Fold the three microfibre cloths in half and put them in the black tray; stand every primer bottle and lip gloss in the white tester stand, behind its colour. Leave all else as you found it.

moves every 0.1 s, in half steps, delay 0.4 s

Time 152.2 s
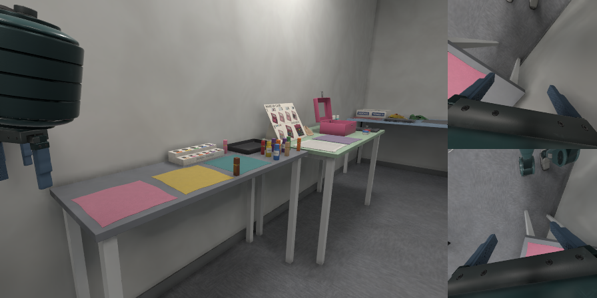C513 R404542362500600500406500533110e455496307 L338553434500600500405500532110e286527388

hold
E491499
E467497
E434495
E402493
E378491
E366490
E370490
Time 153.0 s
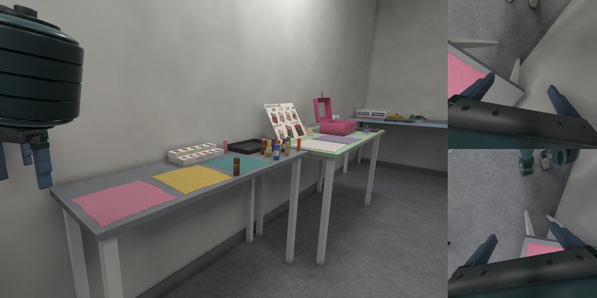C513 R404542362500600500406500533110e455496307 L338553434500600500405500532110e286527388

E388491
E420494
hold
hold
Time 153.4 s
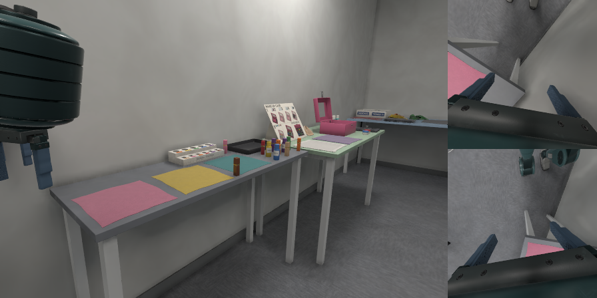C513 R404542362500600500406500533110e455496307 L338553434500600500405500532110e286527388

hold
hold
hold
hold
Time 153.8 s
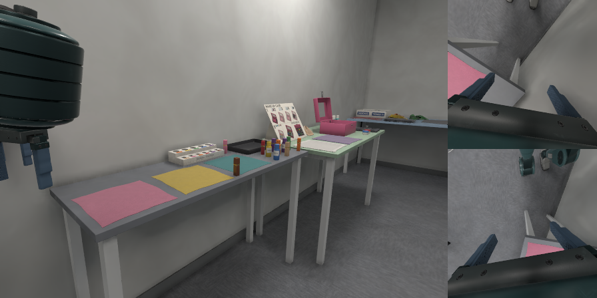C513 R404542362500600500406500533110e455496307 L338553434500600500405500532110e286527388

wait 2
B500499501
B500497502
B501496503
B501494504
B501493504
B501491505
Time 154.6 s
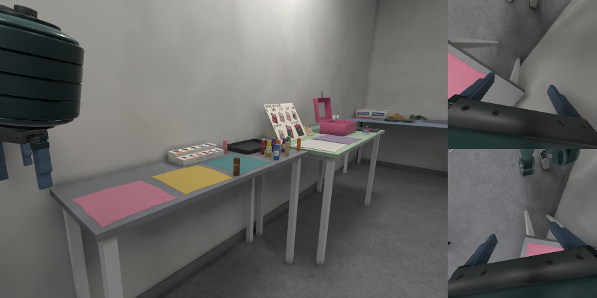C513 R404542362500600500406500533110e455496307 L338553434500600500405500532110e286527388

B501490507
B501488508
B501487509
B502486510
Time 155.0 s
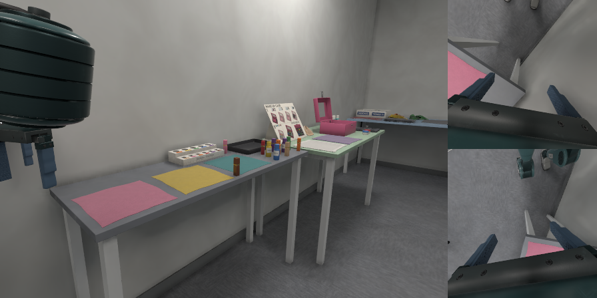C513 R406542363500600500405500532110e457496308 L339553434500600500405500531110e287527387

B502484511
B502483511
B502481512
B503480513
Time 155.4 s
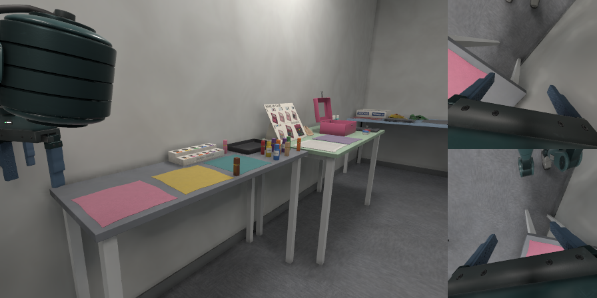C513 R409542363500600500404500530110e462496310 L341553433500600500404500529110e290527385

B503479514
B503477515
B503476516
B503475517
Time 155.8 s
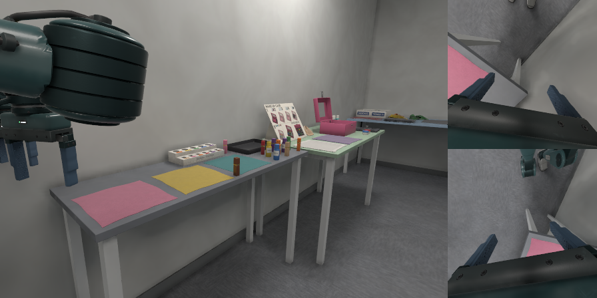C513 R414542365500600500404500526110e469496313 L343553432500600500403500525110e295527382

B503474518
B503472519
B504471519
B504471519
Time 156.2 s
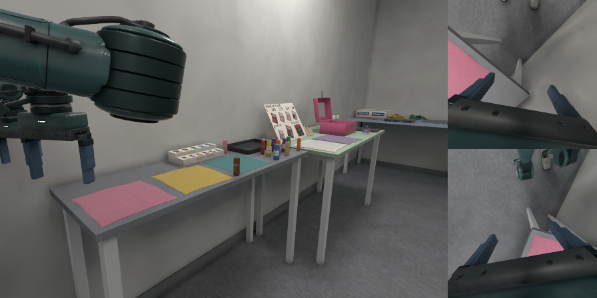C513 R421542367500600501402500522110e478496318 L347553431500600500402500521110e300527379

B504470520
B504468521
B504467522
B504467522
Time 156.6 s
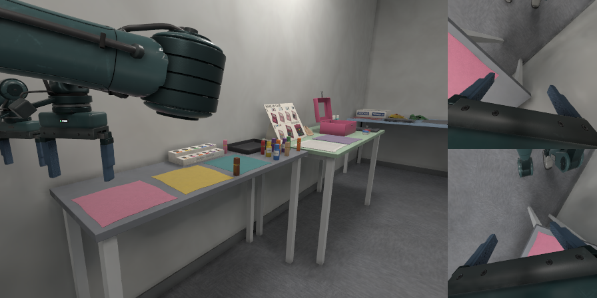C513 R429542370500600501401500516110e488496325 L351553430500600501401500515110e308527375

B504466523
B505465524
B505464524
B505464524
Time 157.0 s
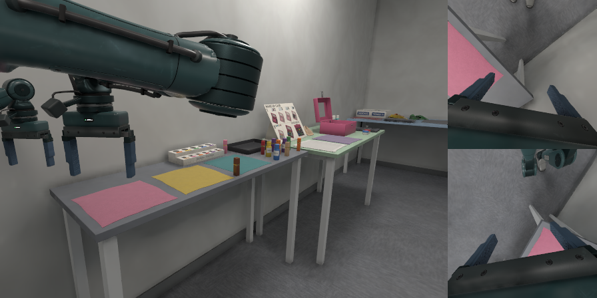C513 R438542374500600500400500510110e500496333 L357553429500600500400500509110e317527371

B505463525
B505462525
B505462525
B505462526
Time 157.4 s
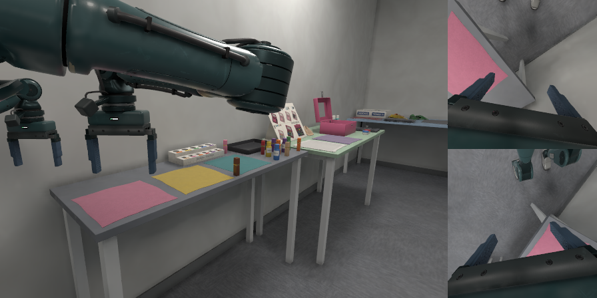C513 R447542379500600500400500502110e512496343 L362553428500600500400500501110e326527368

B505461526
B505460526
B505460526
B506460527
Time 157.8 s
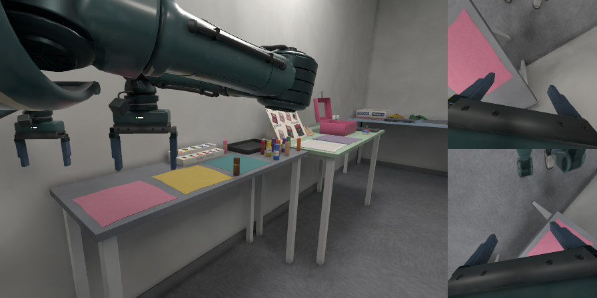C513 R457542386500600500400500495110e524496354 L368553427500600500400500494110e337527365

B506460527
B506460527
B505460527
B505460527
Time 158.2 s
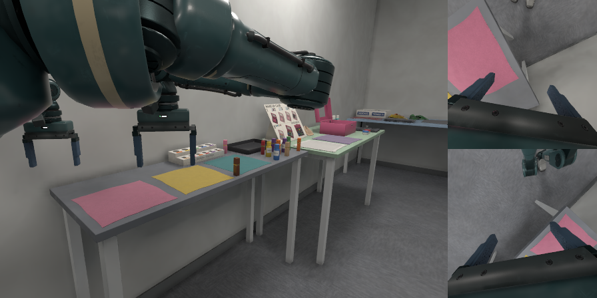C513 R466542393500600500401500487110e537496367 L375553428500600500401500486110e349527363

B505459527
B506459527
B506460527
B505460527
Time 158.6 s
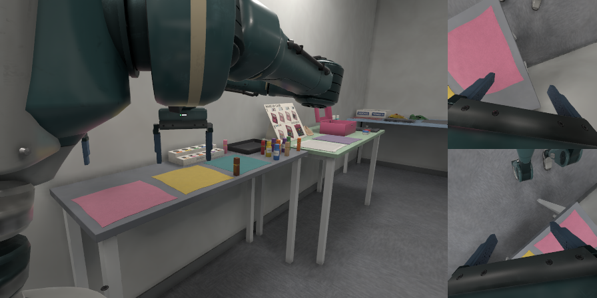C513 R475542402500600500402500478110e547496382 L381553428500600500403500477110e361527361

B505460527
B505461526
B505461526
B505461526
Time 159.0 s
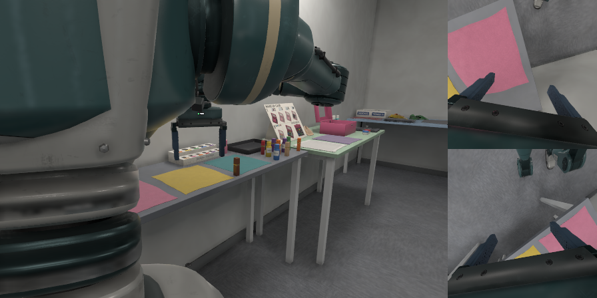C513 R484542411500600500404500470110e557496397 L388553430500600500405500469110e373527361

B505462526
B505463525
B505463524
B505463524
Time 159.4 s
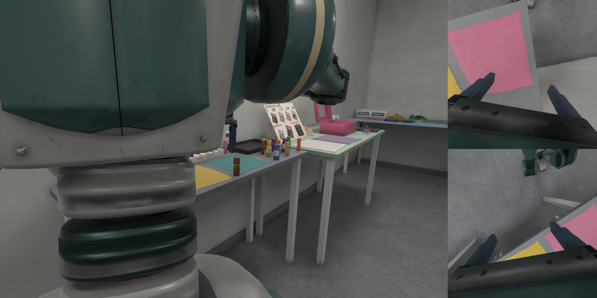C513 R491542420500600500407500463110e566496412 L394553431500600500408500462110e385527362

B505464524
B505465524
B505466523
B504467522
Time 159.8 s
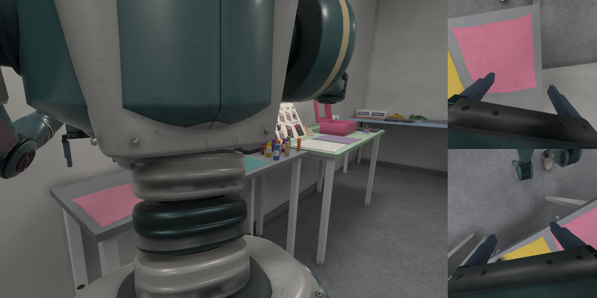C513 R498542430500600500410500456110e573496428 L400553433500600500411500455110e397527364

B504468521
B504468521
B504469521
B504471520
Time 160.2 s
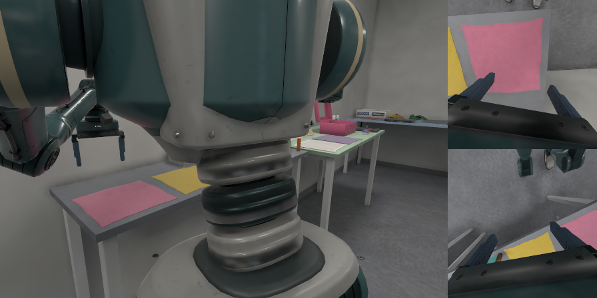C513 R503542440500600500414500449110e578496443 L405553436500600500414500448110e407527366

B504472519
B503473518
B503474517
B503475517
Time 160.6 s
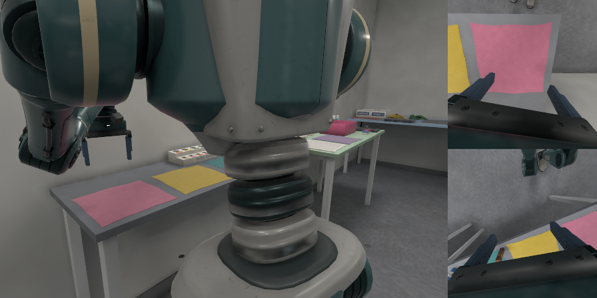C513 R507542449500600500417500444110e582496457 L410553438500600500418500443110e416527369

B503476516
B503477515
B503478514
B502480513
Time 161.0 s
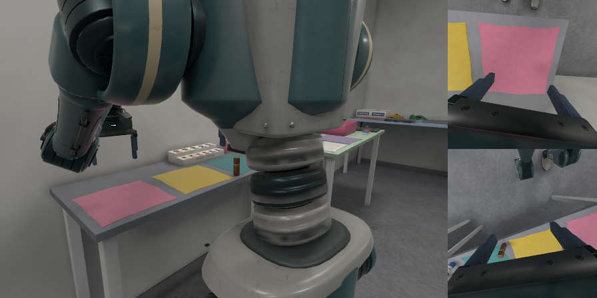C513 R510542456500600500421500439110e584496469 L414553441499600500421500438110e424527371

B502482512
B502483512
B502484511
B502485510
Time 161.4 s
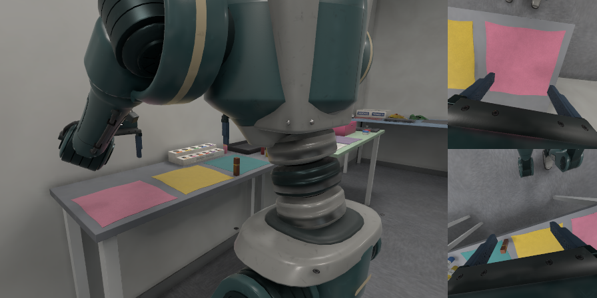C513 R512542463500600500424500435110e586496479 L417553443499600500424500435110e430527374

B502487508
B501489507
B501490507
B501491506
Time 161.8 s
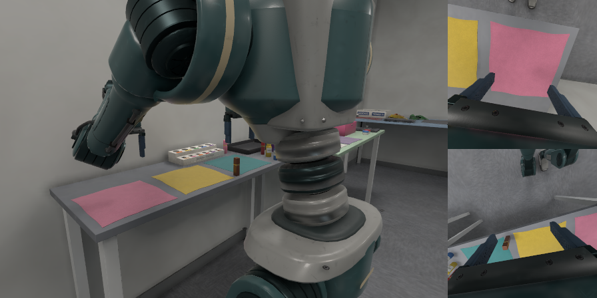C513 R514542468500600500426500433110e586496487 L419553444500600500427500432110e435527376

B501493505
B500495504
B500496503
B500497501
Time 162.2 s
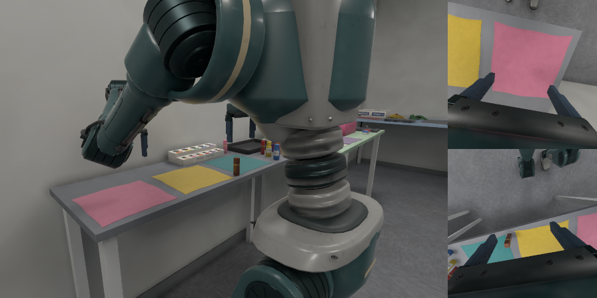C513 R515542472500600500428500431110e587496492 L421553446499600500428500430110e438527378

hold
hold
hold
hold
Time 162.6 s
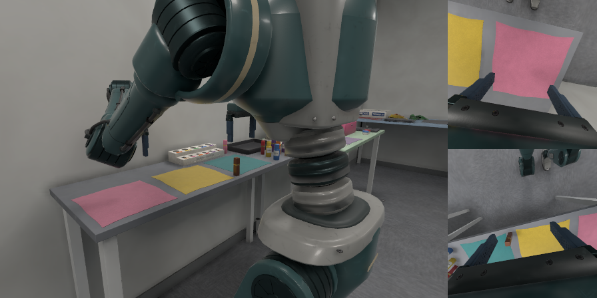C513 R515542473500600500429500430110e587496495 L421553446500600500429500429110e440527379

hold
E506500
E526501
E558503
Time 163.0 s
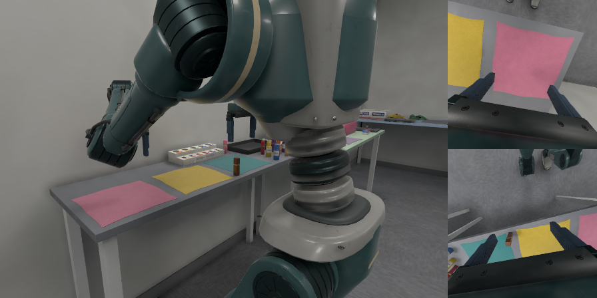C513 R515542474500600500429500430110e587496495 L422553446499600500429500429110e440527379

E591505
E618507
E631507
E629507
E612506
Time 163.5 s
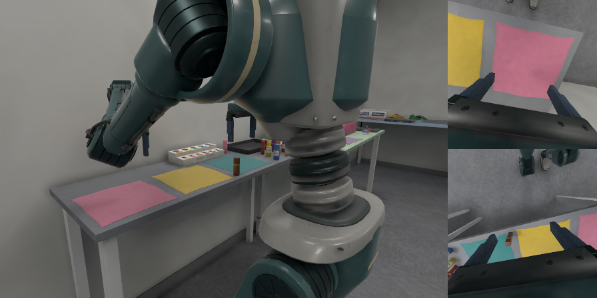C513 R515542474500600500429500430110e587496495 L422553446499600500429500429110e440527379

E583505
E548503
hold
hold
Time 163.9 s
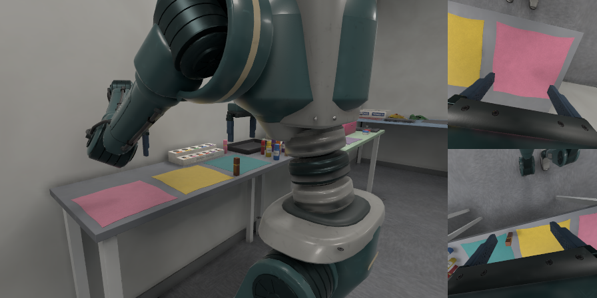C513 R515542474500600500429500430110e587496495 L422553446499600500429500429110e440527379

hold
hold
hold
hold
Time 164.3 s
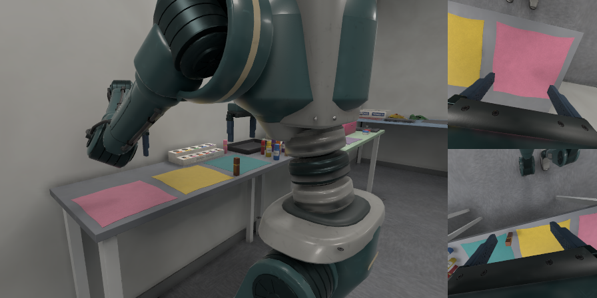C513 R515542474500600500429500430110e587496495 L422553446499600500429500429110e440527379

R485506497500508500460 L496504495500508500460
R466512494500518500460 L491508492500518500460
R451518492500526500460 L486514488500526500460
R443522492500530500460 L485516486500530500460
R439524491500532500460 L485514486500532500460
R437524490500532500466 L484514485500534500466
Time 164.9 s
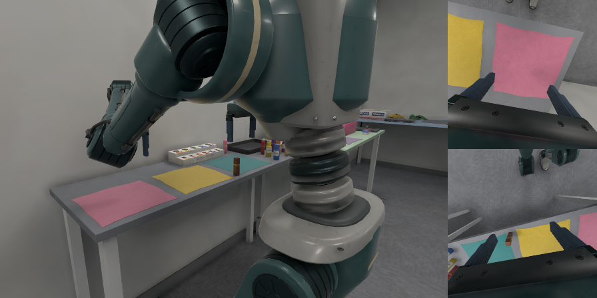C513 R514543473499600500427500432105e586496495 L422553446499600500428500431105e440527379

R437524490500532500500 L484516485500534500500
R437524490502534501500 L484516485500532500500
R437524490501534503500 L484514485500532500500
R439524491499532502500 L485516483500532500500
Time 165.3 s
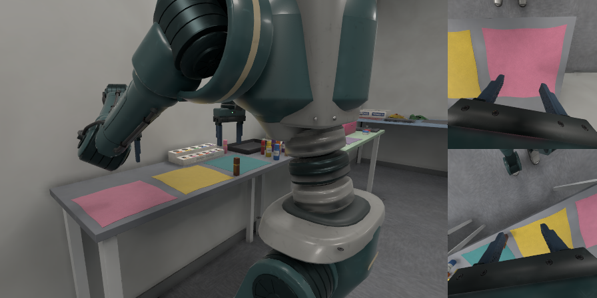C513 R502547472500600500414500449069e573501496 L418556443499600500414500448069e437527375

R440522489500532500500 L487516484500532500500
R438522488500532500500 L484516485500532500500
R437524490500532500500 L484516485501532498500
R439524491502532501500 L484516485500532500500
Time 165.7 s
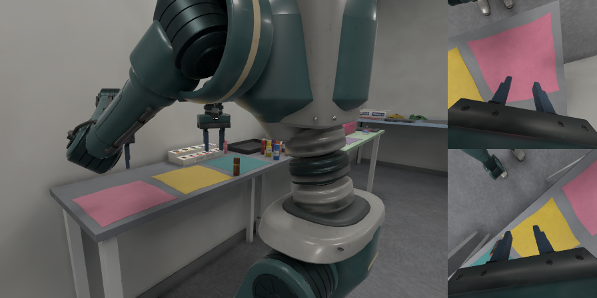C513 R488553469500600500404500473044e559505494 L415560440499600500404499472044e435527371

R439522491502532501500 L485514486500534500500
R437522490499532502500 L484514485500534500500
R437524490499532502500 L484516485500532500500
R437524490502534501500 L485516486500532500500
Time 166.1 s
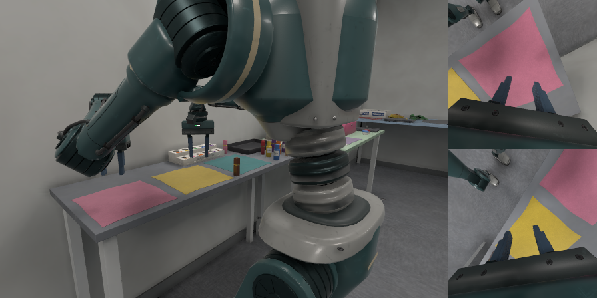C513 R475558467501600500400501498044e546509489 L411563436500600500400500497044e432527366

R437522490502532501500 L485514486500532500500
R439522491502532501500 L484514485500532500500
R439522491499532502500 L485516483500532500500
R437522490499532502500 L484516485500532500500
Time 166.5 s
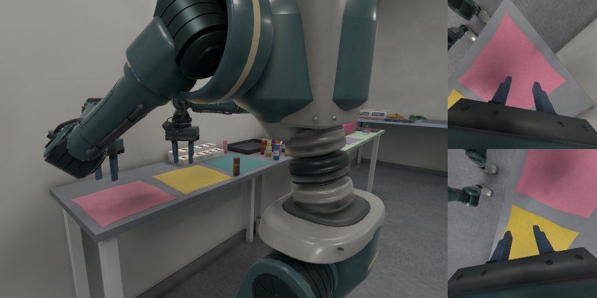C513 R461563465500600500403500522044e534511482 L408567433500600500403500522044e430526363

R434522491502532501500 L484516485500532500500
R439522491502532501500 L485514486500532500500
R452518493500526500500 L489512488500526500500
R467512495499518502500 L491506492500516500500
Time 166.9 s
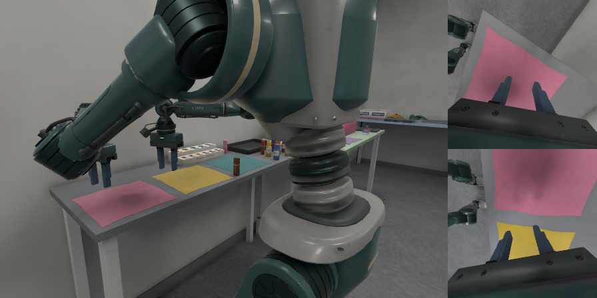C513 R447568463500600500411501546044e522511473 L405570430500600500411500546044e429526359

R482506498501508503500 L495504497500508500500
hold
hold
hold
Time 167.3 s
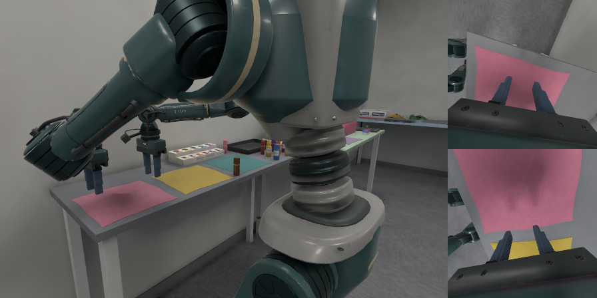C513 R435573461501600500424501565044e509508460 L401573427500600500424500565044e427525356

R500514500 L502512501
R500528500 L502528501
R500542500 L501542498
R497546501 L498546499
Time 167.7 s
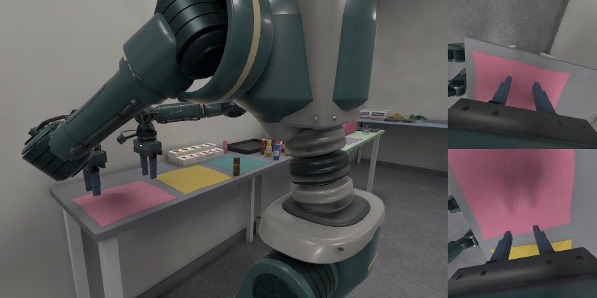C513 R433574461500600500426500568044e507508457 L401574426500600500427500568044e427525356

R497540501 L498540499
R499528502 L500528500
L500514500
R500504500
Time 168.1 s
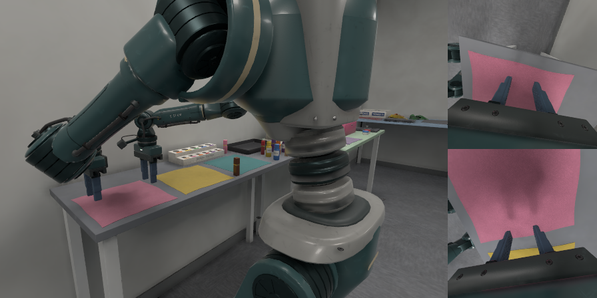C513 R433579461500600500426500568044e506509454 L401579427500600500427500568044e428526356

hold
hold
R500502500 L500502500
R500504500 L502504501
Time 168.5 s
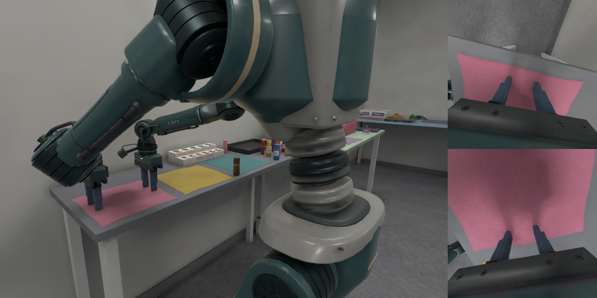C513 R433586461500600500426500568044e504509448 L401586426500600500427500568044e430528357

R500506500 L502506501
L500506500
R500502500
hold
hold
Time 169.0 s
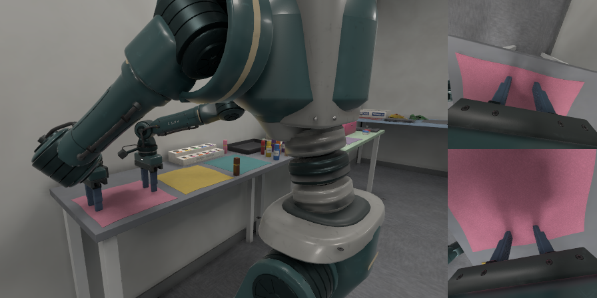C513 R433586461500600500426500568044e503509447 L401586427500600500426500568044e430528357

hold
R500504500 L500504500
L500506500
R498504499
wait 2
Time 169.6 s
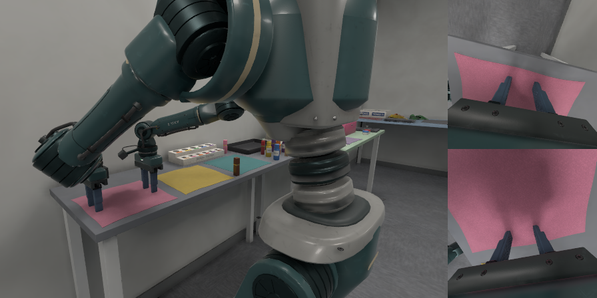C513 R433587461500600500426500568044e503509447 L401587427500600500427500568044e430528357

hold
R498504499
R498506499e488490475
Re489492476
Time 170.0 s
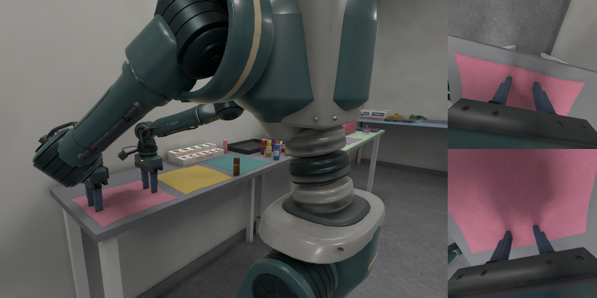C513 R433587461500600500426500568044e502509445 L401587427500600500426500568044e430528357

hold
R500508500
hold
R498508499500500500490 L500506500500500500490
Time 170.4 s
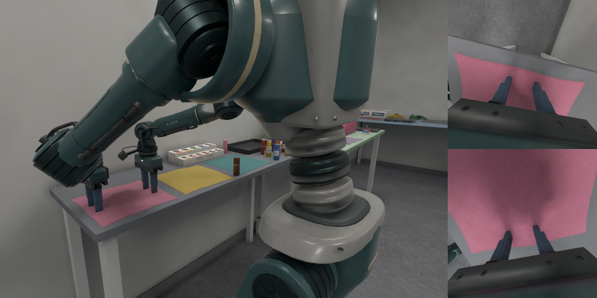C513 R433587461500600500426500568044e501508442 L401587427500600500426500568044e430528357

R498508499500500500490 L500506500500500500490
R500508500500500500490 L500506500501500498490
R499508502500500500490 L498506499501500498490
R499508502499500502490 L498506499498500499490
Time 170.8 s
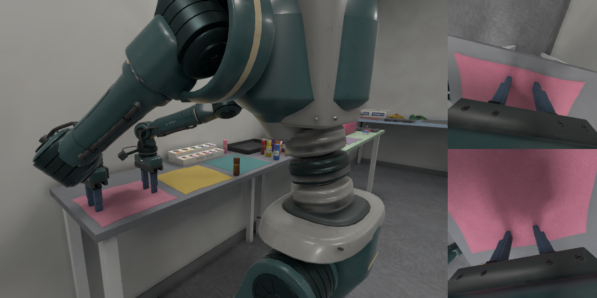C513 R433588461500600500426500568044e500507441 L401587427500600500426500568044e430528357

R500508500500502500490 L500506500498500499490
R502508501500502500490 L500506500500500500490
R502508501500500500491 L500506500500500500491
R501508503500500500492 L500506500500500500492
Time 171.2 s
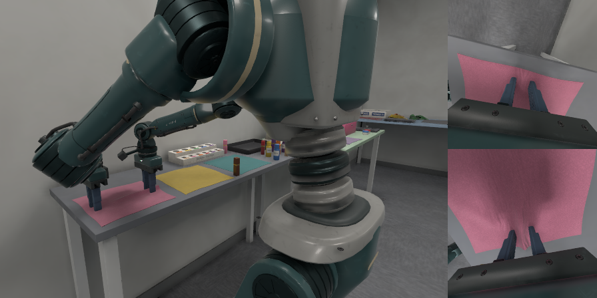C513 R433587461500600500426500567025e500507441 L401587426500600501427500568025e430528357

R501508503500500500495
L500506500498500499495
hold
hold
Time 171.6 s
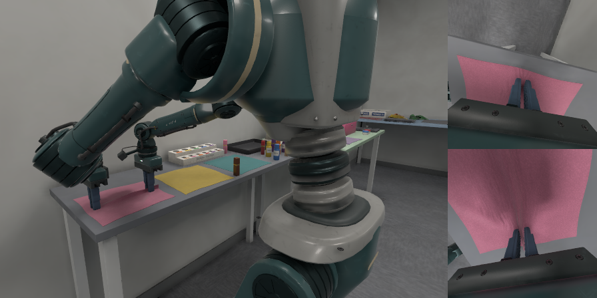C513 R433587461500600500427500568008e500507441 L401587427500600500427499568006e430528357

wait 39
L500496500501500498540
L502486501501500498540
L503486502500500500540
L504492505500500500535
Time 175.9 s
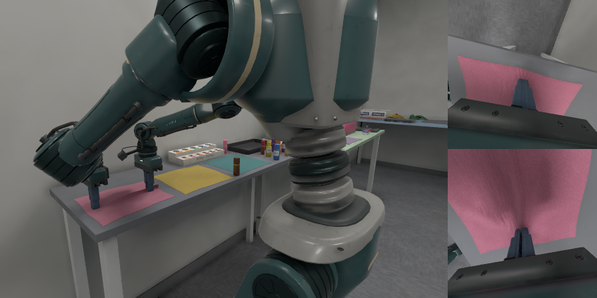C513 R433587461500600500427500568003e500507441 L401587427500600500427500568000e430528358

hold
hold
hold
hold
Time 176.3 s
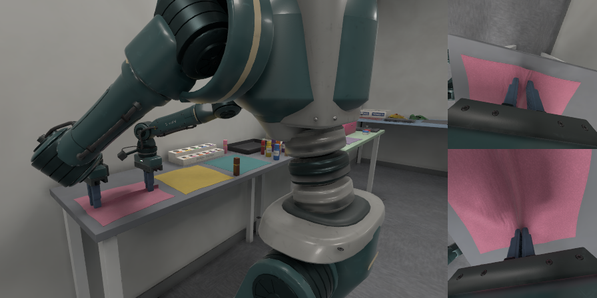C513 R433588461500600500427500568003e500507441 L401585427500600500427500568022e430528357

hold
hold
hold
L499504502
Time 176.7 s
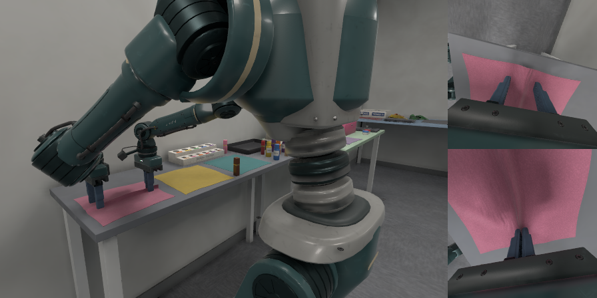C513 R433588461500600500427500568003e500507441 L402584427500600500427500568048e430528357

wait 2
L500500500
hold
L500506500
L500514500
L499518502
L499516502
L500510500
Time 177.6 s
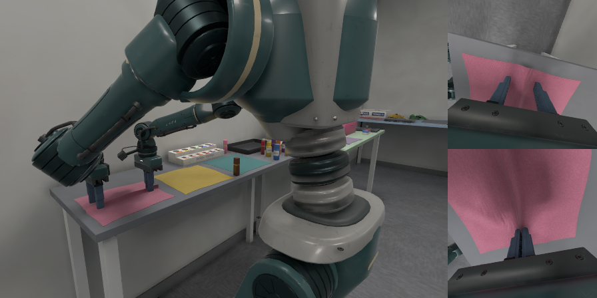C513 R433588461500600500427500568003e500507441 L402585427500600500427500568048e430528357

L500510500
hold
hold
L500510500500500500490
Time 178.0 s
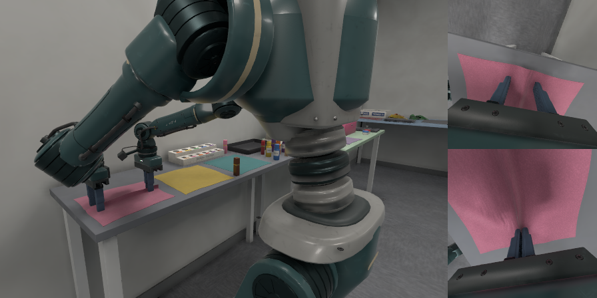C513 R433587461500600500427500568003e500507441 L402587427500600500427500568047e430528358

L500510500500500500490
L500510500498500499490
L498510499498500499490
L499510497500500500490
L501510498500500500490
L499510497498500499490
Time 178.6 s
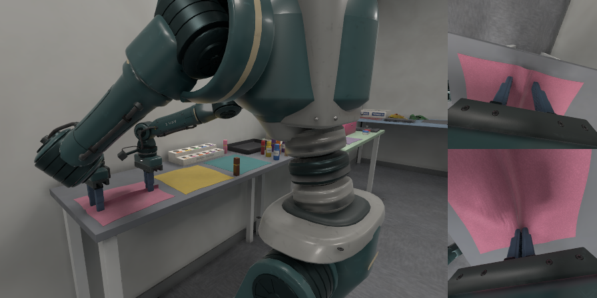C513 R433587461500600500426500568003e500507441 L402587427500600500427499568039e430528358

L499510497498500499490
L499510497500500500490
L499510497501500498493
L499510497499500497495
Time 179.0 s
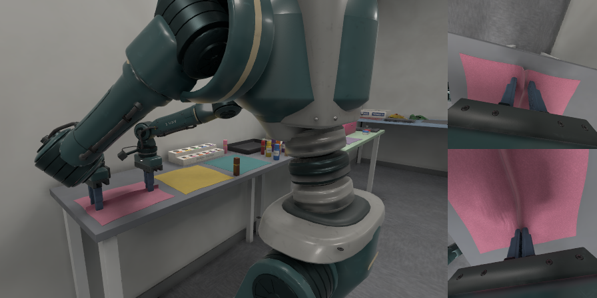C513 R433587461500600500426500568003e500507441 L402587427499600500427499568022e430528358

hold
hold
hold
hold
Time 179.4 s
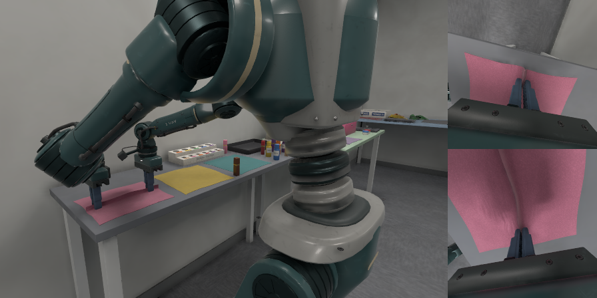C513 R433587461500600500426500568003e500507441 L402587427500600501427499568005e430528358

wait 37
R501494503e518516538 L499498497
R502480501 L499484497
R502464501 L500466500
R503454499 L500452500
R503450499 L500450500
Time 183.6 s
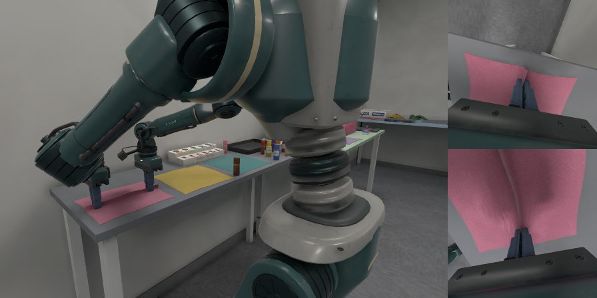C513 R432587461500600500427500568003e500507441 L402587427500600500427500568003e430528358

R502452501 L500452500
R500452500 L500454500
R500452500 L499452502
R500452500 L500452500
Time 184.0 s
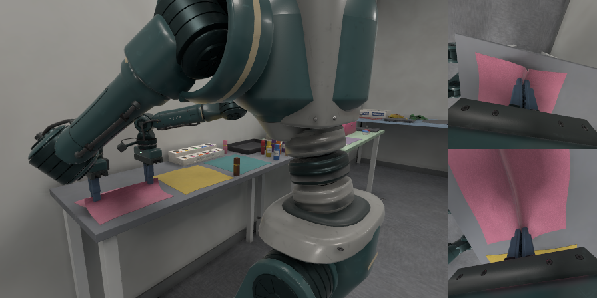C513 R433579461500600500427499568003e506509453 L402579427500600500427500568003e429527357

R502452501 L500452500
R501450498 L500452500
R503452499 L501454503
R511458512 L508460513
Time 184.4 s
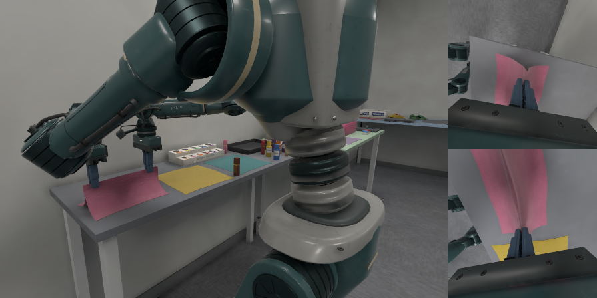C513 R433568461500600500427500568003e507507458 L402568427500600500427500568003e427524357

R521468523 L521466523
R527470527 L527468527e494480520
R527470527 L526470529e490470520
R527470527 L525470528e490468520
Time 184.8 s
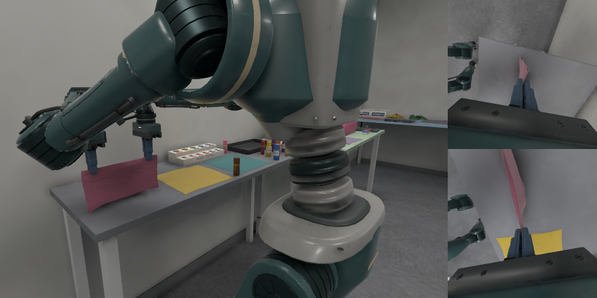C513 R433557461500600500427499568003e508502462 L402558428500600500427500568003e425520358

R527470527 L525470528500502500500e491470521
R527472527 L525470528e493470522
R527472527 L526470529e495468523
R527470527500502500500 L527470527e496468524
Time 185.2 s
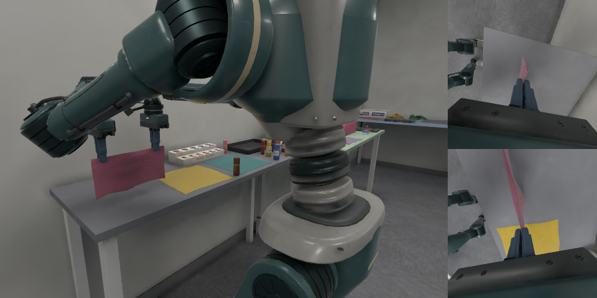C513 R439550467499600500427499568003e513501469 L407551434500600500427500568003e423516362

R527470527 L526470526e497468522
R526470529 L525470528e498464525
R528470530 L526470529e500464526
R527470527 L525470528e501464524
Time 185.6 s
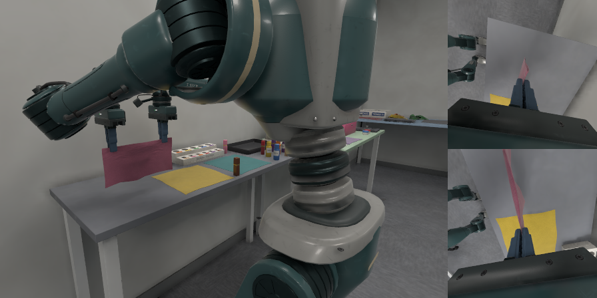C513 R445544473499600500427500568003e519500476 L413544440500600500427500569003e422509367

R526472526499502497500 L523470527500502500500e502464525
R522478521e518480516 L519476522e504474519
R515484514500500500500e516480515 L513486513
R507492507 L507494507
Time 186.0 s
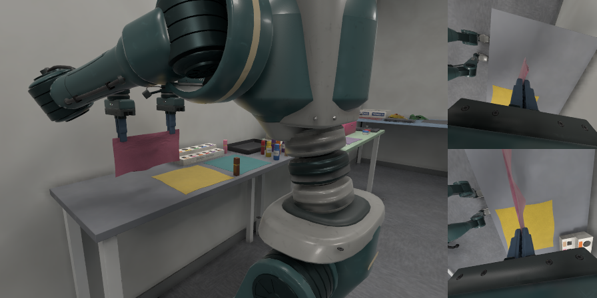C513 R451537480499600500427499569003e524497481 L419537446500600500427500569003e422501372

hold
hold
hold
hold
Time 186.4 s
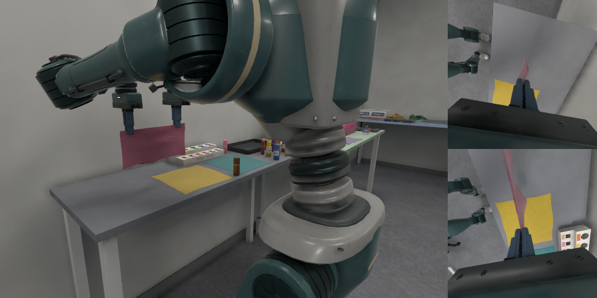C513 R455533483500600500428500569003e529494485 L423533450500600500428500570003e422496377

hold
hold
hold
B500499500
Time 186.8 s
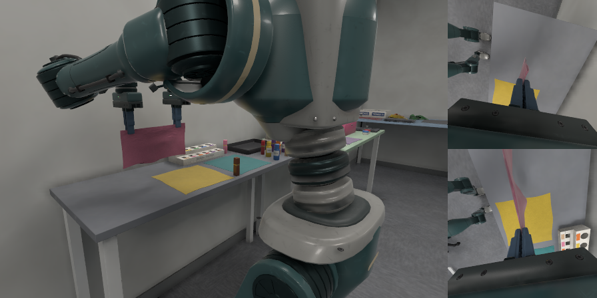C513 R455532484500600500428500569003e529493485 L423533451500600500428500569003e423496377

B501496500
B502494499
B503491499
B504489499
B505487498
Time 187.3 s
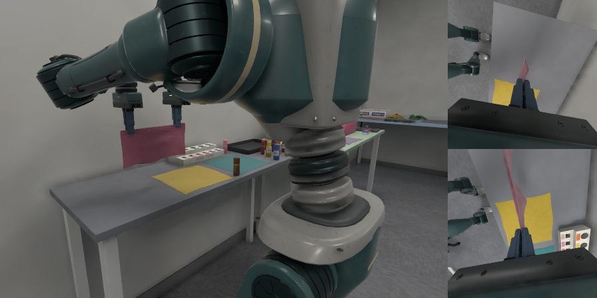C513 R455533484500600500428500569003e529493485 L423533451500600500428500569003e423496377

B506485498
B506482498
B507480498
B508478497
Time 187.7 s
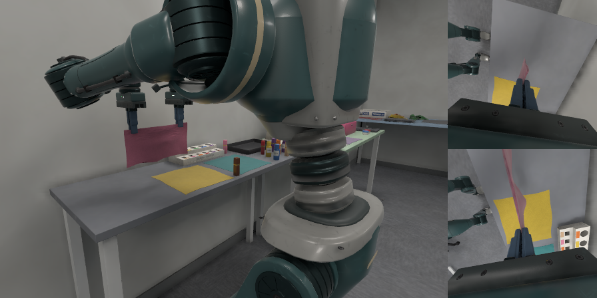C513 R457533487500600500428500569003e531493489 L425533454500600500428500570003e424496381

B508476497
B509474497
B510473497
B510471497
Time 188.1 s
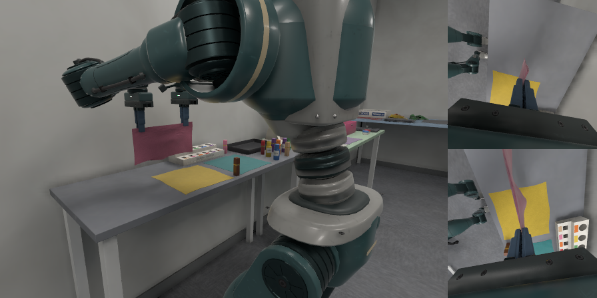C513 R461533495500600500428500570003e535493496 L429533462500600500429500570003e428496389

B510469497
B511468496
B512467496
B512465496
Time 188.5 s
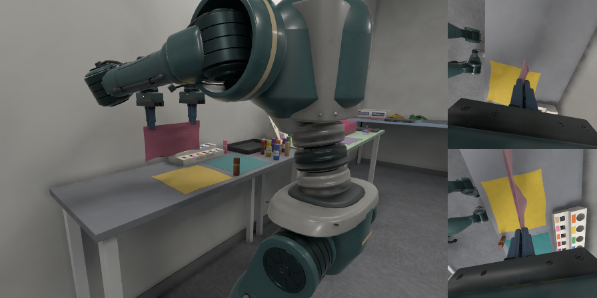C513 R468532507500600500429500571003e541493507 L435533474500600500429500571003e433496401

B513464496
B513463496
B513462496
B513461495
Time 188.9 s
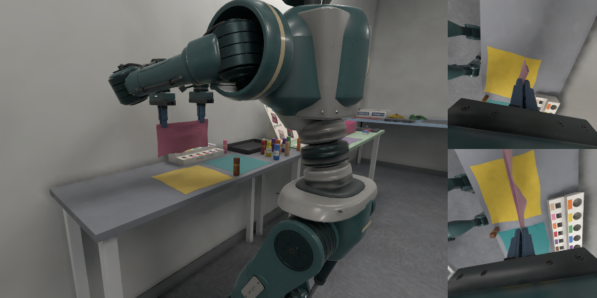C513 R476533521500600500430500571003e550493520 L443533489500600500430500572003e440496415

L500498500 B514461495
B514461496
B514461496
B513461495
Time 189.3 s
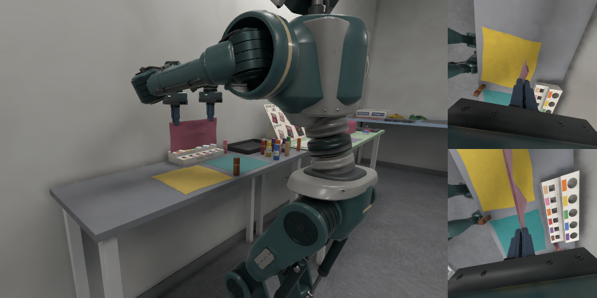C513 R485533537500600500431500572003e559493536 L452533506500600500431500572003e449496432

B513461495
B514460496
B514461496
B513462495
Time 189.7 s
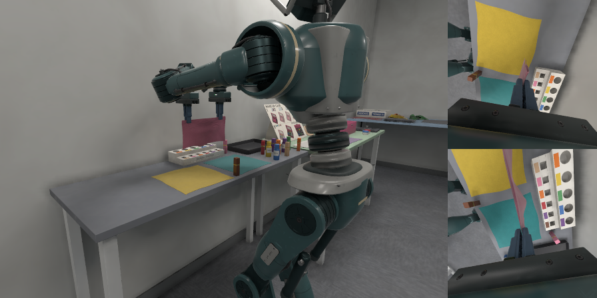C513 R496533554500600500432500573003e570493552 L462533523500600500432500573003e457496450

B513462495
B513463496
B513464496
B512465496
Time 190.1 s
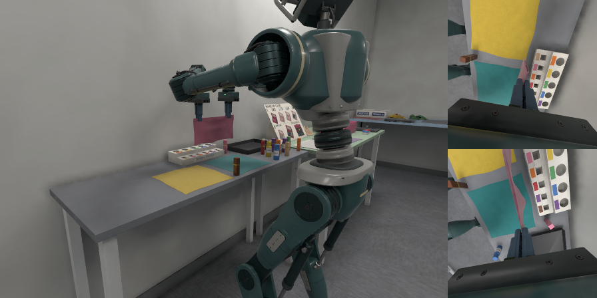C513 R507533572500600500433500574003e580493568 L472533541500600500433500574003e467496468

B512466496
B511467496
B511469497
B510471497
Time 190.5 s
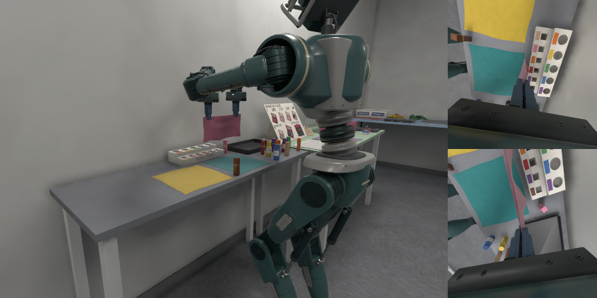C513 R517533588500600500434500575003e591493583 L482533558500600500434500575003e476496485

B510472497
B509474497
B508476497
B508478497
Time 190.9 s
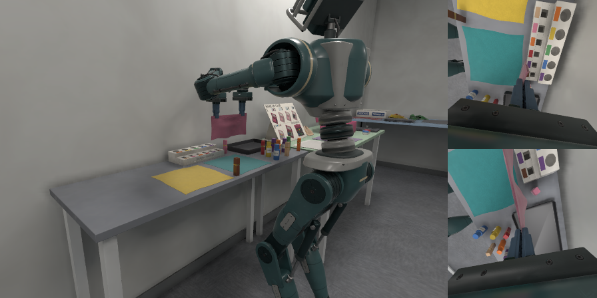C513 R526533602500600500435500576003e600493596 L492533572500600500435500576003e484496499

B507480498
B506482498
B505484498
B505487498
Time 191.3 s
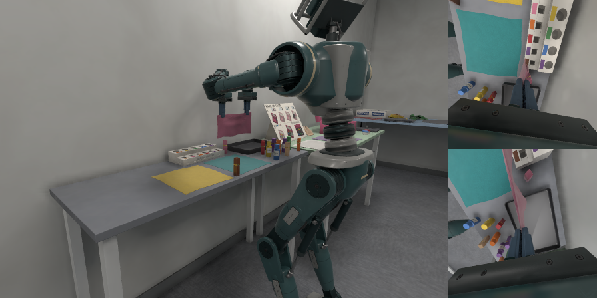C513 R534533613500600500435500576003e607493607 L499533584500600500436500577003e491496511

B504489499
R500500500 B503491499
B502493499
B502496500
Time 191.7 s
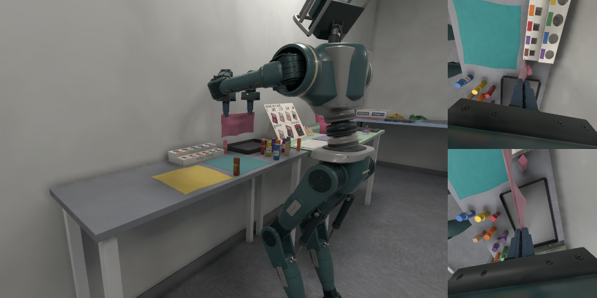C513 R539533621500600500436500577003e613493614 L504533592500600500436500577003e495496519

hold
hold
hold
hold
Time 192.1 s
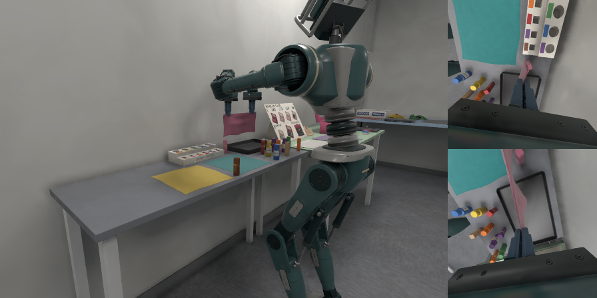C513 R542533625500600500436500577003e616493618 L507533596500600500437500577003e498496523

hold
hold
L500500500
hold
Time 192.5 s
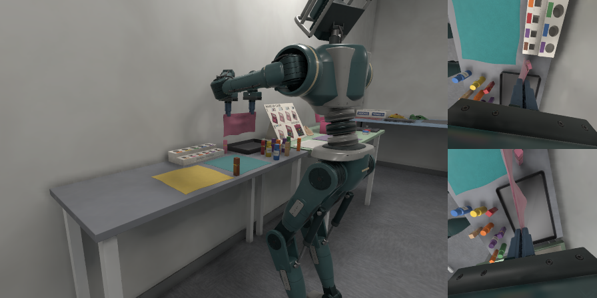C513 R542533625500600500436500577003e616493618 L507533596500600500436500577003e498496523

hold
hold
R503500513502498501500 L504500511502498501500
R504502527504496504500 L507502521503496504500
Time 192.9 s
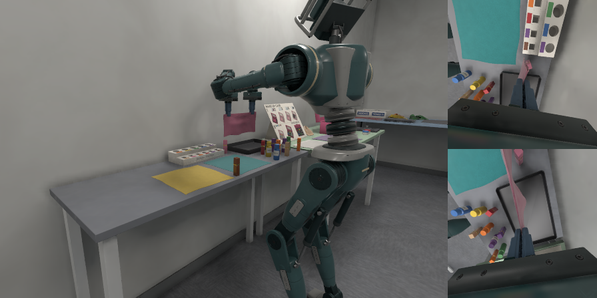C513 R542533625500600500436500577003e616493618 L507533596500600500436500577003e498496523

R505504538506496505500 L512504530505496507500
R507504544506494505500 L512504538507494508500
R507504548506494505500 L513504540506494505500
R507504548508494506500 L513504540506494505500
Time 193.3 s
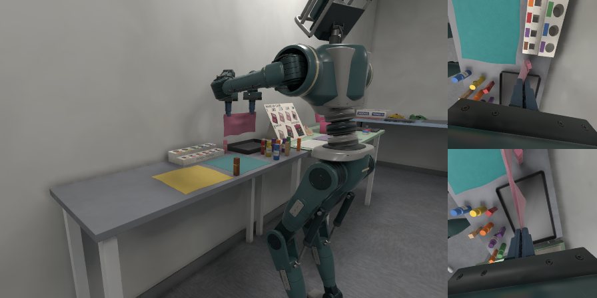C513 R542533626499600500436499576003e616493618 L507533597500600501436499577003e498496524

R507504548508494506500 L513504540507494508500
R508504547508494506500 L513502540507494508500
R506504546507494508500 L514502538508494506500
R505504547507496508500 L513504540508494506500
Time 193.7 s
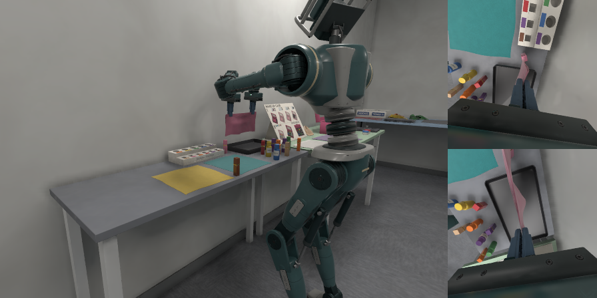C513 R544533635495600505433493574003e619493620 L510534605495600505433493574003e502495529

R504512547509496509500 L507512539509496509500
R502520541511498510500 L503520539510498512500
R500526540511500510500 L500526540510500512500
R498526539510500512500 L498528539512500513500
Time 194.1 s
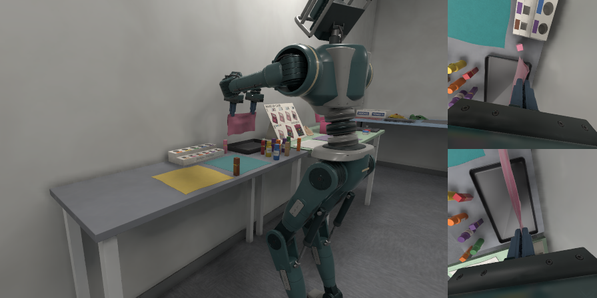C513 R545534646490599510430486570003e623493622 L513534613490599510430486570003e508494535

R498528539510500512500 L496528538512500513500
R498528539512500513500 L498528539511500510500
R498530535511500510500 L497532532509500509500
R497534528508500506500 L496534525507500508500
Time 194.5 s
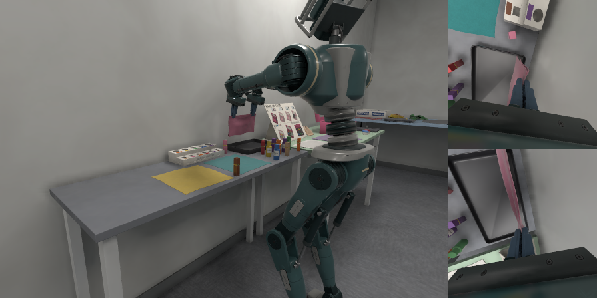C513 R546538655483597517430476567003e626495622 L514538622483597516430476567003e513495539

R494538517 L494538517504500504500
R493542510 L493542510
R495536506 L495536506502500501500
R498524504 L496524503
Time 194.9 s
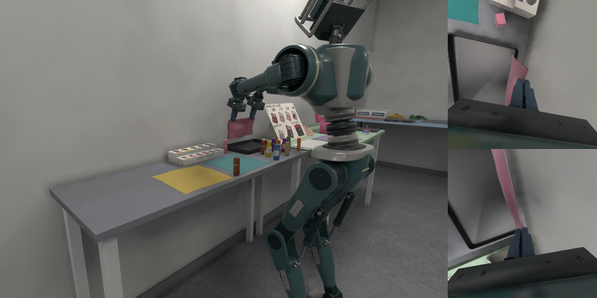C513 R546545664475594524432465565003e629498622 L514545631475594524433465565003e519497543

R500512500 L497510501
hold
hold
hold
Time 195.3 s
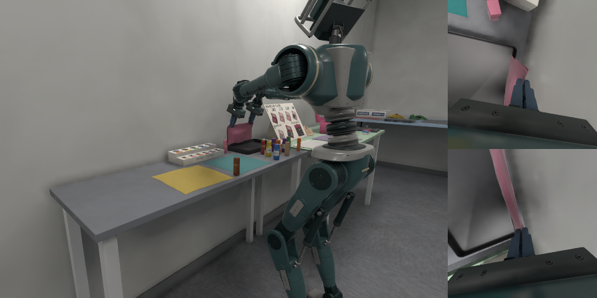C513 R544553667474593526433463564003e627501621 L513553634473593526433463564003e522500544

hold
hold
hold
hold
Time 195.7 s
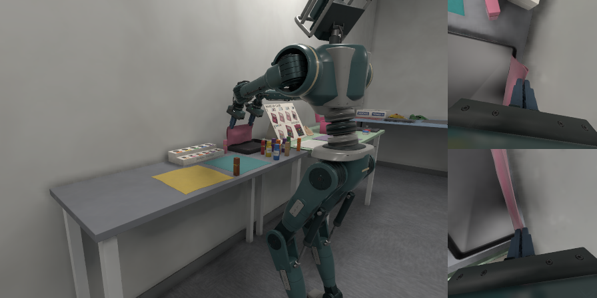C513 R544555667474593526433463564003e627502621 L513555634473593526433462564003e523500544

hold
hold
hold
hold
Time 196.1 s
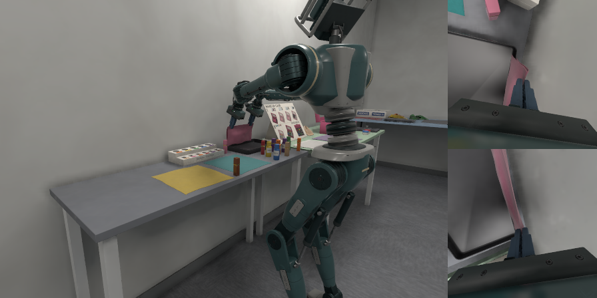C513 R544555667474593526433463564003e627502621 L513555634473593526433462564003e523500544

hold
hold
hold
R504504497 L505504494
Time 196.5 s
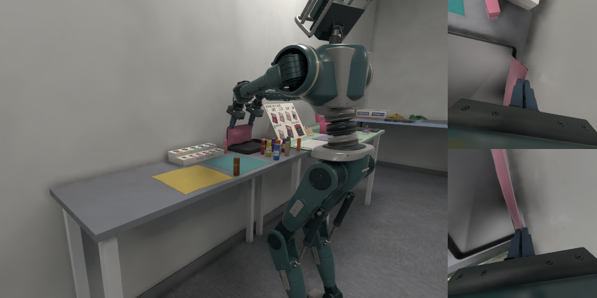C513 R544555667474593526433463564003e627502621 L513555634473593526433462564003e523500544

R509510491 L510508489498500499500
R513514487 L513514487
R516516486498500499500 L514516485498500499500
R517518484496500498500 L515518483496500498500
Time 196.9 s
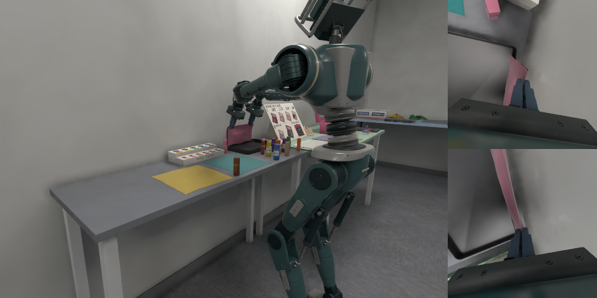C513 R544555667474593526433463564003e627502621 L513555634473593526433462564003e523500544

R519518485 L517520484497500496500
R519520485497500496500 L517520484497500496500
R516520486497500496500 L517520484497500496500e491506491
R516520486497500496500 L515522483496500498500
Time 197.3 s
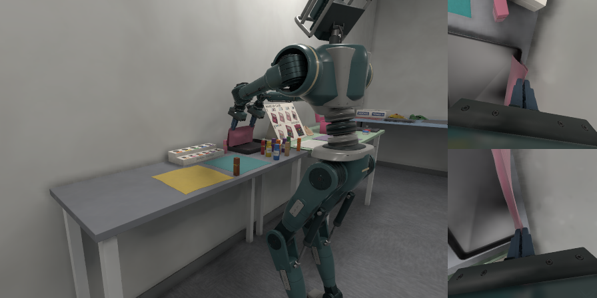C513 R547557664474593526433463564003e631504621 L515557631474593526433463565003e521503542

R516520486497500496500 L514520485496500498500
R517520484496500496500 L517520484496500496500
R517520484 L517520484496500496500
R516520486497500496500 L514520485497500496500
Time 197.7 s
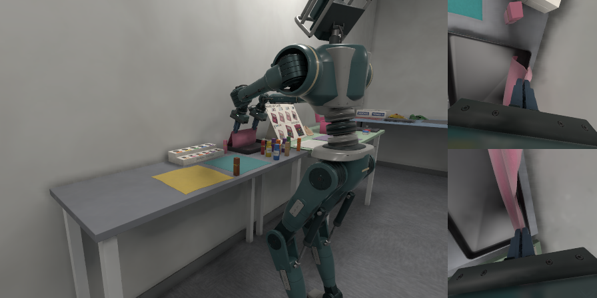C513 R551562661476594523432466565003e635506622 L519561627476594524432466565003e519505540

R516520486497500496500 L516520486497500496500
R516520486496500496500 L516520486496500496500
R516522486496500496500 L516520486
R516522486496500496500 L516522486496500496500
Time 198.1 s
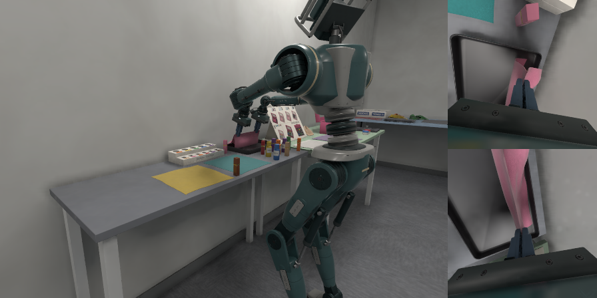C513 R554566657478595521431469566003e637508621 L522566624478595521432470566003e519508539

R516520486496500496500 L514522485496500496500
R516520486496500496500 L514522485496500496500
R514522485496500496500 L514522485496500496500
R514524485496500496500 L514522485496500496500
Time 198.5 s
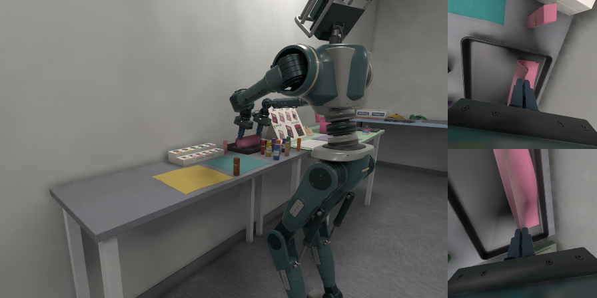C513 R558571654481596518430473567003e640510621 L526570621481596519431473567003e519511537

R515522487497500496500 L514522485496500496500
R515520487497500496500 L514522485496500496500
R516522486496500494500 L514522485496500496500
R516522486496500494500 L514522485495500497500
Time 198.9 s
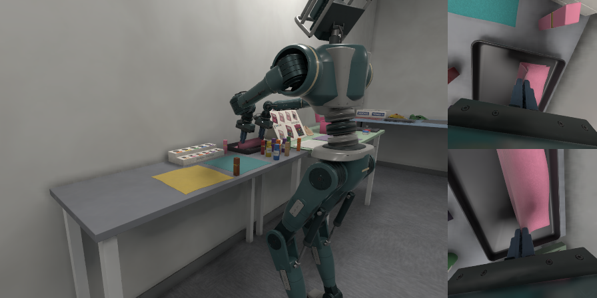C513 R561575651484598515430478567003e641511621 L529575617484598516430478568003e519514536

R513520487496500496500 L513520487495500497500
R512516490 L512516490497500496500
R510512494497500496500 L508512493
L504506496498500499500
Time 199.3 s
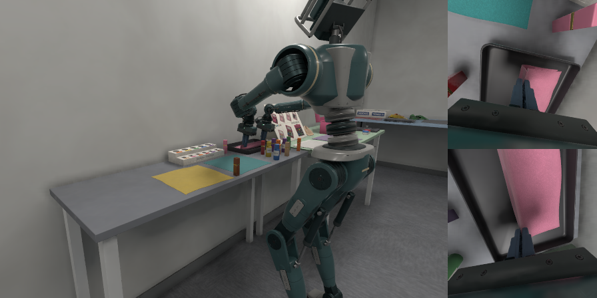C513 R564580647487598512429482568003e643513620 L533580614488598512429483569003e520516535

L501502498
R500500500
hold
R500500500500502500519 L500500500500500500519
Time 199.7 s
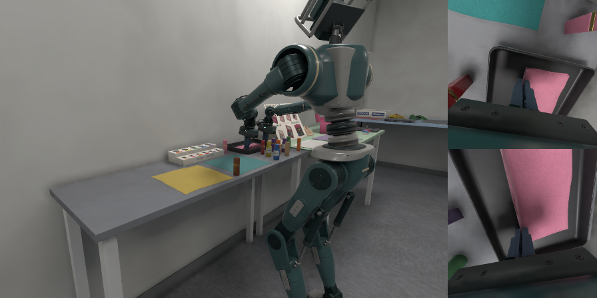C513 R567584645490599510428486568003e643514619 L535584612490599510429485569003e521518534

hold
hold
hold
hold
hold
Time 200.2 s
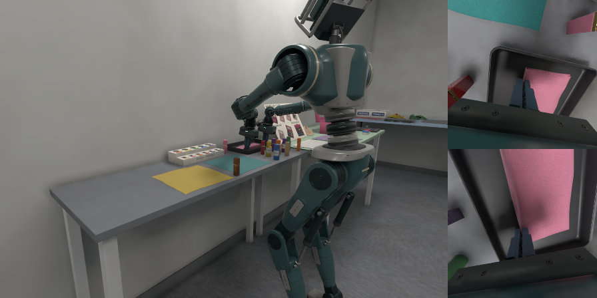C513 R567584645490599510429486569007e643514619 L535584612490599510429486569007e521518534

R500486500 L500484500
R501468498498498499500 L500468500499500497500
R501452498 L501454498497498496500
R501444498497500496500 L501446498497500496500
R501442498496500496500 L503440499497500496500
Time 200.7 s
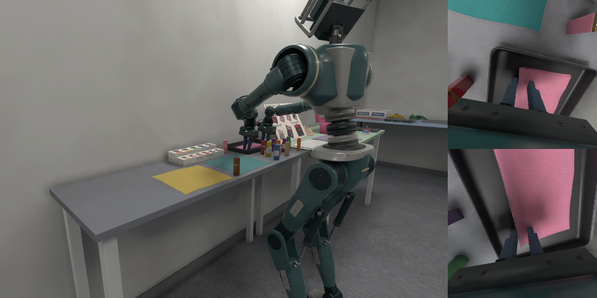C513 R567584645490599510429486569022e643514619 L535584612490599510429486569022e521518534

R503442499 L503440499496500496500
R503442499497500496500 L503442499
R503442499497500496500 L502444501496500498500e490470506
R499454497497500496500 L501456498496500498500
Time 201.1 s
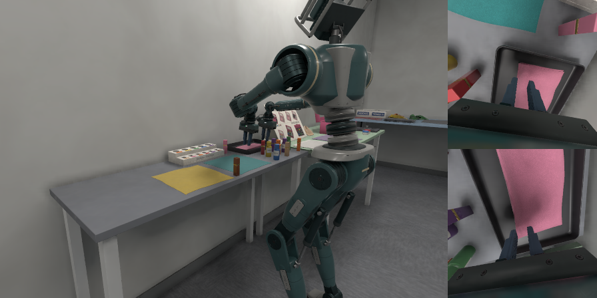C513 R567575645492599508428488569022e644511621 L535575611492599508429488569022e518515535

R500470500 L501470498
R500486500 L500484500499500497500
hold
hold
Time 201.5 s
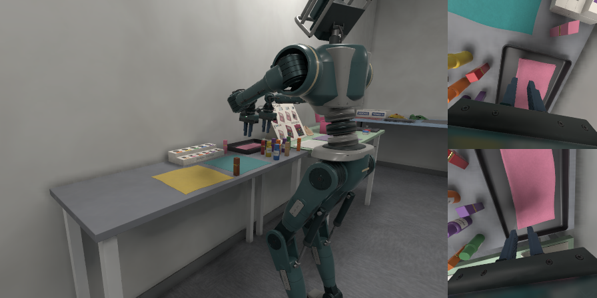C513 R568562644494600506428491569022e644505623 L536562611494600506428492569022e516510536

hold
hold
hold
L502502501
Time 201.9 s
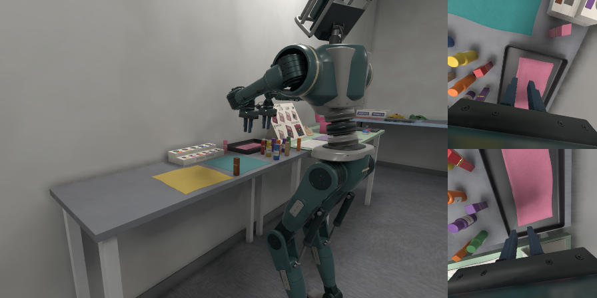C513 R568558644495600505428493569022e644503624 L536557611495600505428493569022e515508537

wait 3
R493500483498500499526 L494500481500500500526
R485500463 L484500461
R476500445e483514494 L474500445498500499500
R473500437499500497500 L471500436
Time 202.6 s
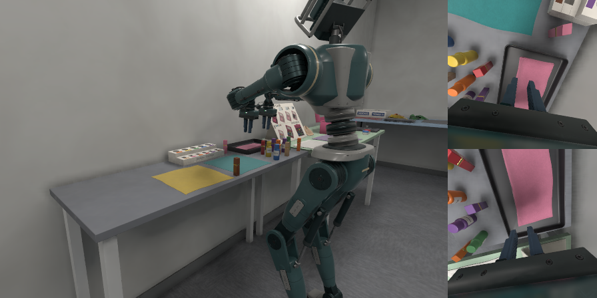C513 R568558644495600505428493569022e644503624 L536558611495600505428493569022e516508537

R471500434 L471502432496500498500
R471500432498500499500 L471500429497500496500
R471500432 L471500432
R471500432498500499500 L471500432498500499500
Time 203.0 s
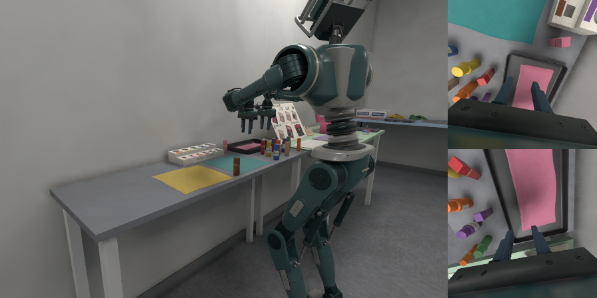C513 R565558637495600504428494569042e642505623 L533557604495600505428493569043e510510530

R471500432497500496500 L471500429496500498500
R471500432 L471500429
R471500432498500499500 L471500432496500498500
R473500433498500499500 L471500432497500496500
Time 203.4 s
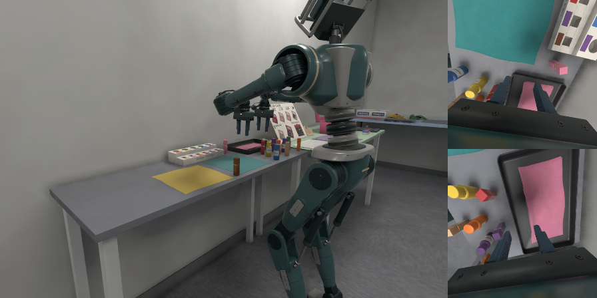C513 R558558622496600503428495569048e635507621 L526558589497600504428495569048e500512517

R471500434 L470500431
R471500434499500497500 L470500431498500499500e479486431
R471500432497500496500 L471500432496500498500e480482432
R471500432 L471502434
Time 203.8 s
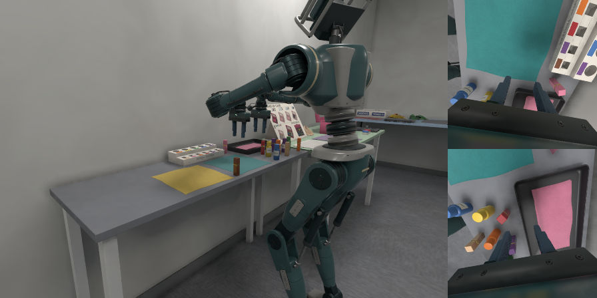C513 R551558607498600502428497569048e627509618 L519558573498600502428497569048e493513503

R471506434 L471506434
R470514436 L468512435498500499500
R467520436 L467520436
R467524441 L468526439
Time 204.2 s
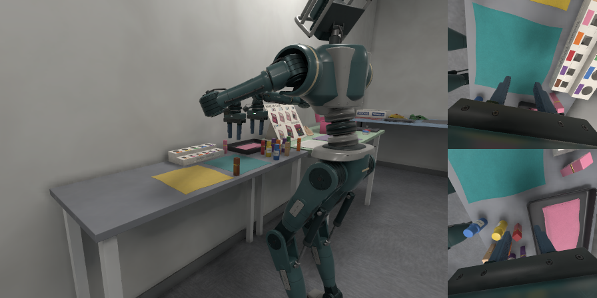C513 R545558592500600501428499569048e617510614 L513558558499600501428499569048e488510487

R472532448 L473532446
R479542458 L479540458
R487556478e494528472 L487556478
R496566494e505532480 L495566493
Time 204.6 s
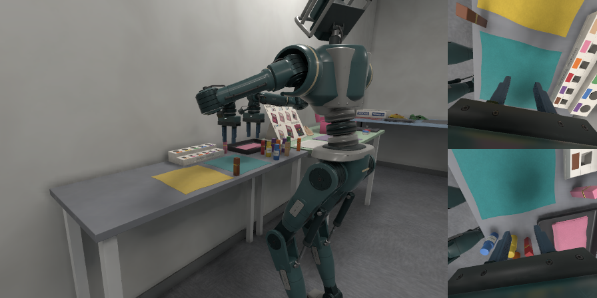C513 R538560578500600501428500569048e607512607 L506560544500600500428500570048e487507471

R502556501 L500558500
R500538500 L500540500
R500520500 L500520500
hold
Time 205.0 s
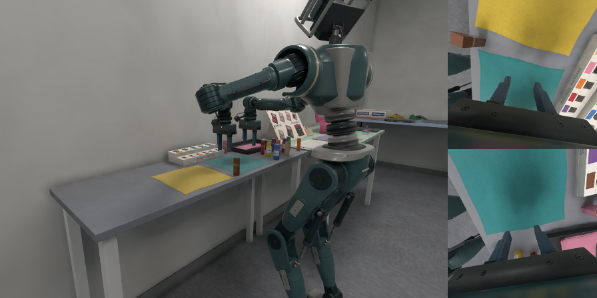C513 R533570569500600501428500569048e602517599 L501570535500600500428500570048e488506461

hold
hold
hold
hold
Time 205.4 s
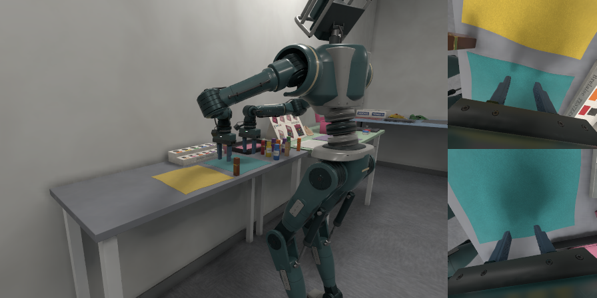C513 R533579569500600501428500569048e603520597 L501579535500600500428500570048e489509462

L500498500
hold
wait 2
R498516504498498499500 L504514502500498500500
R497530505 L508528506500496500500
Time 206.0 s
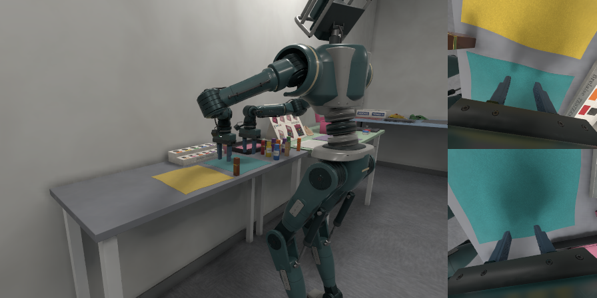C513 R533579569500600501428499569048e603520597 L501579535500600500428500570048e489509462

R496534503500498500500 L506532505
R498528499 L502528501
R501522498 L501522498
R500516500 L500514500
R499512502 L500510500
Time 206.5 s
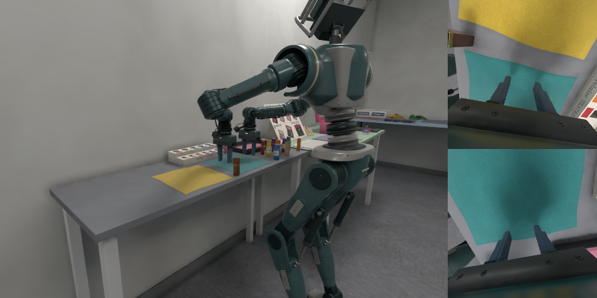C513 R533582569500600500427500569048e603521597 L502582535500600500427500569048e490511463

R500508500 L500510500
hold
R500508500
hold
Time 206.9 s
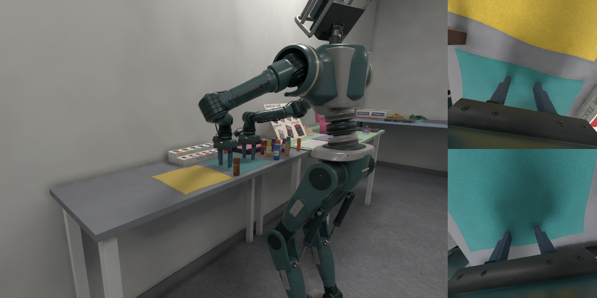C513 R533587569500600500427500568048e603523595 L502587536500600500427500568048e490513463

hold
R500508500500500500490 L500508500499500497490
R500508500498500499490 L500508500499500497490
R500508500498500499490 L501508498500500500490
R502508501500500500490 L504508497498500499490
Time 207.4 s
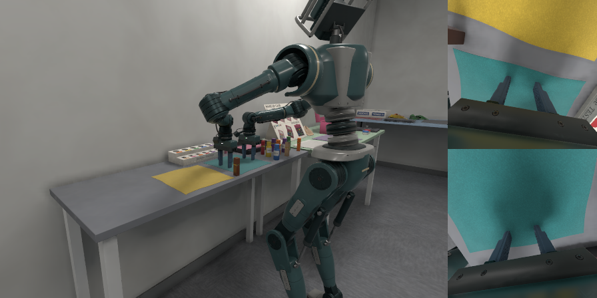C513 R533587569500600501427500568047e603523595 L502587536499600500427499568047e491513463

R503508499500500500490 L502508496499500497490
R502508501498500499490 L501508498499500497490
R501508503498500499490 L502508496498500499490
R502508501500500500490 L502508496498500499490
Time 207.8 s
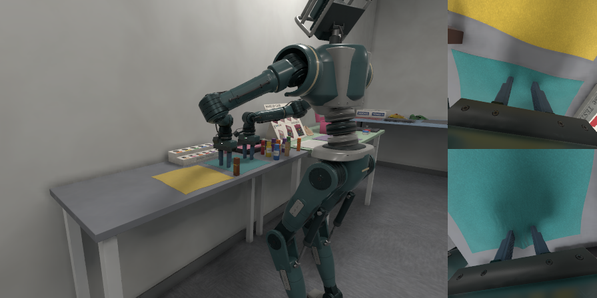C513 R532587570500600500427500568030e603523595 L502587536499600501427499568035e490513463

R503508499501500498491 L502508496499500497490
R502508501501500498494 L502508496499500497493
L502508496498500499494
hold
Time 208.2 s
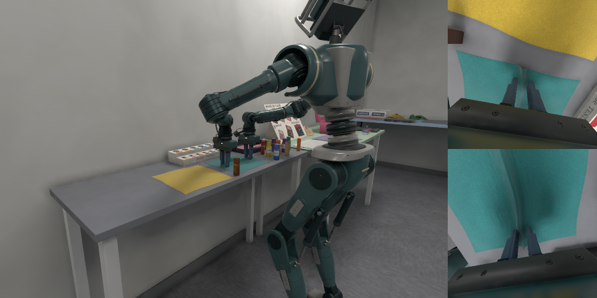C513 R532587569499600500427500568013e603523595 L502587536499600500427499568017e490513464

hold
hold
R501508503500500500490
hold
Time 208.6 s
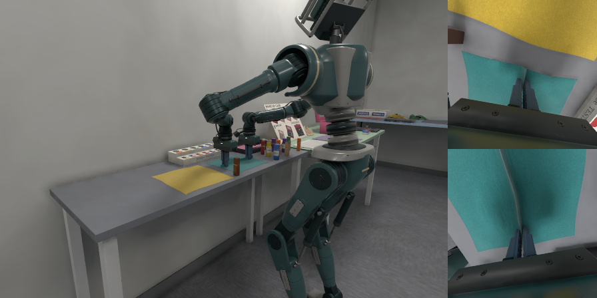C513 R533587569500600500427500568006e602523595 L502587536499600500427499568005e491513464

hold
hold
hold
hold
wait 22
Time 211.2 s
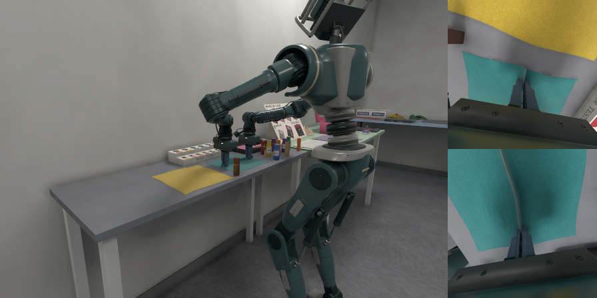C513 R533587569500600500427500568002e603523595 L502587536499600500427499568005e491513464

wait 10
R500496504 L501494498
R500480504 L501480498
R499462502 L500462500500500500495
R500452500 L500452500
R500450500 L500450500
R502448501 L500450500
R502448501 L500450500
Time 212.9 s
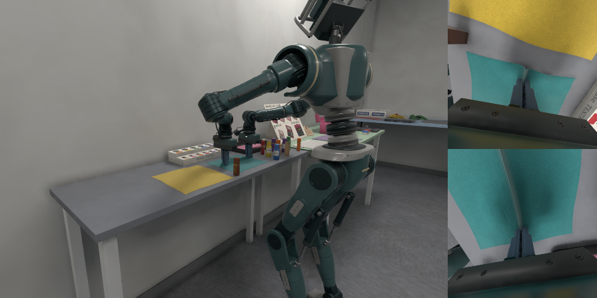C513 R533585570500600500427500568002e603522596 L502584536500600500427500568003e490512463

R500450500 L500450500
R500452500e496486504 L500450500
R499450502 L500450500
R501450503 L498450504501500498500
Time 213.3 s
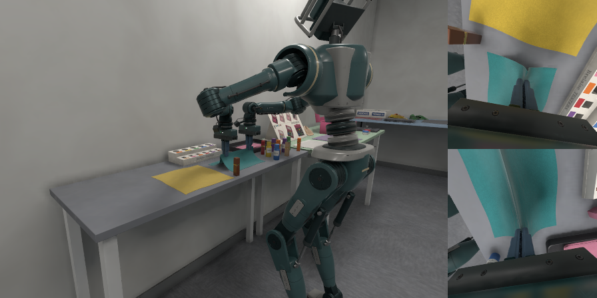C513 R533573569500600500427500568002e602518599 L502573536499600500427500568002e489508462

R500450504 L497452505
R497452510 L497452510
R496452513500502500500 L496452513
R496452513e495470511 L495452515
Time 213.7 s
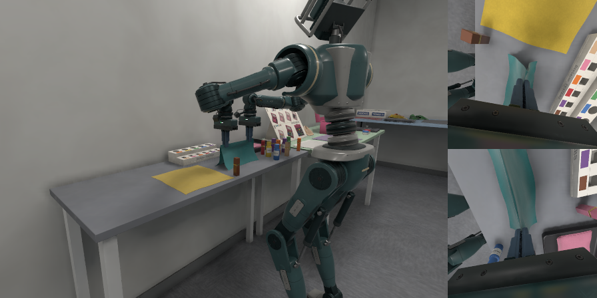C513 R533562570500600500427500568002e601514600 L502561536500600500427500568002e488505462

R496452513e491456513 L495452515
R496452513e494446517 L495452515500502500500
R496452513e495446515 L495452515e493482523
R496452512498502499500e496458509 L495452515
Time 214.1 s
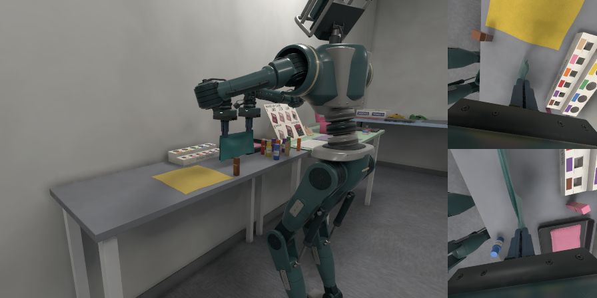C513 R532551572500600500427500569002e600509602 L501551538500600500427500568002e486502463

R496454512e496460507 L495454515
R497464510e497464505 L496464512500502500500
R498476508e498472504 L496474507
R498488504e497484501 L498486504
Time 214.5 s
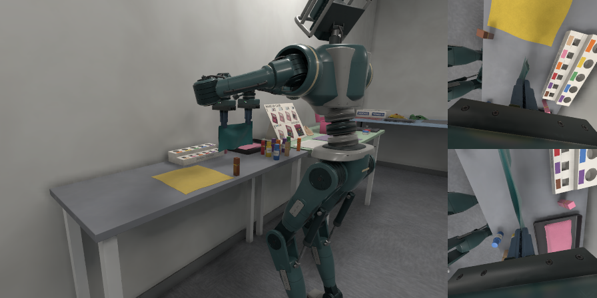C513 R531540575500600500427500569002e599498606 L500540541500600500428500569002e485499468

Re501492503
R500500500
hold
hold
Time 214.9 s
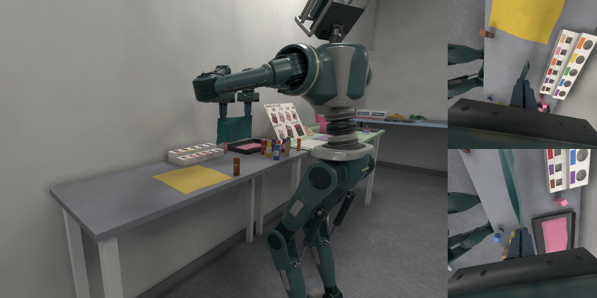C513 R531533576500600500428500569002e598490607 L499532543500600500428500570002e484496472

hold
R504500515502500501500 L504502515e497492514
R508500533 L506502532e496488534
R512500548504500502500 L510500547501500503500e497496546
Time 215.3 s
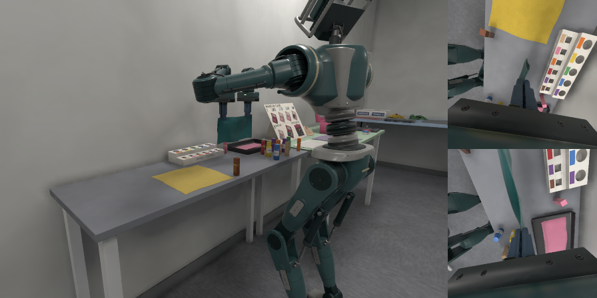C513 R531533576500600500428500569002e598489607 L499532543500600500428500569002e484497472

R512502557503500504500 L512500557503500504500e501504556
R512502560503500504500 L512500560504500504500e504504560
R514500561504500502500 L514502561
R514500561504500502500 L514500561503500504500
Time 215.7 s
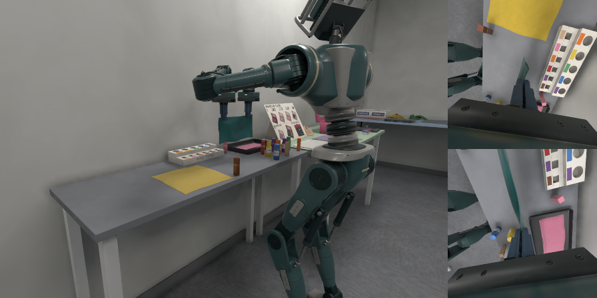C513 R532533581499600501428499569002e600489609 L500532548500600500428500570002e483496475

R514500561503500504500 L514500561504500504500e505484552
R512500560503500504500 L512502560e506478550
R512500560503500504500 L512500560504500502500
R512500560503500504500 L512500560504500504500
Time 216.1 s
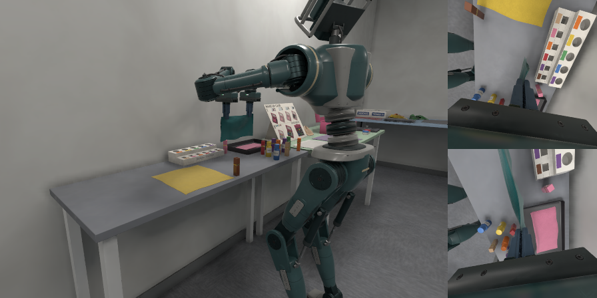C513 R535533595497600503428496569002e607489614 L503533561497600502428497569002e484496488

R514500561504502502500 L512500560
R514500561505502503500 L514500561503500504500
R512500560504500504500 L514500561504500504500
R514500561 L512500560
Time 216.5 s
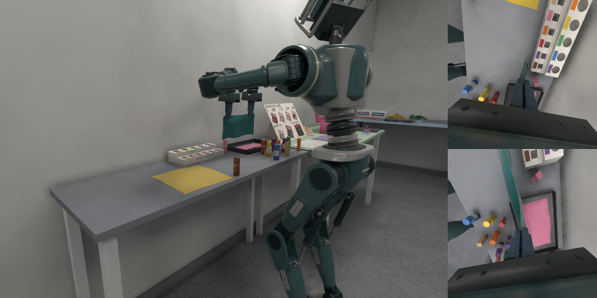C513 R538533608495600505428493569002e614489618 L506533575495600505428493569002e486494500

R514500561503500504500 L512500560504500502500
R512500560503500504500 L512500560504500504500
R512500560503500504500 L512500560504500504500
R512500560503500504500 L512500562
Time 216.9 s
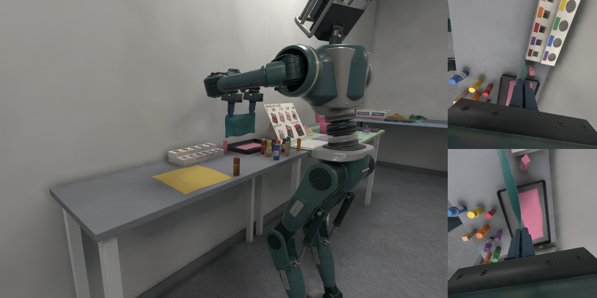C513 R541533621492599508428489569002e619488621 L510533588492599507429490569002e491493512

R514500561505500503500 L514500561504500502500
R514500561505500503500 L514500561504500504500
R511502559503500504500 L512502560506500505500
R507510557505500507500 L507510557507500508500
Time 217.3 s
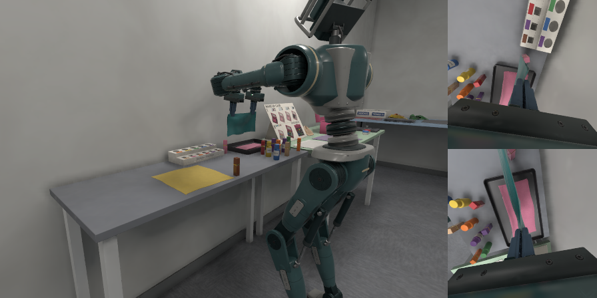C513 R544533635490599509429486569002e624488622 L513533602490599509429487569002e497492524

R504520555511500510500 L501520556509500509500
R500530554512500513500 L497528555512500513500
R495536551513500515500 L495534551514500516500
R492538552514500516500 L493538550516500517500
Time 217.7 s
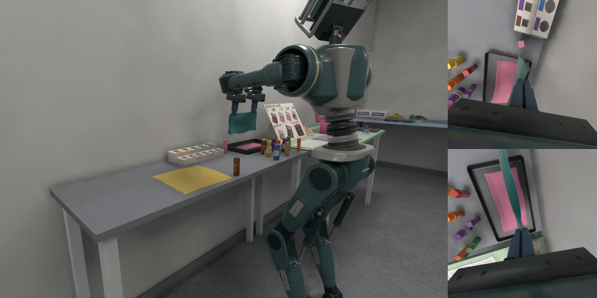C513 R547533648487598512429483568002e626487623 L516533615488598512429483568002e506490534

R492538547515500514500 L492540547515500514500
R493546532509500509500 L491548531509500509500
R492554516 L490554515
R492546507 L492546507502500501500
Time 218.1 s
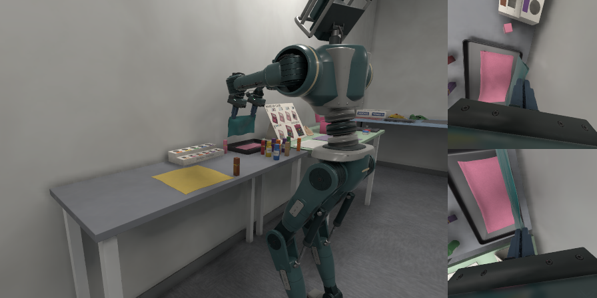C513 R547540660478595521431470566002e630490624 L515540627478595521432470566002e514491541

R494532504 L494532504
L499516502
R500504500 L500504500
hold
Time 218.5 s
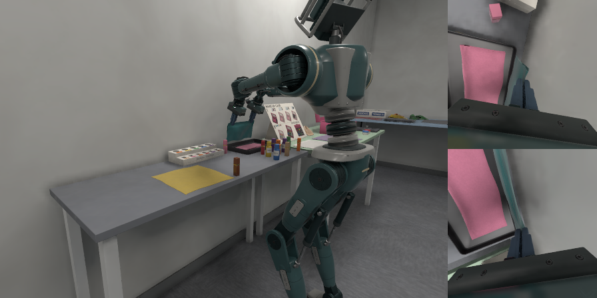C513 R545551666473593526433463564002e630496623 L513550633473593526433463565002e520496544

hold
hold
hold
hold
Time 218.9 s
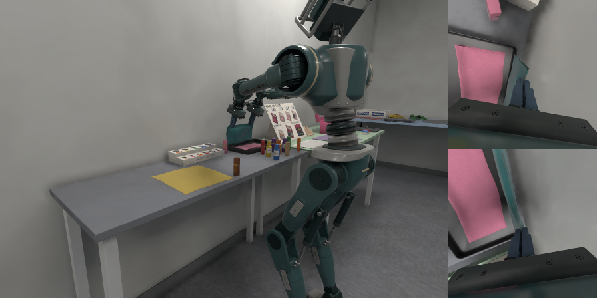C513 R545554666473593526433463564002e629497622 L513553633473593526433462564002e521498544

hold
hold
hold
hold
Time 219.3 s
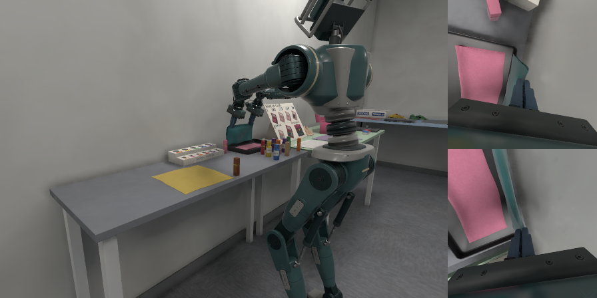C513 R545554666473593526433463564002e629498622 L513553633473593526433462564002e521498544

hold
hold
hold
hold
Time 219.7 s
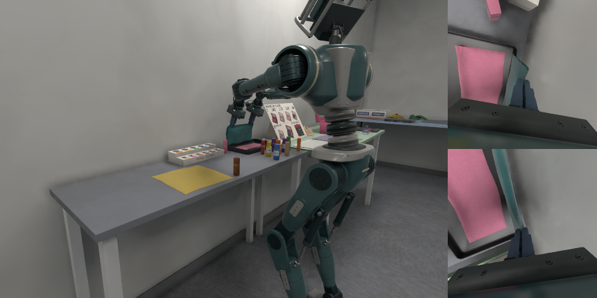C513 R545554666473593526433463564002e629498622 L513553633473593526433462564002e521498544

hold
hold
hold
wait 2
R504504496 L504504497
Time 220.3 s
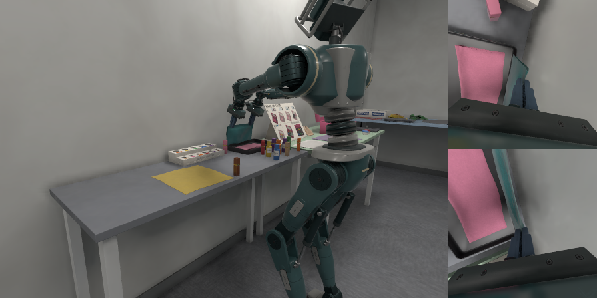C513 R545554666473593526433463564002e629498622 L513553633473593526433462564002e521498544

R508510493 L508510493498500499500
R512516490498500499500 L513516488
R515518487 L516520486499500497500
R516520486497500496500 L514520485499500497500
R514520485 L514520485496500498500
R516520486497500496500 L516520486496500498500
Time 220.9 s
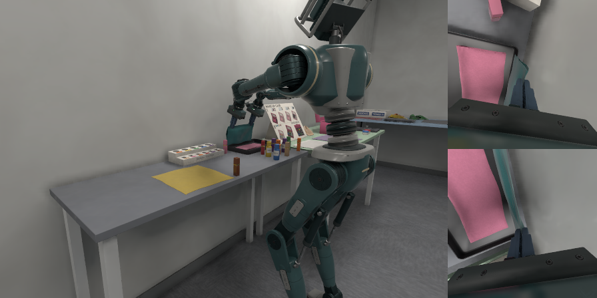C513 R545555665473593526433462564002e630498623 L514554632473593526433463564002e521499544

R516520486497500496500 L518520487497500496500
R515518483497500496500 L514520485496500496500
R516518486497500496500 L514518485496500496500
R516520486497500496500 L516518486497500496500
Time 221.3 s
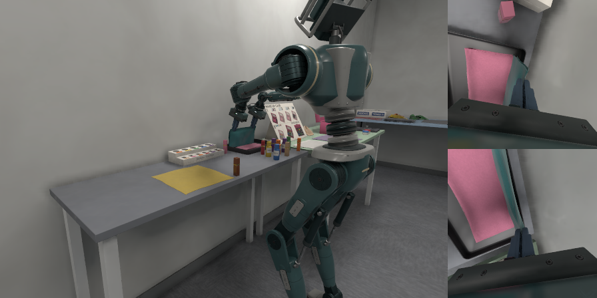C513 R548559662474594524432465565002e633500623 L517559629475594524433465565002e519501542

R516520486496500496500 L516520486497500496500
R514520485 L514520485497500496500
R514518485496500498500 L514520485497500496500
R516518486496500496500 L517520484497500496500
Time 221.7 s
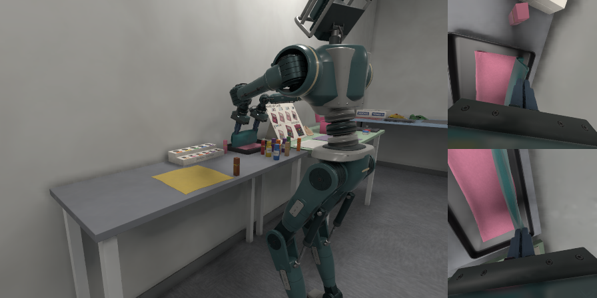C513 R552563659477595522431468565002e636501623 L520563626477595522432468566002e518504540

R516520486496500496500 L516520486495500497500
R516522486496500496500 L513520487495500497500
R515522487496500496500 L516522486496500496500
R513520487496500496500 L514522485496500496500
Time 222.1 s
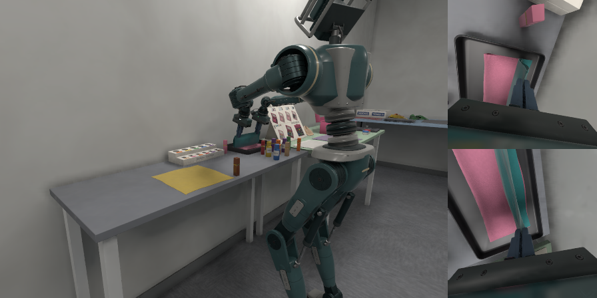C513 R555567656479596520431471566002e638503623 L524567623480596520431472566002e518507539

R514520485497500496500 L513520487496500496500
R516520486497500496500 L513520487496500496500
R515522487496500496500 L516520486496500496500
R513522487496500496500 L516520486496500496500e500504496
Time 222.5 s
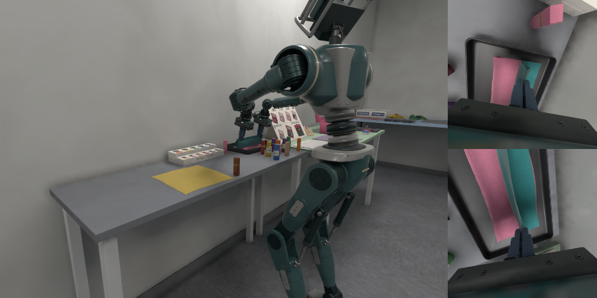C513 R559572653482597516430476567002e639505623 L527572620482597517430476567002e518510538

R513520487496500496500 L513522487496500496500
R515520487496500496500 L513522487496500496500
R515520487496500496500 L513520487496500496500
R513516488497500496500 L512516490497500496500
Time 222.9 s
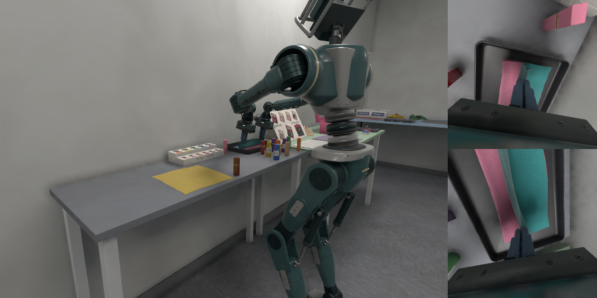C513 R562577650485598514429480568002e641506622 L531576616486598514429480568002e519512537

R508510493497500496500 L508510493499500497500
R503506495 L504504496
R499502497 L501502498
R500500500
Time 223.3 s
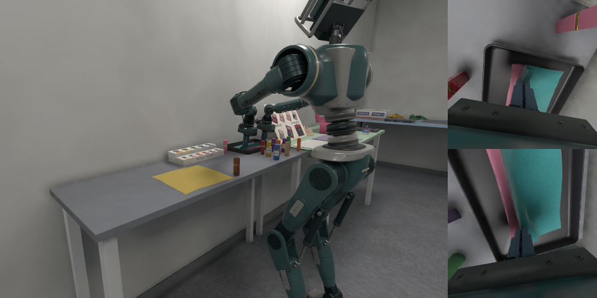C513 R565581647489599511429484568002e642508622 L534581613489599510429485569002e519514536

hold
hold
R503498499 L501498498
R504498496 L504498496
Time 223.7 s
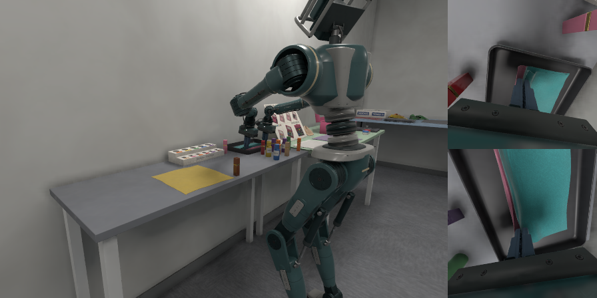C513 R566583645490599509428486568002e642509622 L535582612490599510429486569002e519515536

R505498494 L505498494
R505498494 L505498494
hold
R503500499
hold
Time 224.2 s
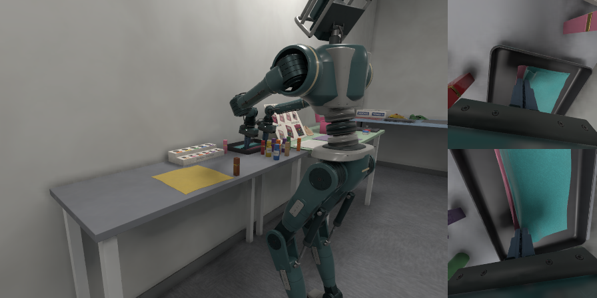C513 R567582645490599510428486568002e643508622 L535582612490599510429486569002e519515535

hold
R500500500500502500520 L500500500500500500520
hold
R500500500500500500500
hold
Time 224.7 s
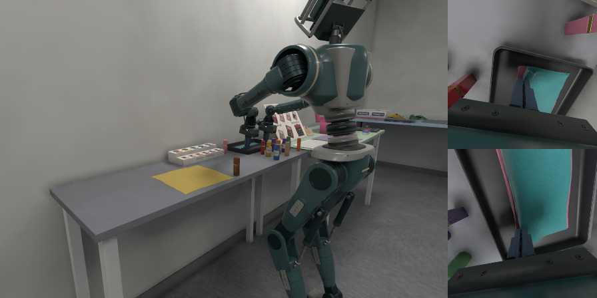C513 R567582644490599509428486568002e644508622 L536582611490599510429486569002e518515535

hold
hold
R500486500 L501486498498500499500
R501470498498500499500 L503470499
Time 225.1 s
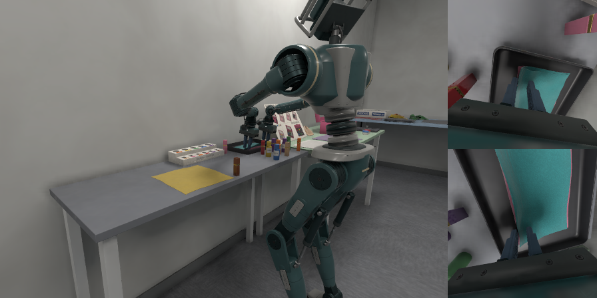C513 R567582644490599510429486569022e644508622 L536582611490599510429486569022e518515535

R501456498497500496500 L502456501497500496500
R501450498 L503450499
R501446498497500496500 L501446498497500496500
R503444499497500496500 L501446498496500496500
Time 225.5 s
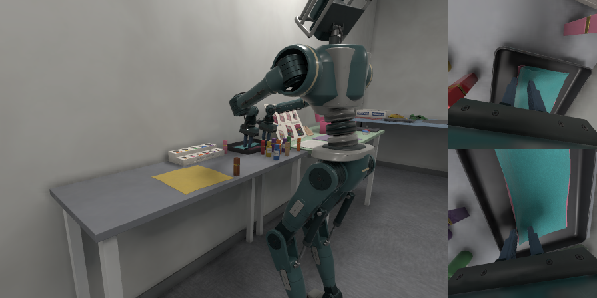C513 R568580644490599509429486569022e644508622 L536580611490599509429486569022e518515535

R503444499497500496500 L501446498
R503450499496500496500 L503448499497500496500
R500460500 L503458499
R498472499 L502472501496500498500
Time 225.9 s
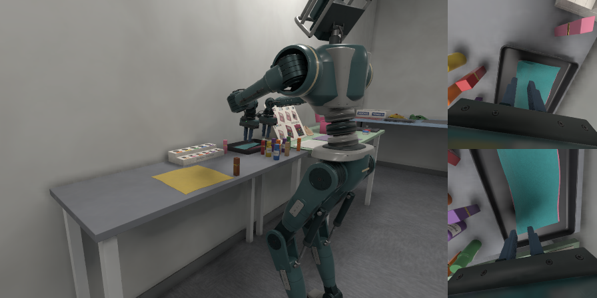C513 R568569644493599507429490569022e645503624 L536569611493599507428490569022e516511535

R500486500 L500486500498500499500
R500496500
hold
hold
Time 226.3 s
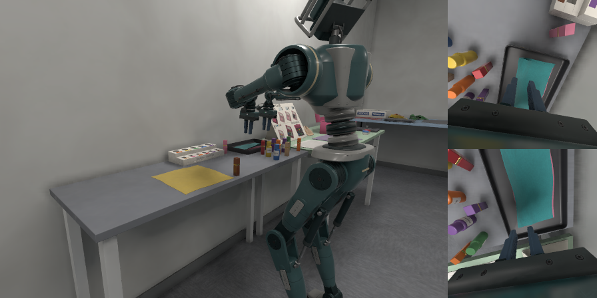C513 R568559644495600505428492569022e644499625 L537559610495600506428492569022e514506536

hold
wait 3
L502502501
hold
L500500500
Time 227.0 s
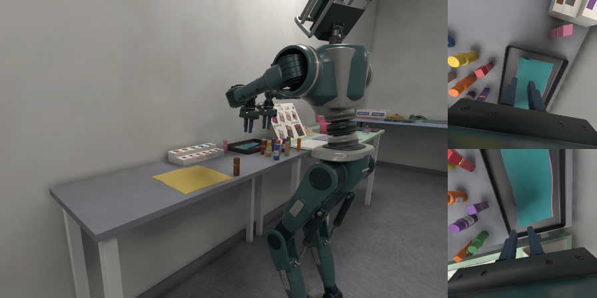C513 R568558644495600505428493569022e644498625 L536557611495600505428493569022e514505537

hold
B500501500
B500505502
B499510504
B498515506
B498520508
B498524510
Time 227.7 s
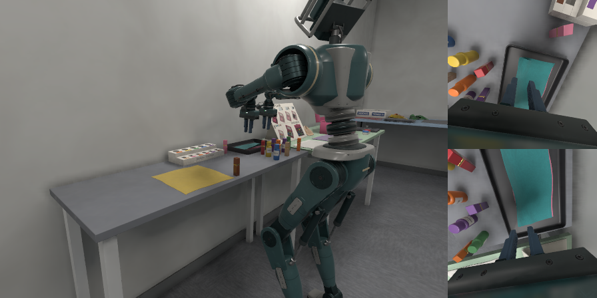C513 R568558644495600505428493569022e644498625 L537558611495600505428493569022e514505537

R500500500 B498528511
B497531512
B497533513
B497535514
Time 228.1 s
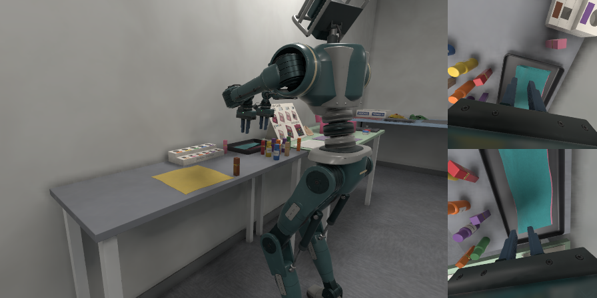C513 R561558638495600505427492568022e638498621 L530557605495600505427493568022e509505531

B497536514
B497536514
B496535514
B496534514
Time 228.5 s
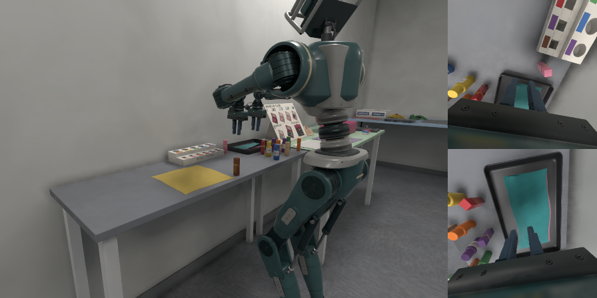C513 R547558627495600505425493565022e624498613 L517558592495600505424493565022e498505517

B497532513
B498529512
B498526510
B498522509
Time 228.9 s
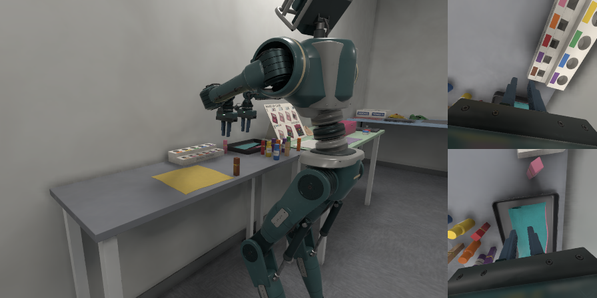C513 R530558613494600505422493562022e608498602 L502558577495600505422493562022e486505501

B498517507
B499512505
B500508503
hold
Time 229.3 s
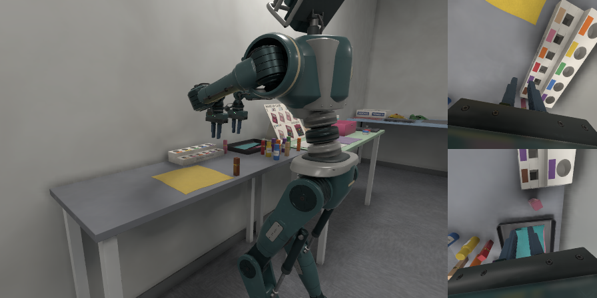C513 R516558601494600505420493559022e594498593 L489558564495600504419493559022e477505487

hold
hold
hold
hold
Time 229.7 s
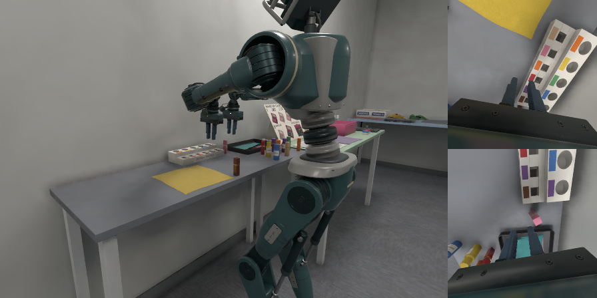C513 R510558595494600505419493558022e588498588 L484558558494600504418493557022e473505481

R494500481500502500526 L493500483500502500526
R488502462 L485502465
R483504444500504497500 L477504447498504499500
R480504435500506497500 L472504439497506498500
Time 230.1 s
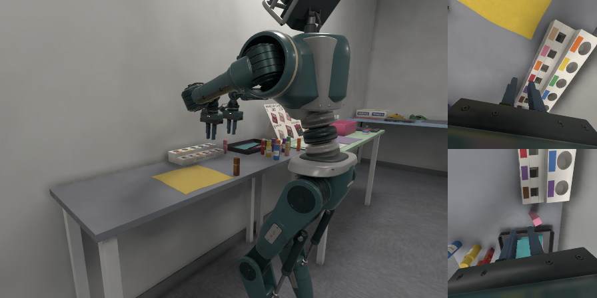C513 R510558595494600505419493558022e588498588 L484558558494600504418493558022e473505481

R479504429498506499500 L472504436498506496500
R478504428498506499500 L473504434500506497500
R478504428498506499500 L471504433498506499500
R478502428498506499500 L470504435498506499500
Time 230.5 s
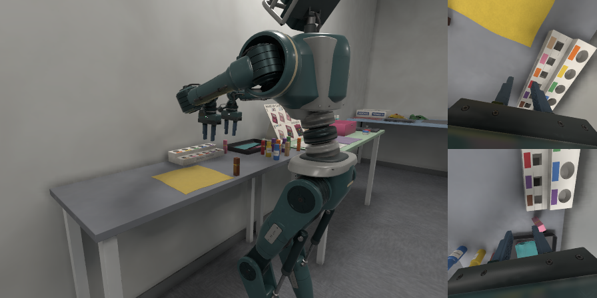C513 R508558588495600504420493559044e586499588 L481558551494600504420493559042e468507475

R479502429497506498500 L470504435498506499500
R478504431 L470504435497506498500
R478504431498504499500 L470504435497504498500
R477504429498506499500 L472504436498504499500
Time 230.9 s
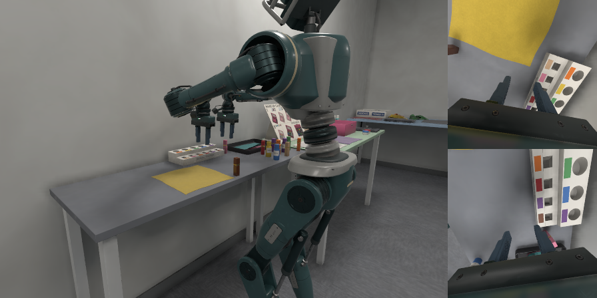C513 R503559572496600504423494563048e579501585 L474559536496600503422495563048e461509461

R478504428498506499500 L472504436498506499500e486490434
R479504429500506497500 L470504435500506497500e487486435
R478504431500506497500 L470504435500506497500
R477504429498506499500 L470504435498506499500
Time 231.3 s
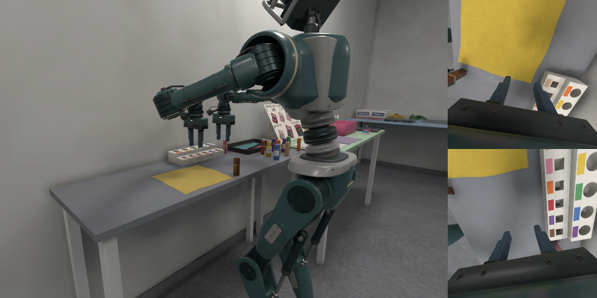C513 R498560556497600502425496566048e570503580 L468560522497600502425497566048e456509447

R478504428498506499500 L471504433497506498500
R479504429498506499500 L473504434497506498500
R477508432498504499500 L471508438498504499500
R477514435 L472514439500502500500
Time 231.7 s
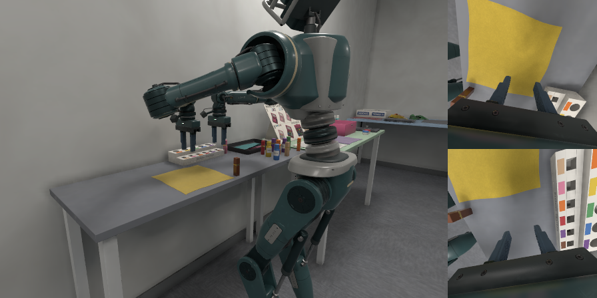C513 R493561541499600502428498570048e560505574 L461560508499600502428498569048e453507432

R475526438500502500500 L475526438500502500500
R478538445 L476538444
R485554465 L484554464
R492562487499500502500 L493564485
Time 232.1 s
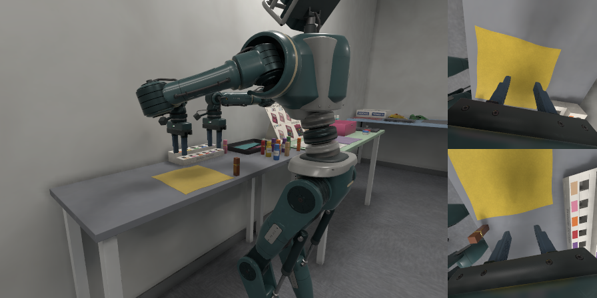C513 R488562525500600501431500572048e551506565 L454562493500600500431500572048e454504418

R500554497 L500554497
R500538500 L500538500
R500518500 L500520500
R500506500
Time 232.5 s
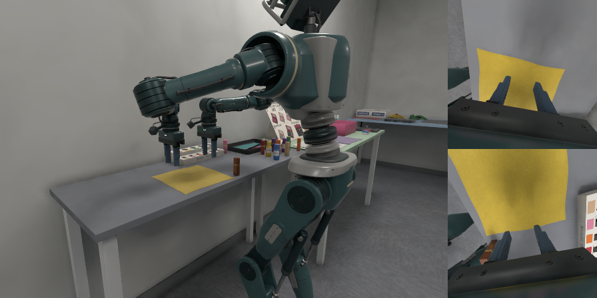C513 R483570513500600501432500573048e545510555 L450570482500600500432500573048e456504407

R500500500
hold
hold
hold
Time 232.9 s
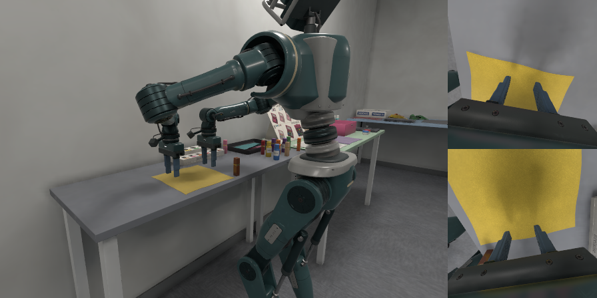C513 R483579513500600500432500573048e546514553 L449579482500600500432500573048e457507408

R501516506500498500500 L503514502500498500500
R503532510500496500500 L505528503500496500500
R503534507 L503532502
R502528504 L499526502
R500522500 L500522500
R500516500 L500516500
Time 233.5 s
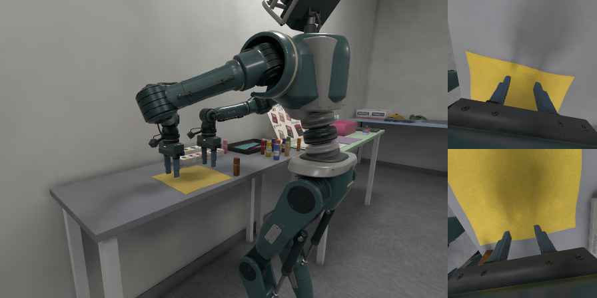C513 R483580513500600500431500573048e546514553 L450580482500600500431500573048e457508409

R500510500 L500512500
R500510500 L500508500
L500510500
hold
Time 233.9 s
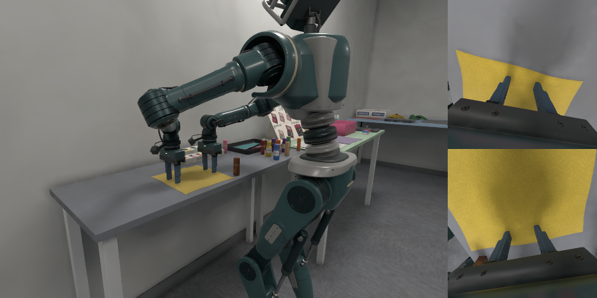C513 R483587514500600500430500572048e547517552 L450586482500600500430500572048e458510410

hold
R500510500498500499490 L500510500498500499490
R500510500498500499490 L500510500498500499490
R500510500500500500490 L501510498500500497490
R502510497500500500490 L502510497500500497490
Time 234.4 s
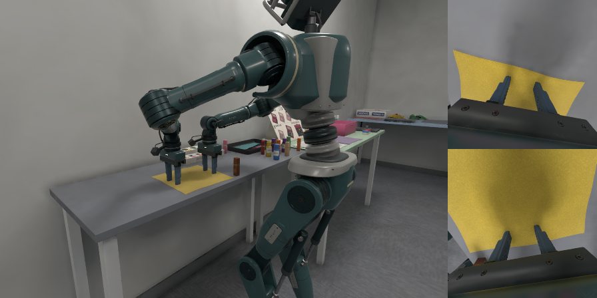C513 R483587515500600500430499572048e547517552 L450587482499600500430499572048e458511410

R501510498498500499490 L502510497498500499490
R499510502498500499490 L502510497498500499490
R500510500500500500490 L502510497500500497490
R503510500500500500490 L502510497500500497490
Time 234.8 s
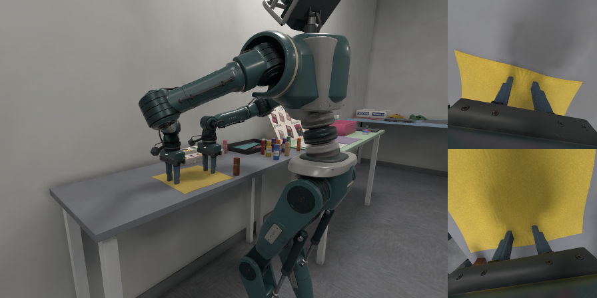C513 R483587515500600501430499572036e547517552 L450587483500600500430499572034e458511410

R503510500498500499490 L502510497498500499490
R500510500498500499492 L502510497498500499492
R500510500500500500493 L502510497498500499493
R503510500501500498495
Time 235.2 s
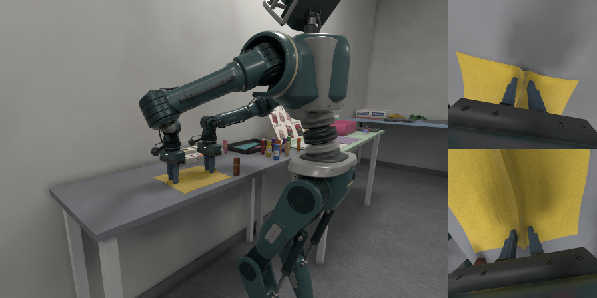C513 R483587514499600501430499572019e547517552 L450587483500600501430499572018e458511410

R502510501
hold
hold
hold
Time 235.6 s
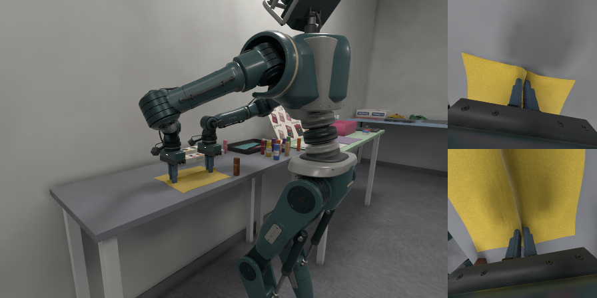C513 R483587514500600500430499572004e547517552 L450587482499600500430499572005e458511410

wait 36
R498496503 L501496498e497490498
R498480503 L501480498
R499460502 L500460500501500498495
R503446500 L500448500
R500444500 L500444500
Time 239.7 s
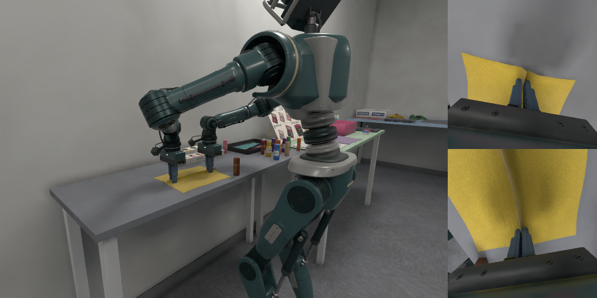C513 R483587514500600500430500572003e547517551 L450587482499600500430499572004e458511410

R500446500 L500446500
R500444500 L500446500
R502446501 L500446500
R500446500e500486507 L500446500
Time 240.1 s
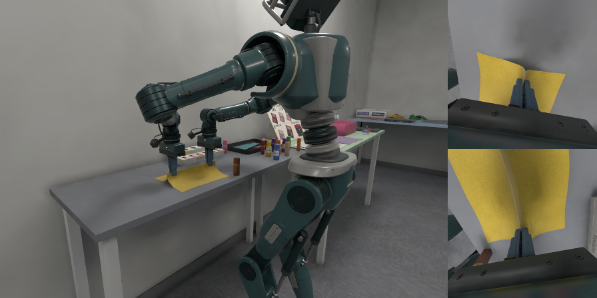C513 R483578514500600501430500572003e546514554 L450578482500600500430500572003e457507409

R500446503e498484506 L500448503
R503448510 L505450511
R504452518500498500500 L507450517500498500500
R506454526500496500500 L511454523500496500500
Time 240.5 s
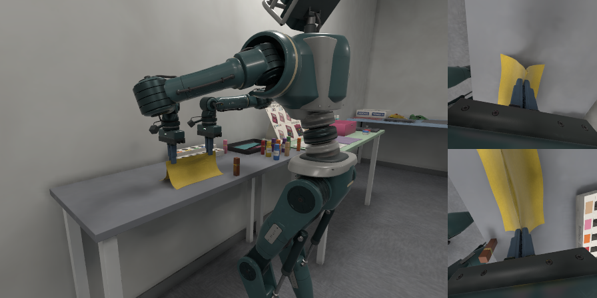C513 R483566515500600500430500572003e545508557 L450566482500600500430500572002e456503407

R506454529500496500500 L511454525
R506454529500496500500 L511454525498496499500
R509454529 L513454526
R508454530500496500500 L512456528500496500500
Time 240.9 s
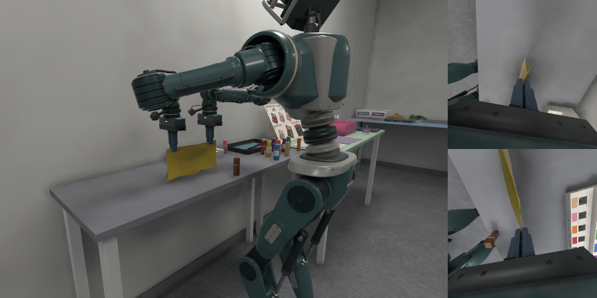C513 R484555517500600500430500571003e546504559 L451554485500600500430500571002e455500408

R508456530 L512456528
R506456529500496500500 L511454525500496500500
R508458530e511466520 L510456527
R508466537500496500500e515462523 L513468534500496500500e492486539
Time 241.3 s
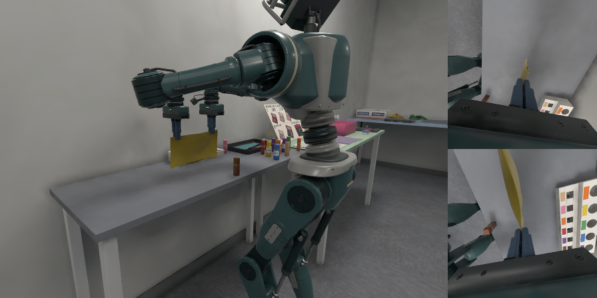C513 R486544524500600500428500569003e548498564 L454544490500600500428500569002e453498415

R509480543e520474524 L515480540
R511492550500498497500 L515490548500498500500
R513498551500496497500 L516498550500496500500
R512498553 L516500550e500492549
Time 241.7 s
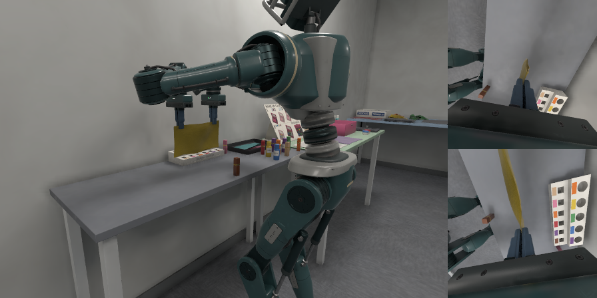C513 R487534531499600500426499567003e551492569 L457534496500600500426500567002e451496422

R512500555502498501500 L516500550500498500500e500478549
R512500555502498501500 L516500550500496500500
R513500554500496500500 L515500552
R512500553 L515500552502498501500
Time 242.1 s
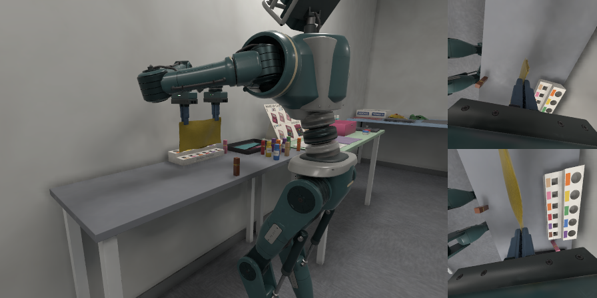C513 R490532541501600500424501565003e556489574 L460533507500600500424500565002e450495433

R511498554500498500500 L516498550502496501500
R512498555500496500500 L516498550
R512500553 L514500549500498500500
R508500540500498500500 L512500538500498500500
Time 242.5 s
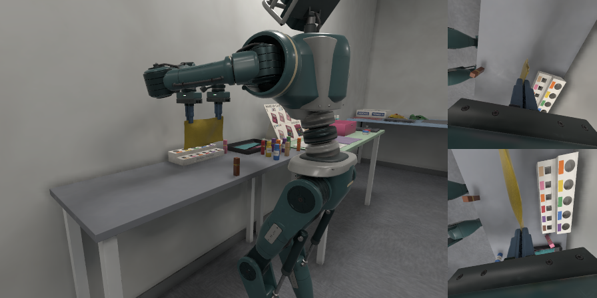C513 R493532553500600500423500564003e562488579 L464532518500600500423500564002e451492444

R506500526 L509500526
R504498512 L504500512
R502500504
hold
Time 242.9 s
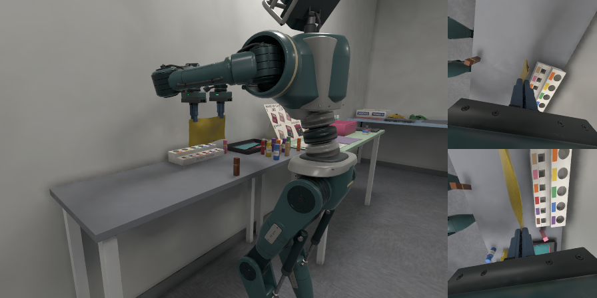C513 R496532565500600500422500562003e568488582 L467532529500600500422500562002e454492455

hold
hold
B500499500
B500495498
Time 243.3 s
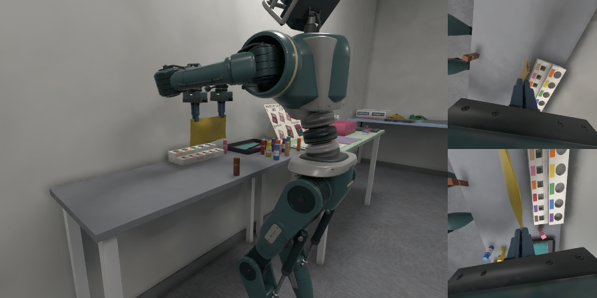C513 R496532568500600500421500562003e569488583 L468532531500600500421500562002e455492458

B501490496
B501485494
R500500503 B501481492
B502476490
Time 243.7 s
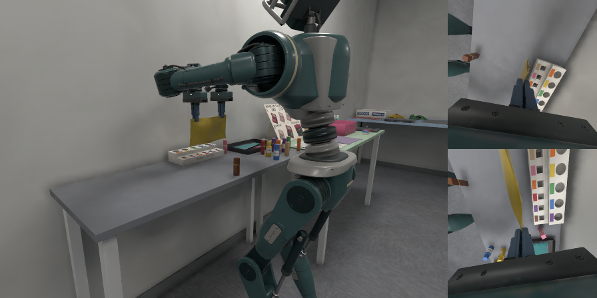C513 R497532568500600500421500562003e569488583 L468532532500600500421500562002e455492458

B502472489
B502469488
B502467487
B502465486
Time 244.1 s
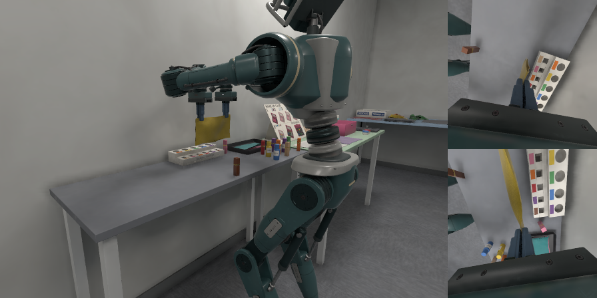C513 R503532575500600500423500563003e575488588 L474532539500600500423500563002e459492465

B502464485
B502464485
B503465485
B503466486
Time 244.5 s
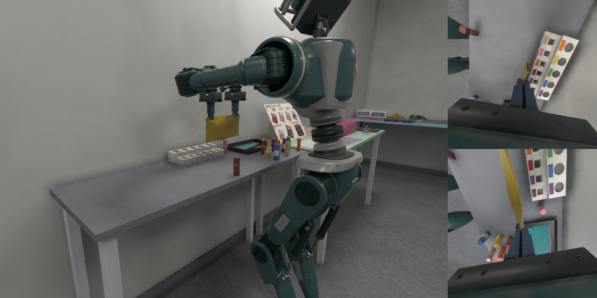C513 R517532589500600500425500566003e588488598 L486532554500600500425500566002e468492480

B502468487
B501471489
B501475490
B502478491
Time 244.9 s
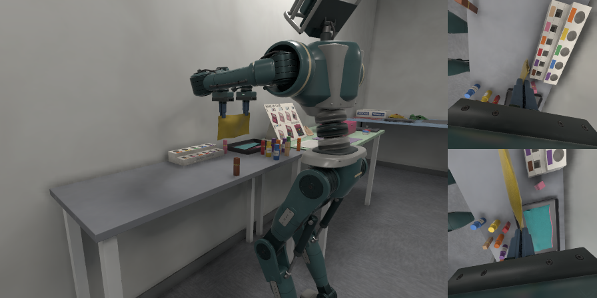C513 R533532603500600500428500570003e605488610 L501532570500600500428500570002e479492497

B502483493
B501488495
B500493497
hold
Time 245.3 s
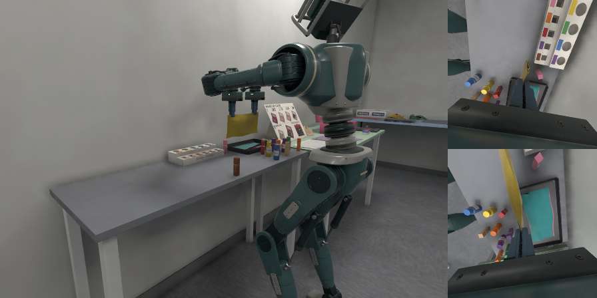C513 R546532614500600500431500572003e618488618 L512532582500600500431500572002e488492511

hold
hold
hold
R499500515502500501500 L499500515502500501500
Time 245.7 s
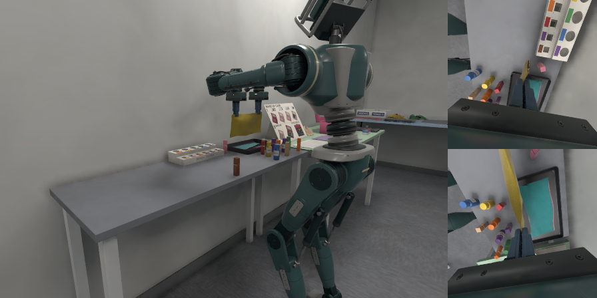C513 R551532618500600500432500573003e625488622 L517532587500600500432500573002e493492517

R497502532503498504500 L498502530503498504500
R496502547504498506500 L498502544505498507500
R495502555505498507500 L498502553507498508500
R495502560508498506500 L498500557508498506500
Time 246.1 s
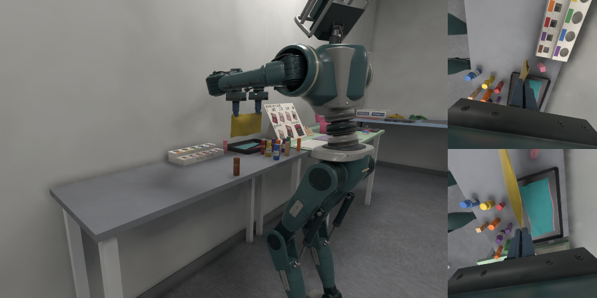C513 R550532618500600500432500573003e625488622 L517532587500600500432500573002e493492516

R495502560508498506500 L498502557508496506500
R495502560507496508500 L496502556507496508500
R495502560507496508500 L496500556507498508500
R494502557507498508500 L496500556508498506500
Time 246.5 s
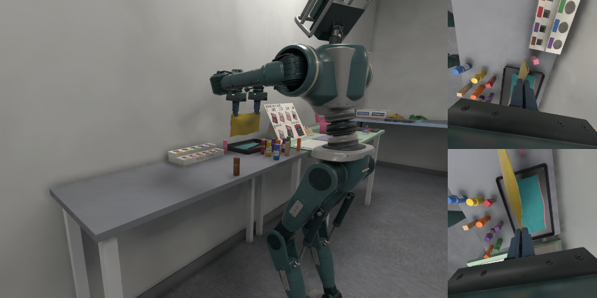C513 R549533629496600504431494572003e626487623 L516533597496600504431494572002e496491523

R494504557507498508500 L496504556508498506500
R493512555509498509500 L496514554511498510500
R494522553513498511500 L495522551512498513500
R494530548513500513500 L494530548513498513500
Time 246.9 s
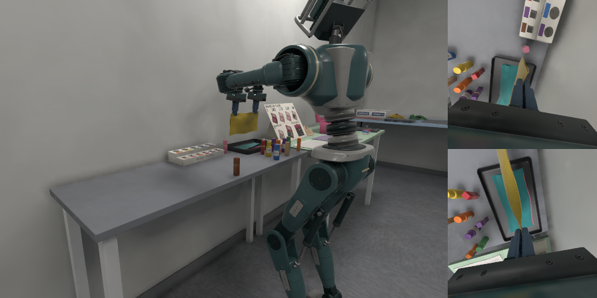C513 R548533643491599509429487570003e627487623 L516533610491599509430487570002e503489531

R494534548513500515500 L494534548515500514500
R494536548513500515500 L494534548514500516500
R493536546513500513500 L493536546513500515500
R494544530509500509500 L494544530509500509500
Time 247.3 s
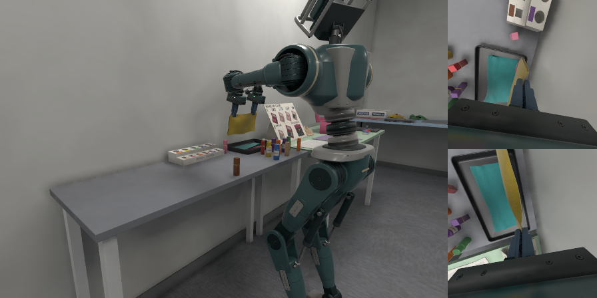C513 R547536655483597516430477567003e628488623 L515536621483597516430477567002e511489538

R493550514 L491550513
R493542505 L492542507
R494528504 L496530504
R499514502 L499514502
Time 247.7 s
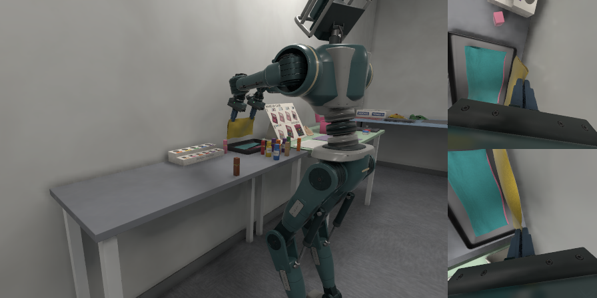C513 R546545665474593525433463564003e630493623 L514545631473593525433463565002e517492543

hold
hold
hold
R500500500
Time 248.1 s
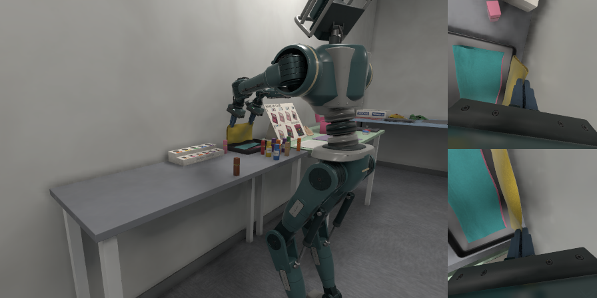C513 R545553666473593526433463564003e629497622 L513553633473593526433463564002e521496544

hold
hold
hold
hold
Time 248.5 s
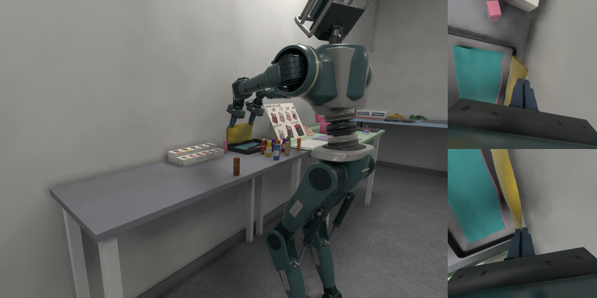C513 R545553666473593526433463564003e629497622 L513553633473593526433463564002e521497544

hold
hold
hold
hold
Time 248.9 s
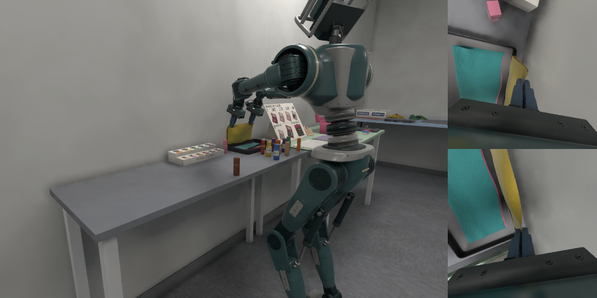C513 R545553666473593526433463564003e629497622 L513553633473593526433463564002e521497544

hold
hold
hold
R504504496 L504504496
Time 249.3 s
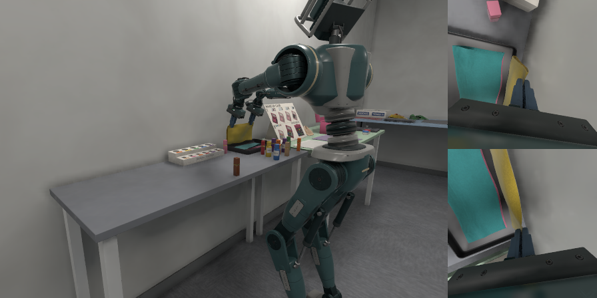C513 R545553666473593526433463564003e629497622 L513553633473593526433463564002e521497544

R509510491 L509510491
R514516489498500499500 L511516487498500499500e490502493
R515518487 L514518485
R517520484497500496500 L515518483497500496500
R519520485 L515520483
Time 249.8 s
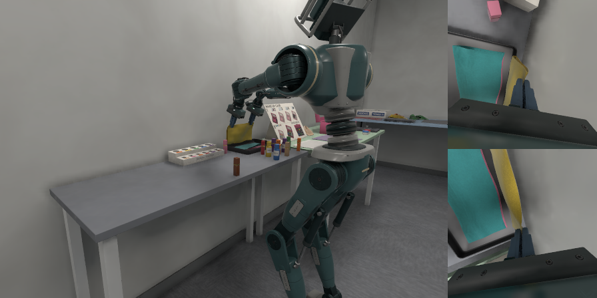C513 R545553666473593526433463564003e629497622 L513553633473593526433463564002e520497543

R516518486497500496500 L517520484497500496500
R516520486 L517520484496500498500
R517520484497500496500 L516520486496500498500
R517520484 L516520486497500496500
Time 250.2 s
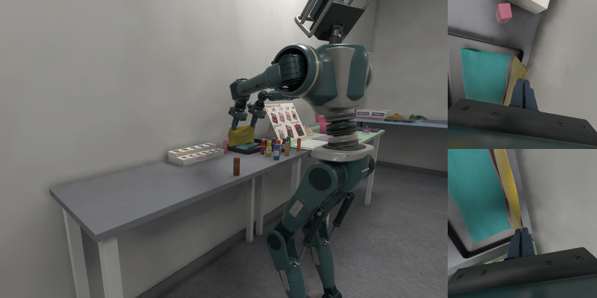C513 R548557663474593525433464565003e633499623 L516557629474593525433464565002e518499542

R516518486496500498500 L517520484497500496500
R516518486496500498500 L517518484
R517520484497500496500 L517518484496500498500
R517520484497500496500 L514520485497500496500
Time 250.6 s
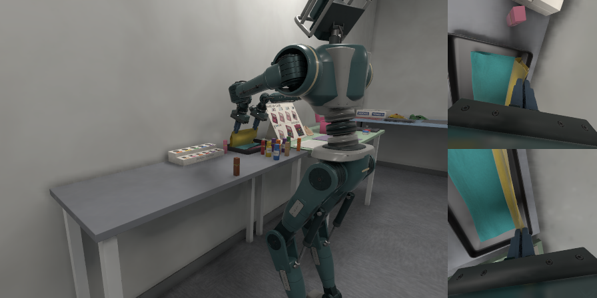C513 R552561659476594523432467565003e636500623 L520561626476594523432467565002e517501540

R516520486 L514520485497500496500
R516520486497500496500 L517520484497500496500
R517520484497500496500 L517520484496500498500
R515520483497500496500 L514520485496500498500
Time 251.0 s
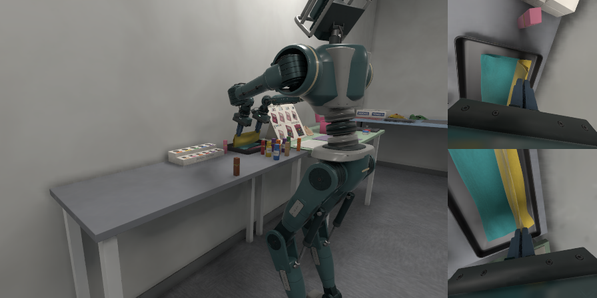C513 R555566656478595521431469566003e639502623 L523565622478595521431469566002e516504538

R516520486497500496500 L516520486497500496500
R516518486497500496500 L517520484497500496500
R517520484496500496500 L517520484497500496500
R516520486 L516520486496500496500
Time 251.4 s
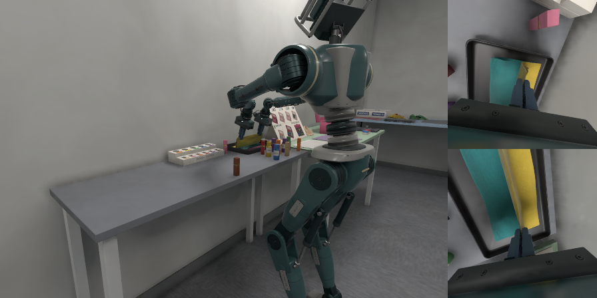C513 R559570653480596519431472566003e642504623 L527570619480596519431472567002e516507537

R516520486496500498500 L514520485
R516520486497500496500 L514520485497500496500
R517520484497500496500 L515520483497500496500
R516518486497500496500 L516520486497500496500
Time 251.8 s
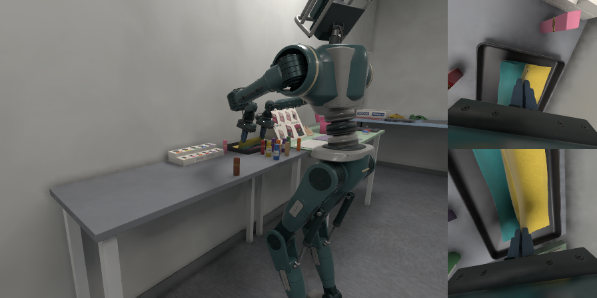C513 R563574649483597517430476567003e644505623 L530574616482597517430475567002e515509536

R513514488497500496500 L513516488496500498500
R508510493 L508510493
R504506496 L504504496498500499500
hold
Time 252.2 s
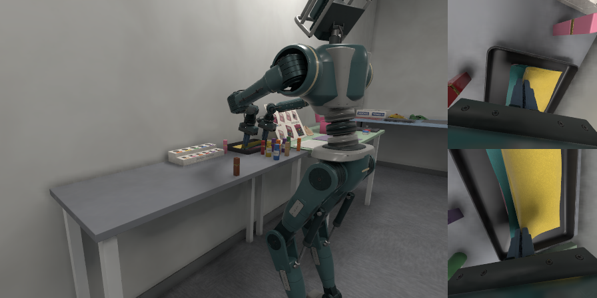C513 R566579646485598515429479568003e646507622 L534579612485598515429479568002e516512534

hold
hold
hold
R500500500500500500519 L500500500500500500520
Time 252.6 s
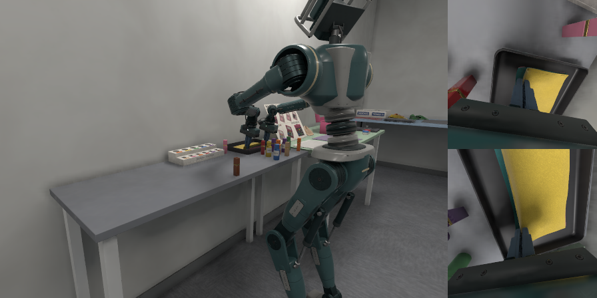C513 R568581644486598514429481568003e647508622 L536581610486598513429481568002e516513534

hold
hold
hold
hold
hold
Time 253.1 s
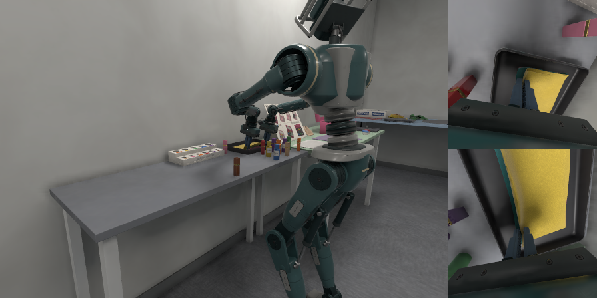C513 R568581644486598514429481568012e647508622 L536581610486598513429481568008e516513534

R500484500498500499500 L500486500e494486504
R501466498496500498500 L503468499499500497500
R503452499497500496500 L504450497497500496500
R504444497497500496500 L504444497496500496500
R504440497496500496500 L504440497496500496500
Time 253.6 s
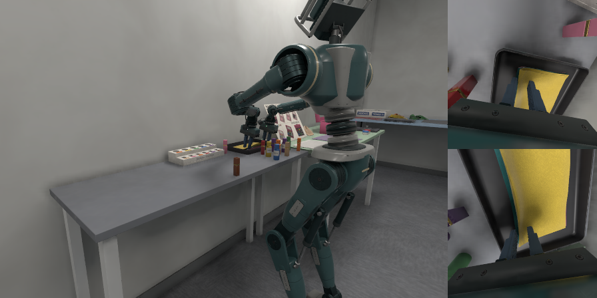C513 R568581644486598514429481568022e647508622 L536581610486598513429481568022e516513534

R504438497496500496500 L504440497496500496500
R504440497496500496500 L504438497496500496500
R504442496496500496500 L504442497496500496500
R502454496497500496500 L503454499
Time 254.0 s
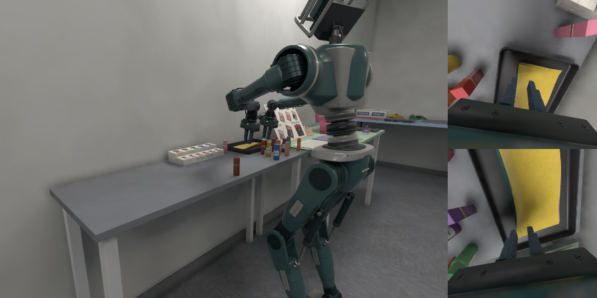C513 R569572644488599512429484568022e648504623 L536571610488599511429484568022e513509534

R501468498 L503468499498500499500
R500486500498500499500 L501484498498500499500
R500496500
hold
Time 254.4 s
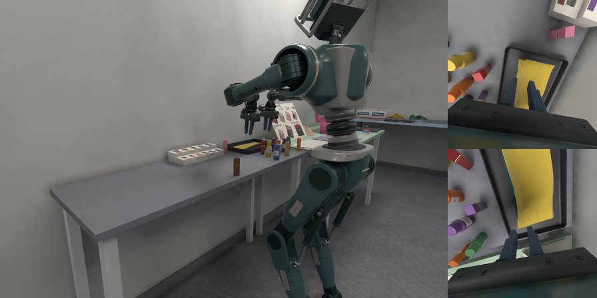C513 R569558643491599508428488569022e648498625 L537558609492599508428488569022e512503535

hold
R514498494501498498500 L494500481499492497514
R529494487499494497500 L487500458499484497500
R543490481499490497500 L481500439499476497500
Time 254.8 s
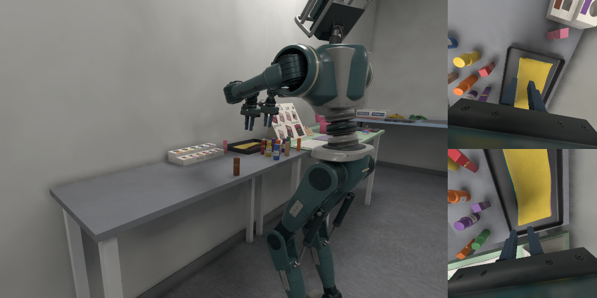C513 R569554642492599507428489569022e648496625 L537554609492599507428489569022e511501536

R552490477497490496500 L478500428499470497500e453508445
R555490476497490496500 L477500421497468496500e453506441
R553488475496488498500 L477502421497468496500
R555488476497488496500 L477502421497468496500
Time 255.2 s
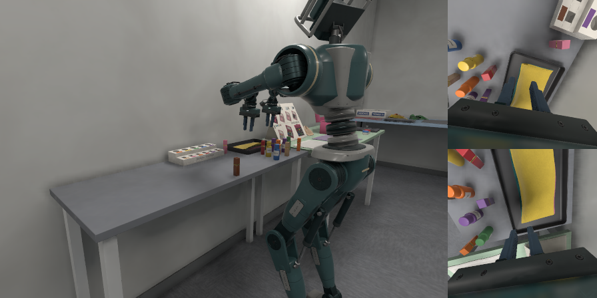C513 R574553641493600507426490567022e651496625 L535554603493600507423490563036e508502532

R555488476497488496500 L477500421497470496500
R555490476497488496500 L478500424497470496500
R555490476497488496500 L478500424497468496500
R552488477497490496500 L478500424497468496500
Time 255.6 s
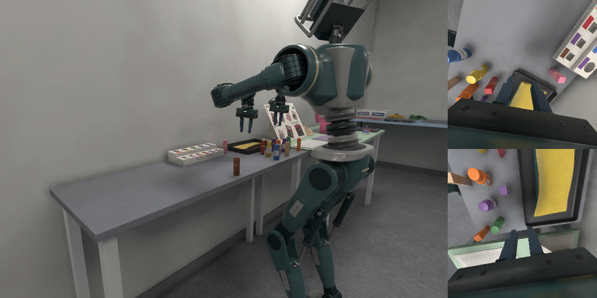C513 R585551635494600504421493560022e662494624 L530554586494600505410493542036e498504519

R552488477499490497500 L477500421497470496500
R555490476497488496500 L476500423497470496500
R555490476497488496500 L478500424497468496500
R555488476497488496500 L478500424499468497500
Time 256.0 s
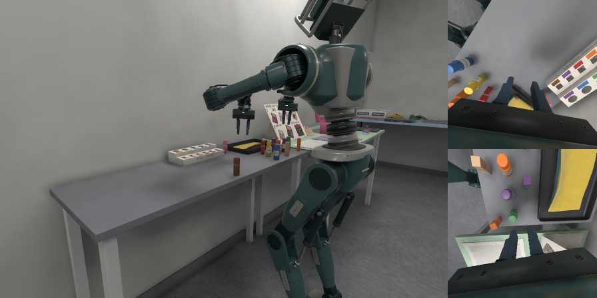C513 R598548630497600503415496553022e673492622 L524554569496600502402496519036e491506504

R555488476497488496500 L479502422499470497500
R563490478499490497500 L481506421499470497500
R571492479498490499500 L486510421499470497500
R576492482498490499500 L491514420498472499500
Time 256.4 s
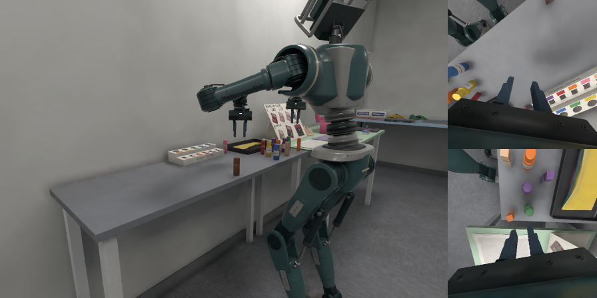C513 R609546624498600501411498545022e684489618 L519554552498600501400498495036e486506487

R578492483500488500500 L494516419498474499500
R580492482500488500500 L494518419500472500500
R580492482498490499500 L494518419500472500500
R580492482498490499500 L492518418498474499500
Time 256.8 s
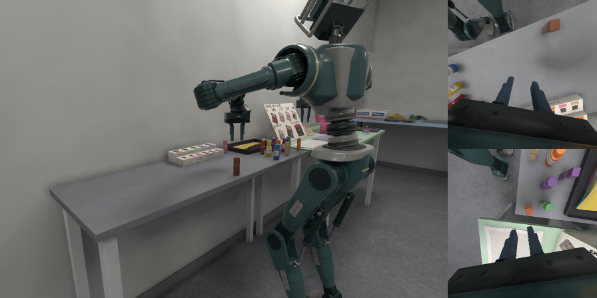C513 R624543619500600500407500538022e697486610 L515555534500600500404500473036e486503467

R578492483500490500500e551478416 L492516422498474499500
R561494486500492500500 L495512439499478502500
R540496491500494500500 L496508458499486502500
R521498497 L497506479500494500500
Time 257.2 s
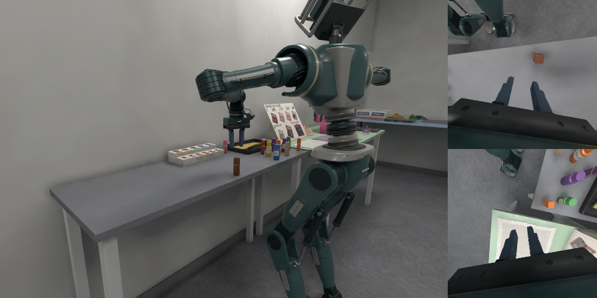C513 R642541616500600500404500530022e712479595 L514559516500600500412500453036e489495447

hold
hold
hold
hold
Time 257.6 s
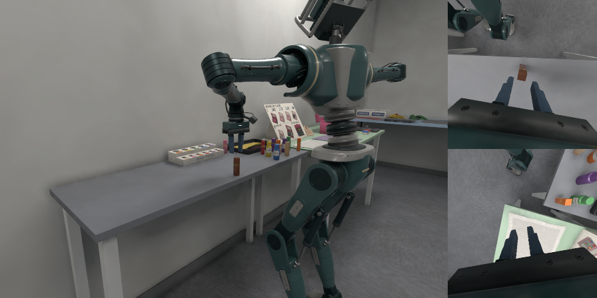C513 R654540613499600500403499524022e720475580 L512562504500600500419500441036e495485435

L500508500
L503518499
L503526499500502500500
L503530499
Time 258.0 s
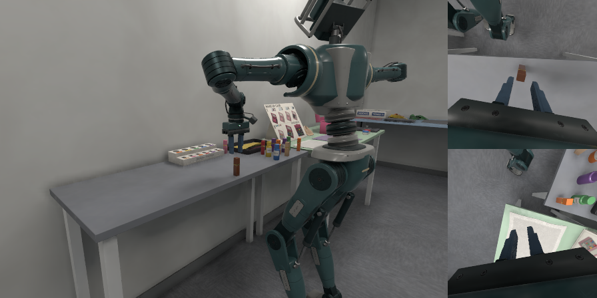C513 R654540613500600500403500524022e721475579 L512562504500600500419500441036e495484434

L503532499
L500532500
L500526500
L500516500
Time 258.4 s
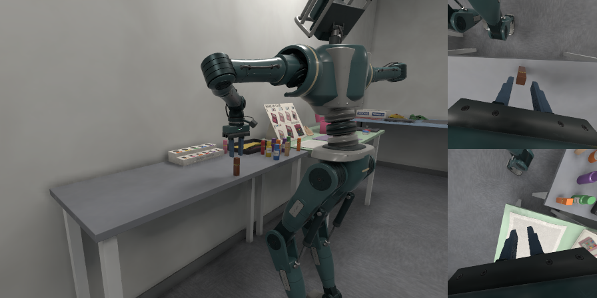C513 R654540613500600500403500524022e721475579 L513566504500600500418500442036e495486435

L500508500
L500502500
hold
hold
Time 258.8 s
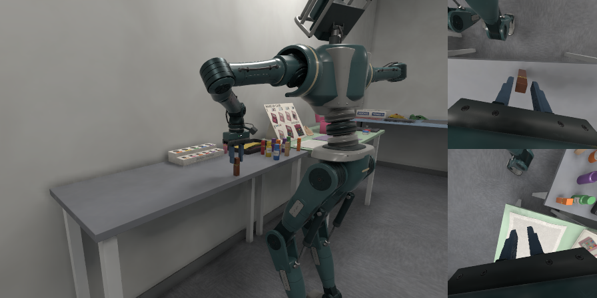C513 R654540613500600500403500524022e721475579 L513573504500600500418500442036e494489436

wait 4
L500498500500500500494
hold
L500500500500502500494
hold
L500500500500500500494
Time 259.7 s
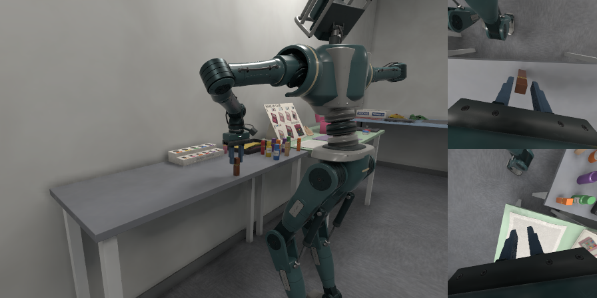C513 R654540613500600500403500524022e721475579 L513573504500600500418500442036e494489437

hold
L500500500500500500494
hold
L500500500500500500494
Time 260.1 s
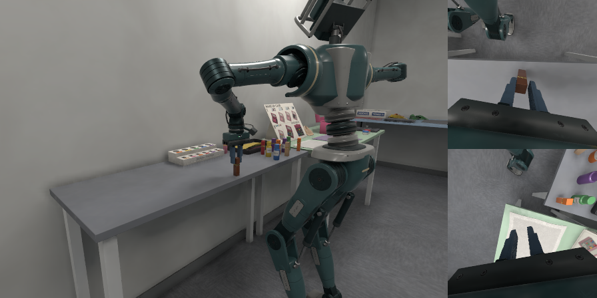C513 R654540613500600500403500524022e721475579 L513573504500600500418500443025e494489437

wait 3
L497480505
L493462514
L484460537500498500500
L480468557498496499500
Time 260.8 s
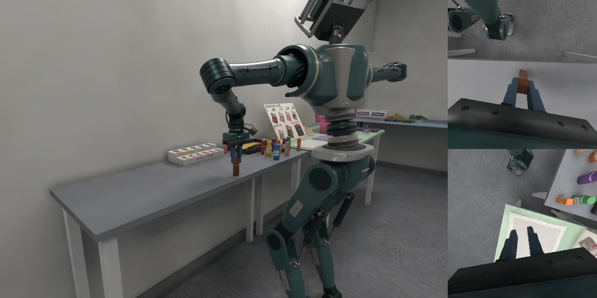C513 R654540613500600500403500524022e721475579 L513573504500600500418500443019e494489437

L479472570498494499500e474534552
L478474572500494500500
L477474573502496501500
L477476573502496501500
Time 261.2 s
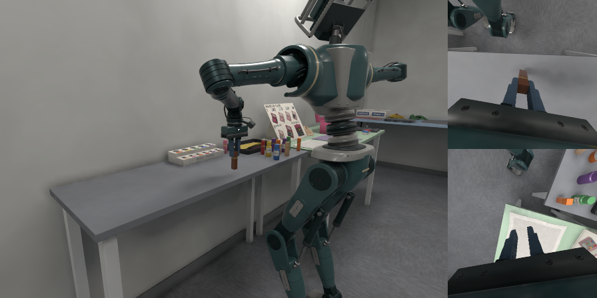C513 R654540613500600500403500524022e721475579 L511566509500600500419500442019e493489438

L477480573500494500500
L479486574500494500500
L480492575500494500500
L480498575
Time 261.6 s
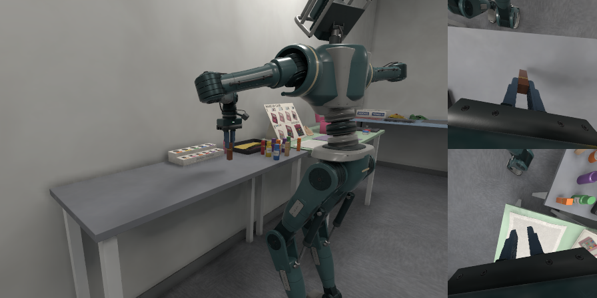C513 R654540613500600500403500524022e721475579 L506560525500600500421500439019e488497451

L479500577502496501500
L479500577501494503500e499508573
L478500576499494502500
L478498576502496501500
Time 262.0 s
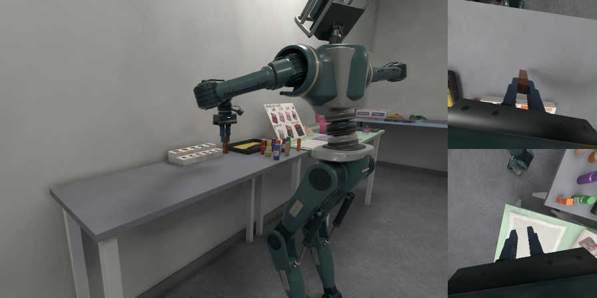C513 R654540613500600500403500524022e721475579 L501557542501600500424500435019e486502466

L479498577502496501500
L479498577502494501500
L479500577500494500500
L479500577502496501500
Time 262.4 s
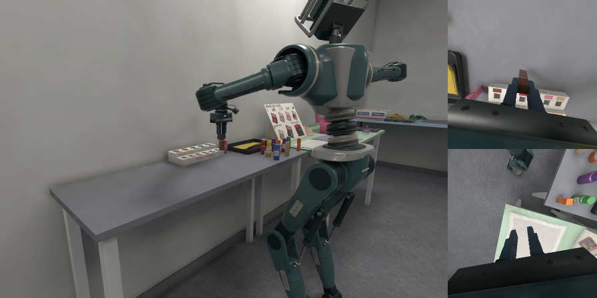C513 R654540613500600500403500524022e721474579 L497557559500600499426500432019e486505483

L479508572502496501500
L481518564
L486524547501498503500
L491524527
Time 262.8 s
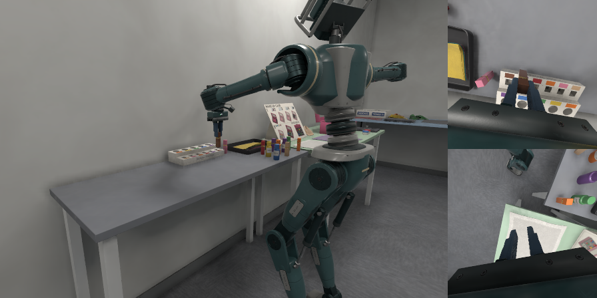C513 R654540613500600500403500524022e721474579 L492557576501600499429500429019e489506499

L495516511
hold
hold
L500500500
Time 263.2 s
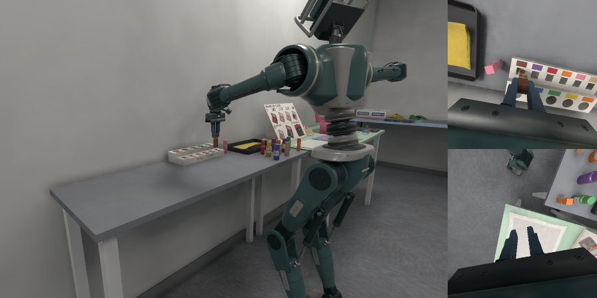C513 R654540613500600500403500524022e721474579 L489561588500600500431500428019e494506513

hold
L502502501
L502504501
L504508502
L504508502
L504506502
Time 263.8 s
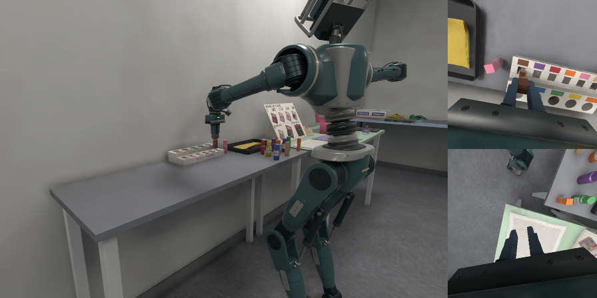C513 R654540613500600500403500524022e721474579 L489562589500600500431500428019e495506514

L502504501
hold
hold
hold
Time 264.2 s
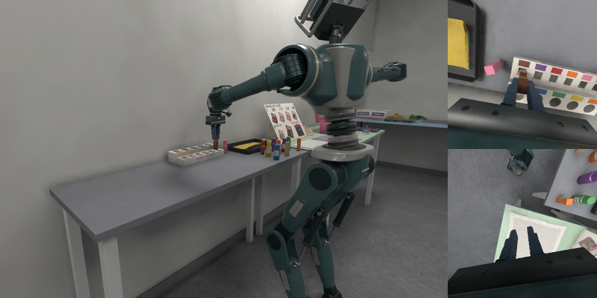C513 R654540613500600500403500524022e721474579 L490564590500600500431500428019e496507514

L501500498
L503502499
L501506498
L501506498
L500506500
L500508500
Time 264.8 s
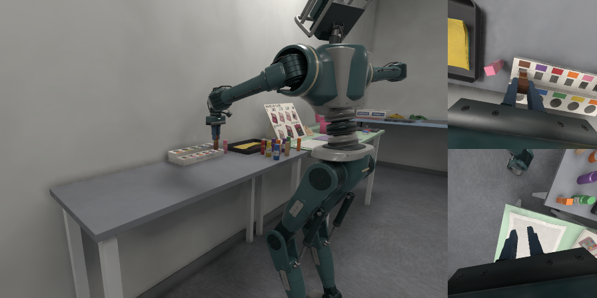C513 R654540613500600500403500524022e721474579 L490564590500600500431500428019e496507514

hold
L500504500
hold
hold
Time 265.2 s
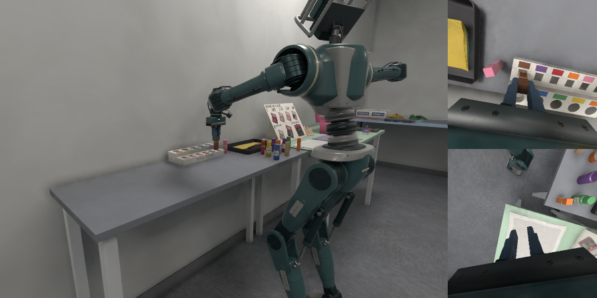C513 R654540613500600500403500524022e721474579 L490566589500600500431500428019e496508514

hold
L500502500
L500508500
L500512500
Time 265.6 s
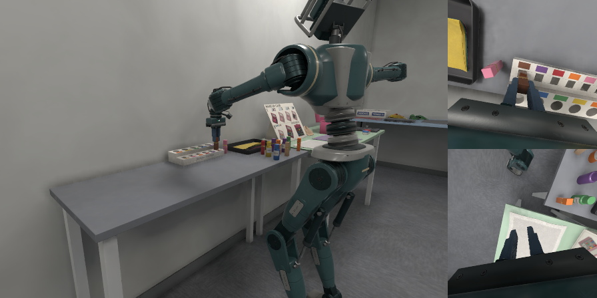C513 R654540613500600500403500524022e721474579 L490567589500600500431500428019e496508514

L500514500
L500514500
L500514500e499498502
L500512500
L500512500
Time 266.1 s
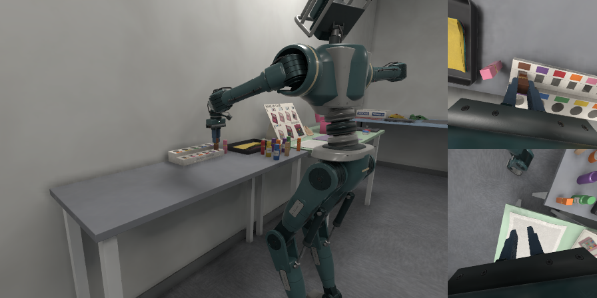C513 R654540613500600500403500524022e721474579 L490569589500600500431500428019e497509514

hold
hold
L501506498500500500513
L501502498
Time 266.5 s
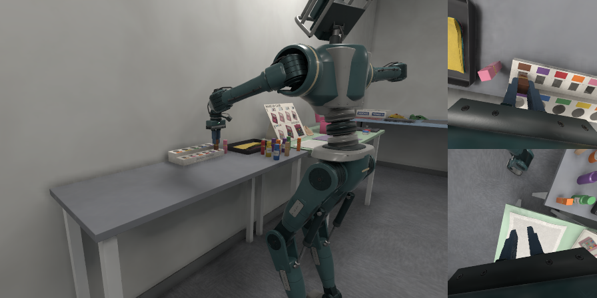C513 R654540613500600500403500524022e721475579 L490570589500600500431500428019e497509515

L500500500
hold
hold
hold
L500500500
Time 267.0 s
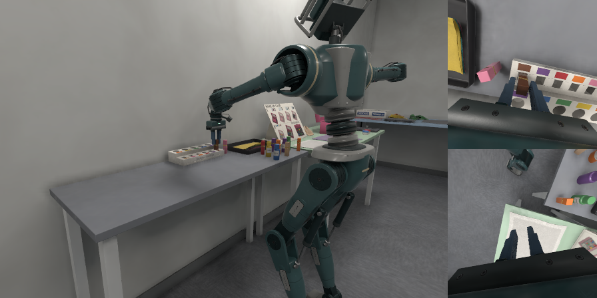C513 R654540613500600500403500524022e721475579 L490571589500600500430500428032e496509514

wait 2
L500490500
L500476500
L500464500
L502462501
L507466508501492498500
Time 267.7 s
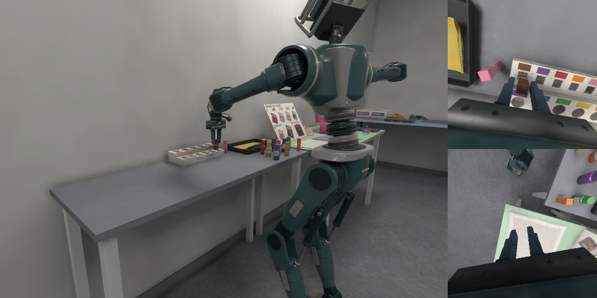C513 R654540613500600500403500524022e721475579 L490570589500600500431500428032e496509514

L517474515499484497500
L525482521498476499500
L530490526499472502500
L529500528500472500500
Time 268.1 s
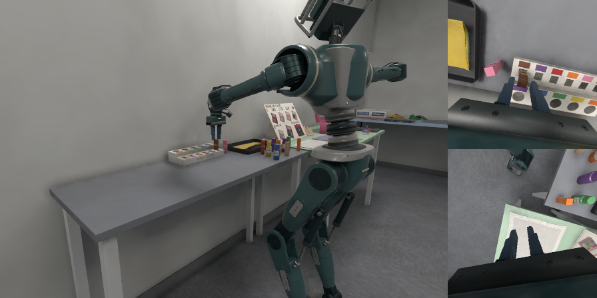C513 R654540613500600500403500524022e721475579 L490563589499600500431500428032e495506514

L529508528500472500500
L529514528500472500500
L529518528500474500500
L521526520500482500500
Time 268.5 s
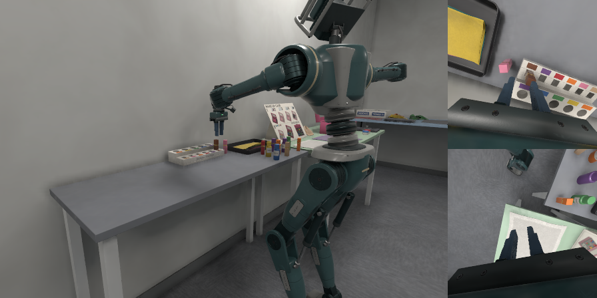C513 R654540613500600500403500524022e721475579 L495559594500600500444500417032e497505518

L511534510500490500500
L505540503
L500540500502498501500
L500534500
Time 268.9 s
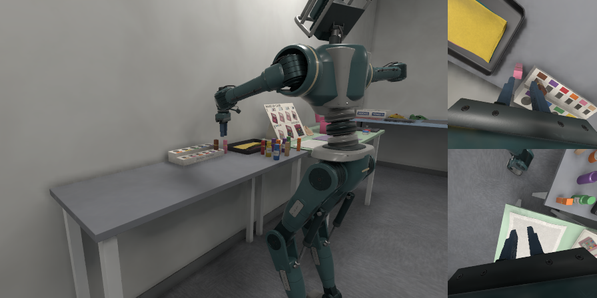C513 R654540613500600500403500524022e721475579 L501562600500600500462500407032e503507525

L500524500
hold
L500502500
hold
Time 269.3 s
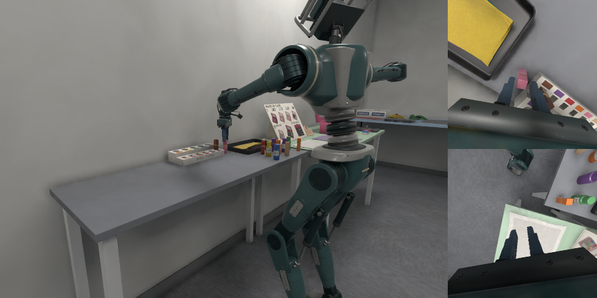C513 R654540613500600500403500524022e721475579 L503570601500600500467500406032e505510526

hold
L500500500500500500494
hold
L500500500500500500494
L500500500500500500494
hold
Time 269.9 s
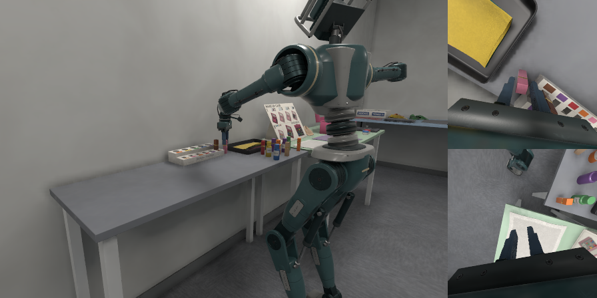C513 R654540613500600500403500524022e721475579 L503573601500600500467500406032e506512526

L500500500500500500494
hold
L500500500500500500494
hold
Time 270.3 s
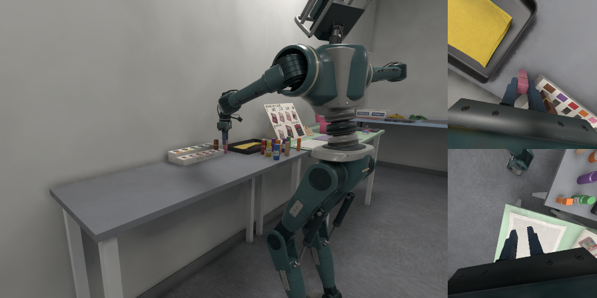C513 R654540613500600500403500524022e721475579 L503573601500600500467500406020e506512526

hold
L500482500
L500462500e487478503
L500442500
L500432500
L500428500
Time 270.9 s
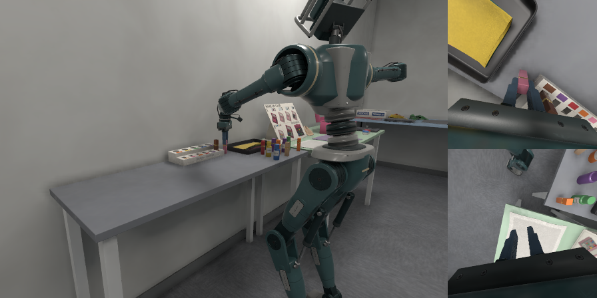C513 R654540613500600500403500524022e721475579 L503573601500600500467500406019e506512526

L498430499498502499500
L487438487498510499500
L471450472500518500500
R500500500 L460470460500520500500
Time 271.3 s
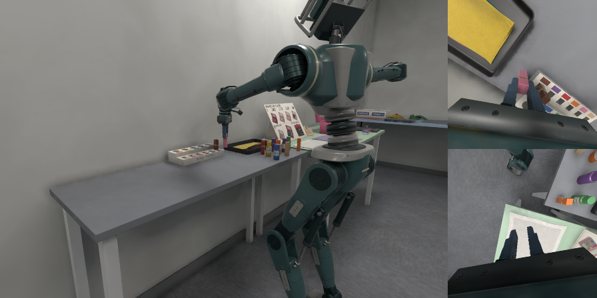C513 R654540613500600500403500524022e721474579 L503561601500600501467501406019e503506525

L453486454500520500500
L451496451500518500500
L450500448500516500500
L451502446498516499500e474496449
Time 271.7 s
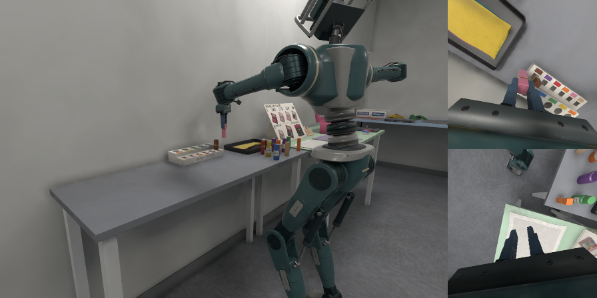C513 R654540613500600500403500524022e721474579 L500548598500600500460500408019e499501523

L450504448498516499500e476492450
L451504451500514500500
L452508449500512500500
L453514450500510500500
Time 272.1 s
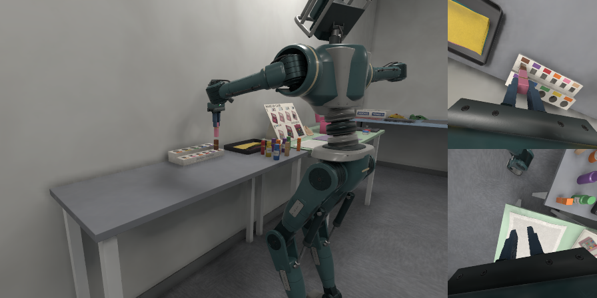C513 R654540613500600500403500524022e721474579 L489546588500600500448500415019e493501513

L453520452500508500500
L453522452500506500500
L452522449500506500500
L452522449500506500500
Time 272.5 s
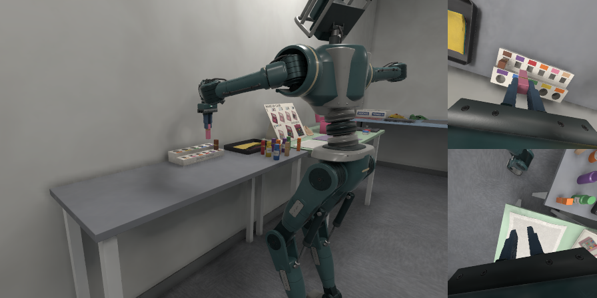C513 R654540613500600500403500524022e721475579 L478547576500600500439500421019e488500502

L454524453500506500500
L461532462500506500500
L472540470499504502500
L486540484
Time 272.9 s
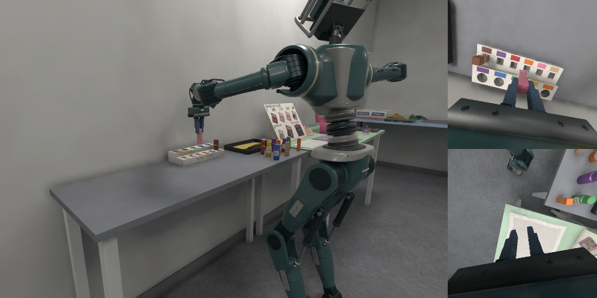C513 R654540613500600500403500524022e721475579 L467552565500600500434500425019e486501492

L496532496
L500518500
hold
hold
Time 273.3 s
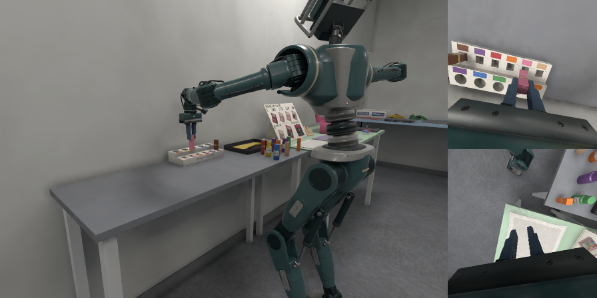C513 R654540613500600500403500524022e721475579 L459559557500600500431500427019e485503486

hold
L502502501
L502504501e498494499
L500506500
L498508499
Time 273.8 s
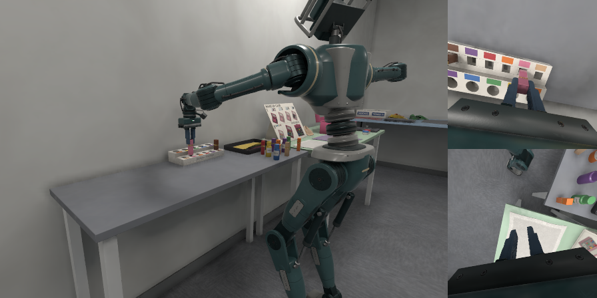C513 R654540613500600500403500524022e721475579 L458563556500600500431500427019e486505486

L500510500
L500508500
L500506500
L500504500
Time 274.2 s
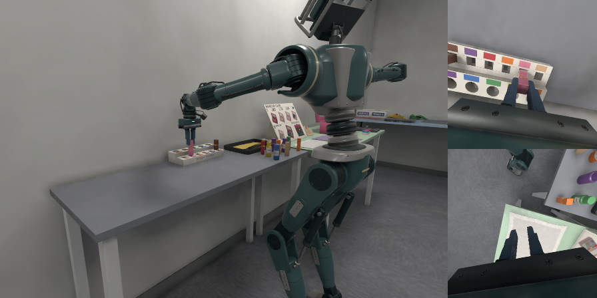C513 R654540613500600500403500524022e721475579 L458564556500600500431500427019e485504486

hold
L500502500
hold
hold
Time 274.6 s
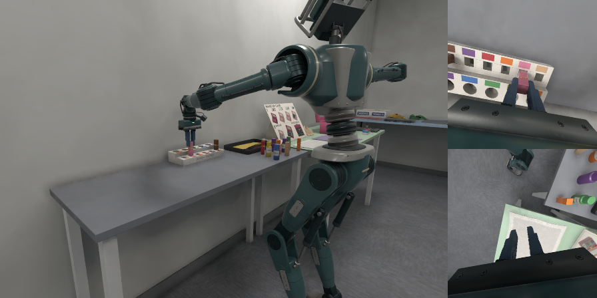C513 R654540613500600500403500524022e721475579 L458566556500600500431500427019e486505486

L500502500
L500506500
L500510500
L500510500
L501510498
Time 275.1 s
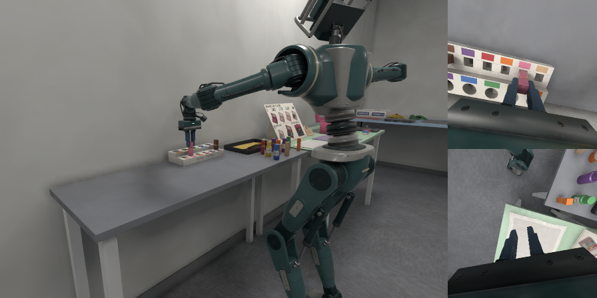C513 R654540613500600500403500524022e721475579 L458567556500600500431500427019e486505486

L501512498
L500510500
hold
L500502500
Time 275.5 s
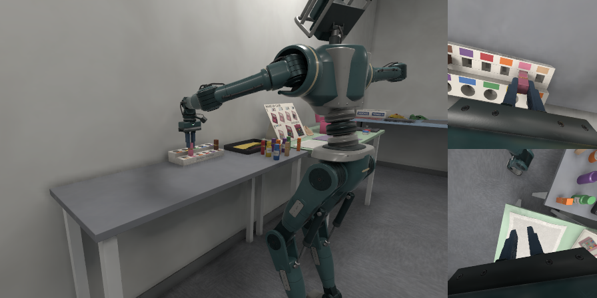C513 R654540613500600500403500524022e721475579 L458568556500600500431500427019e486506487

hold
hold
L500502500500500500513
hold
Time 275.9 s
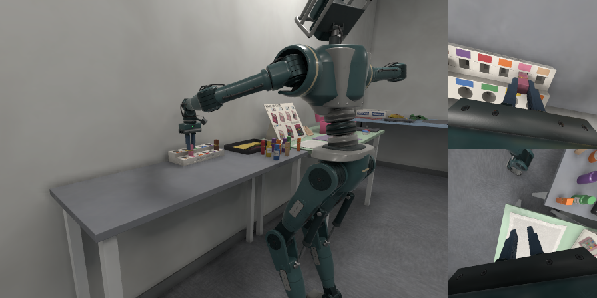C513 R654540613500600500403500524022e721475579 L459570556500600500431500427019e486506487

L500500500
hold
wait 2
L499476502
L504452502
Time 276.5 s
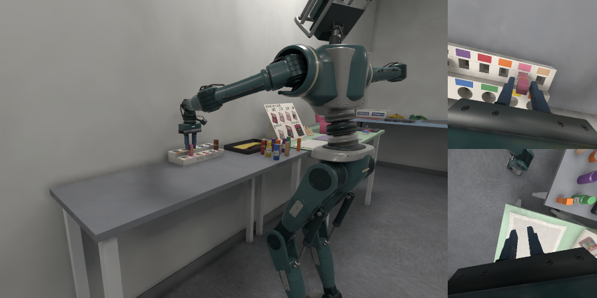C513 R654540613500600500403500524022e721475579 L459570556500600499431500427032e486506487

L524446501501502498500
L547452501501504498500
L568466503500504500500
L586480503500504500500
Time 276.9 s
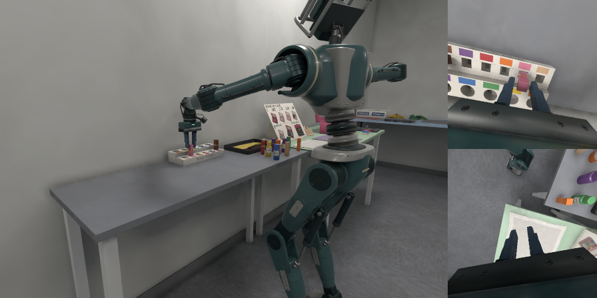C513 R654540613500600500403500524022e721475579 L458567556500600500431500427032e486506486

L594490504500506500500
L593494506502506501500
L591498510504508502500e502504501
L593500511504508504500e502504505
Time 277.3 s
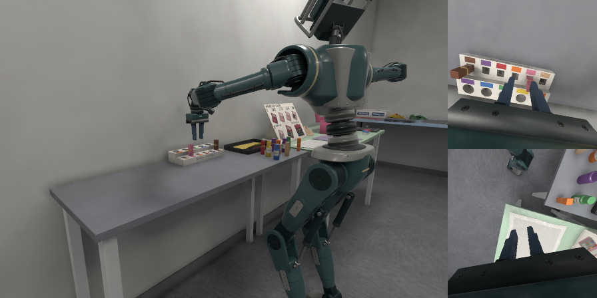C513 R654540613500600500403500524022e721475579 L470558556500600500429500429032e485503483

L593500511506508505500
L593502511505506503500
L593502511505506503500
L593500511504508504500
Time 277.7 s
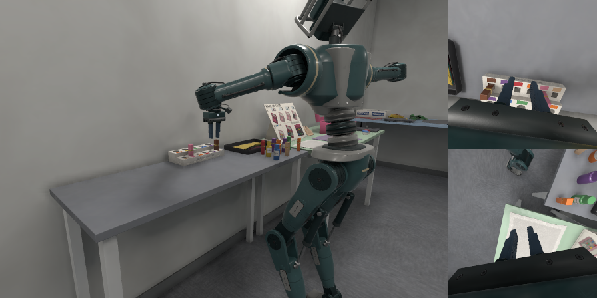C513 R654540613500600500403500524022e721475579 L491556558498600503426500433032e485504481

L591500510504508504500
L591500510504508504500
L591500510507508504500
L593500511507508504500
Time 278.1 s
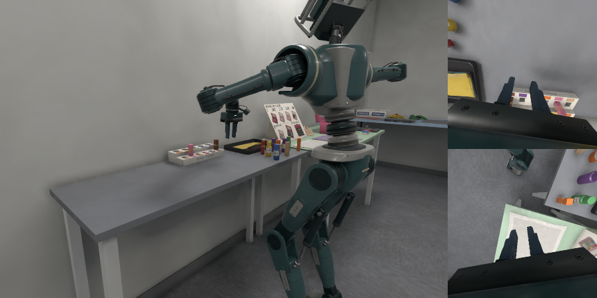C513 R654540613500600500403500524022e721475579 L511556560494600508422500437032e487508485

L593502511504506504500
L591500510504506504500e533518568
L591500510506508505500e535510569
L590502512506508505500e537496574
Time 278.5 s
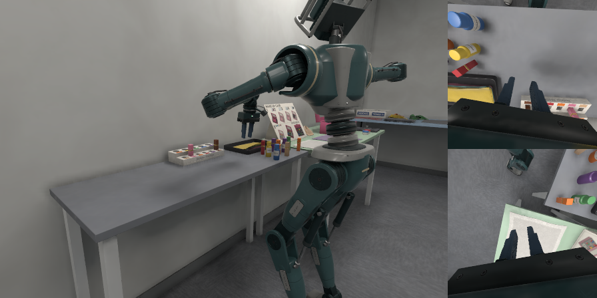C513 R654540613500600500403500524022e721475579 L532556562491599513419501442032e490512494

L589516515504506504500e542500572
L581528518505504503500
L564526514504502502500
L544518511502502501500
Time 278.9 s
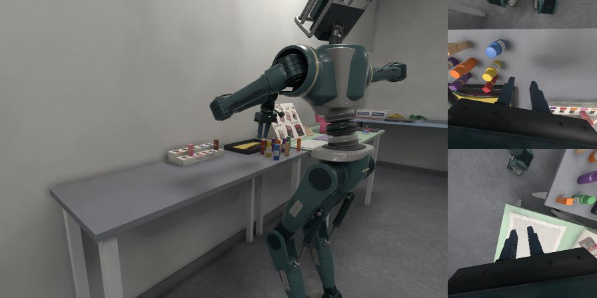C513 R654540613500600500403500524022e721475579 L552556564488598518416500446032e497517509

L521510506
hold
hold
hold
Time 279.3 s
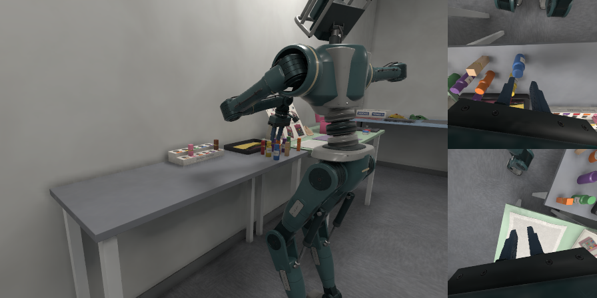C513 R654540613500600500403500524022e721475579 L568561567486597521415500448032e508519522

L500506500
L501514503
L501520503
L501522503502500501500
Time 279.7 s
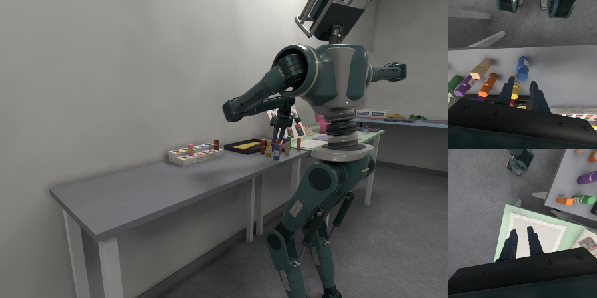C513 R654540613500600500403500524022e721475579 L570562568487597522414500448032e510520524

L501524503
L500526500
L500520500
L500512500
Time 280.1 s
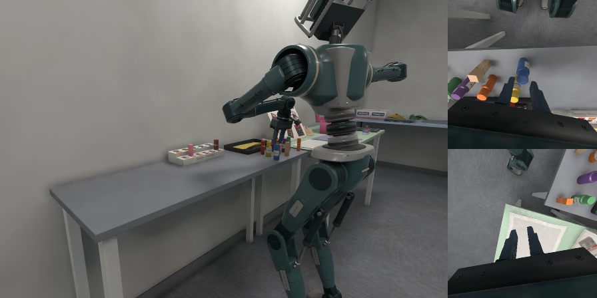C513 R654540613500600500403500524022e721475579 L570565568487597522414500448032e510521523

L500506500
hold
hold
hold
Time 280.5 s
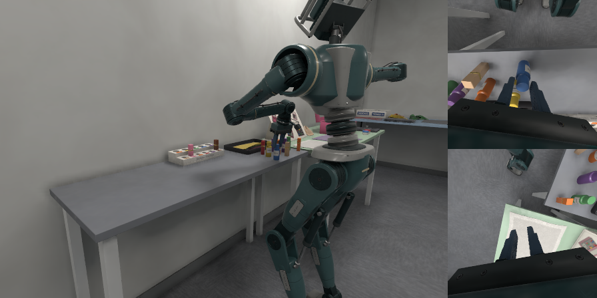C513 R654540613500600500403500524022e721475579 L570570569487597522414500448032e511523522

L500500500500500500494
hold
L500500500500500500494
hold
L500500500500500500494
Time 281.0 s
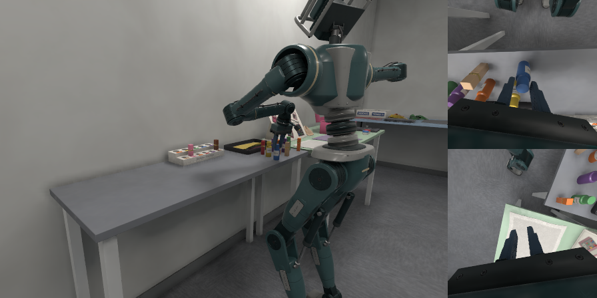C513 R654540613500600500403500524022e721475579 L570570569487597522414500448032e511523522

hold
L500500500500500500494
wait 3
L500480500
L500458500
L502438501e493464523
L499428502e486438533
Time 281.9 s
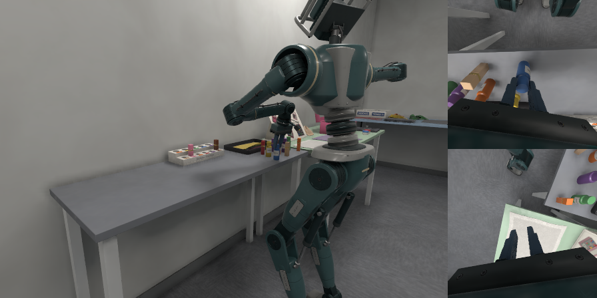C513 R654540613500600500403500524022e721475579 L570570569487597522414500448023e511523522

L487428503500498500500e475422528
L473434504e468416515
L460440509498496499500e462422499
L448448510498494499500e465442485
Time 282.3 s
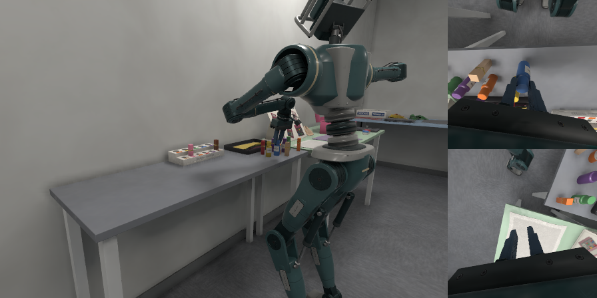C513 R654540613500600500403500524022e721474579 L570562569487597522414500448023e510519524

L439464510500494500500
L434478512500494500500
L428490513500494500500
L425498516502494501500
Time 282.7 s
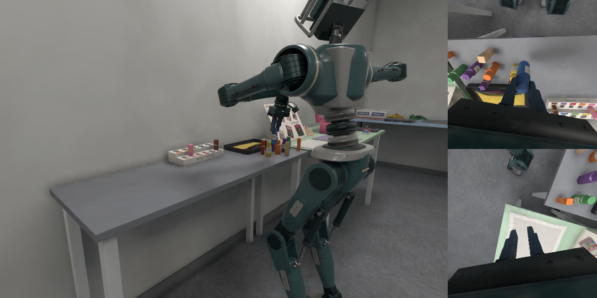C513 R654540613500600500403500524022e721474579 L565547570486597522415500447023e504502528

L424502513502494501500
L424500513500494500500
L424500513500494500500
L424500513502494501500
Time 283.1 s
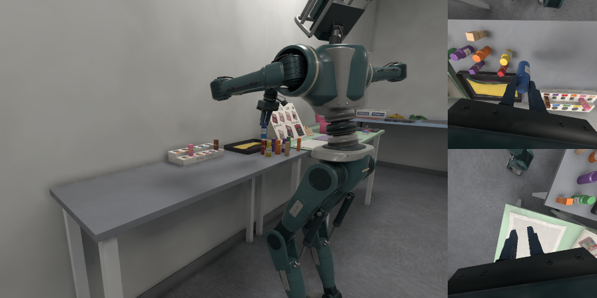C513 R654540613500600500403500524022e721475579 L551542572486597521418500443023e496497520

L424500513502494501500
L424498513500494500500
L424498513500494500500
L426500514500494500500
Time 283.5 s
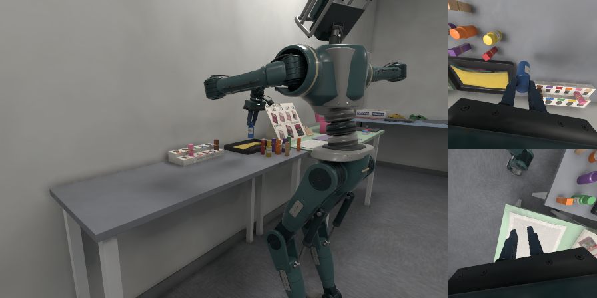C513 R654540613500600500403500524022e721475579 L534542576485597520420500439023e490496510

L425500512500494500500
L424500513502494501500
L424498513502494501500
L426498514500494500500
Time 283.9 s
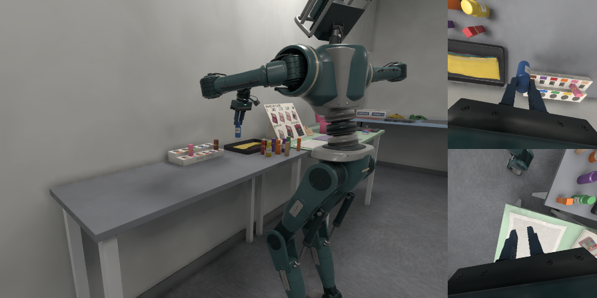C513 R654540613500600500403500524022e721475579 L517542579484597520423500436023e487495503

L424500513500494500500
L425500512502494501500
L425498512501494503500
L426500514501494503500
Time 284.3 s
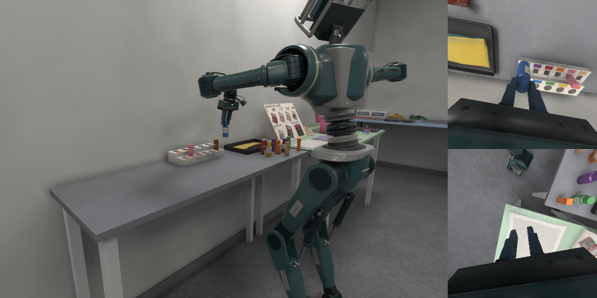C513 R654540613500600500403500524022e721475579 L500542582483597519426500433023e486494500

L430514519
L437528522500498500500
L452542521
L468552515
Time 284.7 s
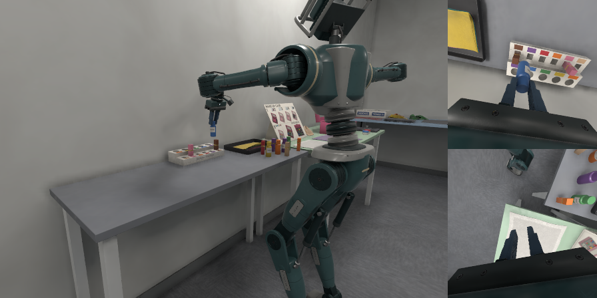C513 R654540613500600500403500524022e721475579 L483542585482597518429500429023e486493500

L483548507
L496536503
L500520500e501502498
hold
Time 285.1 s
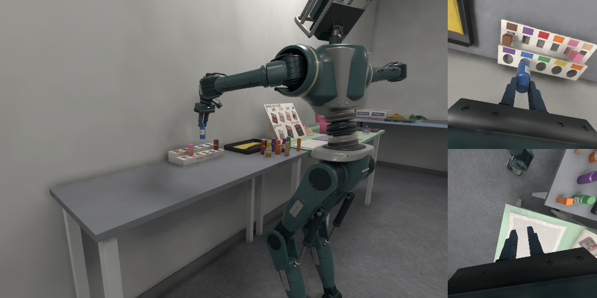C513 R654540613500600500403500524022e721475579 L470548589482597518431500428023e488495504

hold
hold
L500500500
L500504500
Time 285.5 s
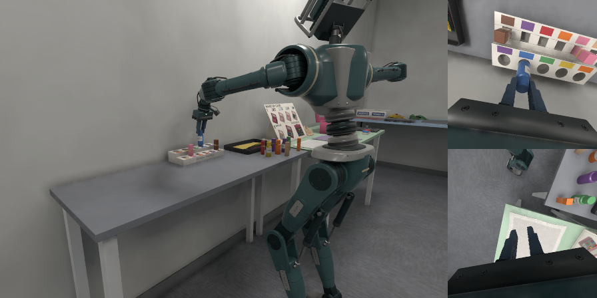C513 R654540613500600500403500524022e721475579 L468556590482597518431500428023e489498506

L500506500
L500508500
L500508500
L500508500
L500506500
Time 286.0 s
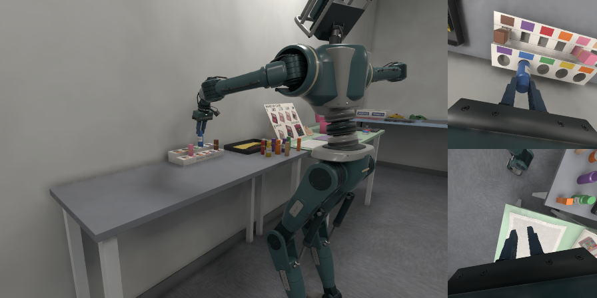C513 R654540613500600500403500524022e721475579 L468557590482597518431500428023e489498506

L500504500
hold
hold
hold
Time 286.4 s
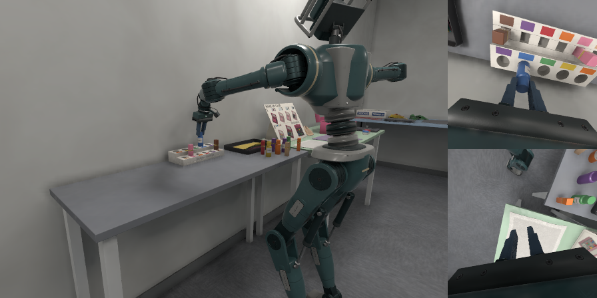C513 R654540613500600500403500524022e721475579 L468558590482597518431500428023e489499506

L500504500
L500508500
L501512498
L502512501
L500512500
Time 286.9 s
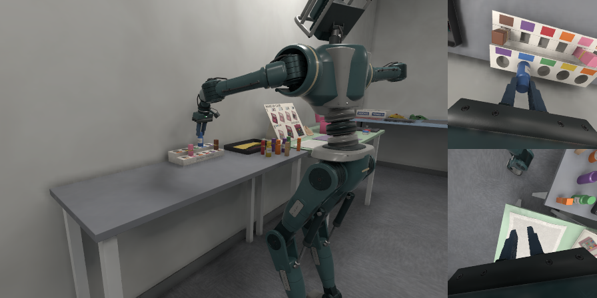C513 R654540613500600500403500524022e721475579 L468559590482597518431500428023e489499506

L500512500
L500510500
L502508501
hold
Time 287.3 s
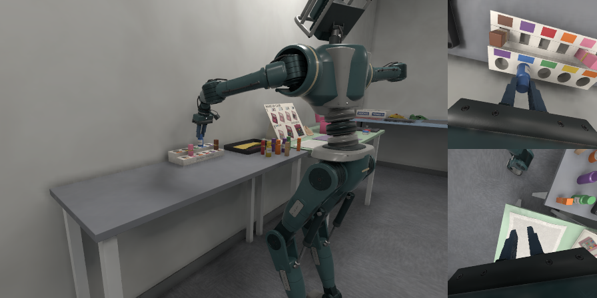C513 R654540613500600500403500524022e721475579 L468561590482597518431500428023e489500506

hold
L500500500500500500513
hold
hold
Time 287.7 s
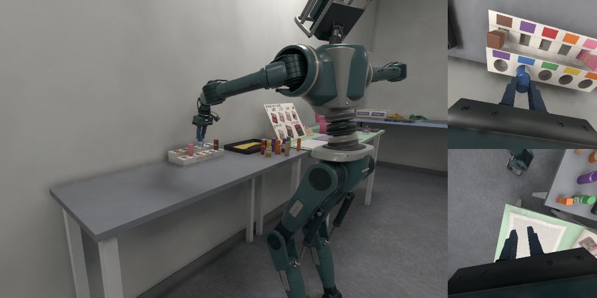C513 R654540613500600500403500524022e721475579 L468563590482597518431500428023e490501506

hold
hold
hold
L500476500
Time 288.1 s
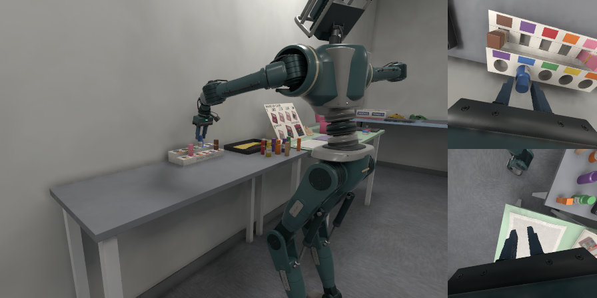C513 R654540613500600500403500524022e721475579 L468563590482597518431500428036e490501506

L504454497
L528454489500502500500
L556468481500504500500
L577484480500506500500
L588498486500508500500e495498484
L593506493498510499500
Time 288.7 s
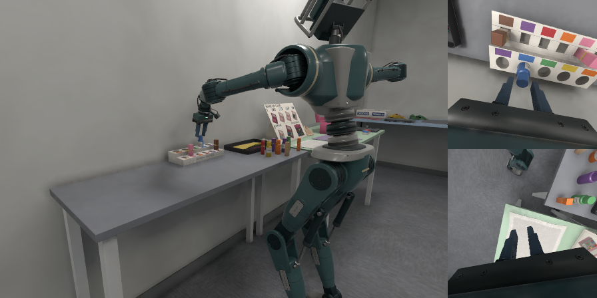C513 R654540613500600500403500524022e721475579 L468558590481597518431500428036e489499506

L595506498498510499500
L597506499498510499500
L594506500500510500500
L595506498501510498500
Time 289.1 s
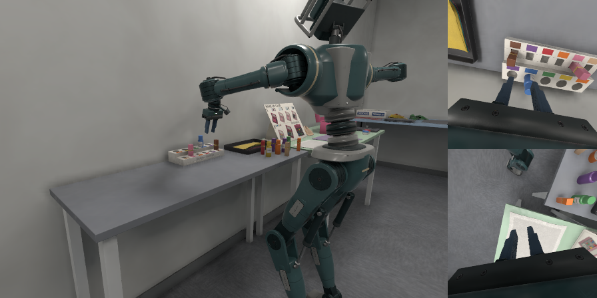C513 R654540613500600500403500524022e721474579 L484554586482596519427500431036e487498500

L595506498499510497500
L596506501498510499500e517506538
L596506501500510500500
L594504500500510500500
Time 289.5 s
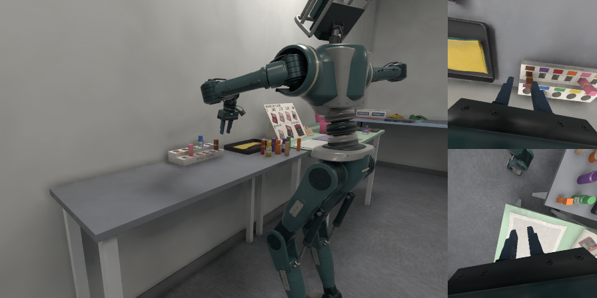C513 R654540613500600500403500524022e721474579 L505555586483596520422500437036e488501503

L592506499498510499500
L594506500500510500500
L594506500500510500500
L592512499500510500500
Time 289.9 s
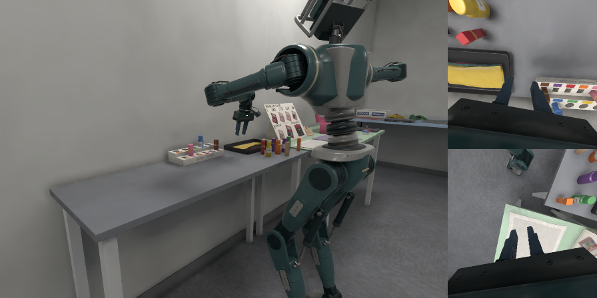C513 R654540613500600500403500524022e721474579 L526556585485596522418500443036e492503510

L588518499500508500500e542514546
L568520498
L545518500500502500500
L522510500
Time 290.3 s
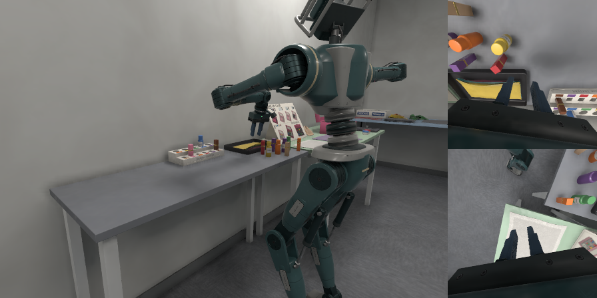C513 R654540613500600500403500524022e721474579 L547557585487597522414500449036e499507520

hold
L500500500
hold
L500502500
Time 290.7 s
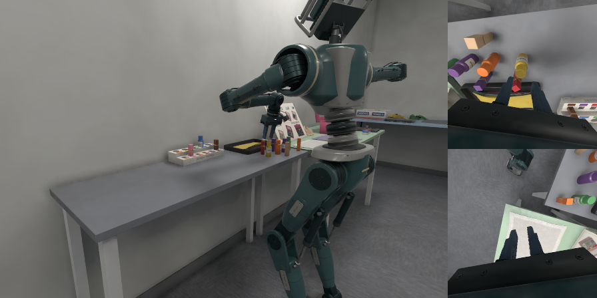C513 R654540613500600500403500524022e721474579 L562561585488597523412500453036e507510528

L500506500
L500512500
L502520501
L502524501
L502526501
L500524500
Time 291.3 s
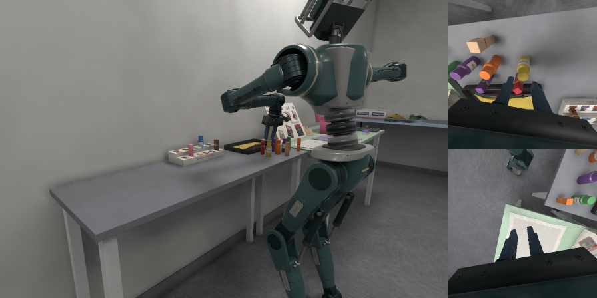C513 R654540613500600500403500524022e721474579 L563562585488597523412500453036e508510528

L500518500
L500512500
L500506500
hold
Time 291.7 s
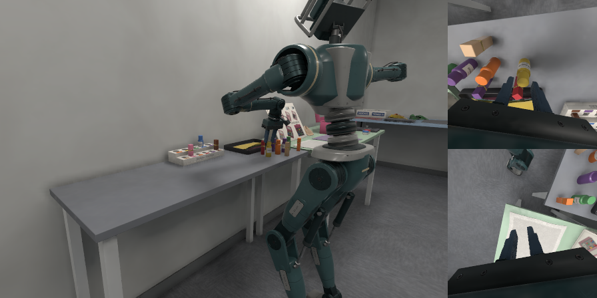C513 R654540613500600500403500524022e721474579 L563567585488597523412500453036e509513528

hold
L500500500500500500494
hold
L500500500500500500494
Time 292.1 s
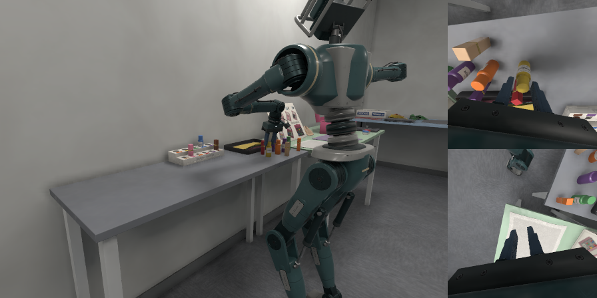C513 R654540613500600500403500524022e721474579 L563570585488597523412500453036e509514527

L500500500500500500494
L500500500500500500494
L500500500500500500494
hold
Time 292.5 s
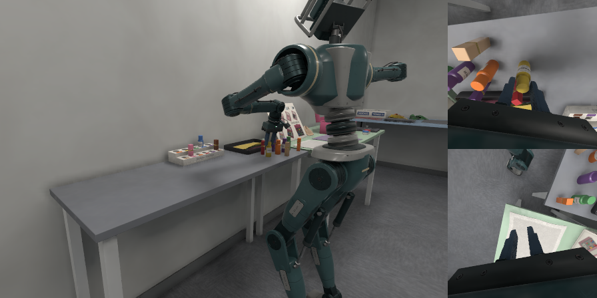C513 R654540613500600500403500524022e721474579 L563570585488597523412500453027e509514527

L500500500500500500494
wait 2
L500480500
L500456500
L500438500e492468512
L500428500e491462513
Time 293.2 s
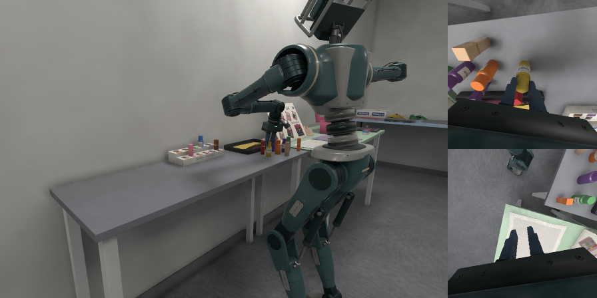C513 R654540613500600500403500524022e721474579 L563570585488597523412500453023e509514527

L496424500
L487426498
L465440494500496500500
L445454490500492500500
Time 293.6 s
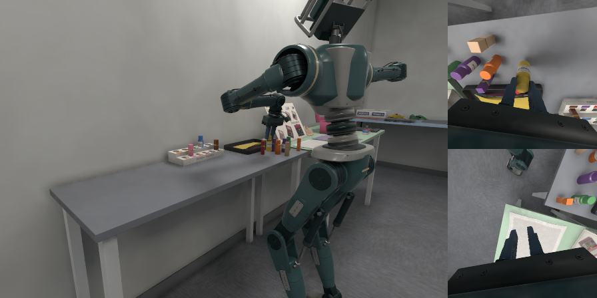C513 R654540613500600500403500524022e721474579 L563560585488596523412500453023e508510528

L430470488500492500500
L426482488500492500500
L424492487500492500500
L422498486500494500500
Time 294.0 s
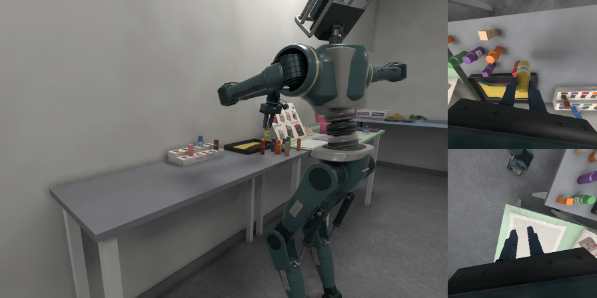C513 R654540613500600500403500524022e721474579 L557545584487597523413500451023e504503529

L422502486500494500500e467488445
L422502486500494500500
L422500486500494500500
L423500484500494500500
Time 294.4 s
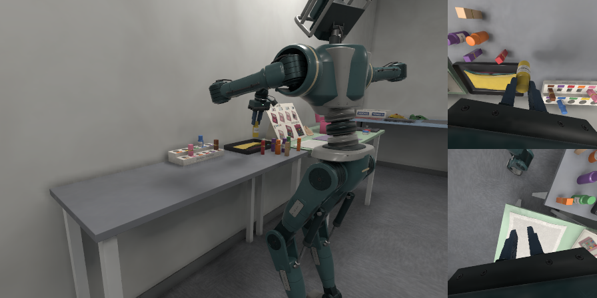C513 R654540613500600500403500524022e721474579 L541542581486597522416500446023e496500518

L422498486500492500500
L420500485499492502500
L422500486499494502500
L422498486500494500500
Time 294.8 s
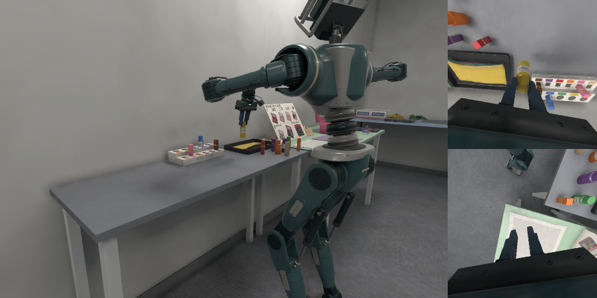C513 R654540613500600500403500524022e721474579 L524542578485597521418500442023e489498506

L422498486500494500500
L422500486502494501500
L422500486502494501500e492486467
L422500486500494500500
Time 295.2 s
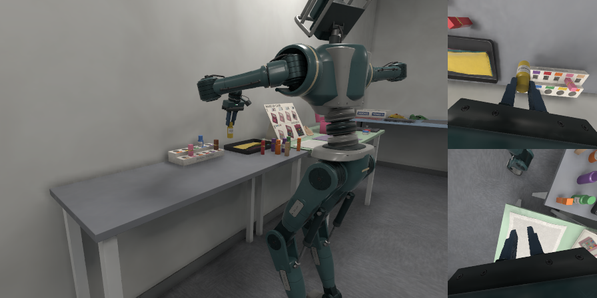C513 R654540613500600500403500524022e721474579 L506542575484597520421500438023e485497496

L422498486500492500500
L422498486500492500500
L422500486500494500500
L422500486502494501500
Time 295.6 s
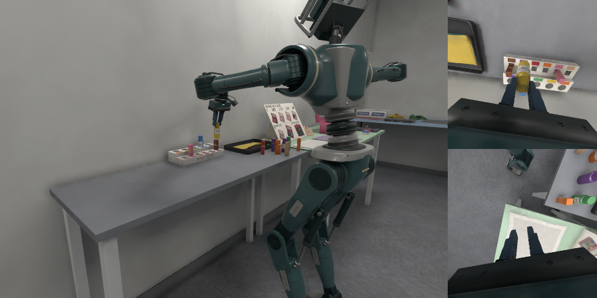C513 R654540613500600500403500524022e721475579 L489542572483597520424500435023e484495488

L422500486501494503500
L422502486499494502500
L428510497
L435524510502496501500
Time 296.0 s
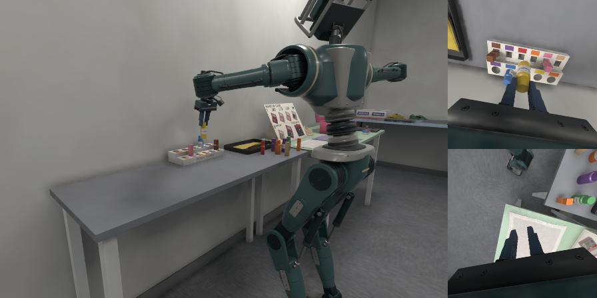C513 R654540613500600500403500524022e721475579 L471542569483597519428500431023e483494484

L449542517
L463552515
L482550509e504512518
L496538504
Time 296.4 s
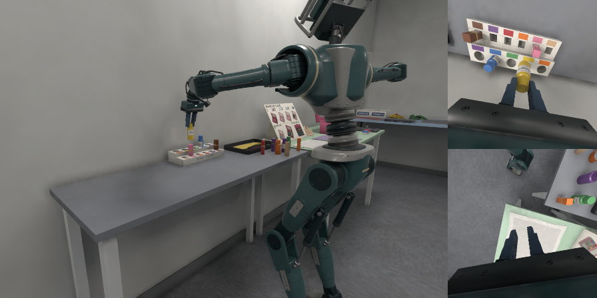C513 R654540613500600500403500524022e721475579 L455544567482597518430500428023e483494484

L502520501
hold
hold
L500500500
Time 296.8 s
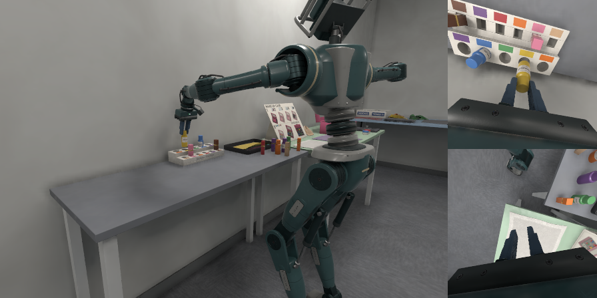C513 R654540613500600500403500524022e721475579 L448554570481597518431500428023e484497489

L501504498
L503506499
L503506499
L501508498
L501508498
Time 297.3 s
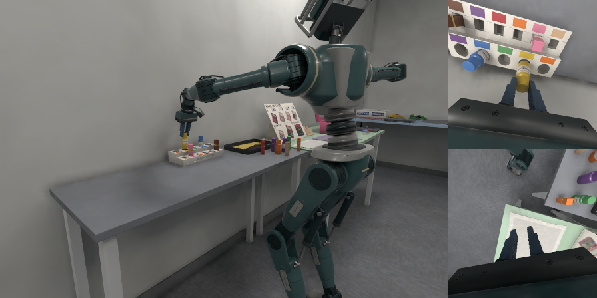C513 R654540613500600500403500524022e721474579 L448556570481597518431500428023e484498489

L500508500
L500508500
L500506500
L500504500
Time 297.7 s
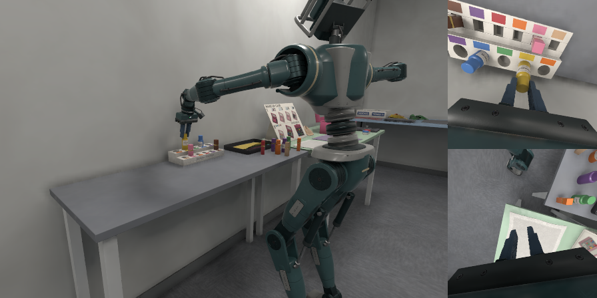C513 R654540613500600500403500524022e721474579 L449558570481597518431500428023e484499489

hold
hold
L500500500
hold
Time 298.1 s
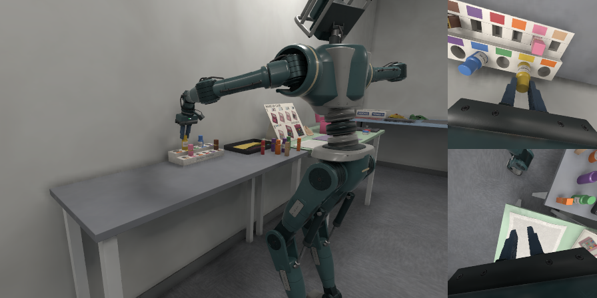C513 R654540613500600500403500524022e721474579 L449559570481597518431500428023e485499489

hold
L500504500
L500508500
L500510500
L500512500
L500514500
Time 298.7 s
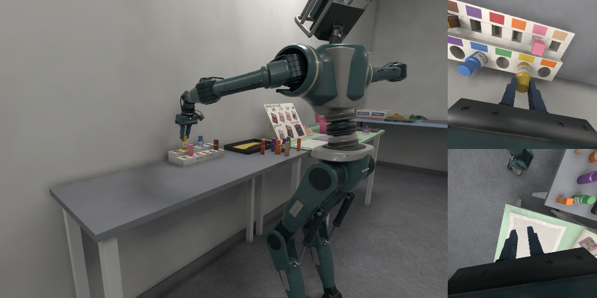C513 R654540613500600500403500524022e721474579 L449560570481597518431500428023e485499489

L502512501
L503510499
L501508498
hold
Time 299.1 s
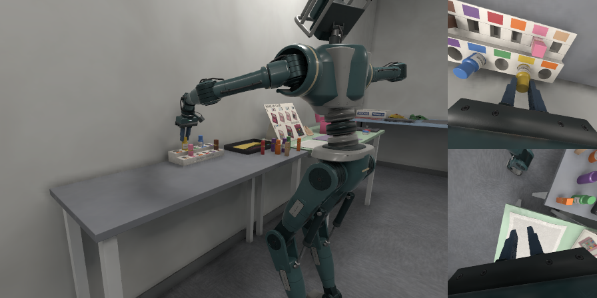C513 R654540613500600500403500524022e721474579 L449562570481597518431500428023e485500489

hold
L501504498498500499513
L501502498
L500500500
hold
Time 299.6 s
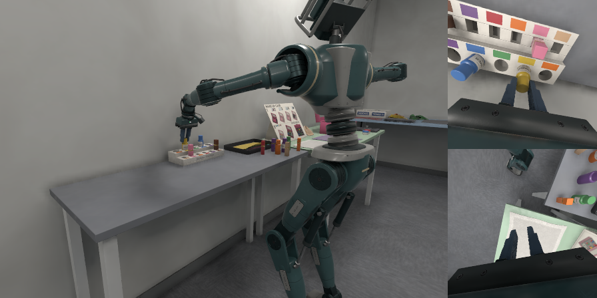C513 R654540613500600500403500524022e721474579 L449563570481596519431500428023e485501489

hold
hold
hold
hold
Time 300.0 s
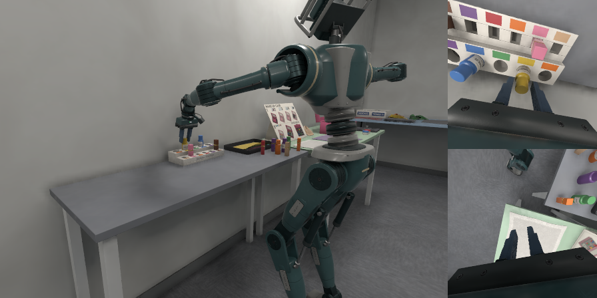C513 R654540613500600500403500524022e721474579 L449563570481597518431500428036e485501490

L500476500
L505454498500502500500
L528454489500504500500
L554468482500506500500
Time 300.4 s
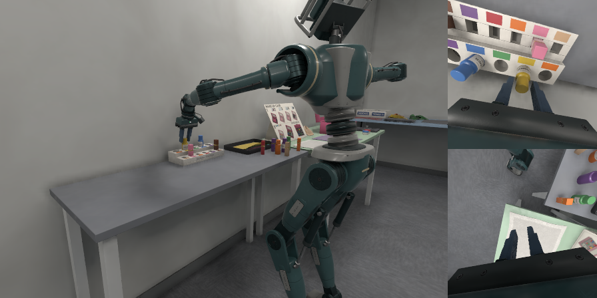C513 R654540613500600500403500524022e721474579 L449563570481597518431500428036e485501490

L573484487500508500500
L586496498498510499500e498496477
L590504512498510499500e499498497
L589504522501508498500
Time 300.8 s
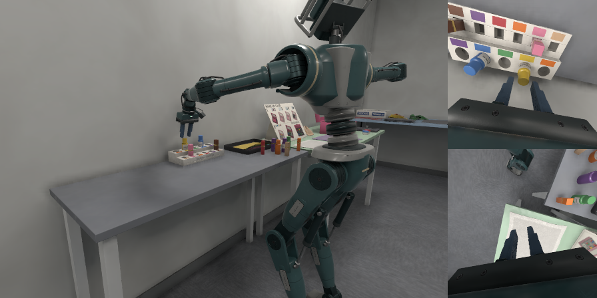C513 R654540613500600500403500524022e721474579 L451556569482597518430500429036e484499487

L589504527499510497500
L589504527498510499500
L590504525500510500500
L589504527500510500500
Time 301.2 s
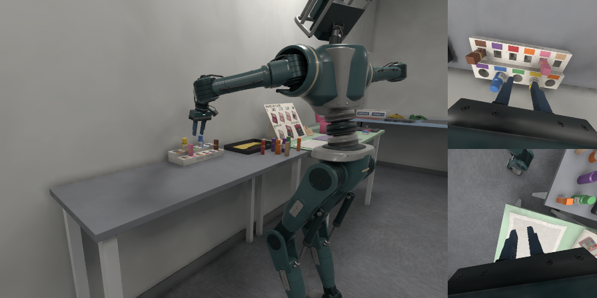C513 R654540613500600500403500524022e721475579 L469554568482596519425500434036e483498482

L589504527498510499500
L589504527498510499500e511506546
L590504525500510500500
L589504527500508500500
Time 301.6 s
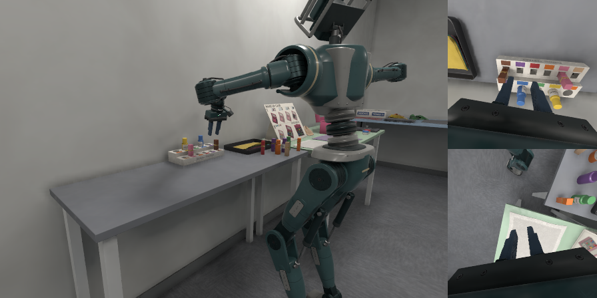C513 R654540613500600500403500524022e721475579 L489555574484597521421500439036e485500488

L589504527501508498500
L589504527501510498500
L589504524500510500500
L589504524500510500500
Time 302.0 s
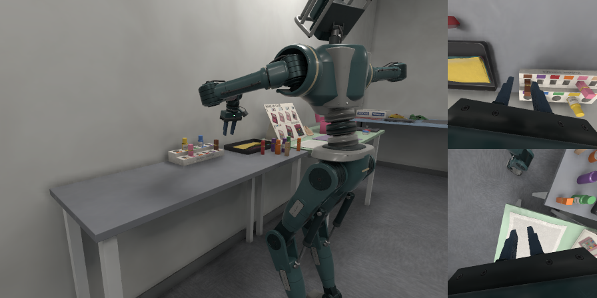C513 R654540613500600500403500524022e721475579 L509555579485597522416500445036e487503498

L589504527500510500500e537506561
L589504527500510500500e540504563
L589502527500510500500e546506561
L588504526500510500500e549508558
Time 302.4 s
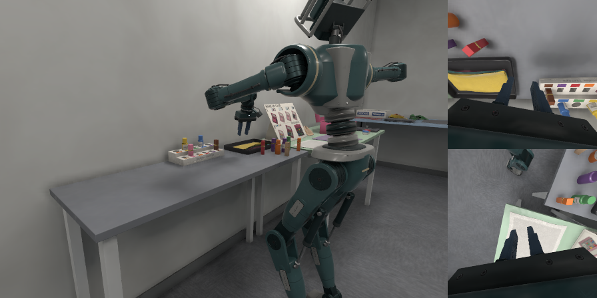C513 R654540613500600500403500524022e721475579 L529556585487597523413500451036e493506510

L589504527500510500500
L589504527500510500500
L588510526500508500500
L582518523500508500500
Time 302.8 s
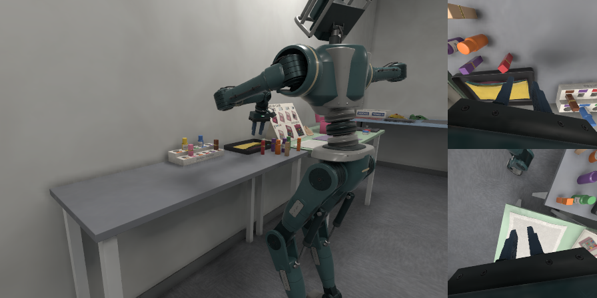C513 R654540613500600500403500524022e721475579 L549557590489597523409500458036e502508523

L563518518
L541516512501504498500
L520510505
L506504501
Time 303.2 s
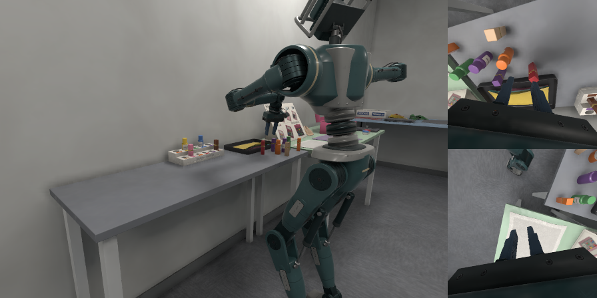C513 R654540613500600500403500524022e721475579 L569558596490597524407500464036e515510535

L502500501
hold
hold
hold
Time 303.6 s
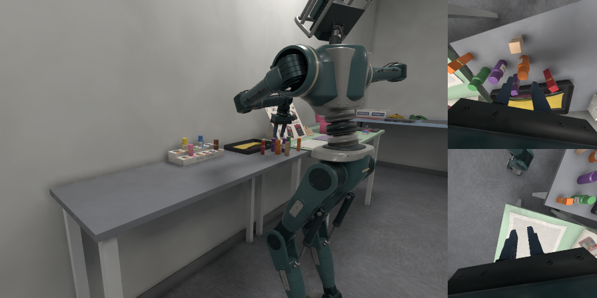C513 R654540613500600500403500524022e721475579 L579562599492597524405500467036e523512540

L500506500
L501514498
L502520496
L501524498
L500526500e501504498
L500524500
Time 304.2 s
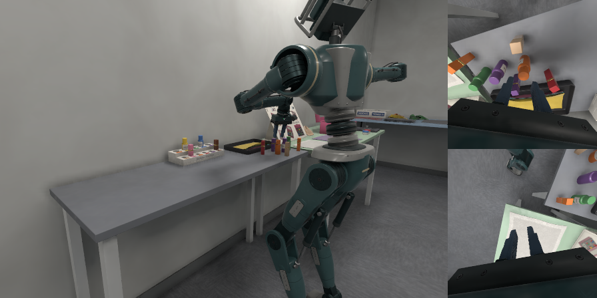C513 R654540613500600500403500524022e721475579 L579562599492597524405500467036e523512540

L500518500
L500512500
L500506500
hold
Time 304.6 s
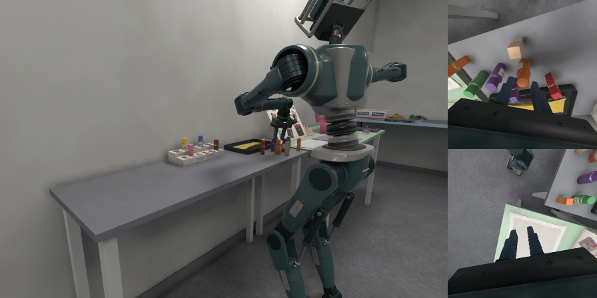C513 R654540613500600500403500524022e721475579 L579567599492597524405500467036e524514539

hold
hold
L500500500500500500494
hold
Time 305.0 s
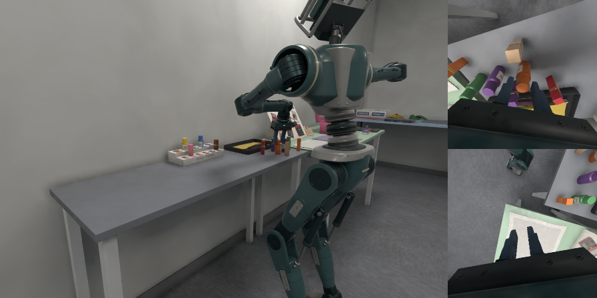C513 R654540613500600500403500524022e721475579 L579570599492597524405500467036e524515539

L500500500500500500494
hold
L500500500500500500494
hold
hold
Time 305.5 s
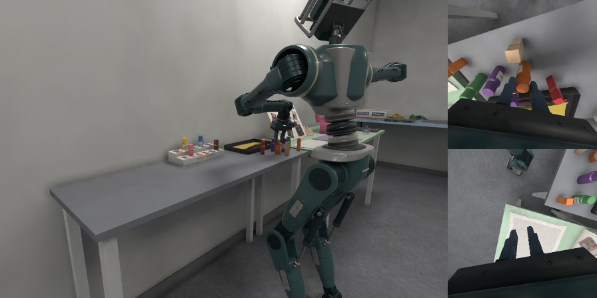C513 R654540613500600500403500524022e721475579 L579570599492597524405500467030e524515539

hold
L500500500500500500494
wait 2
L500478500
L500456500
L500436500
L500424500
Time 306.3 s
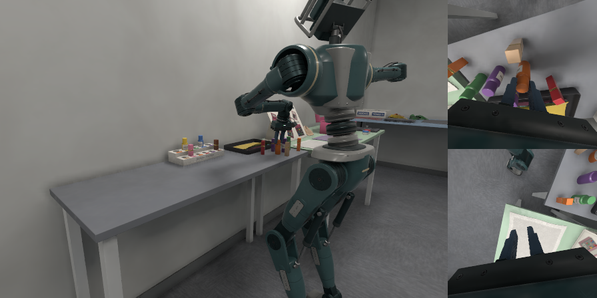C513 R654540613500600500403500524022e721475579 L579570599492597524405500467023e524515539

L500418500
L495422497
L470440489500496500500e473468496
L440460481500492500500
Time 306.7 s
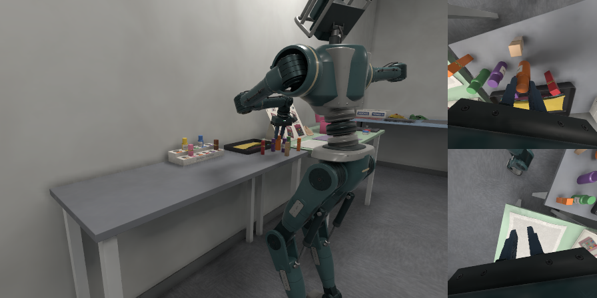C513 R654540613500600500403500524022e721475579 L579562598492597524405500467023e523512540

L427476477500490500500
L425486476500492500500
L423494475499492502500
L421498474499492502500
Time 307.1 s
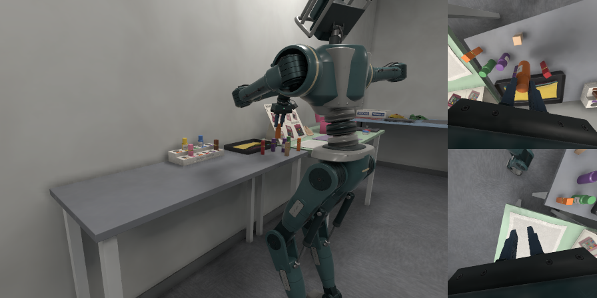C513 R654540613500600500403500524022e721475579 L576546597492597524406500466023e520504541

L421500474500492500500
L423500475500492500500
L424500473498492499500
L424500473498492499500e459490444
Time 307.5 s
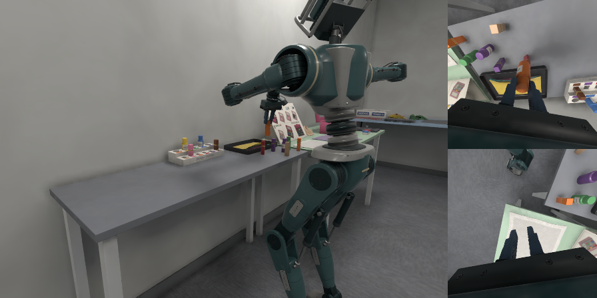C513 R654540613500600500403500524022e721475579 L560542592490597524408500460023e508503532

L423500475500492500500
L421500474500492500500
L421500474500492500500
L423500475500492500500
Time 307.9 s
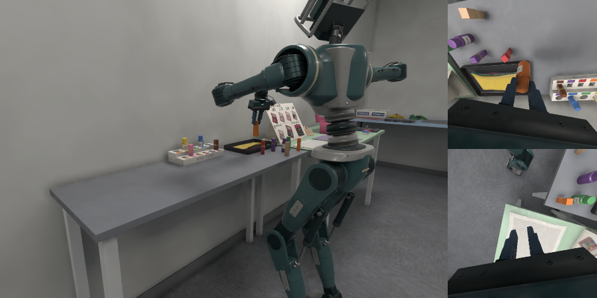C513 R654540613500600500403500524022e721475579 L542542587489597523411500455023e498503520

L423500475499492502500
L421500474499492502500
L421498474502492501500
L421498474502492501500
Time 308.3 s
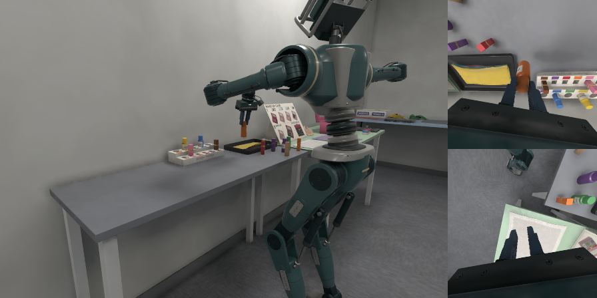C513 R654540613500600500403500524022e721475579 L525542581487597522414500449023e490502507

L423500475500492500500e488488452
L423500475500492500500e490484457
L421500474500490500500
L421500474500492500500
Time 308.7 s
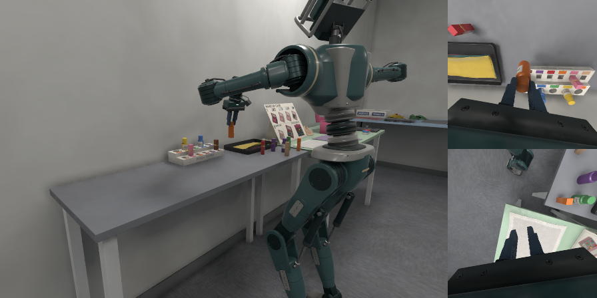C513 R654540613500600500403500524022e721475579 L508542575486597522417500444023e486500495

L423498475500492500500
L424500473500492500500
L423500475502492501500
L421500474501492503500
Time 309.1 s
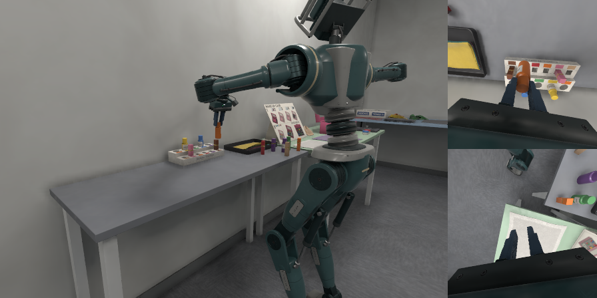C513 R654540613500600500403500524022e721475579 L490542570484597520421500439023e484498485

L421498474499492502500
L423498475500492500500
L421498474500492500500
L422502477500492500500e498490499
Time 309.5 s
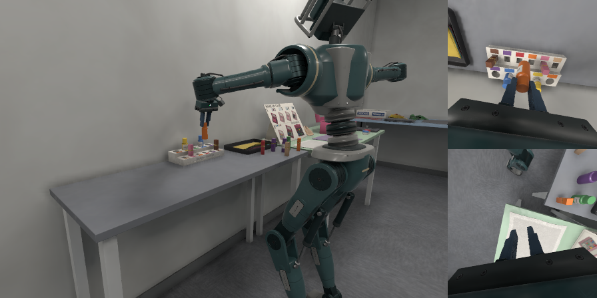C513 R654540613500600500403500524022e721475579 L473542565484597520424501435023e483496478

L427510490501494503500
L433522505501496503500
L448540514
L464552513
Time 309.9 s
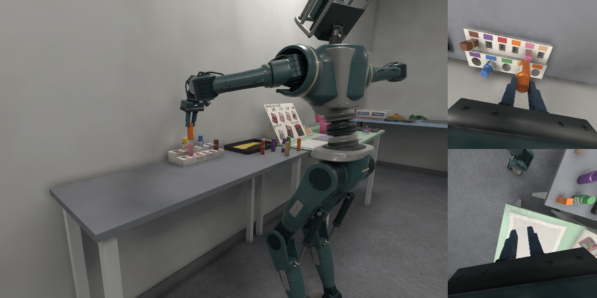C513 R654540613500600500403500524022e721475579 L456542559482597518428500430023e483495476

L482550509
L496538503
L502520501
hold
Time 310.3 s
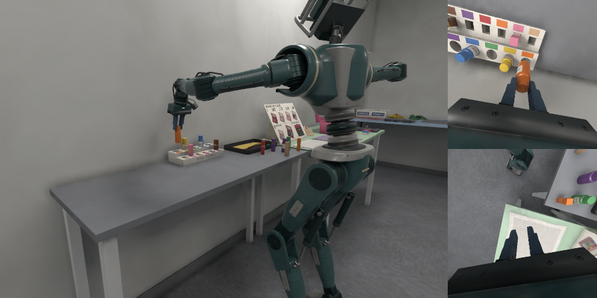C513 R654540613500600500403500524022e721474579 L441547559482597518431500428023e483496481

L500500500
hold
hold
L501502498
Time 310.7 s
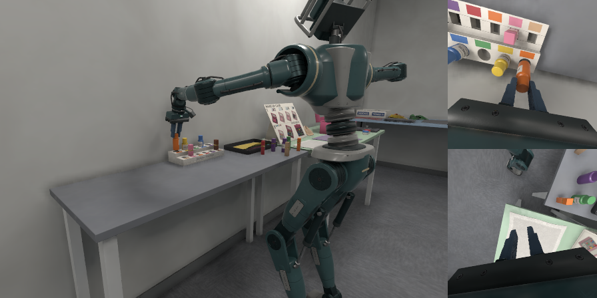C513 R654540613500600500403500524022e721474579 L439556560481597518431500428023e484499483

L499504497
L499506497
L500508500
L500508500
L500508500
L500508500
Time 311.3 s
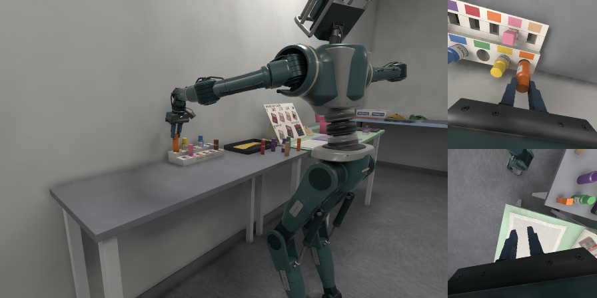C513 R654540613500600500403500524022e721474579 L439556560481597518431500428023e484500483

hold
L500502500
hold
hold
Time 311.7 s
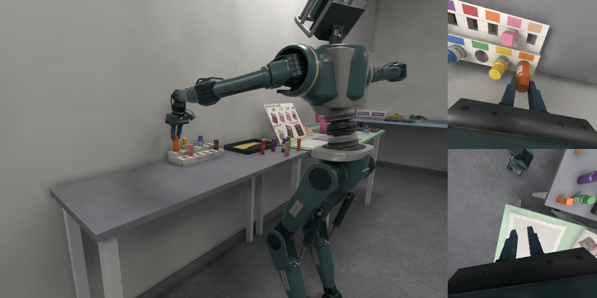C513 R654540613500600500403500524022e721474579 L439558560481597518431500428023e484500483

hold
L501504498
L501508498
L500510500
L500512500
L500514500
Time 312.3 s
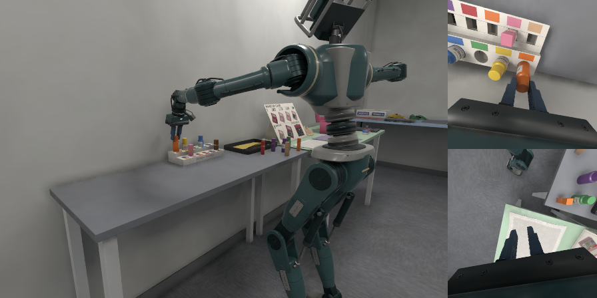C513 R654540613500600500403500524022e721474579 L439559560481597518431500428023e484501483

L500512500
L500510500
L500508500
hold
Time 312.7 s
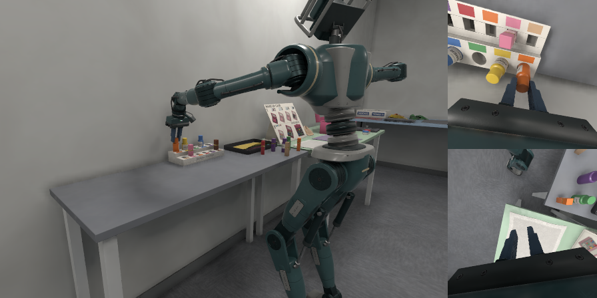C513 R654540613500600500403500524022e721474579 L439561560481597518431500428023e485501483

hold
hold
hold
L500500500500500500513
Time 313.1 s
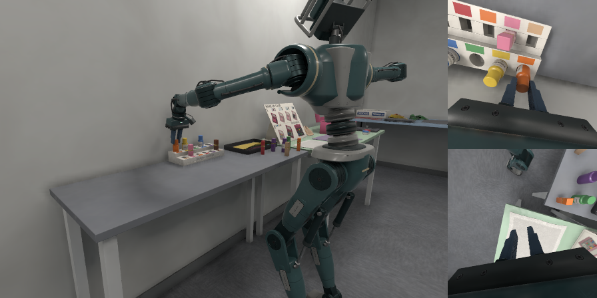C513 R654540613500600500403500524022e721474579 L439563560481597518431500428023e485502484

hold
hold
hold
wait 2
L500474500
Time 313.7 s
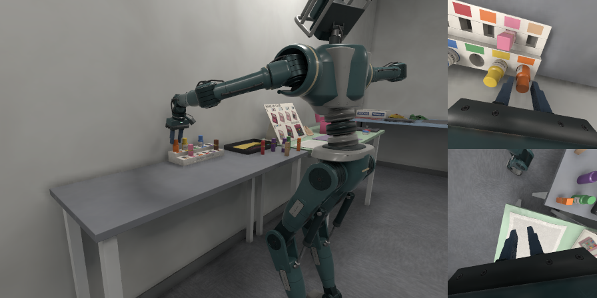C513 R654540613500600500403500524022e721474579 L439563560481597518431500428036e485502484

L505452498
L532454489499500497500e492474471
L561470481497500496500e494480459
L582486487496502496500
L594498500496502496500
L597504512496502496500
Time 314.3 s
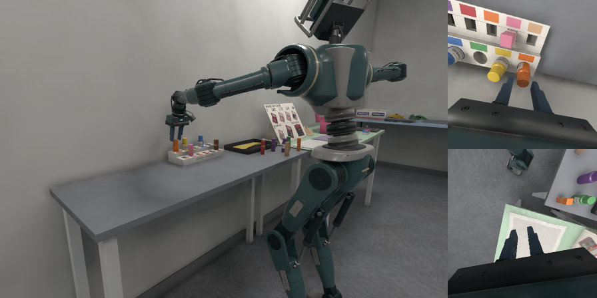C513 R654540613500600500403500524022e721474579 L439558559481597518431500428036e484501483

L598506520496502496500
L598504524496502496500
L598504522496500496500
L598504522496500496500
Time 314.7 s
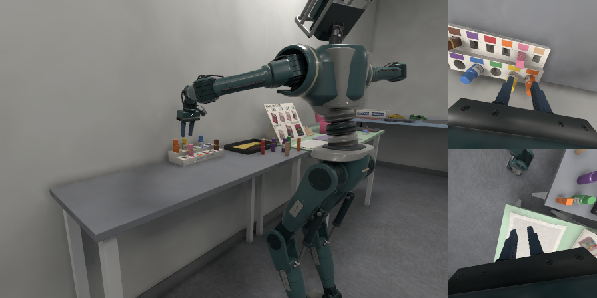C513 R654540613500600500403500524022e721475579 L456554557483597516430500429036e484498475

L596504523496502496500
L598504524496502496500e504508540
L598504524496502496500
L596502523497502496500
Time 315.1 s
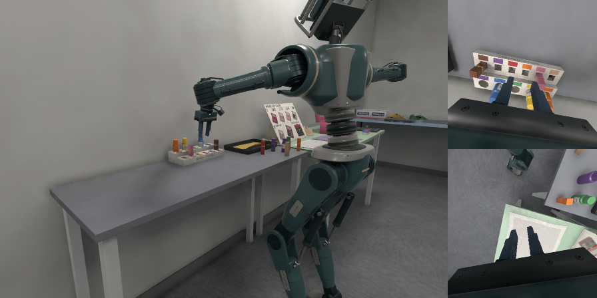C513 R654540613500600500403500524022e721475579 L477555562486598513429500429036e484501479

L596504523497502496500
L596504523496502496500
L596504523496502496500
L597502521497502496500
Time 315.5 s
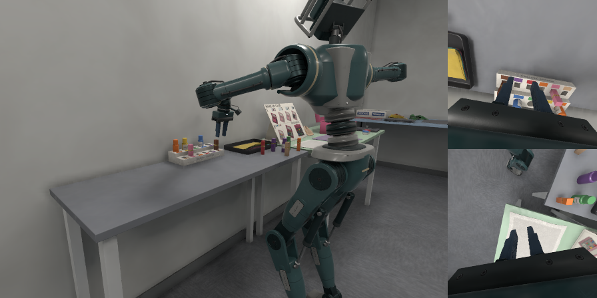C513 R654540613500600500403500524022e721475579 L499555566489599510429499430036e486503488

L597502521497500496500
L596504523496500496500e536512567
L596504523496502496500
L596502523497502496500
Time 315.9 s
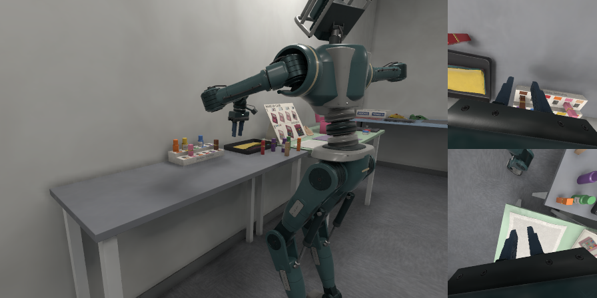C513 R654540613500600500403500524022e721475579 L520556571492599508428500431036e490508500

L597504521497502496500
L596502523497502496500
L595502525497502496500
L596504523497502496500
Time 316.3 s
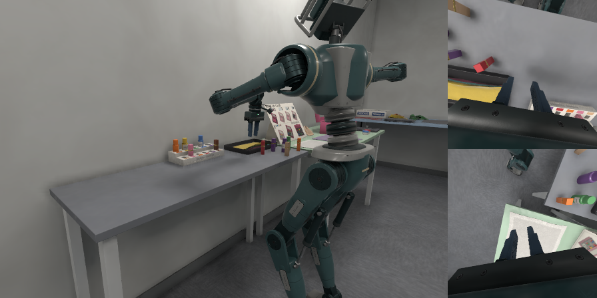C513 R654540613500600500403500524022e721474579 L542557576494600506427500431036e498511515

L598506524497500496500e566504555
L594512522497500496500
L586520521497502496500
L566524515
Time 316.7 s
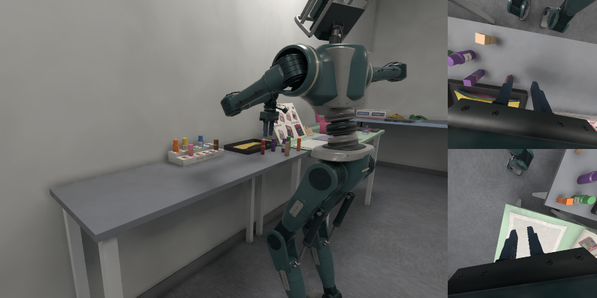C513 R654540613500600500403500524022e721474579 L563557581497600503426500432036e510514528

L542522510
L520514505
L508504502
L502500501498500499500
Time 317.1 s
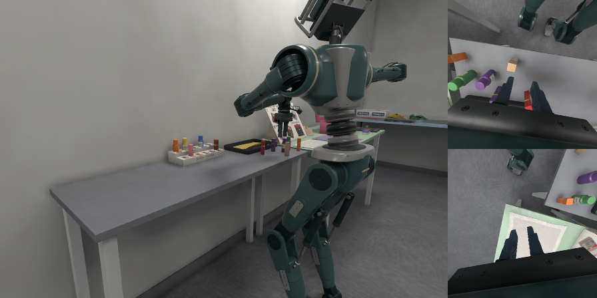C513 R654540613500600500403500524022e721475579 L584560586499600500426500433036e526516539

hold
hold
hold
L498508499
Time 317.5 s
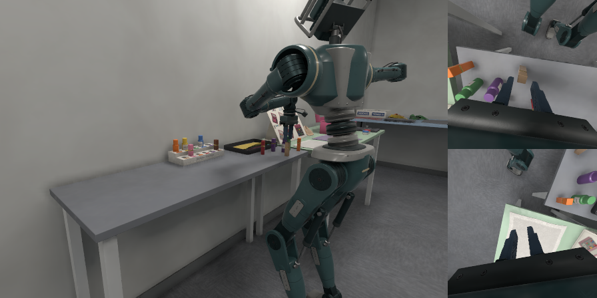C513 R654540613500600500403500524022e721475579 L590563587500600501426500433036e531517541

L498516499500502500500
L500524500500504500500
L500528500
L500530500
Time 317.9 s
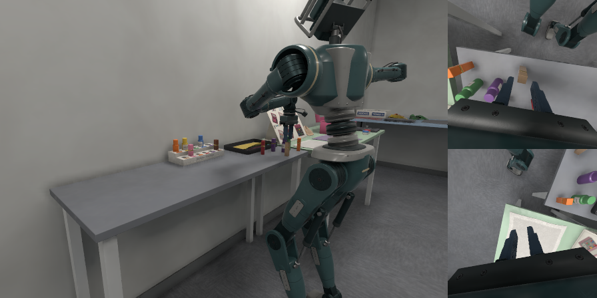C513 R654540613500600500403500524022e721475579 L590563587500600500426500433036e531517541

L498528499
L498522499
L500516500
hold
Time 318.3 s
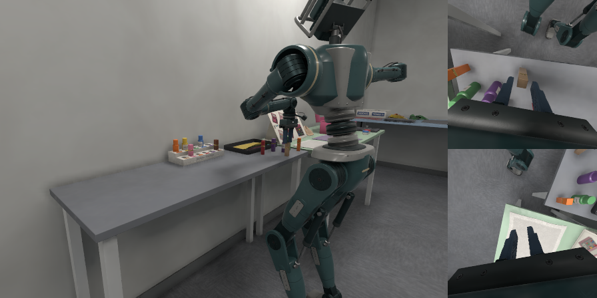C513 R654540613500600500403500524022e721475579 L590569587500600500424500434036e531519540

L500502500
hold
hold
L500500500500500500494
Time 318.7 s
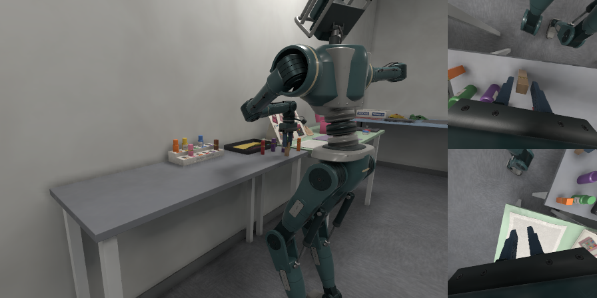C513 R654540613500600500403500524022e721475579 L590573587500600500425500434036e532521539

hold
L500500500500500500494
hold
L500500500500500500494
hold
L500500500500500500494
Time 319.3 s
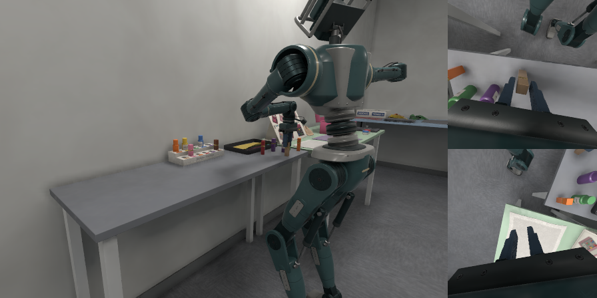C513 R654540613500600500403500524022e721475579 L590573587500600500425500434030e532521539

hold
L500500500500500500494
hold
hold
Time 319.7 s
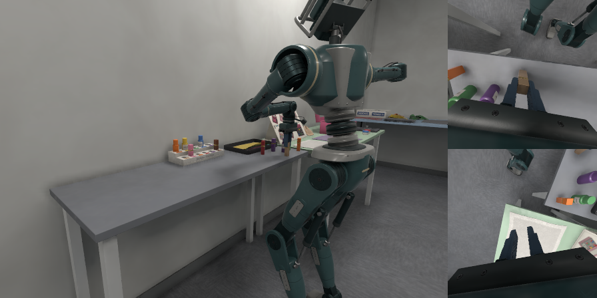C513 R654540613500600500403500524022e721475579 L590573587500600500425500434020e532521539

hold
L500478500
L500456500
L500436500e491470513
L500424500e489460517
L490426497e479450516
L475434492e465448507
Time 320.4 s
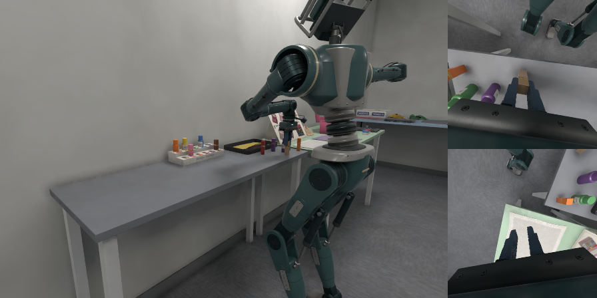C513 R654540613500600500403500524022e721475579 L590570587500600500425500434019e532521539

L453448486e447448494
L436462479500498500500e436458479
L427480477e435480465
L423494475e439496456
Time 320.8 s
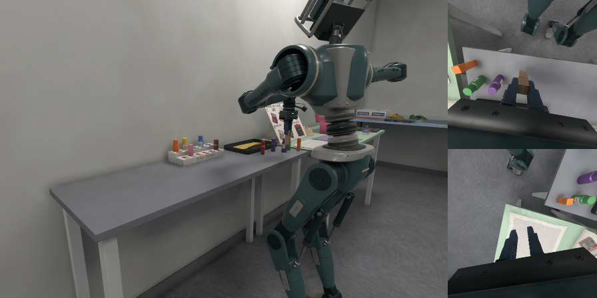C513 R654540613500600500403500524022e721475579 L588554587500600500424500434019e529512542

L423500475498498499500e442500451
L423500475
L423500475500498500500
L423500475
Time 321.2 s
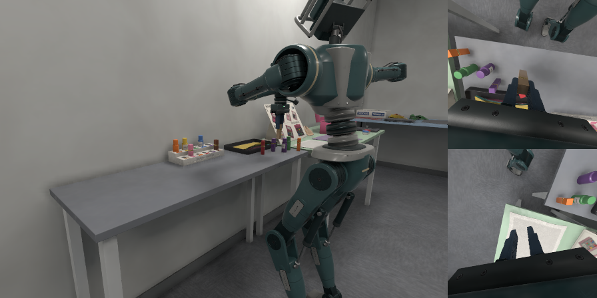C513 R654540613500600500403500524022e721475579 L574547582500600501425500434019e516504538

L423500475500498500500
L422500477
L420500476
L423500475500498500500
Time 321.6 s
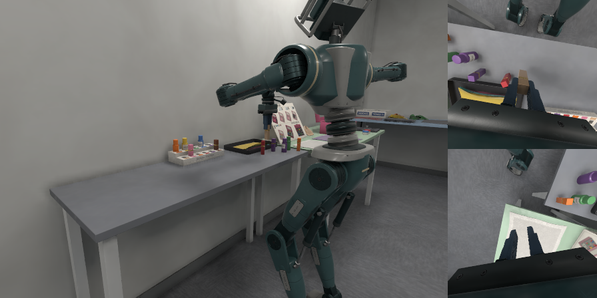C513 R654540613500600500403500524022e721474579 L556548577500600500426500433019e503504527

L423500475
L423500475499498502500e472484444
L421500474
L420500476500498500500
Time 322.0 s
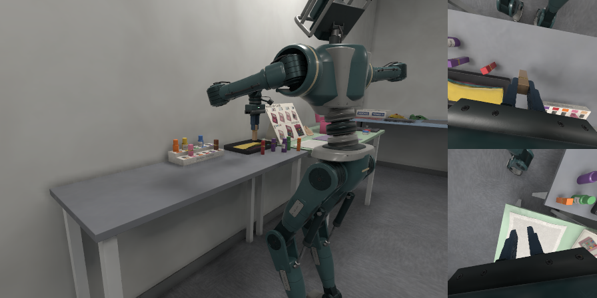C513 R654540613500600500403500524022e721474579 L539548571500600500426501432019e494503514

L422500477500498500500
L423500475500498500500
L423500475500498500500
L422500477
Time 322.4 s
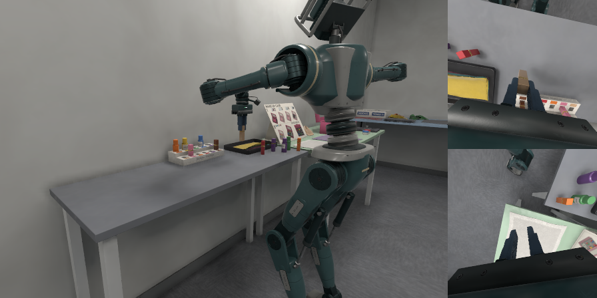C513 R654540613500600500403500524022e721474579 L522548566500600500427500431019e488500501

L422500477500498500500
L421500474
L421500474501498503500
L423500475501498503500
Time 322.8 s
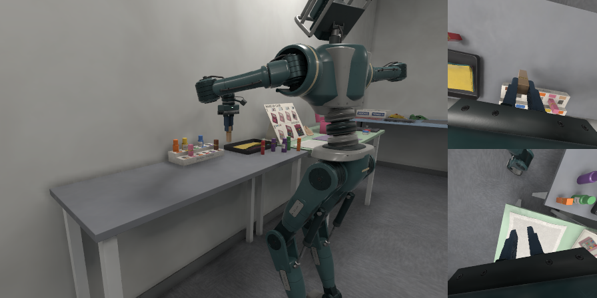C513 R654540613500600500403500524022e721474579 L504548561500600500428500430019e484498489

L423498475500498500500e496484476
L421498474500498500500
L420498476
L422500477
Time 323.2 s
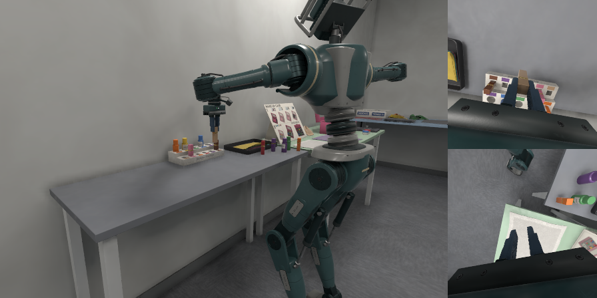C513 R654540613500600500403500524022e721474579 L487548555500600500429500429019e483497481

L423500475502498501500
L424502478
L428512491499498502500
L439526505
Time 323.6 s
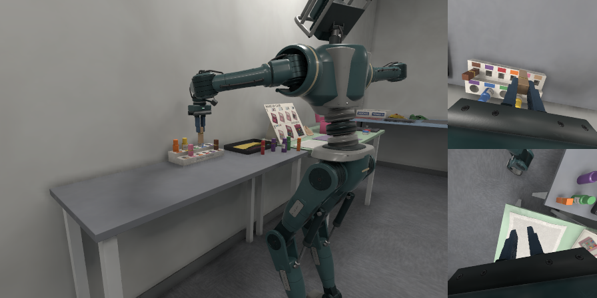C513 R654540613500600500403500524022e721475579 L470548550500600500430500429019e483494476

L465550507
L488568501
L500562500
L502542501
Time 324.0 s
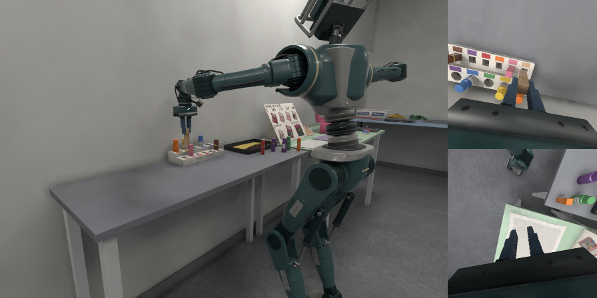C513 R654540613500600500403500524022e721475579 L453549547500600500431500428019e483494476

L502520501
L500506500
hold
L500500500
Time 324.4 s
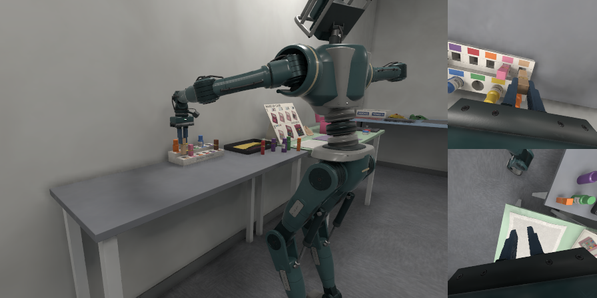C513 R654540613500600500403500524022e721475579 L451562547500600500431500428019e484499480

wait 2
L500502500
L500504500
L500506500
L500508500
L500508500
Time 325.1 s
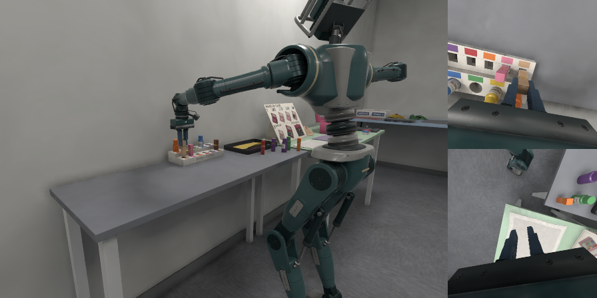C513 R654540613500600500403500524022e721475579 L450564548500600500431500428019e484500481

L502508501
L502506501
L500504500
hold
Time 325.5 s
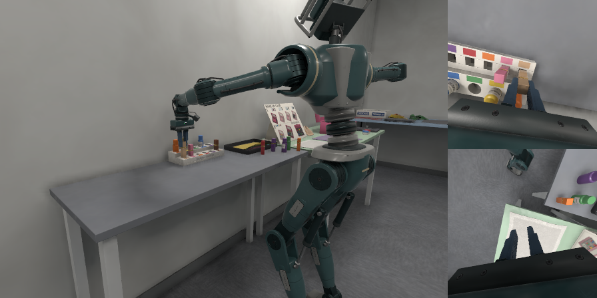C513 R654540613500600500403500524022e721475579 L450565548500600500431500428019e484500481

hold
hold
L500502500
L500506500
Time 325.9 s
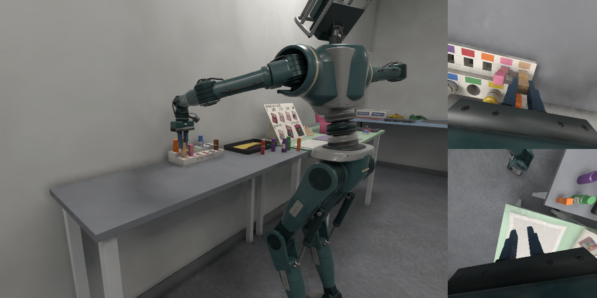C513 R654540613500600500403500524022e721475579 L451567548500600500431500428019e484501481

L500510500
L500512500
L500512500
L500510500
L500508500
L500506500
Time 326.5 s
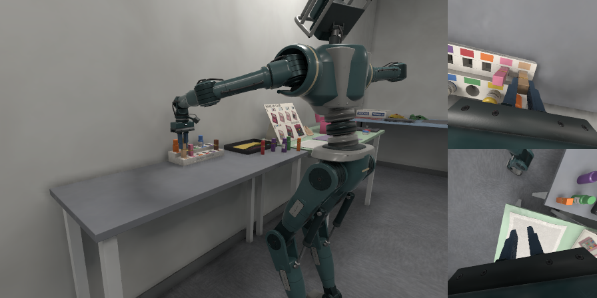C513 R654540613500600500403500524022e721475579 L451568548500600500431500428019e484501481

hold
hold
L500500500
hold
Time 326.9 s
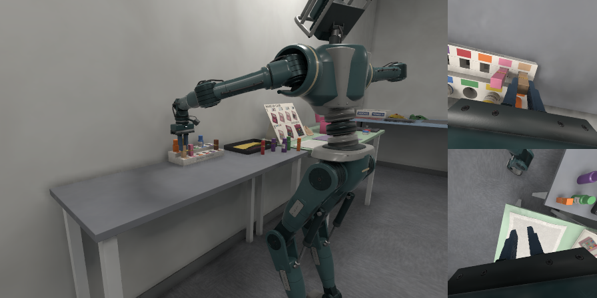C513 R654540613500600500403500524022e721475579 L451570548500600500431500428019e485502482

L500500500500500500512
hold
hold
hold
hold
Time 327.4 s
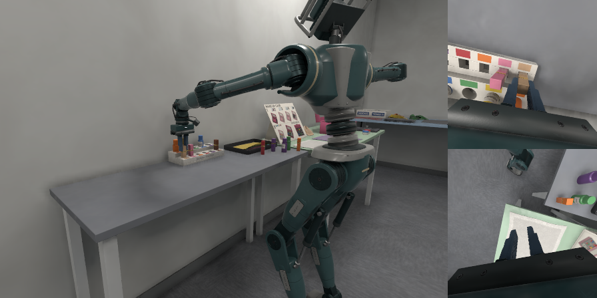C513 R654540613500600500403500524022e721475579 L451570548500600500431500428020e485502482

hold
hold
L500474500
L505450498
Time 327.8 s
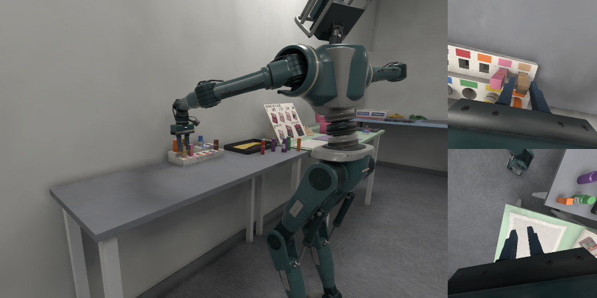C513 R654540613500600500403500524022e721475579 L451570548500600500431500428031e485502482

L530444490500496500500
L557452484501492498500
L575466493501490498500
L585482509498490499500
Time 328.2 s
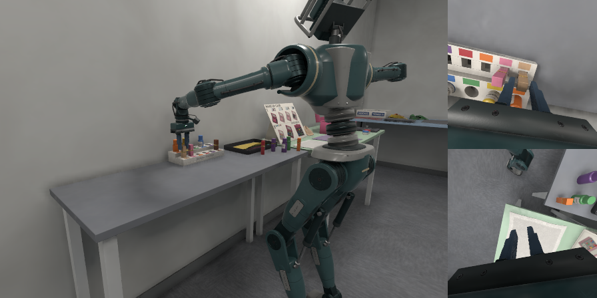C513 R654540613500600500403500524022e721475579 L451567548500600500431500428031e484502481

L588492530498488499500e500500509
L586498543498488499500e499504529
L585502549501488498500
L587504550501488498500
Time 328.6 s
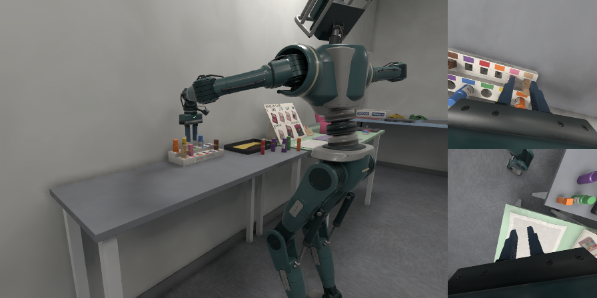C513 R654540613500600500403500524022e721475579 L464557546500600500435500424031e484498473

L587502550498488499500
L588502548498488499500
L587502550500488500500
L585502549500488500500
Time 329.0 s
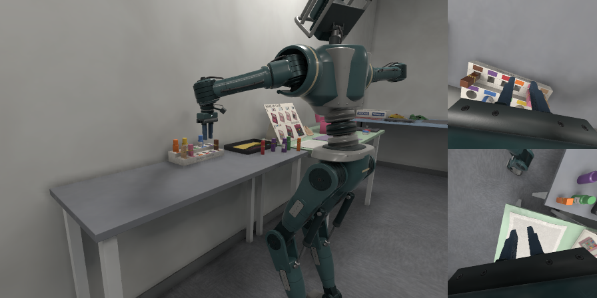C513 R654540613500600500403500524022e721475579 L483557555500600500443500418031e484500478

L585500549500488500500e517510564
L585500549500488500500e521508566
L585500549500490500500
L586502547500490500500
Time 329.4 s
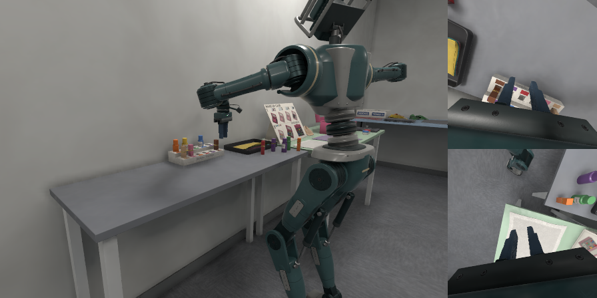C513 R654540613500600500403500524022e721475579 L502557566500600500450500413031e486504490

L586502547500488500500
L585502549500488500500
L585502549501488498500
L585504549500488500500
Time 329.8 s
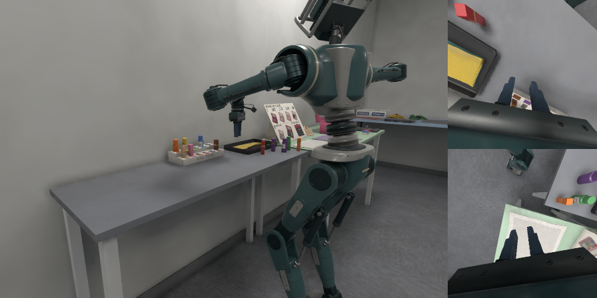C513 R654540613500600500403500524022e721475579 L521557576500600500458500409031e491506505

L583512548500490500500e555504563
L577520543500490500500e554504554
L557522533
L538520521503496499500
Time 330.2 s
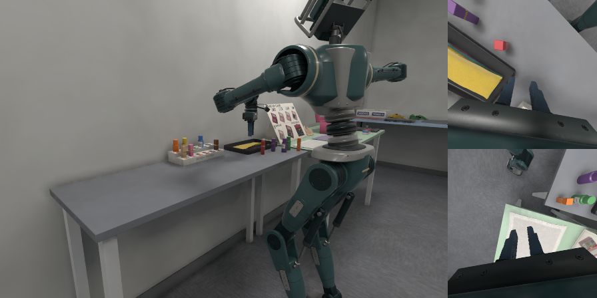C513 R654540613500600500403500524022e721475579 L540558587500600500467500406031e501510520

L519512512
L505506503500500500500
L500502500
L500500500
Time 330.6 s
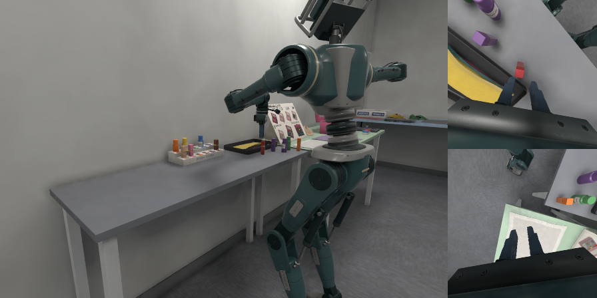C513 R654540613500600500403500524022e721475579 L555562595500600499473499404031e512511532

hold
hold
L500506500
L500516500500498500500
L502524501
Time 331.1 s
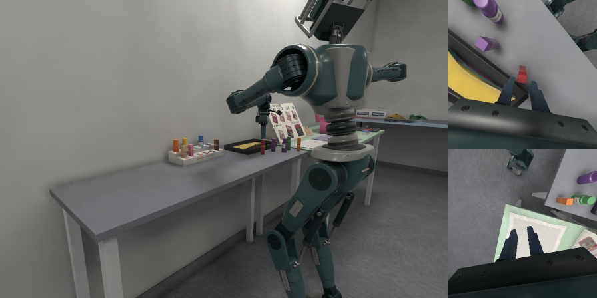C513 R654540613500600500403500524022e721475579 L557563596500600500473500404031e515512534

L502528501500498500500
L502530501
L500528500
L500524500
L500516500
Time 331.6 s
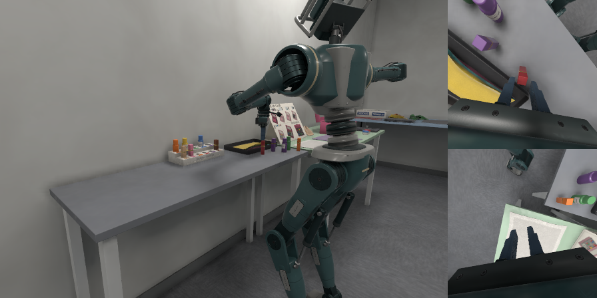C513 R654540613500600500403500524022e721475579 L557566596500600500474500403031e515513533

L500508500
hold
hold
hold
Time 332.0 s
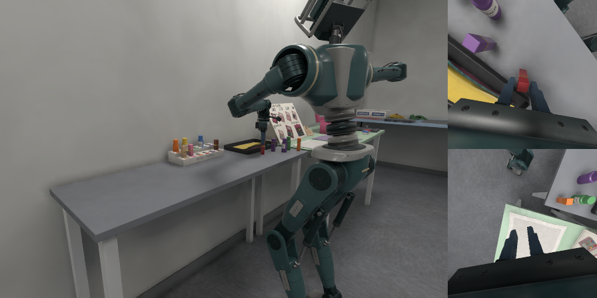C513 R654540613500600500403500524022e721475579 L557572596500600500475500403031e517516533

L500498500500500500494
hold
hold
L499500502500500500494
hold
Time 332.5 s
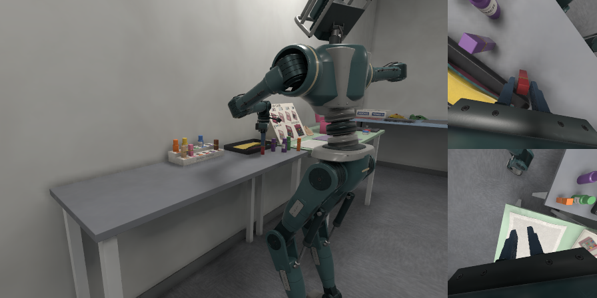C513 R654540613500600500403500524022e721475579 L557573596500600500475500403031e517517533

L500500500500500500494
hold
L500500500500500500494
hold
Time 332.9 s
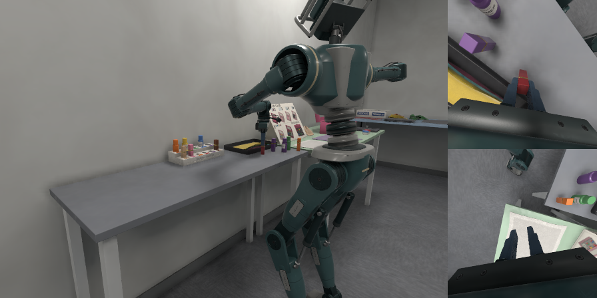C513 R654540613500600500403500524022e721475579 L557573596500600500475500403020e517516533

L500500500
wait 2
L500478500
L500454500
L500434500
L496424498e485464508
L480424495500502500500e474462498
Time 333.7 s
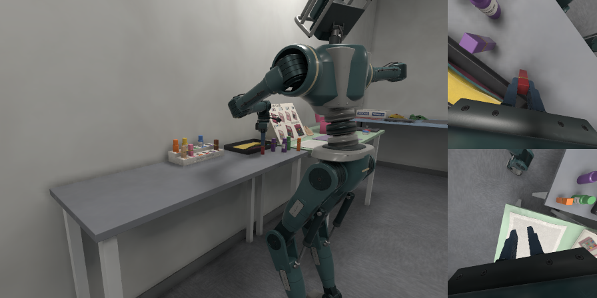C513 R654540613500600500403500524022e721475579 L557573596500600500475500403019e517516533

L462436487500506500500e466466487
L445450481500508500500
L434460476500510500500
L428478475498512499500
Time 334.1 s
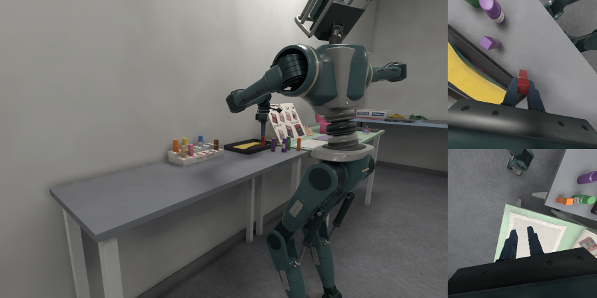C513 R654540613500600500403500524022e721475579 L556558596500600500475500403019e514511534

L422494472498514499500
L419500473500516500500
L419500473500516500500
L422500472500516500500
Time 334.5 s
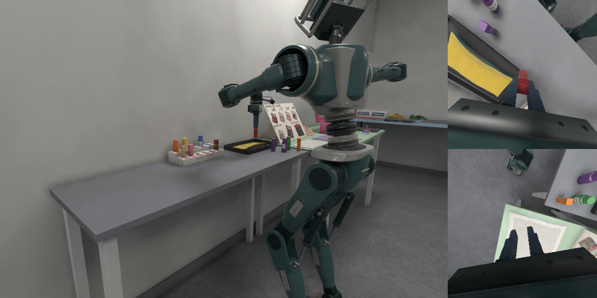C513 R654540613500600500403500524022e721475579 L543547592500600500468500405019e506505529

L420500471500516500500
L419500473500516500500
L419500473500516500500e474486454
L419500473502516501500e477484457
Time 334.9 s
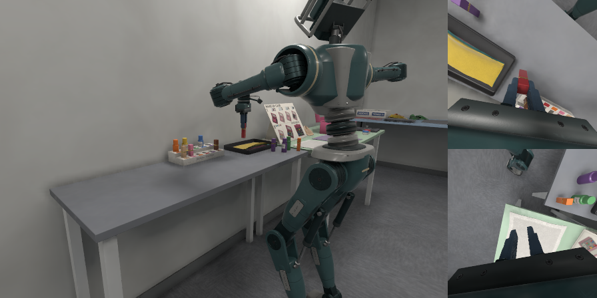C513 R654540613500600500403500524022e721475579 L526547586500600500457500410019e497504519

L419500473502516501500e480486459
L419500473500516500500
L419500473500516500500
L420500471500516500500
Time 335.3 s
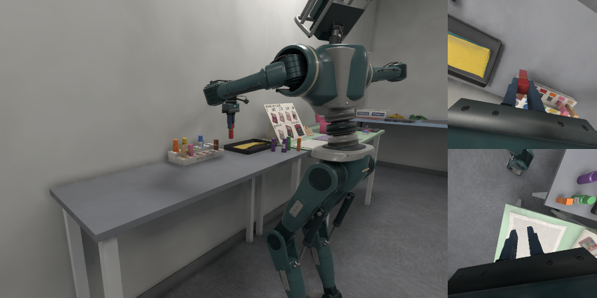C513 R654540613500600500403500524022e721475579 L508547580500600500446500416019e491502508

L421502474499514502500
L425510489501510503500
L434524503
L462552505500502500500
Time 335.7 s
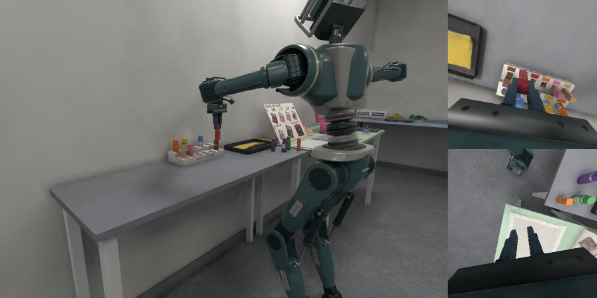C513 R654540613500600500403500524022e721474579 L490547574501600500436500423019e487499500

L487572503
L500564500
L503544499
L500522500
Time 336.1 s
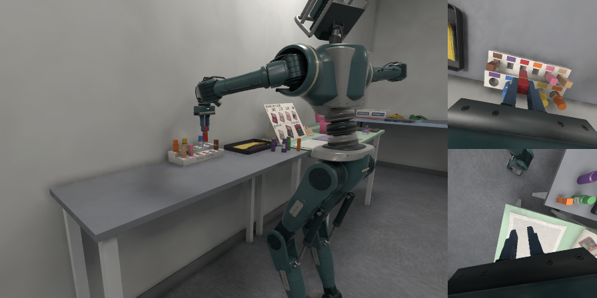C513 R654540613500600500403500524022e721474579 L475551572500600500431500427019e486498497

L500506500
hold
hold
L500500500
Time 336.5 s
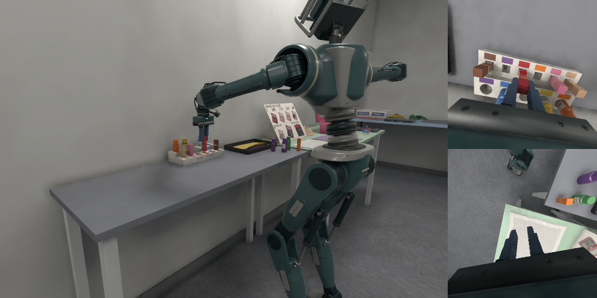C513 R654540613500600500403500524022e721474579 L474564572500600500431500428019e488504498

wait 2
L500502500
L499504502
L499506502
L500508500e498496504
L500508500
L500506500
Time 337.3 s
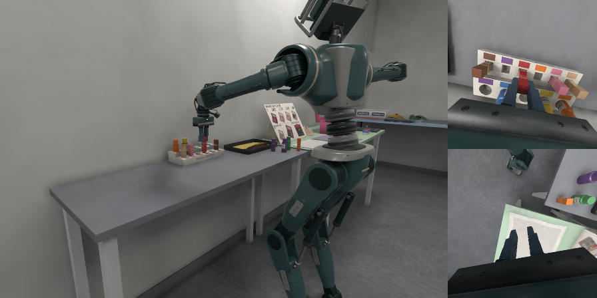C513 R654540613500600500403500524022e721474579 L474564573500600500431500428019e488504498

L500506500
L500504500
L500502500
hold
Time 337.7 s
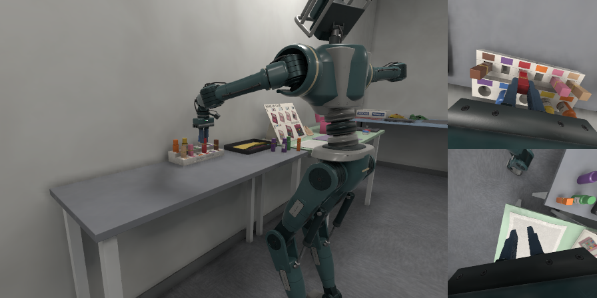C513 R654540613500600500403500524022e721474579 L474565573500600500431500428019e488504499

hold
L500502500
L500506500
L500510500
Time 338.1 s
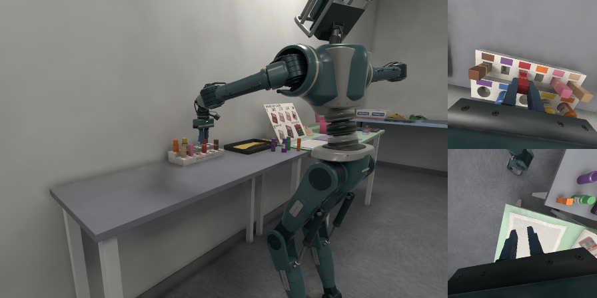C513 R654540613500600500403500524022e721474579 L474566573500600500431500428019e488504499

L500512500
L500512500
L500510500
L500508500
L500506500
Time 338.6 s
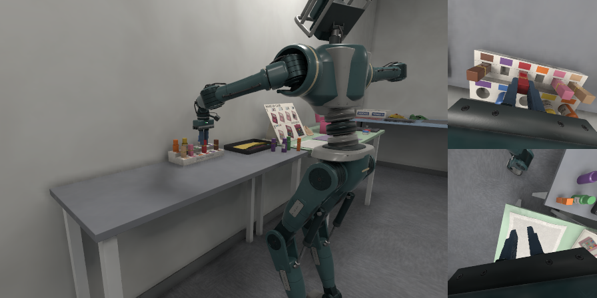C513 R654540613500600500403500524022e721474579 L474568573500600500431500428019e488505499

hold
hold
L500500500
hold
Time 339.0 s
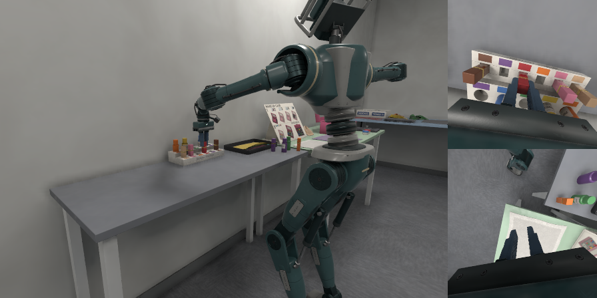C513 R654540613500600500403500524022e721474579 L474570573500600500431500428019e489506499

L500500500500500500512
hold
hold
hold
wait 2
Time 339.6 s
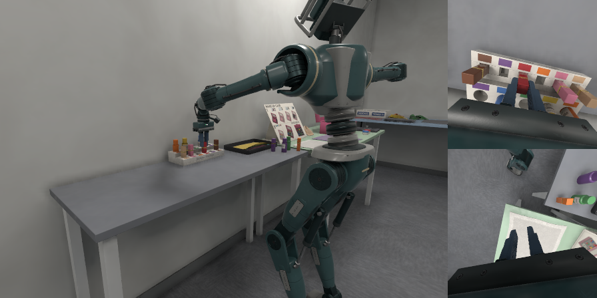C513 R654540613500600500403500524022e721474579 L474570573500600500431500428025e489506499

L500498500
L500488500
L500476500
L500466500
L503460499
L511462496500498500500
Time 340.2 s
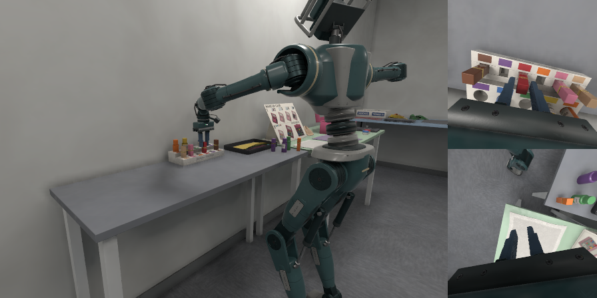C513 R654540613500600500403500524022e721474579 L474570573500600500431500428031e489506499

L519466494500496500500
L527472491500494500500
L532476489500492500500
L529482492498494499500
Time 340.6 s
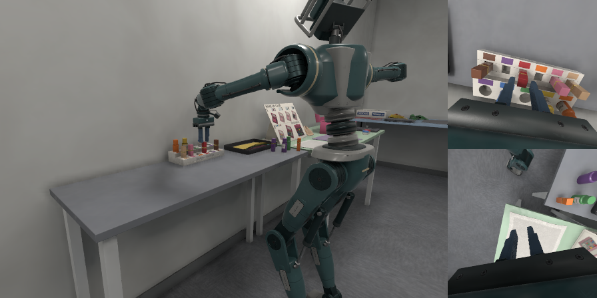C513 R654540613500600500403500524022e721474579 L475563573500600500431500428031e488504498

L519488494498496499500
L508494497
L503498499
hold
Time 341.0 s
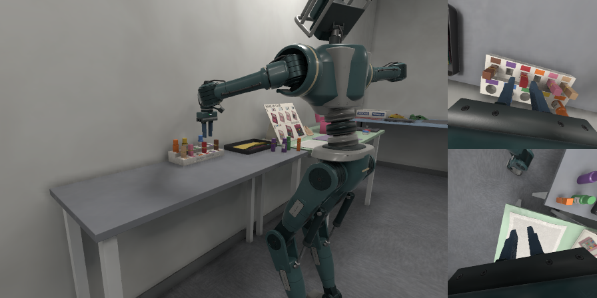C513 R654540613500600500403500524022e721474579 L480557571499600501434500425031e486502495

hold
B500498495
B500492482
B499485464
B499479449
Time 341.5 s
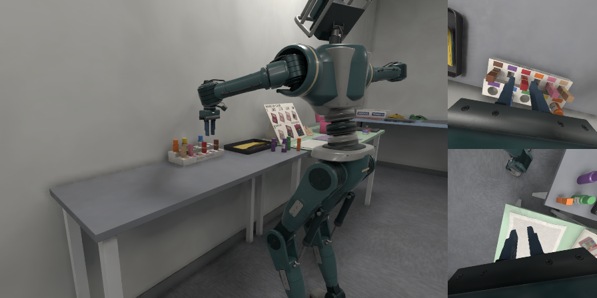C513 R654540613500600500403500524022e721474579 L482555570500600500436500423031e486502495

B499476441
B498476442
B498479449
B499484462
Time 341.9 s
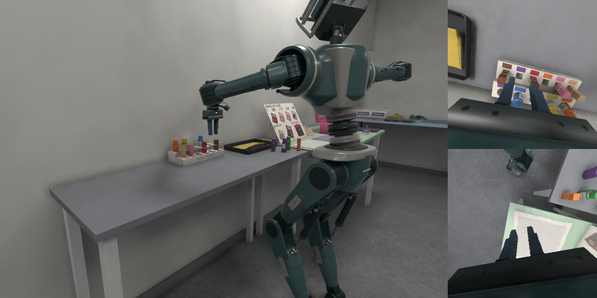C513 R662540612500600500404500529022e727474575 L489555579500600500432500427031e489502503

B500492479
hold
hold
hold
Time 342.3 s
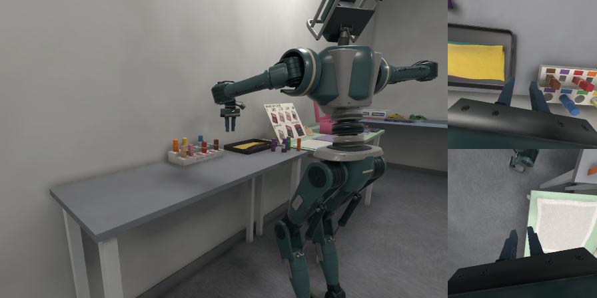C513 R689540608500600500411500545022e746474559 L513555605500600500420500440031e499502530

L502500500
hold
hold
L502500500500500500525
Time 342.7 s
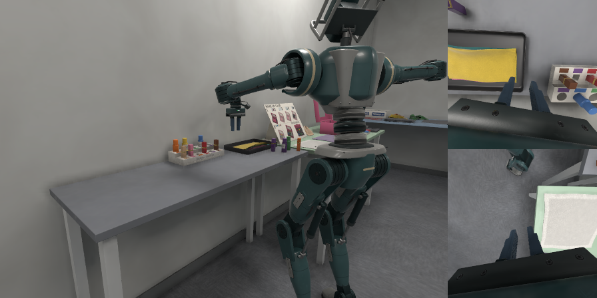C513 R694540606500600500413500549022e750474556 L518555609500600500418500443031e502502536

L514504509500498500500
L531508520500494500500
L545512529500492500500
L554514535500490500500
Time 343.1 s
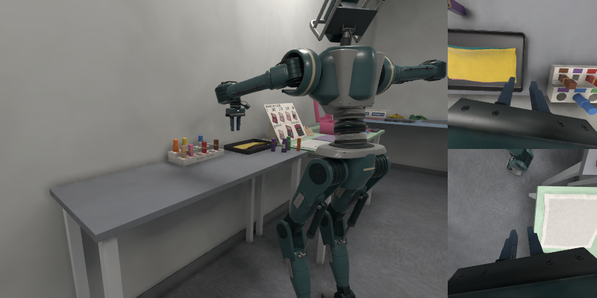C513 R694540606500600500413500549022e750474556 L518555609500600500418500443031e502502536

L558514538500488500500
L558514538500488500500
L558516538500490500500
L558516538500490500500
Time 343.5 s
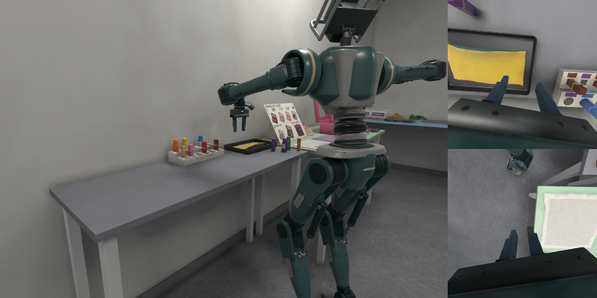C513 R695540606500600500413500549022e750474556 L525557614500600500421500439056e505503540

L558514538500490500500
L556516538502490500500
L549530530502492500500e539506530
L539544520
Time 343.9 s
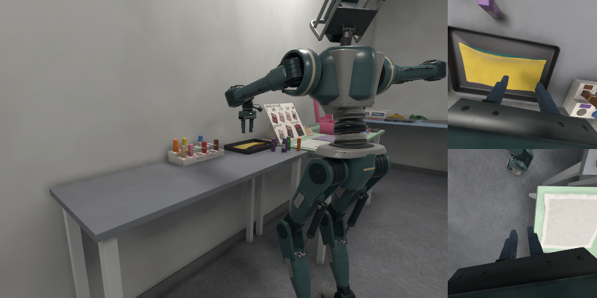C513 R695540606500600500413500549022e750474556 L538560622500600499426500433056e513506550

L527540516
L518530510
L507516504
L502506500
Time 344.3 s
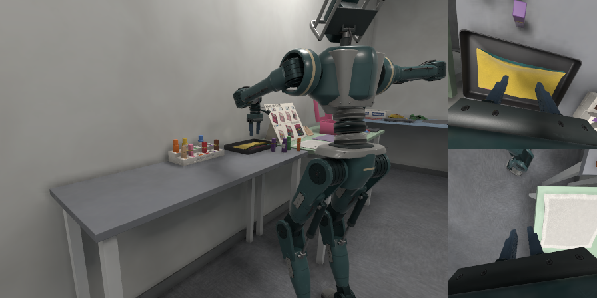C513 R695540606500600500413500549022e750474556 L550566630500600500431500428056e523507558

hold
hold
hold
hold
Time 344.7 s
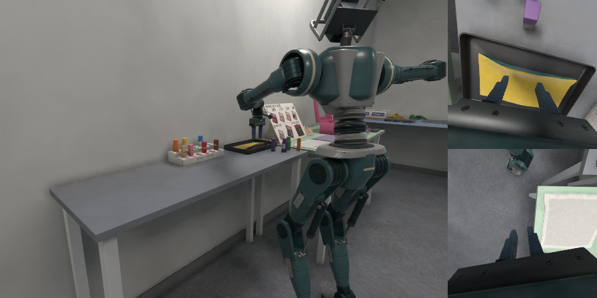C513 R695540606500600500413500549022e750475556 L553571631500600500431500428056e528510560

hold
L498500500
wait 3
L500504498
L501510496
L501514496
L499516496
L499516496
L501516494
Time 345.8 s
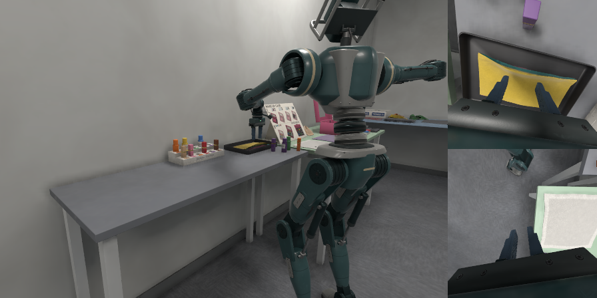C513 R695540606500600500413500549022e750474556 L553572631500600500431500428056e528510560

L503518495
L503518496
L505516497
L505516497
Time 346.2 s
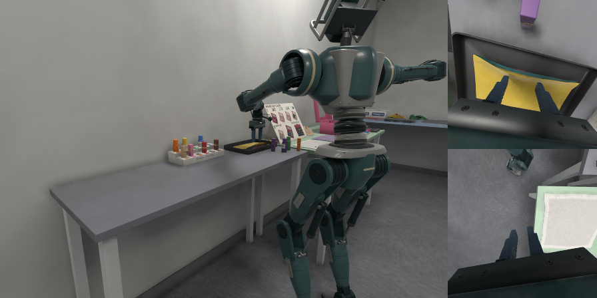C513 R695540606500600500413500549022e750475556 L553575630500600500431500428056e528512559

L505516495
L503516495
L503514496
L500508498
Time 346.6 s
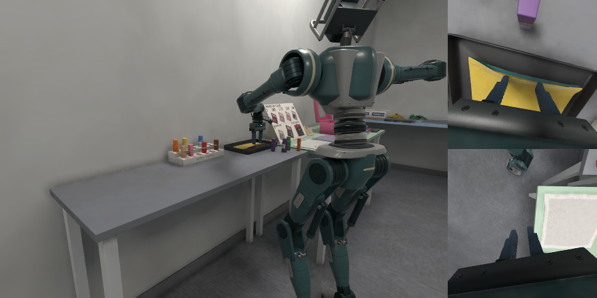C513 R695540606500600500413500549022e750474556 L554579629500600500431500428056e528514559

L500504500
hold
hold
L500490500
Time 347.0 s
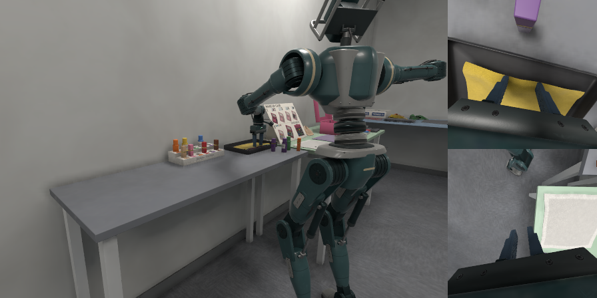C513 R695540606500600500413500549022e750475556 L555582628500600500431500428056e529515558

L500476500
L502464500
L504456499
L509454496
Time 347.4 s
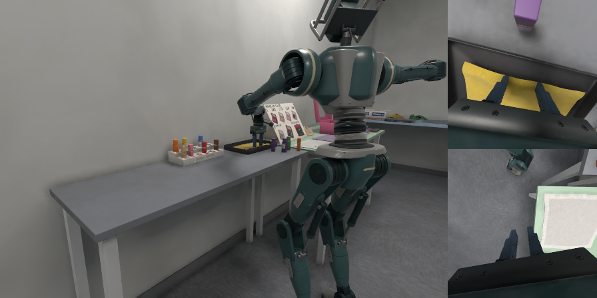C513 R695540606500600500413500549022e750474556 L555582628500600500431500428056e529515558

L513456495e489478504
L516458493
L514460493
L513468495
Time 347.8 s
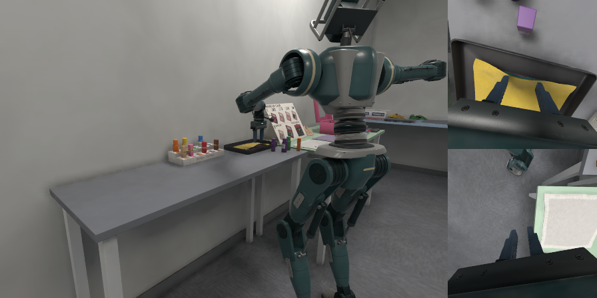C513 R695540606500600500413500549022e750475556 L555574628500600500431500428056e527513558

L509478496
L504488499
hold
hold
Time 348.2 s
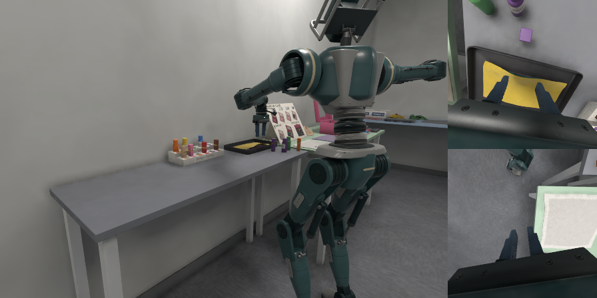C513 R695540606500600500413500549022e750474556 L558565626500600500431500428056e524509559

L500500500
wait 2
L512500490500500500494
L526500481
L540502473500500500494
L547502469498500500494
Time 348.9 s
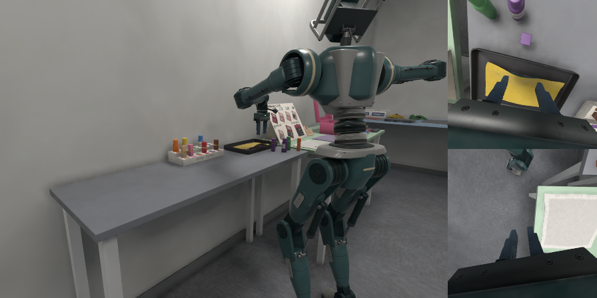C513 R695540606500600500413500549022e750474556 L559563626500600500431500428056e524508559

L550504465
L548502467500500500494
L538502475
L526502483500500500496
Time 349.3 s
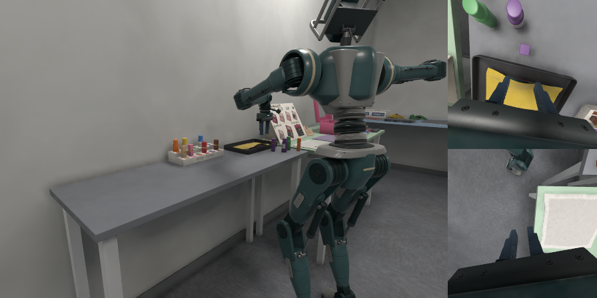C513 R695540606500600500413500549022e750474556 L564563622500600501431500428050e524510558

L514500491
hold
L500500500
hold
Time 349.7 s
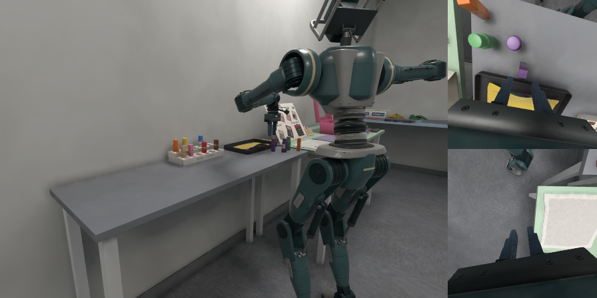C513 R695540606500600500413500549022e750474556 L574563616500600501431501428038e525512558

hold
L500508500500498500500
L500516500500494500500
L500524500500494500500
L500528500500494500500
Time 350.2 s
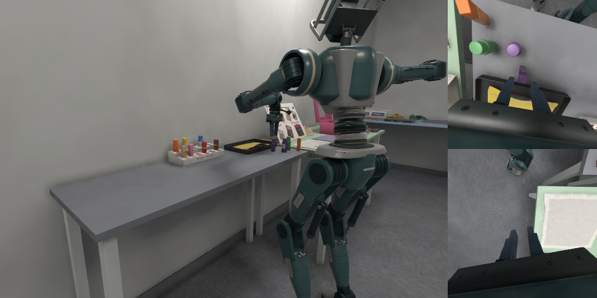C513 R695540606500600500413500549022e750474556 L576563614500600500431500428034e526513558

L500530500
L500528500e502504498
L500524500
L500516500
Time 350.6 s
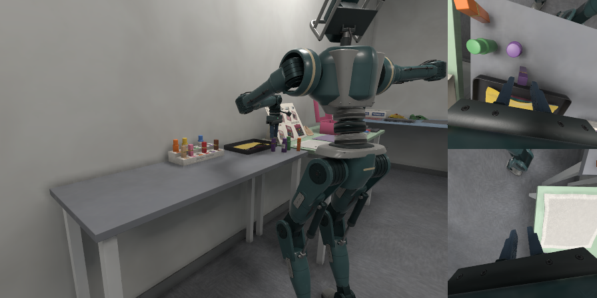C513 R695540606500600500413500549022e750474556 L576566614500600500433500426034e526514557

L500508500
hold
hold
L500500500500500500494
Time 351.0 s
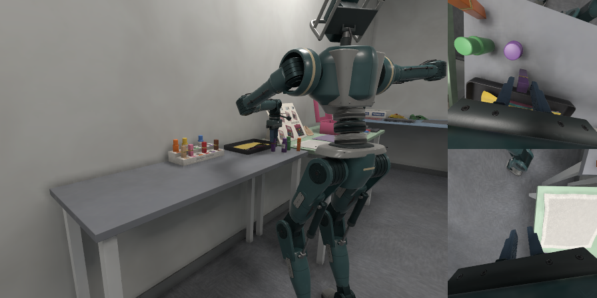C513 R695540606500600500413500549022e750474556 L576572614500600500434500425034e527516557

hold
hold
L500500500500500500494
hold
L500500500500500500494
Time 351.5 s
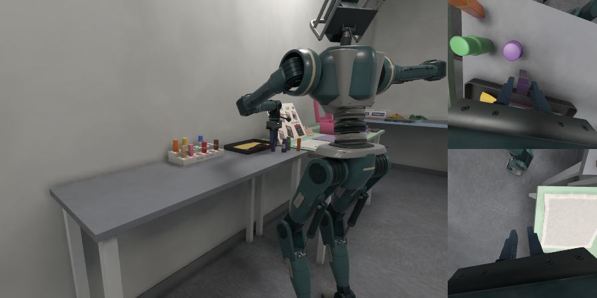C513 R695540606500600500413500549022e750474556 L576573614500600500434500425034e527516556

hold
L500500500500500500494
hold
L500500500500500500494
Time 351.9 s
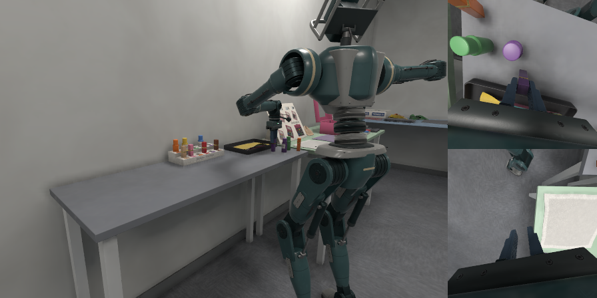C513 R695540606500600500413500549022e750474556 L576573614500600500434500425022e527516556

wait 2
L500478500
L500454500
L500434500
L498424500
L489426496
L475434491
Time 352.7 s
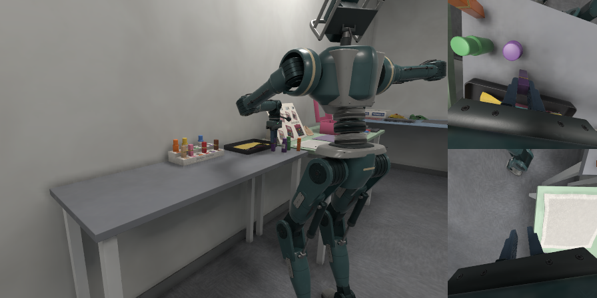C513 R695540606500600500413500549022e750474556 L576572614500600500434500425019e527516557

L456446483
L440458476
L431476470498502500500e447482459
L427492469
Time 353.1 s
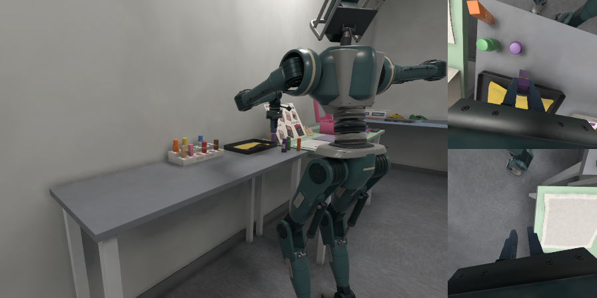C513 R695540606500600500413500549022e750474556 L575556614500600501434500425019e524510558

L425502469
L423502468
L423500468500502500500
L425500469
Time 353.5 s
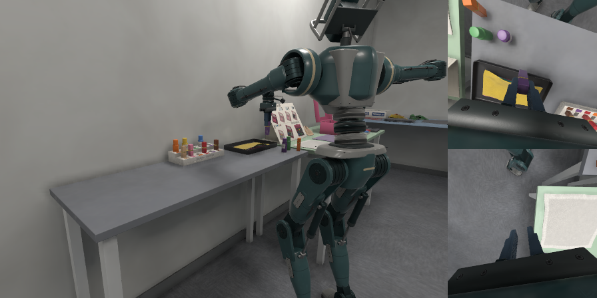C513 R695540606500600500413500549022e750474556 L562547609500600500434500425019e515506552

L425500469
L425500469
L424500470
L422500470500502500500e475482444
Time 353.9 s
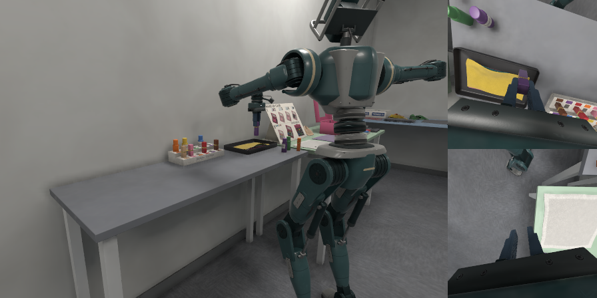C513 R695540606500600500413500549022e750475556 L545547602500600500433500426019e505504540

L423500468e477480444
L425500469
L425500469
L425500469500502500500
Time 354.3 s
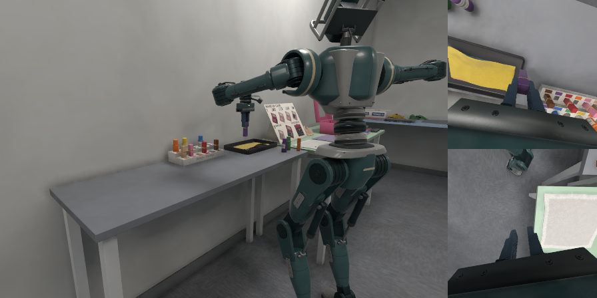C513 R695540606500600500413500549022e750475556 L529547595500600500433500426019e498503527

L425500469
L422498470
L422498470502500502500
L426502473
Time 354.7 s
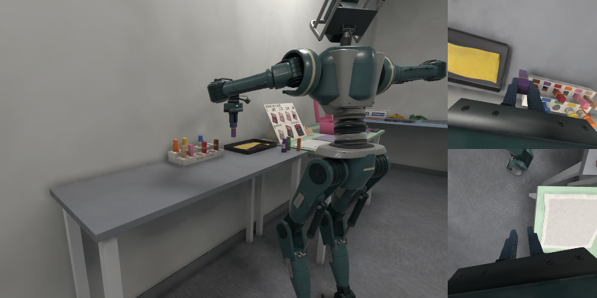C513 R695540606500600500413500549022e750475556 L512547589500600500432500427019e494499516

L431514486
L440530502
L464554507
L487570504
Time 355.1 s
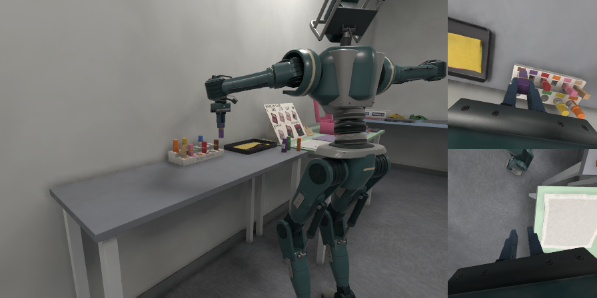C513 R695540606500600500413500549022e750475556 L494547582500600500431500427019e492496507

L498562500
L502542500e502506502
L502520500
L500506500
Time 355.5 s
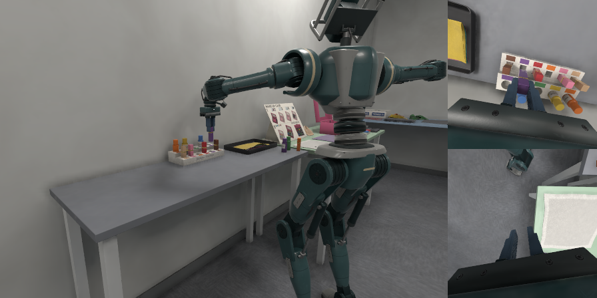C513 R695540606500600500413500549022e750475556 L482554581500600500431500427019e492498506

hold
hold
hold
L500502500
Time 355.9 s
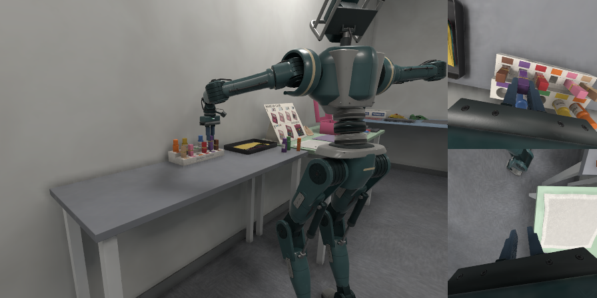C513 R695540606500600500413500549022e750475556 L482564581500600500431500427019e493500507

L500504500
L500506500
L500508500
L500508500
L500508500
L500508500
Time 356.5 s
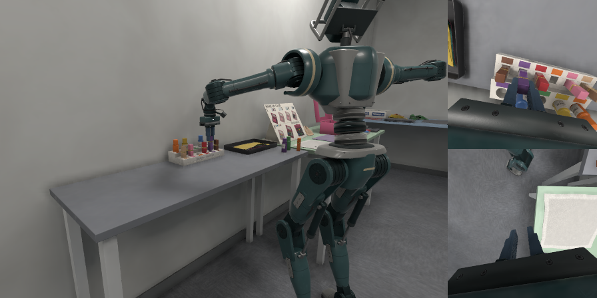C513 R695540606500600500413500549022e750475556 L482564581500600500431500427019e493500507

hold
L500502500
hold
hold
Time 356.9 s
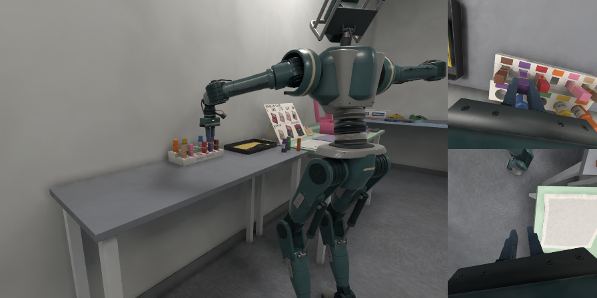C513 R695540606500600500413500549022e750475556 L482566581500600500431500427019e493501507

hold
L500502500
L500506500
L500510500
L500510500
L500510500
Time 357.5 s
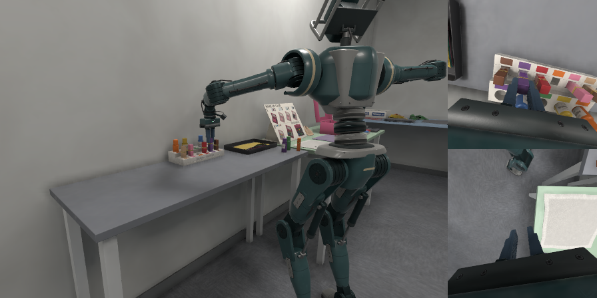C513 R695540606500600500413500549022e750475556 L482567581500600500431500427019e493501507

L500512500
L500510500
L500506500
hold
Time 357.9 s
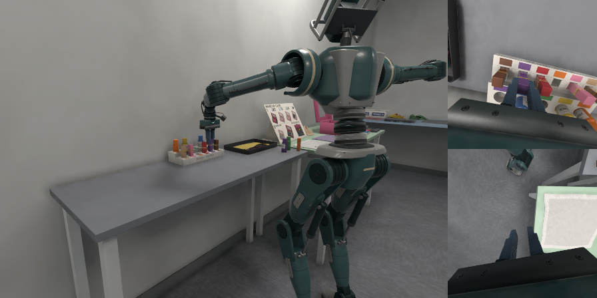C513 R695540606500600500413500549022e750475556 L482569581500600500431500427019e493502507

hold
hold
L500500500500500500514
hold
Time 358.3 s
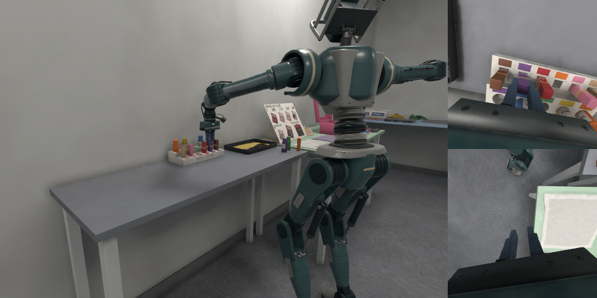C513 R695540606500600500413500549022e750475556 L482571581500600500431500427019e493502507

hold
hold
hold
hold
hold
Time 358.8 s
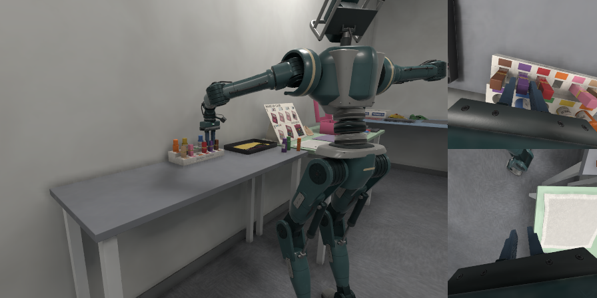C513 R695540606500600500413500549022e750475556 L482571581500600500431500427032e493502507

L500476500
L504452499500502500500
L526444491502504500500
L552450484502506500500
L572464488504508503500
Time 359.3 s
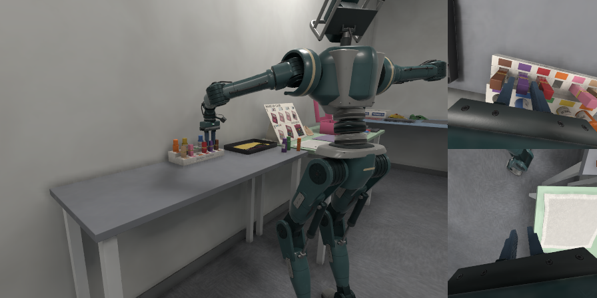C513 R695540606500600500413500549022e750475556 L482571581500600500431500427033e493502507

L582480498504510503500
L587492513504510503500
L589500526504510503500
L589502532505510503500e506514540
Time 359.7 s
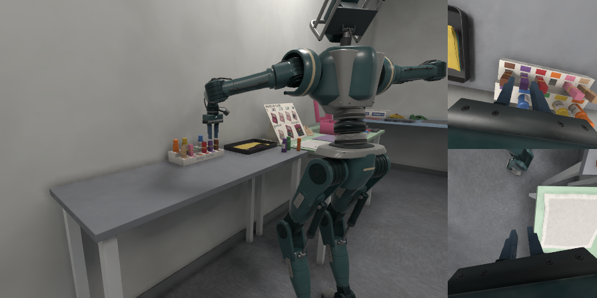C513 R695540606500600500413500549022e750475556 L488560579499600501429500429033e492499503

L589502532505510503500
L589500532505512503500
L589502532504512503500
L589502532505512503500
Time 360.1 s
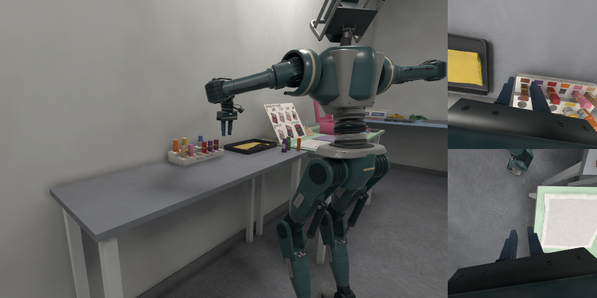C513 R695540606500600500413500549022e750475556 L507557581496600505424501435033e493500505

L587502532505510503500
L590500530505510503500
L589500532505512503500e532518566
L587502532505512503500e536514566
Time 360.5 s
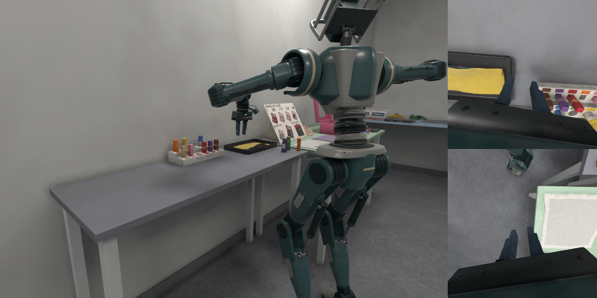C513 R695540606500600500413500549022e750474556 L526557588494599509419501441033e495504516

L587502532505510503500e541514568
L589502532505510503500
L590502530505510503500
L590502530505512503500
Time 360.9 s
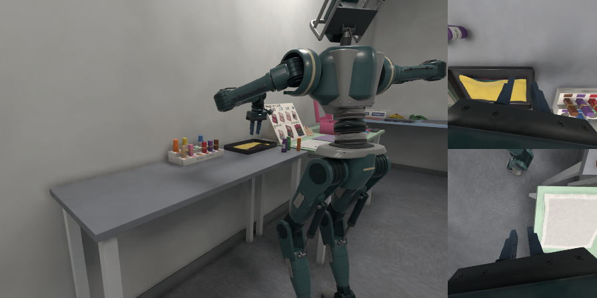C513 R695540606500600500413500549022e750474556 L546557595493599514414501449033e502509530

L587502532505512503500
L585508531505510503500
L582516529504508503500e562506549
L565518523504506501500
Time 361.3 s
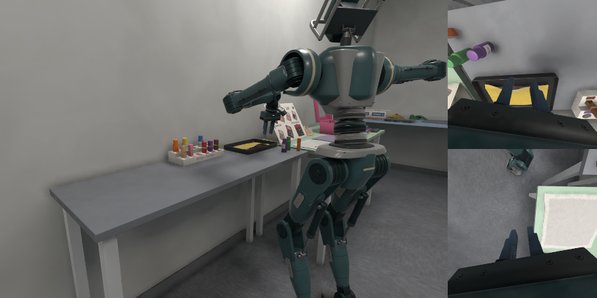C513 R695540606500600500413500549022e750474556 L566558602491598519411501455033e512513545

L542514517502504500500
L521510506
hold
L500500500502500500500
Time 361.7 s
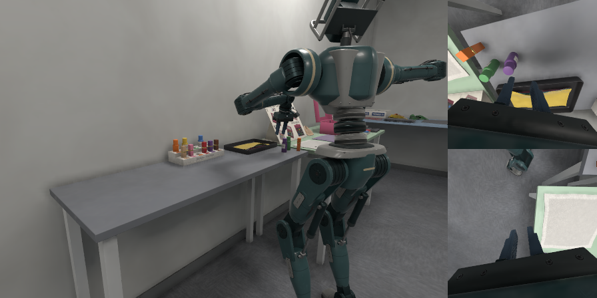C513 R695540606500600500413500549022e750475556 L585560608491597523407500462033e526515557

L500500500
hold
hold
L500506502
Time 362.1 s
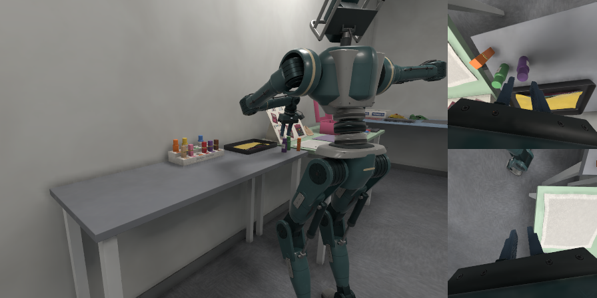C513 R695540606500600500413500549022e750475556 L591562611491597524407500464033e531516560

L500514502
L500520502
L500524502
L502526500
L502524500
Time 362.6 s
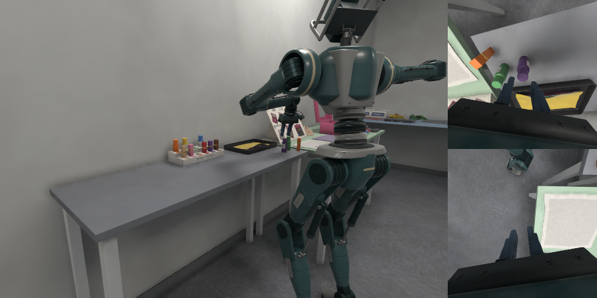C513 R695540606500600500413500549022e750475556 L591562611491597524407500464033e531516559

L500518500
L500512500
L500506500
hold
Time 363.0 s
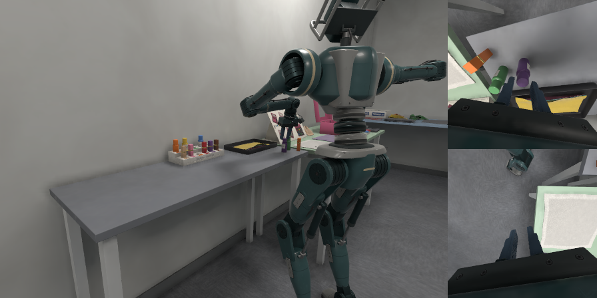C513 R695540606500600500413500549022e750475556 L591567611491597524407500464033e532518559

hold
L500500500500500500494
hold
hold
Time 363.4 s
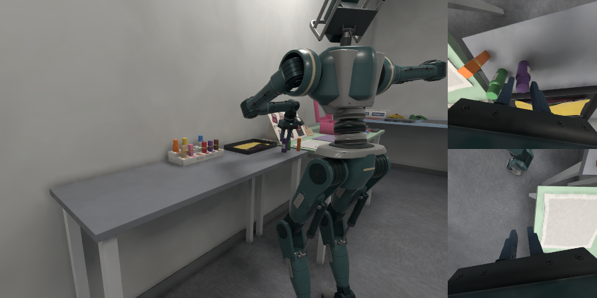C513 R695540606500600500413500549022e750475556 L591570611491597524407500464033e532520558

L500500500500500500494
hold
L500500500500500500494
hold
L500500500500500500494
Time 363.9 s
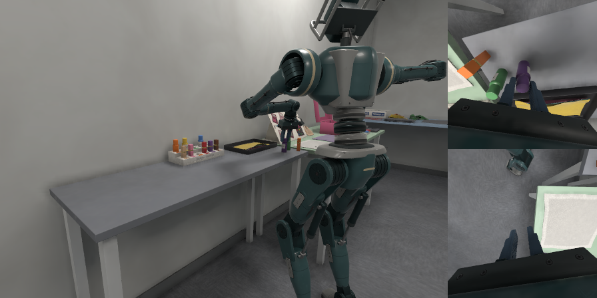C513 R695540606500600500413500549022e750475556 L591570611491597524407500464027e532520558

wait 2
L500478500
L500454500
L500434500
L498424500e493462517
L488424500
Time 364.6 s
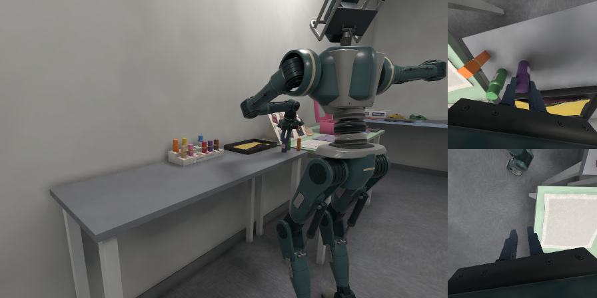C513 R695540606500600500413500549022e750475556 L591570611491597524407500464023e532520558

L474430497500496500500
L455440493498494500500
L438450492498494500500e451462482
L427472489500492500500e440458472
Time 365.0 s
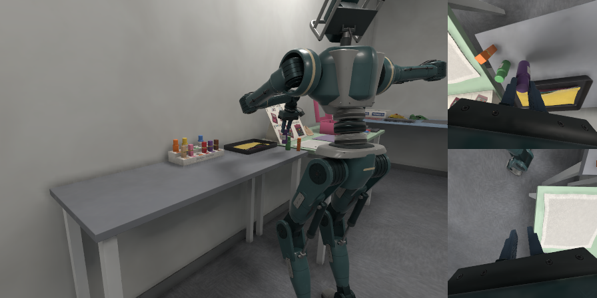C513 R695540606500600500413500549022e750475556 L591555611491596525407500464023e531514561

L421490488500490500500e439474459
L417498487500490500500
L417498487500490500500
L419500488500490500500
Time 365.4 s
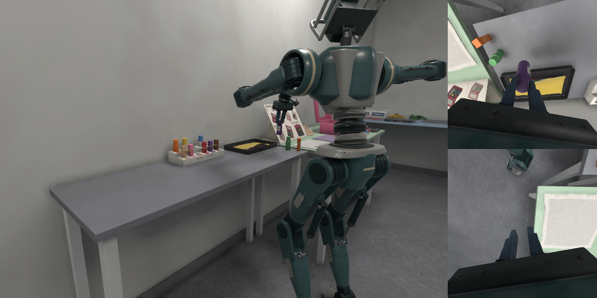C513 R695540606500600500413500549022e750474556 L580543610490597524408500460023e524507559

L419500488500490500500
L417500487500490500500
L416500489500490500500
L416500489500490502500
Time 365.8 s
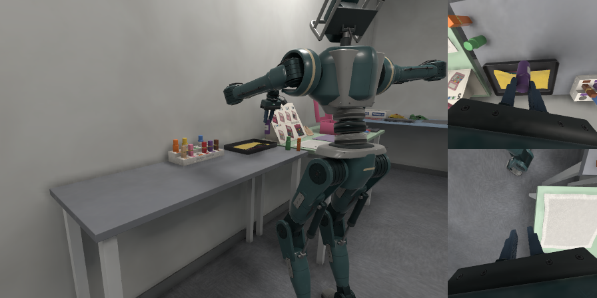C513 R695540606500600500413500549022e750475556 L561542607488597523412500453023e511503549

L417500487500488502500
L417500487500488500500e473484450
L417500487500490500500
L417498487500490500500
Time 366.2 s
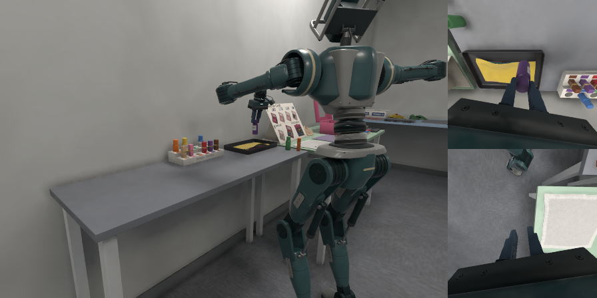C513 R695540606500600500413500549022e750474556 L543542605487597522415500447023e503502537

L419500488500490500500
L419500488500490500500
L417500487500490500500
L415498487502490502500
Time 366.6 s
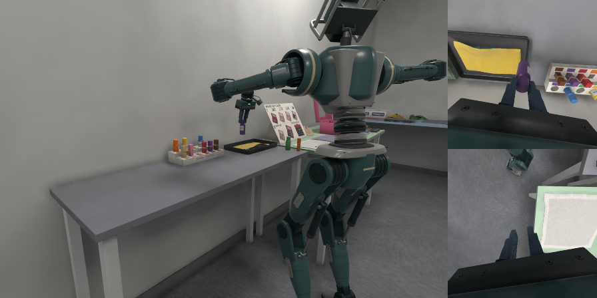C513 R695540606500600500413500549022e750474556 L524542602484597521420500440023e497499526

L417498487502490502500
L419500488500490500500
L418502490500490500500
L420510500
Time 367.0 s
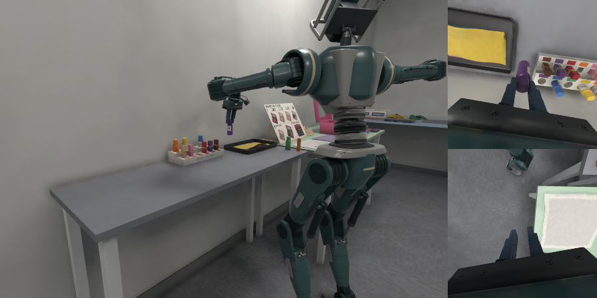C513 R695540606500600500413500549022e750474556 L506542599483597519425500434023e494497518

L429522510500496500500
L446540516
L462552515502498502500
L482548509502500502500
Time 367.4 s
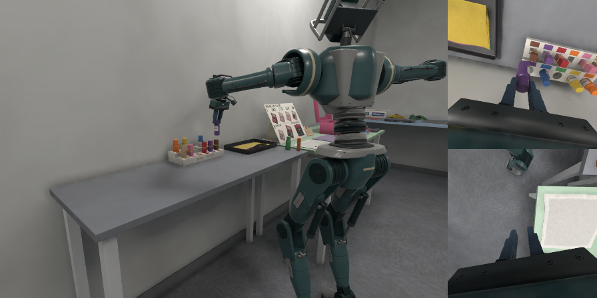C513 R695540606500600500413500549022e750474556 L488543597482597518430500429023e493496512

L495538503
L500520500
hold
L500500500
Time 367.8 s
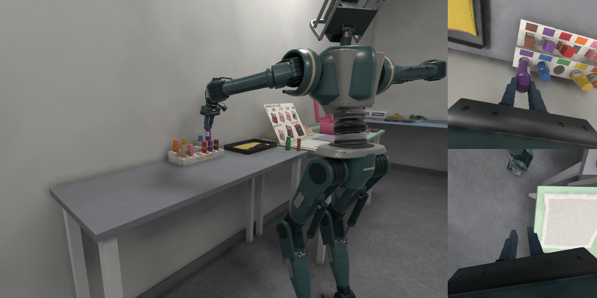C513 R695540606500600500413500549022e750474556 L477552600481597518431500428023e494498515

L500500500
hold
hold
L500500500
L500504500
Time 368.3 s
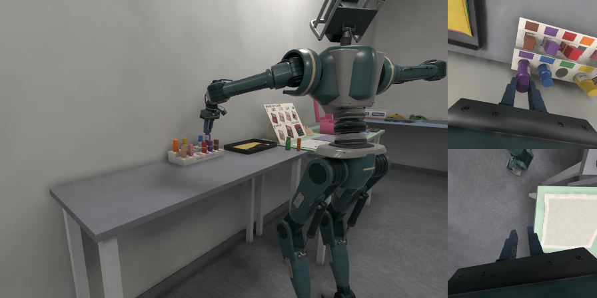C513 R695540606500600500413500549022e750474556 L477556600481597518431500428023e494500515

L500506502
L502508502
L502508500
L500508500
hold
L500504500
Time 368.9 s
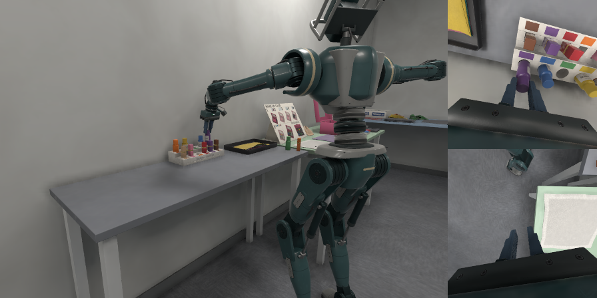C513 R695540606500600500413500549022e750474556 L477557601481597518431500428023e494501515

hold
hold
hold
L500502500
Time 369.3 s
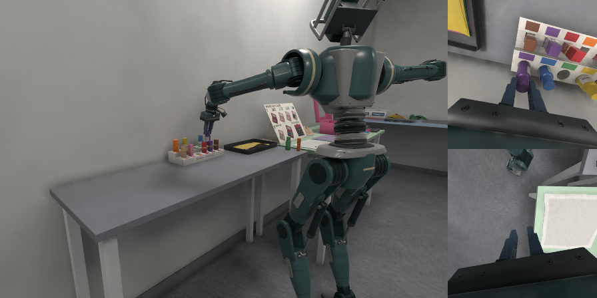C513 R695540606500600500413500549022e750474556 L477558601481597518431500428023e494501516

L500506500
L500512498
L500514498
L500514500
L500512502
L500510500
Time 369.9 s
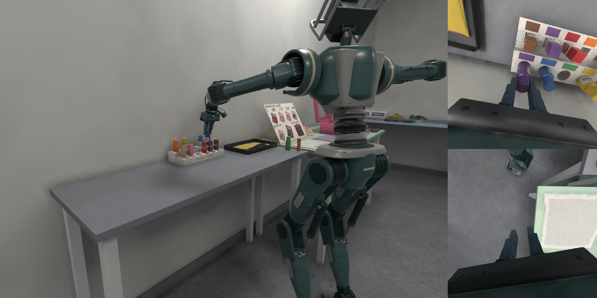C513 R695540606500600500413500549022e750474556 L477559601481597518431500428023e495502516

L500506500
hold
L500502500
hold
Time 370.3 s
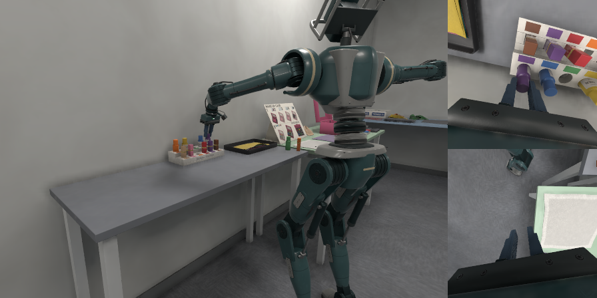C513 R695540606500600500413500549022e750474556 L477563601481597518431500428023e495503516

hold
L500502500500500500513
hold
hold
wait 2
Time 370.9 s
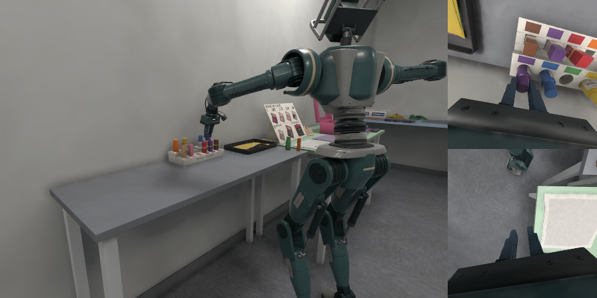C513 R695540606500600500413500549022e750474556 L477563601481597518431500428023e495503516

hold
L500474500
L504452499
L529454489500504500500
L557470483500508500500
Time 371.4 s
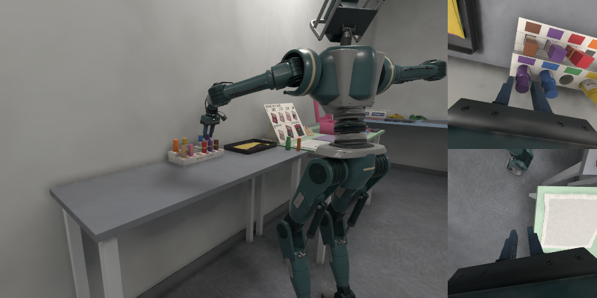C513 R695540606500600500413500549022e750474556 L477564601481597518431500428036e495503516

L576486487500508500500e495492485
L588496497498510498500e500498502
L592502510498510498500e505508517
L592504521500510500500e510514533
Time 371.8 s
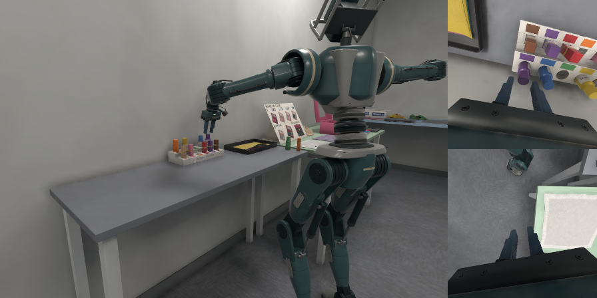C513 R695540606500600500413500549022e750474556 L480556600481596519430500429036e494501514

L593506525500512500500e513516539
L593504527498512500500e515516546
L593504527498510500500e519516549
L593504525500510500500
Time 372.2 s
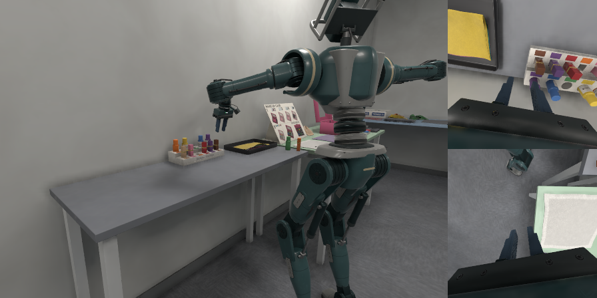C513 R695540606500600500413500549022e750474556 L498554599483597520425500434036e494500514

L593504523500510500500
L593504525500512500500
L591504526500512500500
L591504524500510500500
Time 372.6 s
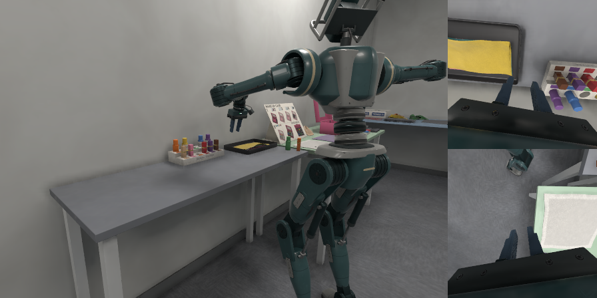C513 R695540606500600500413500549022e750474556 L519555604485597521420500441036e497504523

L593504525500510498500e540510557
L593504525500510498500e542506557
L591504524500512500500
L591502524500512500500
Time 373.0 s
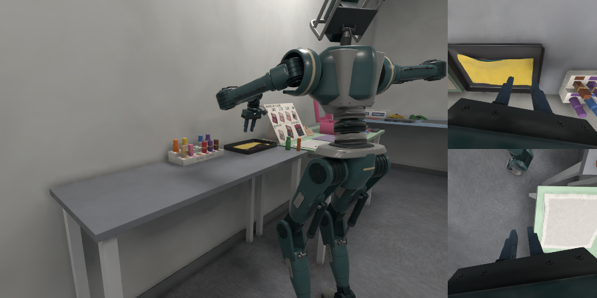C513 R695540606500600500413500549022e750474556 L539556609486597522415500448036e504508535

L591502524500510500500
L593504525500510500500
L593504525500512500500
L591504524500512500500e564498546
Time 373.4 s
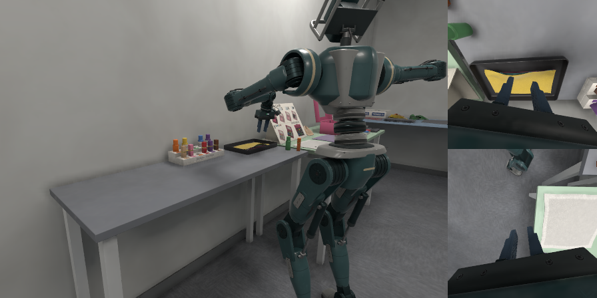C513 R695540606500600500413500549022e750475556 L560557615488597523411500455036e514510548

L589510524500510500500e565498540
L585516523502508498500e567504532
L566520517502506498500e555508521
L543518511500504500500e538506514
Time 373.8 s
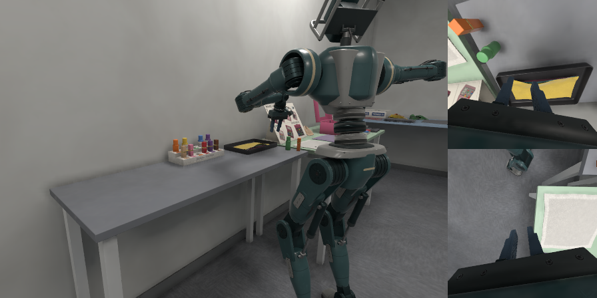C513 R695540606500600500413500549022e750475556 L580557620490597524407500462036e528512559

L522510504
L508502502
hold
hold
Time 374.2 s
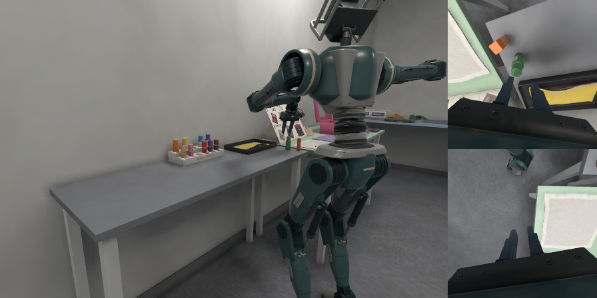C513 R695540606500600500413500549022e750474556 L598560625492597525405500468036e542513566

L500508500
L502514500
L502520500
L502524500
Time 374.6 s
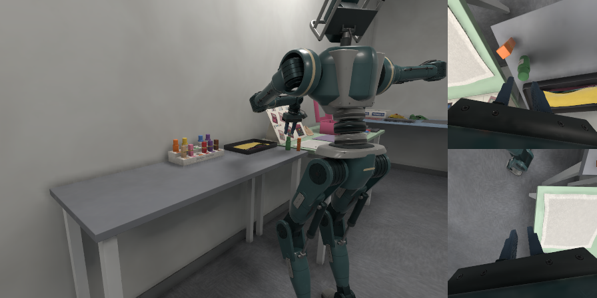C513 R695540606500600500413500549022e750475556 L601562625492597524405500469036e545513567

L502524500
L500524500
L500520500
L500514500
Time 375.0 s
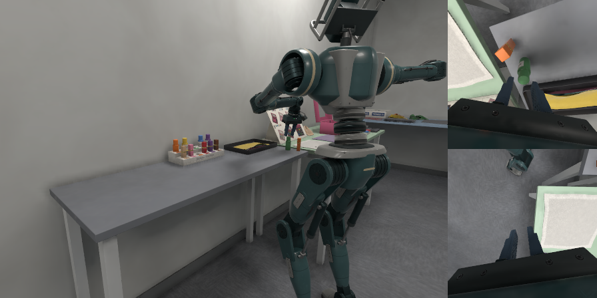C513 R695540606500600500413500549022e750475556 L601565625492597524405500469036e545514567

hold
hold
hold
L498500500500500500494
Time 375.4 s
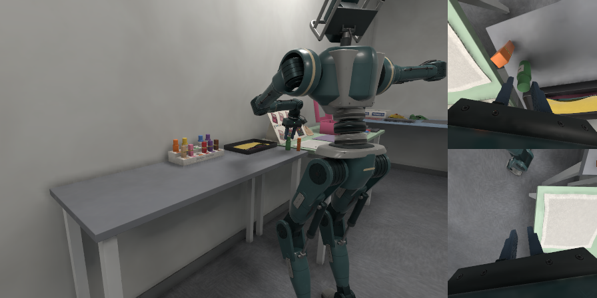C513 R695540606500600500413500549022e750475556 L602570625492597524405500469036e546517566

hold
L500500500
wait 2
L500500500500500500494
L500500500500500500494
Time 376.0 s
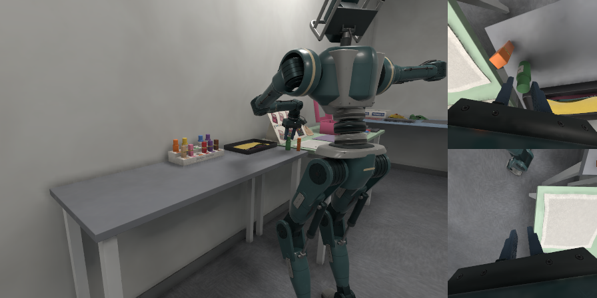C513 R695540606500600500413500549022e750475556 L601570625492597524405500469036e546517566

L500500500500500500494
L500500500500500500494
hold
L500500500500500500494
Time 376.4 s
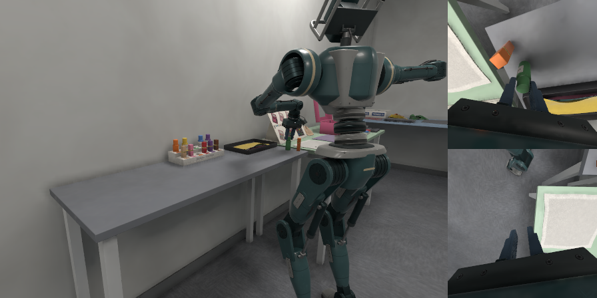C513 R695540606500600500413500549022e750475556 L602570625492597524405500469027e546517566

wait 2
L500478500
L500454500
L500432500
L500422500e491462515
L492420498
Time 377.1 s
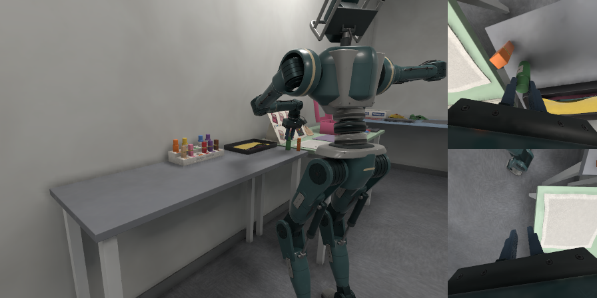C513 R695540606500600500413500549022e750475556 L602570625492597524405500469024e546517566

L481426492500498500500
L462436484500494500500
L443448478500492500500
L429466476500492500500
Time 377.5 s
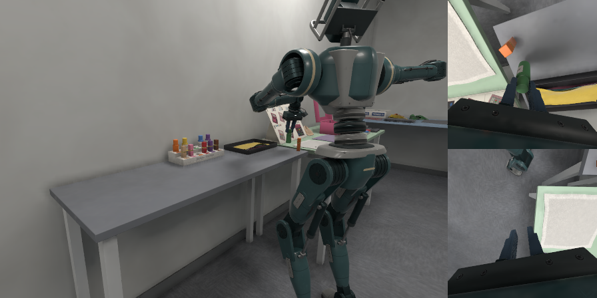C513 R695540606500600500413500549022e750475556 L601557625492597525405500469024e544511568

L424486472498492500500
L422496470498492500500
L422500470500492500500e439498457
L422500470500492500500
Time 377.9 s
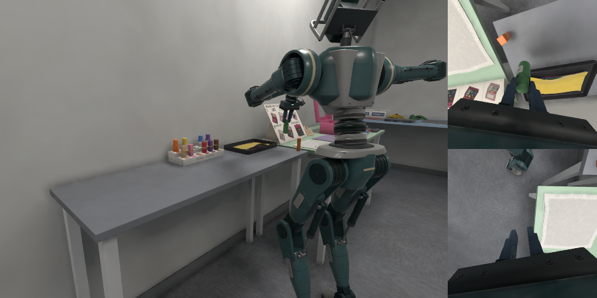C513 R695540606500600500413500549022e750475556 L593542622491596525406500466024e537506567

L422500470500492500500
L420500472500492502500
L420500472500492502500
L420500470498490500500
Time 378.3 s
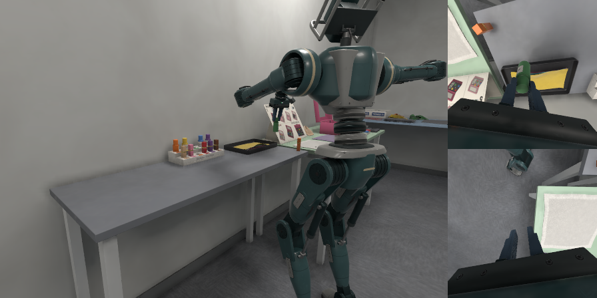C513 R695540606500600500413500549022e750474556 L576540616490597524408501460024e523506559

L420500470498492500500
L422500472500492500500
L422500472500492500500e461488439
L420500470500492500500e464482438
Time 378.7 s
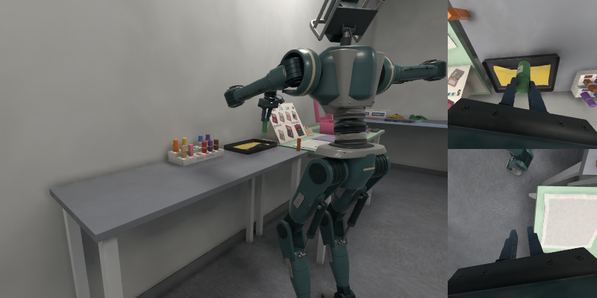C513 R695540606500600500413500549022e750474556 L558540610488596524411500454024e511506547

L420498470500492500500
L420500470500492500500
L422500472500490500500
L420498472500490502500
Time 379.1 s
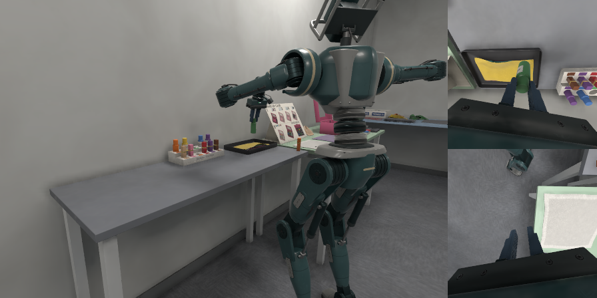C513 R695540606500600500413500549022e750474556 L541541603487597522414500449024e502504534

L420500470500492502500
L422500470500492500500
L420500472500492500500
L420500472502492500500
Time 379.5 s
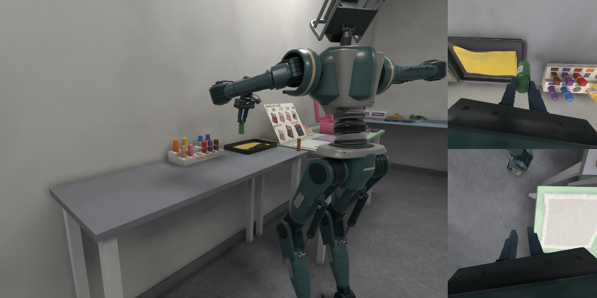C513 R695540606500600500413500549022e750474556 L523541597486597521418500443024e495501520

L420500470500492500500
L420498470500492500500
L420498472500492500500
L420500470500492502500
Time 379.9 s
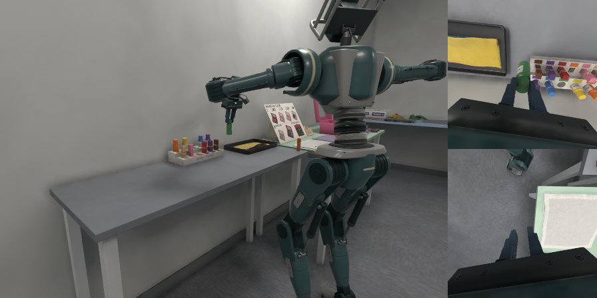C513 R695540606500600500413500549022e750474556 L505541591484597520421500438023e492498508

L422500470502492502500
L420498470502490500500
L420500474500492500500
L425514489500494500500e500496502
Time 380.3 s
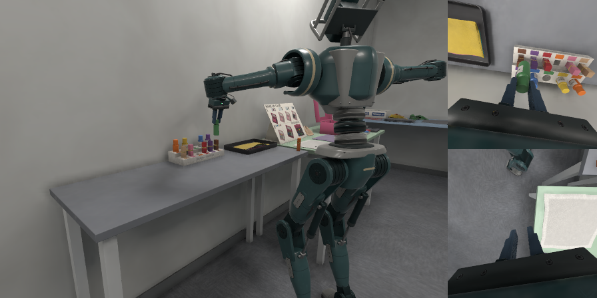C513 R695540606500600500413500549022e750474556 L488541584483597519425500434023e491495499

L434530505e498502518
L449546512500498502500e502518523
L465558513e501520525
L482554509e503516515
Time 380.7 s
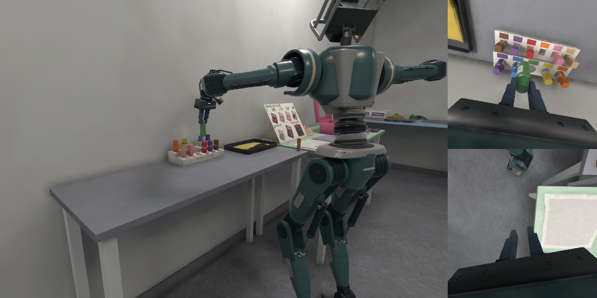C513 R695540606500600500413500549022e750474556 L470541578482597518429500429023e491492493

L495538503
L502522498
hold
hold
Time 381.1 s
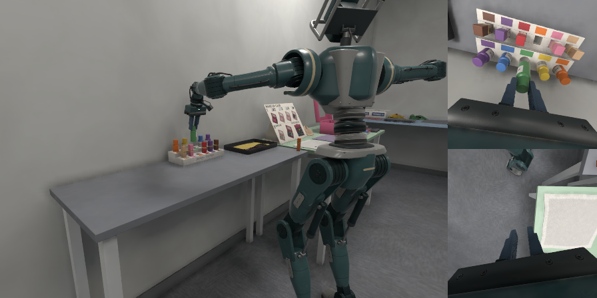C513 R695540606500600500413500549022e750475556 L458551580482597518431500428023e491495498

hold
L500502500
L502504500
L504508501
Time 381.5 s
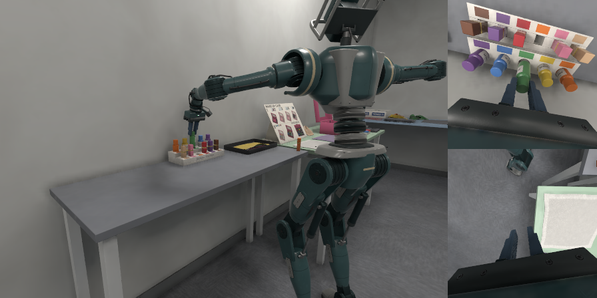C513 R695540606500600500413500549022e750474556 L458556580481597518431500428023e492497499

L502508500
L500508500
L500508500
L500508500
hold
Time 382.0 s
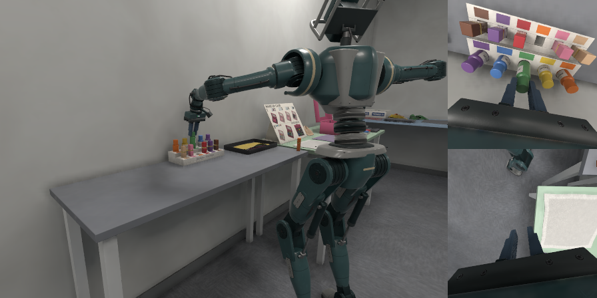C513 R695540606500600500413500549022e750474556 L458557580481597518431500428023e492497499

L500502500
hold
hold
hold
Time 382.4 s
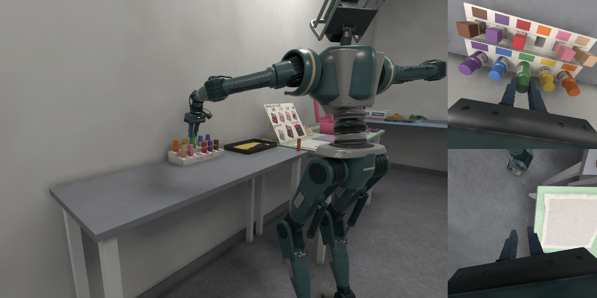C513 R695540606500600500413500549022e750474556 L458559580481597518431500428023e492497499

L500502500
L500506500
L500512500
L500514500
L500514500
L500512500
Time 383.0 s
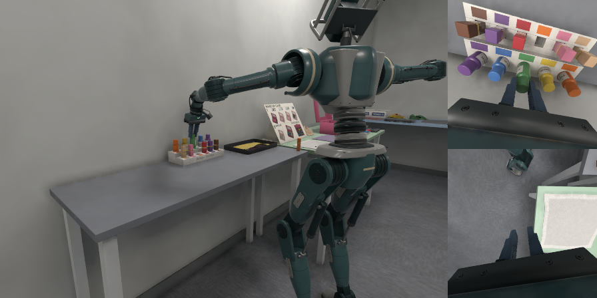C513 R695540606500600500413500549022e750474556 L458560580481597518431500428023e492498499

L500510500
L500506500
hold
L500502500
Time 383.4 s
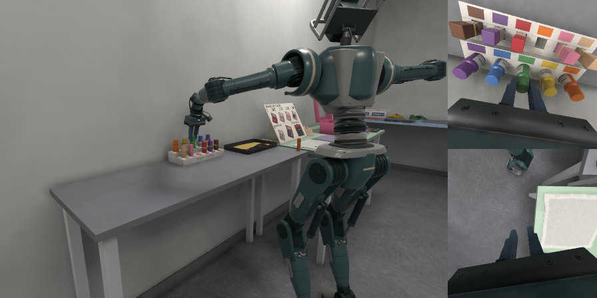C513 R695540606500600500413500549022e750474556 L458563580481597518431500428023e492499499

hold
hold
L502502500500500500511
hold
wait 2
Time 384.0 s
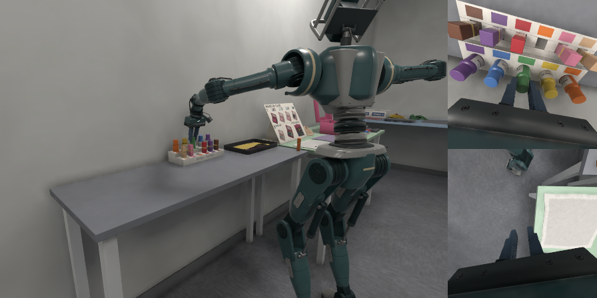C513 R695540606500600500413500549022e750474556 L458564580481597518431500428023e492499500

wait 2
L500474500
L504452499
L531454490498498498500
L561470482497496495500
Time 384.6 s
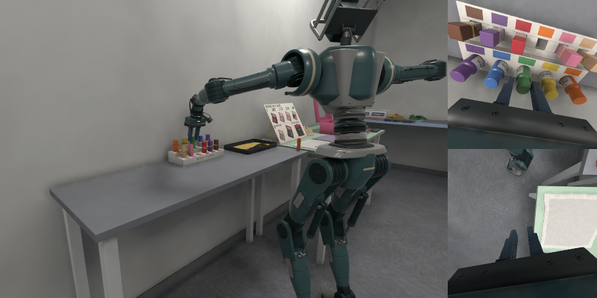C513 R695540606500600500413500549022e750474556 L458564580481597518431500428034e492499500

L580486488497494495500
L590498500497494495500
L593502515497494495500
L595504525497494495500
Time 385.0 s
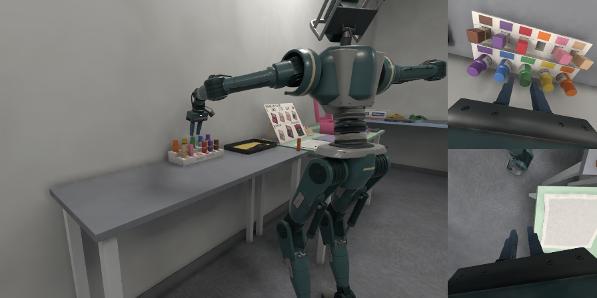C513 R695540606500600500413500549022e750474556 L463556579482597517431500427034e492497497

L594504529497496495500
L594504529497496495500e503516546
L594502529497496495500
L596502528497496495500
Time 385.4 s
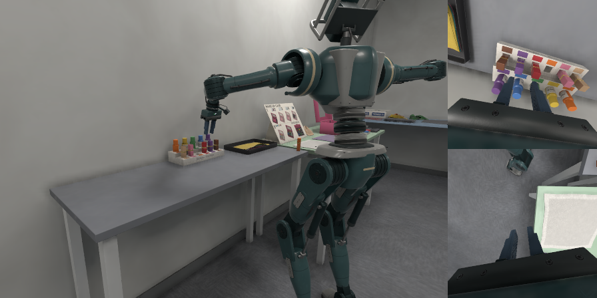C513 R695540606500600500413500549022e750474556 L483555580484598515435501424034e492496495

L594504527497494495500
L592504529496494497500
L594504529496496497500
L594502527497496495500
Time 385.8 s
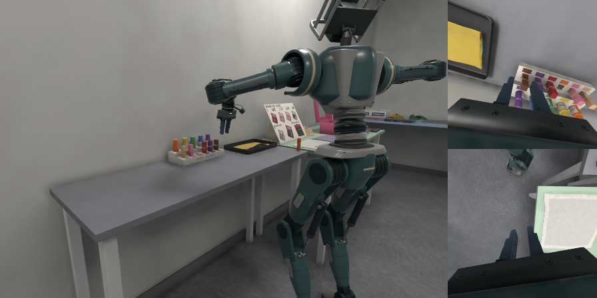C513 R695540606500600500413500549022e750474556 L504555586487598512438501422034e493500504

L594502527497494495500
L594502529497494495500e533520570
L594504529496496497500e535516568
L592504529498496498500
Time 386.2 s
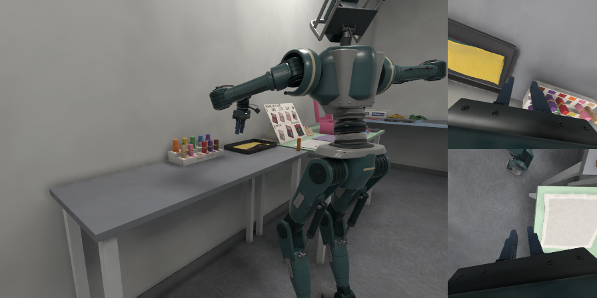C513 R695540606500600500413500549022e750474556 L524556592488599509441501419034e497507517

L594502529499496496500
L594502527497494495500
L594504527497494495500
L592504529498496498500
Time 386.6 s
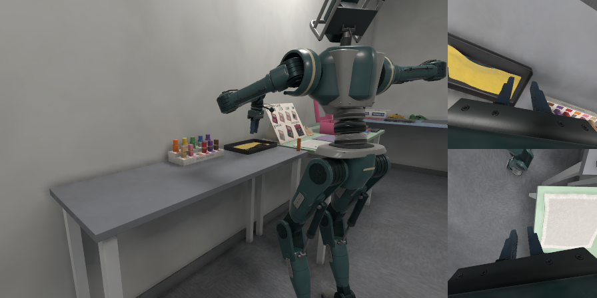C513 R695540606500600500413500549022e750475556 L545556598491599507444501417034e504512533

L594502529498496498500e557494560
L594502529497494495500e555480560
L592502529499494496500e563488553
L593502527499496496500
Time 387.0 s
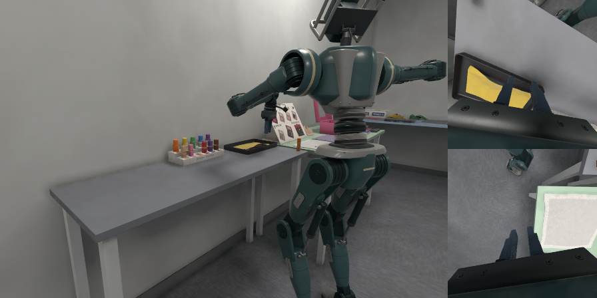C513 R695540606500600500413500549022e750474556 L566557604494600505448501414034e516516547

L594502527499496496500
L594504529499494496500
L590512528499494496500
L585522525499496496500
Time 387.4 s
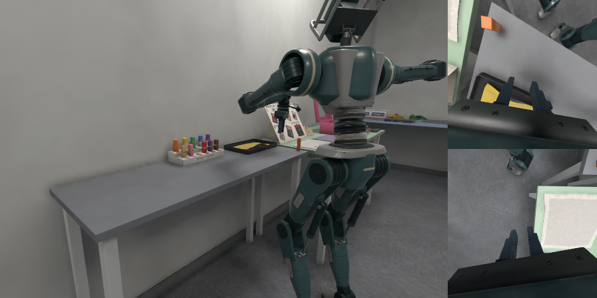C513 R695540606500600500413500549022e750474556 L587557610496600503451500413034e530514560

L564524519498496498500
L542520513
L521512508
hold
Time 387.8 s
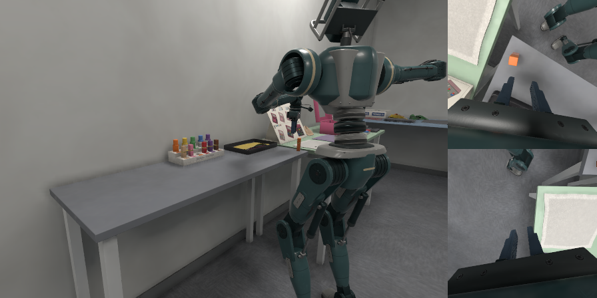C513 R695540606500600500413500549022e750474556 L608559616499600501455500411034e548515568

L500500500
L500500500500500498500
hold
hold
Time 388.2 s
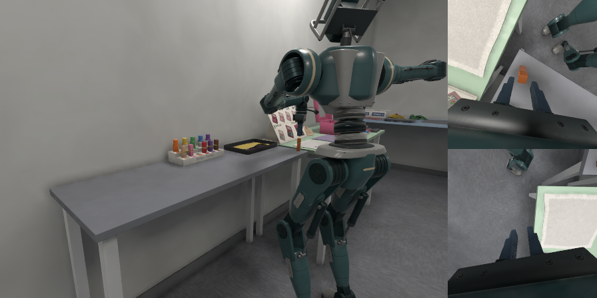C513 R695540606500600500413500549022e750474556 L616563618499600500456499410034e559515570

L500508500500496500500
L500516498500494500500
L500524498500494500500e498504498
L498528500500494500500
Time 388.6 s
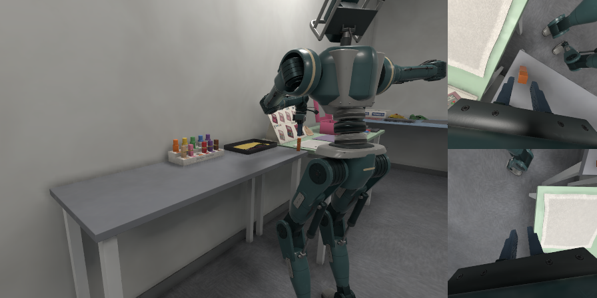C513 R695540606500600500413500549022e750474556 L616563618500600500456500410034e558515570

L498530500
L500530498
L500522500
L500516500
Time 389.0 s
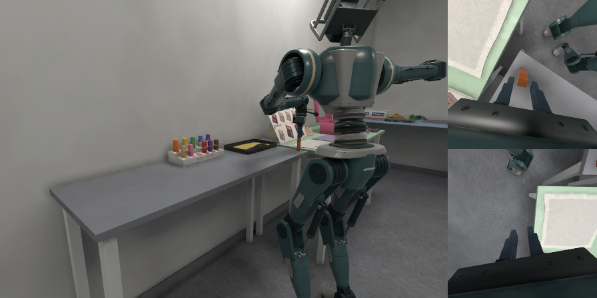C513 R695540606500600500413500549022e750474556 L616567618500600500460500408034e558516569

hold
hold
hold
hold
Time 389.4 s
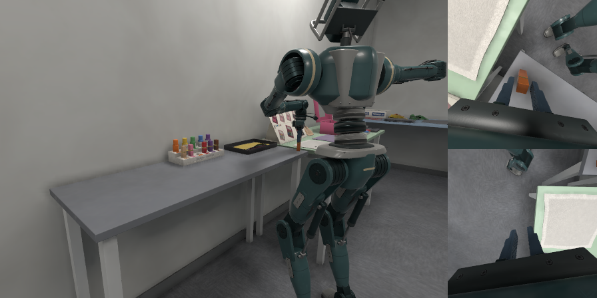C513 R695540606500600500413500549022e750474556 L616573618500600500461500408034e559518568

L500500500500500500494
hold
L500500500500500500494
hold
L500500500500500500494
hold
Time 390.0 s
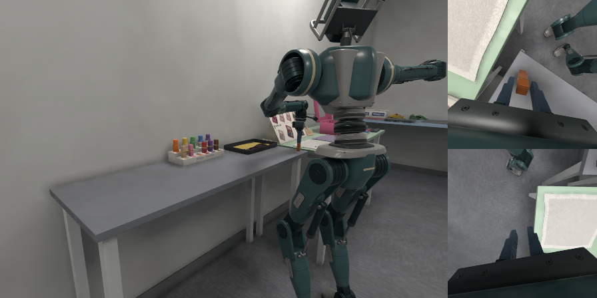C513 R695540606500600500413500549022e750474556 L616573618500600500461500408029e559519568

L500500500500500500494
hold
L500500500500500500494
hold
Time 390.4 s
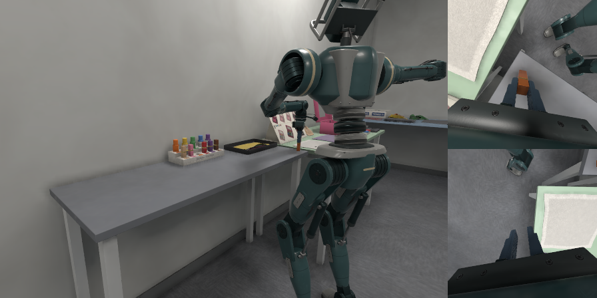C513 R695540606500600500413500549022e750474556 L616573618500600500461500408020e559519568

hold
L500478500
L500454500
L500434500
L498424500
L481426492
L462436486500504500500e456474503
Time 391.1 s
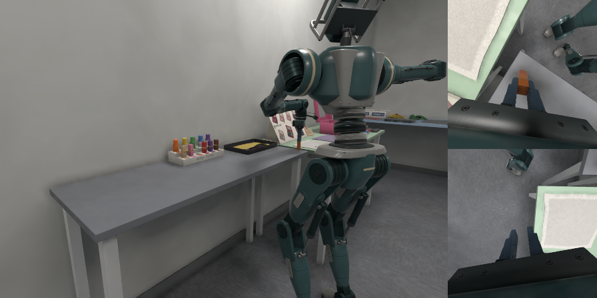C513 R695540606500600500413500549022e750474556 L616570618500600500461500408019e559518568

L447446479500506500500e438464502
L438458475498506502500e425456495
L430476472498506500500e421464486
L425492469498504500500e422486472
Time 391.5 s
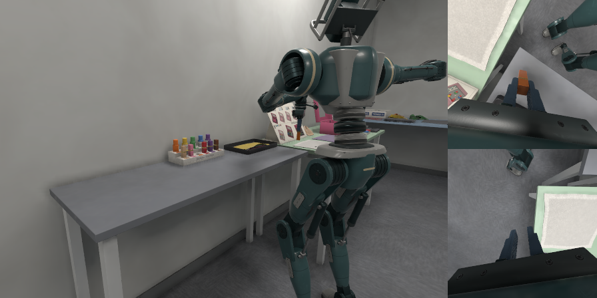C513 R695540606500600500413500549022e750474556 L613554617500600500460501408019e556513570

L423500468498504500500e427498465
L422500470500506500500e431502460
L423500468500506500500
L423502468498506500500
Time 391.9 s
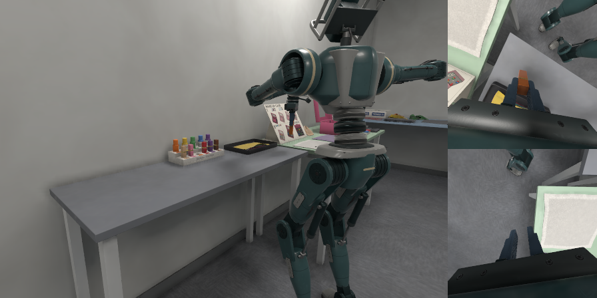C513 R695540606500600500413500549022e750474556 L599547611500600501456501410019e540505569

L422502470498506500500
L422500470500506500500
L423500468
L423500468500504502500
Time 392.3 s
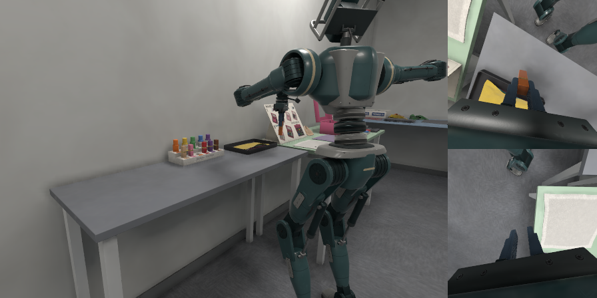C513 R695540606500600500413500549022e750475556 L581547605500600501453501412019e524505560

L422500470500506500500
L422500470500506500500
L423500468500506500500e460482437
L423500468500506500500e464480438
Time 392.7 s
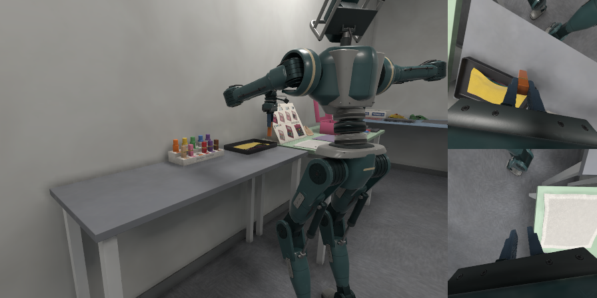C513 R695540606500600500413500549022e750475556 L564547598500600500449501414019e511505548

L422500470498504500500e468482436
L422498470498504500500
L422498470500506500500
L423500468502506502500
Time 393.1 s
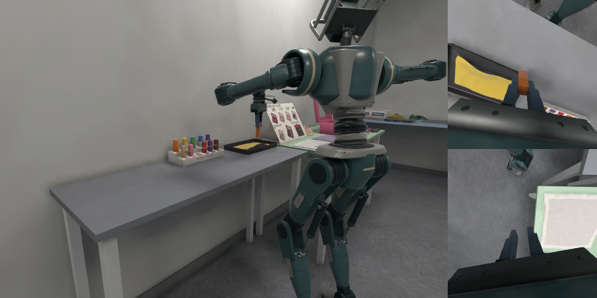C513 R695540606500600500413500549022e750474556 L547547591500600501445501417019e501503534

L421500468502506502500
L422500470500506500500
L422500470
L422500470500504500500
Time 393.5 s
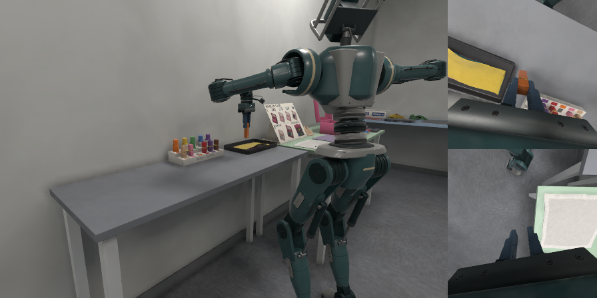C513 R695540606500600500413500549022e750474556 L529547584500600500442500419019e495499520

L423500468500506500500
L421500468500506502500
L420500470500504502500
L422500470500504500500
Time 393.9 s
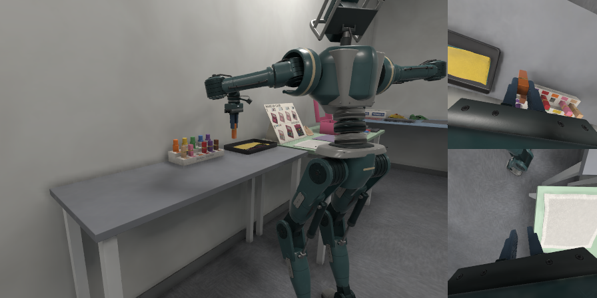C513 R695540606500600500413500549022e750474556 L512547578500600500439500421019e492496506

L423500468502506500500
L423500468502506500500
L422498470500506502500
L422502472500506502500
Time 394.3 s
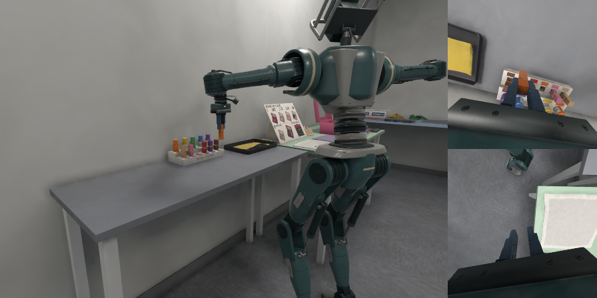C513 R695540606500600500413500549022e750474556 L494547571500600500435500424019e491492497

L427514487
L436530501
L464554507
L489572504
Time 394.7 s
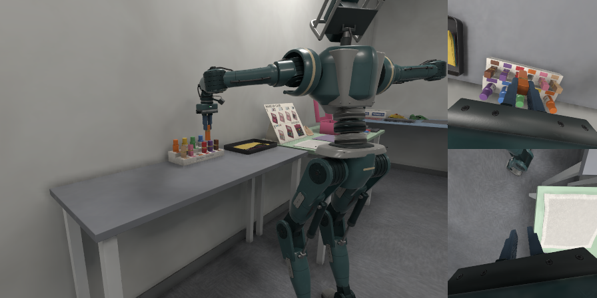C513 R695540606500600500413500549022e750474556 L477547564500600500432500427019e491490491

L500564500
L502544498
L500520500
L500506500
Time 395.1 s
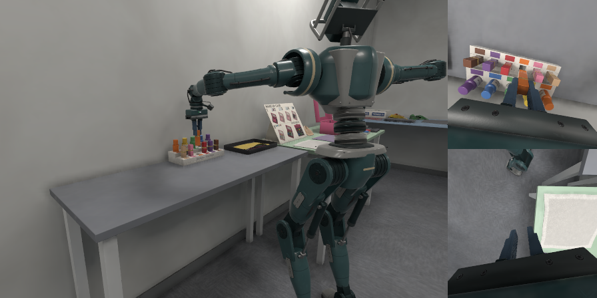C513 R695540606500600500413500549022e750474556 L466556564500600500431500428019e491492493

hold
L502500500
hold
hold
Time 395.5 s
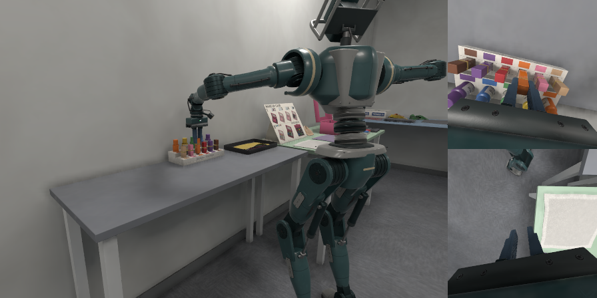C513 R695540606500600500413500549022e750474556 L466564564500600500431500428019e492495494

L500502500
L500506502
L500508502
L500510500
L500508500
L500506500
hold
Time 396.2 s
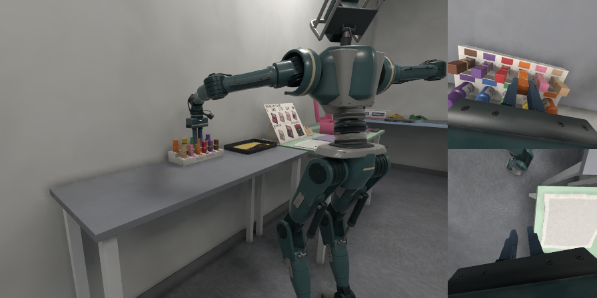C513 R695540606500600500413500549022e750474556 L467565564500600500431500428019e492495495

hold
hold
L500502500
L500506500
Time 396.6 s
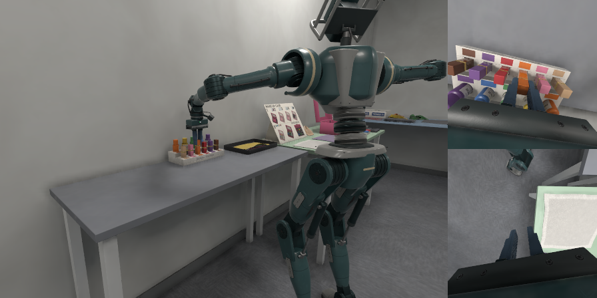C513 R695540606500600500413500549022e750474556 L467567564500600500431500428019e492496495

L500510500
L500512500
L500512500
L500510500
L500508500
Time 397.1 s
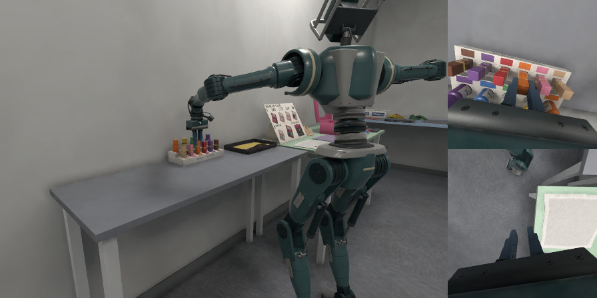C513 R695540606500600500413500549022e750474556 L467568564500600500431500428019e492496495

L500506500
hold
hold
hold
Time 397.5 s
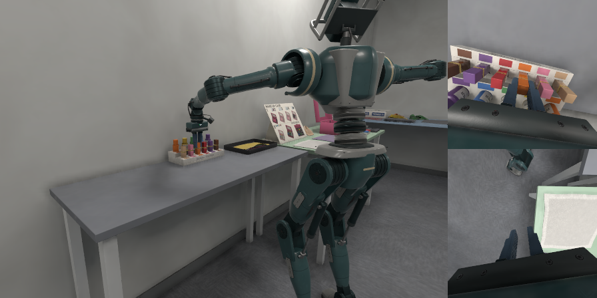C513 R695540606500600500413500549022e750474556 L467570564500600500431500428019e492497495

L500500500500500500512
hold
hold
hold
hold
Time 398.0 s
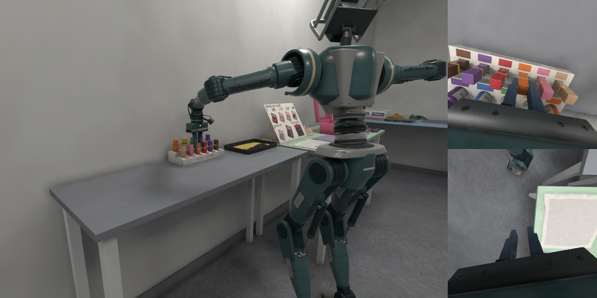C513 R695540606500600500413500549022e750474556 L467571564500600500431500428019e492497496

hold
L500482500
L502462500
L507446497
L514440491
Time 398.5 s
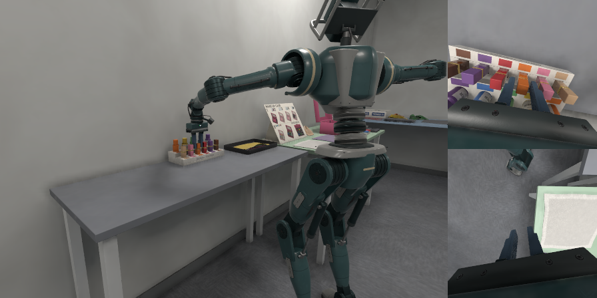C513 R695540606500600500413500549022e750474556 L467571564500600500431500428031e492497496

L528446483
L542454476
L550462473502502500500
L556466475504504501500
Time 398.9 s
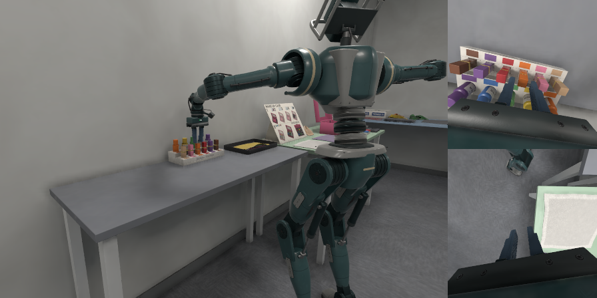C513 R695540606500600500413500549022e750474556 L468562564500600500431500428031e492495494

L560472477505508503500
L561476480507510505500
L563478482507508507500
L563478482507508507500
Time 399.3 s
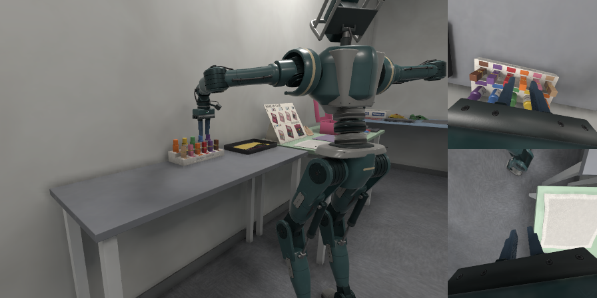C513 R695540606500600500413500549022e750474556 L477552559499600501430500428031e492489485

L561478482509510506500
L559478481509510506500
L548482485507506505500
L533488490504504503500
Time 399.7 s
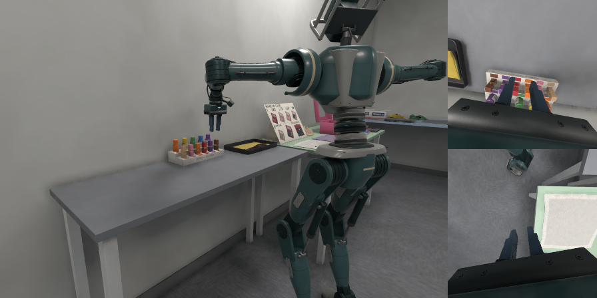C513 R695540606500600500413500549022e750474556 L491546554494600507426500433031e494483476

L515494497
L504498499500502500500
hold
hold
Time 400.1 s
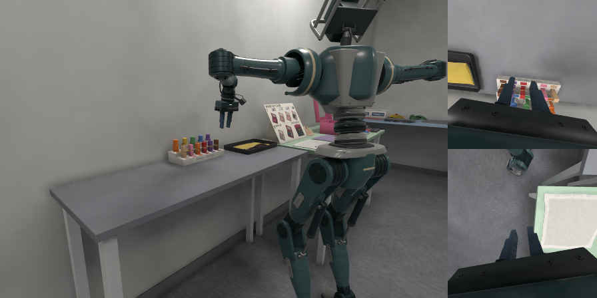C513 R695540606500600500413500549022e750474556 L502542550490599513422500438031e497477469

R500500500500500500540 L500500500500500500540
R500500500500500500540 L500500502500500500540
R500500500500500500540 L500500502500500500540
R500500500500500500540 L500500500500500500540
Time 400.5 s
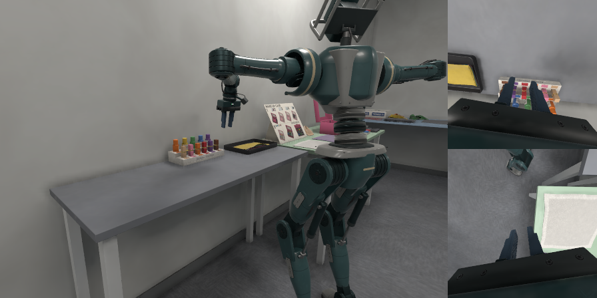C513 R695540606500600500413500549022e750474556 L503541550489598514421500439031e497476468

R500500500500500500540 L500500500500500500540
R500500500500500500540 L500500500500500500540
R500500500500500500540 L500500500500500500538
R500500500500500500540
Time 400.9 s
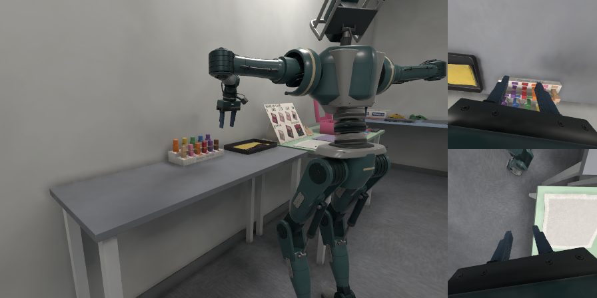C513 R695540606500600500413500549046e750474556 L503541550489599514421500439059e497477469

R500500500500500500532
hold
hold
hold
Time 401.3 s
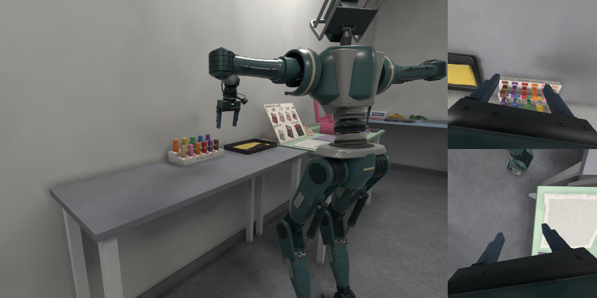C513 R695540606500600500413500549082e750474556 L503541550489598514421500439095e497477469

hold
hold
hold
hold
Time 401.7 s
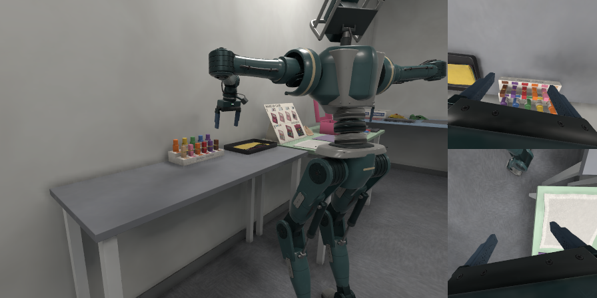C513 R695540606500600500413500549110e750474556 L503541550489598514421500439110e497477469

hold
hold
hold
hold
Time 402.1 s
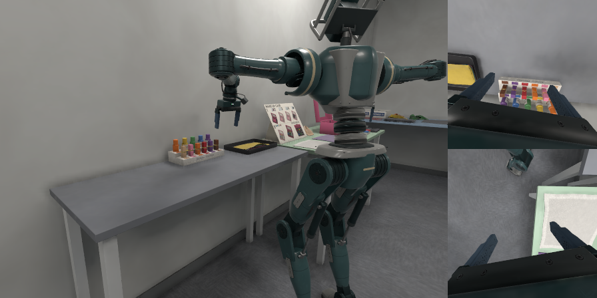C513 R695540606500600500413500549110e750474556 L503541550489598514421500439110e497477469

hold
hold
hold
hold
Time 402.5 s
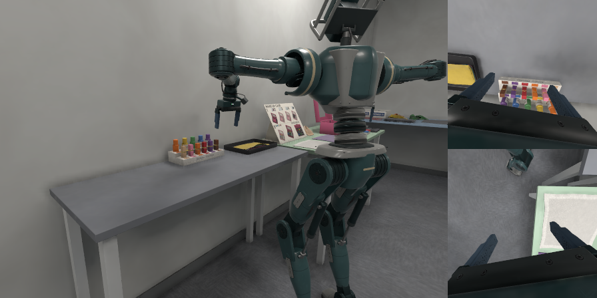C513 R695540606500600500413500549110e750474556 L503541550489598514421500439110e497477469

done
